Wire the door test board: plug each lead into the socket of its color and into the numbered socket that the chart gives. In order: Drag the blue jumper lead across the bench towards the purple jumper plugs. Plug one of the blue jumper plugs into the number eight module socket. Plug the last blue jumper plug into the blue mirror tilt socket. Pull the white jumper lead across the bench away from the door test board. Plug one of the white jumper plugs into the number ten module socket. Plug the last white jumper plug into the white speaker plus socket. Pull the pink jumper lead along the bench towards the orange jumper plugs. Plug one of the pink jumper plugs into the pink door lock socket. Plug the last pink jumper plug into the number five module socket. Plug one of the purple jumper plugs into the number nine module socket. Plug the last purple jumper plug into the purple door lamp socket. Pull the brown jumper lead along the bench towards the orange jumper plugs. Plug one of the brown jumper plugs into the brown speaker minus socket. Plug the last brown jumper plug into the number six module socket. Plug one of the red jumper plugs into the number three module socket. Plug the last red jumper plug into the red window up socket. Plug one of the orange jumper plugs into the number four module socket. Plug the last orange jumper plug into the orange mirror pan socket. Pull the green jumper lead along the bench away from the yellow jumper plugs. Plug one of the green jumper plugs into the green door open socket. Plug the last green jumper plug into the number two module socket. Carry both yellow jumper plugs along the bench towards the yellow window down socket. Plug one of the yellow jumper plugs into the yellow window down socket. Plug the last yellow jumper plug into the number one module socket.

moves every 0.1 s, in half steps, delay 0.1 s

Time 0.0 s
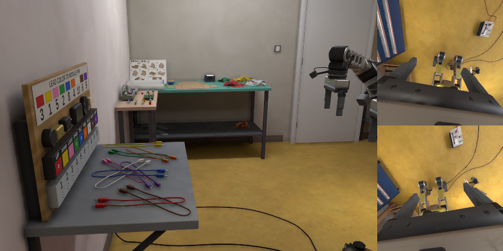C516 R639576560500600500503500600110e691542605 L637581468500600500503500600110e683545417

hold
R500496500 L500496500
R500490500e500490500 L500490500e500490500
R500478500e500476500 L500478500e500476500
R500468500e500466502 L500468500e500466500
R500460500e500460500 L500460500e500460500
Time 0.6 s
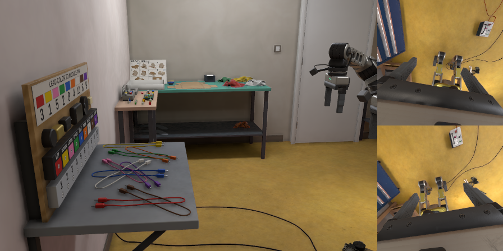C516 R639573560500600500503500600110e691539605 L636577468500600500503500600110e683543417

R500452500e500456498 L500452500e500456502
R500448500e500456498 L500448500e500456502
R500450500e500458498 L500450500e500456502
R500456500e500458498 L500456500e500458500
R500460500e500458500 L500458500e500458500
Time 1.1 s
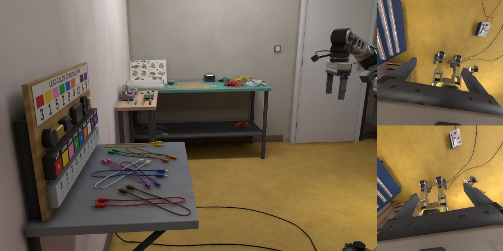C516 R639560560500600500503500600110e691528605 L636564468500600500503500600110e683532417

R500462500e500458502 L500462500e500460498
R500460500e500458500 L500460500e500458498
R500458500e500458500 L500458500e500458500
R500456500e500458500 L500456500e500458502
R500460500e500460500 L500460500e500458500
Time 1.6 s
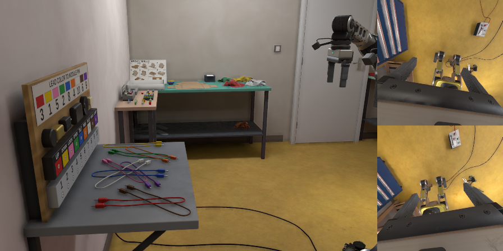C516 R639548560500600500503500600110e691517605 L637553468500600500503500600110e683520417

R500460500e500458500 L500460500e500460500
R500460500e500458500 L500460500e500460500
R500458500e500458500 L500460500e500460500
R500462500e500460500 L500462500e500460500
R500462500e500460500 L500460500e500460500
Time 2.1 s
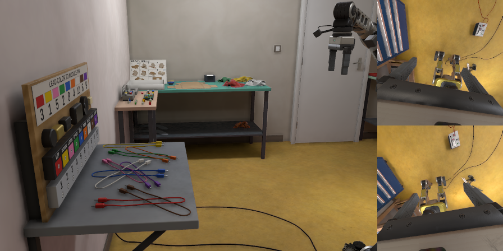C516 R639536560500600500503500600110e691503605 L637541468500600500503500600110e683507417

R500460500e500460500 L500460500e500460500
R500458500e500460500 L500460500e500460500
R500460500e500460500 L500460500e500460500
R500466500e500460502 L500466500e500460498
R500476500e499464506 L500476500e499464496
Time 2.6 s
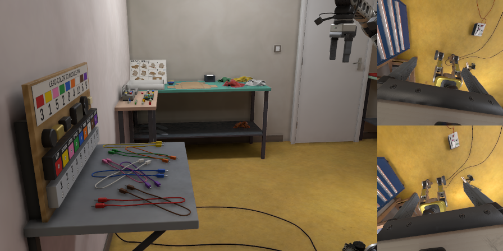C516 R639526560500600500503500600110e691494605 L637531468500600500503500600110e683498417

R500486500e499478504 L500486500e499478496
hold
hold
hold
B503500500
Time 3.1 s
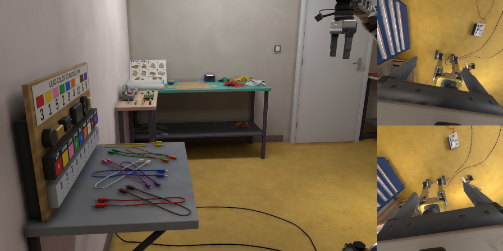C516 R639524560500600500503500600110e691490605 L636529468500600500503500600110e683493416

B510500500
B518500501
B526500502
B533500502
B539500502
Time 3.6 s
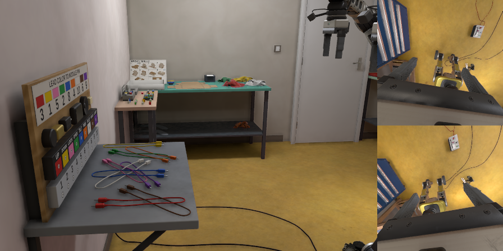C516 R630524559500600500503500600110e684490605 L628528468500600500502500600110e676493417

B545500502
B552500502
B557500503
B561500503
B565500503
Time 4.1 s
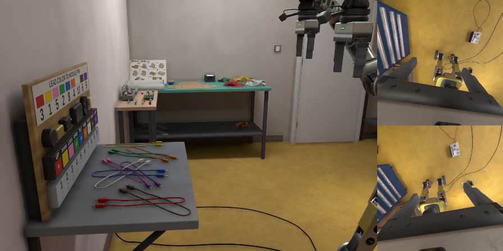C516 R602524559500600500502500600110e657490606 L601529468500600500502500600110e652493417

B568501504
B570501504
B571500504
B572500503
B572500503
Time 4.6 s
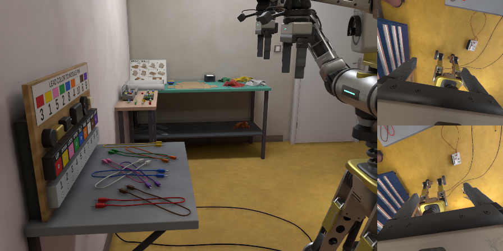C516 R564524558500600500500500600110e619490606 L564529467500600500500500600110e616493417

B571500504
B568500504
B566500503
B562500503
B558501503
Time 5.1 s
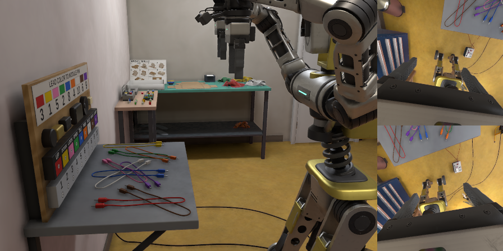C516 R523524557500600500499500600110e573490605 L524529466500600500499500600110e573493416

B553501503
B548500502
B542500502
B535500502
B528500502
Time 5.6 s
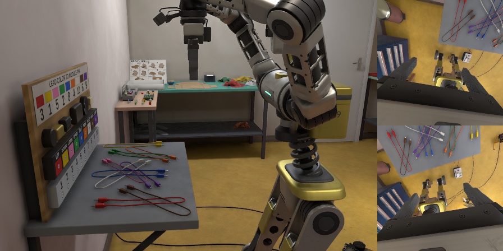C516 R499524556500600500498500600110e551490604 L501529464500600500498500600110e552493415

B521500501
B513500500
B506500501
B505500509
B510500524
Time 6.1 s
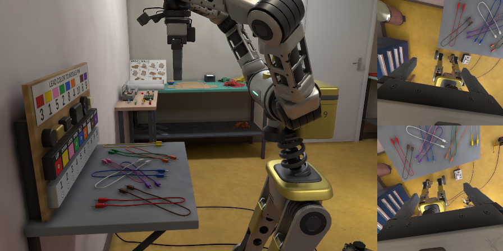C516 R491524555500600500497500600110e541490604 L494529464500600500497500600110e543493415

B517500542
R494502497 L496502497 B524501555
L498502496 B527502562
B527502563
B524501558
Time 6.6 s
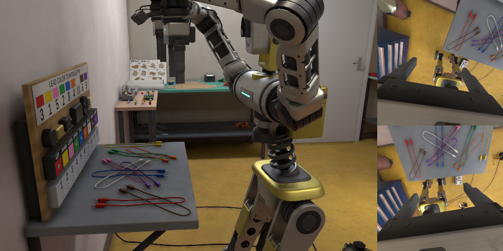C516 R474524536500600500480500598110e517489595 L493529447500600500479500598110e549493409

B520501546
B513500529
B505500511
R503500505 L501498504
hold
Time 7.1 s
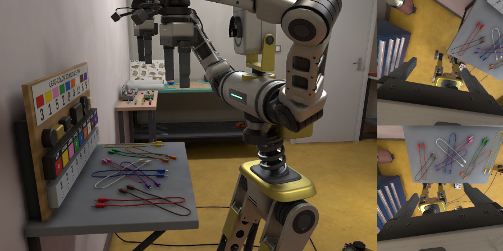C516 R464524522500600500468500595110e497489584 L494529436500600500468500595110e556493404

hold
hold
hold
hold
E498503
E485521
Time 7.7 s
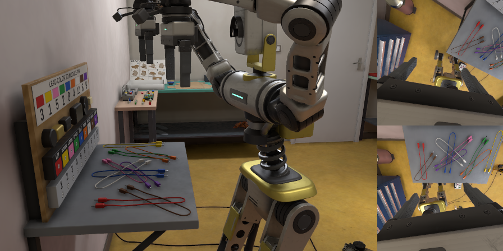C516 R465524523500600500468500595110e498490584 L494528437500600500468500595110e555493404

E463551
E440584
E423608
E418614
E427602
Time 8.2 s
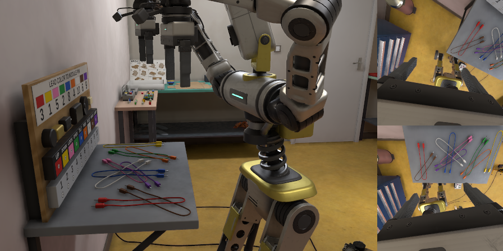C516 R465524523500600500468500595110e497490584 L494529437500600500468500595110e555493404

E449572
hold
hold
hold
hold
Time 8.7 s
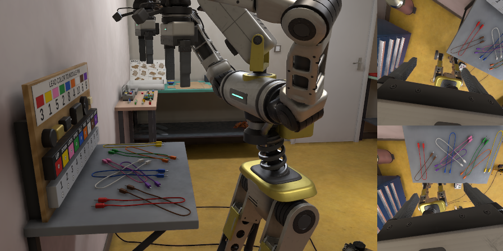C516 R465524523500600500468500595110e497490584 L494528437500600500468500595110e555493404

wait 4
L498502501
L499504503502504499500
L498508505502506499500
L496510508501506497500e487510492
L495514510501508497500e481514490
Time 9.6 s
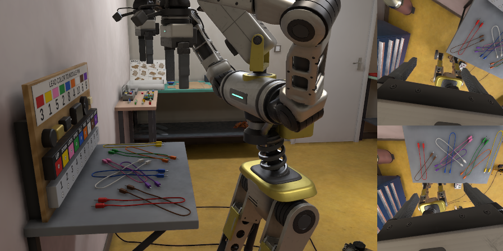C516 R465524523500600500468500595110e497490584 L494530437500600501471499596110e555494404

L495516510504512499500e481516490
L496518512506514498500e481518490
L495520515505514496500e476522487
L493524515506516498500e474526486
L493526515508516497500e476528485
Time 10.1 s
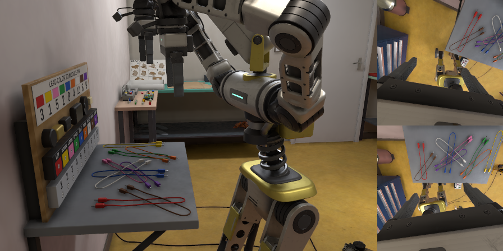C516 R465524523500600500468500595110e497490584 L492534441503600504482496598110e549498401

L495526517508518497500e473532484
L496526518510520499500e473536482
L496526518511520500500e474540481
L495528517513518500500e473546482
L496528518513520500500e473550482
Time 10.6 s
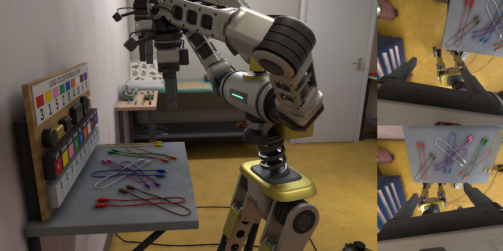C516 R465524523500600500468500595110e497490584 L491542445506599512499488599110e542507397

L497528516515520501500e474552481
L497528516516518503500e478556480
L498528513517518505500e481560481
L498526511518516504500e483564483
L498524507518514504500e488566483
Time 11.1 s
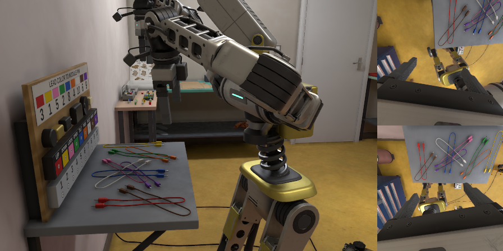C516 R465524523500600500468500595110e497490584 L490549450507597525517474595110e536522392

L499526503519514506500e494568483
L498526501520512508500e500572483
L499524498520508508500e502574487
L500524494519506510500e510574486
Re499498503 L500526487519504510500e515572488
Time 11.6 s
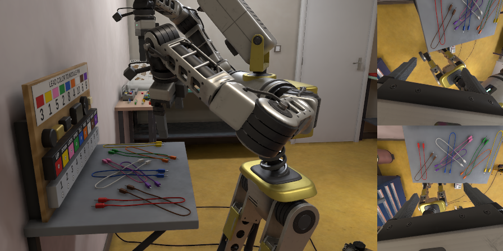C516 R465524523500600500468500595110e497490584 L490556450504591542529459586110e535541387

L500526483519500510500e522572490
L499528479517498511500e523570494
L500528475514496510500e532568493
L503528471512494511500e535564496
L505528466510492511500e538564499
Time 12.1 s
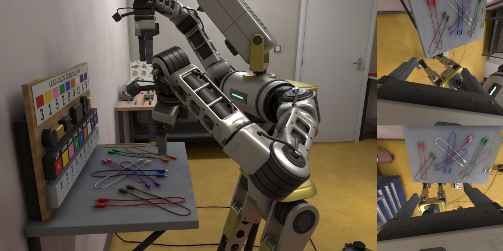C516 R465524523500600500468500595110e497490584 L490563444494583555533449580110e541560385

L508530461508490510500e544558499
L509532459505488509500e551550499
L512532456503486509500e555544500
L514532455501484508500e554540502
L517534452498484507500e554536504
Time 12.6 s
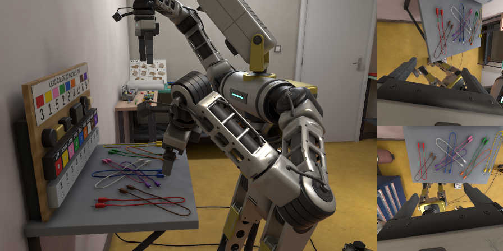C516 R465524523500600500468500595110e497490584 L492571433480579559529448580110e553575385

L521532450496484506500e557532505
L523532450493484505500e557526505
L525530451491484503500e557518505
L527528450491484503500e556516508
L530524451488486502500e555508506
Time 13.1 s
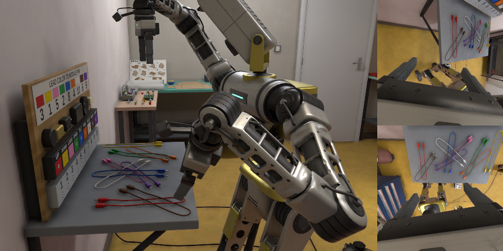C516 R465524523500600500468500595110e497490584 L498580420467580550519454586110e569583386

L532524453485486501500e553502505
L532520453483488500500e553500505
L531518455485488499500e546494505
L532514459484490497500e544490504
L531512462482490498500e542488504
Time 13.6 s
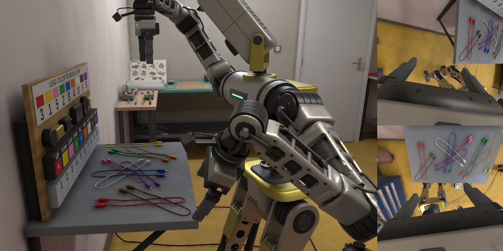C516 R465524523500600500468500595110e497490584 L507585407461585535508466594110e583584388

L532510463482492498500e540488505
L530508466482494498500e535486505
L527504467484494497500e530484502
L524502471483494495500e528482501
L523502475483496495500e524484502
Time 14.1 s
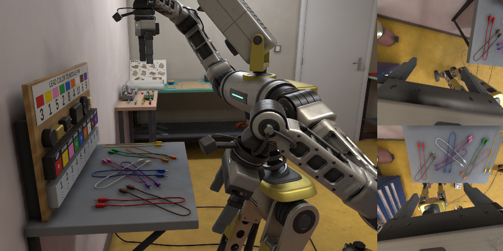C516 R465524523500600500468500595110e497490584 L515587398461590518501481598110e593581389

L522500478486496496500e524486502
L520500478489498498500e522488503
L517498481489498498500e515484501
L514498485488498496500e515486499
L512498487490498497500e511488500
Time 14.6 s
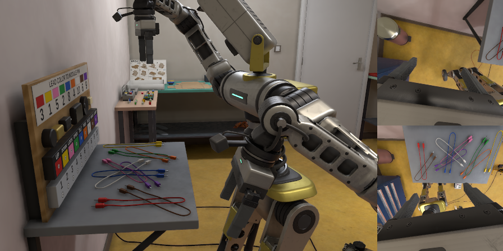C516 R465524523500600500468500595110e497490584 L520587392464593504498494600110e600576390

L511498490493500498500e511492502
L509498490493500498500e509492501
L506498494e504494501
L503500497497500499500e502496499
L501500497
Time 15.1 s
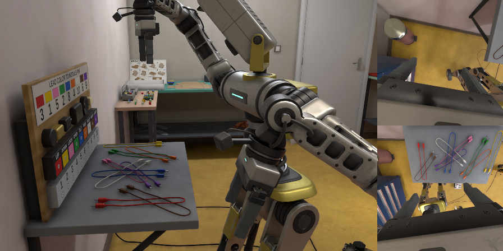C516 R465524523500600500468500595110e497490584 L522587390465594500498499600110e602574390

hold
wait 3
R501504496497502499500
R504508486492504494500
R508514474486508490500
R513520464480514486500
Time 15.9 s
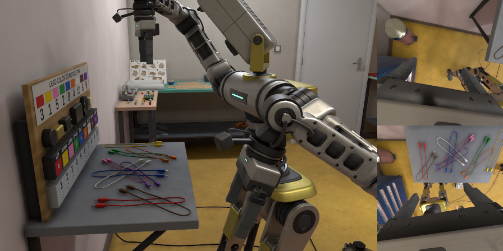C516 R465525521502600496470505595110e496491585 L522587389466594499498500600110e602574390

R517524452473520478500
R524522441467524471500
R527518433464532464500
R532510427461538454500
R532500423459546442500
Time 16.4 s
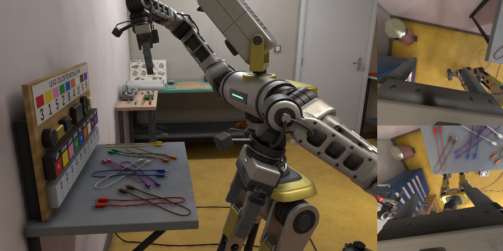C516 R470530508520593470493532594110e491495587 L522587389466594499498500600110e602574390

R528486422461552431500
R518472426464558421500
R503462431466562410500
R486456441471566398500
R463454454475566388500
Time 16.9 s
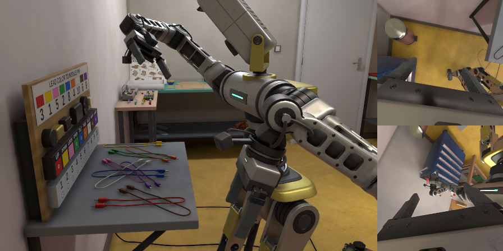C516 R476526488543552426563541566110e485506593 L522587389466594499498500600110e602574390

R437462467481566379500e481560530
R417478482485564372500e483564531
R402500498487560367500
R394526512489558366500
R394556524491556365500
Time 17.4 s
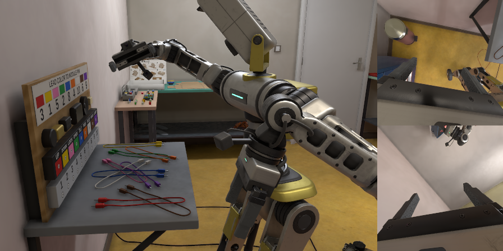C516 R458518481515499401585449513110e480521600 L522587389466594499498500600110e602574390

R403582536493554367500
R417604546495550372500
R438620552497548378500
R460630554499546384500e512540523
R481630555501544394500e516528522
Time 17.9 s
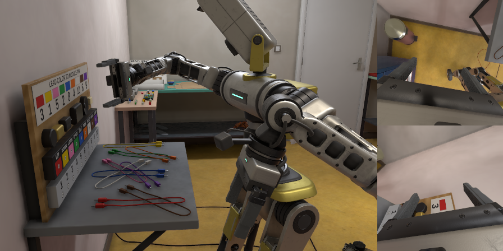C516 R434545492462512408471404499110e483537610 L522587389466594499498500600110e602574390

R500626555502542404500e515528518
R516616552504538414500
R527600548506532426500
R532586542508528438500
R531568534507524449500
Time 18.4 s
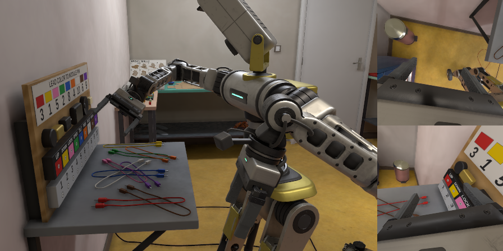C516 R436574505456547423415450518110e486542614 L522587389466594499498500600110e602574390

R528550524506518462500
R519532517504512475500
R510518509502506487500
R505506502
hold
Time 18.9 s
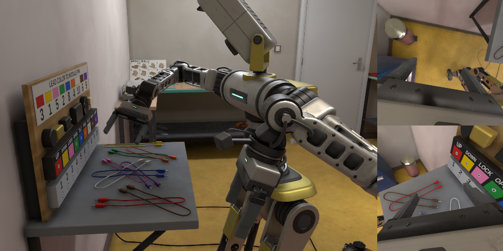C516 R442586511463563432407478530110e488543616 L522587389466594499498500600110e602574390

hold
R504502511505512496492
R511506526512526492476
R518508540516540484500
R524510551518552479481
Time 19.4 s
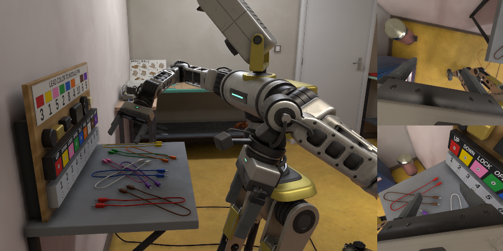C516 R443587514459567438410480538086e489543616 L522587389466594499498500600110e602574390

R529512558519560474500
R530512562517564471482
R531514563514564468500
R533514563510562467484
R531514559507558466500
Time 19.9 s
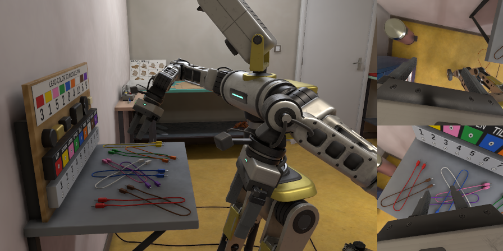C516 R451590529454585474438490578049e488541615 L522587389466594499498500600110e602574390

R527512554503554467493
R521508541500542475500
R516506528500528483500
R509502514501514491500
R501502504
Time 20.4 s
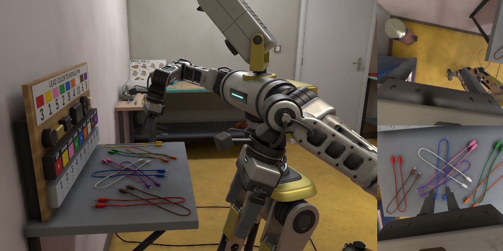C516 R457593542470595493475499597026e489541616 L522587389466594499498500600110e602574390

hold
R500500500
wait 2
R500500500
hold
R498502501
R482510502499498503500
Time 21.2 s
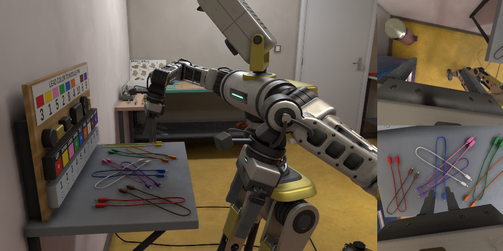C516 R458593542471595494477499597026e490541616 L522587389466594499498500600110e602574390

R461522505499494504500
R439536507498490505500
R422546506496486508500
R413550507497484510500
R410552508497484510500e489504493
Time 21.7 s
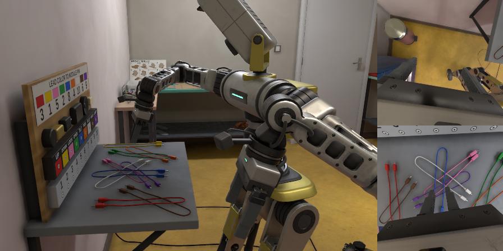C516 R443601544467594489469500595026e489544616 L522587389466594499498500600110e602574390

R408552509495484510500
R408552509496484512500
R412552510495484510500
R418548508495486510500
R434536506496488508500
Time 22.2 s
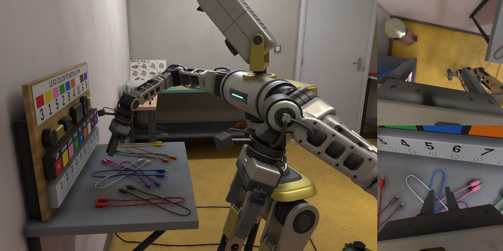C516 R419615546461590481455500589026e484547612 L522587389466594499498500600110e602574390

R455524503498492505500
R475512502499496503500
R491504499
hold
hold
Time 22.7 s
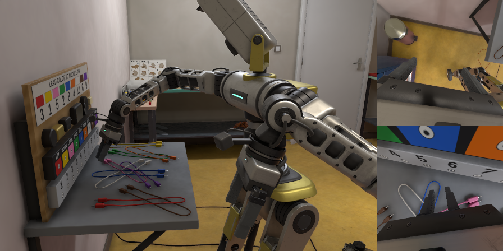C516 R411620547460589478450500587026e481549609 L522587389466594499498500600110e602574390

hold
R494516496500500500495
R486534490500500500492
R483544487 L500500500
R482544485e477512472
R483538489e481508475
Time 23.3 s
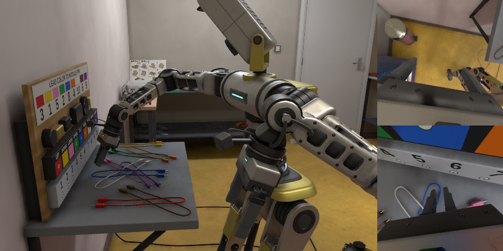C516 R408627545460589478450500587018e476551604 L522587389466594499498500600110e602574390

R487528492
R492516496
hold
hold
R497502499500500500482
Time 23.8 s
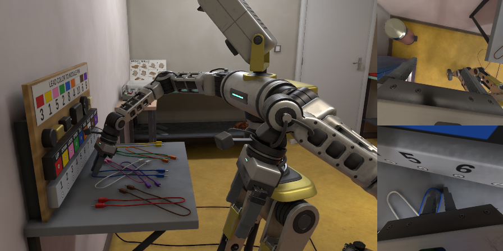C516 R406632544460589477450500587018e475553601 L523587389466594499498500600110e602574390

hold
hold
hold
hold
hold
R508482506
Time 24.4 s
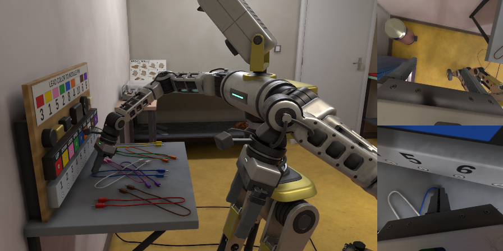C516 R406632543460589477450500587003e474553601 L523587389466594499498500600110e602574390

R520458510
R535430509
R547414507499498496500
R555408500500498494500
R557408493500500494500
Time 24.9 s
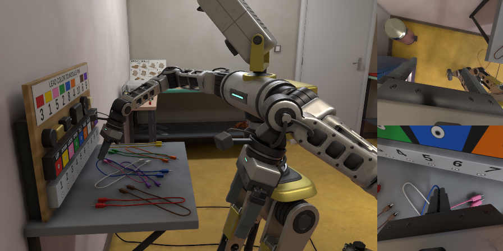C516 R414616545461589477450500587003e481548609 L523587389466594499498500600110e602574390

R557406488500500494500e528474524
R559406486500498494500e524472519
R555404487500498494500
R549400489499500492500
R541396490499498492500
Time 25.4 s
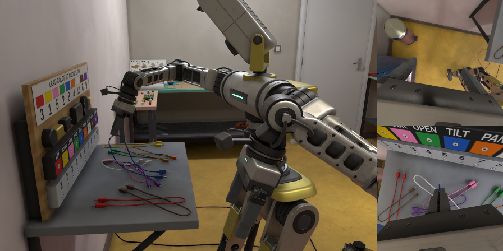C516 R429591542465591476450503586003e488542615 L523587389466594499498500600110e602574390

R533394493499498492500
R526392495499498492500
R520392495499500492500e493460486
R518390496500500494500e491456482
R518390498500498494500e491458480
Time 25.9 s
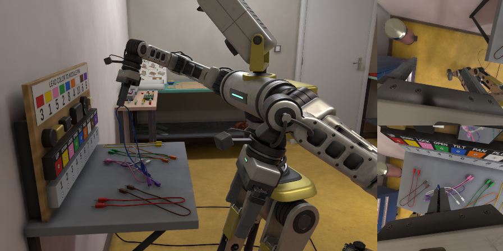C516 R436562541472593475449507586003e488534614 L522587389466594499498500600110e602574390

R518394498497498492500e490460476
R516400497498500494500e491456474
R512420498501500496500
R510444499501500496500
R504472499
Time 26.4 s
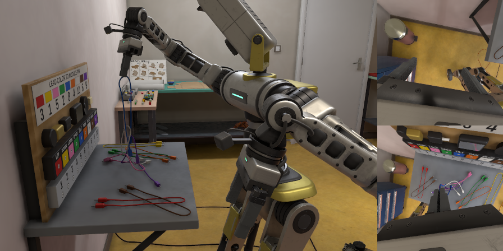C516 R441536540477594474449511585003e485523608 L523587389466594499498500600110e602574390

R500492500
R500500500
hold
hold
hold
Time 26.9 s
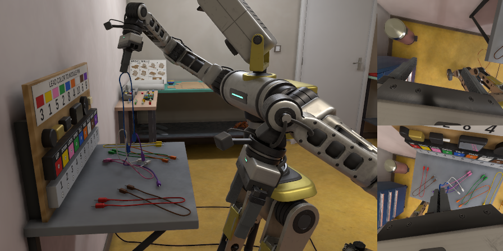C516 R441534540478594474449511585003e485522606 L523587389466594499498500600110e602574390

hold
hold
hold
hold
hold
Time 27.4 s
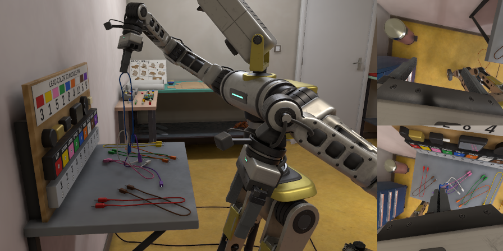C516 R441534540478594474449511585003e485522606 L523587389466594499498500600110e602574390

hold
hold
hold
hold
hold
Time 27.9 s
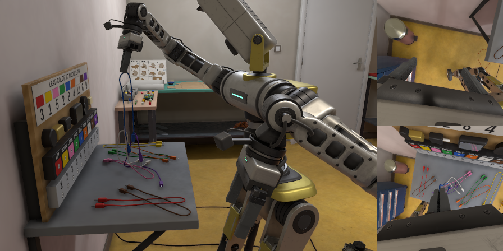C516 R441534540478594474449511585003e485522606 L523587389466594499498500600110e602574390

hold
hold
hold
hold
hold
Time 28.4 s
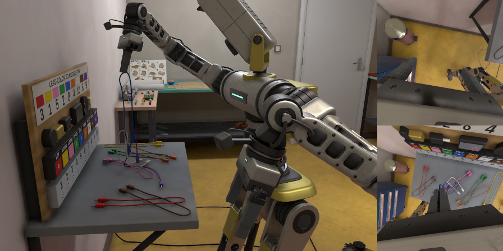C516 R441534540478594474449511585003e485522606 L523587389466594499498500600110e602574390

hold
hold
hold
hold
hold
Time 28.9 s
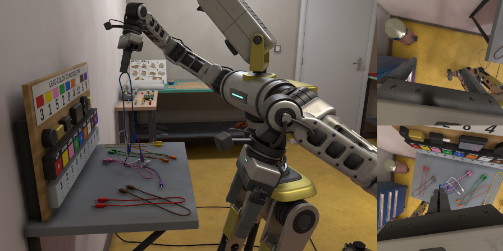C516 R441534540478594474449511585003e485522606 L523587389466594499498500600110e602574390

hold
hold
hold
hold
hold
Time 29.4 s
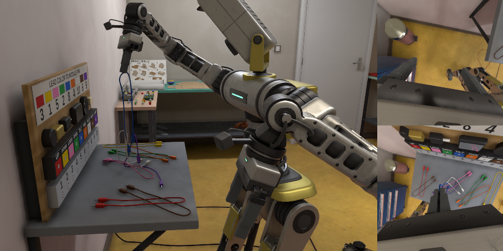C516 R441534540478594474449511585003e485522606 L523587389466594499498500600110e602574390

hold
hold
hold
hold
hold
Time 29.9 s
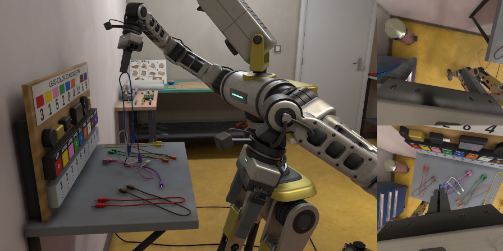C516 R441534540478594474449511585003e485522606 L523587389466594499498500600110e602574390

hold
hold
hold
R498486494
R494470489
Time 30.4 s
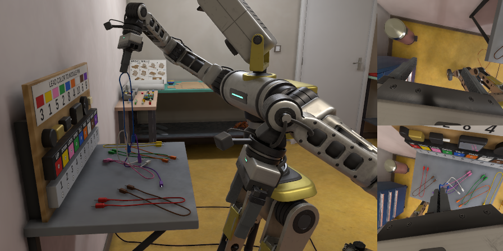C516 R441534540478594474449511585003e485522606 L523587389466594499498500600110e602574390

R493456481
R493450479
R493456481
R495468485
R498484477
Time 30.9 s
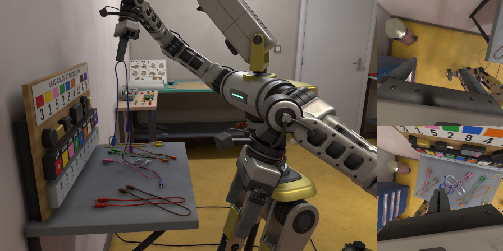C516 R439522535478594474449511585003e482514598 L523587389466594499498500600110e602574390

R501494478
R496500542e515508524
R491500590e528520550
R503500490e500494494
R513500373e470464428
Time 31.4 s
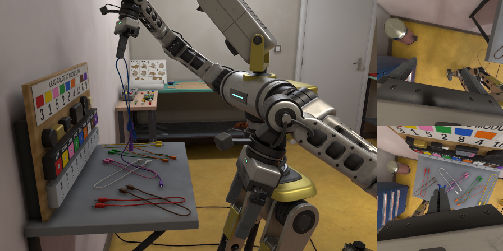C516 R439522540478594473449513585003e484514600 L523586390466594499498500600110e602574390

R504500456e491490482
R490500610e526532563
R495500582e516522541
R506502449e488486470
R505500418
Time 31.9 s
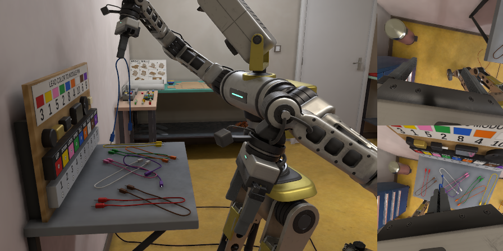C516 R439522541478594473449513585003e484515601 L523586391466594499498501600110e602574390

R501500485
R500500530
hold
R501500496
hold
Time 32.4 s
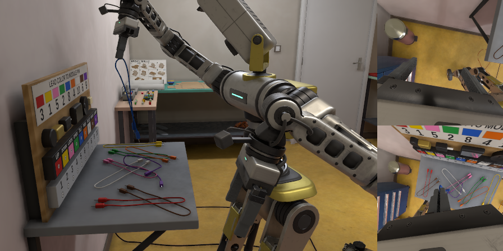C516 R439522535478594474449512585003e483514598 L522587390466594499498500600110e602574390

hold
hold
hold
hold
hold
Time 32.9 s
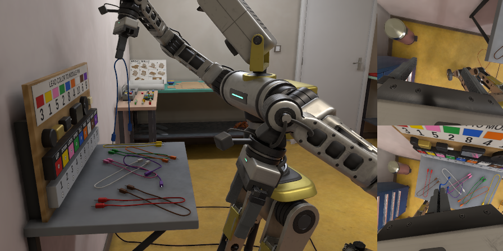C516 R439522535478594474449511585003e483513598 L523587389466594499498500600110e602574390

hold
hold
hold
hold
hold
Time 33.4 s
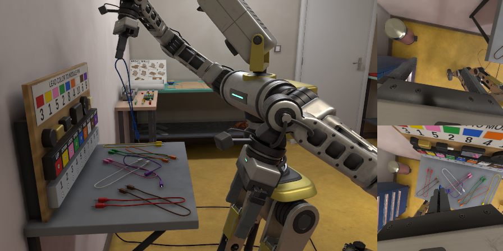C516 R439522535478594474449511585003e483513598 L523587389466594499498500600110e602574390

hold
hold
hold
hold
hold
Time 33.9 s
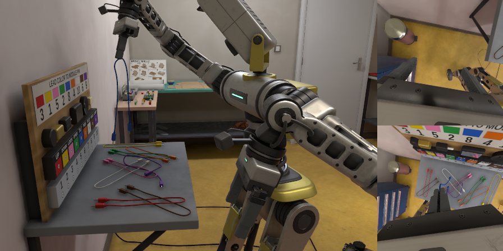C516 R439522535478594474449511585003e483513598 L523587389466594499498500600110e602574390

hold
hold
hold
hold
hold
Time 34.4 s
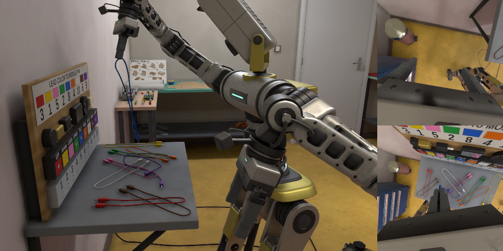C516 R439522535478594474449511585003e483513598 L523587389466594499498500600110e602574390

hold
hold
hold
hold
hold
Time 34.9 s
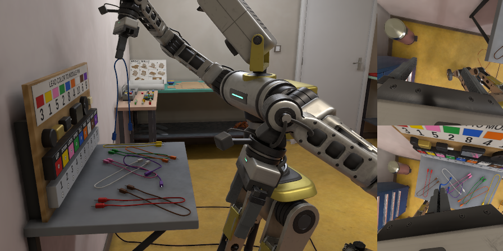C516 R439522535478594474449511585003e483513598 L523587389466594499498500600110e602574390

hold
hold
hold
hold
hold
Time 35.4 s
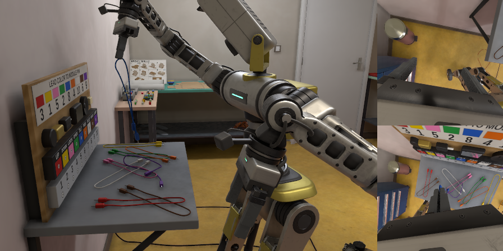C516 R439522535478594474449511585003e483513598 L523587389466594499498500600110e602574390

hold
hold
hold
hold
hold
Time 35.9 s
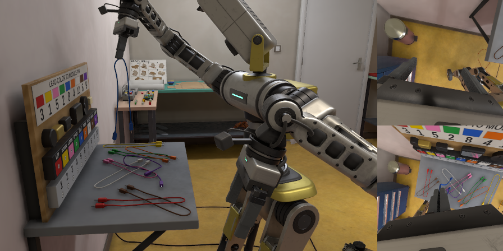C516 R439522535478594474449511585003e483513598 L523587389466594499498500600110e602574390

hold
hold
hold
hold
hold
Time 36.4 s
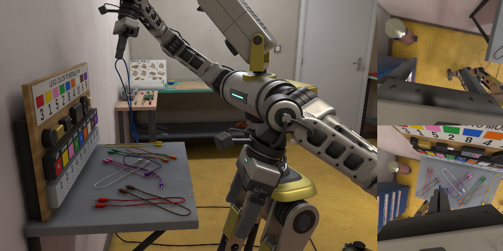C516 R439522535478594474449511585003e483513598 L523587389466594499498500600110e602574390

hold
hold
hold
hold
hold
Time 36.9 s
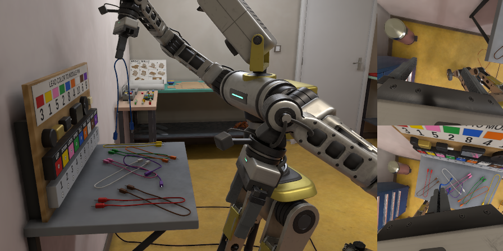C516 R439522535478594474449511585003e483513598 L523587389466594499498500600110e602574390

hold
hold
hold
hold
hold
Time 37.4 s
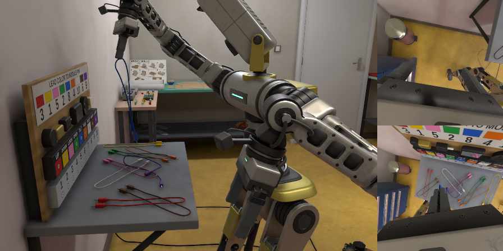C516 R439522535478594474449511585003e483513598 L523587389466594499498500600110e602574390

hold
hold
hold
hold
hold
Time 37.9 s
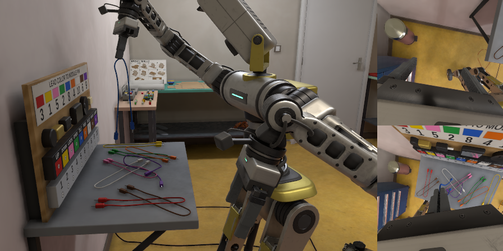C516 R439522535478594474449511585003e483513598 L523587389466594499498500600110e602574390

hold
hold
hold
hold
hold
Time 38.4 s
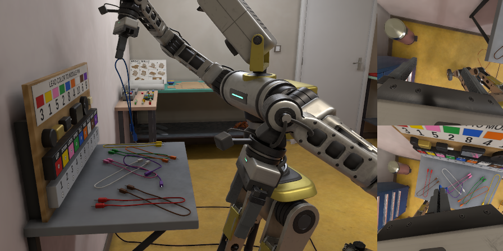C516 R439522535478594474449511585003e483513598 L523587389466594499498500600110e602574390

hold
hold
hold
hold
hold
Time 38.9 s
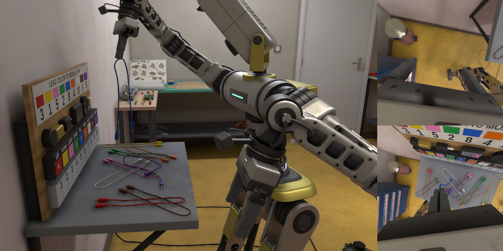C516 R439522535478594474449511585003e483513598 L523587389466594499498500600110e602574390

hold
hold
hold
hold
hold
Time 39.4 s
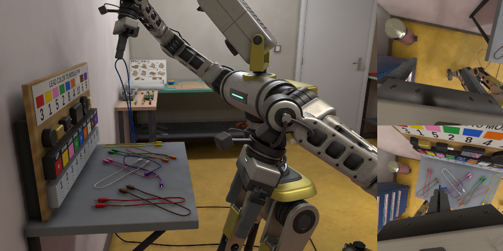C516 R439522535478594474449511585003e483513598 L523587389466594499498500600110e602574390

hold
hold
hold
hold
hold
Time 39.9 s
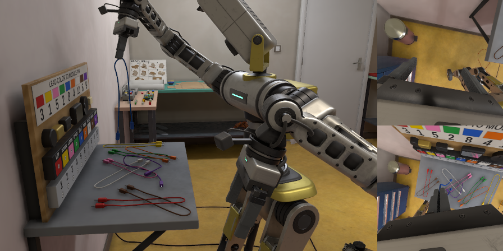C516 R439522535478594474449511585003e483513598 L523587389466594499498500600110e602574390

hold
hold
R492506503501494502500
R486512507501490504500
R478522510504484505500
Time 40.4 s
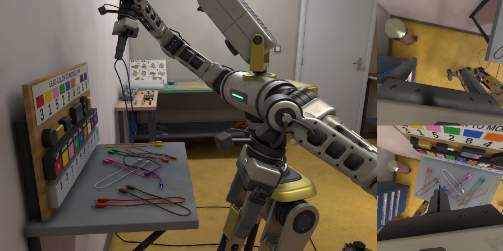C516 R438523535478594474446510584003e482514598 L523587389466594499498500600110e602574390

R470528512506478506500
R461536516507472508500
R456542520507468508500
R447550525508462512500
R440558528511456513500
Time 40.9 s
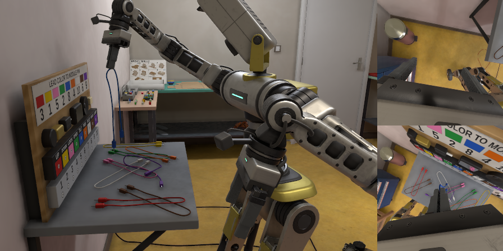C516 R429532540478594474427502569003e480519599 L523587389466594499498500600110e602574390

R438564528511452513500
R440568528511454513500e494526506
R449564524511460513500
R460558520510464511500
R472556516507470508500
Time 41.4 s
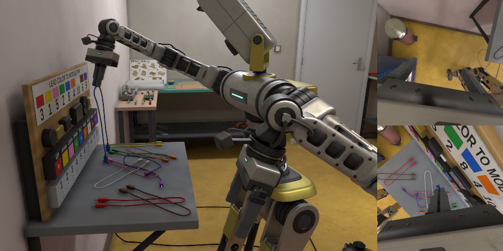C516 R413549547478594474407487534003e478527601 L523587389466594499498500600110e602574390

R483558512506474506500
R503556508506482504500
R522552503505488502500
R537548498504494501500
R547548494503498497500
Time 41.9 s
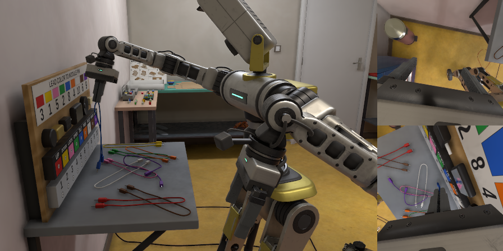C516 R413564549478594475403481515003e479534604 L523587389466594499498500600110e602574390

R557548493505500496500
R565552492506500494500e521512524
R573552489506500494500e524512526
R574554489506500494500e524514526
R575558491506500494500
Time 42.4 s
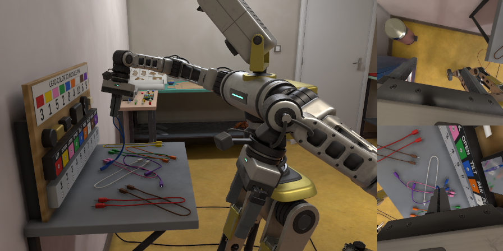C516 R430578546482596480402484514003e485538612 L523587389466594499498500600110e602574390

R573558491506500494500
R573558489508500493500
R571562490507500491500
R569566491507500491500
R567566491506500494500
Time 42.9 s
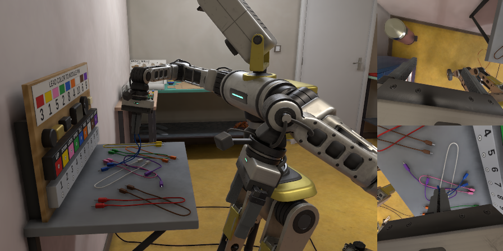C516 R450594544488598487401490514003e488542616 L523587389466594499498500600110e602574390

R564568490506498494500
R562568491508498493500
R562570491508500493500e484510484
R561570491508500493500e480512484
R554564492506500494500e481514481
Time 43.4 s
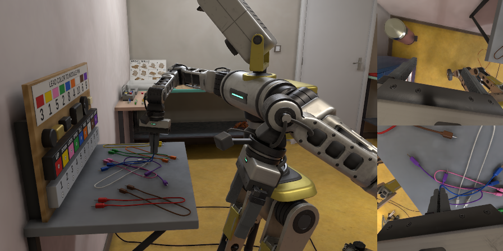C516 R469615541495600495401495512003e486547614 L523587389466594499498500600110e602574390

R549558494506500494500
R540550494505500496500
R532540495505500496500
R528532496503500497500
R522528496503500497500
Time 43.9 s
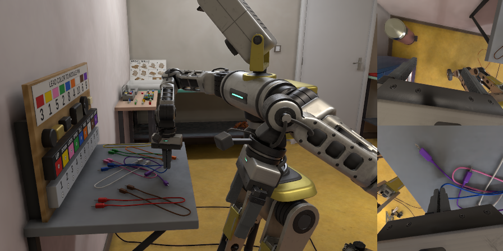C516 R479627540499600499401499512003e481551610 L523587389466594499498500600110e602574390

R516520497
R508510499
R504504501
hold
hold
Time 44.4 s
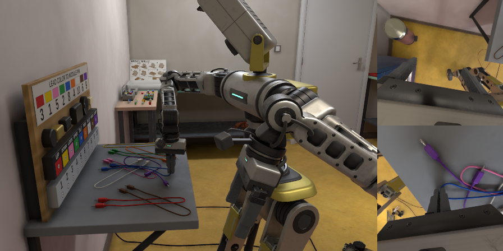C516 R482631539500600500401499512003e480553608 L523587389466594499498500600110e602574390

hold
R500500500500500500523
hold
hold
hold
R500488500
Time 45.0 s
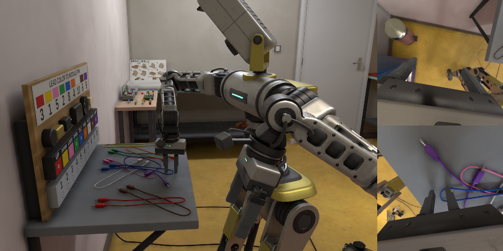C516 R482631539500600500401500512026e480553608 L523587389466594499498500600110e602574390

R500466500
R486452503496510501500
R460448506490528501500
R436458510484544503500
R415476513481558507500
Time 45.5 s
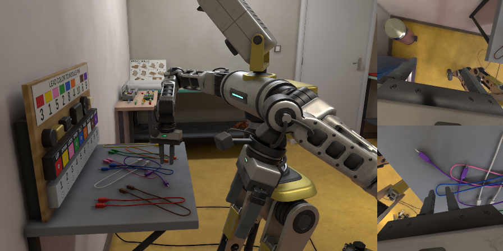C516 R476620540498600495403499526026e483550612 L523587389466594499498500600110e602574390

R406490516481566511500
R404496517479566514500
R403498515481566517500
R403502515483566519500e498498501
R403506515486566520500
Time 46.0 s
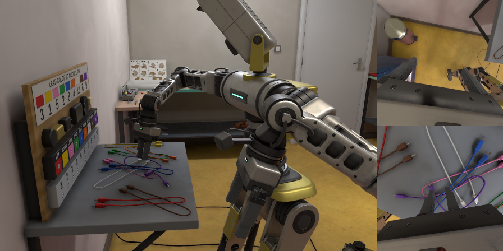C516 R448618545477596483440499580026e490549617 L523587389466594499498500600110e602574390

R402508517488566521500
R409510517493564522500
R416510515495560521500
R429508510496550518500
R450508507498536513500
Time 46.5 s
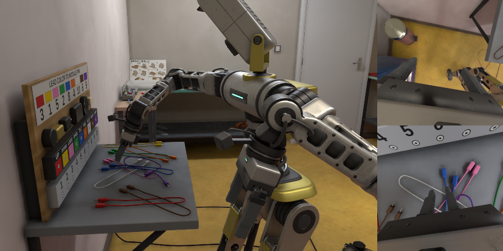C516 R426621548455589495488500599026e485551613 L523587389466594499498500600110e602574390

R470504506501520508500
R489502504501508504500
hold
R502500499500500500500
hold
hold
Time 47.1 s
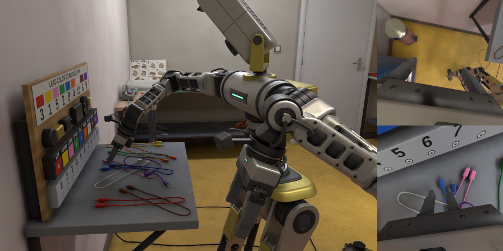C516 R421621549450587501502500600026e481552609 L523587389466594499498500600110e602574390

R492512503500496500500
R485524505500490500497
R479534505500486500500e497502497
R477538506500484500500
R480534503
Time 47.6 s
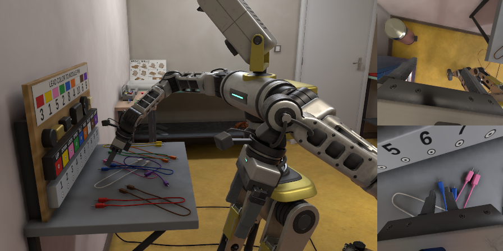C516 R417627550450587498494499600023e481553609 L523587389466594499498500600110e602574390

R488530502500496500500
R496518499
R500510500
R500504500
hold
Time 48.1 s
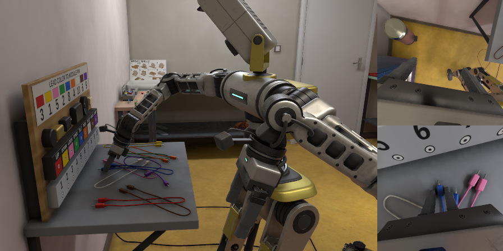C516 R415632551450586496491499600023e480555607 L523587389466594499498500600110e602574390

R500504500500500500477
hold
hold
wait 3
R503482503
R509458507
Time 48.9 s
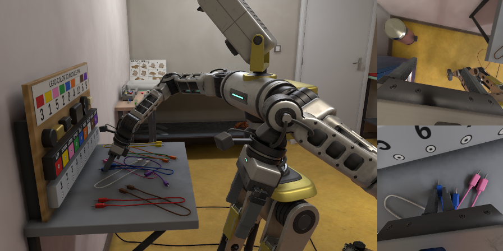C516 R415632550450586496491500600012e480555607 L523587389466594499498500600110e602574390

R511436519
R511434532
R507454538
R501478538
R498488547
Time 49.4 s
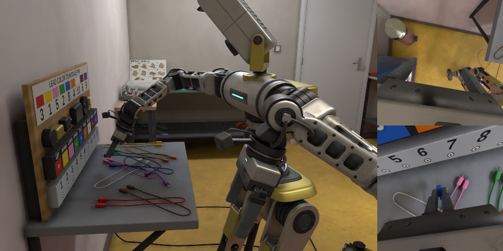C516 R418619557450586496491499600012e487551614 L523587389466594499498500600110e602574390

R497490558
R499490564
R498490562
R497492552
R491498541500502500500
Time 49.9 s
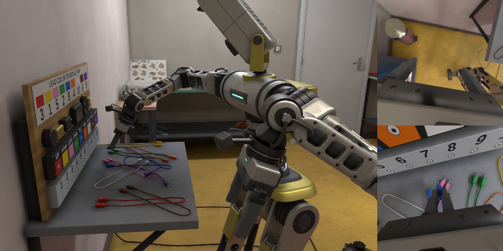C516 R417616572450586496491500600012e496550621 L523587389466594499498500600110e602574390

R468508535
R447518531
R443522518e463498479
R453518506
R474508499
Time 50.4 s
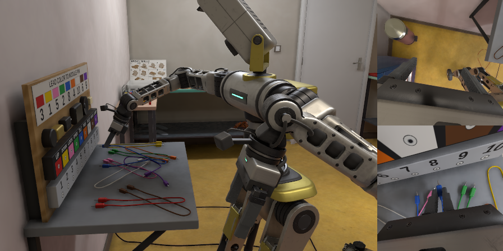C516 R406619580450587496492500600012e492550618 L522587389466594499498500600110e602574390

R493504498
hold
R500500500
hold
hold
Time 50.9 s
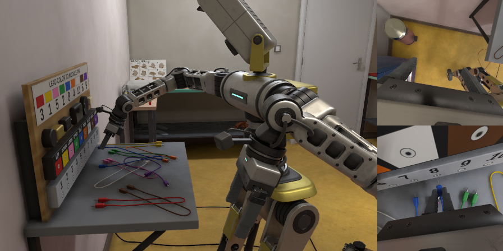C516 R404620580450586496492500600012e491550618 L523587389466594499498500600110e602574390

R492502501
R485502501
R480502498
R480500498
R482500498
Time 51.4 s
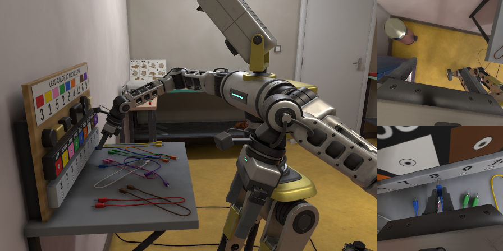C516 R401620580450587496492500600012e489550616 L523587389466594499498500600110e602574390

R478502499499500503500
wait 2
R492502501501500502500
hold
R489502500
R485502499493500498500
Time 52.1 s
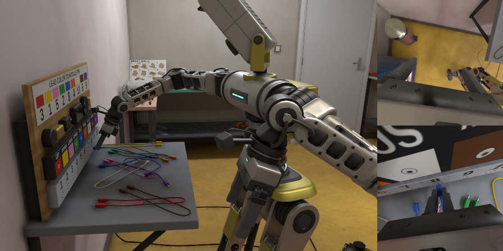C516 R400620580450586496491500600012e487551615 L523587389465594499498500600110e602574390

R478502497484500497500
R473504497482500498500
R469506496486502503500
R468508499501502515500
R474510499514502521500
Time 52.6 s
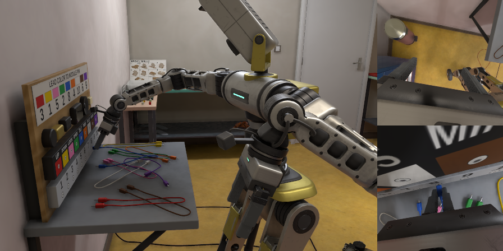C516 R398620580453587486492511599012e487551614 L523587389465594499498500600110e602574390

R474508499511500519500
hold
hold
hold
R476506498511500500500
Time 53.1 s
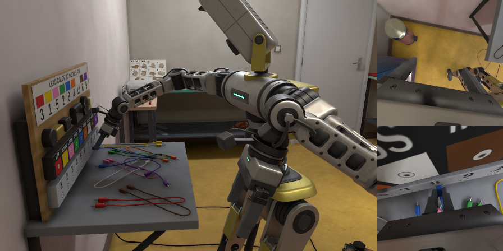C516 R398620580447584492492504600012e487551615 L523587389465594499498500600110e602574390

R476504498519500493500
R476506498510500499500
R476506498494498508500
R476506498491498510500
hold
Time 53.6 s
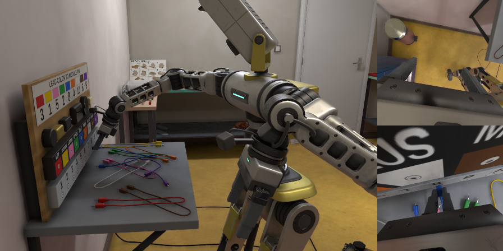C516 R398620580450587498492498600012e485551613 L523587389465594499498500600110e602574390

hold
R487502498499500503500
R496500499500500500514
R497500499500500500500
R497500499
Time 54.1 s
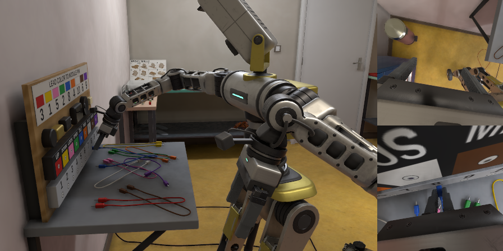C516 R398620580450587496492499600012e486551614 L523587389466594499498500600110e602574390

hold
hold
hold
R502498499
R513484500
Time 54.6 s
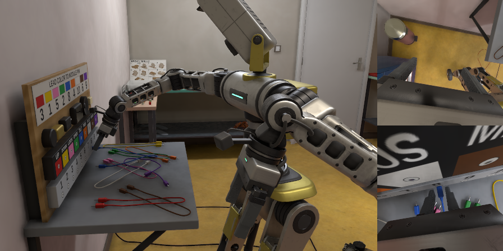C516 R398620580450587496492499600026e486551614 L522587389466594499498500600110e602574390

R527468503
R549462506
R569464503
R579480496
R576494486500502500500
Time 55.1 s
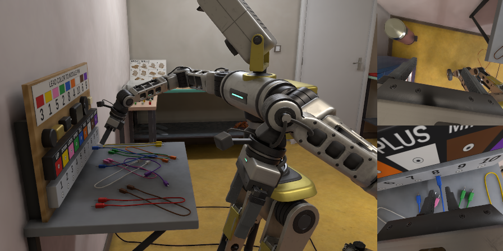C516 R408613580450586496492499600026e495549620 L522587389466594499498500600110e602574390

R547508477
R517514471499502498500
R500518464499504498500
R495520455e463496479 Le500500500
R492526441500506500500
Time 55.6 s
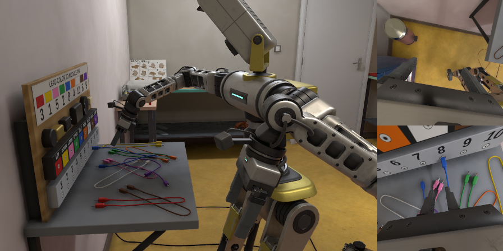C516 R418614574450586497494500600026e498550622 L522587389466594499498500600110e602574390

R487530433500506500500
R490530440500506500500
R493520456500504500500
R498510477
R499504492
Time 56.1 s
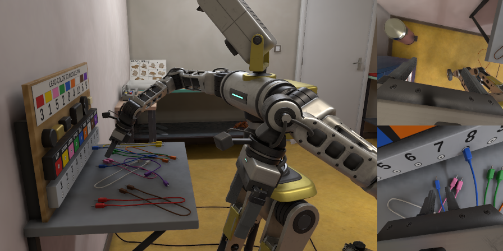C516 R416621558450587500499499600026e485551613 L523587389466594499498500600110e602574390

hold
hold
hold
R492512501
R485524499
R478534499
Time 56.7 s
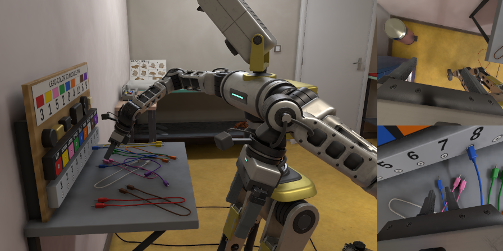C516 R415623558450587500499500600026e483552611 L523587389466594499498500600110e602574390

R477538500
R484536502
R489528500
R496518499
R500510500
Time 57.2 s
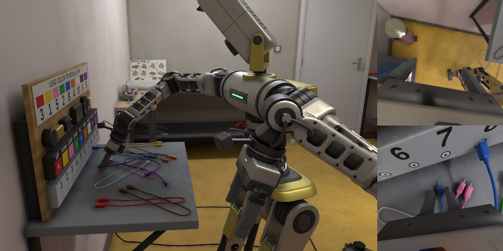C516 R410631558450587500499499600026e481554608 L523587389466594499498500600110e602574390

hold
hold
R500504500500500500474
hold
hold
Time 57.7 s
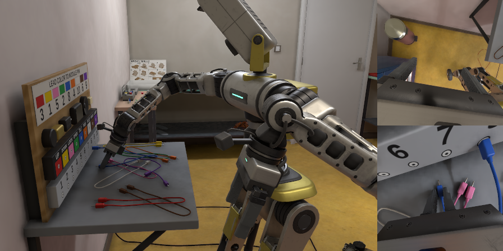C516 R410632558449586499499500600012e480555608 L523587389466594499498500600110e602574390

hold
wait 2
R511484502
R522460503
R529432498e521472524
R534420494
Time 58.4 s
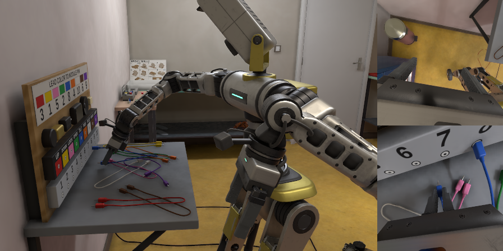C516 R413626558450586500499500600012e482553610 L522587389466594499498500600110e602574390

R529424486499498498500
R519438481
R507452478502498499500
R503462478502496499500
R503456471500496500500
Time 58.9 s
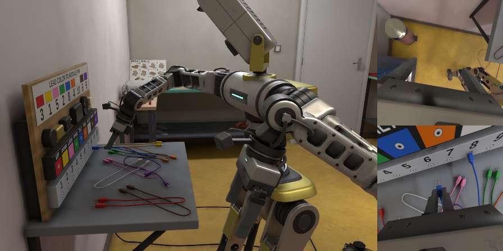C516 R419608553450587499496499600012e485547613 L523587389466594499498500600110e602574390

R503450465500496500500
R501454468500496500500
R496466476500496500500
R475472477500496500500
R452478477e473486471
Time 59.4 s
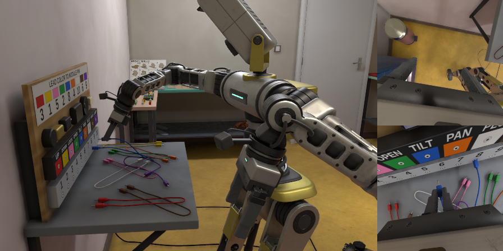C516 R417597545450587497493499600012e481545609 L523587389466594499498500600110e602574390

R445488481500498500500e471484466
R452498491e481492477
R471502497
R489500500
hold
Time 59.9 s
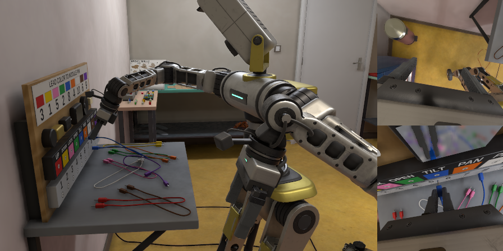C516 R407596543450587497492499600012e476543603 L522587389466594499498500600110e602574390

R500500500
hold
hold
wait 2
R494500500
R485502501
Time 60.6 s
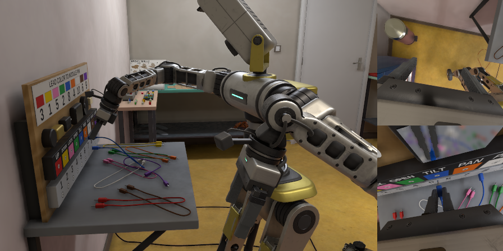C516 R407596543450587497492499600012e476543603 L523587389466594499498500600110e602574390

R481502500
R482500498
R482500498
R478502499499500503500
R483504500
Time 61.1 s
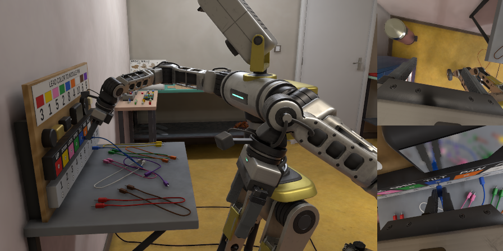C516 R403596543451587497492499600012e475543601 L523587389465594499498500600110e602574390

hold
hold
R485502499493500498500
R478502497486500496500
R473504497482498498500
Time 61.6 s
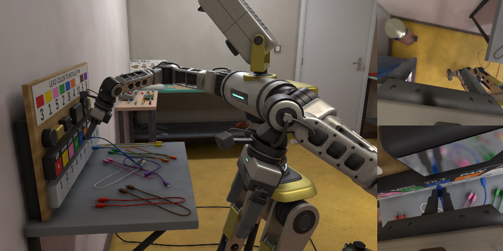C516 R402596543452588493492503600012e475543601 L523587389465594499498500600110e602574390

R470506498484500503500
R468508499499502515500
R470510498512502523500
R476508498511500519500
hold
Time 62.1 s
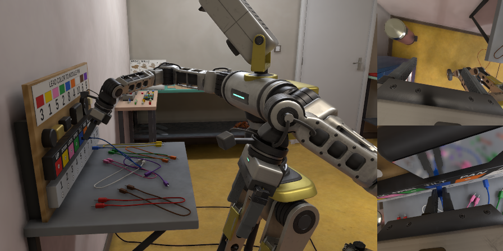C516 R401596542447585492492504600012e475544602 L523586389465594499498500600110e602574390

hold
hold
R476504498510500499500
R478502499518500491500
R478504499508500497500
R478506499494500508500
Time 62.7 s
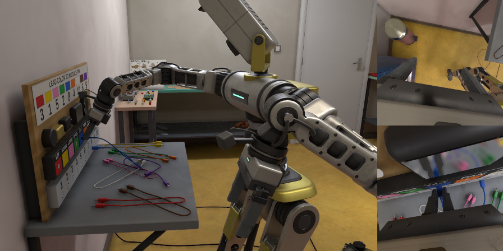C516 R401596542452587500492496600012e473543599 L523587389465594499498500600110e602574390

hold
hold
hold
R478504497490498497500
R478502497483498493500
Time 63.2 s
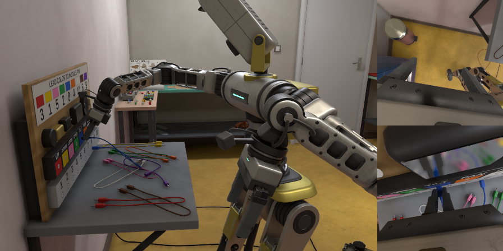C516 R401596542450587497492499600012e474544600 L523586389465594499498500600110e602574390

R478504497482500502500
R478506497484502514500
R478506497493502522500
R478506497505502521500e500498500
R478504497514500510500
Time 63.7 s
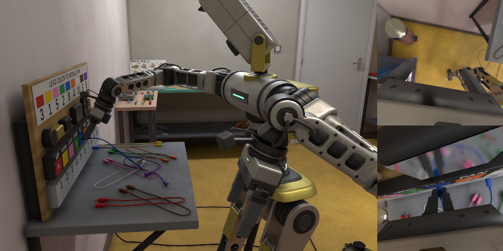C516 R401596542448584488492509599012e476545603 L523586389465594499498500600110e602574390

R478504499517500500500
R478504499512500498500
hold
hold
R478504497490498497500
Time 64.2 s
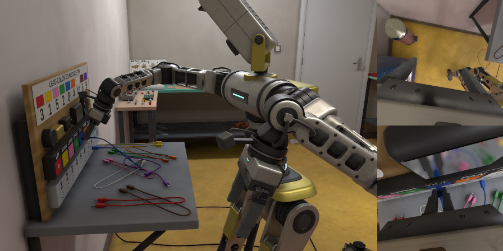C516 R401596542449586497492499600012e474543600 L523586389465594499498500600110e602574390

R478502497484498491500
R478504497481500500500
R478506497484502514500
R478506497495502521500
R476506498505502521500
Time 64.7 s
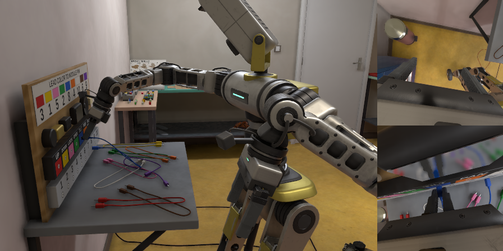C516 R401596542451586487492510599012e475545603 L523586389465594499498500600110e602574390

R478506497515500512500
R478504499517500500500
R478504499512500498500
hold
hold
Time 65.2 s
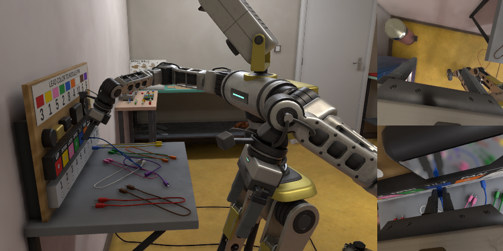C516 R401596542449586496492500600012e474544600 L523586389465594499498500600110e602574390

R478504497492498496500
R478502497484498491500
R478504497481500500500
R478506497484502514500
R478506497495502521500
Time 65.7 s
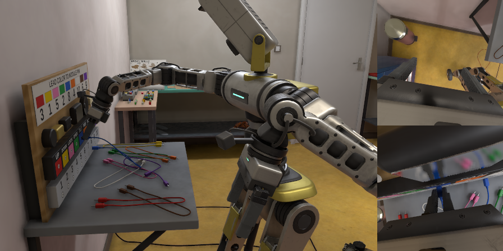C516 R401596542453588489492508599012e474544601 L523586389465594499498500600110e602574390

R478506497505502521500
R478506497513500512500e492494488
R478504499517498500500e483484474
R478504499512498498500e483494476
Re492500488
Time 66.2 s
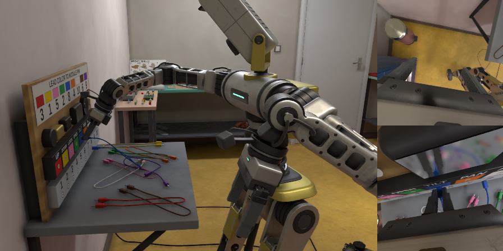C516 R401596542447585495492501600012e474543601 L523586389465594499498500600110e602574390

hold
hold
R478504497492500496500
R478504497484500491500
R478504497481500500500
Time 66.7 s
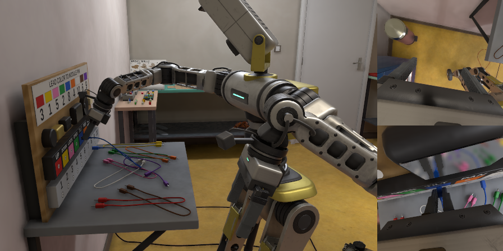C516 R401596542451587495492501600012e474543600 L523586389465594499498500600110e602574390

R478506497483500512500
R476508498495500521500
R476508498506500523500
R478506497515500512500
R478504499516500498500
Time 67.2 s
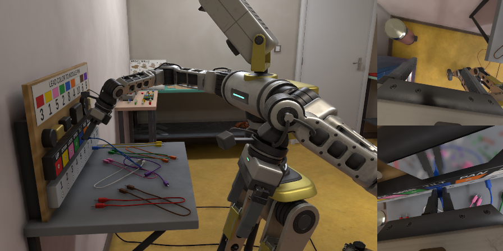C516 R401596542445583490492507599012e475544602 L523586389465594499498500600110e602574390

R478504499511498496500
hold
hold
R489502500500500500500
R498500501501500496514
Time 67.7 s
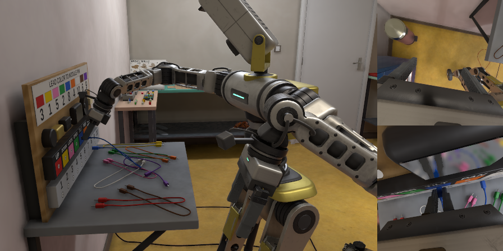C516 R400596542449586496492500600012e474544600 L523586389465594499498500600110e602574390

R500500500
hold
R502500499
R503496501
R513482502
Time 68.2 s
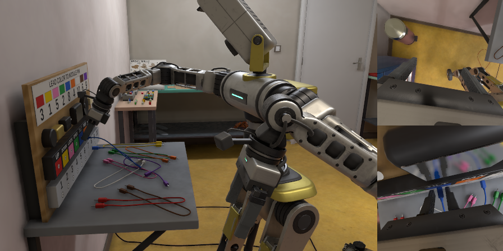C516 R400596542450587496492500600026e474543600 L523587389466594499498500600110e602574390

R533464503
R561462504
R581476501499502498500
R577500473501518491500e499486498
R559522439500534483500
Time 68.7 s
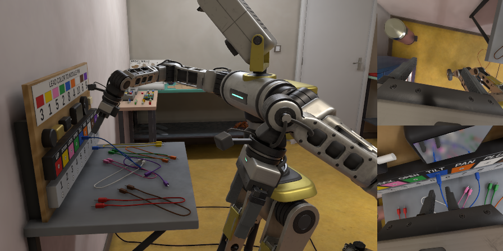C516 R412589543450587496492500600026e478542606 L523587389466594499498500600110e602574390

R528534410500546475500
R502542402496552472500
R490552404493552473500
R489566415492546477500
R491584439493534486500e477536421
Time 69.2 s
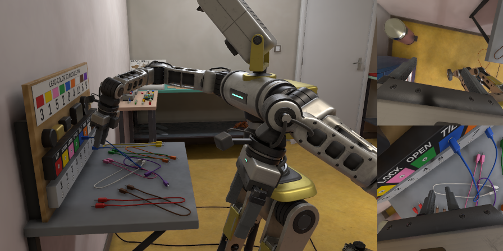C516 R419600519474596511537500593026e463543575 L523587389466594499498500600110e602574390

R494594466495522493500e490538453
R498582488497510499500
R499558498498504501500
R498528501
R499510503
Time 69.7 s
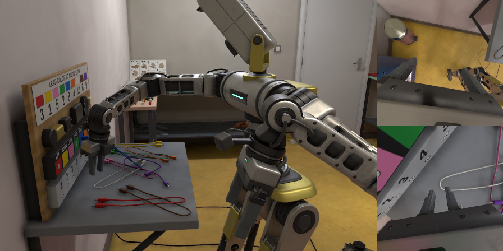C516 R418619512481597511550500586026e461551569 L522587389466594499498500600110e602574390

R500502500
hold
hold
R497512503500514500496
R495526504500530500492
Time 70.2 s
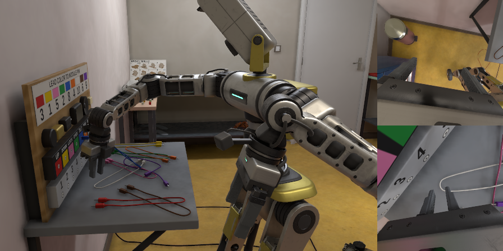C516 R418621512481597511551500586026e461552569 L523587389466594499498500600110e602574390

R493540505500534500500
R491546505500532500500
R492544507500520500500
R494536506
R497520503
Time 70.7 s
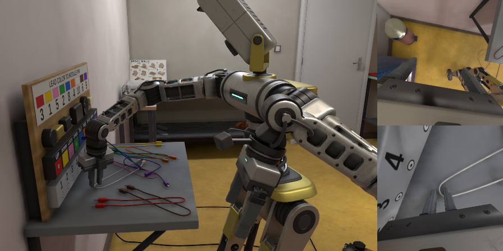C516 R415632514484598516571500570018e461558564 L522587389466594499498500600110e602574390

hold
hold
R500502500500500500482
hold
hold
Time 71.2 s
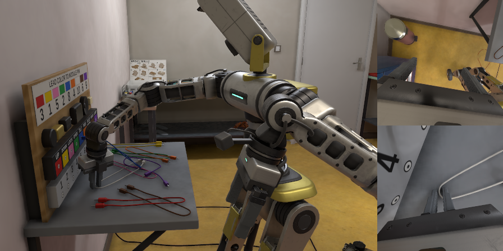C516 R415633514484597516571500570003e461559564 L523587389466594499498500600110e602574390

hold
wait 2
R503482497
R509460495e499472509
R518432498496500501500e498458524
R529414505494500502500
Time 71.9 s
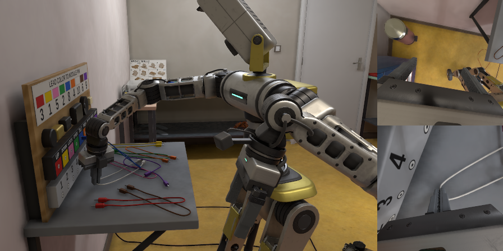C516 R417627513484597516571500571003e461556565 L522587389466594499498500600110e602574390

R539408514492498503500
R543408521492498503500
R547412526492500501500
R548412528492500501500e521460560
R545410526491498503500e524458557
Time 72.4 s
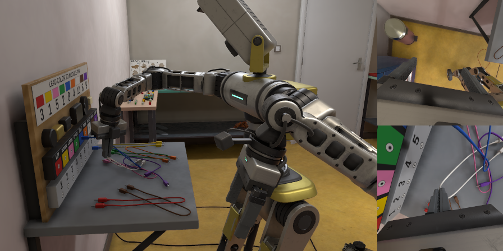C516 R428603518481598508570508571003e464545579 L523587389466594499498500600110e602574390

R543406525491498503500
R535404522490500501500
R529402515490500501500
R521400512489498504500
R516398509489498504500
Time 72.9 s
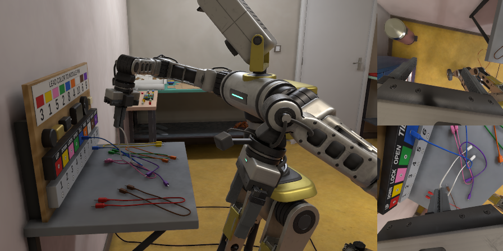C516 R438577524478597498569517571003e470536592 L523587389466594499498500600110e602574390

R513396506489500504500e517462511
R512396504491500503500
R512396504489498504500
R512398504489498504500
R513400506489500504500
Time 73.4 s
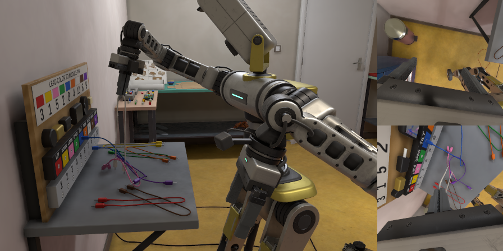C516 R441549526474596488567527569003e474527595 L523587389466594499498500600110e602574390

R512406504491500503500
R510426503492498503500e511468494
R506450500e514468497
R504476486499500503500e510472492
R502492480e504484492
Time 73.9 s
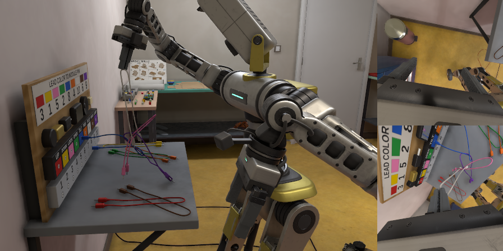C516 R444529526472594481566533568003e477518594 L523587389466594499498500600110e602574390

R496498542e515510531
R491500590e528528560
R501500491e495498493
R510500371e465462413
R503500454502500499500e489488476
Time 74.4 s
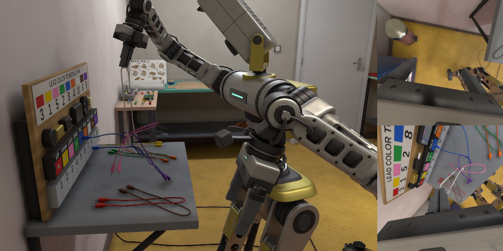C516 R444529527471594480566534567003e479518597 L523586390466594499498500600110e602574390

R492500609e534534577
R496498584
R506502451
R505500418
R500500483
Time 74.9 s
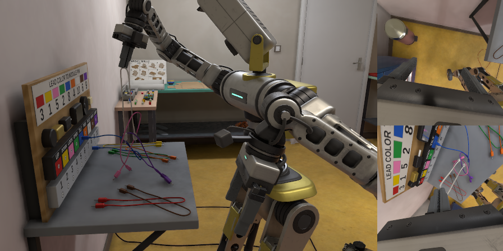C516 R444529525472594480566534568003e479517595 L522587389466594499498500600110e602574390

R500500530
hold
hold
hold
hold
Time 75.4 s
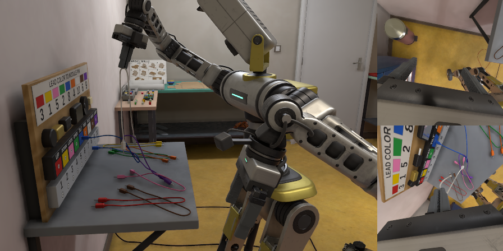C516 R444529526472594481566534567003e478517595 L523587389466594500498500600110e602574390

hold
hold
hold
hold
hold
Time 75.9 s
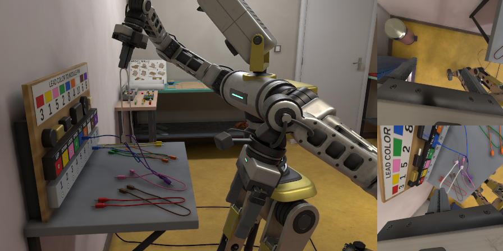C516 R444529527472594480566534567003e478517595 L523587389466594499498500600110e602574390

hold
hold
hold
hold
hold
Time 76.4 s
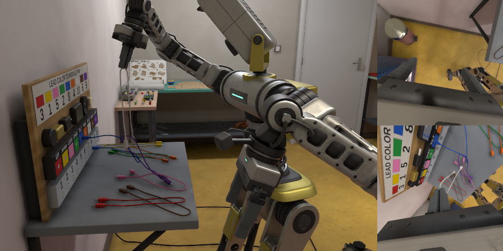C516 R444529527472594480566534567003e478517595 L523587389466594499498500600110e602574390

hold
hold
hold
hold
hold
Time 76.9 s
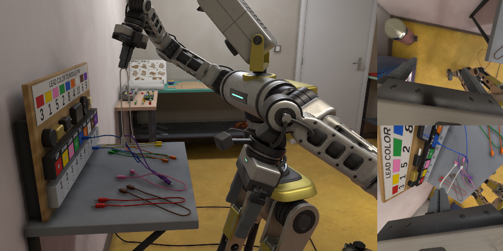C516 R444529527472594480566534567003e478517595 L523587389466594499498500600110e602574390

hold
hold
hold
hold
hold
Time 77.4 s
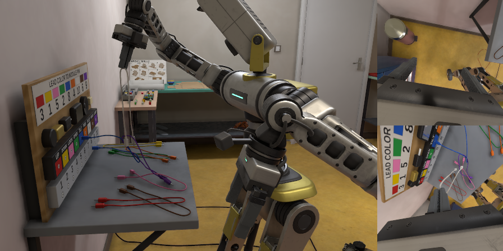C516 R444529527472594480566534567003e478517595 L523587389466594499498500600110e602574390

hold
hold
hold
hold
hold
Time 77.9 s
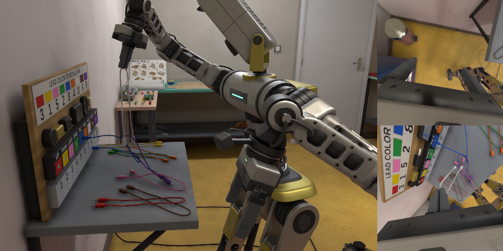C516 R444529527472594480566534567003e478517595 L523587389466594499498500600110e602574390

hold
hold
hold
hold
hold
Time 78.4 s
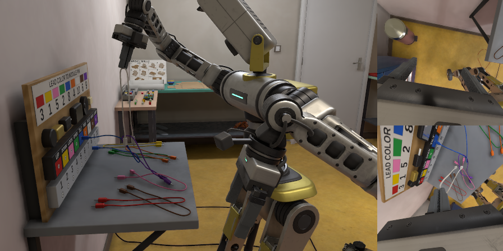C516 R444529527472594480566534567003e478517595 L523587389466594499498500600110e602574390

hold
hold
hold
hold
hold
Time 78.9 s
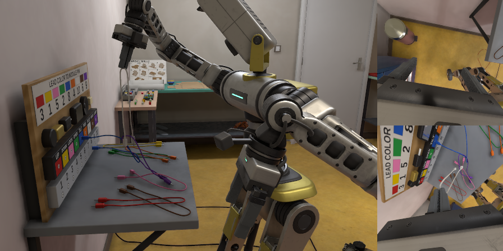C516 R444529527472594480566534567003e478517595 L523587389466594499498500600110e602574390

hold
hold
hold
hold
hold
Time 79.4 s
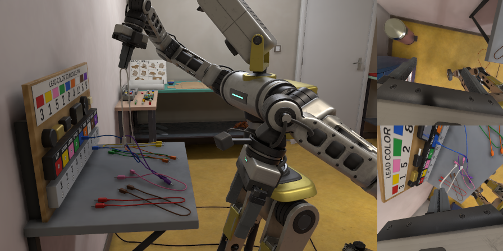C516 R444529527472594480566534567003e478517595 L523587389466594499498500600110e602574390

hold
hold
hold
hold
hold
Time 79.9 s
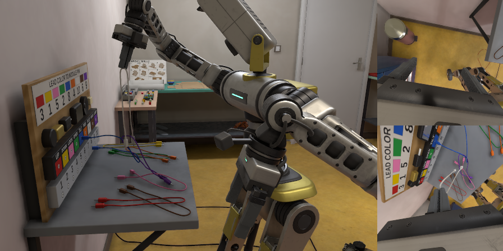C516 R444529527472594480566534567003e478517595 L523587389466594499498500600110e602574390

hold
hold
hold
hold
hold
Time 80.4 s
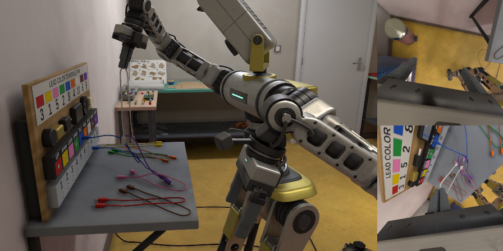C516 R444529527472594480566534567003e478517595 L523587389466594499498500600110e602574390

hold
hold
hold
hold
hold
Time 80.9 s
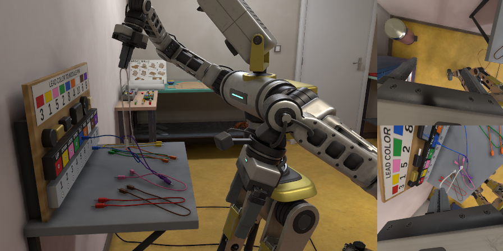C516 R444529527472594480566534567003e478517595 L523587389466594499498500600110e602574390

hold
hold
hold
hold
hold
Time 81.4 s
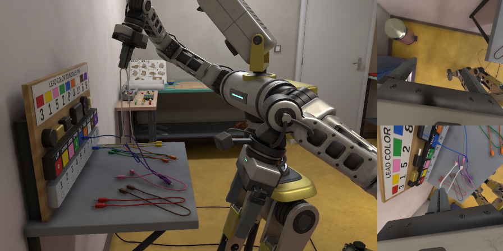C516 R444529527472594480566534567003e478517595 L523587389466594499498500600110e602574390

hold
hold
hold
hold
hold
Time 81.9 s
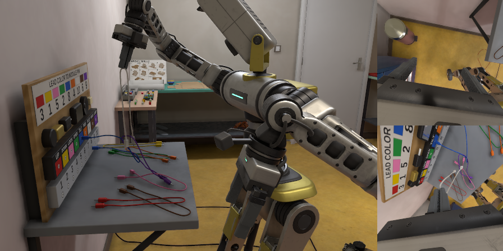C516 R444529527472594480566534567003e478517595 L523587389466594499498500600110e602574390

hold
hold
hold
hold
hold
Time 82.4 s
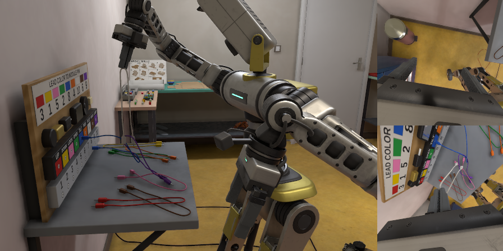C516 R444529527472594480566534567003e478517595 L523587389466594499498500600110e602574390

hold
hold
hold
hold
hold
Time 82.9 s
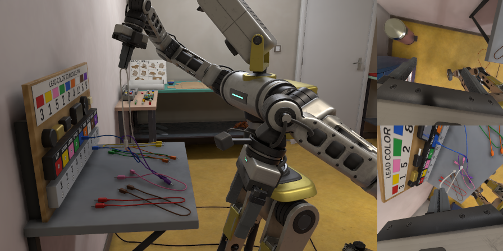C516 R444529527472594480566534567003e478517595 L523587389466594499498500600110e602574390

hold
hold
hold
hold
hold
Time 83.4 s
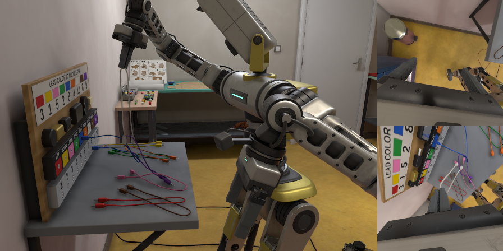C516 R444529527472594480566534567003e478517595 L523587389466594499498500600110e602574390

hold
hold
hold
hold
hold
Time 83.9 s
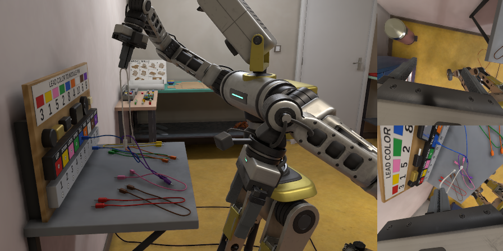C516 R444529527472594480566534567003e478517595 L523587389466594499498500600110e602574390

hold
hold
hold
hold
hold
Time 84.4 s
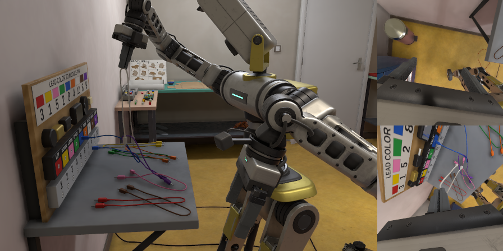C516 R444529527472594480566534567003e478517595 L523587389466594499498500600110e602574390

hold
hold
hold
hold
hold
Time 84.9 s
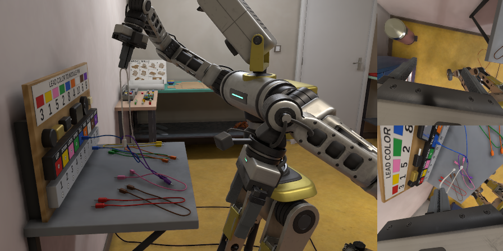C516 R444529527472594480566534567003e478517595 L523587389466594499498500600110e602574390

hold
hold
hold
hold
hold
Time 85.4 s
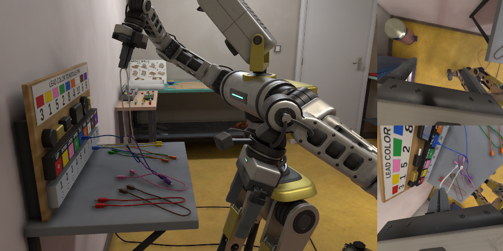C516 R444529527472594480566534567003e478517595 L523587389466594499498500600110e602574390

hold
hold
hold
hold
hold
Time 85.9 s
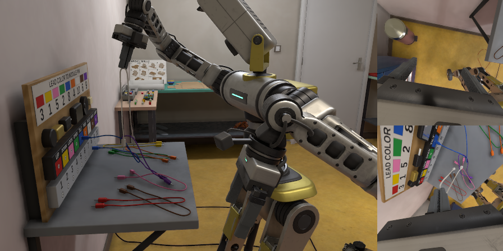C516 R444529527472594480566534567003e478517595 L523587389466594499498500600110e602574390

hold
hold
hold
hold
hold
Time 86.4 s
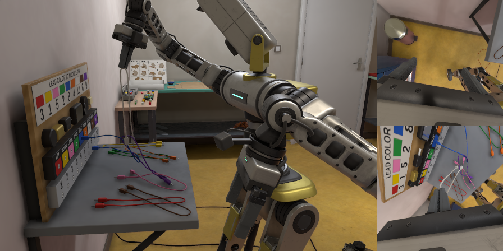C516 R444529527472594480566534567003e478517595 L523587389466594499498500600110e602574390

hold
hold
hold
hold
R500500506499494504500
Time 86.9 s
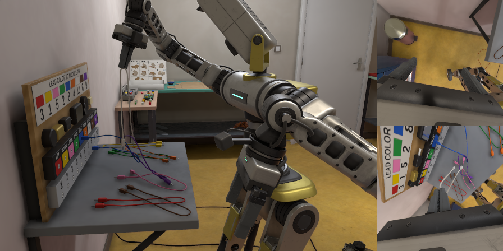C516 R444529527472594480566534567003e478517595 L523587389466594499498500600110e602574390

R498500513501488508500
R499498522500482513500
R500498525500478517500
R500498532500472523500
R501500540502466529500
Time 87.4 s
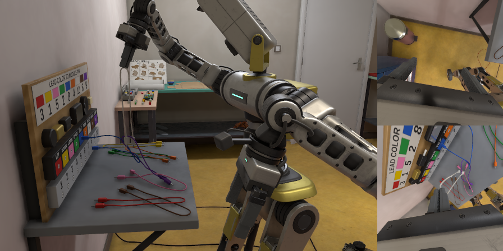C516 R444529532464590476551541576003e480520600 L523587389466594499498500600110e602574390

R501500546504460535500
R500500553508458540500
R500500559511454543500
R498500562513454549500
R497506565518454551500
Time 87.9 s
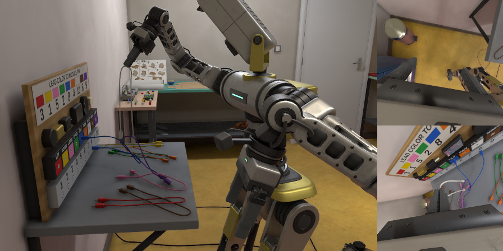C516 R443529547444573462496544590003e495536619 L522587389466594500498500600110e602574390

R495514565522456552500
R491524565525456548500
R486534564529458547500
R482542564533462546500e584554521
R481548560536466542500
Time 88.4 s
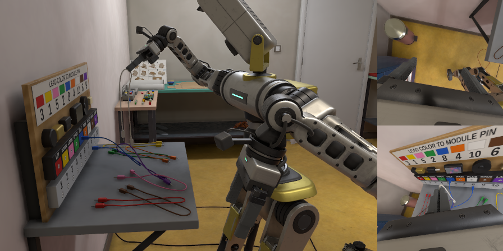C516 R441535563432557453451513586003e514548629 L523587389466594499498500600110e602574390

R484556552534470537500
R488562544532474531500
R489558536528478526500
R489556529526480519500
R498558518525484510500
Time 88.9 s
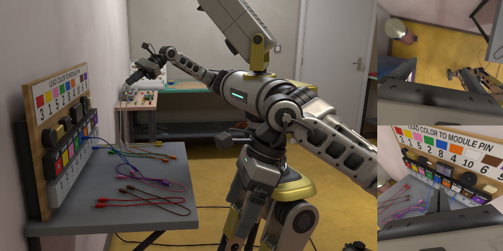C516 R437550576429550451433473569003e531558631 L523587389466594499498500600110e602574390

R509560507522488501500
R521556495521492488500e504502501
R531550485522496478500
R536546475522498471500
R543546470522498465500
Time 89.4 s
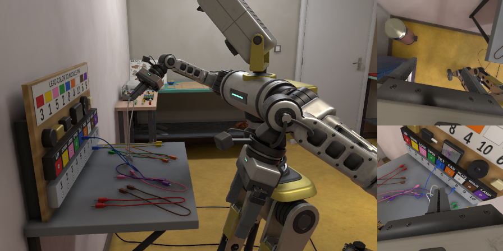C516 R442565575438565456425466557003e535559631 L523587389466594499498500600110e602574390

R551548465525498455500
R556550461529496450500
R559552458533496448500
R561554457531498449500
R562554459529498450500
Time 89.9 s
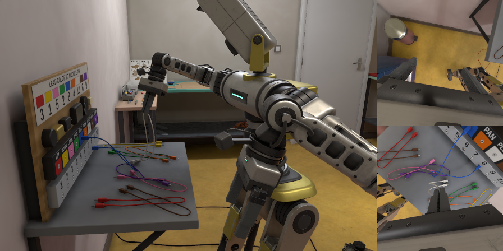C516 R456579565473593476413487548003e519550630 L523587389466594499498500600110e602574390

R560556460526498453500
R558558461522498460500
R559562462518498466500
R558564467513500472500
R556564467509500478500
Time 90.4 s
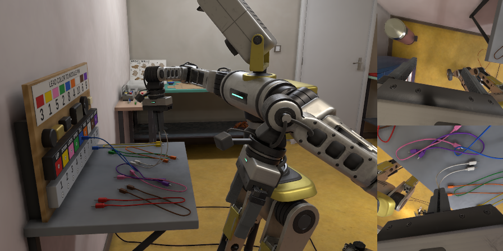C516 R473595554511599497412511547003e498546622 L523587389466594499498500600110e602574390

R555566468507498483500e464504477 Le500502500
R555568468506498487500
R553568469503500490500
R551570471501500491500
R546564475500500494500
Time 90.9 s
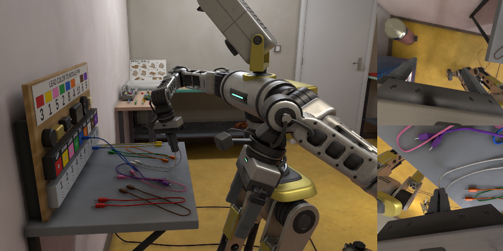C516 R489615545525597503414521547003e486550614 L523587389466594499498500600110e602574390

R541556477499500496500
R536546481499500496500
R528540484
R523534488499502498500
R519526489
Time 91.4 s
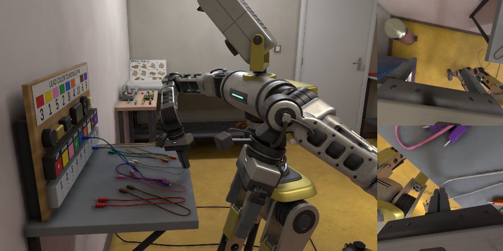C516 R497627541528596503415523547003e482555609 L523587389466594499498500600110e602574390

R513518493499500498500e491506486
R507510495e493500492
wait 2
R500500500
hold
R500500500502500499523
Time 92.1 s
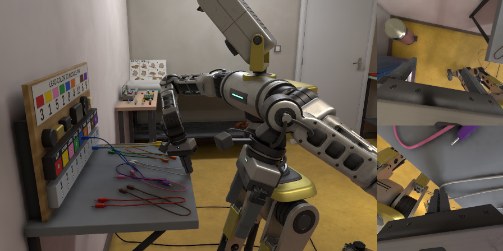C516 R500630539529596502415524547003e480557607 L523587389466594499498500600110e602574390

hold
R500500500500500500500
hold
R500496500
R500478500
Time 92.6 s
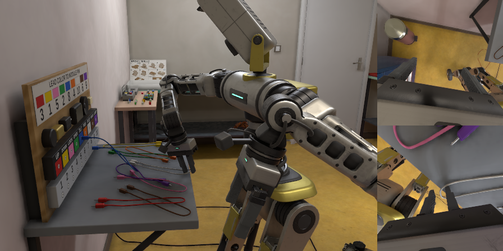C516 R500630539529596503415524548026e479557607 L523587389466594499498500600110e602574390

R496458499
R470448498
R441450495
R414462492
R406468491500502500500
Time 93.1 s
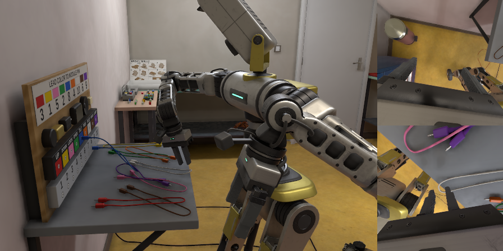C516 R493620539529596503415524548026e480553608 L523587389466594499498500600110e602574390

R421448492500508500500
R446422496500514500500e497466499 Le500500500
R470404500499520503500
R484400508498528505500
R481416524495544515500
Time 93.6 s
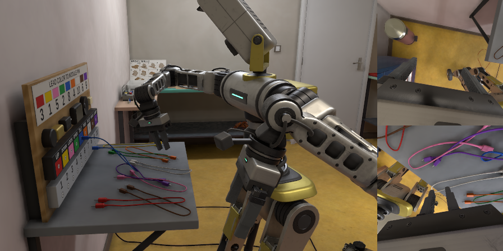C516 R475603537529596499420524555026e479546607 L522587389466594499498500600110e602574390

R468440541490558525500
R459470553488566532500
R454492556491566535500
R452500557496566537500
R452500557501564538500
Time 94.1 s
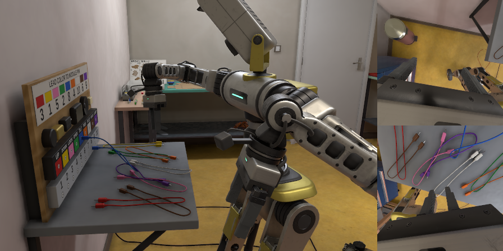C516 R465589550496598482459514590026e501546624 L523587389466594499498500600110e602574390

R452500557505564539500
R452502557509562537500
R454516556513562536500
R457538553513558531500
R471568538512542521500
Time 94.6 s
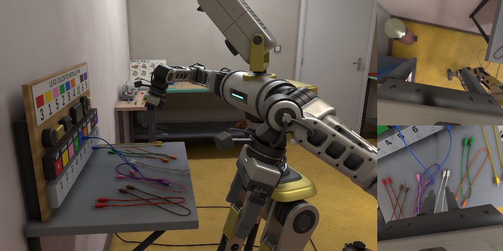C516 R454591564460592500508503600026e508548627 L523587389466594499498500600110e602574390

R484592520507526513500
R494604506504516505500
R498600501501510502500
R500578500500506500500
R503554501500504500500
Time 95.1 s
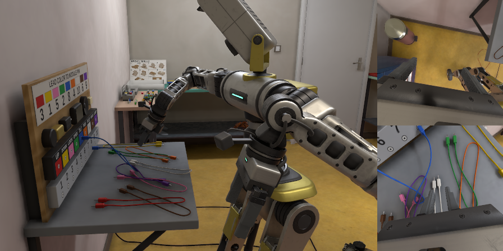C516 R449614569452586517533500595026e503550625 L523587389466594499498500600110e602574390

R502528499
hold
hold
hold
hold
R481508507500504500497
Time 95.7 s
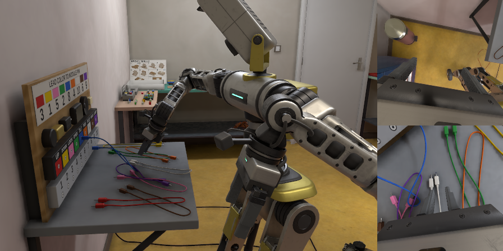C516 R450621569453586517534500594026e500552624 L523587389466594499498500600110e602574390

R462516513500506500494e480496492
R448522516500508500500
R442524516500510500500
R446532517499510498500
R457532515500508500500
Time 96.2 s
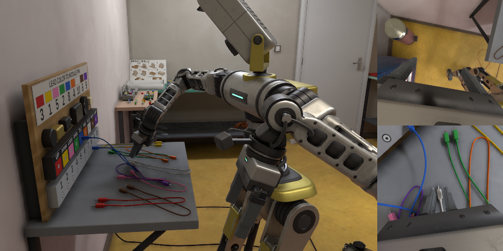C516 R438626572454587521541500591020e495552621 L523587389466594499498500600110e602574390

R481526507
R505518496
R520510491
R526504489
R528500488
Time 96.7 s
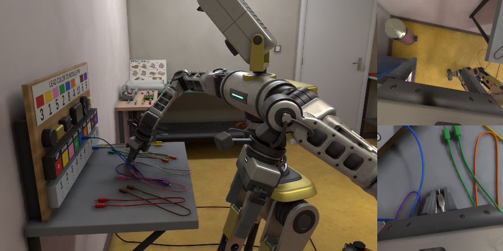C516 R437632572455586522543500590020e492554618 L523587389466594499498500600110e602574390

R524500490
R514500493
hold
hold
hold
R500500500500500500480
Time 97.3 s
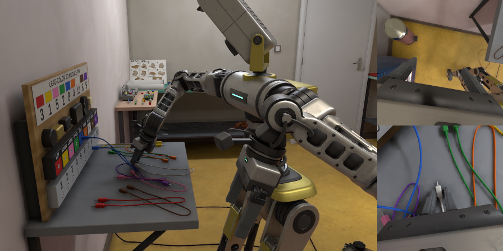C516 R441632571455586522543500590020e492554618 L523587389466594499498500600110e602574390

hold
hold
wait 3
R509480495
R518456491
R527432486
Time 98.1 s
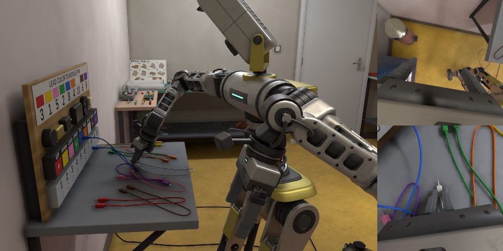C516 R442629570455586522543500590012e493553619 L522587389466594499498500600110e602574390

R531420485
R524408490500498500500
R515400495500496500500
R503394503500492500500
R490398514502488499500
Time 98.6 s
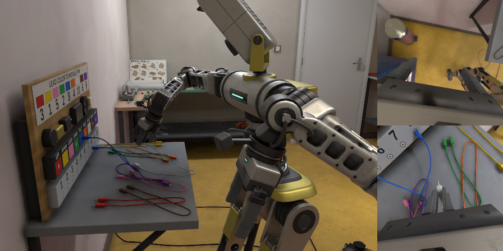C516 R448608567454586521542500591012e498550623 L523587389466594499498500600110e602574390

R469418538499484498500
R449444565500480500500
R437472581500478500500
R433490587500476500500
R431500588501476502500
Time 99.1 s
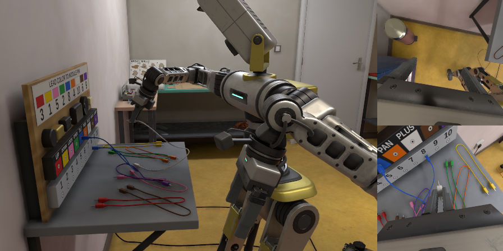C516 R438589580452587513527500596012e510548628 L523587389466594499498500600110e602574390

R431500588501476502500e517510505 Le500500500
R431504588503476501500
R432510585503476501500
R445540572502478499500
R456570556500482500500
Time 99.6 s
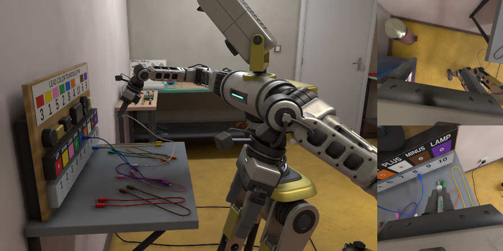C516 R418590605450587501503500600012e513549629 L523587389466594499498500600110e602574390

R470594530500488500500
R477602508502492499500
R469592496502494499500
R455574492500494500500
R451550494500496500500
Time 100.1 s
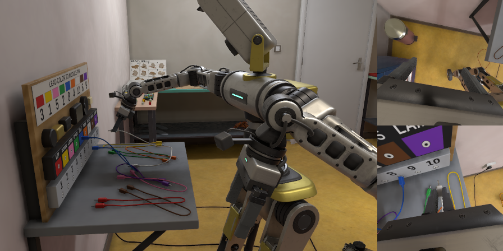C516 R410612611450587497494500600012e507549627 L523587389466594499498500600110e602574390

R458528496
R475512496501498502500
R491504499
R498500501500500500500
hold
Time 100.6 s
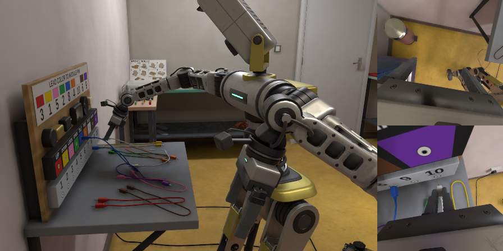C516 R401619610450586496491500600012e497550622 L523587389466594499498500600110e602574390

hold
hold
R493500498
R486502496
R482502498
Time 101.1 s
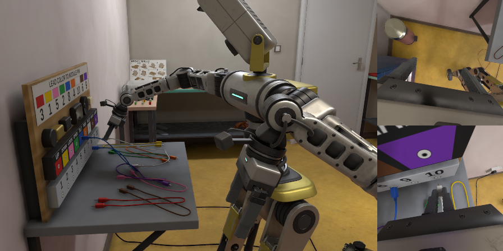C516 R400619610450587496492500600012e496550621 L523587389466594499498500600110e602574390

R480502498
R480502498501500502500
R480502497
hold
R489502498
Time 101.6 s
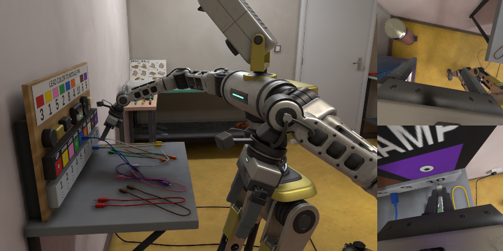C516 R397620610451587496492499600012e492551619 L523587389465594499498500600110e602574390

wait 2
R482502498492500501500e487494492
R476502498484500497500
R471502497482500498500
R467504497486500503500
R467508497501502515500
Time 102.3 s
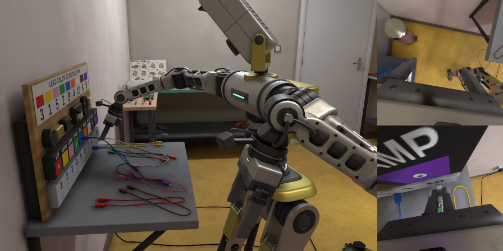C516 R397619610454588488491509599012e490551617 L523587389465594500498500600110e602574390

R469508496513504525500
R473506497512502521500
hold
hold
hold
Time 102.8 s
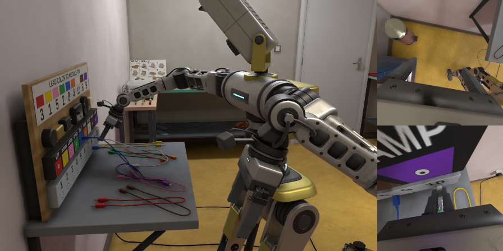C516 R396620610448585492492504600012e492551618 L523587389465594500498500600110e602574390

R475504496511498500500
R476502498519498493500
R477502495508500499500
R477504495494500508500
hold
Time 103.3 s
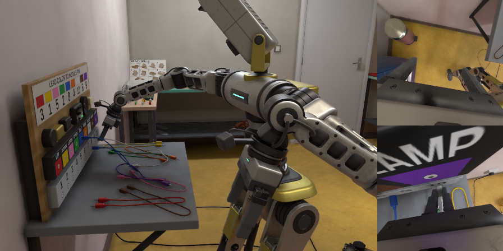C516 R395620610452588499492497600012e490550617 L523587389465594500498500600110e602574390

hold
hold
R476502498491500499500
R475502496485500495500
R475504496482500504500
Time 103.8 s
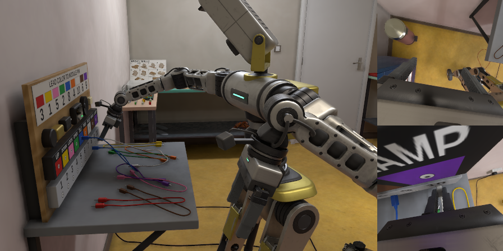C516 R395620610454588493492504600012e489551616 L523587389465594499498500600110e602574390

R475504496484500516500
R475506496495502523500
R475506496506502523500
R475504496515500512500
R475504496517498500500
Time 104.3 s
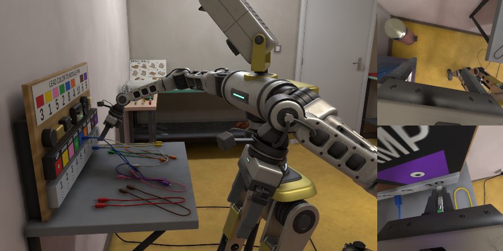C516 R395620610447584490492507599012e492551618 L523587389465594499498500600110e602574390

R477504495513498500500
R477504495
hold
hold
R476504498492500496500
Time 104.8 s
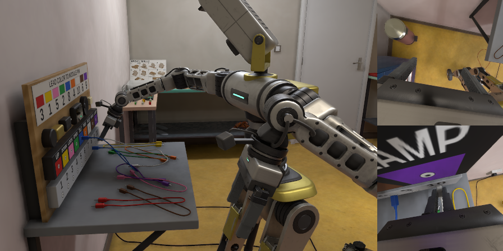C516 R395620610450586496491499600012e491551618 L523587389465594499498500600110e602574390

R475502496484500491500
R475504496482500502500
R475504496484500516500
R475506496495502523500
R475506496508502523500
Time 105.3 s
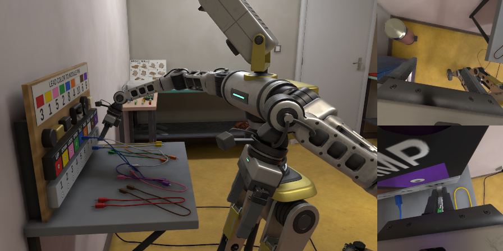C516 R395620610452587486491511599012e490552617 L523587389465594499498500600110e602574390

R475504496515500514500
R478504497518498502500
R478502497513500500500
hold
R477504495499500504500
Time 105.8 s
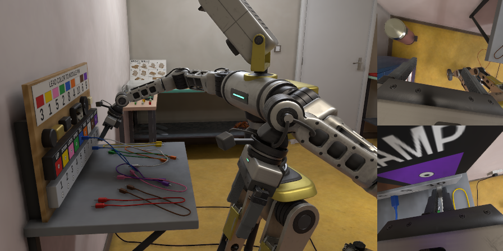C516 R395620610449586496492500600012e491551618 L523587389465594499498500600110e602574390

hold
hold
R476504498493500498500
R475502496485498493500
R477504495481500500500
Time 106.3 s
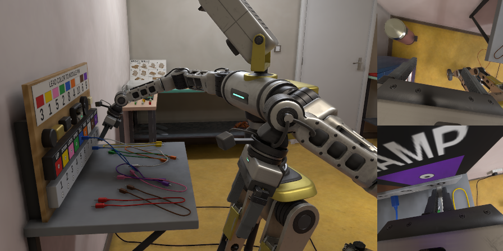C516 R395620610451587495492502600012e490551617 L523587389465594499498500600110e602574390

R475506496484500514500
R475506496497502522500
R475506496508502523500
R475504496515500512500
R475504496517498500500e483492487
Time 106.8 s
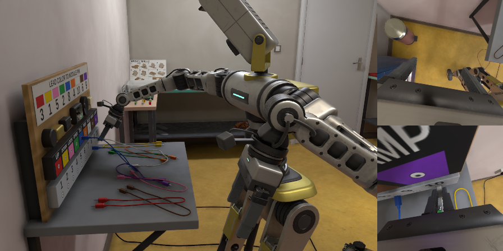C516 R395620610447584490492507599012e492552618 L523587389465594499498500600110e602574390

R475504496513498500500e482492485
hold
R477504495
hold
R478504497499500504500
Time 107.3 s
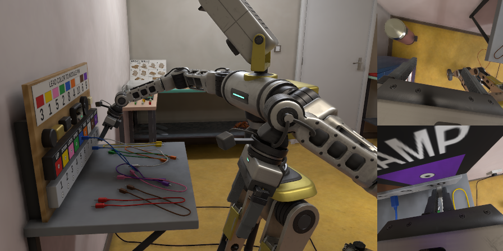C516 R395620610449586496492500600012e490550617 L523587389465594499498500600110e602574390

R476504498492500496500
R475502496487498492500
R475504496484498502500
R475506496484500514500
R475506496495502523500
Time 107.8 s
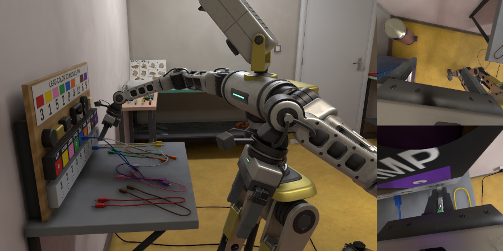C516 R395620610452586486491511599012e490552617 L523587389465594500498500600110e602574390

R475506496508502523500
R475504496515500512500
R475504496517498500500
hold
R477504495503500503500
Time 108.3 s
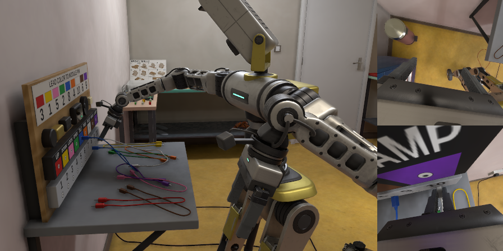C516 R395620610449586495492500600012e491551618 L523587389465594500498500600110e602574390

hold
hold
R486500496501498502500
R495498498501498497514
R497498497
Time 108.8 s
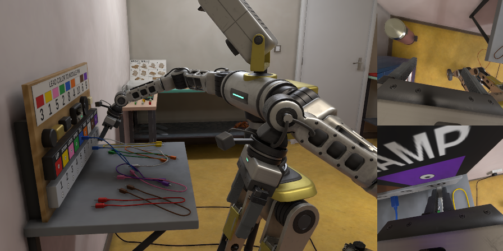C516 R395620610450587496492500600012e491551617 L523587389465594499498500600110e602574390

hold
hold
R505498502
R516482503 L498500501
R531464504
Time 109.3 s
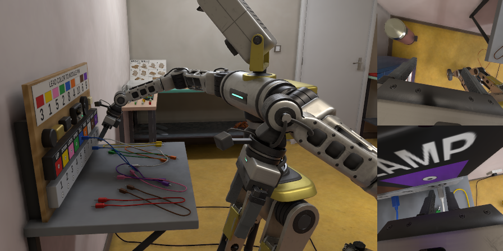C516 R396618610450587496491499600026e492550619 L522587389466594499498500600110e602574390

R557460505 L502500499
R579462506
R583452507
R570442505
R543444502
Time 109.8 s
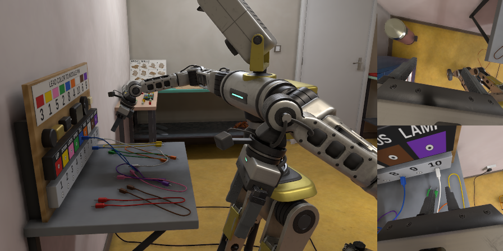C516 R412607611450587496491499600026e508549627 L523587389466594499498500600110e602574390

R517452500
R507454495
R510450486
R524450460
R542458432e516506503
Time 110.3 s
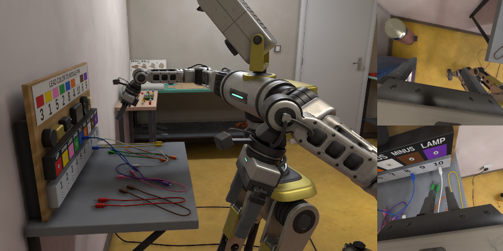C516 R418593609450587496491500600026e515549629 L523587389466594499498500600110e602574390

R552474414e515508501
R557492408e511508502
R560502405
R560504405
R560500405
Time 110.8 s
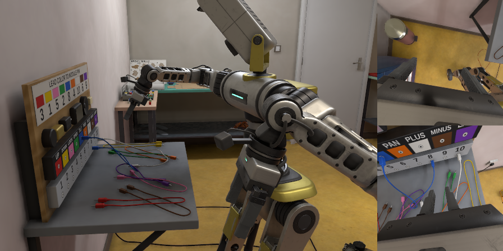C516 R434589583450586496491499600026e517550630 L523587389466594499498500600110e602574390

R560504405
R559516407498502501500
R553534416
R538566440499500498500
R522592465
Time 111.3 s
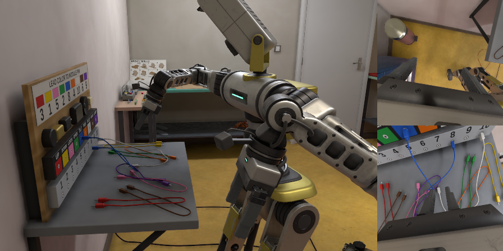C516 R448594561449586497492499600026e510549628 L523587389466594499498500600110e602574390

R509606484
R502602495
R500582500
R501558502
R501530502
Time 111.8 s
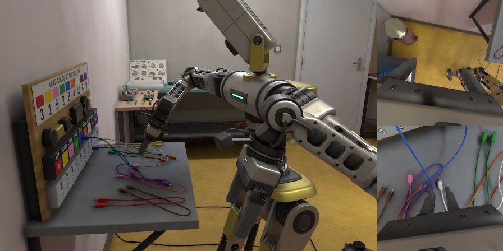C516 R450620558450587496492500600026e502551625 L523587389466594499498500600110e602574390

hold
R500500500
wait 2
R493512498
R484524497500500500497e478500491
R478536497e474502486
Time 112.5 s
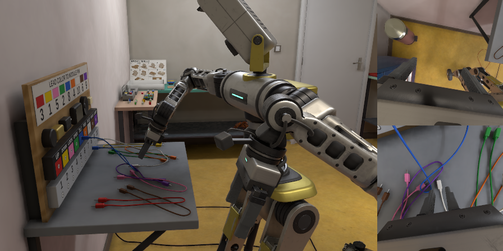C516 R449622558450587496492500600026e501552624 L523587389466594499498500600110e602574390

R476538498e474504486
R485536499
R491526499
R497518499
R498510501
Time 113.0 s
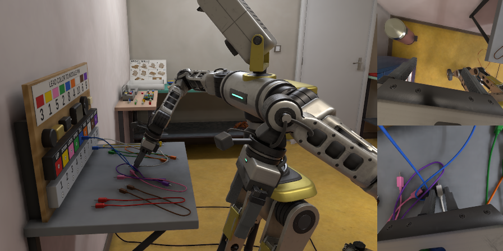C516 R444631558450587496492500600023e495553621 L523587389466594499498500600110e602574390

hold
R500504500
R500504500500500500477
hold
hold
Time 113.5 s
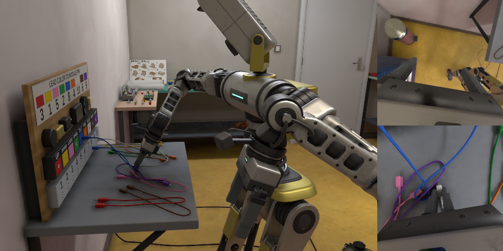C516 R444632557450586496492500600012e495553620 L523587389466594499498500600110e602574390

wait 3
R508486504
R518464504
R529438503
R532422501
R526412501
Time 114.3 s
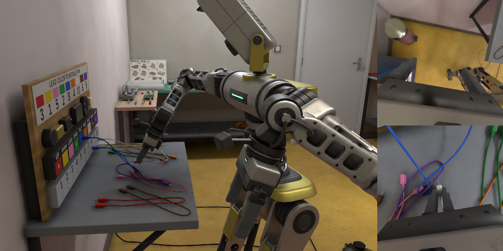C516 R448625558450586496492500600012e500552623 L523587389466594499498500600110e602574390

R518406502
R507400502
R494400506
R468412518
R443430531
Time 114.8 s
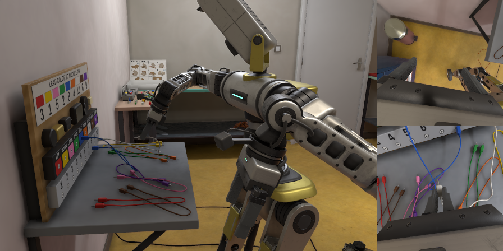C516 R451599559450587496492500600012e508549627 L523587389466594499498500600110e602574390

R422458542
R411484548
R406498552500500500500
R407502550
R420506543
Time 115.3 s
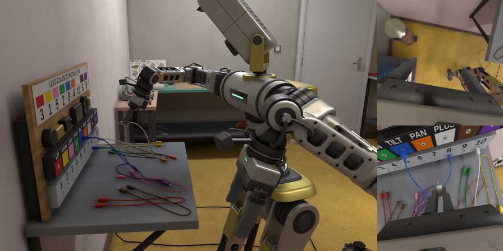C516 R431589570451587496492500600012e506548626 L523587389466594499498500600110e602574390

R438514534
R461520522
R475522509
R466522499e478494486
R449520494e463490479 Le504496501
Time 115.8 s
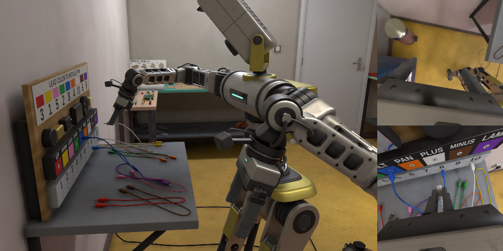C516 R416592578451587496492500600012e501548624 L523587389466594499498500600110e602574390

R445516494
R454508497
R476502498
R491500499
hold
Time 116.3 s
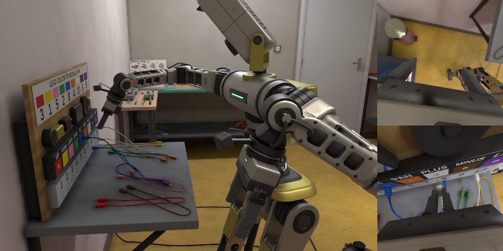C516 R405596577451587496492500600012e492546619 L522587389466594499498500600110e602574390

hold
hold
R494500500
R485500501
R480500498
R480500498
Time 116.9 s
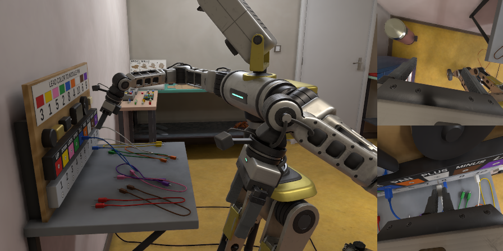C516 R403596577451587496492500600012e491546618 L523587389466594499498500600110e602574390

R482502498501500502500
R482502498
hold
R489502498
R491502499
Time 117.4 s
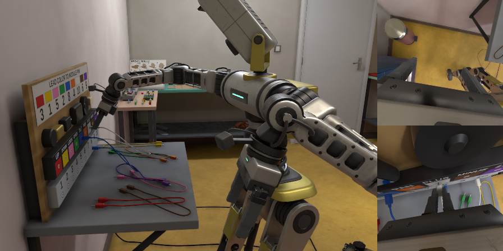C516 R400596576451587496492500600012e489546616 L523587389465594499498500600110e602574390

hold
R489502500499498503500
R484500497492498501500
R478500497484500497500
R473502497482500498500
R471504497486500503500
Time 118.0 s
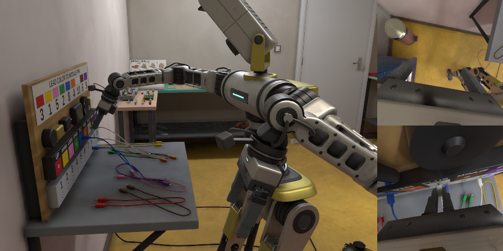C516 R400596576454588490491507599012e488546616 L523586389465594499498500600110e602574390

R471508497501502515500
R473508497512502523500
R476508498511500519500
hold
hold
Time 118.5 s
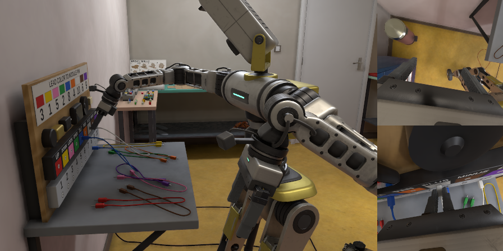C516 R399596576447585492492504600012e489547616 L523586389465594499498500600110e602574390

R478504497510500499500
R478502499518500491500
R480504497509500497500
R480504497494498508500
hold
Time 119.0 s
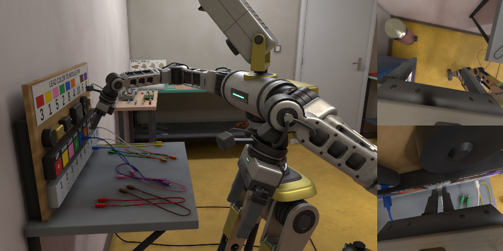C516 R398596576452588499492497600012e486546614 L523587389465594499498500600110e602574390

hold
R480504497498500507500
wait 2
R489500498499500503500
R497498499498500501514
hold
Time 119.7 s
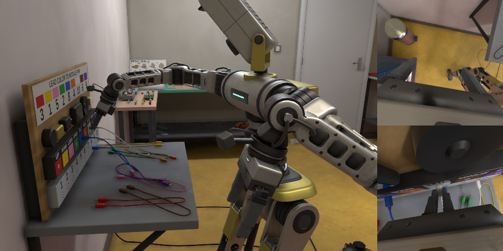C516 R398596576451587497492499600012e487546615 L523586389465594499498500600110e602574390

R502502499500500500500
R503500501
R505498502 L498500501
R514482504
R530464502 L500500500
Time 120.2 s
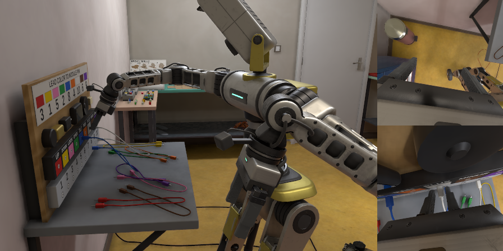C516 R399596576451587496492500600026e488546615 L522587389466594499498500600110e602574390

R558462503
R584474504500498500500
R597494493501492497500
R601510475501482496500
R596524454501474491500
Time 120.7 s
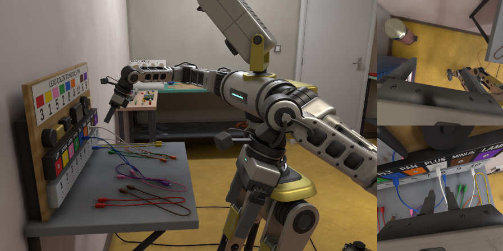C516 R416589576451587495489499599026e499547623 L522587389466594499498500600110e602574390

R589532439502468487500
R586536430504462486500
R583536429505460485500
R581534429506462487500
R581534429506462487500
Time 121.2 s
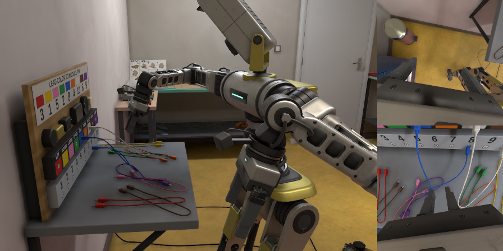C516 R440597561463592485460499592026e505548626 L522587389466594499498500600110e602574390

R581534429506462487500
R581534429508462487500e455492475 Le500502500
R581536429509462488500e444490467
R579532428509462490500e434494457
R581534429509462490500e428500447
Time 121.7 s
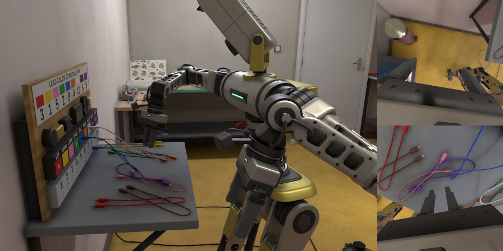C516 R462606541479596481431499572026e495547620 L522587389466594499498500600110e602574390

R579534430510462492500e421498432
R581534429510462492500
R579532430512462492500
R578532432513464493500
R571530437511466496500
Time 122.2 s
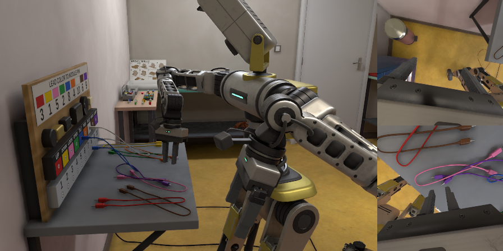C516 R483615522493599487410499543026e473548599 L522587389466594499498500600110e602574390

R557524450508474497500
R539516467505482496500e477508430
R520508485
R504502494500496500500
hold
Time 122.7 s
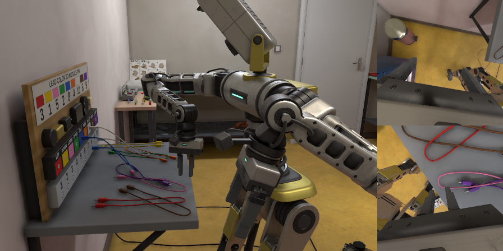C516 R497621511498600493403499523026e463551576 L522587389466594499498500600110e602574390

hold
hold
R501516496500496500495
R502532493500490500492
R502542493500490500500
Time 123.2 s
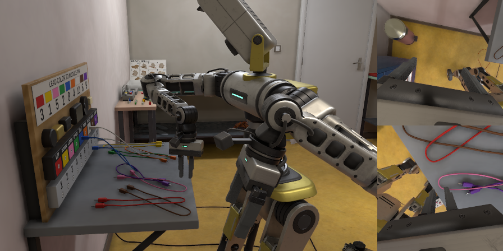C516 R497624510498600493402499519018e462553575 L522587389466594499498500600110e602574390

R500544494500494500500
R501540496500496500500
R501530496
R499516498
R500506500
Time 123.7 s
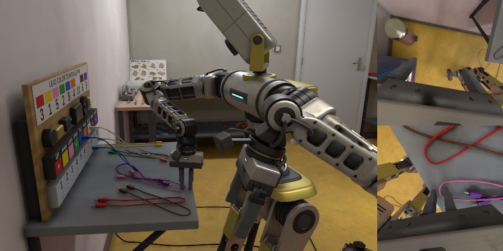C516 R497633509498600493401499516018e463558573 L522587389466594499498500600110e602574390

R498502501500500500482
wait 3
L500500500
hold
hold
R496480501
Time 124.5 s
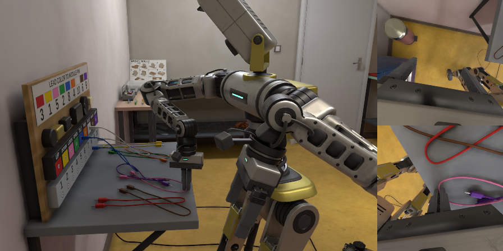C516 R497633509499600493401500515003e463559573 L523587389466594499498500600110e602574390

R495454504
R487426507
R474408509e504434530
R460402512502500499500e511428538
R451404513504500499500
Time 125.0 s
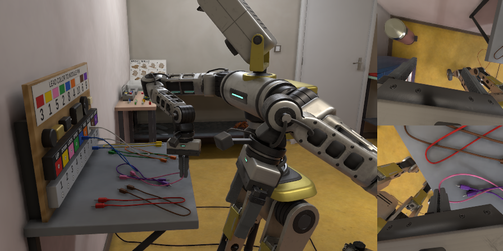C516 R493616511498600493401499515003e464545580 L522586389466594499498500600110e602574390

R447406512
R445406511
R449404512504500499500
R455402510
R465400508504500501500e514454510
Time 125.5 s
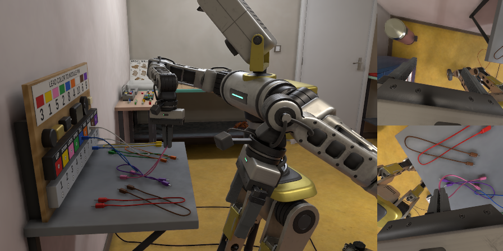C516 R479590514499600495401500515003e468533588 L522587389466594499498500600110e602574390

R471396508e515450501
R479394505
R484394503504500499500
R486392503
R485392501504500501500e512450481
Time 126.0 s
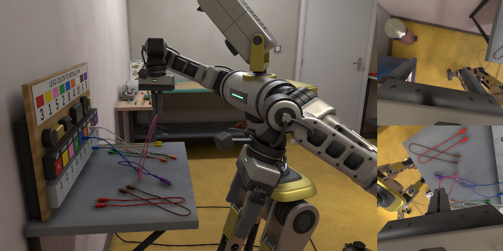C516 R472561516500600498401500515003e472521587 L522587389466594499498500600110e602574390

R486396503e526434483
R487402505e536428487
R491420503502502499500e534438488
R492444501e528454488
R494474500e514476493
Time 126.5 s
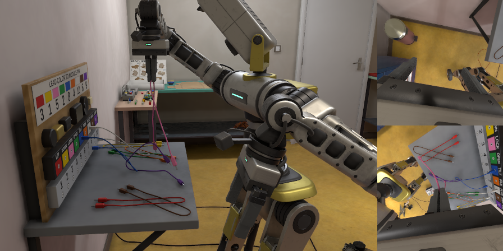C516 R469537516500600499401500516003e478508584 L523587389466594499498500600110e602574390

R498492501
hold
hold
hold
hold
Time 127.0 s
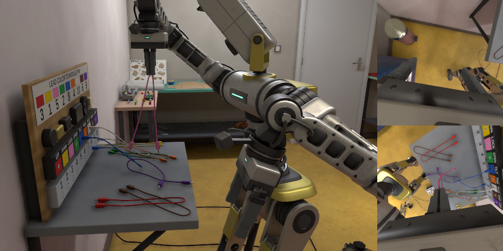C516 R469534516500600500401500516003e480504583 L522587389466594499498500600110e602574390

hold
hold
hold
hold
hold
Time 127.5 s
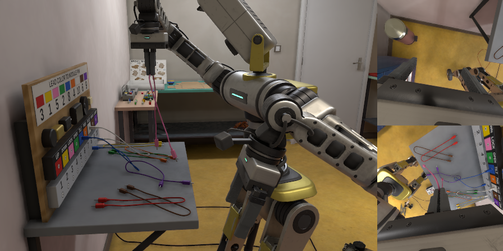C516 R469534516500600500401500516003e480505583 L522587389466594499498500600110e602574390

hold
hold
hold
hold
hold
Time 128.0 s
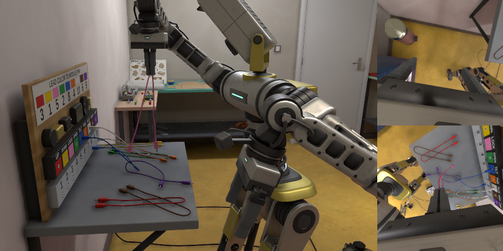C516 R469534516500600500401500516003e480505583 L522587389466594499498500600110e602574390

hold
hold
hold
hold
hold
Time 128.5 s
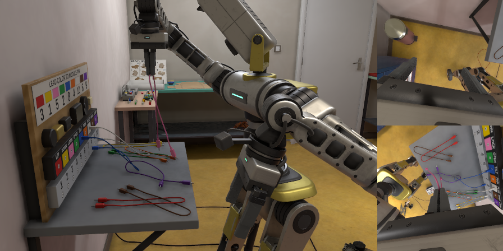C516 R469534516500600500401500516003e480505583 L522587389466594499498500600110e602574390

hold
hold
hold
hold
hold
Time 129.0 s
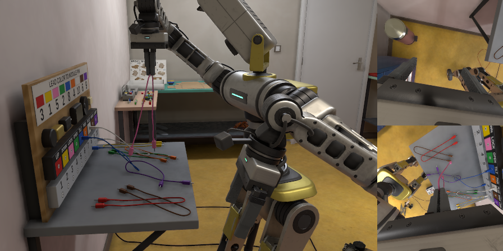C516 R469534516500600500401500516003e480505583 L522587389466594499498500600110e602574390

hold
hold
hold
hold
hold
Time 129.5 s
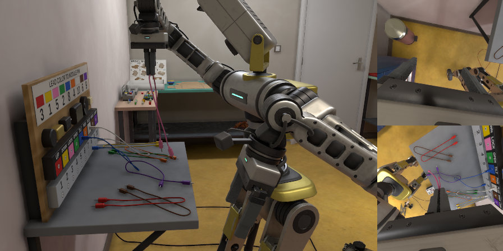C516 R469534516500600500401500516003e480505583 L522587389466594499498500600110e602574390

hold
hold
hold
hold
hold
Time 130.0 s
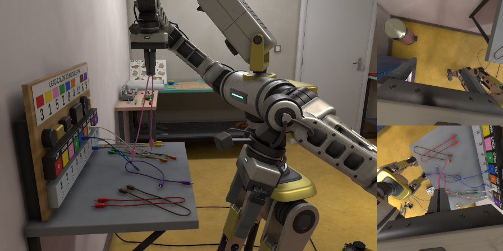C516 R469534516500600500401500516003e480505583 L522587389466594499498500600110e602574390

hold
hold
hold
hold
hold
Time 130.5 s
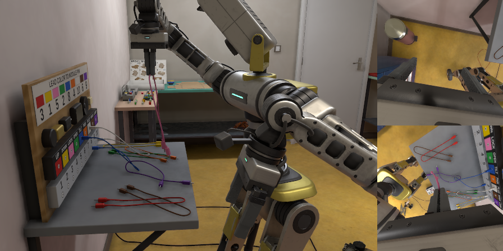C516 R469534516500600500401500516003e480505583 L522587389466594499498500600110e602574390

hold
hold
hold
R490504501503498501500
R477508502503496503500e502494495
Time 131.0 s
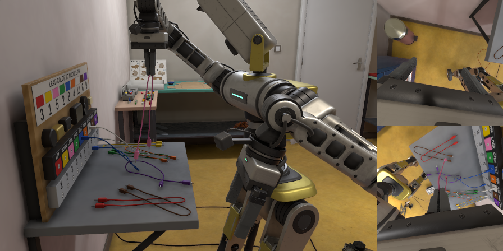C516 R469534516500600500401500516003e480505583 L522587389466594499498500600110e602574390

R465512502505494502500e506490494
R456512503506494504500
R446516504508492506500e493500486
R436522505509490507500e496496482
R424526506511488507500e492498477
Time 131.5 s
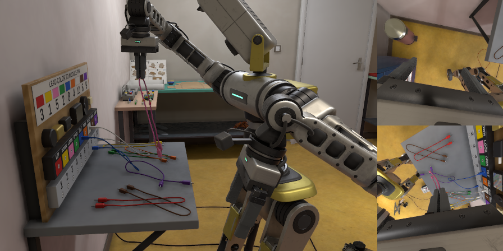C516 R459537517497600505401496511003e480504580 L523586389466594499498500600110e602574390

R411528506513488508500e483508470
R403532507513486508500e476516462
R398534506516486509500e475522460
R401536507516486509500e477520457
R407538507515486507500e479520459
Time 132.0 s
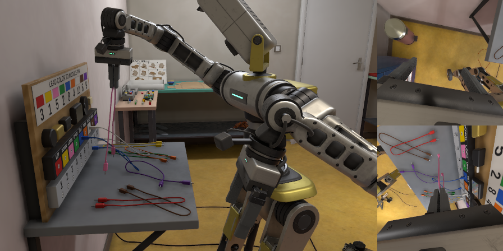C516 R435545519489598516401489498003e475506572 L522587389466594499498500600110e602574390

R424536508513488506500
R441536506510490505500
R455538505508490506500
R468544507508492504500
R492546507
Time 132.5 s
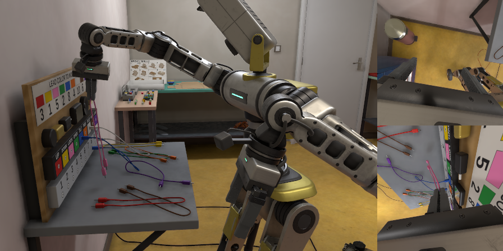C516 R416555521482595526402486485003e470512563 L522587389466594499498500600110e602574390

R513546508500496500500
R533546510497498499500
R546546509497500497500e506504540
R558548509496500495500
R567550510494500496500
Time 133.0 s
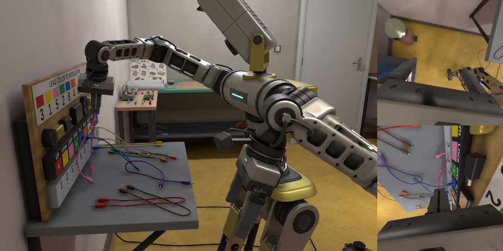C516 R420568523481595526403485483003e469516570 L522587389466594499498500600110e602574390

R570552513494500496500
R572554513494500494500
R574556512491500493500
R574558512491500493500
R572558513494500494500
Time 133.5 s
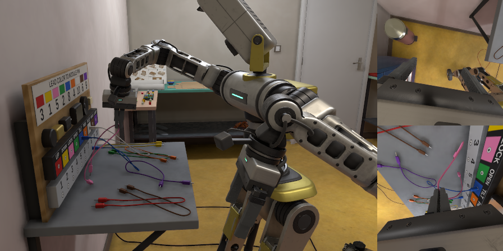C516 R441584526486597519402489483003e471522585 L522587389466594500498500600110e602574390

R570562513494500494500
R568564512491500493500
R564566514491500493500
R563568512492500494500
R563570512492500494500e504530522
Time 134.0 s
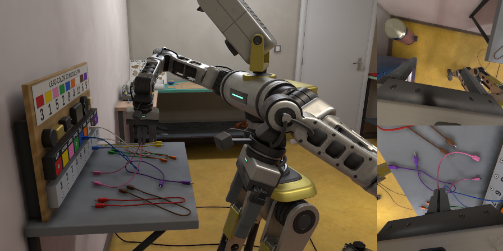C516 R460601530491599512402493484003e472530593 L522587389466594499498500600110e602574390

R561570510492500494500e502530518
R559570511491500493500e503532514
R555564511492500494500
R548556509494500496500
R539548508494500496500
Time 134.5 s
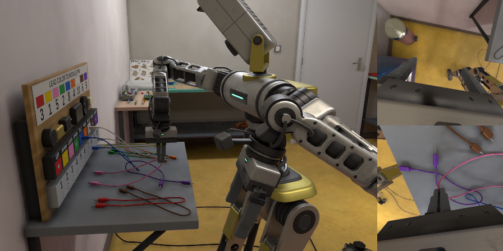C516 R474618533496600505401497484003e473537597 L522587389466594499498500600110e602574390

R532542506494500496500
R527534505e501528510
R523526505497500497500e505534509
R516518503e505528509
R509510501e501512504
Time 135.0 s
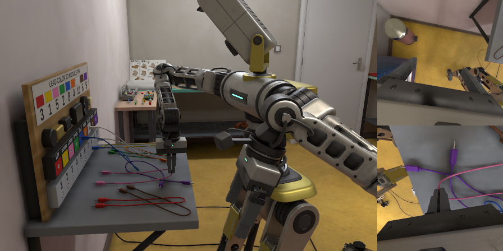C516 R483628534499600501401499484003e473545599 L522587389466594499498500600110e602574390

R503504501
R500502500
hold
hold
R500500500500500500523
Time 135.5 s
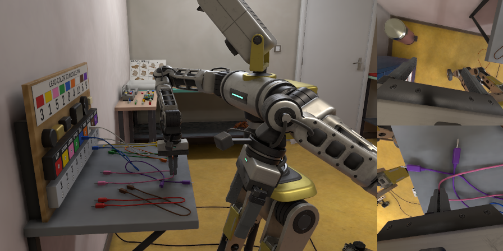C516 R484630534499600501401500484003e473547600 L522587389466594499498500600110e602574390

hold
hold
hold
R500496500
R500478500
R497460499498502501500
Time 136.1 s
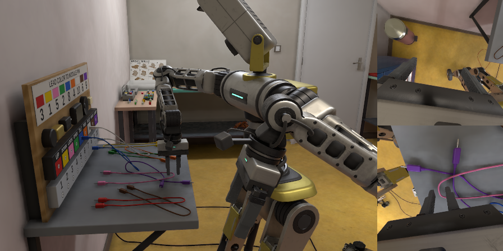C516 R484629534500600501401500484026e474546600 L522587389466594499498500600110e602574390

R481450494494516500500
R461452490489534500500
R440466485485550499500
R428482481481558500500
R422492478480562505500e507500508
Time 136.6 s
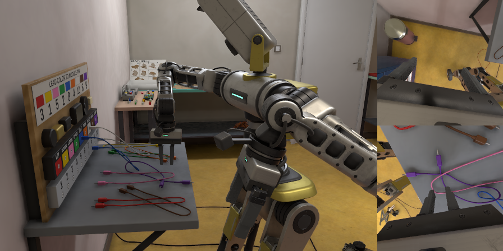C516 R476619532499600493400499507026e478543605 L523587389466594499498500600110e602574390

R422496478481564507500e501498504
R422498478482564509500
R421502479483564512500
R421504479484564514500
R421504479484564516500
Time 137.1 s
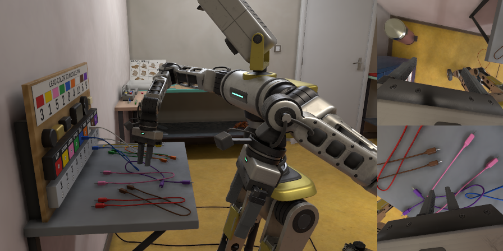C516 R453618526481596480425499567026e477545604 L522587389466594499498500600110e603573390

R423508480487564517500
R423508480490564519500e469510454
R428510481491560518500e467508448
R435508483493554517500
R451506487496542514500
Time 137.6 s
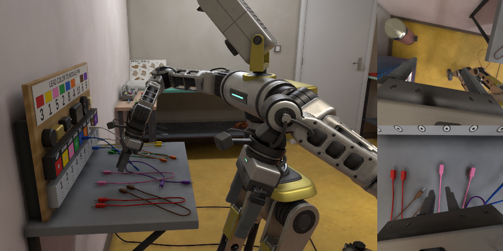C516 R432620521457590489474499597026e469548593 L522587389466594499498500600110e602574390

R468506494499528509500
R484502497499514504500
R494500500499506503500
hold
hold
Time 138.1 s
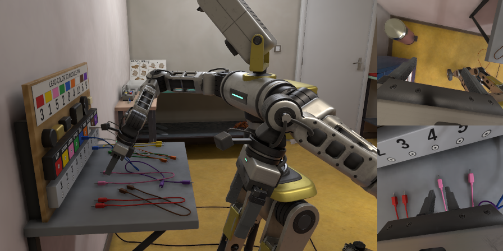C516 R426621519450587496492500600026e467549588 L522587389466594499498500600110e602574390

hold
R491512499
R481526500
R475538500500502500500
R473540501
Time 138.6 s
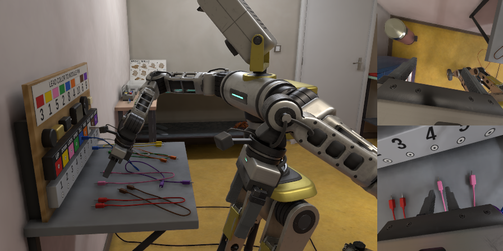C516 R424624519450587496492500600026e467551587 L522587389466594499498500600110e602574390

R480536498500502500500
R487528500
R494520500e497504491
R498510501
R500504500
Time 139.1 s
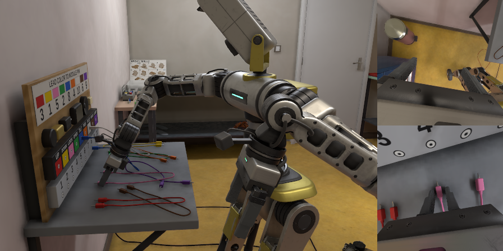C516 R420632520450586497494500600026e465555584 L523587389466594499498500600110e602574390

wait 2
R500506500500500500474
hold
R500506500
R500506500
hold
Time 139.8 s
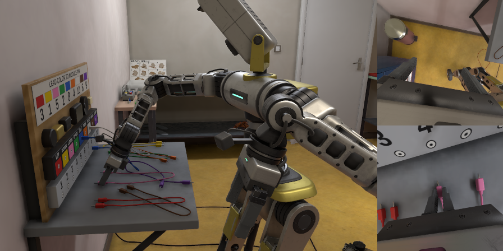C516 R420632519449586497494500600012e465554584 L523587389466594499498500600110e602574390

hold
R511484500
R522462501
R530434500
R531420498
R521424493501500497500e503460508 Le500498500
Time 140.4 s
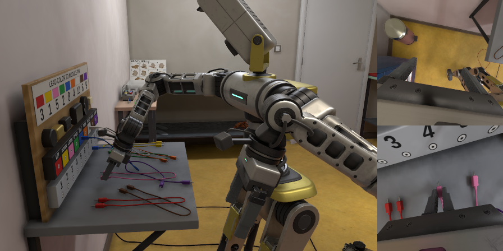C516 R424624519450586497494500600012e466551587 L522587389466594499498500600110e602574390

R508438487e499464496
R498452484
R492460484499498498500
R488456479
R484446474501498497500
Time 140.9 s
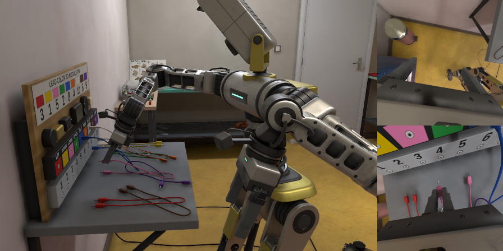C516 R425607516451587496493500600012e466542586 L522587389466594499498500600110e602574390

R486454477
R483466483499500498500
R465476485499498498500
R443478484e492488471
R440488487
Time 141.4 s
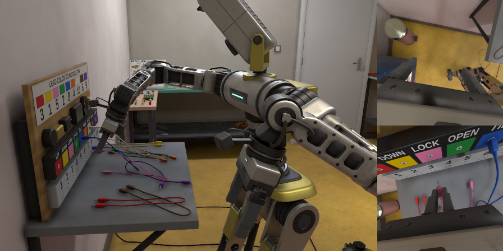C516 R418597510453588496491500600012e464539580 L523587389466594499498500600110e602574390

R449498493
R471502497
R489500500
hold
hold
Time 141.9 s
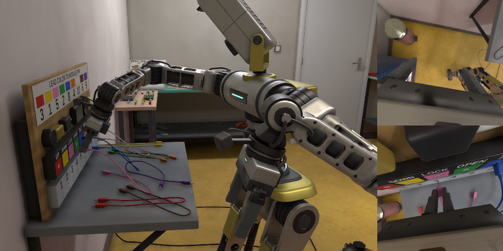C516 R410596509453588496491500600012e463539577 L522587389466594499498500600110e602574390

R500502500
hold
hold
hold
R494500500
R487500500
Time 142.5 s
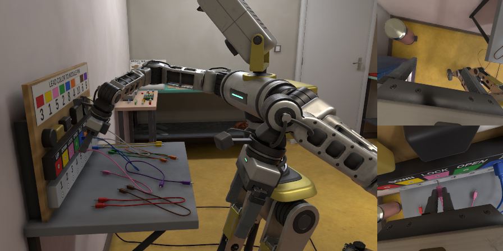C516 R409596509453588496491500600012e463539577 L522587389466594499498500600110e602574390

R483500500
R483500500
R482502498
R478502499499500503500
R478504499499500504500
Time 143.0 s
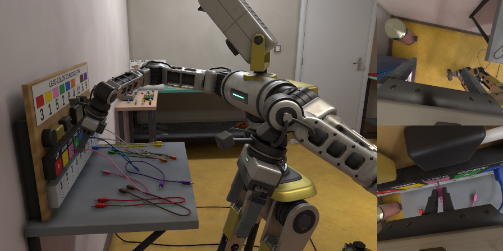C516 R406596509453588496491500600012e463540575 L523586389465594499498500600110e602574390

hold
hold
R487502498492500496500
R480502498485500495500
R475502496482500496500
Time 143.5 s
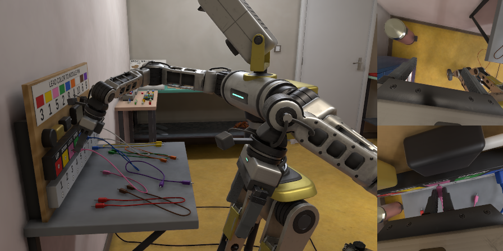C516 R405596509455589493492503600012e463540575 L523586389465594499498500600110e602574390

R471506497484500502500
R470508498498500513500
R470508498511502524500
R473508497511502519500
hold
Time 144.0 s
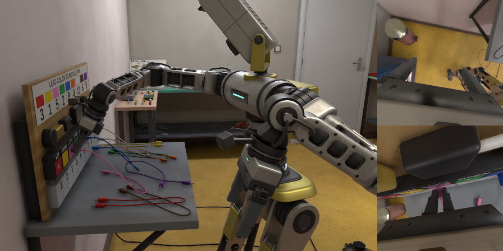C516 R403596508450586492492504600012e463541577 L523586389465594499498500600110e602574390

hold
hold
R478504499509500497500e496488476
R480502498518500491500
R480504498508500497500
R480504498494498506500
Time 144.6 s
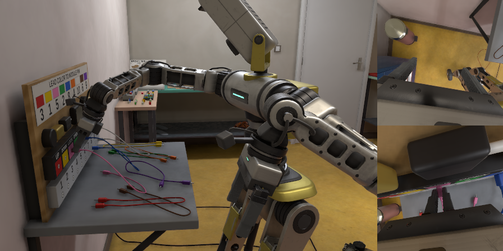C516 R403596509453589499492497600012e462539572 L523586389465594499498500600110e602574390

hold
R482504498496500506500
hold
hold
R491500499498498501500
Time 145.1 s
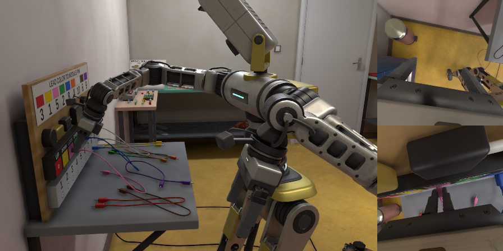C516 R403596509452588497492499600012e462539573 L523586389465594499498500600110e602574390

R499498498499498498514
R502498499
hold
hold
R500498500
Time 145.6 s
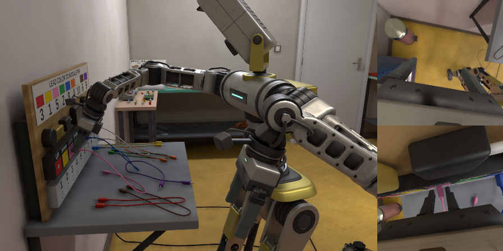C516 R404596508453588496491499600026e463539574 L522587389466594499498500600110e602574390

R511484500
R529468503
R553464505
R571470509499502504500
R576484529500510511500
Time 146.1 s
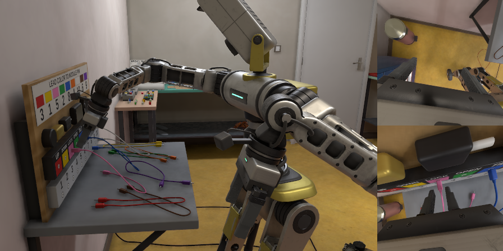C516 R410590509453588496491499600026e464537577 L522587389466594499498500600110e602574390

R570496550500520517500e520490550
R544502576500532525500e522494550
R516506594502542531500e520504544
R499526594504544530500e512520534
R495548582505540526500e503528516
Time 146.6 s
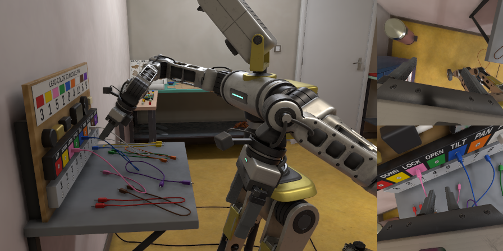C516 R424589525437577509514500599026e469535590 L523587389466594500498500600110e602574390

R496574554505528515500e494536502
R497592527503514508500e489542487
R499598509501506504500e487542481
R501594502
R499574498500502500500
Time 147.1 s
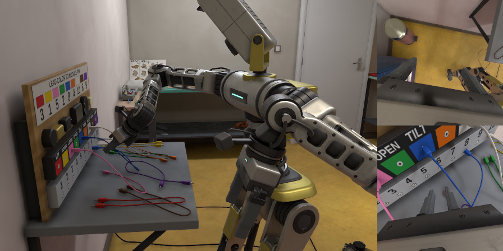C516 R423609537431568526535500594026e468545590 L522587389466594499498500600110e602574390

R500550500
R500526500
hold
hold
hold
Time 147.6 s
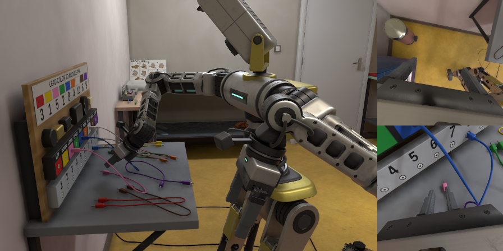C516 R423621537431568526536500593026e466552587 L522587389466594499498500600110e602574390

hold
R494510508
R489524517500498500500
R485534524502496499500
R483538523500494500500e506510511
R484536516500496500500e502506506
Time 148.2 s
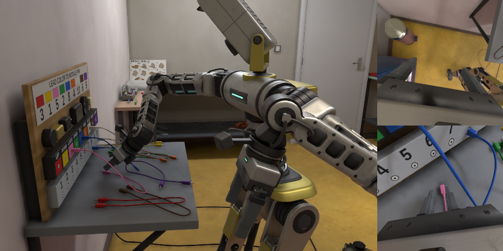C516 R420626541431568525534500594026e467553589 L522587389466594499498500600110e602574390

R490530508
R496518501
R500510500
hold
R500504500
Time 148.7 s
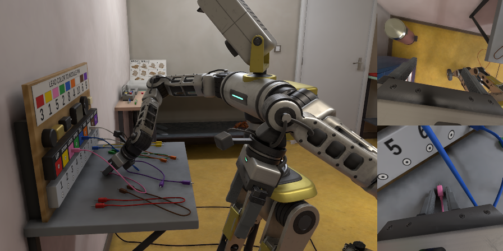C516 R418631542430567525533500594026e467555589 L523586389466594499498500600110e602574390

R500504500499500498474
hold
hold
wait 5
R510482499
R521458493
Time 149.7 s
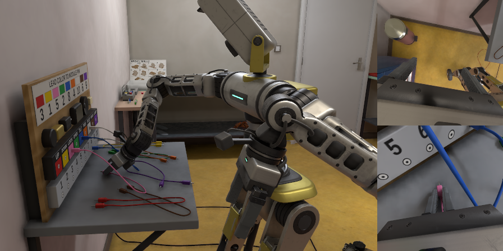C516 R419631542431568524533500594012e468555589 L523587389466594499498500600110e602574390

R528432488
R530418489e505460515
R525406491500498500500e510454516
R515398495500496500500e513452519
R505394496500492500500e519454525
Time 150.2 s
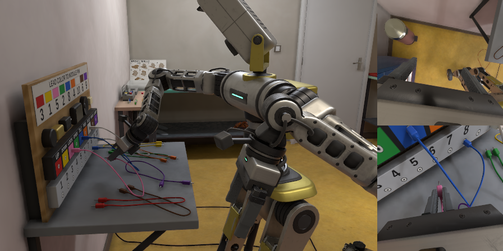C516 R425613540431568523532500595012e469547593 L522586389466594499498500600110e602574390

R497394497500488500500e523456528
R492418494502480499500
R486446490500472500500
R484478491500472500500
R484500491500476500500
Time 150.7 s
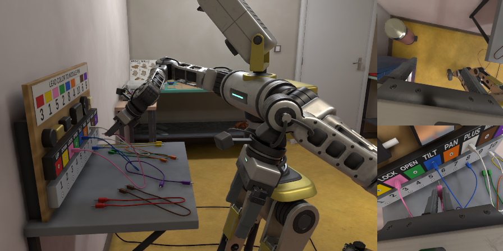C516 R424590538428568513517500599012e475538601 L523587389466594499498500600110e602574390

R484536491500476500500
R485568493500474500500
R486592496500482500500e499532504
R484600497500490500500e487532488
R468588494500494500500e479526476
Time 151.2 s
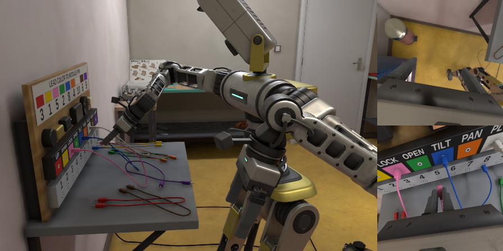C516 R420602537427568497496500600012e477543605 L523587389466594499498500600110e602574390

R454572495500496500500
R450550496500496500500
R456530496
R474510499
R491502499
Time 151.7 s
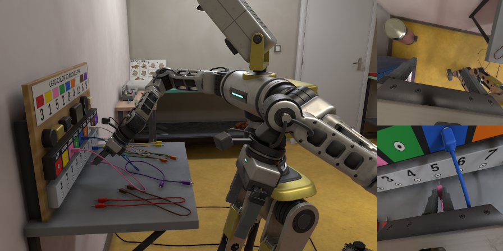C516 R409619535427568495492499600012e473549598 L522587389466594499498500600110e603573390

hold
R500500500
hold
hold
hold
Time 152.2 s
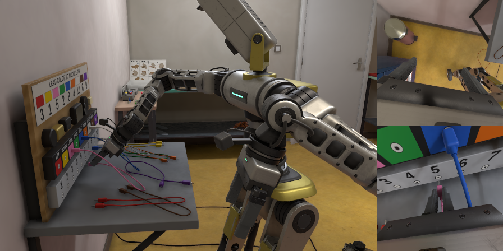C516 R408619535427568495492499600012e472549598 L522587389466594499498500600110e603573390

R493500498
R487500498499500498500
R484500497
R482498498
R482500498
R480502498499498503500
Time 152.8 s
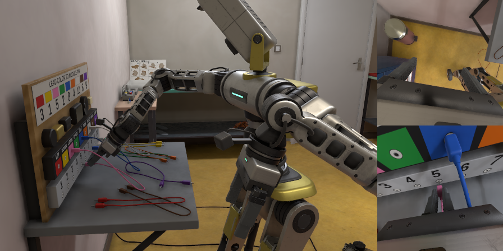C516 R405619535428569495492499600012e471549597 L522587389466594499498500600110e603573390

hold
R487502498
R493502498501500502500
hold
hold
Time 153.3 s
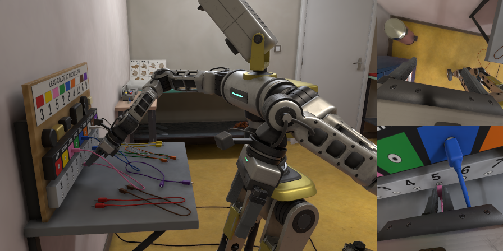C516 R403619535427568494492499600012e471549596 L523587389465594499498500600110e603573390

R487500498490498497500
R480500498483498495500
R476502498482500496500
R471504497485500501500
R471506497500500513500e495508491 L496502499
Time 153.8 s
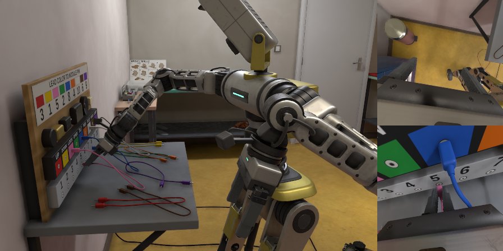C516 R403619535430570487492510599012e473550599 L523586389465594499498500600110e603573390

R471508497512500521500e486508477
R476508498512500517500e490512482
R478506497505500507500e495510491
Re495504491
hold
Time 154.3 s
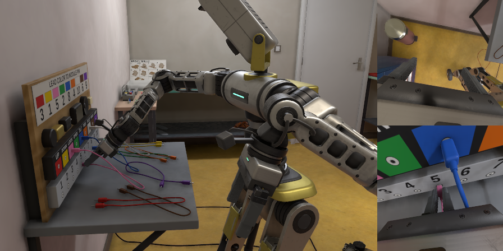C516 R402619535424565491492504600012e471551597 L523586389465594499498500600110e602574390

hold
R478504497509500497500
R478502497518500490500
R478502497509500497500
R480504497496498506500
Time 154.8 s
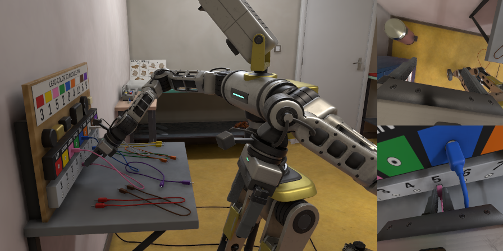C516 R402619535428569496492497600012e470549594 L523586389465594499498500600110e602574390

R480504497492498507500
hold
R480504497
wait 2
R489502498498500501500
R497498499499500498514
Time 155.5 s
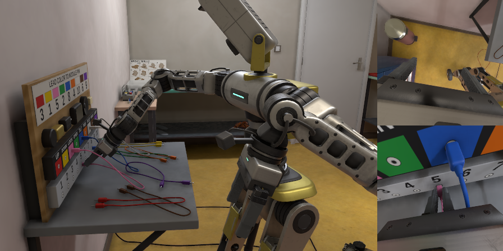C516 R402619535427568495492499600012e470549595 L523586389465594499498500600110e602574390

R499498498
R499500498499498498500
hold
R503498501500500500500
R513482502
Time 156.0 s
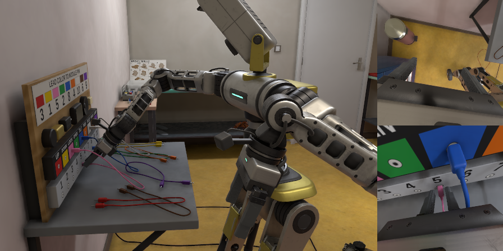C516 R402619535428569494491500600026e471549595 L523587389466594499498500600110e602574390

R529466503499500498500
R553462505502500487500e517470524
R574464506503500473500e520462527
R580458506505496465500e522464526
R577452507504492463500e524466527
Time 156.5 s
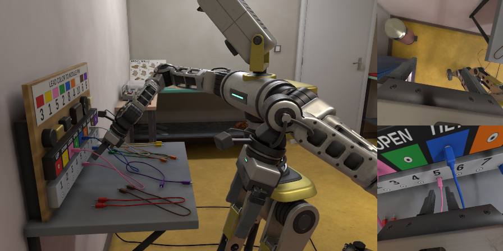C516 R412611536435575495491500600026e474544601 L523587389466594499498500600110e602574390

R550448504501490474500e520474521
R524452502502488487500e515482514
R508458499502488495500e512484511
R508460497500486500500
R523454494500474500500
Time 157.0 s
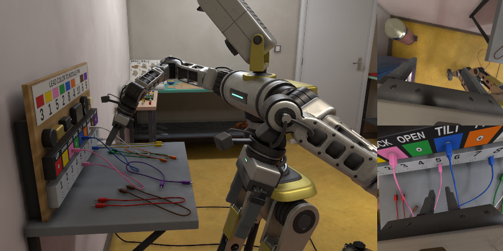C516 R424598536451587491482500598026e479537606 L523587389466594499498500600110e602574390

R545450489500460500500
R571466479500446500500
R592486472500436500500
R602496471500430500500
R604500470502430499500
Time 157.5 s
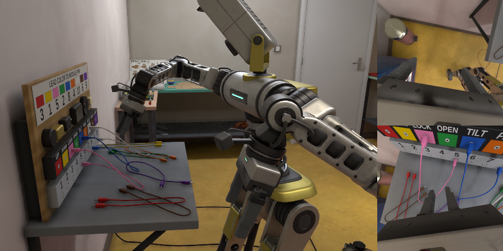C516 R439589532458587472444500583026e488538614 L523587389466594499498500600110e602574390

R606502469502430499500
R604506470499432498500e519508512
R598520472499434498500e512504509
R587540476500438500500
R560570483500454500500
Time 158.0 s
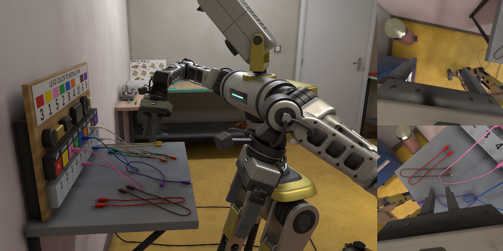C516 R466591524483587453406499533026e494541620 L523587389466594499498500600110e602574390

R532594493499472498500
R510602499501486497500
R502598499500492500500
R500578500500494500500
R501554502500496500500
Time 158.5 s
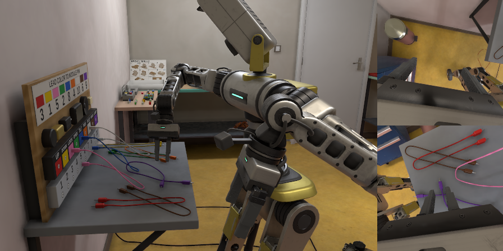C516 R475614522496587451400500508026e490546617 L522587389466594499498500600110e602574390

R499528503
hold
hold
hold
hold
R499512490
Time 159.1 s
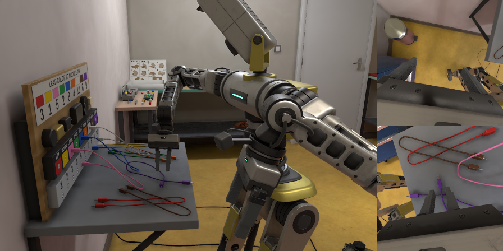C516 R475621522497587450400500506026e489548616 L523587389466594499498500600110e602574390

R500524481
R498534477500502500500
R500538475
R500534481
R500526487
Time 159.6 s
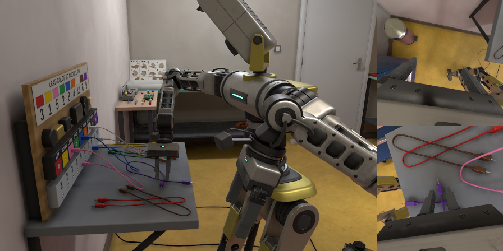C516 R475629517496587451400500507026e482551610 L523587389466594499498500600110e602574390

R499518496
R499512498
hold
hold
R500504500502500499474
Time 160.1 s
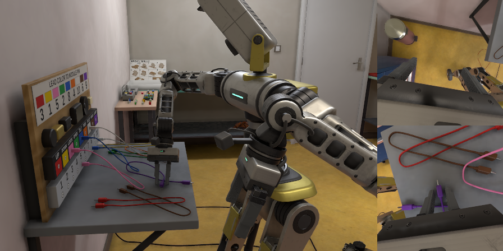C516 R475632516496587450400500507026e480553608 L523587389466594499498500600110e602574390

hold
hold
hold
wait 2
R499484504
R501460508
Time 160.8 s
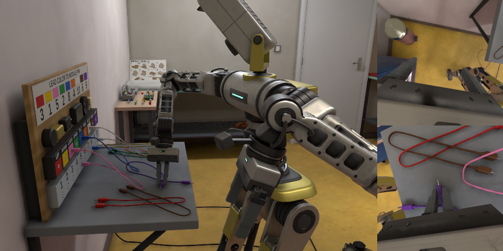C516 R475632516496587451400500507012e480553608 L523587389466594499498500600110e602574390

R501430510500502500500
R501412510500506500500
R500402506500510500500
R499398504500512500500
R496396506500516500500
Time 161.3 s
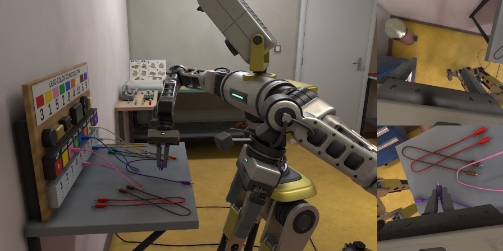C516 R475613518494587451401500511012e487547614 L523587389466594499498500600110e602574390

R490400514500520500500
R473420537500528500500
R454446561500534500500
R440472576500534500500
R434492583500534500500
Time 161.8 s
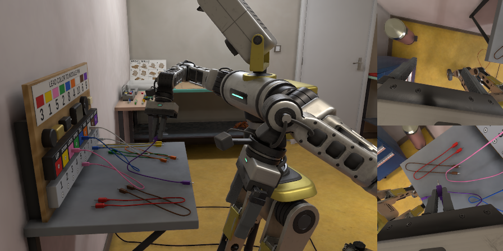C516 R469590526483587454406499533012e497544621 L523587389466594499498500600110e602574390

R432500585500536500500
R434502585500536500500
R434500585501534502500
R434500585501534502500
R435500586500534500500e523514505
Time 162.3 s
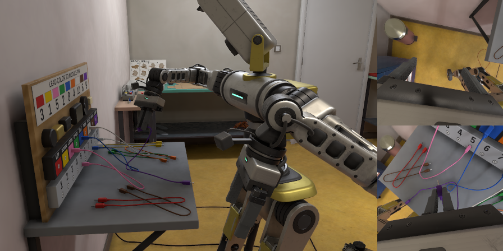C516 R451589549469587461421500561012e511549628 L523587389466594499498500600110e602574390

R435500586500534500500e516512503
R434498585501534502500e509506501
R434498585501536502500e499500498
R434500585500536500500e495500498
R434502585500534500500
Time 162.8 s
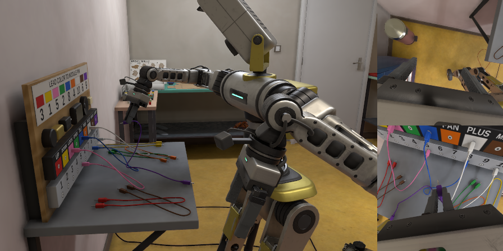C516 R434589572458586472445500583012e515551629 L523587389466594499498500600110e602574390

R434506585503534501500
R439518581503534501500
R452548563501530502500
R466576542500526500500
R476592521500520500500
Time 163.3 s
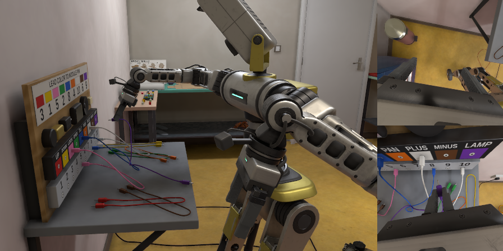C516 R418594593452587486473500596012e511550628 L523587389466594499498500600110e602574390

R479594505501514502500
R467584497501512502500
R454566495500512500500
R451544494500512500500
R460524495500510500500e455492475
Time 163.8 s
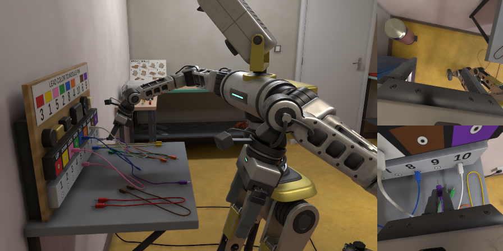C516 R408616596450586494487499599012e501549624 L523587389466594499498500600110e602574390

R478510497e474494486
Re492498496
hold
R500498500
hold
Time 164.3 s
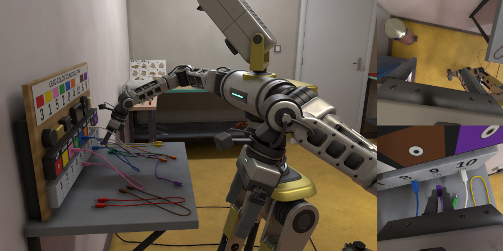C516 R403620595450586496492499600012e495548620 L523587389466594499498500600110e603574390

hold
hold
R494500500
R485502501
R483502500
R483500500
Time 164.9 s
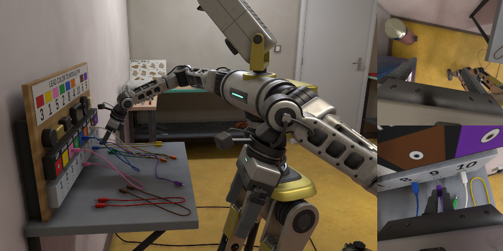C516 R401620595450586496491499600012e493548619 L523587389466594499498500600110e602573390

R482500498499500503500
R482500498
R485500499
hold
hold
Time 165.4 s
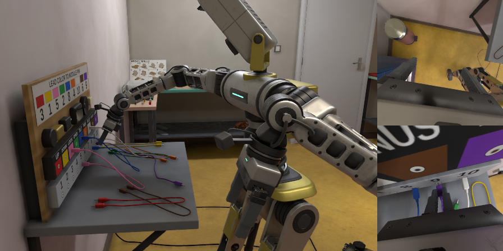C516 R398620595450586496492500600012e490548617 L523587389466594499498500600110e602573390

R487500498494500500500
R480500498486500496500
R476502498482500498500
R471504497486502503500
R474506499500502513500e492496494 Le499500498
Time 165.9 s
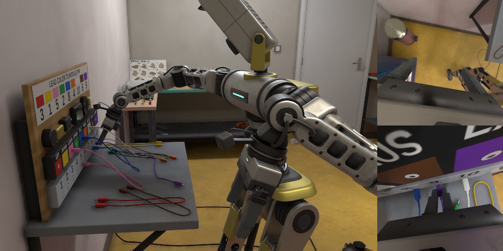C516 R398620595453587488491509599012e489548617 L523587389465594499498500600110e602573390

R477508500514502521500
R478506499510502518500
R478506499504500511500
hold
hold
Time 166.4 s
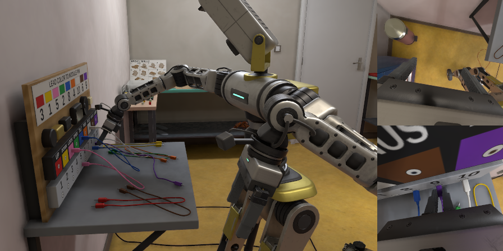C516 R397620595446584493492504600012e490548617 L523587389465594500498500600110e603574390

R477504500497500497500
R478502499495498491500
R478504499502500499500
R478504499512500509500
R478504499512500511500
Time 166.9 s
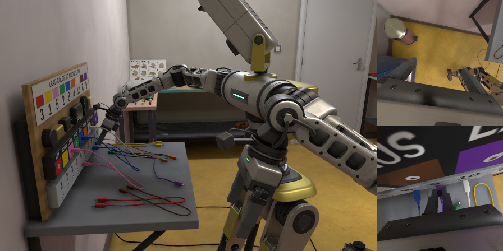C516 R397620595451587492492505600012e489547616 L523587389465594499498500600110e602574390

R478504499505500509500
hold
hold
R487500498501500502500
R496498499500500500514
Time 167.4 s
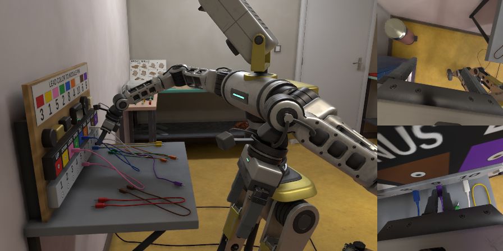C516 R397620595450586496492499600012e489547616 L523587389465594499498500600110e603574390

R497498499500500500500
hold
hold
R503498503
R514484504
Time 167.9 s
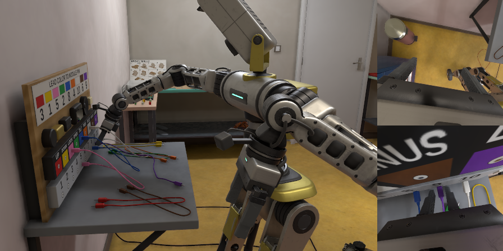C516 R396620595450586496492499600026e489547616 L523587389466594499498500600110e602574390

R529466503
R554460504
R576462505500498500500
R580456506499492498500
R572446506499484498500
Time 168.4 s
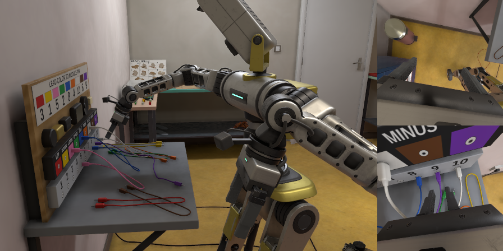C516 R410611596450586496491499600026e501548624 L523587389466594499498500600110e602573390

R547446502499480498500
R522450501500480500500
R506458498500482500500
R504462494499482498500
R513454483499470498500
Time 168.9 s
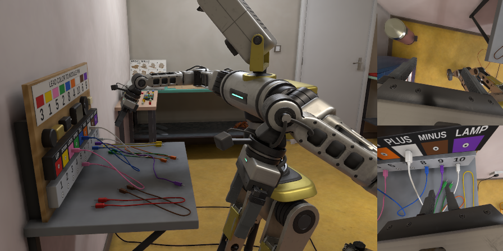C516 R418598596451586487474500597026e513551629 L522587389466594499498500600110e602574390

R526448465500456500500
R546462444500444500500
R563484427502438499500e515514501
R571496418500436500500
R570500416500436500500
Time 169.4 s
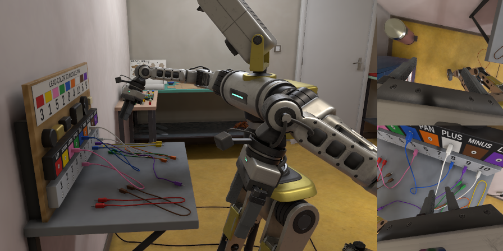C516 R432588580464587465429499570026e516553630 L523587389466594499498500600110e602573390

R572502415500436500500
R572500415499436498500
R573502417499438498500
R571502418500438500500
R570500416500438500500
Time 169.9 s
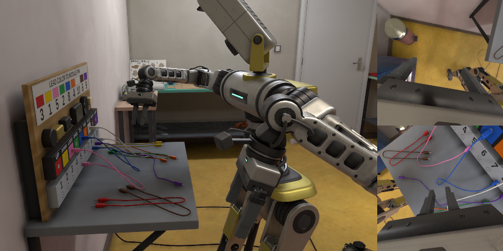C516 R449589560487587452403499525026e514552629 L523587389466594499498500600110e603573390

R570500416499438498500
R571500418499436498500
R571500418500436500500
R571500418500438500500e431462461
R571504420500438500500e426456452
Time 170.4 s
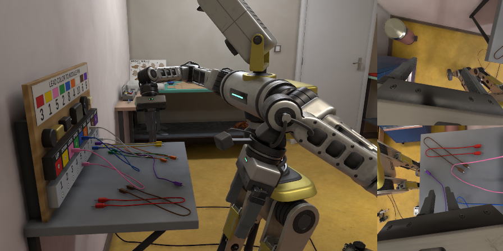C516 R471589535519587455408500461026e497543622 L523587389466594499498500600110e603574390

R566518424500440500500
R560540430499444498500
R541568454499456498500
R520592478500470500500
R506604494498480501500e468526469
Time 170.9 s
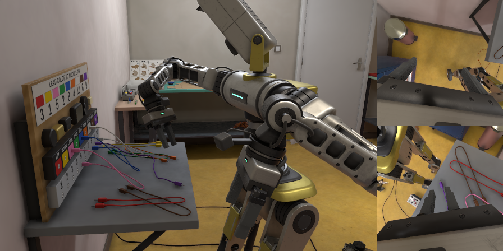C516 R484600521537587468434500425026e481538609 L522587389466594499498500600110e603573390

R500600500498486501500e474526473 Le496504499
R498578501500492500500
R498554501500494500500
R498528501
R498510501501500502500
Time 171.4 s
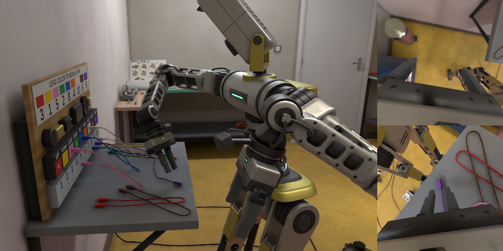C516 R484621520541587471442500418026e475545602 L523587389466594499498500600110e602574390

hold
R500498500
hold
hold
R507510495
R516524490500498500500
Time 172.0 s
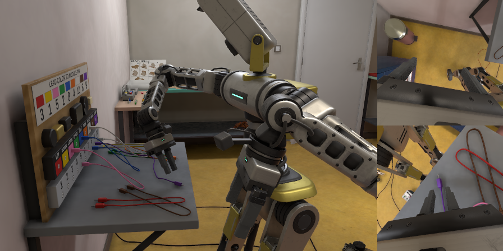C516 R484621520540587471442500419026e475546601 L523587389466594499498500600110e602574390

R523534486
R524538485500498500500
R519536487
R510528492
R504518499
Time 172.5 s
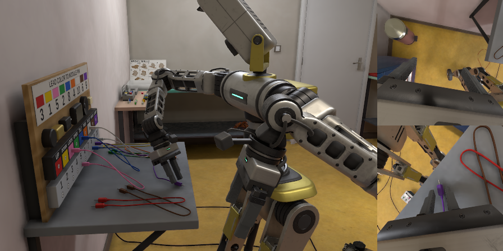C516 R489631517541587472443500418026e471550596 L523587389466594499498500600110e602574390

R500510500
R500506500
hold
R500504500500500500474
hold
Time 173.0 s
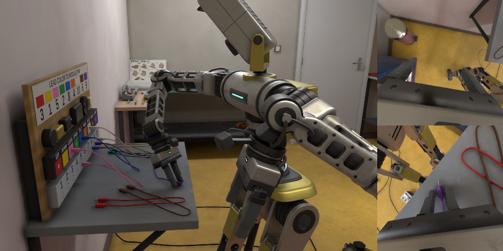C516 R489632517540587472443500418025e471551596 L523587389466594499498500600110e602574390

hold
hold
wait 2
R496482501e501486504
R493454505e509474514
R491424505500504500500e517466526
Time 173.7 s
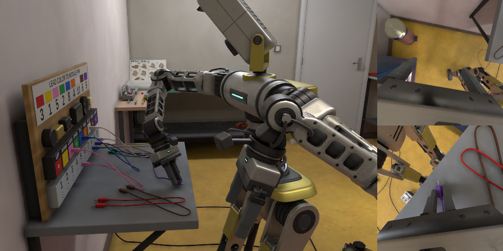C516 R489629517540587472443500418016e471550596 L522587389466594499498500600110e602574390

R491406505500510500500e523460530
R495396504500518500500e531458540
R497390503499524498500
R493392509499532498500
R482400521500540500500
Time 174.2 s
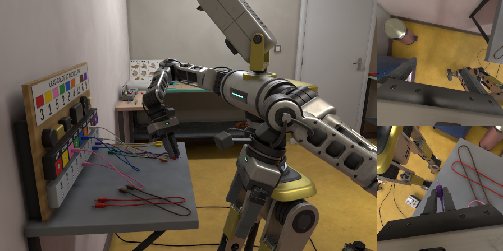C516 R487600519534587465428500430016e481539608 L523587389466594499498500600110e602574390

R463426547500548500500
R444458570499552498500
R432482585499554498500
R429496588502552499500
R430502590503552501500
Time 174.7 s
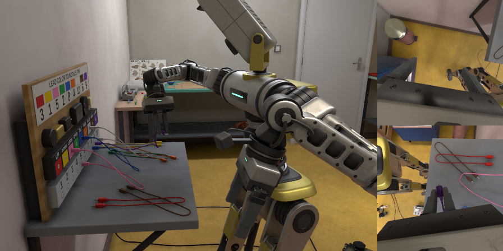C516 R474589535517587453406500466016e498543622 L522587389466594499498500600110e602574390

R430502590503552501500
R430502590502552499500e555534519
R427500589500552500500e542530511
R427500589501552502500e535524509
R429500588503552501500e525514506
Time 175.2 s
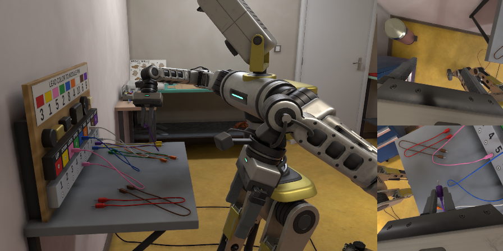C516 R455588559493587451401500514016e514552629 L522587389466594499498500600110e602574390

R432502590502552499500e518510504
R430498590500552500500e511506502
R430500590500552500500e504504501
R429500588501552502500
R429500588503552501500
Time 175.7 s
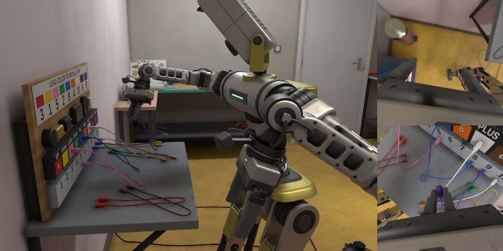C516 R436589583471587460419500559016e519555630 L523586389466594499498500600110e602574390

R429500588502552499500
R431500588500552500500
R434502585501552502500
R445508568501546502500
R460514548503538501500
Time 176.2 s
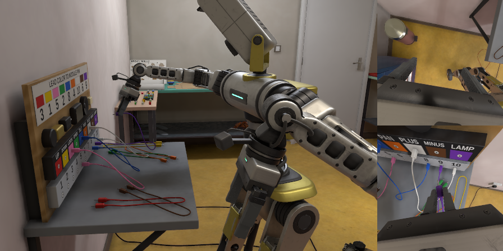C516 R418589607456587478456500590016e514552629 L523587389466594499498500600110e602574390

R477518525502528499500
R486518507500520500500
R470520498500522500500
R449522494500526500500
R443516495500524500500
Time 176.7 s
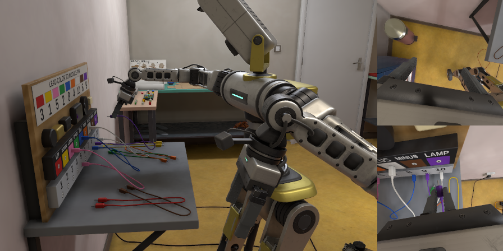C516 R410594611452587490480500598016e509550628 L523587389466594499498500600110e602574390

R454508497501518502500
R474502499501510502500
R491500499
hold
R500500500500500500500
hold
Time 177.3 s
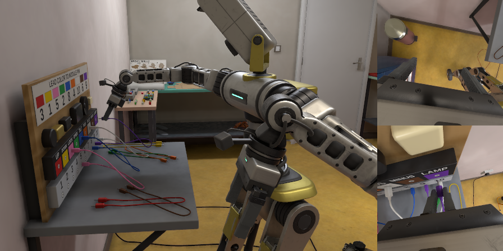C516 R402596611451587496491500600016e500547624 L523587389466594499498500600110e602574390

hold
R494502500
R487504498e486490490
R482504498e483486489
R482498498
R483500500
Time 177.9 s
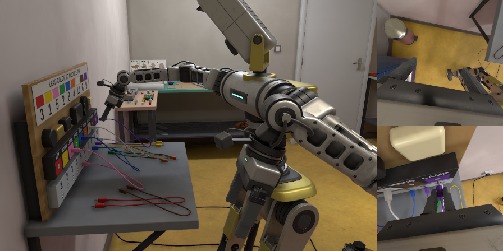C516 R399596610451587496491500600016e497544622 L522587389466594499498500600110e602574390

R482502498501500502500
R487500498
R489500500499500504500
hold
hold
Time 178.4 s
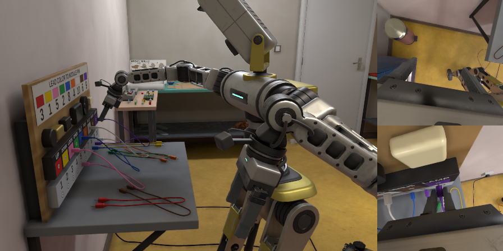C516 R397597610450587496491499600016e495544621 L523587389466594499498500600110e602574390

R489498498493500498500
R482500498485500495500
R478502497482500496500
R473504497486502503500
R474506499501502515500
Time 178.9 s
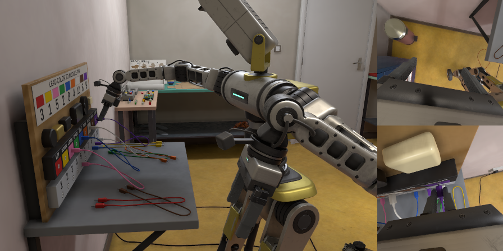C516 R397596610455588487491510599016e493543619 L523587389465594499498500600110e602574390

R474508499512502523500
R476508498511502519500
hold
hold
R480504497510500499500
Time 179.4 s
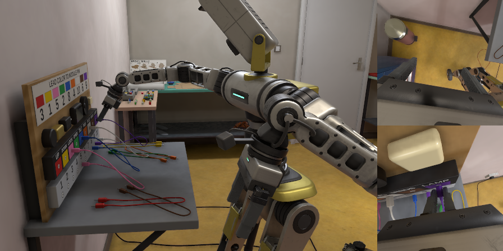C516 R395597610447584493492504600016e495545621 L523587389465594499498500600110e602574390

R478502499518500491500
R478504497509498497500
R480506497496498508500
R480506497493500509500
hold
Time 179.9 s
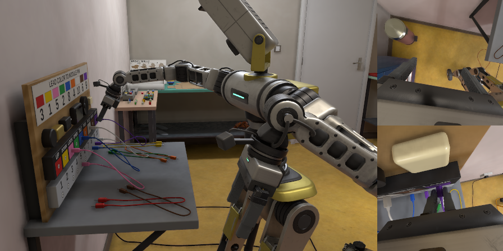C516 R395597610450587496491499600016e493544619 L523586389465594499498500600110e602574390

hold
R478504497491500499500
R478502497485500493500
R477504495484502502500
R478506497484502514500
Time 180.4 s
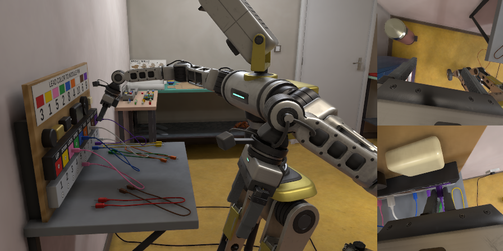C516 R395597610455589490491507599016e492543618 L523587389465594499498500600110e602574390

R478508497495502523500
R478508497508504523500
R478506497515502512500
R478504497515498499500
R478504497511498496500
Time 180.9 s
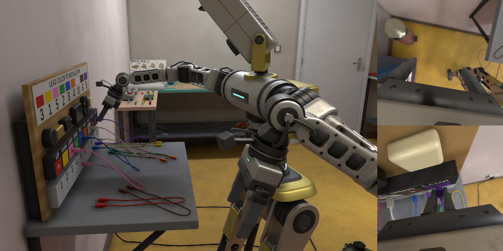C516 R395597610447584493492503600015e496545621 L523587389465594499498500600110e602574390

R478504497504500501500
hold
hold
R489502498500500500500
R496500499501500497511
R497498499501500497500
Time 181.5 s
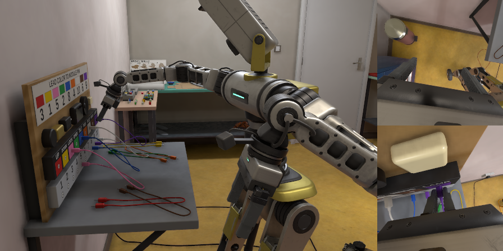C516 R395597610450586496492500600015e494544620 L523587389465594499498500600110e602574390

hold
R503500501 L500500500
R505498502
R516484503
R530466502
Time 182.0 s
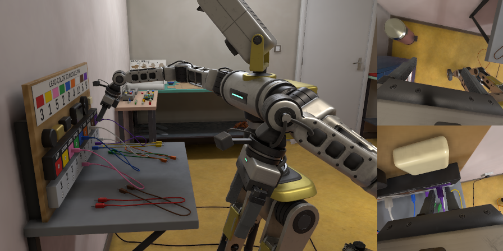C516 R395596610451587497492499600026e494544620 L522587389466594499498500600110e602574390

R556462504
R581474501
R594492484499496498500
R594506459499492496500
R581516434500488494500e549530513
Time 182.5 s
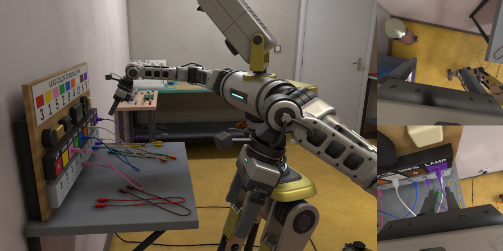C516 R412589610451587496491499600026e509549627 L522587389466594499498500600110e602574390

R568520417501486491500e525522506
R560522405501484491500
R557524404501484491500
R555524404501482491500
R555522402501482491500
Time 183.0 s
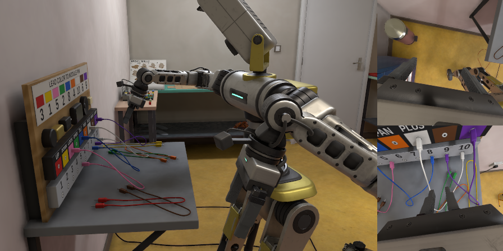C516 R432595585458590491477499597026e515553629 L522587389466594499498500600110e602574390

R555520402501484491500
R555520404503484490500
R554522405503484490500
R554522405503484490500
R554522405501484491500
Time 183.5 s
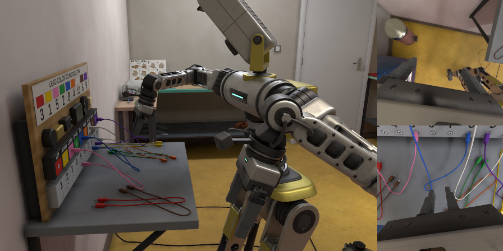C516 R445600562466593488464499593026e507548627 L522587389466594499498500600110e602574390

R555520404501484491500e427468456
R555520404504484492500e420460447
R554520405504482492500
R554520405504482492500
R554520405504484492500
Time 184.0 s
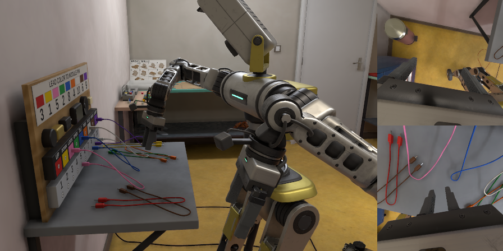C516 R460606536475596487450499586026e486540613 L522587389466594499498500600110e602574390

R554520407504484492500
R554522405504484492500e431486382
R555520404504484492500
R555520404504484492500
R554520405504484494500
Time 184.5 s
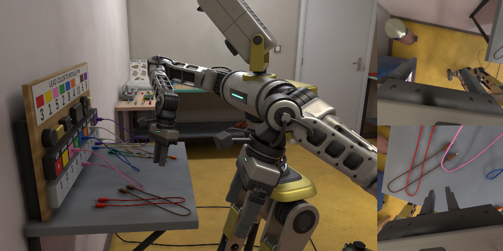C516 R474611510483598488438499578026e466535583 L522587389466594499498500600110e602574390

R554520405504484494500e479510374
R555522404506484494500e490512374
R554520405506482494500e502516379
R552520407504484494500
R551518414504486494500
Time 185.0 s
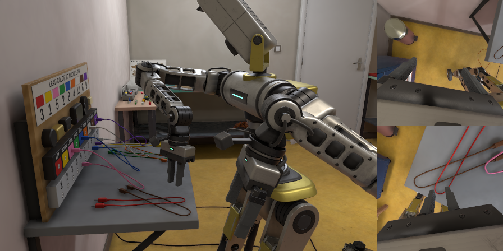C516 R491618482491599492425499567026e462540543 L522587389466594499498500600110e602574390

R539514431503488497500
R528510452503490497500
R513506476
R504502492
hold
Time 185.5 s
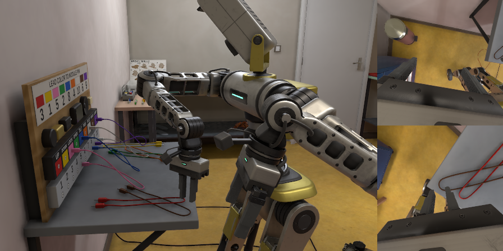C516 R499621468495600495420499560026e466544530 L522587389466594499498500600110e602574390

hold
hold
R500506500500512500497
R499514498500526500494
R499524496500542500500
R499530496498550501500e504516488
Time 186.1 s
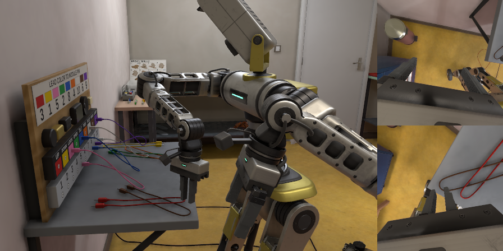C516 R499622468494600495426499567020e466545530 L522587389466594499498500600110e602574390

R499536496498540501500e504516488
R497536497500524500500
R497534499500512500500
R499530498500504500480
R499518498
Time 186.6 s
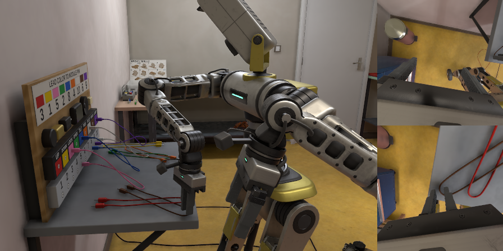C516 R498631467493600496450500586020e467550527 L522587389466594499498500600110e602574390

hold
hold
hold
hold
R499486503
R500462506
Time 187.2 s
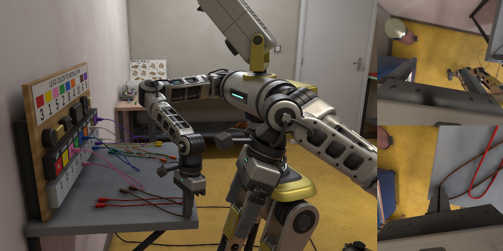C516 R498632467493600496450500587003e467551527 L523587389466594499498500600110e602574390

R495434517
R487416528
R474412541502498499500e485442554
R469416549e485446567 L500500500
R464420553501500497500e490450574
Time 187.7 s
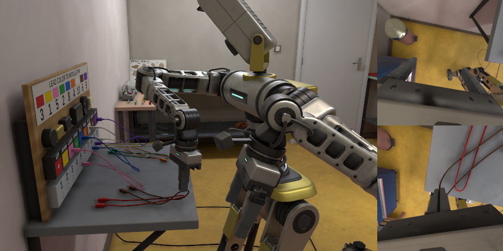C516 R494613474493600496449500586003e464541535 L522587389466594499498500600110e602574390

R462422556
R462420556503500497500
R464420553
R466416548
R472410542502500499500
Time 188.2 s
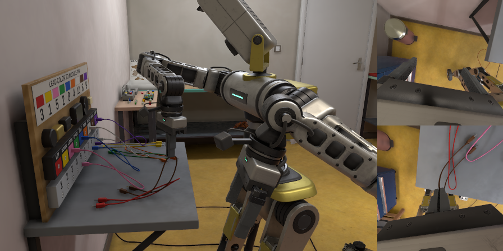C516 R484591489495600497449500586003e463529556 L522587389466594500498500600110e602574390

R478406533503500497500
R481402526
R486400522e521456522
R490400519501500497500e522456515
R491398516
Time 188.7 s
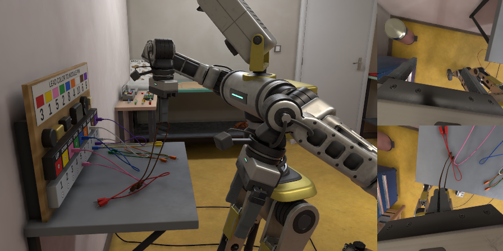C516 R479562497497600499449500586003e468517569 L523587389466594499498500600110e602574390

R488400515503500497500
R488402515e526452501
R490408514e534444505
R494426513502502499500e533452503
R496450508e526466501
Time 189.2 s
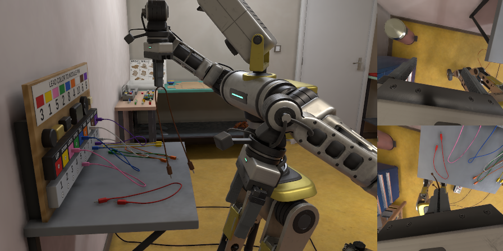C516 R476538501499600500449500586003e474507570 L523587389466594499498500600110e602574390

R497476503e516480503
hold
hold
hold
R500500500
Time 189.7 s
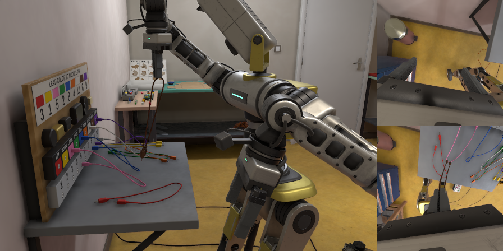C516 R476534502499600501450499586002e477502570 L522587389466594499498500600110e602574390

hold
hold
hold
hold
hold
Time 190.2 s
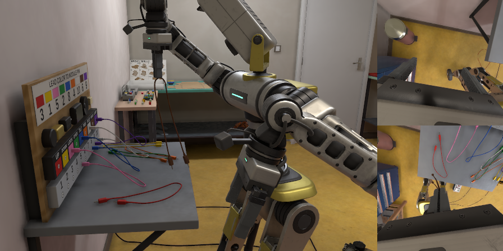C516 R476534502499600501450499586002e477502570 L522587389466594499498500600110e602574390

hold
hold
hold
hold
hold
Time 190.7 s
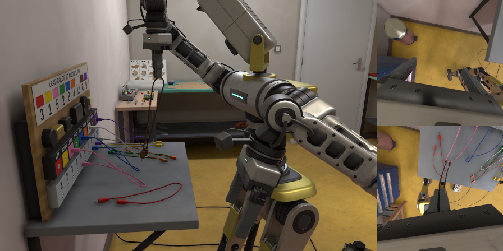C516 R476534502499600501450499586002e477502570 L522587389466594499498500600110e602574390

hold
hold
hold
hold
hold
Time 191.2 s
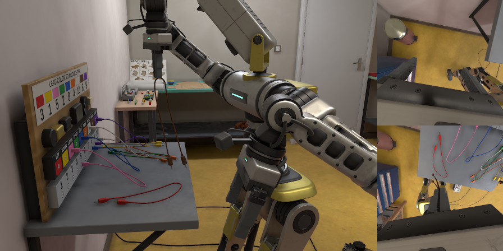C516 R476534502499600501450499586002e477502570 L522587389466594499498500600110e602574390

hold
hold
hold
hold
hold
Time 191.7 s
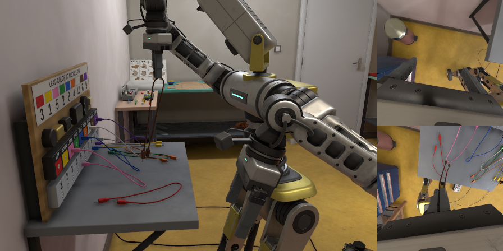C516 R476534502499600501450499586002e477502570 L522587389466594499498500600110e602574390

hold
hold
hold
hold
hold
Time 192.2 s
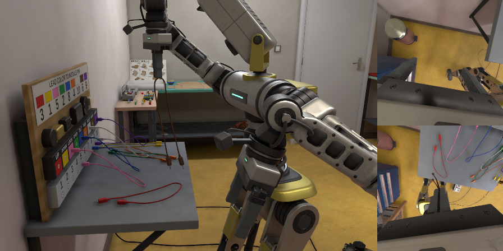C516 R476534502499600501450499586002e477502570 L522587389466594499498500600110e602574390

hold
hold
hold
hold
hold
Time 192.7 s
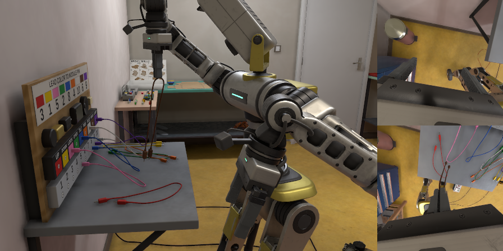C516 R476534502499600501450499586002e477502570 L522587389466594499498500600110e602574390

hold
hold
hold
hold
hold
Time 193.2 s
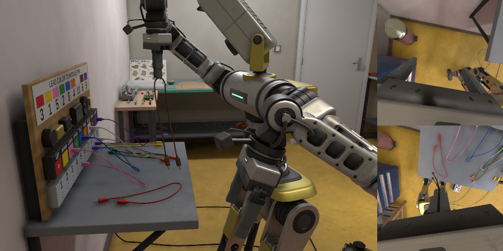C516 R476534502499600501450499586002e477502570 L522587389466594499498500600110e602574390

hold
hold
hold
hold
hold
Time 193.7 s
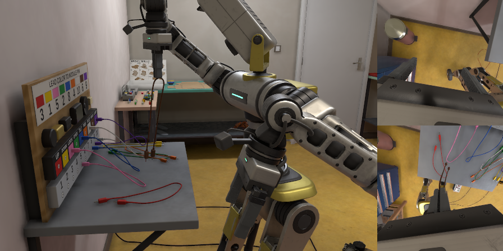C516 R476534502499600501450499586002e477502570 L522587389466594499498500600110e602574390

R492500507500498500500
R485502518500496500500
R478504527500494500500
R472504535500494500500e505506532
R465506544500492500500e512502540
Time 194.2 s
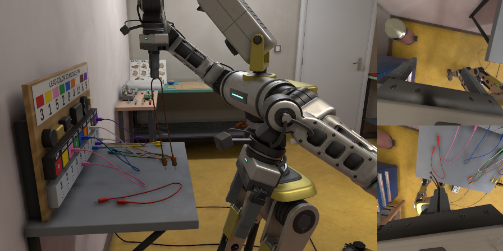C516 R471535507500600500447499585002e477504575 L522587389466594499498500600110e602574390

R461506552500490500500e510508545
R454510563500488500500e512510553
R449514573500488500500e515514556
R446516582500488500500e519516559
R446518587501488502500e517524560
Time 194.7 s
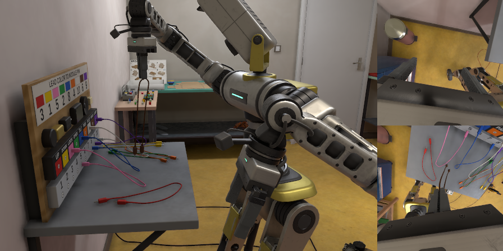C516 R459538525500600500438500578002e481508589 L522587389466594500498500600110e602574390

R449522590503488501500e514534557
R454528592502488499500
R458530593500490500500
R460532592500490500500
R468536585503492501500
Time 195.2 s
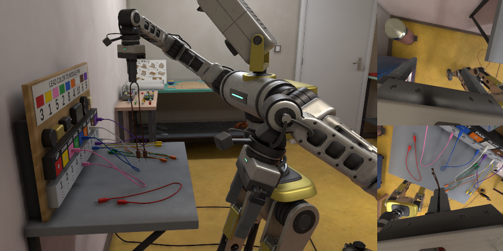C516 R447545550500600500430500571002e485519604 L522587389466594499498500600110e602574390

R476540576503494501500
R482540564500494500500
R486538551500496500500
R496540537500496500500
R507544525
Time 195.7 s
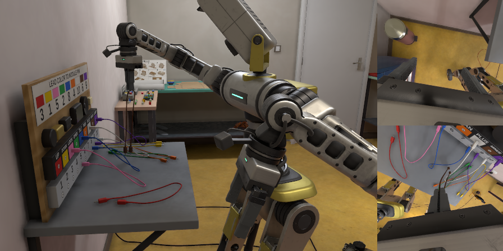C516 R442555565500600500427500568002e488527612 L522587389466594499498500600110e602574390

R518546509501498497500
R525546493
R534544477501500496500
R542546468
R548548462500500494500
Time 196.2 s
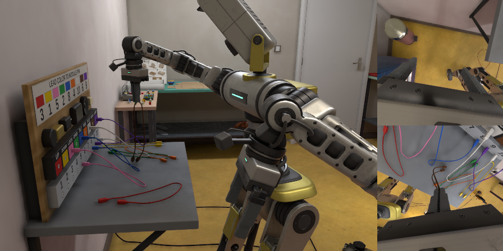C516 R450569563502600501426501567002e492534617 L522587389466594499498500600110e602574390

R554550460500500494500e503502503
R557552457500500494500
R558554454500500494500
R558556454499500492500
R557556457499500492500
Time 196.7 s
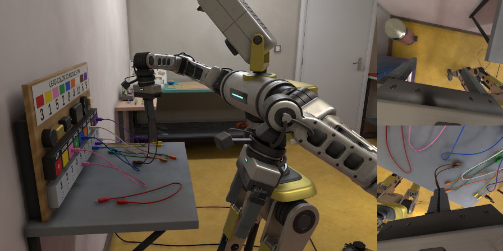C516 R465583552508600502426505567002e491535616 L522587389466594499498500600110e602574390

R555558457500500494500
R553560458500500494500
R553562458
R552564461499500496500
R550566461499500496500e465506468
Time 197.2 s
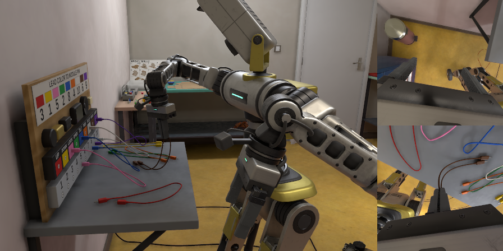C516 R478598541512599502426508567002e485536612 L522587389466594499498500600110e602574390

R548568462500500494500e459504457
R547570464
R545568465499500496500
R542562468499500496500
R537556472
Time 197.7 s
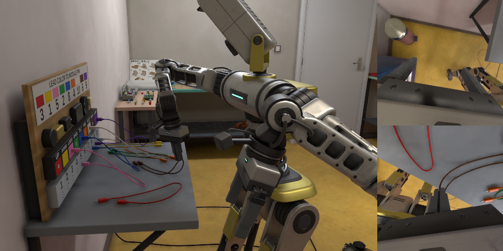C516 R491617532517599502427511567002e474539600 L523587389466594499498500600110e602574390

R532548476499500498500
R526538478499500498500
R521532482499500498500
R517526488499500498500
R512518492
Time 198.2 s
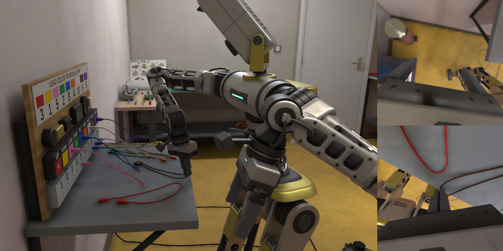C516 R499628526519598502427513567003e467546589 L522587389466594499498500600110e602574390

R507510495
hold
hold
hold
R500500500500500500523
hold
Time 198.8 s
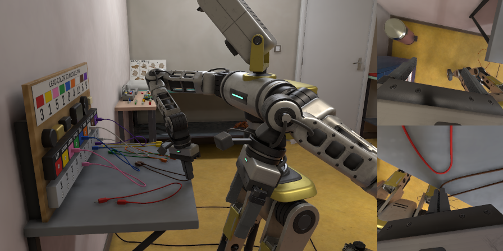C516 R500630525519598502427513567002e466549586 L522587389466594499498500600110e602574390

hold
hold
R500488500
R500468500e502474506
R482452498
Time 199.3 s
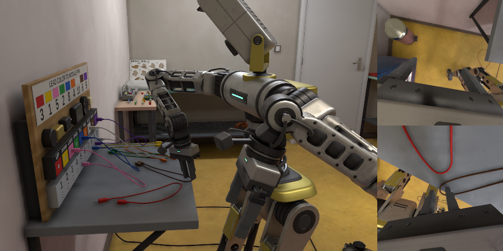C516 R500629525519598502427513567025e466548587 L522587389466594499498500600110e602574390

R454448497
R428454494
R410466491502502499500
R413458493502506499500
R435432495500510500500
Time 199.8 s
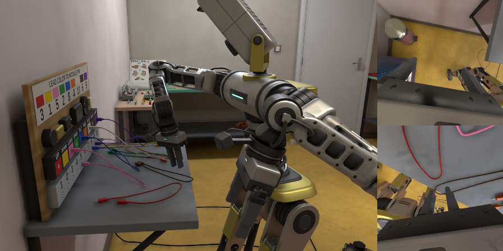C516 R486617524519598502428513568025e469540591 L523587389466594499498500600110e602574390

R461410499499516503500e517458517
R482400504499522503500e523454524
R485408518497534510500
R476430540492550520500
R464458559491560529500
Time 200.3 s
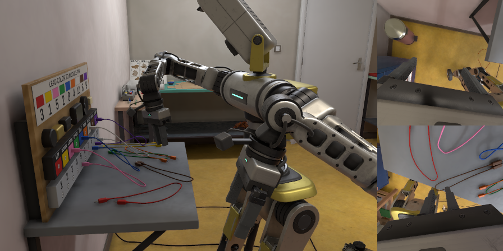C516 R475592526514599496445511583025e478531602 L522587389466594500498500600110e602574390

R459482570492564532500
R457496572497564535500
R456500573502564535500
R455500571506562536500
R456500573510562535500
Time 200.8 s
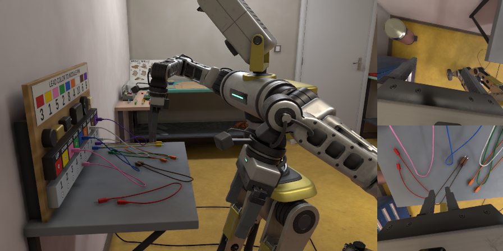C516 R463589545478597494498506600025e493538619 L523587389466594500498500600110e602574390

R455510571514562533500
R458528568515560531500e497504499
R468554554514550523500
R482582532509532514500
R493600515506518506500
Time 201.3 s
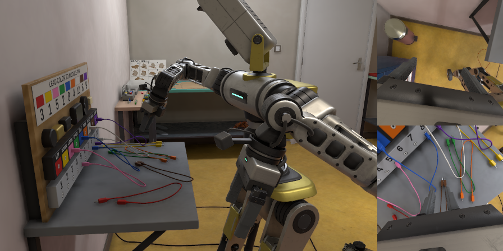C516 R454595560458588520544501590025e494541619 L522587389466594499498500600110e602574390

R498602505503512501500
R498588501500508500500
R500566500
R502540499500502500500
hold
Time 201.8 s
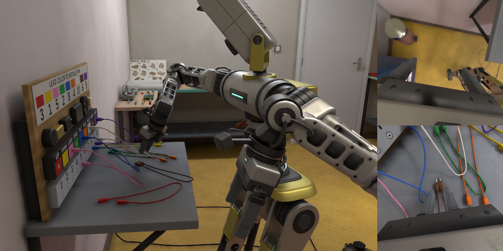C516 R452619563458586527554500584025e486546614 L522587389466594499498500600110e602574390

R499502498
R500500500
hold
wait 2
R486508509e508510510
R469516521500500500495e516516516
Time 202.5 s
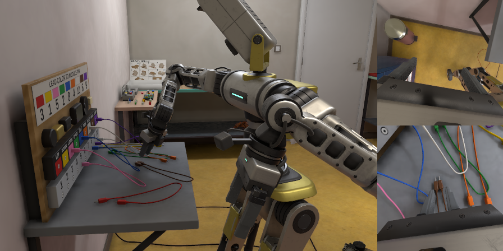C516 R452621563458586528555500584025e486546613 L522587389466594499498500600110e602574390

R458524532
R453528536500498500495
R456532532
R466532525
R485526512
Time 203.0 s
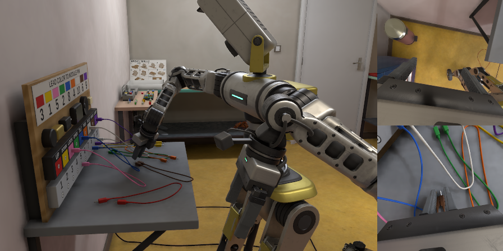C516 R442627570458587528554499584019e489549616 L522587389466594499498500600110e602574390

R504518499
R517510488
R524504483
R524500485
R524500485
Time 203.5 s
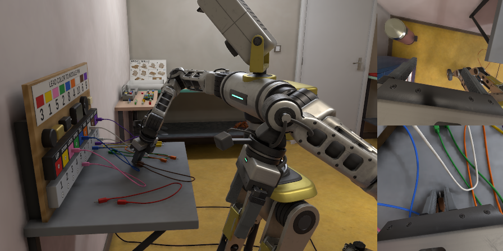C516 R443632570458587527554499584019e487551615 L522587389466594499498500600110e602574390

R524500485
R521500486
R512500492
hold
hold
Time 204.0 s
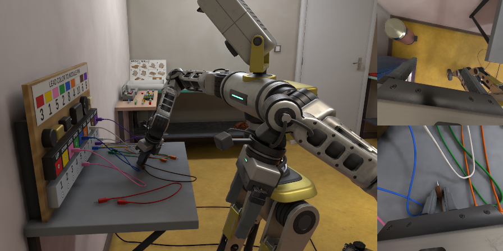C516 R449632566458587527554500584019e486552614 L522587389466594499498500600110e602574390

hold
R500500500498500501481
hold
hold
hold
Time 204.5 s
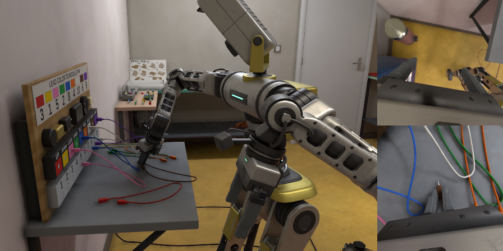C516 R449632566458587527554500584012e486552614 L522587389466594499498500600110e602574390

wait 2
R509480495
R518458490
R524438483
R526426483502500499500e504478505
R523412486502498499500e509472507 Le505496502
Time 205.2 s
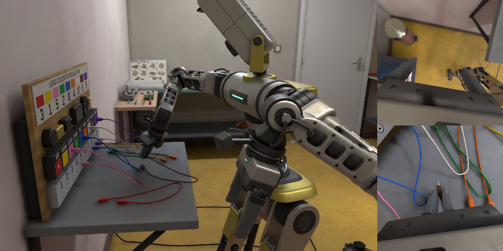C516 R452622564458587527554501584012e488550616 L522587389466594499498500600110e602574390

R516404490500496500500
R505400496500492500500
R492400507502488499500
R469414526502482499500
R447434542500476500500
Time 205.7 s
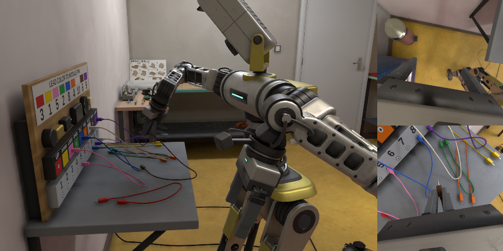C516 R452594564456587523545500589012e496544621 L523587389466594499498500600110e602574390

R429462559500472500500
R421486566501470502500
R416498568501470502500
R416500568501470502500
R416502568501470502500
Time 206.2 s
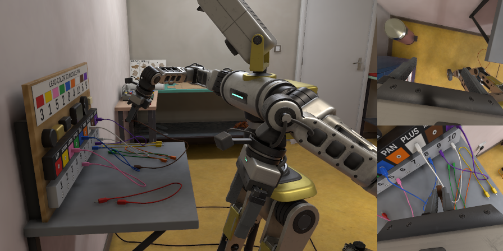C516 R432589581451587510520500598012e508549627 L522587389466594499498500600110e602574390

R419502566502470499500
R433508557502472499500
R447514542501478502500
R466518525501486502500
R480520509500490500500
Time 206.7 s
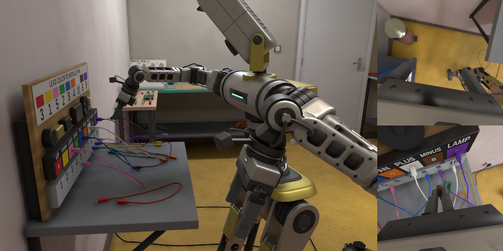C516 R416590594450587500499500600012e508548627 L522587389466594499498500600110e602574390

R468522499500492500500
R449522494500492500500
R445516494502494499500
R454508495501496502500e461484480 Le500502500
R473502497501498502500
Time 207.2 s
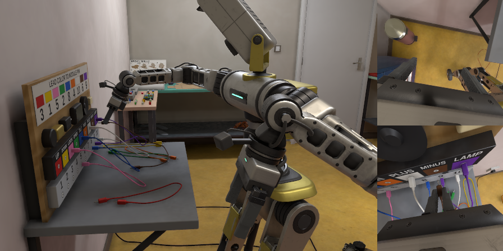C516 R405596594451587497492500600012e500547624 L522587389466594499498500600110e602574390

hold
hold
R501500502
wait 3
R494502500
R485504501
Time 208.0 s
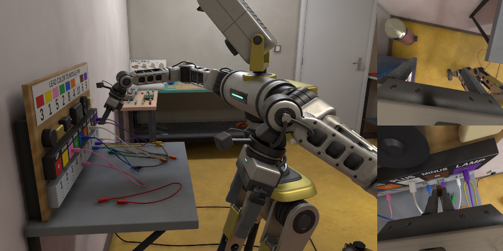C516 R403596594450586496492499600012e498545622 L522587389466594499498500600110e602574390

R481502500
R482500498
R482500498
R480502498499500503500
hold
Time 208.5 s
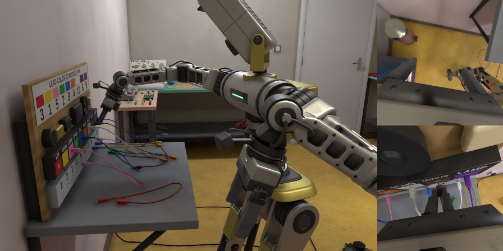C516 R399596594450587496492499600012e494544620 L523587389465594499498500600110e602574390

hold
hold
R485502499493500498500
R480500497486500496500
R475502496484500497500
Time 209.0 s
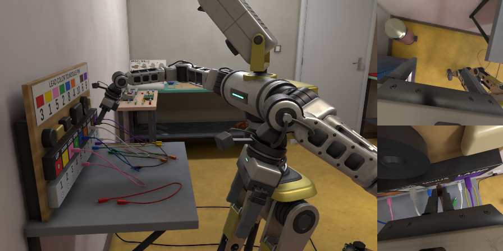C516 R398596593452587493492504600012e493544619 L523587389465594499498500600110e602574390

R471506497486500503500
R472508499498500513500
R476508498512502523500
R476508498511502519500
R476506498504500511500
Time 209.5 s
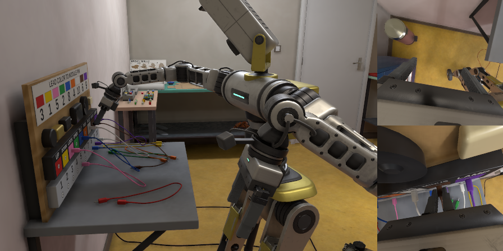C516 R397596593448585491492506600012e493544619 L523587389465594499498500600110e602574390

hold
hold
R478504497510500499500
R478504499519498493500
R478504499510498499500
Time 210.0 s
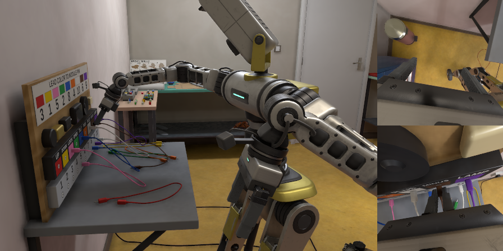C516 R397596593450586497492499600012e491544618 L523587389465594499498500600110e602574390

R478506497496500508500
R480506497493500509500
hold
hold
hold
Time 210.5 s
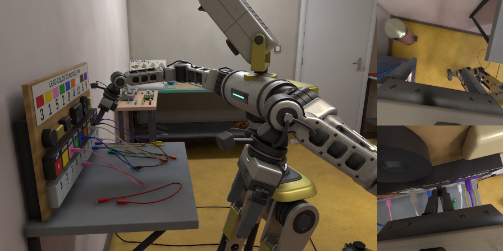C516 R397596593450586497492499600012e492544618 L523587389465594499498500600110e602574390

R489502498499500503500
R497500499500498500514
R497500499
R500500500500500500500
R503498501
R505496502
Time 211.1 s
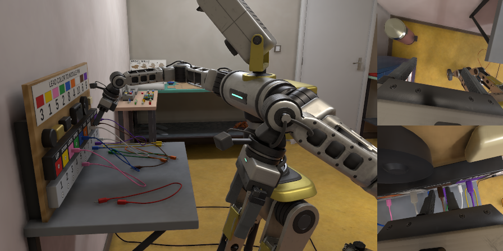C516 R397596593450587496491499600026e492544619 L523587389466594499498500600110e602574390

R514484504
R528468501
R556464502
R582472503
R594490490
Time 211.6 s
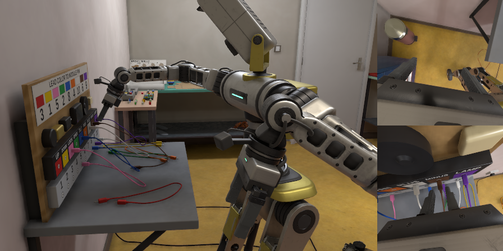C516 R406590594450586496491499600026e502546624 L522587389466594499498500600110e602574390

R598506470500496500500
R590518447499494498500
R582524431499492498500
R577526422499492498500
R573526419499492498500e509508501
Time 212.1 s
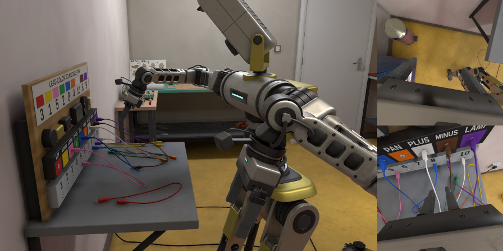C516 R430592582450586494487499599026e514551629 L522587389466594499498500600110e602574390

R569526419500492500500e497504499
R566528417500492500500e488498496
R563544425499492498500
R554562437499492498500
R538582457
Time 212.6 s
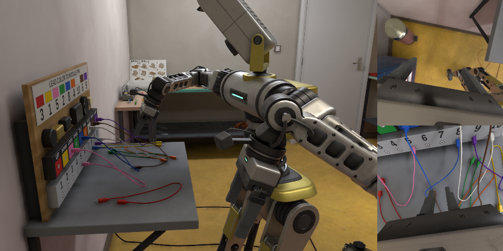C516 R447602561451587491480499598026e510550628 L523587389466594499498500600110e602574390

R519590476500496500500
R507576491
R501554497
R500528500
R500510500
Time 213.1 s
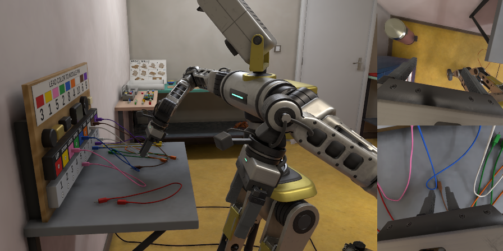C516 R451620556451587490478499598026e504550625 L522587389466594499498500600110e602574390

hold
hold
hold
R499510503496498514497
R501522502493498528493
R503532503491498535500
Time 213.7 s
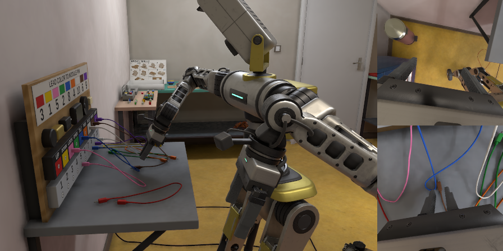C516 R451623557445583488477499597019e505551626 L522587389466594499498500600110e602574390

R501536502492496537500
R495534498492496526500
R487526494496496512500
R478516493e483510489
R474506492
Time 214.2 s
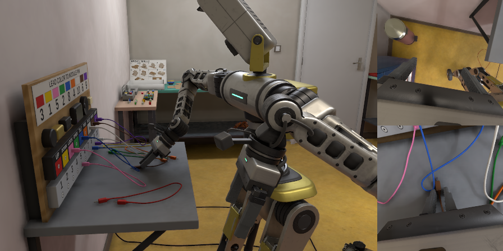C516 R450631556429568482475499597019e503553625 L522587389466594499498500600110e602574390

R482502496
hold
hold
hold
hold
R497500499500500500481
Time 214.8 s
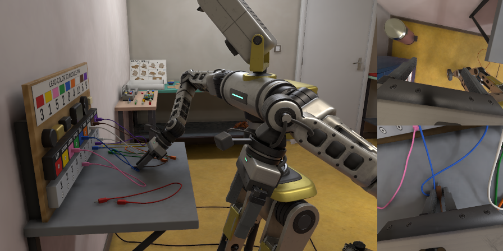C516 R447631555429568482475500597019e501554624 L523587389466594499498500600110e602574390

hold
hold
hold
hold
hold
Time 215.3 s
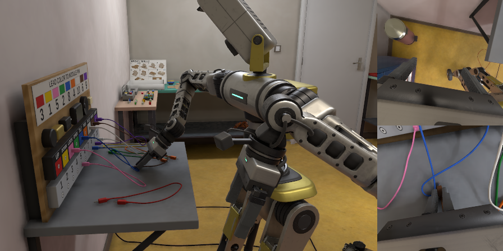C516 R446631555429568482475500597012e501554624 L522587389466594499498500600110e602574390

hold
hold
R501500502
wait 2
R500488513502504495500
R493474524502508489500
R478456527503510484500
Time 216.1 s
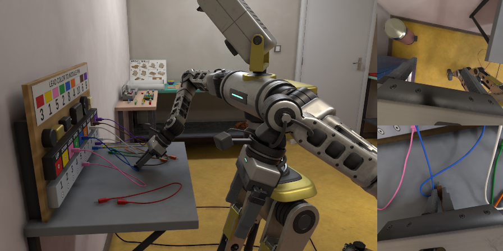C516 R446629558432571485477499597012e504553625 L522587389466594499498500600110e602574390

R461444527503510484500
R440440517501512491500
R424446506501512497500
R411468493500510506500
R406488486498510513500
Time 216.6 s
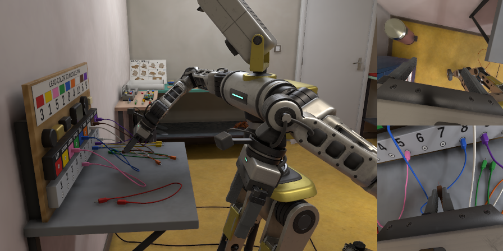C516 R431616561435576492486499599012e504551625 L523587389466594499498500600110e602574390

R411506482497508516500
R419514480498504513500
R432518475500502511500e446504460
R445518470
R467512467499500504500
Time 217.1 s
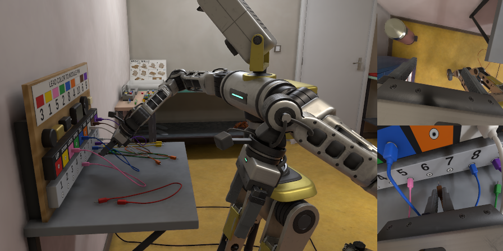C516 R410618556427568494491499600012e488552615 L522587389466594499498500600110e602574390

R487508469
R497504480
hold
hold
hold
hold
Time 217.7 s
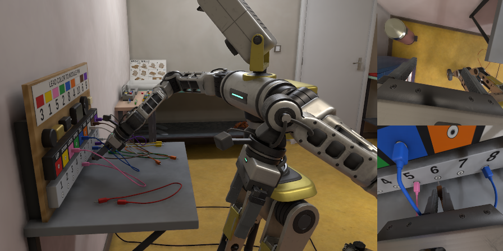C516 R407619551426567494491500600012e482553610 L522587389466594499498500600110e602574390

R493500498
R486500496
R483500495
R482498498
R483500500
R480500498499500503500
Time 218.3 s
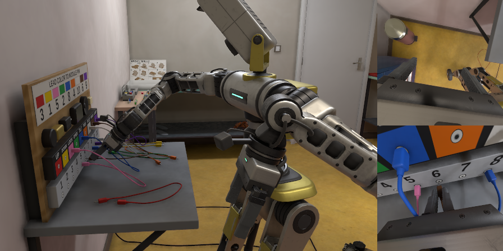C516 R403619550426568494492499600012e480554608 L523587389466594499498500600110e602574390

R486500496499500504500
hold
hold
R493500498
R490500497498498501500
R487500498493498498500
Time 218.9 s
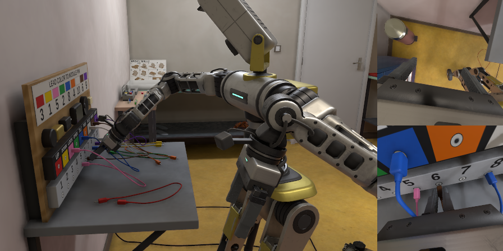C516 R402619550426567494492499600012e480554608 L523587389466594499498500600110e602574390

R480500498485500495500
R475502496482500496500
R471504497485500501500
R471506497500500513500
R473508497512500521500
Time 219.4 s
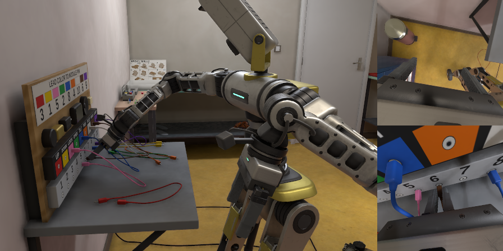C516 R401619550428568487492510599012e481554609 L523586389465594499498500600110e602574390

R480506497510500516500
R478506497505500509500
hold
hold
R480504498509500497500
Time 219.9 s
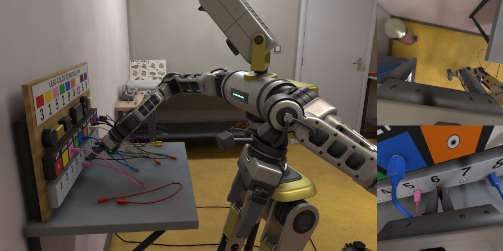C516 R400619550423563491492504600012e480555608 L523586389465594499498500600110e602574390

R480504498518500491500
R480504498509500497500
R480506498496498506500e497496497
Re500500500
R482506498497500503500
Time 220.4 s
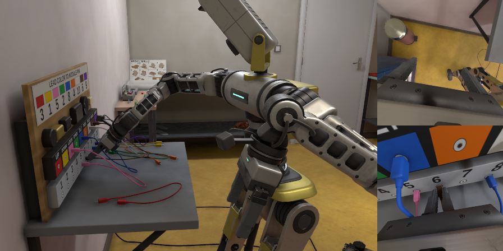C516 R400619550425566494492499600012e479554607 L523586389465594499498500600110e602574390

hold
hold
R491502499500500500500
R499500498499500496514
hold
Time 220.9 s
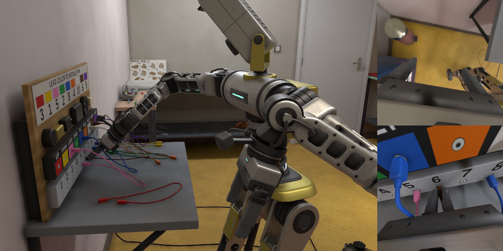C516 R400619550425566494492499600017e479554607 L523587389466594499498500600110e602574390

R503500501
R503500501
R503498501
R513482502
R530464502501500496500
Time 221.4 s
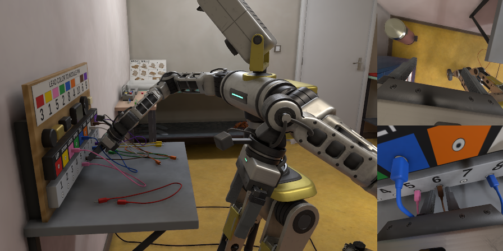C516 R401619550426567494492500600026e479554607 L522587389466594499498500600110e602574390

R557462505502500482500
R579464506504500469500
R583456507504498463500
R574446506504498463500
R546448503503498473500
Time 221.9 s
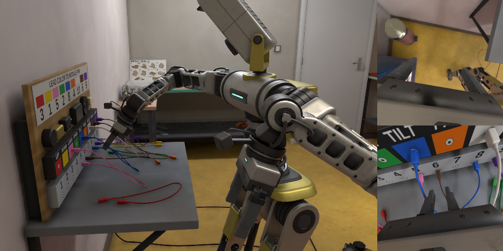C516 R418607551443582495491500600026e486548614 L522587389466594499498500600110e602574390

R519452500502496487500e505480502
R505454496e503480501
R504452486500496500500
R509452454500492506500
R515456423498486511500
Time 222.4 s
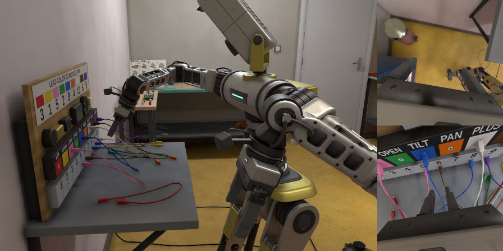C516 R423594549449586494487499599026e487543615 L523587389466594499498500600110e602574390

R520474400496486514500
R521492391496486514500
R522500388497484516500e447486434
R521500391497484516500
R523500390495486515500
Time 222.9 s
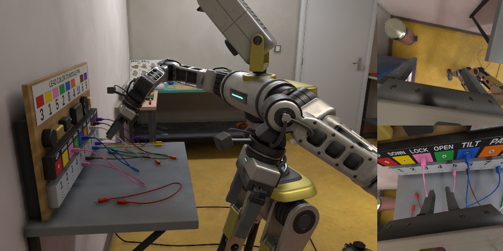C516 R428589522440578485474499597026e476540603 L522587389466594499498500600110e602574390

R523504390495486515500
R522514393495484515500e459506415
R520530400494486513500e466512421
R515560427494488508500
R508590457498492505500
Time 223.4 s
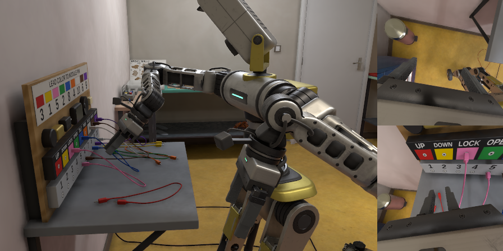C516 R434594493433569473462500592026e464541581 L523587389466594499498500600110e602574390

R503606484499496503500
R501604496e497554486
R501582502500498500500
R501556502
R501532502500498500500
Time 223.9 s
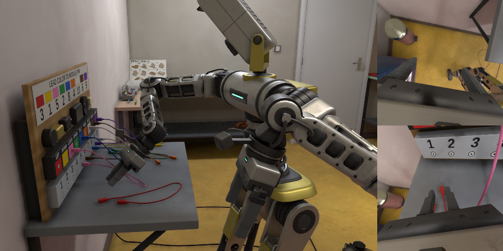C516 R435620490433568470459499591026e462557573 L522587389466594499498500600110e602574390

hold
hold
hold
hold
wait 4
R490510497
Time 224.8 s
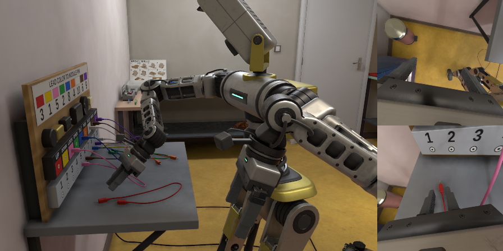C516 R435621490433568470458499591026e463558573 L522587389466594499498500600110e602574390

R483522493
R478534491
R477538489
R482534491
R490526495e500512489
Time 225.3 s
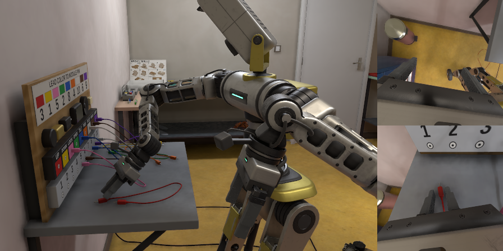C516 R430628488433568470458499591026e463561571 L522587389466594499498500600110e602574390

R496518499e500504494
R498512501
R500506500
hold
R500504500500500500474
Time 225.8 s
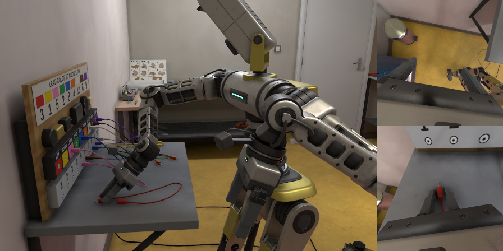C516 R429631488433568470458500591026e463563569 L523587389466594499498500600110e602574390

hold
R499504503502500499500
hold
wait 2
R507484508
R517462511
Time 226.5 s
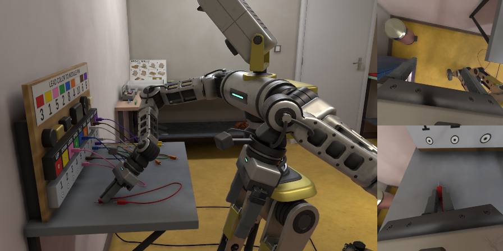C516 R429631487433568469458500591012e463563569 L523587389466594499498500600110e602574390

R524438513500502500500
R527430516500504500500e498460520
R512440517500510500500e498464511
R495462515500516500500e497478499
R479482514499518498500
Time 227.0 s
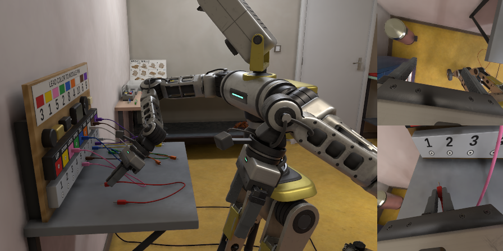C516 R434617491432568472461499592012e462555574 L523587389466594499498500600110e602574390

R472490512499520498500
R469494513502522499500
R469496513502522499500
R466500512500520500500
R462504511500518500500
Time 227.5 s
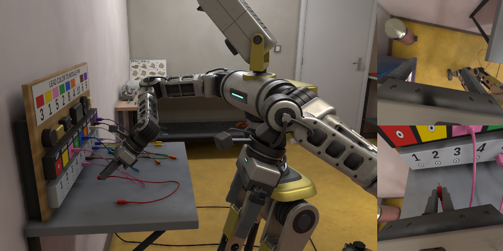C516 R427614495429569486479499598012e462554571 L522587389466594499498500600110e602574390

R449512512500514500500
R438520511500510500500
R443522520e501504502
R459516529500502500500
R474508535
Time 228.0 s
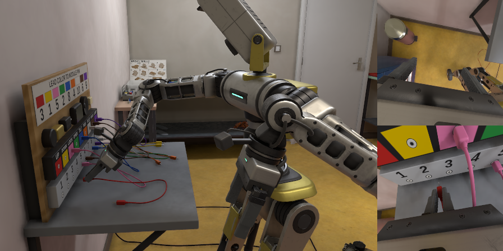C516 R413618498428569494491499600012e462556569 L522587389466594499498500600110e602574390

R487504534
R495502523
hold
hold
R500500500
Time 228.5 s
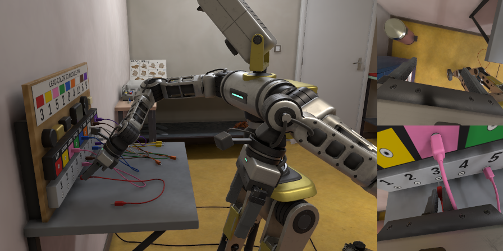C516 R410619505428569494491499600012e463556575 L522587389466594499498500600110e602574390

hold
hold
hold
R494500500
R488500502
R484500502
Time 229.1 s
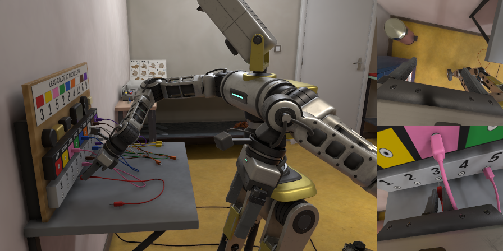C516 R409619505428569494491499600012e463556575 L522587389466594499498500600110e602574390

R481500500
R482502498499500503500
R482502498
hold
hold
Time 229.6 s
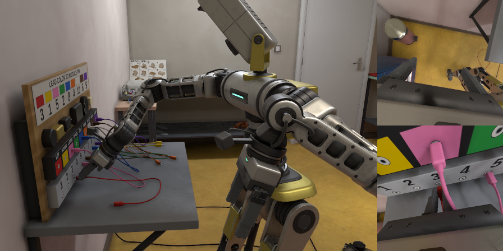C516 R406619505428569494491499600012e463557574 L523586389465594499498500600110e602574390

R491502499
hold
hold
R487500498493500498500
R480500498485500495500
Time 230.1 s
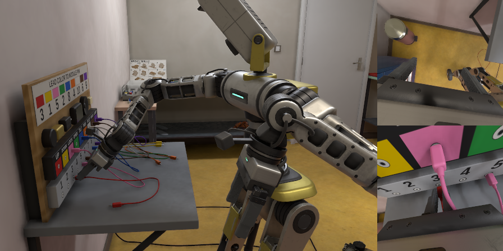C516 R405619505427569494492499600012e463557574 L523587389465594499498500600110e602574390

R476502498482500496500e503496514
R471502497484500502500e501498510
R470506498498500511500e501510496
R470508498512500521500e497514480
R476506498510500518500
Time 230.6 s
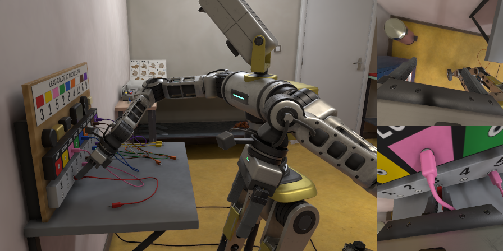C516 R404619505427568489492508599012e463558575 L523586389465594499498500600110e602574390

R478506497505500509500
hold
hold
R478504497509500497500
R478502497518500491500
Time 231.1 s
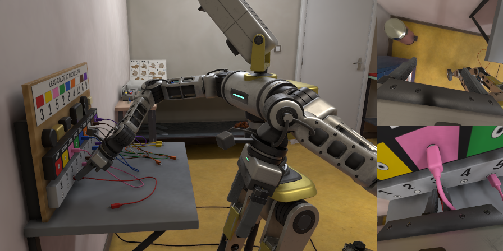C516 R404619505425565492492503600012e463558574 L523586390465594499498500600110e602574390

R478502497509500497500
R478504497495498504500
R478504497492498507500
hold
hold
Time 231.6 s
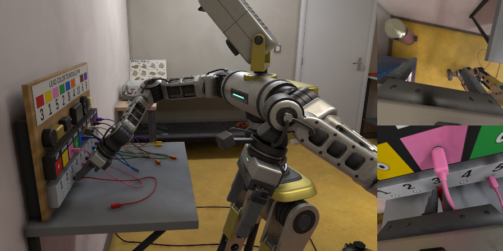C516 R404619505427568495492499600012e462557572 L523586389465594499498500600110e602574390

R489500498498500501500
R496498499499500496514
R497498499
hold
hold
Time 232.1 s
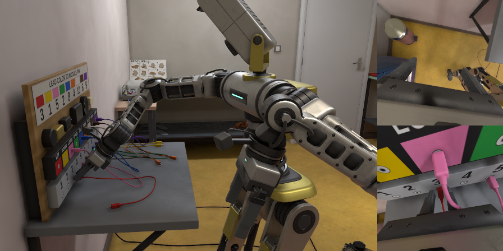C516 R403619505428569495492499600026e462556573 L522587389466594499498500600110e602574390

R503498501
R513484502
R529466503499500498500
R554462504501500485500e502470518
R576462505503500471500e503462520
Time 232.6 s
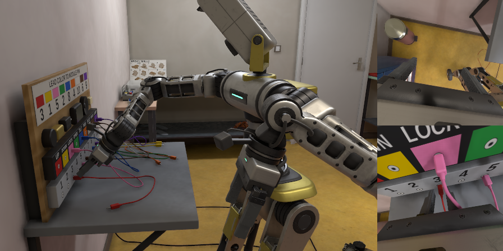C516 R408614505429570494492500600026e463555575 L522587389466594499498500600110e602574390

R582456505503498465500e503460520
R575450508505498465500e507460519
R548448504502498476500
R522452501502498487500
R508454499501496496500
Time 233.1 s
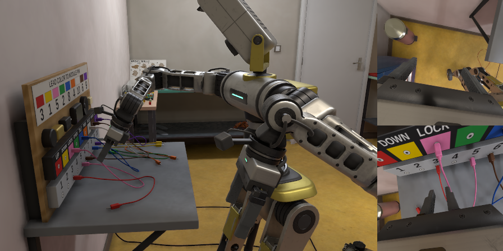C516 R425602507449586495490500600026e464545580 L523587389466594499498500600110e602574390

R508454493499494498500
R524454472500488500500
R542452449500482500500
R558470431502478499500e491476456
R568490421500476500500e489484445
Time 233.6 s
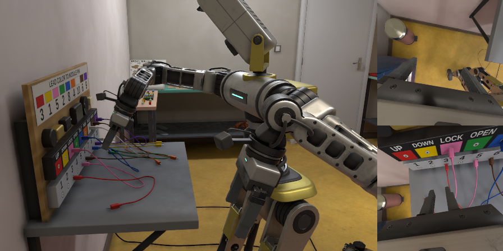C516 R432589499451587490479500598026e464540578 L522587389466594499498500600110e602574390

R568518421500474500500e488502443
R562538429500476500500e489518445
R542570451500484500500e491534456
R524592472500490500500e494544470
R509604490500494500500e495554487
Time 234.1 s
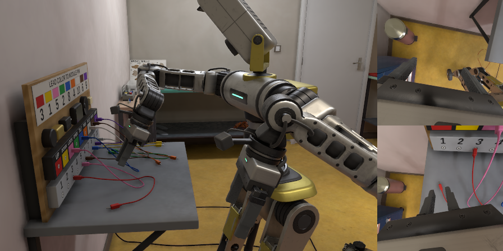C516 R447600482454587481461499592026e461541564 L523587389466594499498500600110e602574390

R502600499e499554492
R501580502500498500500e501544496
R500556500e501532497
R500528500e501518502
R498508501e500502500
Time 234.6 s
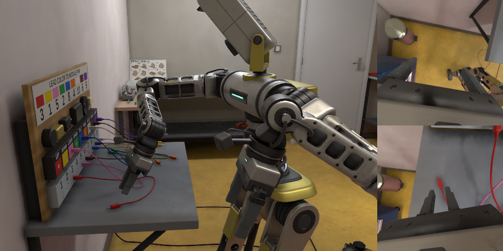C516 R447621481454587480459499591026e461554561 L522587389466594499498500600110e602574390

hold
hold
hold
R493510498499496498500
R485524495500492500500
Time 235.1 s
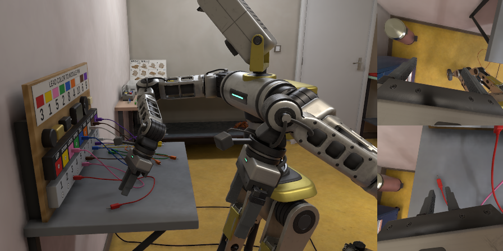C516 R447622481455587479457499590026e461554561 L523587389466594499498500600110e602574390

R478536491500488500500
R475538490500488500500
R480536492500492500500
R490528495
R495518498
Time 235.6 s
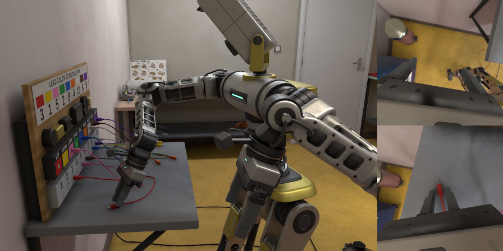C516 R442630479457587476451499587026e461558560 L522587389466594499498500600110e602574390

R497510499
R500504500
R500504500500500500474
hold
hold
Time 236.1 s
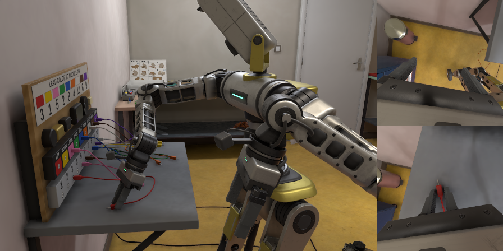C516 R442632478457587475450500587012e461560560 L523587389466594499498500600110e602574390

hold
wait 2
R507484508
R515462512e497472510
R522436514500502500500e496458514
R520422514500506500500e498458518
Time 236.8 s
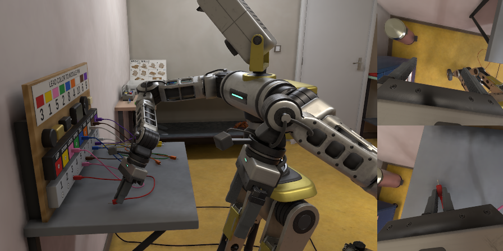C516 R444627480456587476450499587012e461557561 L522587389466594499498500600110e602574390

R495416504500516500500e497454503
R466418493500526500500
R446426485502530499500
R441434483500532500500
R452452485500526500500
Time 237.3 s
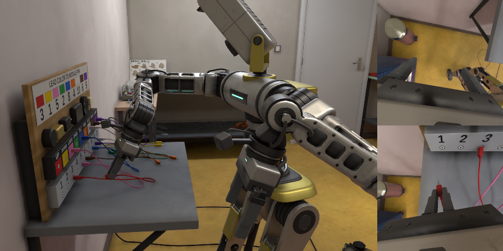C516 R437605479453587485468499595012e460546560 L522587389466594499498500600110e602574390

R464468489500518500500
R467476490500514500500
R461476490498514501500
R444478490500514500500
R429484491500514500500e503492467
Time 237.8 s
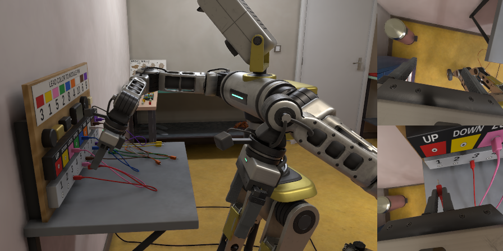C516 R426597476451587493485500599012e461543553 L523587389466594499498500600110e602574390

R435494491501510502500
R451502494
R472504499500502500500
R489500500
hold
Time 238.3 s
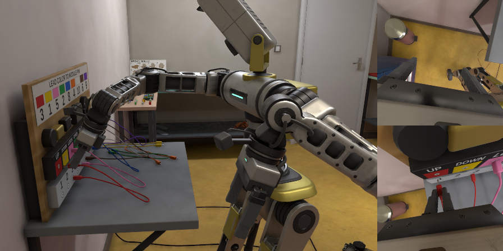C516 R413596475451587497492499600012e461543546 L522587389466594499498500600110e602574390

hold
hold
hold
R494500500
R487502500
R485502499
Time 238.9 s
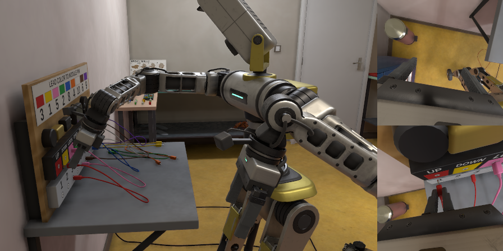C516 R413596475451587496492499600012e461543546 L523587389466594499498500600110e602574390

R483500500
R482500498499500503500
R482502498
hold
R489502500
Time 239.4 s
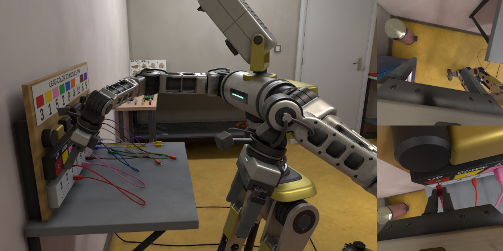C516 R409596475451587496492500600012e462544544 L523586389465594499498500600110e602574390

hold
hold
R487502498493500498500
R482500498486500496500
R478502497482498496500
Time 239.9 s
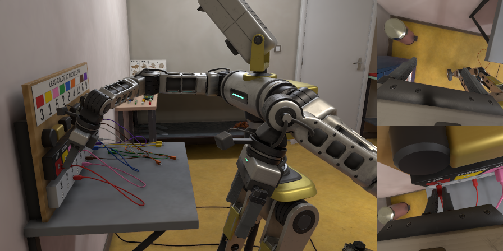C516 R408596475452587494492503600012e462544544 L523587389465594499498500600110e602574390

R474504499484498502500
R474506499496500514500
R473508497510502524500
R474508499511502519500
hold
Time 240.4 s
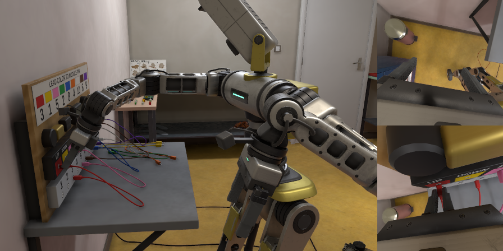C516 R407596475447584493492504600012e461545547 L523586390465594499498500600110e602574390

hold
R478504499509498497500
R480502498518498490500
R480502498508500497500
R482506498494500506500e500494511
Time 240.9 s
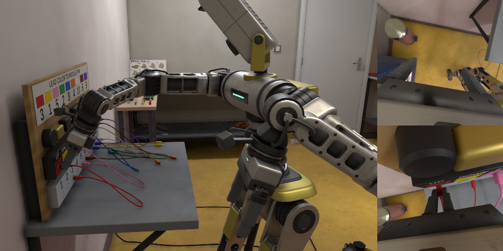C516 R407596475452588500492496600012e462545541 L523586389465594499498500600110e602574390

R483506500492498507500e497496516
hold
hold
hold
R482504498490500497500
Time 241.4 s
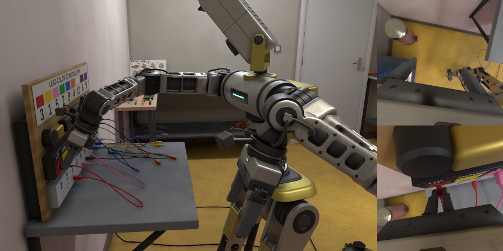C516 R407596475450586497492499600012e462544543 L523586389465594499498500600110e602574390

R480502498484500491500
R480504498481498500500
R480508498484500514500
R480508498494500519500
R480508498507502519500
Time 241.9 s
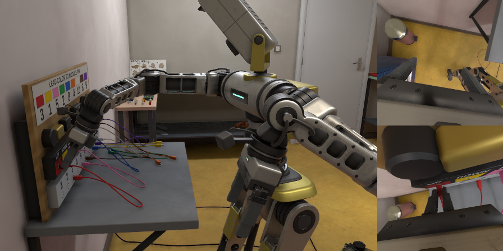C516 R407596475449585487492510599012e461545548 L523586390465594499498500600110e602574390

R480506498513500508500
R480504498516500498500
R482504498511500496500
hold
hold
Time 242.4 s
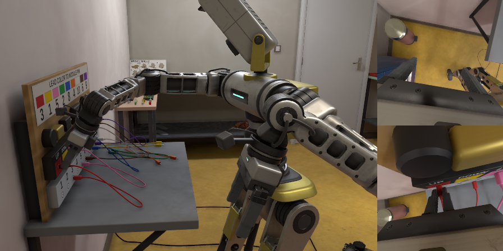C516 R407596475449586497492499600012e462544543 L523586389465594499498500600110e602574390

R480504498492498494500
R480504498484498491500
R480504498480500498500
R480506497483502512500
R480508497495502521500
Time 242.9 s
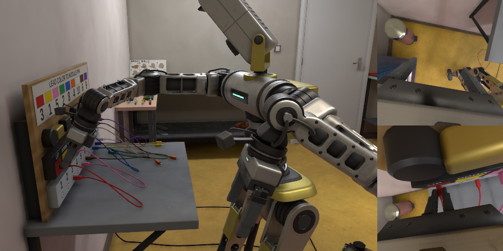C516 R407596475451586488492510599012e461546548 L523586390465594499498500600110e602574390

R480508498505500521500
R480506498514500510500
R480506498516500498500
R480504498511500496500
R480506498
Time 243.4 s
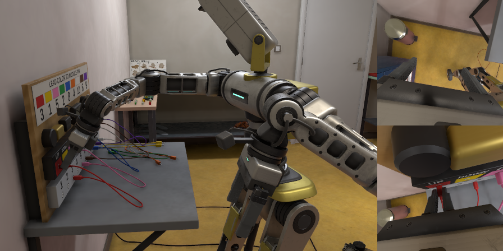C516 R407596475448585496492500600012e462545544 L523586389465594499498500600110e602574390

hold
hold
R491504499499498498500e501492502
R500500500499498496514
R500500500499500496500
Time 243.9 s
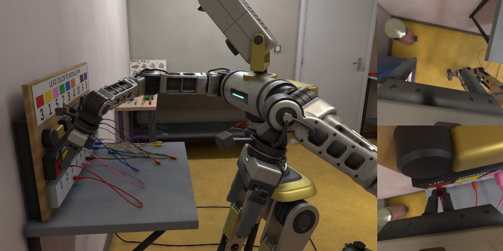C516 R407596475450586496491499600026e462543543 L522587389466594499498500600110e602574390

hold
hold
R504498501
R515482501
R531464504
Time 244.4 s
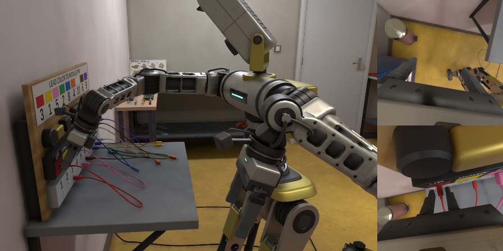C516 R407596475451587496492500600026e462543543 L522587389466594499498500600110e602574390

R559462505
R582474509500498500500
R588490533501486502500e497480563
R584502558499472504500
R567510582498456507500
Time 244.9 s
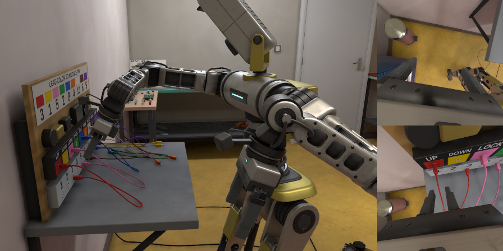C516 R426589480450586493484499599026e461538553 L523587389466594500498500600110e602574390

R551512597498444507500
R541514604498440507500
R537516606496438506500
R535516606496438506500
R535514604494438506500
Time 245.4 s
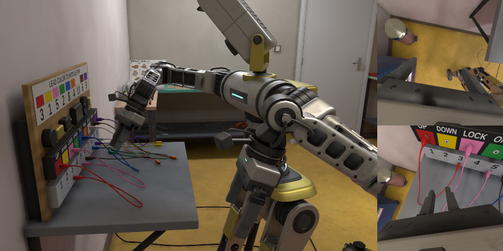C516 R438592506455582464437500578026e469542593 L522587389466594500498500600110e602574390

R534512596493444505500
R531510589493448505500
R527510584495450504500
R527512584495450504500
R528510586494450502500
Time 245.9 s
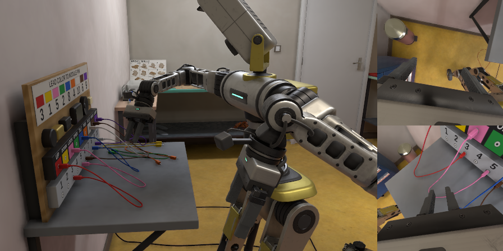C516 R447595531476577441408500538026e497548622 L523587389466594500498500600110e602574390

R531510589494446502500
R532510592492444501500
R534512598492440501500
R538514601491438499500
R536526597491438499500
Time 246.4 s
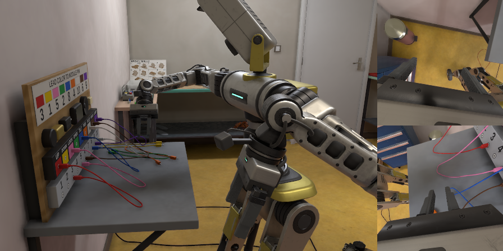C516 R455598556507573432401500489026e513549629 L523587389466594499498500600110e602574390

R532542591493440498500
R523568564495448498500
R514590535499462496500
R507584514501474497500
R502562506503484501500
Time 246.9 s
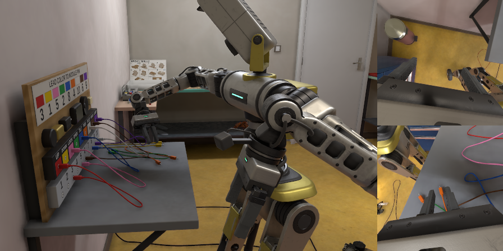C516 R462616574540568438416500446026e504551626 L522587389466594499498500600110e602574390

R500536500
hold
R500502500500500500500
R500500500
hold
hold
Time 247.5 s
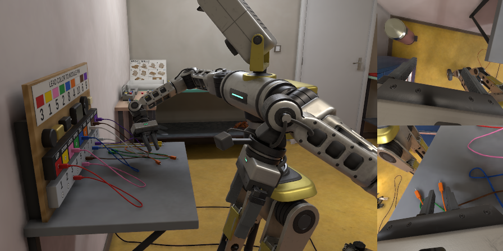C516 R462620574541569440418500443026e502551624 L522587389466594499498500600110e602574390

R506512492
R510524481
R517536475
R519540474
R514538480
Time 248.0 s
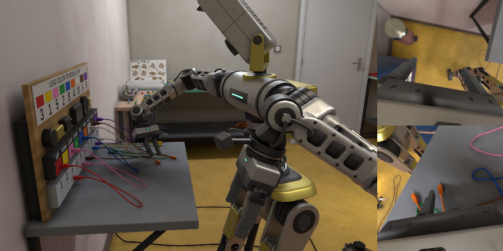C516 R465626570541569440418500443026e501552624 L522587389466594499498500600110e602574390

R509530488
R503520497
R500510500
hold
hold
R500506500500498500474
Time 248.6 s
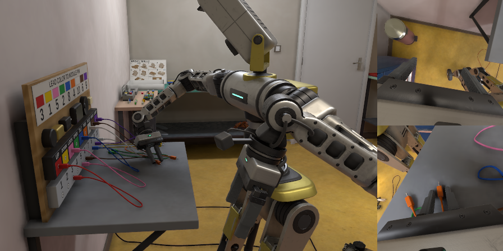C516 R466631568541568440418500443026e499554623 L523587389466594499498500600110e602574390

hold
hold
hold
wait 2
R496482501
R494456506503502501500
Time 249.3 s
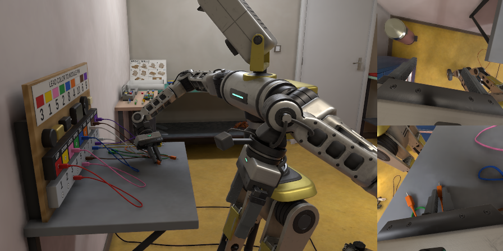C516 R466631568542568440418500442012e499553623 L523587389466594499498500600110e602574390

R493424509501504502500
R494406508500508500500
R498394505499516498500
R498390501499522498500
R492390490498532501500
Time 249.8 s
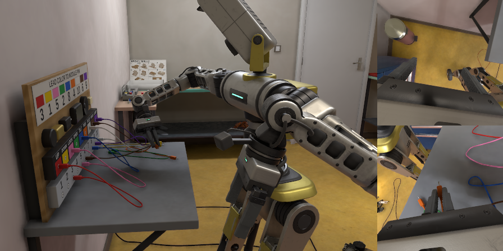C516 R465611570537569438414500449012e508550627 L522587389466594499498500600110e602574390

R482398479498542501500
R463428456500556500500e533500510
R444462437499568498500e515504505
R434486426500574500500e501502502
R431498425500574500500e487498498
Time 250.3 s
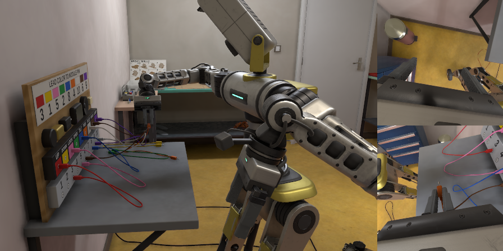C516 R457589561507569428400500491012e519548630 L523587389466594499498500600110e602574390

R438500431500568500500e475498494
R445502439500560500500
R448502442501556502500
R453502444500552500500
R454500446498550501500
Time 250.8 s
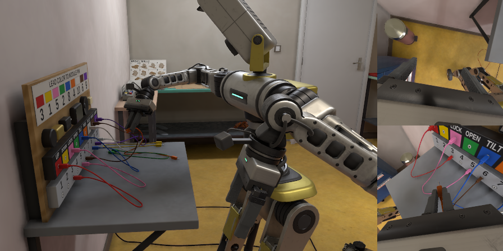C516 R441589543465570438413499548012e511548628 L522587389466594499498500600110e602574390

R452502447500552500500
R449502444500556500500
R445504441500560500500
R447528446498562501500
R454560455499558503500
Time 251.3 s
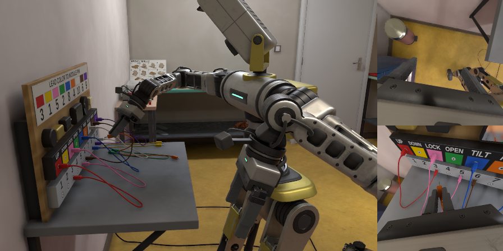C516 R428590528440570462446499584012e488551616 L523587389466594499498500600110e602574390

R469588471499544503500
R479602488500530500500
R470594500500522500500
R454578501500522500500
R449554499500520500500
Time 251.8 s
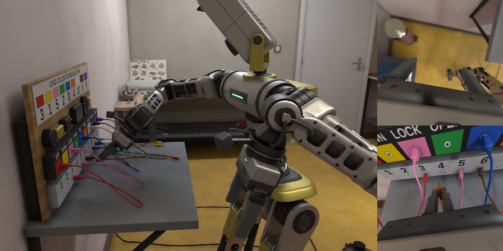C516 R419611521429569486480499598012e474563598 L523587389466594499498500600110e602574390

R454532497500514500500
R472514499500508500500
R489504500
hold
hold
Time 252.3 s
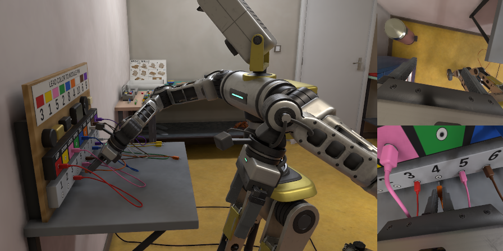C516 R409619520428569494491499600012e471567590 L522587389466594499498500600110e602574390

hold
R492498503
R486498503
R484498502e497494497
R482500498e496494495
R480502498e495496493
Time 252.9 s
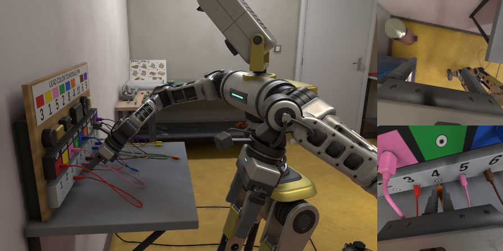C516 R406619520428569494491499600012e470567590 L522587389466594499498500600110e602574390

R483502500499500503500
R485502501
hold
hold
R487500500492500496500
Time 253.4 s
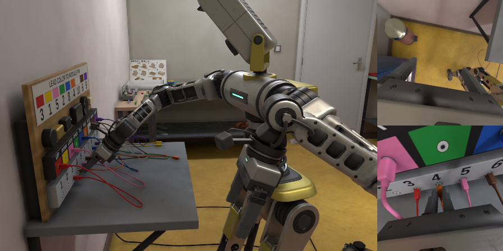C516 R404619520427568494491500600012e470566589 L523587389466594499498500600110e602574390

R480500498485500495500
R476502498483500495500
R472504499485500501500
R470506500498502511500
R470508500512502521500
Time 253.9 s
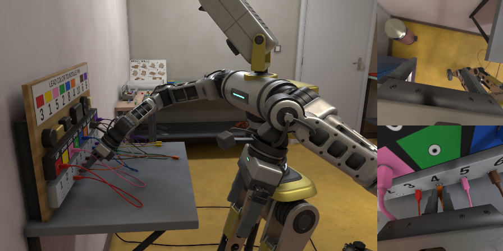C516 R403619520429569487491509599012e471567591 L523586389465594499498500600110e602574390

R474506499510502518500
hold
hold
R478502499511500496500
R481500500519500489500
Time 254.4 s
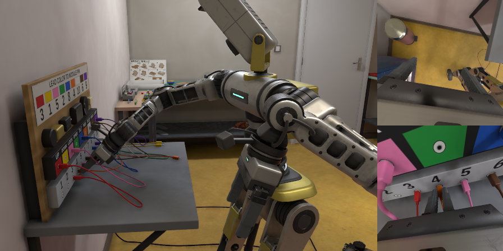C516 R403619520425565491491503600012e471568590 L523586389465594499498500600110e602574390

R481502500509500495500
R480504498495500504500
R480504498492500507500
hold
hold
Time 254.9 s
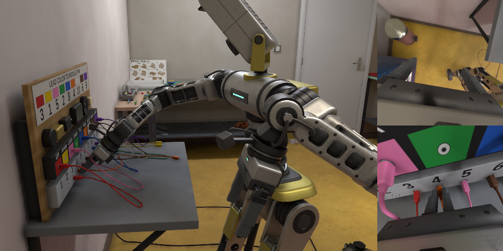C516 R403619520427568494492500600012e470567588 L523586389465594499498500600110e602574390

R492500501500500500500
R498498501501500496514
R500496500e499490503
R500498500e498490501
hold
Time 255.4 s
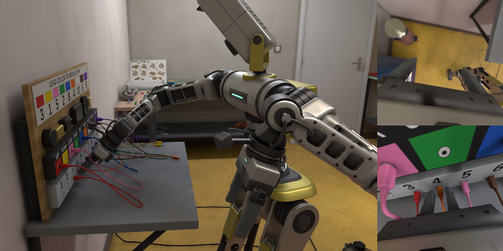C516 R402619520428569494492500600026e469567588 L522587389466594499498500600110e602574390

R503498501
R515482501
R530466502501500497500
R556460504501500485500
R579462506503498471500
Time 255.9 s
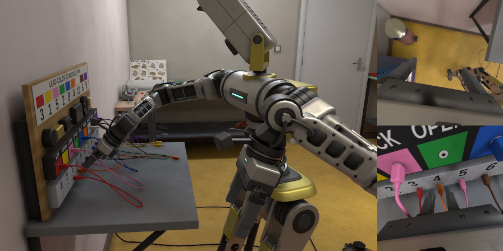C516 R407614520429571494492499600026e470565590 L522587389466594499498500600110e602574390

R583456507505490465500
R572450506505484465500
R546448503504480475500
R522452501502480489500e505472515
R507458502501480497500e508476516
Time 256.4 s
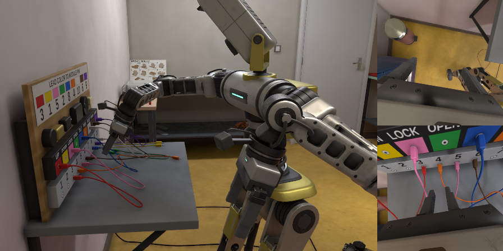C516 R424601522451586490479499598026e472557596 L523587389466594499498500600110e602574390

R506460504500478500500e511482519
R515456518499464498500e528482543
R528454532499446498500e548482564
R543466551500434500500e568484578
R557488565500430500500e587490586
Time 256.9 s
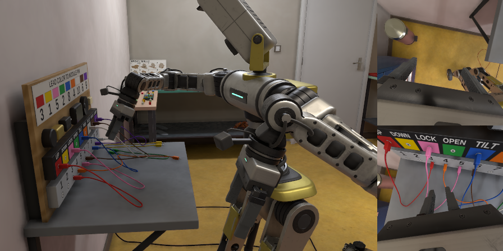C516 R429590527458587474447500585026e478551606 L522586389466594499498500600110e602574390

R562498574500426500500e595492577
R564498575500426500500
R564500575500426500500
R564502573502424499500
R564502573502424499500
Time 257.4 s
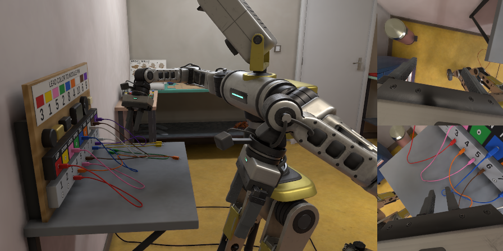C516 R446589547483587453406500533026e502548625 L523587389466594499498500600110e602574390

R564500575502424499500
R565500577500424500500
R564502575500424500500
R566502574502424499500
R564504575502426499500e522502507
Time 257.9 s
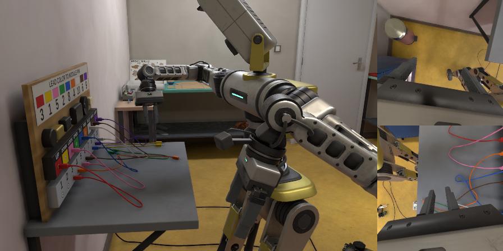C516 R464589567517587453406499465026e515546630 L523587389466594499498500600110e602574390

R563516576502426499500e518504504
R558534569502428499500e514502504
R541566549503444497500
R520594527502460499500
R507608513502474499500
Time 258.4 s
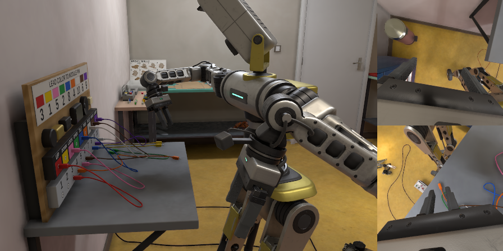C516 R478602584541587472445500417026e519546630 L523587389466594499498500600110e602574390

R501602504500482500500
R500582500501488502500
R500556500501492502500
R500528500
R498510501
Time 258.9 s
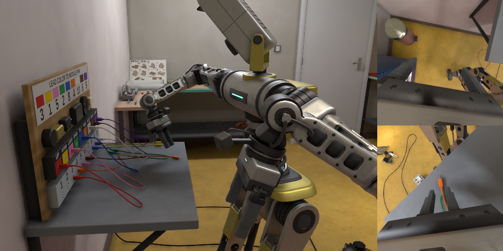C516 R478621584544587477454500411026e514547629 L522587389466594499498500600110e602574390

hold
hold
hold
R507510495
R516522490
R523534486500502500500
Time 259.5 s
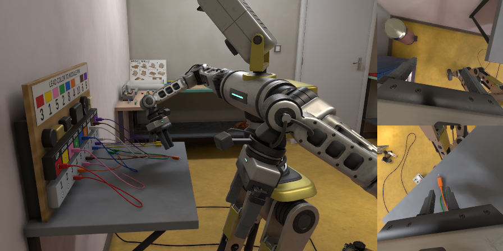C516 R479623583544587477454500411026e513548629 L522587389466594499498500600110e602574390

R523538486
R518536490500502500500
R511528494
R505518496
R500510500
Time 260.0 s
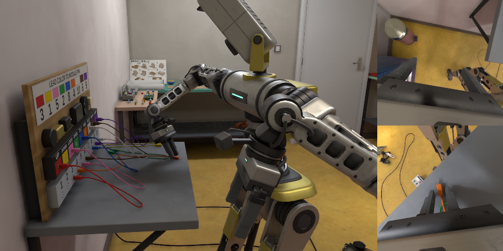C516 R484632581544587477453500412026e512548628 L522587389466594499498500600110e602574390

R498504501
hold
R498504501500500500474
hold
R500504500
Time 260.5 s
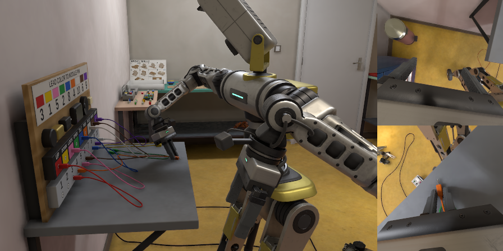C516 R483632581544587477453500412012e512549628 L523587389466594499498500600110e602574390

hold
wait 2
R499494492500514500500
R498482482500530500500
R498464469500546500500
R494454458500558500500
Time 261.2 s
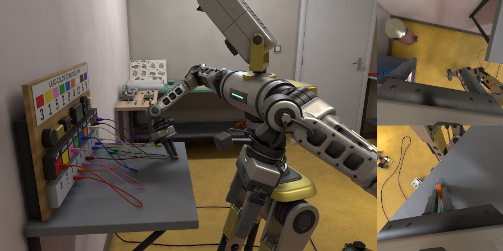C516 R483630579541587472444500417012e513548629 L522587389466594499498500600110e602574390

R483452445500560500500e530494508
R474458433500556500500
R466464427498548501500
R462468427498542501500
R458468428500542500500
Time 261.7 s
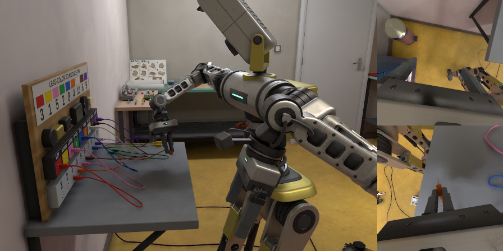C516 R477618561520587455409500459012e517547630 L523587389466594499498500600110e602574390

R453468434500546500500
R442468455500556500500
R430466482498566501500
R425466503498572501500
R425468516500572500500
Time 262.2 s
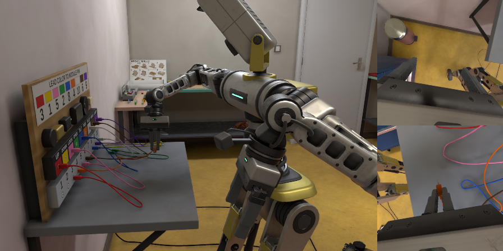C516 R463610550499587451400499502012e512548629 L522587389466594499498500600110e602574390

R424468520500572500500
R424468520500572500500
R424470520500572500500
R424470520500572500500
R424468518498572501500
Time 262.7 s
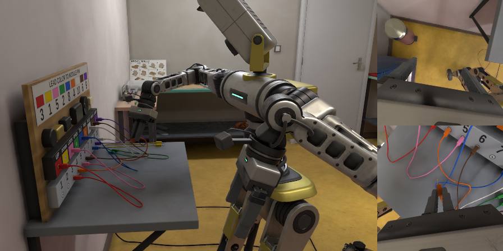C516 R443602554468587462423499563012e510548628 L523587389466594499498500600110e602574390

R424468518498570501500
R422472519500570500500
R419476518500566500500e432504464
R417490510500550500500e435500459
R419504505501532502500
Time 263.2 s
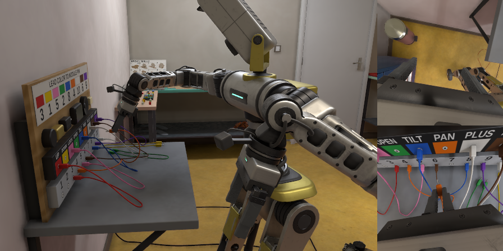C516 R422594559452587488476500597012e495550621 L522587389466594499498500600110e602574390

R434514500500516500500
R453514498500506500500
R474508499
hold
hold
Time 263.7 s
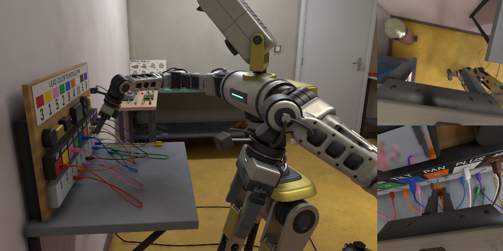C516 R406596560450587496492500600012e485551613 L522587389466594499498500600110e602574390

hold
hold
hold
hold
R496502499
R492502501
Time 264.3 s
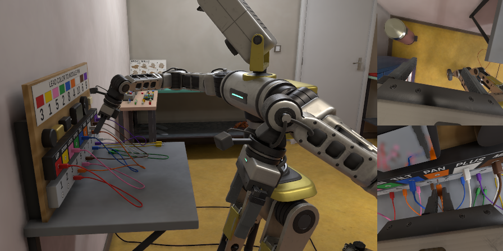C516 R406596560450587496491500600012e485551613 L522587389466594499498500600110e602574390

R487502500
R485502499
R482502498
R482502498501500502500
R486502496
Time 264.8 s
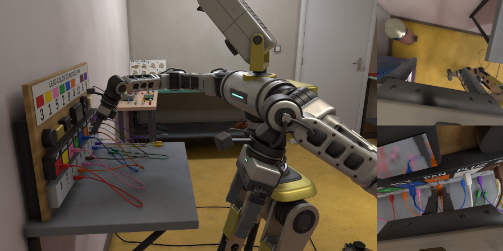C516 R403596560451587496492500600012e483552611 L523587389466594499498500600110e602574390

R490502497
hold
hold
R487502498491500499500
R482502498483498495500
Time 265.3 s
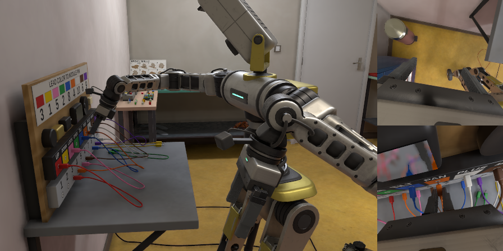C516 R402596560451587495492501600012e482552610 L523587389466594499498500600110e602574390

R480502497482498496500
R475506496485500501500
R476508498500502513500
R476510498512502521500
R476508498510500518500
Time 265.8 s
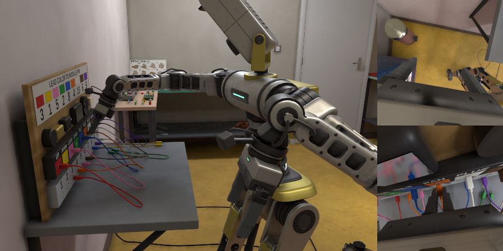C516 R401596560448585491492505600012e483553611 L523586389465594499498500600110e602574390

R478508497503500509500
hold
hold
R480504498509500497500
R480502498518500491500
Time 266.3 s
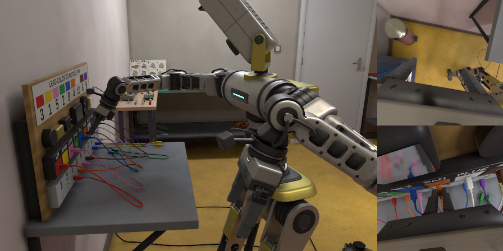C516 R401596560449586495492501600012e482553610 L523586389465594499498500600110e602574390

R482504498508498497500
R482506498494498506500
hold
R484506497498500505500
hold
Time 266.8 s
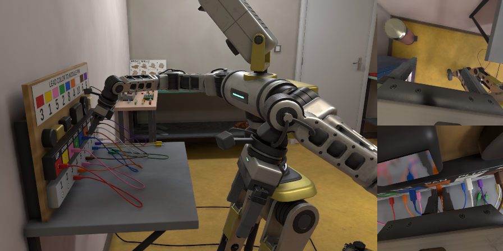C516 R400596559450586497492499600012e481553609 L523586389465594499498500600110e602574390

hold
R482504498490498497500
R482504498484498491500
R482506496483500500500
R482508496486502514500
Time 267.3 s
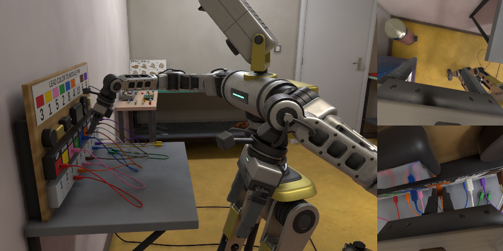C516 R400596559454588490492507599012e481552609 L523586389465594499498500600110e602574390

R482510498495502521500
R482510498507500519500
R482508498513500508500
R482506498516500498500
R482506498512498498500
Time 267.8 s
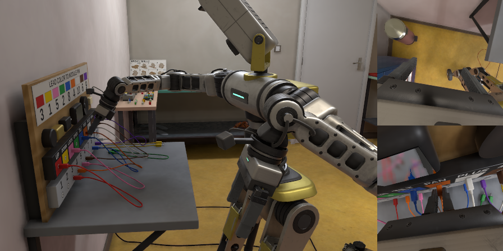C516 R400596559447584493492503600012e483553611 L523586389465594499498500600110e602574390

R482506498504498501500
hold
hold
R482506498492500494500
R480504498485500488500
R480506497482500498500
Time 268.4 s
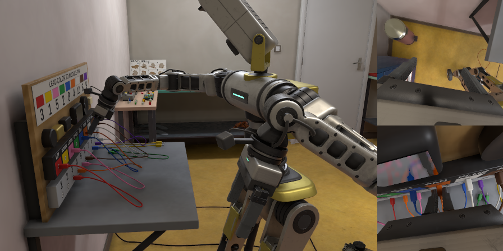C516 R400596559452587493492503600012e481553609 L523586389465594499498500600110e602574390

R480508497483500512500
R480510498495502521500
R480510498506502523500
R480508498515500512500e491492493
R480506498516498498500e481492481
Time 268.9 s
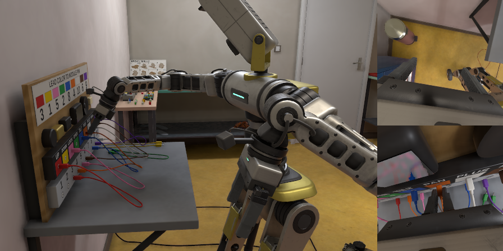C516 R400596559446584489492508599012e484554612 L523586389465594499498500600110e602574390

R482506498511498496500
hold
hold
hold
R491504499502500499500
R500502500501500496514
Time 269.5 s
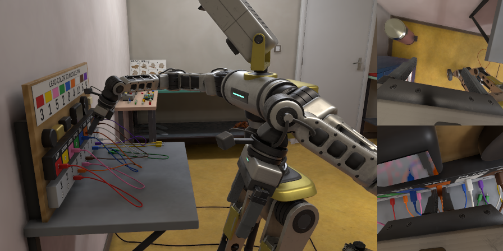C516 R400596559448586496492500600012e482552610 L523587389465594499498500600110e602574390

R502500499501498496500
hold
hold
R502498499
R513484502
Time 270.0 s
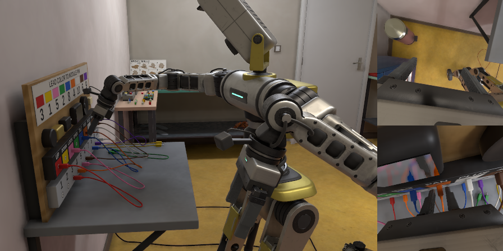C516 R400596559450587496491500600026e481552609 L523587389466594499498500600110e602574390

R531466504
R560462507
R584474509
R596496515501488496500
R603518521501474491500
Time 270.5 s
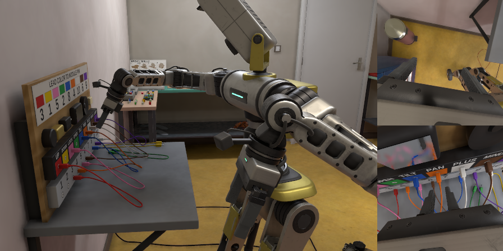C516 R412589560450587496491500600026e488550616 L522587389466594499498500600110e602574390

R602536530504456486500
R597546536506444481500
R594552539508436480500
R592554540510434481500e569492527
R592554540513432483500e562494519
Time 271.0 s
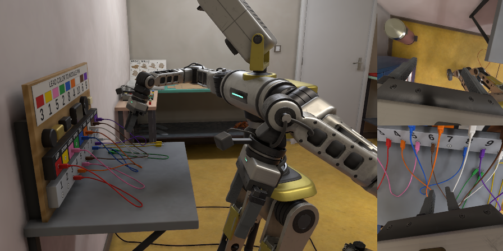C516 R438598569466592482451499587026e510547628 L522587389466594499498500600110e602574390

R590552540516432484500e553494513
R590552540518432485500
R590552540519434487500
R583548539518438491500
R574542536517444494500
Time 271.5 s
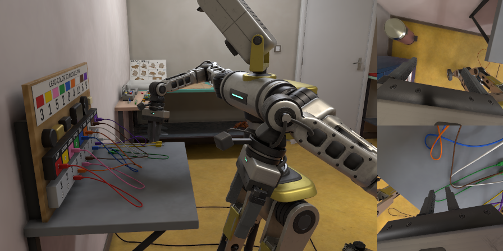C516 R465614580493599484407499537026e527543631 L522587389466594499498500600110e602574390

R555532525513458495500
R538522516509472497500
R518512509506486498500
R505504502
hold
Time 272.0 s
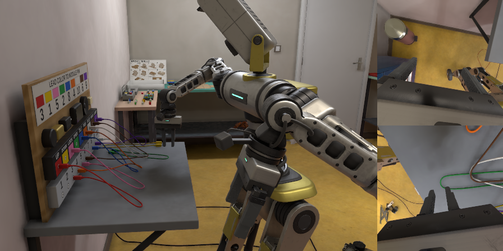C516 R476620586499600492400500509026e530541632 L522587389466594499498500600110e602574390

R500500500500500500500
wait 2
R498516501500492500495e494510500
R496532501500484500492
R496542499500482500500
R497546499500484500500
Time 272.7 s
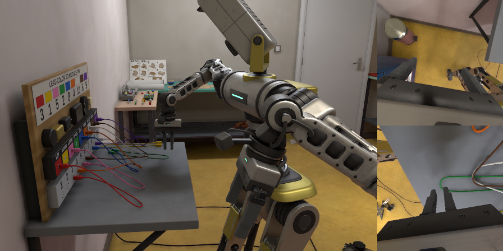C516 R476625586500600492400500501018e529542632 L522587389466594499498500600110e602574390

R497542499
R499534498
R500518500
hold
R500502500
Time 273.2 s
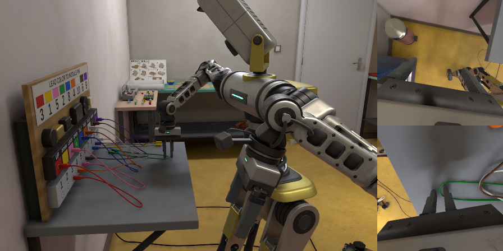C516 R476633585500600492400500496018e523544631 L523587389466594499498500600110e602574390

R500502500500500500482
hold
hold
hold
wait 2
R500480500
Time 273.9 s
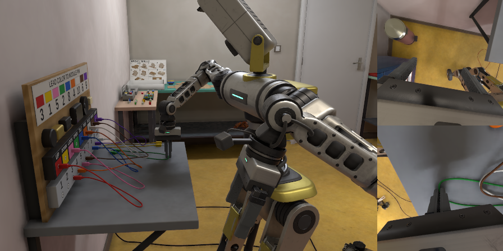C516 R476633585500600492400500496003e524544631 L523587389466594499498500600110e602574390

R499456496
R501434478
R502424457502500499500
R503426435
R505436418
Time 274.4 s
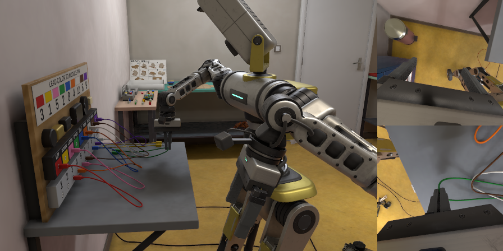C516 R476618579500600493400500496003e524543631 L523587389466594499498500600110e602574390

R504442409502500499500
R504446409
R504448409
R504446408500500500500e393518455
R504446408e390508441
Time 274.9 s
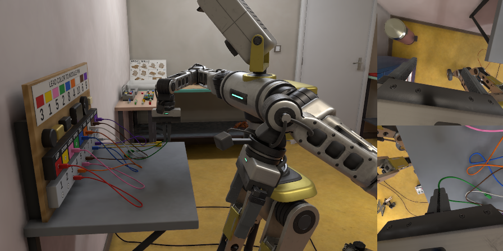C516 R477604557500600494400500496003e506549626 L522587389466594499498500600110e602574390

R504446409502500499500e390496428
R505444411
R504438416
R504428422500500500500
R503420431503500501500
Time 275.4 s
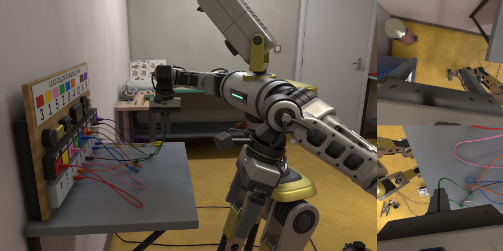C516 R478589533500600496400500496003e479548607 L522587389466594499498500600110e602574390

R503412442e456450422
R504408450502500499500e477426440
R504404456502500499500e495406449
R502404457502500499500e507404453
R501406460502500499500e513412453
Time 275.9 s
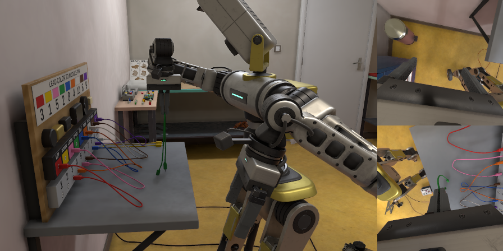C516 R479565518500600498400500496003e469530587 L522587389466594499498500600110e602574390

R501414461503500501500e519418457
R502432470e517438464
R501452478e517458475
R499476490e511476488
R499492498
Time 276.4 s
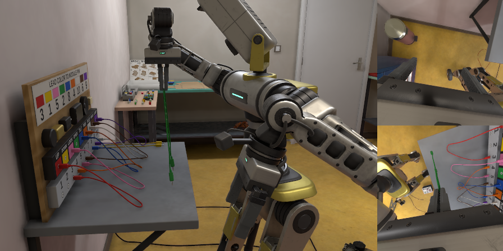C516 R480544509499600500400499496003e473512577 L523587389466594499498500600110e602574390

R500500500500500500500
hold
hold
hold
hold
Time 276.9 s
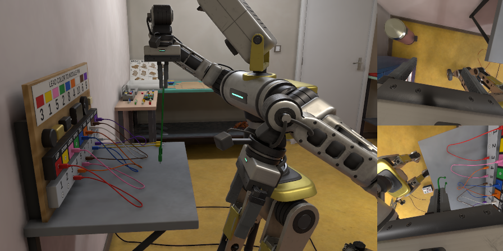C516 R480543509499600500400499496003e474510577 L522587389466594499498500600110e602574390

hold
hold
hold
hold
hold
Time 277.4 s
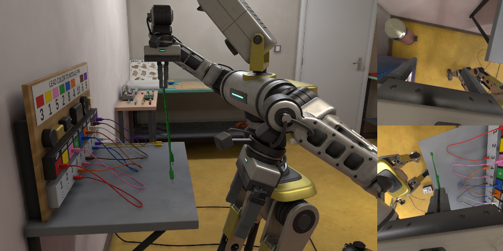C516 R480543509499600500400499496003e473510577 L522587389466594499498500600110e602574390

hold
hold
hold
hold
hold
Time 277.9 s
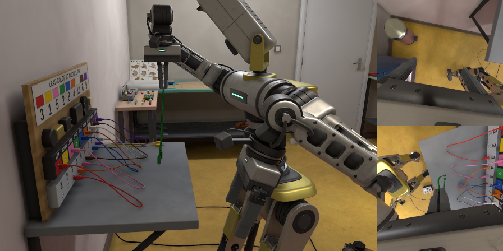C516 R480543509499600500400499496003e473510577 L522587389466594499498500600110e602574390

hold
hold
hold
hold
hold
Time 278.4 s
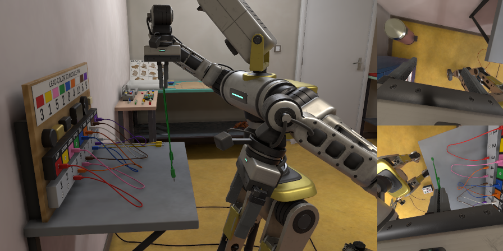C516 R480543509499600500400499496003e473510577 L522587389466594499498500600110e602574390

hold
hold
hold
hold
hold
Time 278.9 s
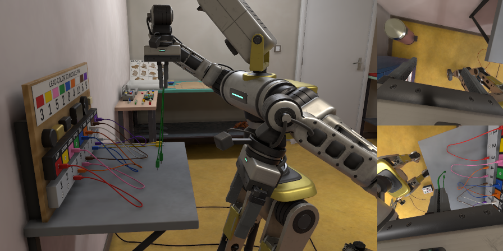C516 R480543509499600500400499496003e473510577 L522587389466594499498500600110e602574390

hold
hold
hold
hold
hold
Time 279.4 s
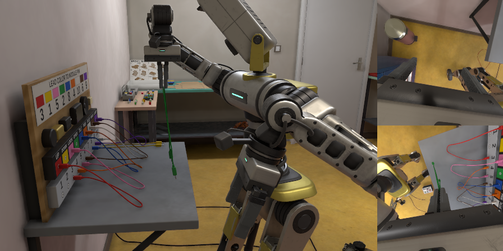C516 R480543509499600500400499496003e473510577 L522587389466594499498500600110e602574390

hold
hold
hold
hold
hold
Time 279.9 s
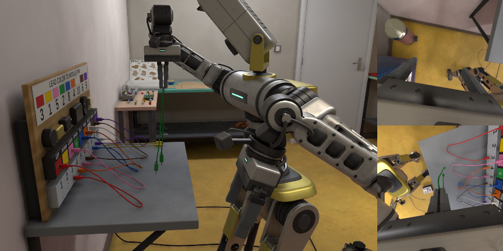C516 R480543509499600500400499496003e473510577 L522587389466594499498500600110e602574390

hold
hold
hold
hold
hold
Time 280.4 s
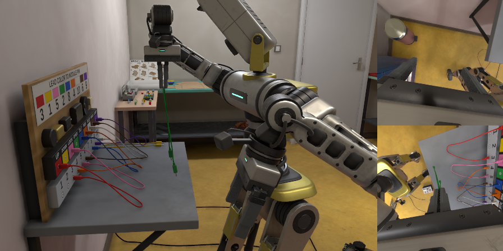C516 R480543509499600500400499496003e473510577 L522587389466594499498500600110e602574390

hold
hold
R499500496500492500500
R500504494500482500500
R500506489500474500500
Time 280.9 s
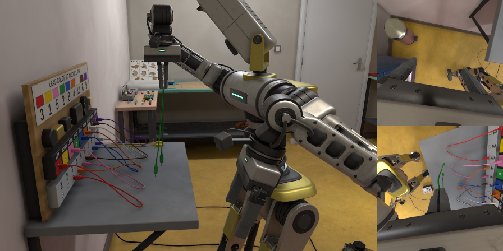C516 R479543508499600500400499494003e473511577 L522587389466594499498500600110e602574390

R502508487500468500500e500496489
R501510485502462499500e503490490
R500512483500454500500e497500484
R500514477500446500500e488512479
R500516475500438500500e484518474
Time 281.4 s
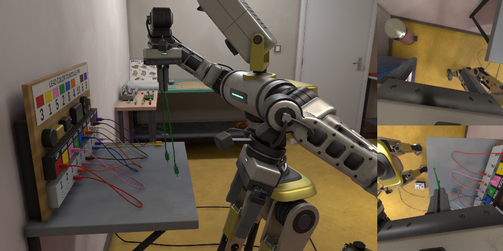C516 R480546504499600500410500457003e472511572 L523587389466594499498500600110e602574390

R501518472500432500500e486516471
R501520472500428500500e494504477
R499522473500430500500e495504479
R500524477500432500500e488514479
R500526483500442500500e487522481
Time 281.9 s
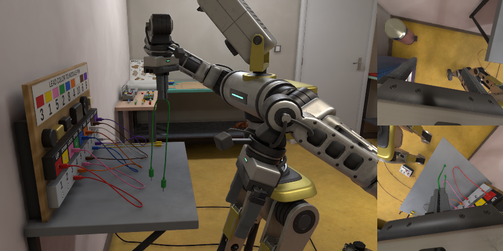C516 R480551497500600501452500412003e469515565 L523587389466594499498500600110e602574390

R500526489500452500500e488522489
R501530496500460500500e489524498
R501534504500464500500e489526504
R500540519500474500500e491528522
R500542532500482500500e493528534
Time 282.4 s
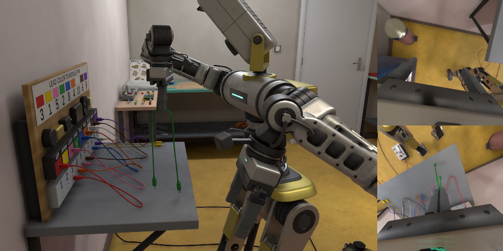C516 R480559495499600501489500401003e466520564 L522587389466594499498500600110e602574390

R500544542500490500500e496528544
R501546551e500530553
R502548559e505530562
R502550565e511532566
R502552571e516538577
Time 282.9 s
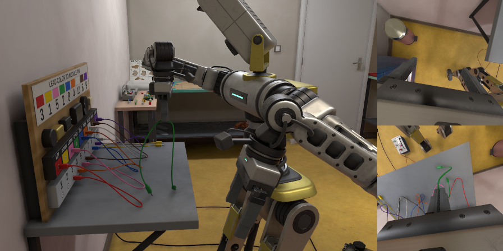C516 R480571507499600500498500400003e466528577 L522587389466594500498500600110e602574390

R501554576e525540582
R501554576e532536580
R501556574
R502558573
R502560571
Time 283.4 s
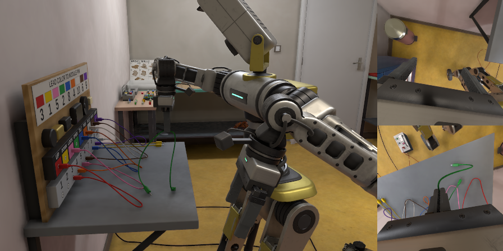C516 R480586527499600500498500400003e473538598 L522587389466594499498500600110e602574390

R501564570
R500566568
R502568565
R499568564
R498568562
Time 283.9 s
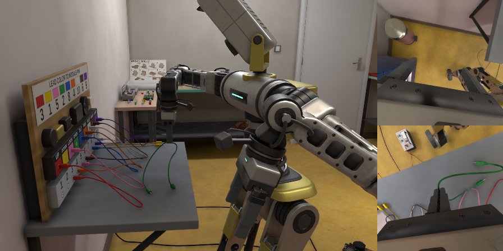C516 R481605547500600500498500400003e494549620 L522587389466594500498500600110e602574390

R502568561500500500500
R503564556
R500558549
R499548540
R501540534
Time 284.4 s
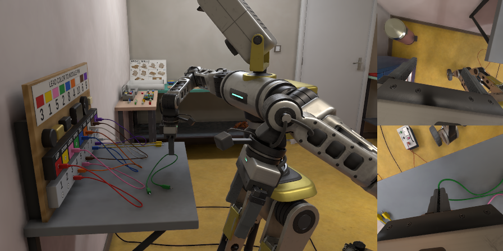C516 R481621561500600500498500400003e507550627 L523587389466594499498500600110e602574390

R501532527
R500526523
R500518517
R501510508
R499504503
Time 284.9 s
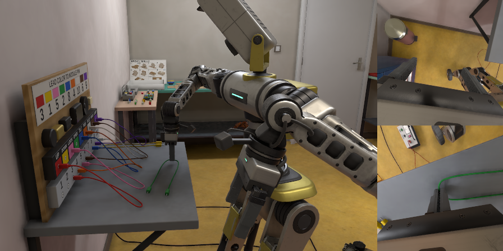C516 R481630568500600500498500400003e512549628 L522587389466594499498500600110e602574390

hold
R500500500
hold
R500500500500500500523
hold
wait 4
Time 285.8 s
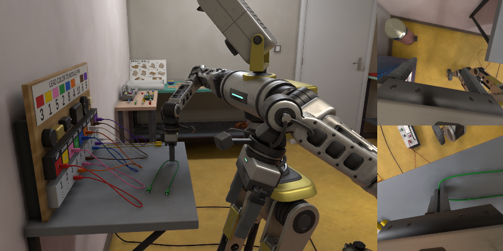C516 R481630569500600500498500400003e512549628 L522587389466594499498500600110e602574390

hold
hold
R500496500
R502480499
R501460496500502500500
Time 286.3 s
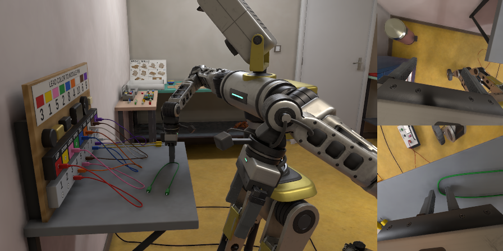C516 R481629569500600500498500400026e512549629 L522587389466594499498500600110e602574390

R495450480500516494500
R489452462498532488500
R482468443497548484500
R480484431496560482500
R481492426493564481500
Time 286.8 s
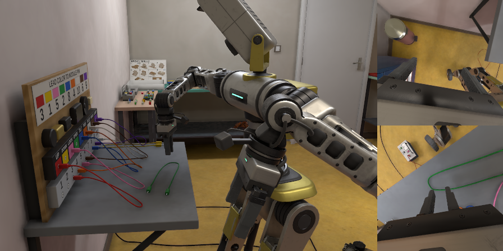C516 R478619559508600497471500404026e505550626 L523587389466594499498500600110e602574390

R480494424490564482500
R480498424488564483500e451502469
R480502424486566486500
R478504425483566489500
R478506425481564490500
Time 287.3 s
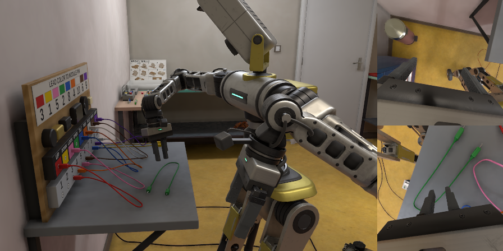C516 R473618539517596479421500438026e490552617 L522587389466594499498500600110e602574390

R478508425480564492500
R479510427481564494500
R482510430482560496500
R482508436482554498500
R485506452485542499500
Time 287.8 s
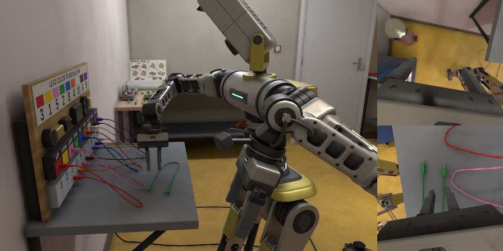C516 R467621517501589455400499496026e483557611 L522587389466594499498500600110e602574390

R491504467489528500500
R495504485496516499500
R498502494498506501500
hold
hold
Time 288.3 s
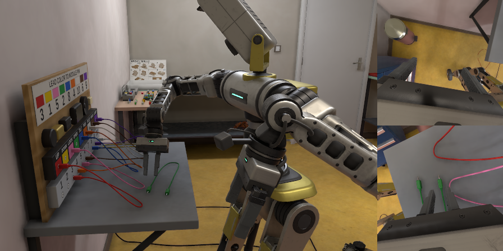C516 R465621513495587451400500510026e482558609 L522587389466594499498500600110e602574390

hold
R500512494e490496491
R498524484500502500497e485508482
R496534476e481516475
R496538476e482522472
R498534482e486518477
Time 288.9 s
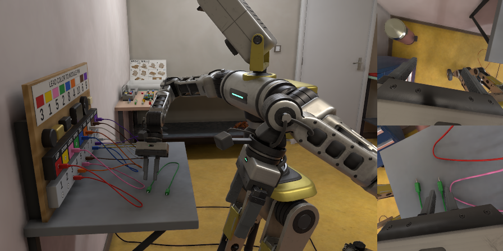C516 R465626510495587451401500510023e479560606 L522587389466594499498500600110e602574390

R499528490500502500500
R499518496
R499510498
hold
R500504500
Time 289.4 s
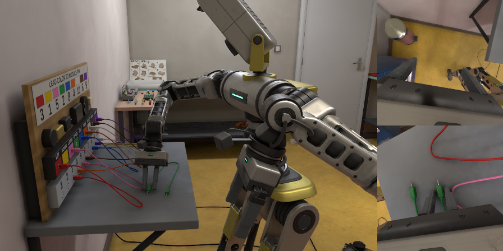C516 R465632507494587451401500511023e477563602 L523587389466594499498500600110e602574390

R500504500500500500477
hold
hold
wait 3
R498484505
R499460509
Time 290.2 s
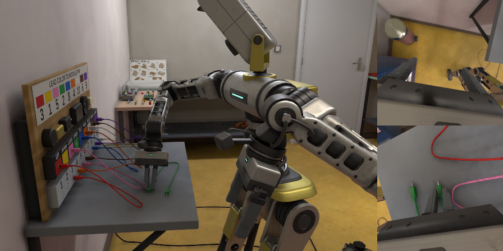C516 R465632507494587450401500511012e477563603 L523587389466594499498500600110e602574390

R501432508500502500500
R501416510502504499500
R501406508502508499500
R501400504500512500500
R496398501500516500500
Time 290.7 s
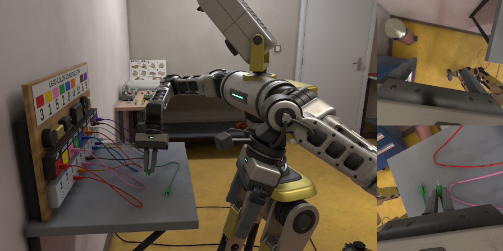C516 R465614509492587451401500515012e479556607 L522587389466594499498500600110e602574390

R487402505500522500500
R464418513500536500500e501464504 Le500498500
R438438524500552500500
R416466534500564500500
R405488538500568500500
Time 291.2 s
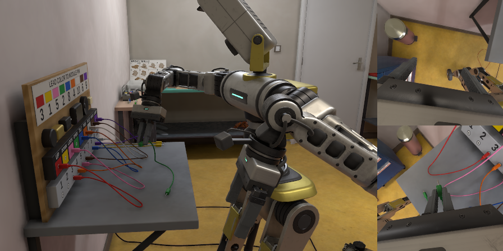C516 R457590512479587456410500543012e480547608 L523587389466594499498500600110e602574390

R401500539500568500500
R403502538501568502500
R410502538501566502500
R419502535499560503500e480496473
R435508527501550502500e481496477
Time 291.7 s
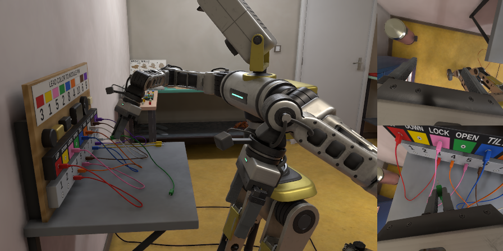C516 R432589523457587477452500588012e477547604 L522587389466594499498500600110e602574390

R455514518501536502500e484502478
R475520509500524500500e488506483
R484520502500514500500e494504489
R470518498500512500500
R450518496500514500500
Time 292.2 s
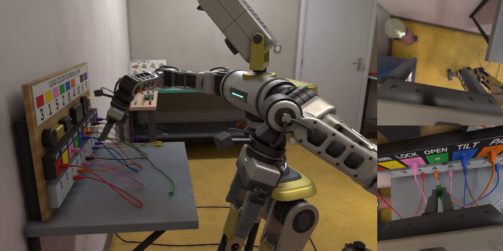C516 R421593527451587491481499598012e473547599 L522587389466594499498500600110e602574390

R445514494500514500500
R456508496500510500500
R476502498
R491500499
hold
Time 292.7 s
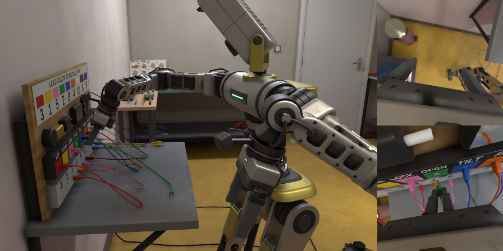C516 R409596526451587496491499600012e469549593 L522587389466594499498500600110e602574390

hold
hold
hold
R494500500
R487500498
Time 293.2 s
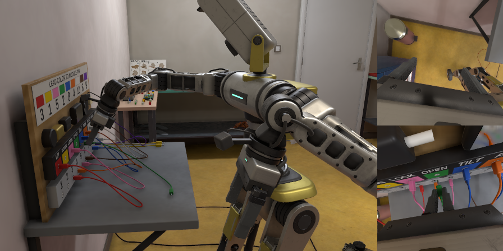C516 R409596526451587496491499600012e469549592 L522587389466594499498500600110e602574390

R482502498
R482502498
R483500500499500503500
R483500500499500504500
R484502497
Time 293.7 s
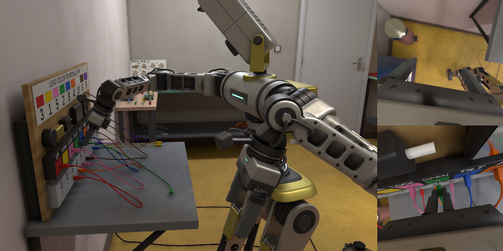C516 R405596526450587496491500600012e468549591 L523587389466594499498500600110e602574390

hold
hold
hold
R489500498491500499500
R482500498483500495500
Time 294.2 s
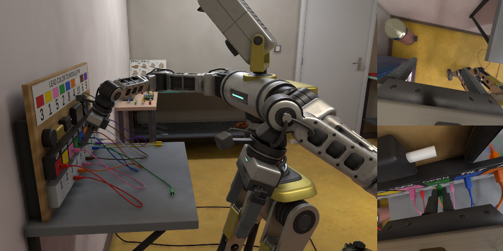C516 R404596526450586496492500600012e468549590 L523587389466594499498500600110e602574390

R478502497482500496500
R473504497485500501500
R474508499498500513500
R474510499511500524500
R480508498510502518500
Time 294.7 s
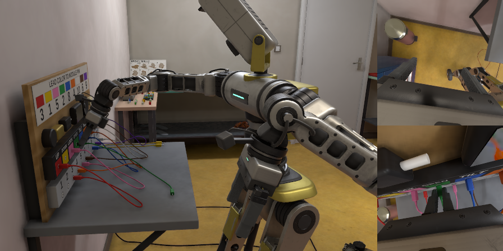C516 R403596526449585489491508599012e469551592 L523586389465594499498500600110e602574390

hold
R480506498500500506500
hold
R480506498502500506500
R480504498510500499500e488488479
R480504498516500492500
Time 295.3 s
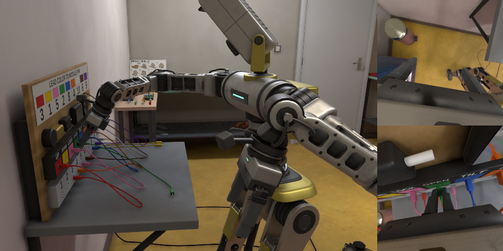C516 R403596525448585495492500600012e468549590 L523586390465594499498500600110e602574390

R480504498508500497500
R480506498494498506500
hold
hold
R480506498498500507500
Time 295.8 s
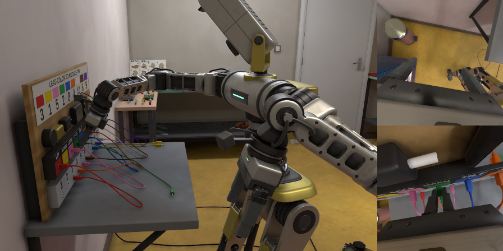C516 R403596526450586497492499600012e467549589 L523586389465594499498500600110e602574390

hold
hold
R491502499499500503500
R498500501499500498514
R500500500
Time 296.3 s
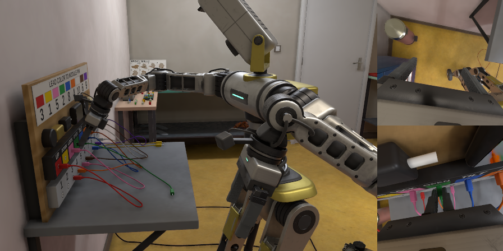C516 R403596525450586496492499600012e467549589 L523587389466594499498500600110e602574390

R500500500
hold
hold
hold
R503498501
R513484502
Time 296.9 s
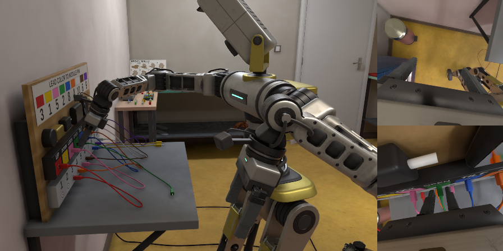C516 R403596526450587496492500600026e467549590 L522587389466594499498500600110e602574390

R528468501
R552464503
R574470506500498500500
R589490505500488500500
R597510498499476503500e529502545
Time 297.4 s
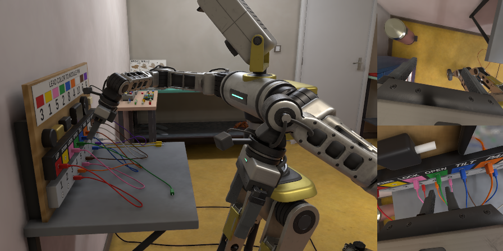C516 R416589526450586495490500599026e472547597 L522587389466594499498500600110e602574390

R593526488498456505500e537508551
R586536480498440507500e542512553
R579542477496434508500
R572540475494432508500
R570540476494432506500
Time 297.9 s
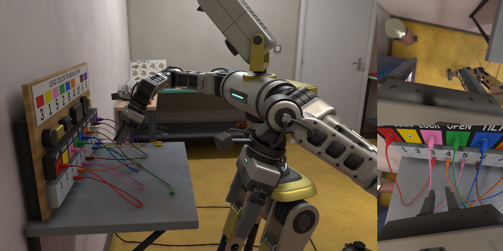C516 R437596523451583473451499587026e480549608 L523587389466594499498500600110e602574390

R570540476492432507500
R572538475491432505500
R572538475491432505500
R570538476491432503500
R570540477490432501500
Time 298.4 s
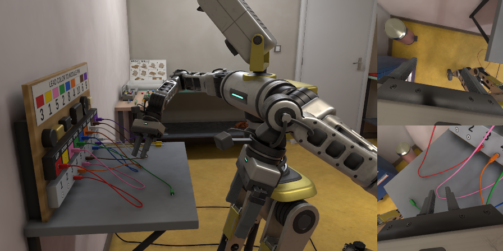C516 R458607515478577440406500535026e490553617 L523587389466594499498500600110e602574390

R570540476490432501500
R568538476490432501500e479512482
R564536477489434500500e472516474
R559532481491442499500e471518472
R548524485493456498500e478518478
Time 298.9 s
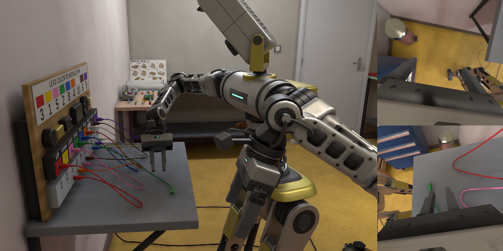C516 R476618509518571432403500475026e485557612 L522587389466594499498500600110e602574390

R533516491496470499500
R515508495498484501500
R504502499500494500500
R500500500500498500500
hold
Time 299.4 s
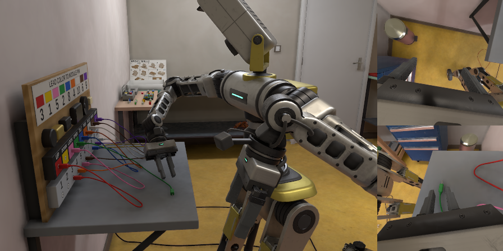C516 R482621507531569434410500457026e483560610 L522587389466594499498500600110e602574390

hold
R504512492500500500503
R507524485500500500506
R510536480
R512540479500502500500
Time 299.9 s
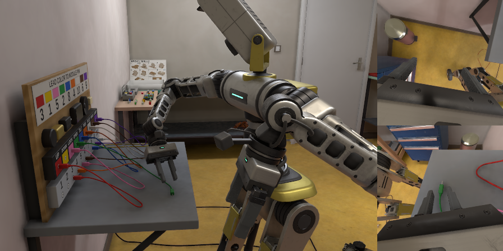C516 R483624505532569435410500456032e481561608 L522587389466594499498500600110e602574390

R509536484
R505526490
R502518495
R499510498
hold
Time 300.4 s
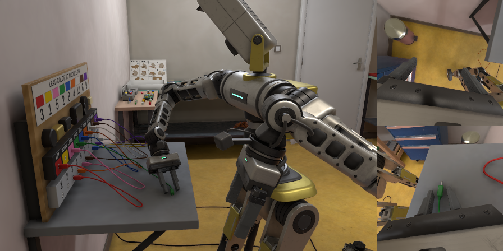C516 R485631502531568434410500457032e479566604 L522587389466594499498500600110e602574390

hold
hold
R500504500500500500468
hold
hold
hold
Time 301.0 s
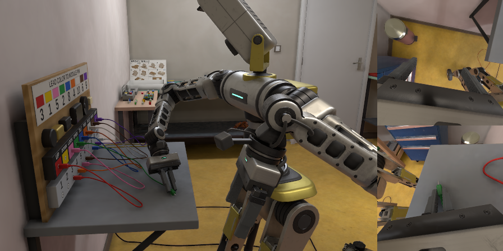C516 R485631502531568434410500457012e479566604 L523587389466594499498500600110e602574390

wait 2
R499482504
R496458508
R494428508500502500500
R495412510500506500500e514454527
R496400506500512500500
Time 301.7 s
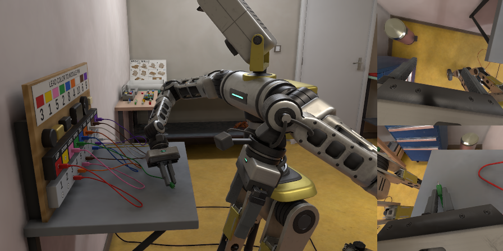C516 R484623503531568434409500458012e481562607 L522587389466594499498500600110e602574390

R498396501500518500500
R493394498500526500500
R482398496500536500500
R454422489500550500500
R426452482500562500500
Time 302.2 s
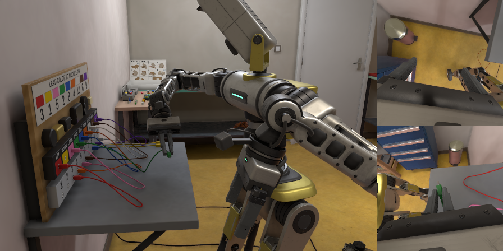C516 R482595504516569429403499478012e486551614 L522587389466594499498500600110e602574390

R407478477499570498500
R401494478500572500500
R401500477502574499500e451496451
R398500476500574500500e445494434
R397500477500574500500
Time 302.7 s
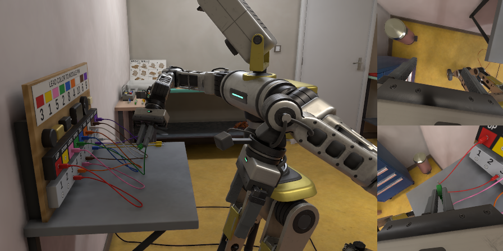C516 R458589499472570434408499539012e479548607 L523587389466594499498500600110e602574390

R397502479500574500500
R400506480500574500500
R407516482501572497500
R424546484501562497500e466520404
R444578490502550499500e478532419
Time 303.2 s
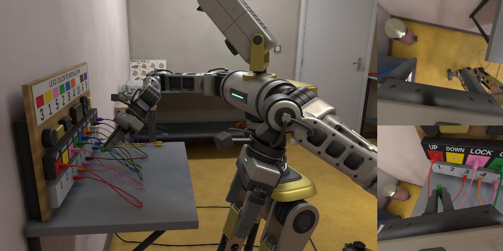C516 R431590493437570466452500588012e465550584 L522587389466594499498500600110e602574390

R465598497500536500500
R475602500500524500500
R468590499502518499500
R454572497502518499500
R453548498500516500500
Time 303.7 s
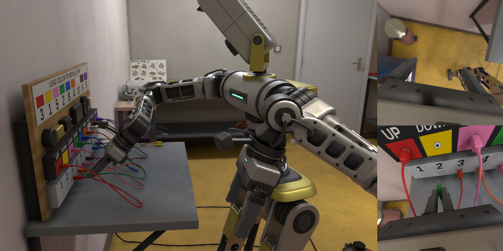C516 R420612491429570487482500598012e462561569 L523587389466594499498500600110e602574390

R460528499500512500500e500508475
R477512500
R493504498500502500500
R500502500
hold
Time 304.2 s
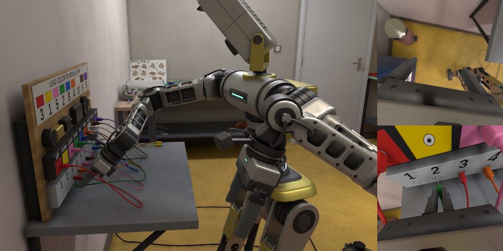C516 R411619490428570494491500600012e462564563 L522587389466594499498500600110e602574390

hold
R494500500
R487500500
R483500500
R480498498
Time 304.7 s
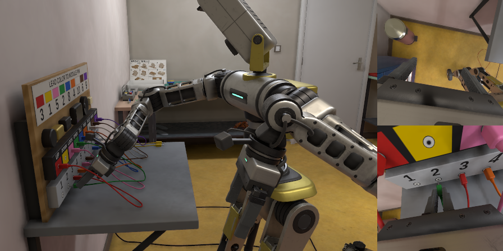C516 R410619490428570494491499600012e462564562 L522587389466594499498500600110e602574390

R480500498
R474502499499500504500
R472502499
hold
hold
R470502500491500503500
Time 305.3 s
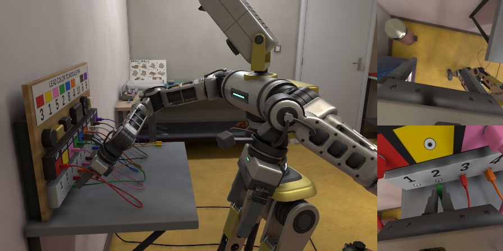C516 R409619490429570495491499600012e462564562 L523586389465594499498500600110e602574390

R468502499485500505500
R468502499494500506500
R466502499507500508500
R466502499509500507500
hold
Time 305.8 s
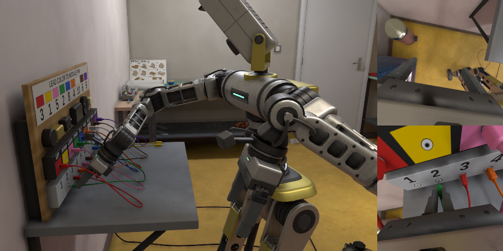C516 R409619490429570494492500600012e462565562 L523586390465594499498500600110e602574390

hold
R481500500499500503500
R496500501
R501500502499500503500
R505500502e499494503
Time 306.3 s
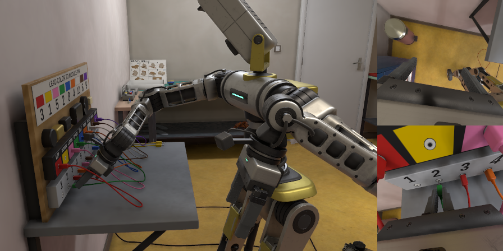C516 R409619490429570494492500600012e462565562 L522587389466594499498500600110e602574390

R509500501
R509498501
hold
R503502501
hold
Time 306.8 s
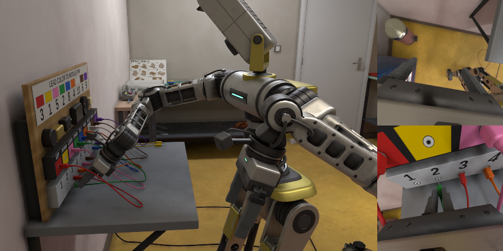C516 R411619490428570494491500600012e462564563 L522587389466594499498500600110e602574390

hold
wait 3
R499498498
R497498497
R489498498
R483500500
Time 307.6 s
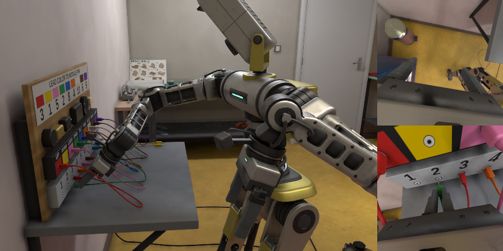C516 R410619490428570494492500600012e462564562 L523587389466594499498500600110e602574390

R482500498
R482502498501500502500
R486502496
R489502498499498503500
hold
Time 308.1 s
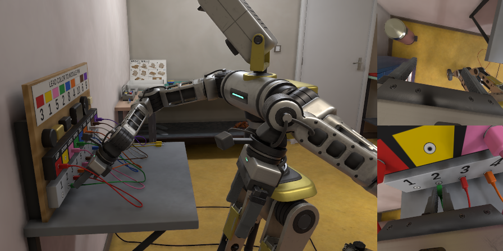C516 R407619490428569495492499600012e462564561 L523587389466594499498500600110e602574390

hold
R489500498493500498500
R482500498485500495500
R476500498482498496500
R473502497484498502500
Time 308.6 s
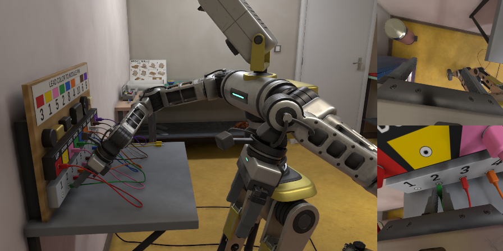C516 R407619490431571490492506600012e462564563 L523586389465594499498500600110e602574390

R471506497498500511500
R471508497512500521500
R473506497510500518500
hold
R478504497
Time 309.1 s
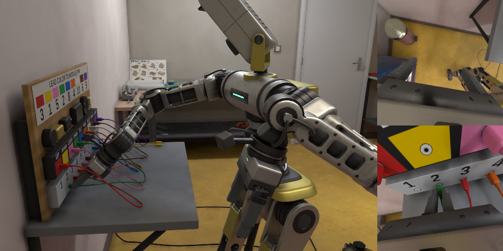C516 R406619490425566492492503600012e463566563 L523586389465594499498500600110e602574390

hold
R478504497501500502500
R480502498509500495500
R482500498518498490500e494482470
R482502498509498495500e496488482
R484504497495498504500e500498506
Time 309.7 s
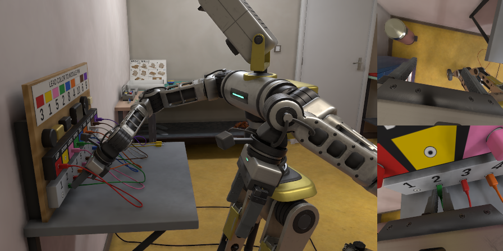C516 R406619490428570496492497600012e462564560 L523586389465594499498500600110e602574390

R484504497492498507500
hold
hold
R482500498492500494500
R482500496483498489500
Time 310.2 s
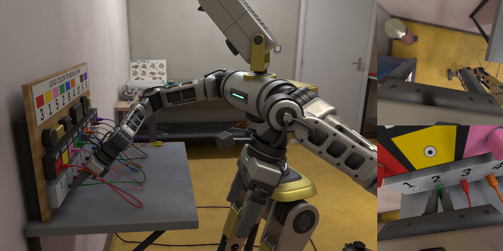C516 R406619490427569495492499600012e462564561 L523586389465594499498500600110e602574390

R482502496480498498500
R482502496481500511500
R482504496492502520500
R482504496507502521500
R482502496516500509500
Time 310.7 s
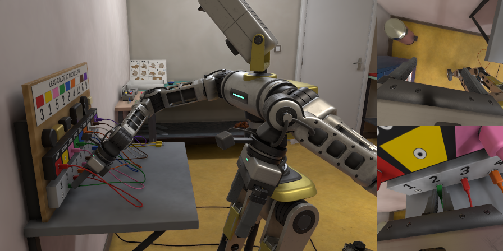C516 R406620490427567487491510599012e463566565 L523586390465594499498500600110e602574390

R482500496516498497500
R482500496511498494500
hold
hold
R491500499498498501500
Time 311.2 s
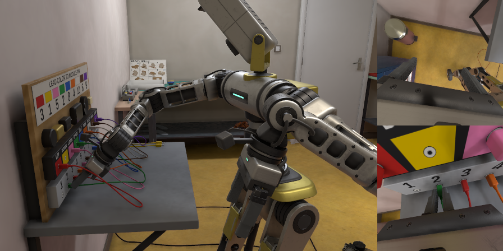C516 R406619490428569495492499600012e462565561 L523586390465594499498500600110e602574390

R499498498499498496514
R502496499
R502498499
R502500499500500500500
R504498499
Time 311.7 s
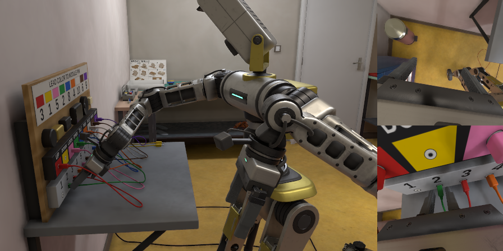C516 R406619490429570494491500600026e462565562 L522587389466594499498500600110e602574390

R515484501e498486505
R529466503501500497500
R554462504502500487500
R575462508501498474500
R581458508503490467500
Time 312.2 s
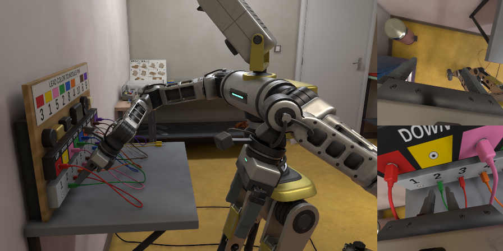C516 R415612491433574494491500600026e462560565 L522587389466594499498500600110e602574390

R574450506505482466500e498462524
R547448502504478475500
R522452501502478489500
R507460502501480496500
R502464506501478497500
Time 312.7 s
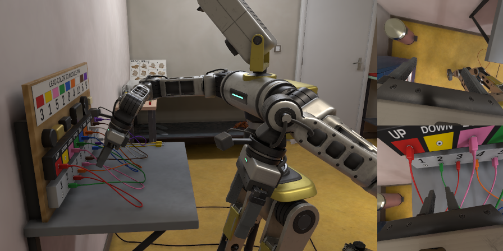C516 R428601492451586488476500597026e461553570 L523587389466594499498500600110e602574390

R505456520501468497500
R510452541503456497505
R516462571502446495500
R520482595504442492504
R524496606506442494500
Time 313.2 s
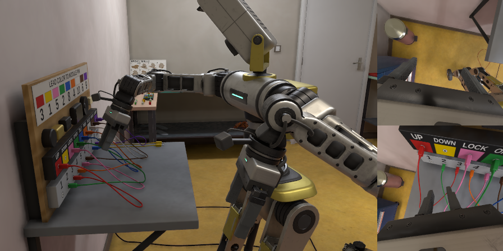C516 R431589503462588472440500580034e469549592 L522587389466594500498500600110e602574390

R524500606508442493504e562496599
R526500605509444495500
R524500606509444495504
R525502608509444495500
R524500606509444497503
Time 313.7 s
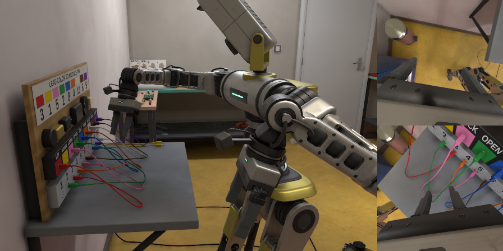C516 R438589532484592464408500539042e486549614 L523587389466594500498500600110e602574390

R524500606510442499500
R524502606510442499504
R523502608511444500500
R525500608511444500503
R525500608511444500500
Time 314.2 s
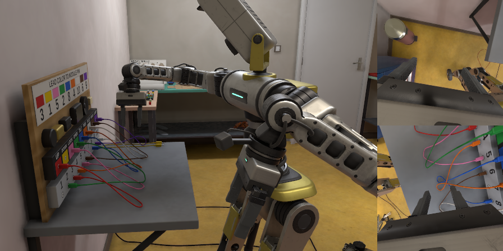C516 R443589558502595468400499493049e497548622 L522587389466594499498500600110e602574390

R524500606510444503504
R524500606510444505500
R525500608510442505504
R523500608508442506500
R523500607508444506503e539502516
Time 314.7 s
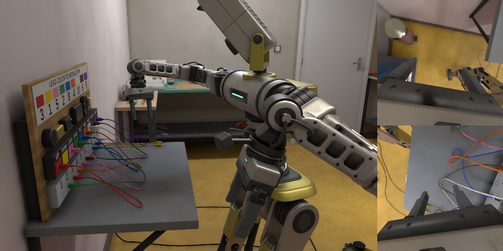C516 R450589587513597481417500444060e508547627 L523587389466594499498500600110e602574390

R524500606508444506500e539502514
R524502606506444506503e540500511
R522512605505444509500e544500512
R521528596505444509500
R516558571504452505500
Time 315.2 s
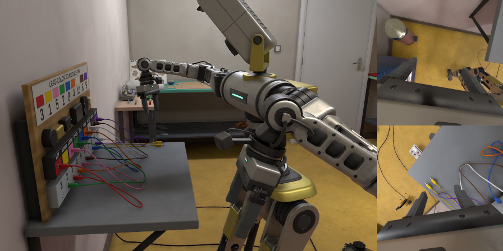C516 R457590616513599493456500410066e520547631 L522587389466594499498500600110e602574390

R508588542501462504500
R502602518501472502500
R499598504500480500500
R500578500500486500500
R500554500501492502500
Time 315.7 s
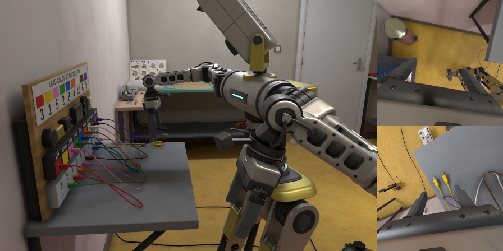C516 R459612627512599499487500401066e524546631 L523587389466594499498500600110e602574390

R500526500501496502500
R499508498
hold
hold
R500500500
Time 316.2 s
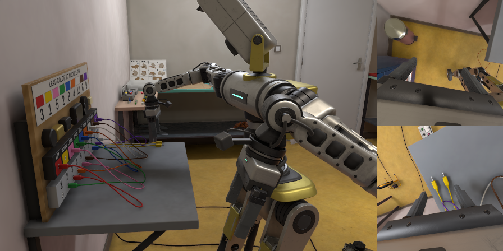C516 R459619627511599499491500400066e522546631 L522587389466594499498500600110e602574390

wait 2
R504518499
R506536498500500500497
R508546499
R508548499
R508542497
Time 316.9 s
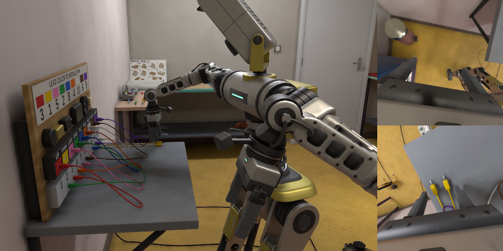C516 R460627627512599499491500400063e522546631 L522587389466594499498500600110e602574390

R506532498
R503518501
hold
hold
R500500500500500500460
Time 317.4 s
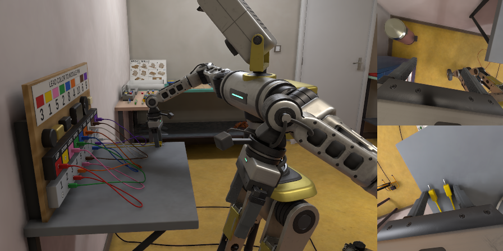C516 R461633626512599499491500400063e520547631 L522587389466594499498500600110e602574390

R500500500500500500460
R500500500500500500460
R500500500500500500469
hold
hold
hold
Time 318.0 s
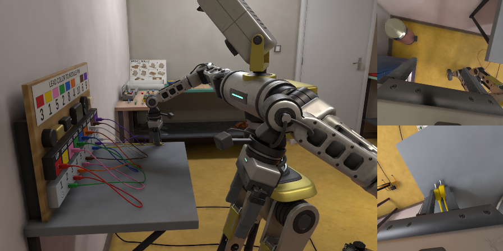C516 R461633626512599499491500400025e520547631 L522587389466594499498500600110e602574390

hold
hold
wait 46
R516484498500502500500e524502507
R534472494500508500500
R554476479500526500500
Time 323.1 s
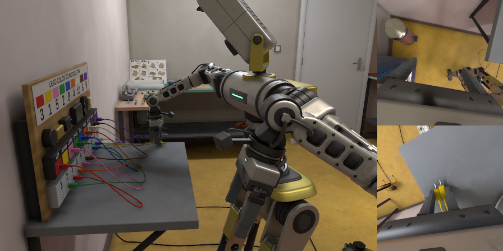C516 R464630626511599499490500401025e522547631 L522587389466594499498500600110e602574390

R567486462500546500500
R568492440500560500500
R558494424497566499500
R540498410497562499500e523498498
R521500397500554500500e503506501
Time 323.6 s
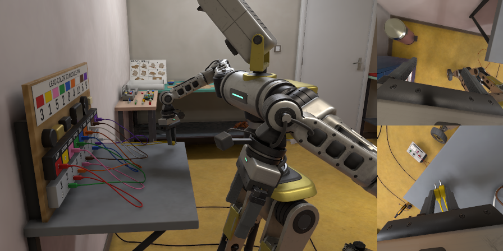C516 R480627609509599493441500419025e538543632 L523587389466594499498500600110e602574390

R511500392500550500500
R507500392497548499500
R507502392497548499500
R506500390500546500500
R506500390500542500500
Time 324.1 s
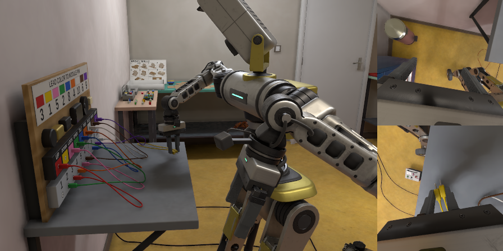C516 R482628583506599490414500449025e531545632 L522587389466594499498500600110e602574390

R504502391500538500500
R500502392498532501500
R500502392498528501500
R498502392500522500500
R498504391500518500500e378524430
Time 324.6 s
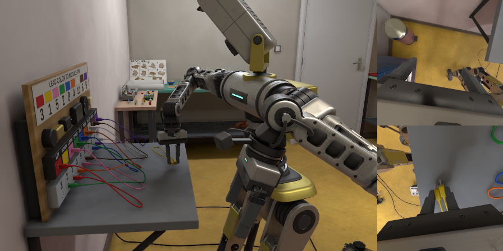C516 R483628553502599489403500476025e506551626 L523587389466594499498500600110e602574390

R496504391499516498500e385524415
R496502391500514500500e395522407
R498504391498512501500
R496504391498510501500
R496506393499510498500
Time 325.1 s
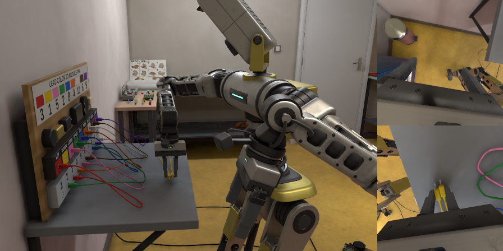C516 R482629523501599489401499489025e476558603 L522587389466594499498500600110e602574390

R497508401500510500500
R499514424
R499518449498502501500
R500514477
hold
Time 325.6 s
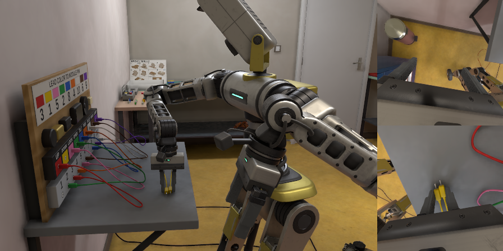C516 R481633503500599489400500494025e465564579 L522587389466594499498500600110e602574390

hold
hold
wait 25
R500500500500502500523
hold
R499500498500500500500
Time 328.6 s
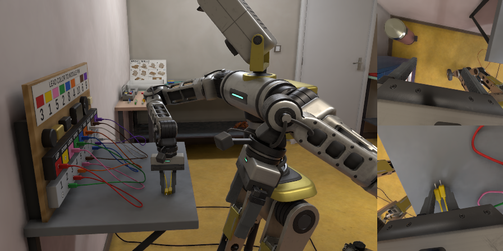C516 R481633503500599488400500495025e465565579 L523587389466594499498500600110e602574390

R499500498
hold
hold
R500498500
R500484500
R501466502500500500496
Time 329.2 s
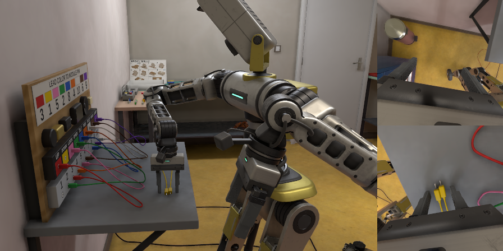C516 R481632503500599488400500495048e465565578 L522587389466594499498500600110e602574390

R499454504494500500500
R498452507485500499497e509472537
R497468510482500498500
R497488510482500498491
R496498514474500499500
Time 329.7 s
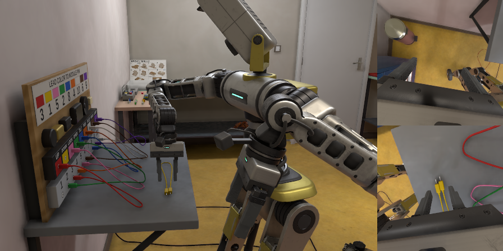C516 R481622505501597477400500495032e468560588 L522587389466594499498500600110e602574390

R494498519464500500494
R495498521463500498500
R495498517470500498500
R496500508481500500500
hold
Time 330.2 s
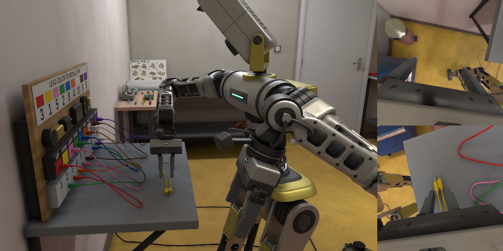C516 R480622509502588452400500495026e479561605 L522587389466594499498500600110e602574390

hold
R500500500
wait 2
R502508480499500498497
R502518457
R500526441500500500497
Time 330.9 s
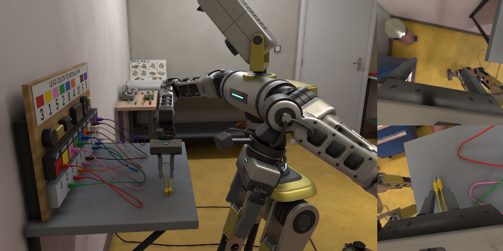C516 R480622507502587450400500495023e479561606 L523587389466594499498500600110e602574390

R499530437501500502496
R501534449
R501536468500500500500
R501524497
R498510520
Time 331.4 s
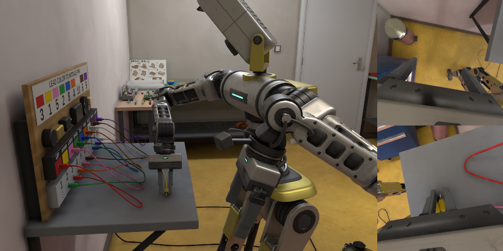C516 R480631494502587451400500495019e472569591 L522587389466594499498500600110e602574390

R499502532
R499500532
R499500532
R499500528
R500500517
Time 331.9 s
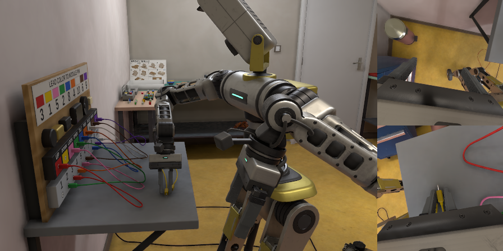C516 R479632501502587451400500495019e475568598 L522587389466594499498500600110e602574390

hold
hold
hold
R499502509
R499504515
R499504515
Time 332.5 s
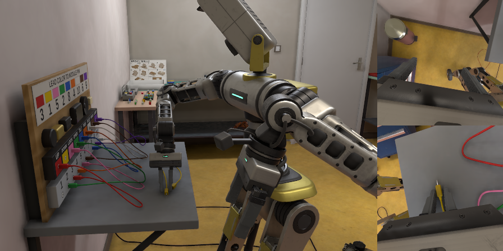C516 R479632503502587450400499495019e477567601 L522587389466594499498500600110e602574390

hold
hold
hold
R499504504502500499481
hold
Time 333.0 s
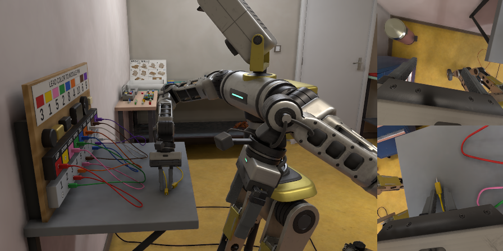C516 R479632505502586450400500495019e478567602 L523587389466594499498500600110e602574390

hold
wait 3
R499504503502500499510
R499504503502500499507e497496497
Re497496497
R500504500
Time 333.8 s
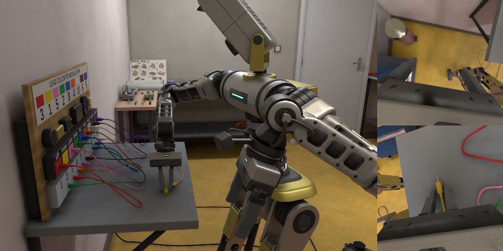C516 R479632505503587450400500495019e478566602 L523587389466594499498500600110e602574390

R501504497
R501504491
R500504487
hold
R500504489498500501481
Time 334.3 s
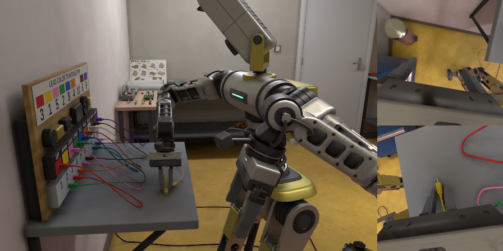C516 R479632505503587451400500495019e477566601 L523586390466594499498500600110e602574390

R500504494
hold
hold
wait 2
R500484500
R497460503500502500500
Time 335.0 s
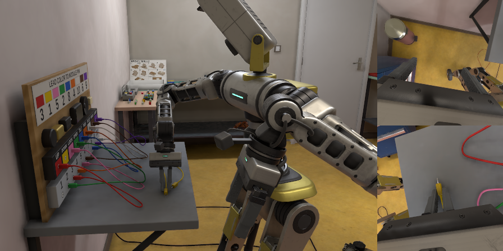C516 R479632504503587451400500495012e477566601 L523587389466594499498500600110e602574390

R485436505500512500500
R470424504500524500500
R443432495500544500500
R420448484500560500500e479482478
R409458477500568500500e470486462
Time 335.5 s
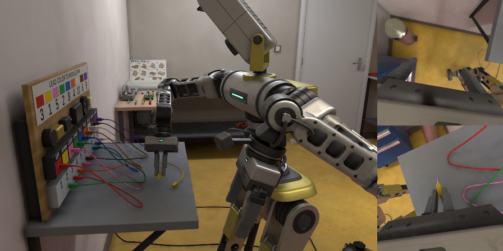C516 R470615504490587452402500519012e475560601 L523587389466594499498500600110e602574390

R409458477501570502500
R410458479501570502500
R410458479500570500500
R410458479500570500500
R410458479500570500500
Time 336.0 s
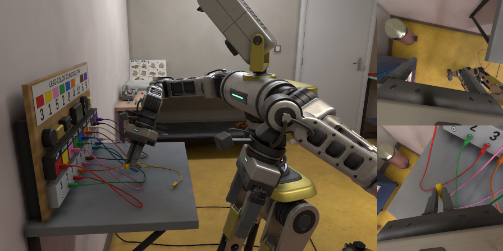C516 R446604498463587468434500575012e466557586 L522587389466594499498500600110e602574390

R410462479500568500500e472480421
R411466481500562500500e478478425
R414478486501550502500e485486433
R419490488499536503500e490490448
R434500493499522503500e494498460
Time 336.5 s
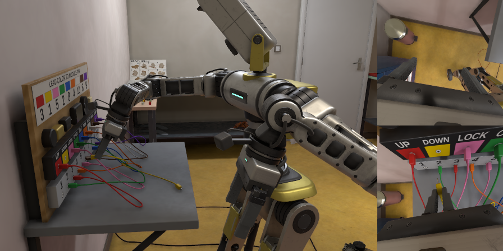C516 R424596493452587491480499598012e461553569 L522587389466594499498500600110e602574390

R452504496500512500500e498502477
R474502499
hold
R499500498501500502500
R500500500
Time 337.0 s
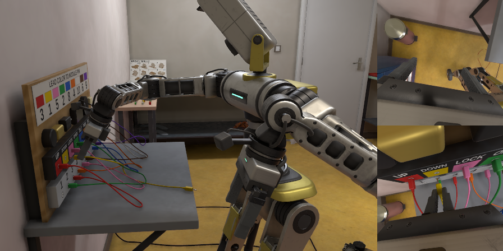C516 R413596492451587496491500600012e461553563 L522587389466594499498500600110e602574390

hold
hold
R494500500
R485502501
R483502500
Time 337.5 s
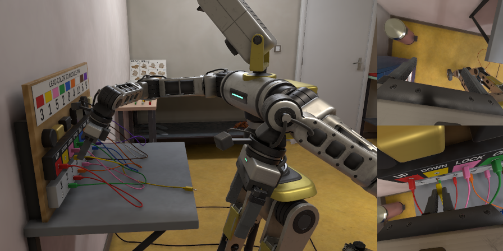C516 R412596492451587497491499600012e461553563 L523587389466594499498500600110e602574390

R483500500
R483500500498500501500
R482502498499500503500
R487502498
hold
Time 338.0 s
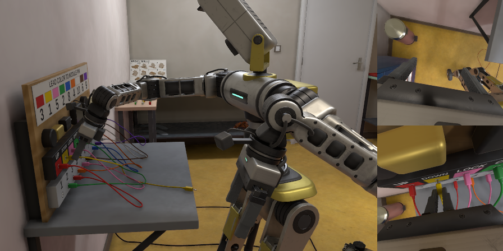C516 R409596492451587496491500600012e461553562 L523587389465594499498500600110e602574390

hold
hold
R487500498491500499500
R482500498483500495500
R478502497482500496500
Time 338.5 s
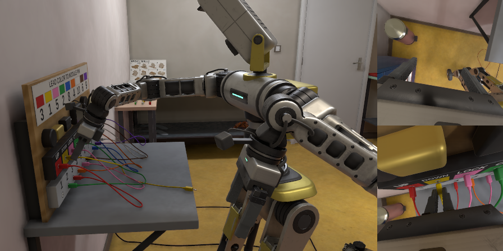C516 R408596492451587495492502600012e461553562 L523587389465594499498500600110e602574390

R474504499486500503500
R474508499498500513500
R472508499510502522500
R474508499511502519500
R476506498504500511500
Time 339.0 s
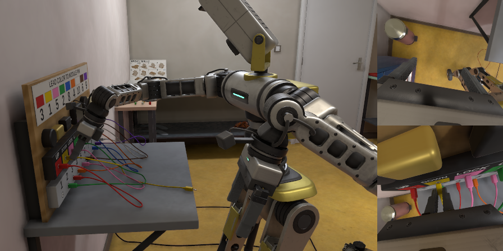C516 R407596492448585492492504600012e461555563 L523586389465594499498500600110e602574390

hold
hold
R478502499497500492500
R481500500494498483500
R483502500487498494500
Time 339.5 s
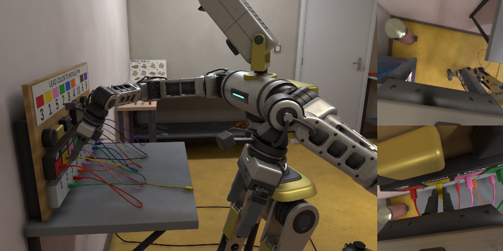C516 R407596492452588492492505600012e461554562 L523586389465594499498500600110e602574390

R482506498485500512500
R482508498495502521500
R482508498507502521500e499494496
R483504500515500507500
R483502500518500496500
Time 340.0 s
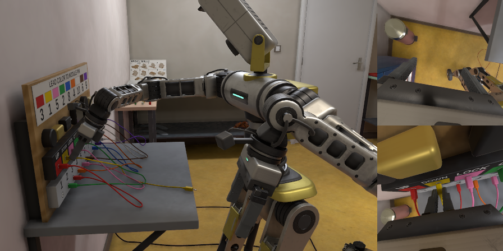C516 R407596492446584490492506599012e461555565 L523587389465594499498500600110e602574390

R485502499511500496500
hold
hold
R483504500492498494500
R480502498484498491500
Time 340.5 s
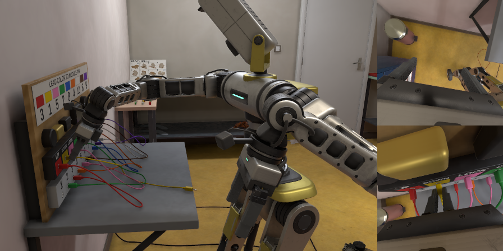C516 R407596492452588495491501600012e460553561 L523586389465594499498500600110e602574390

R480504498481500500500
R480508498483502512500
R480510498494502519500
R480510498507502521500
R481506500515500507500
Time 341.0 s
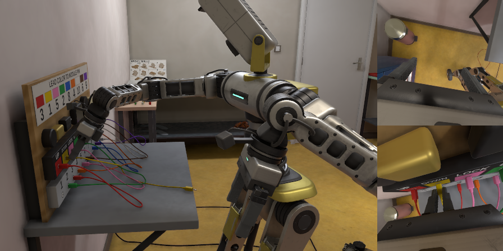C516 R406596492447584488492509599012e461555565 L523586390465594499498500600110e602574390

R483504500516498497500
R483504500511498496500
hold
hold
R481504500492500496500
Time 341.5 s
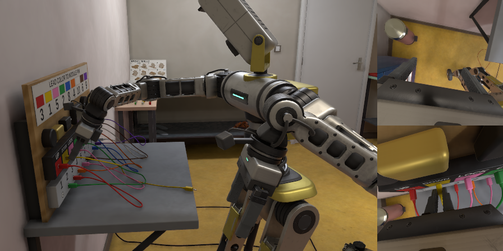C516 R406596492450586496491499600012e460553561 L523586389465594499498500600110e602574390

R480504498484500491500
R480506498480500498500
R480508498482502510500
R480508498494502519500
R480508498507502521500
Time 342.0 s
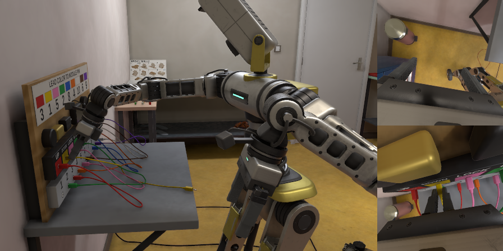C516 R406596492450586486491511599012e461555565 L523586390465594499498500600110e602574390

R479506501514502510500
R481504500516500498500
R481504500511500496500
hold
hold
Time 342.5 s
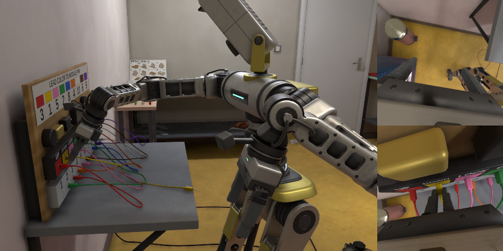C516 R406596492449586496492500600012e461554561 L523586389465594499498500600110e602574390

R492502501500500500500
R499500503501500497514
R501500502501500496500
hold
hold
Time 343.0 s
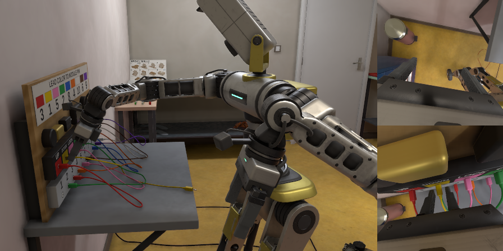C516 R406596492451587496492499600026e460554561 L522587389466594499498500600110e602574390

R504498499
R515482501e500486506
R530466502e500480513
R557464505e500478525
R581476508501496502500e502490531
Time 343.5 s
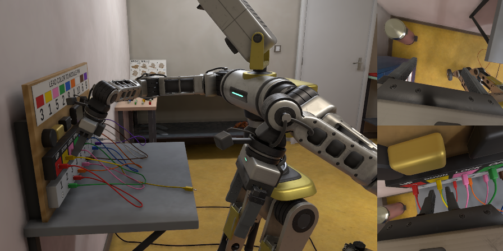C516 R413591492451587496491500600026e461550563 L523587389466594499498500600110e602574390

R595492511499480504500e506502547
R600510514499462504500e511508566
R591526517499446504500
R576530516498434505500
R567532515496426506500
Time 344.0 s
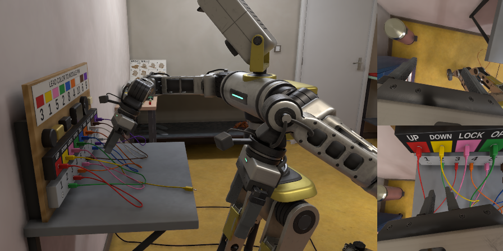C516 R435592495451585480461499592026e463552576 L523587389466594500498500600110e602574390

R562532514496426506500
R560530513495426504500
R560530513495426504500
R560530515493428505500e543504561
R562530514492428503500e538496553
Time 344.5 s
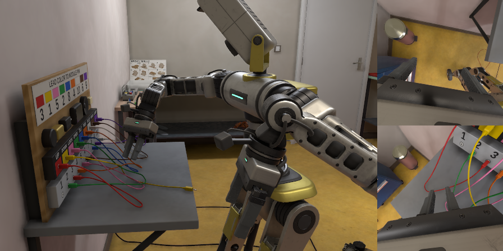C516 R454601500476580446409499540026e475557601 L522587389466594499498500600110e602574390

R560530513492426501500e530502536
R560530513492426501500e524512526
R560530515492426501500e514510514
R561530517493426498500
R560528515493426498500
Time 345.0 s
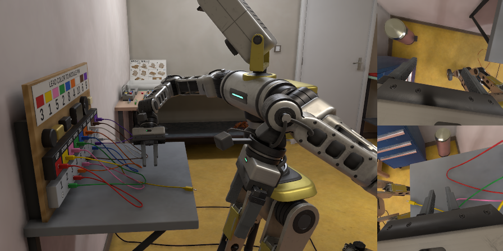C516 R470610504517576437403500474026e480559607 L523587389466594499498500600110e602574390

R562528514492426496500
R563530516492426496500
R561530517494426496500
R558528516496428495500
R556526514495434493500
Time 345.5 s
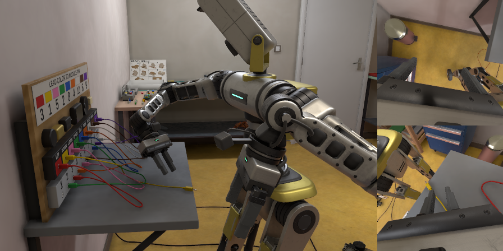C516 R485617508554571455436500423026e477565601 L522587389466594499498500600110e602574390

R542522511496448495500e479514459
R529516509499464496500
R515508505500482500500
R505504502500494500500
R500500500
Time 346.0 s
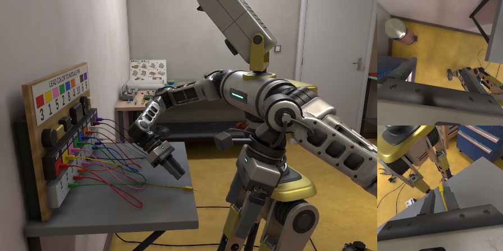C516 R493621510569569476467500406026e472569592 L522587389466594499498500600110e602574390

hold
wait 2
R502502499
R508512497
R517522494500498500500
R523532492
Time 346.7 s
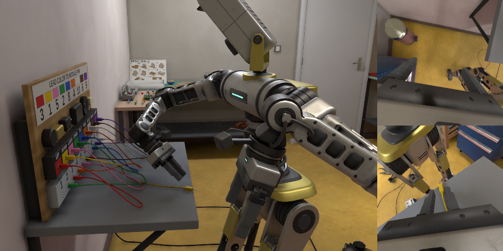C516 R494623509569569476467500406026e472570592 L522587389466594499498500600110e602574390

R525538491500498500500
R517536494500498500500
R509528497
R504518499
R502510499
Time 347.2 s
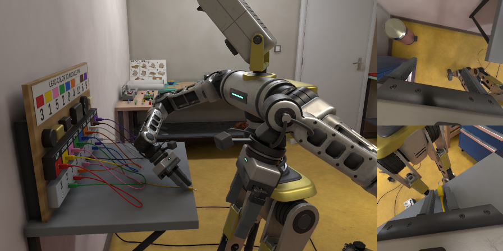C516 R499631508569568477469500405026e473574589 L522587389466594499498500600110e602574390

R500506500
hold
hold
R500504500500500500474
hold
hold
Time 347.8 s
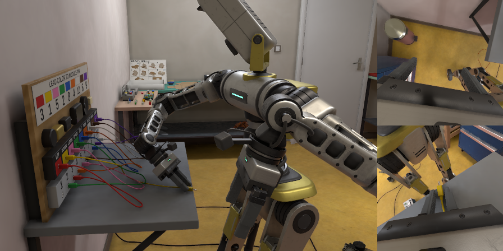C516 R499631508570568477469500405012e473575589 L523587389466594499498500600110e602574390

hold
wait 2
R496480501
R492454503
R491426503500506500500e495464517
R491408503500510500500e496452525
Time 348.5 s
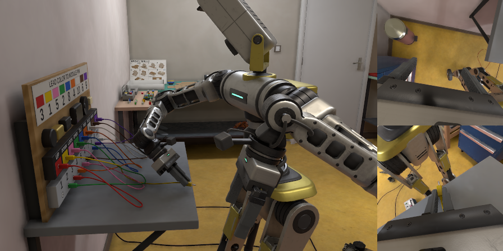C516 R497623508569569476467500406012e472571591 L522587389466594499498500600110e602574390

R494396500500518500500
R496392499500528500500
R490392497500540500500
R478398493499548498500
R456426484499558498500
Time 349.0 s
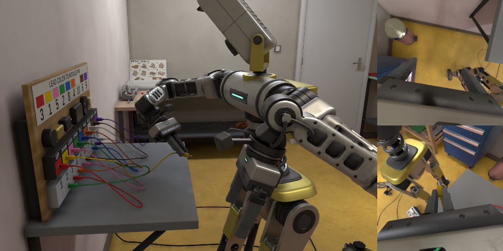C516 R495597508560569460444500417012e475560600 L522587389466594499498500600110e602574390

R434458476499568498500e528474537
R421482473500574500500e523476530
R414496471500574500500
R412502472498574501500
R412502472500574500500
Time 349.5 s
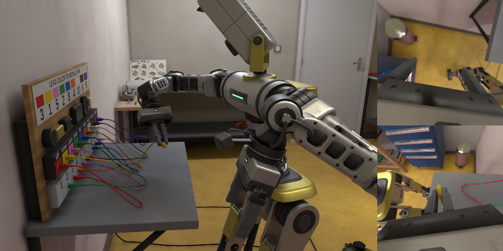C516 R476589501524569431406500467012e481554609 L523587389466594499498500600110e602574390

R412502474501574502500
R412500474501574502500
R414500473500574500500
R414500473500576500500
R412500474501576502500
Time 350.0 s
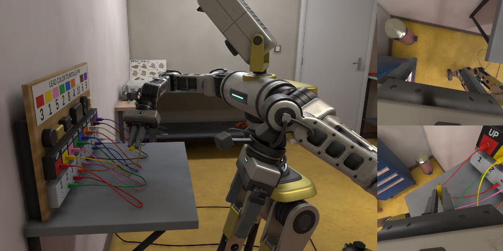C516 R450589493470569434409500541012e475553601 L522587389466594499498500600110e602574390

R410500474501576502500
R410504474500576500500e452510405
R417514474500574500500e457512396
R432546481501568502500e469524405
R451580487501558502500e482542417
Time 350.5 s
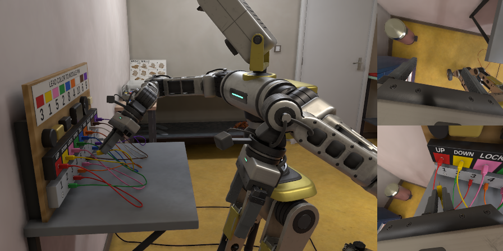C516 R430590487438568462448500586012e465555583 L522587389466594499498500600110e602574390

R470600494501542502500e495556436
R482604496502530499500e502554451
R470588494502526499500e504546452
R453564487500526500500e502532446
R453542476500522500500
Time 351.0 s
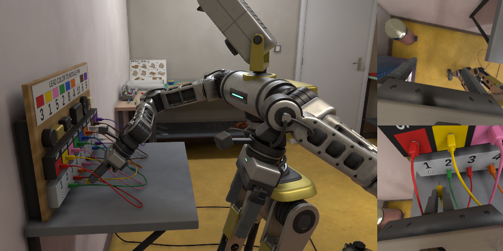C516 R420614485428568486481500598012e463567565 L522587389466594499498500600110e602574390

R463524466500516500500
R480510460500510500500
R493504462
R498502477
R499500492
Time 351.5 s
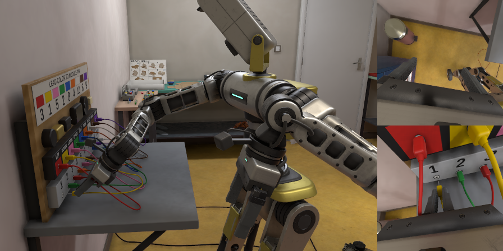C516 R413619476427568494492500600012e464571550 L522587389466594499498500600110e602574390

hold
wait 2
R494500500
R485502501
R483502500
R483500500
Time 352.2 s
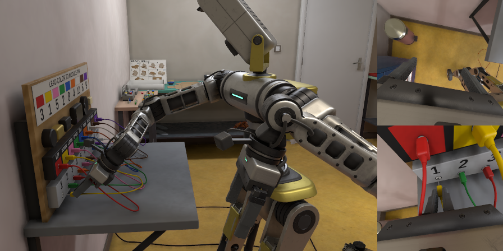C516 R412619475427568494491500600012e464571549 L522587389466594499498500600110e602574390

R482500498
R482500498501500502500
R487502498
hold
hold
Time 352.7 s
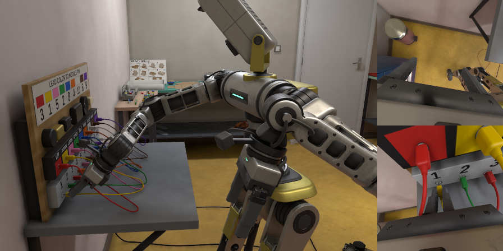C516 R409619475427568494492499600012e464571548 L523587389465594499498500600110e602574390

R487500498491500499500
R482500498483500495500
R478502497482498496500
R473504497485498501500
R473506497500500511500e501498496
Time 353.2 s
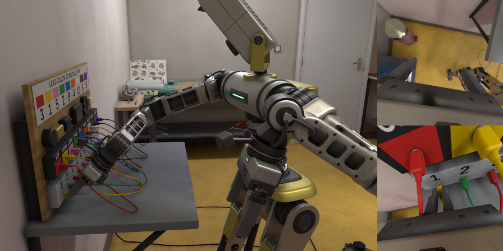C516 R408619475429569488492509599012e464572551 L523586390465594499498500600110e602574390

R473508497511500519500
R473508497510500516500
hold
hold
R478502497497498492500
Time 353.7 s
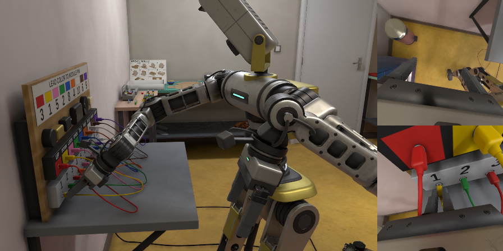C516 R408620475424564492492503600012e465572549 L523586390465594499498500600110e602574390

R480500498493498481500
R482502498488498491500
R482506498486498509500
R482506498494500519500
R482506498507500519500
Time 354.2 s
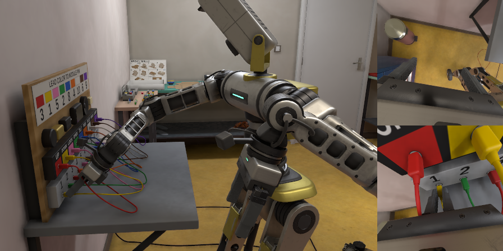C516 R407619475428568487492510599012e464572551 L523586389465594499498500600110e602574390

R484504497515500507500
R484502497518498496500
R484502497511498494500
hold
hold
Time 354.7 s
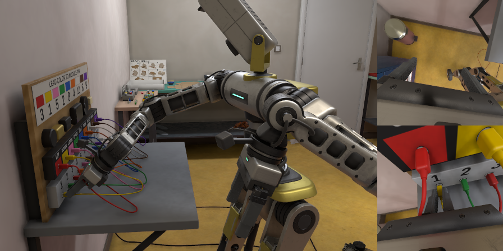C516 R407619475426567494492500600012e465571547 L523586389465594499498500600110e602574390

R482502498494498494500
R480502498485498488500
R480504498480498498500e497498520
R482506498483500512500e501506521
R482508498494500519500
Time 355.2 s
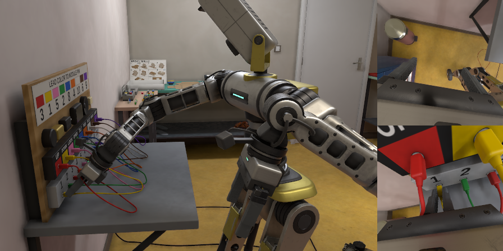C516 R407619475429570488492508599012e464571550 L523586390465594499498500600110e602574390

R482508498507502519500
R482504498515500505500
R482504498518498496500
R482504498513498493500
hold
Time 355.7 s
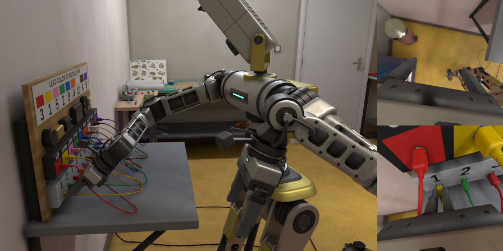C516 R407619475425565493492502600012e465571548 L523586389465594499498500600110e602574390

hold
hold
R482504498492498494500
R480504498485498488500
R480506498482498498500
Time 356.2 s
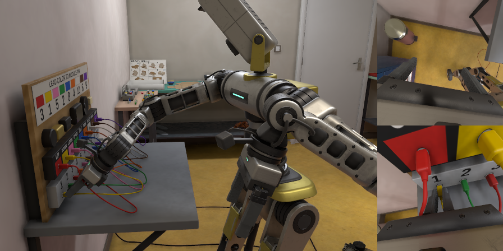C516 R407619475427568493492501600012e464571548 L523586389465594499498500600110e602574390

R482508498482500510500
R482508498493502517500
R482508498507500519500
R482506498515500507500
R482504498517498494500
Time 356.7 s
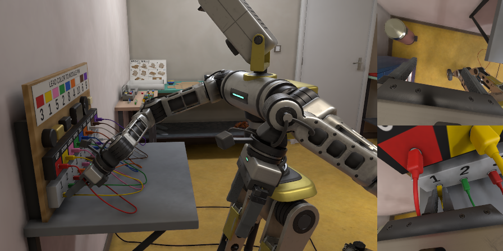C516 R407619475423563490492506599012e465573549 L523586389465594499498500600110e602574390

R482504498511498494500
hold
hold
R482504498494498494500
R480504498485498488500e495490515
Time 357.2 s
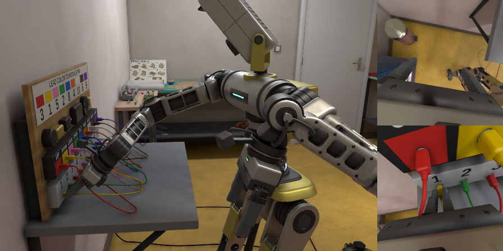C516 R407619475425566494492500600012e465572547 L523586390465594499498500600110e602574390

R480506498482500496500e498500520
R482508498482500510500e502512516
R482508498493500517500
R482508498507500519500
R482506498515500507500
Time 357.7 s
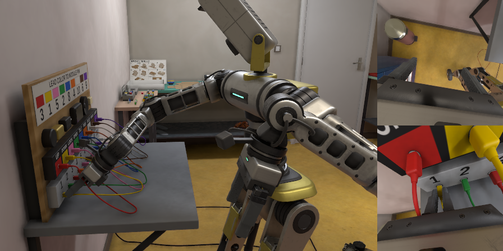C516 R407619475424564487492510599012e465572551 L523586390465594499498500600110e602574390

R482504498518500496500
R482504498513498493500
hold
hold
R482504498492500494500
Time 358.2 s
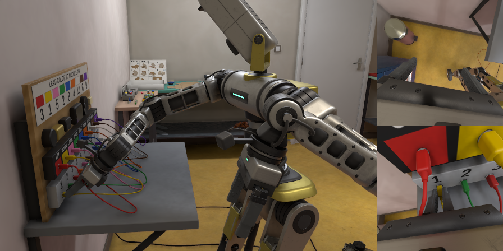C516 R407619475425566494492499600012e465571547 L523586390465594499498500600110e602574390

R480504498485500488500
R480506498482498496500
R482506496482500509500
R482508496493500517500
R482508496507500519500
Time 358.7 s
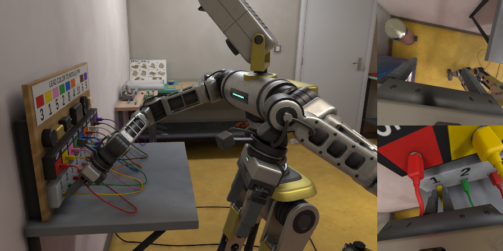C516 R407619475426566487491511599012e465573551 L523586390465594499498500600110e602574390

R480506498515500507500
R482506498518500496500
hold
R482506498504498499500
hold
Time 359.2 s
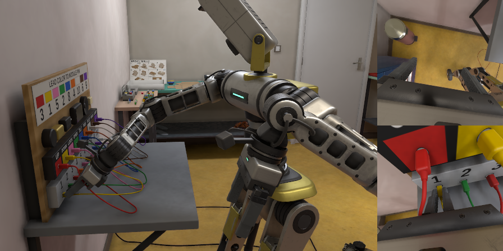C516 R406619475425565494492500600012e465572547 L523586389465594499498500600110e602574390

hold
R491502499499498496500
R500500500500498494514
R502500499
hold
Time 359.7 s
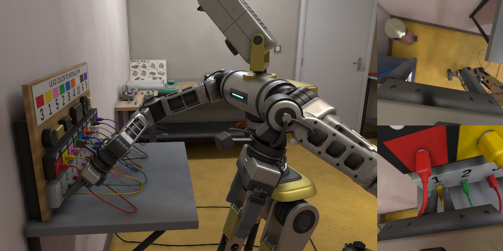C516 R406619475427568494491499600026e465571548 L522587389466594499498500600110e602574390

R502500499499500498500
R502498499
R513482502e494484506
R529466503501500497500e492478513
R553462505502500487500
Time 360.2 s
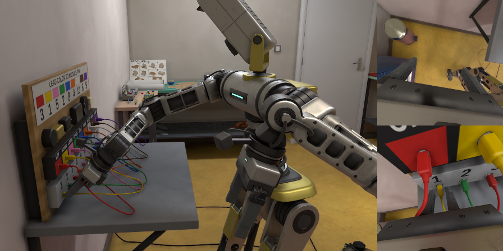C516 R408618475427568494491500600026e464570548 L522587389466594499498500600110e602574390

R572464506503500473500
R580460506505498465500
R576452505504496463500
R551448506503494473500
R524450502502492487500e494470506
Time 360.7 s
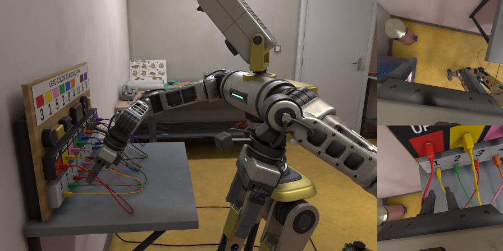C516 R426606476445583494489500599026e462565551 L522587389466594499498500600110e602574390

R507454502501492496500
R503458508501492497500
R506454530501488497500
R509450556500482500500
R513464580500480500500
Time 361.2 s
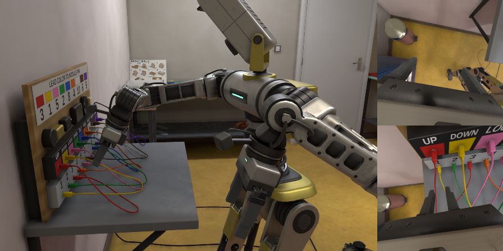C516 R429594480451587491481499598026e461558556 L522587389466594500498500600110e602574390

R519486597500482500500
R520498605500484500500
R520500605500482500500e536496621
R520502605501482497500e547492617
R520500605501484497500e559492613
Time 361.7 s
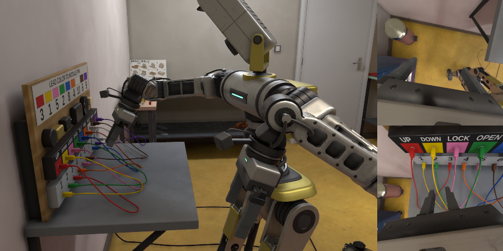C516 R435589508453586481462500593026e469557591 L522587389466594500498500600110e602574390

R520500605500484500500e571488613
R520502605500482500500e584484606
R518500606502482499500e593478597
R519500608502484499500e605470588
R521500607500484500500
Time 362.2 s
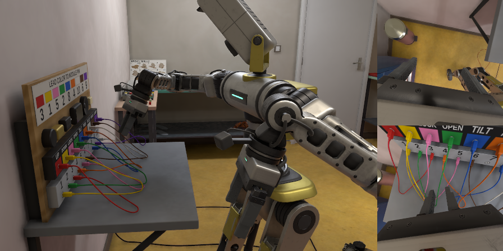C516 R440589536457587474448499585026e493552619 L522587389466594499498500600110e602574390

R520500605500482500500
R520502605499482498500
R518500606502482499500
R518500606502482499500
R520500605500482500500
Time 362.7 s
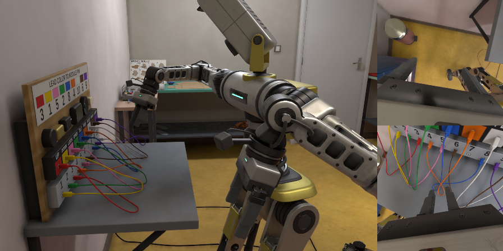C516 R445588562461587468436500577026e517544630 L522587389466594499498500600110e602574390

R521500607500482500500
R521500607502482499500e565496503
R518500606502482499500
R517500604500482500500
R520502605500482500500
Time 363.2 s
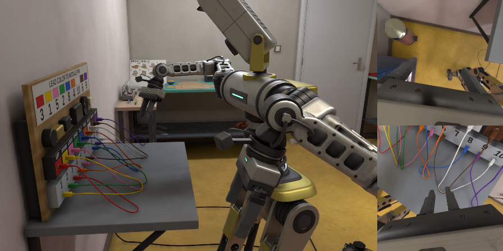C516 R450588591467587462424500565026e537540632 L523587389466594499498500600110e602574390

R521506603502482499500
R518520593502480499500
R515536579503480501500
R509546550501484502500
R503542520500488500500
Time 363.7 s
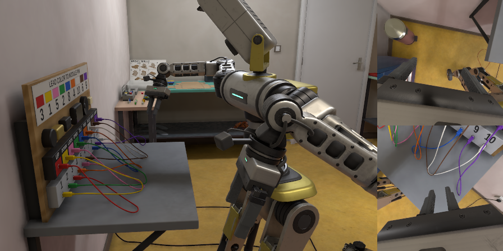C516 R455592617474587457414500551026e541542632 L522587389466594499498500600110e602574390

R499526503
hold
hold
hold
hold
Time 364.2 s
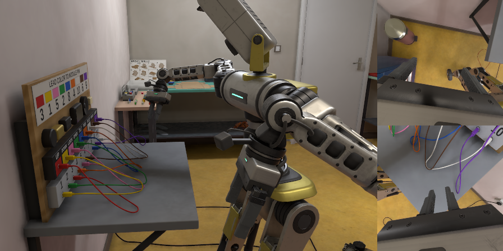C516 R456598619477587456411500547026e539543632 L523587389466594499498500600110e602574390

hold
hold
hold
hold
hold
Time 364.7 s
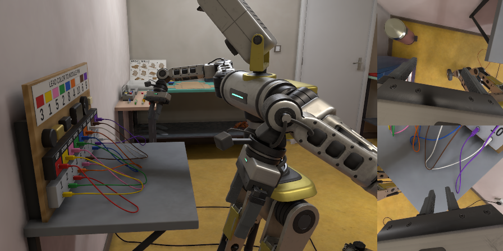C516 R456598619476587456412500547026e539543632 L522587389466594499498500600110e602574390

hold
hold
hold
hold
hold
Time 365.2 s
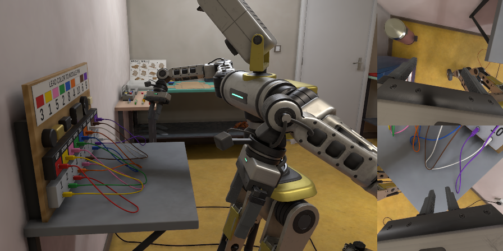C516 R456598619476587456412500547026e539543632 L522587389466594499498500600110e602574390

done
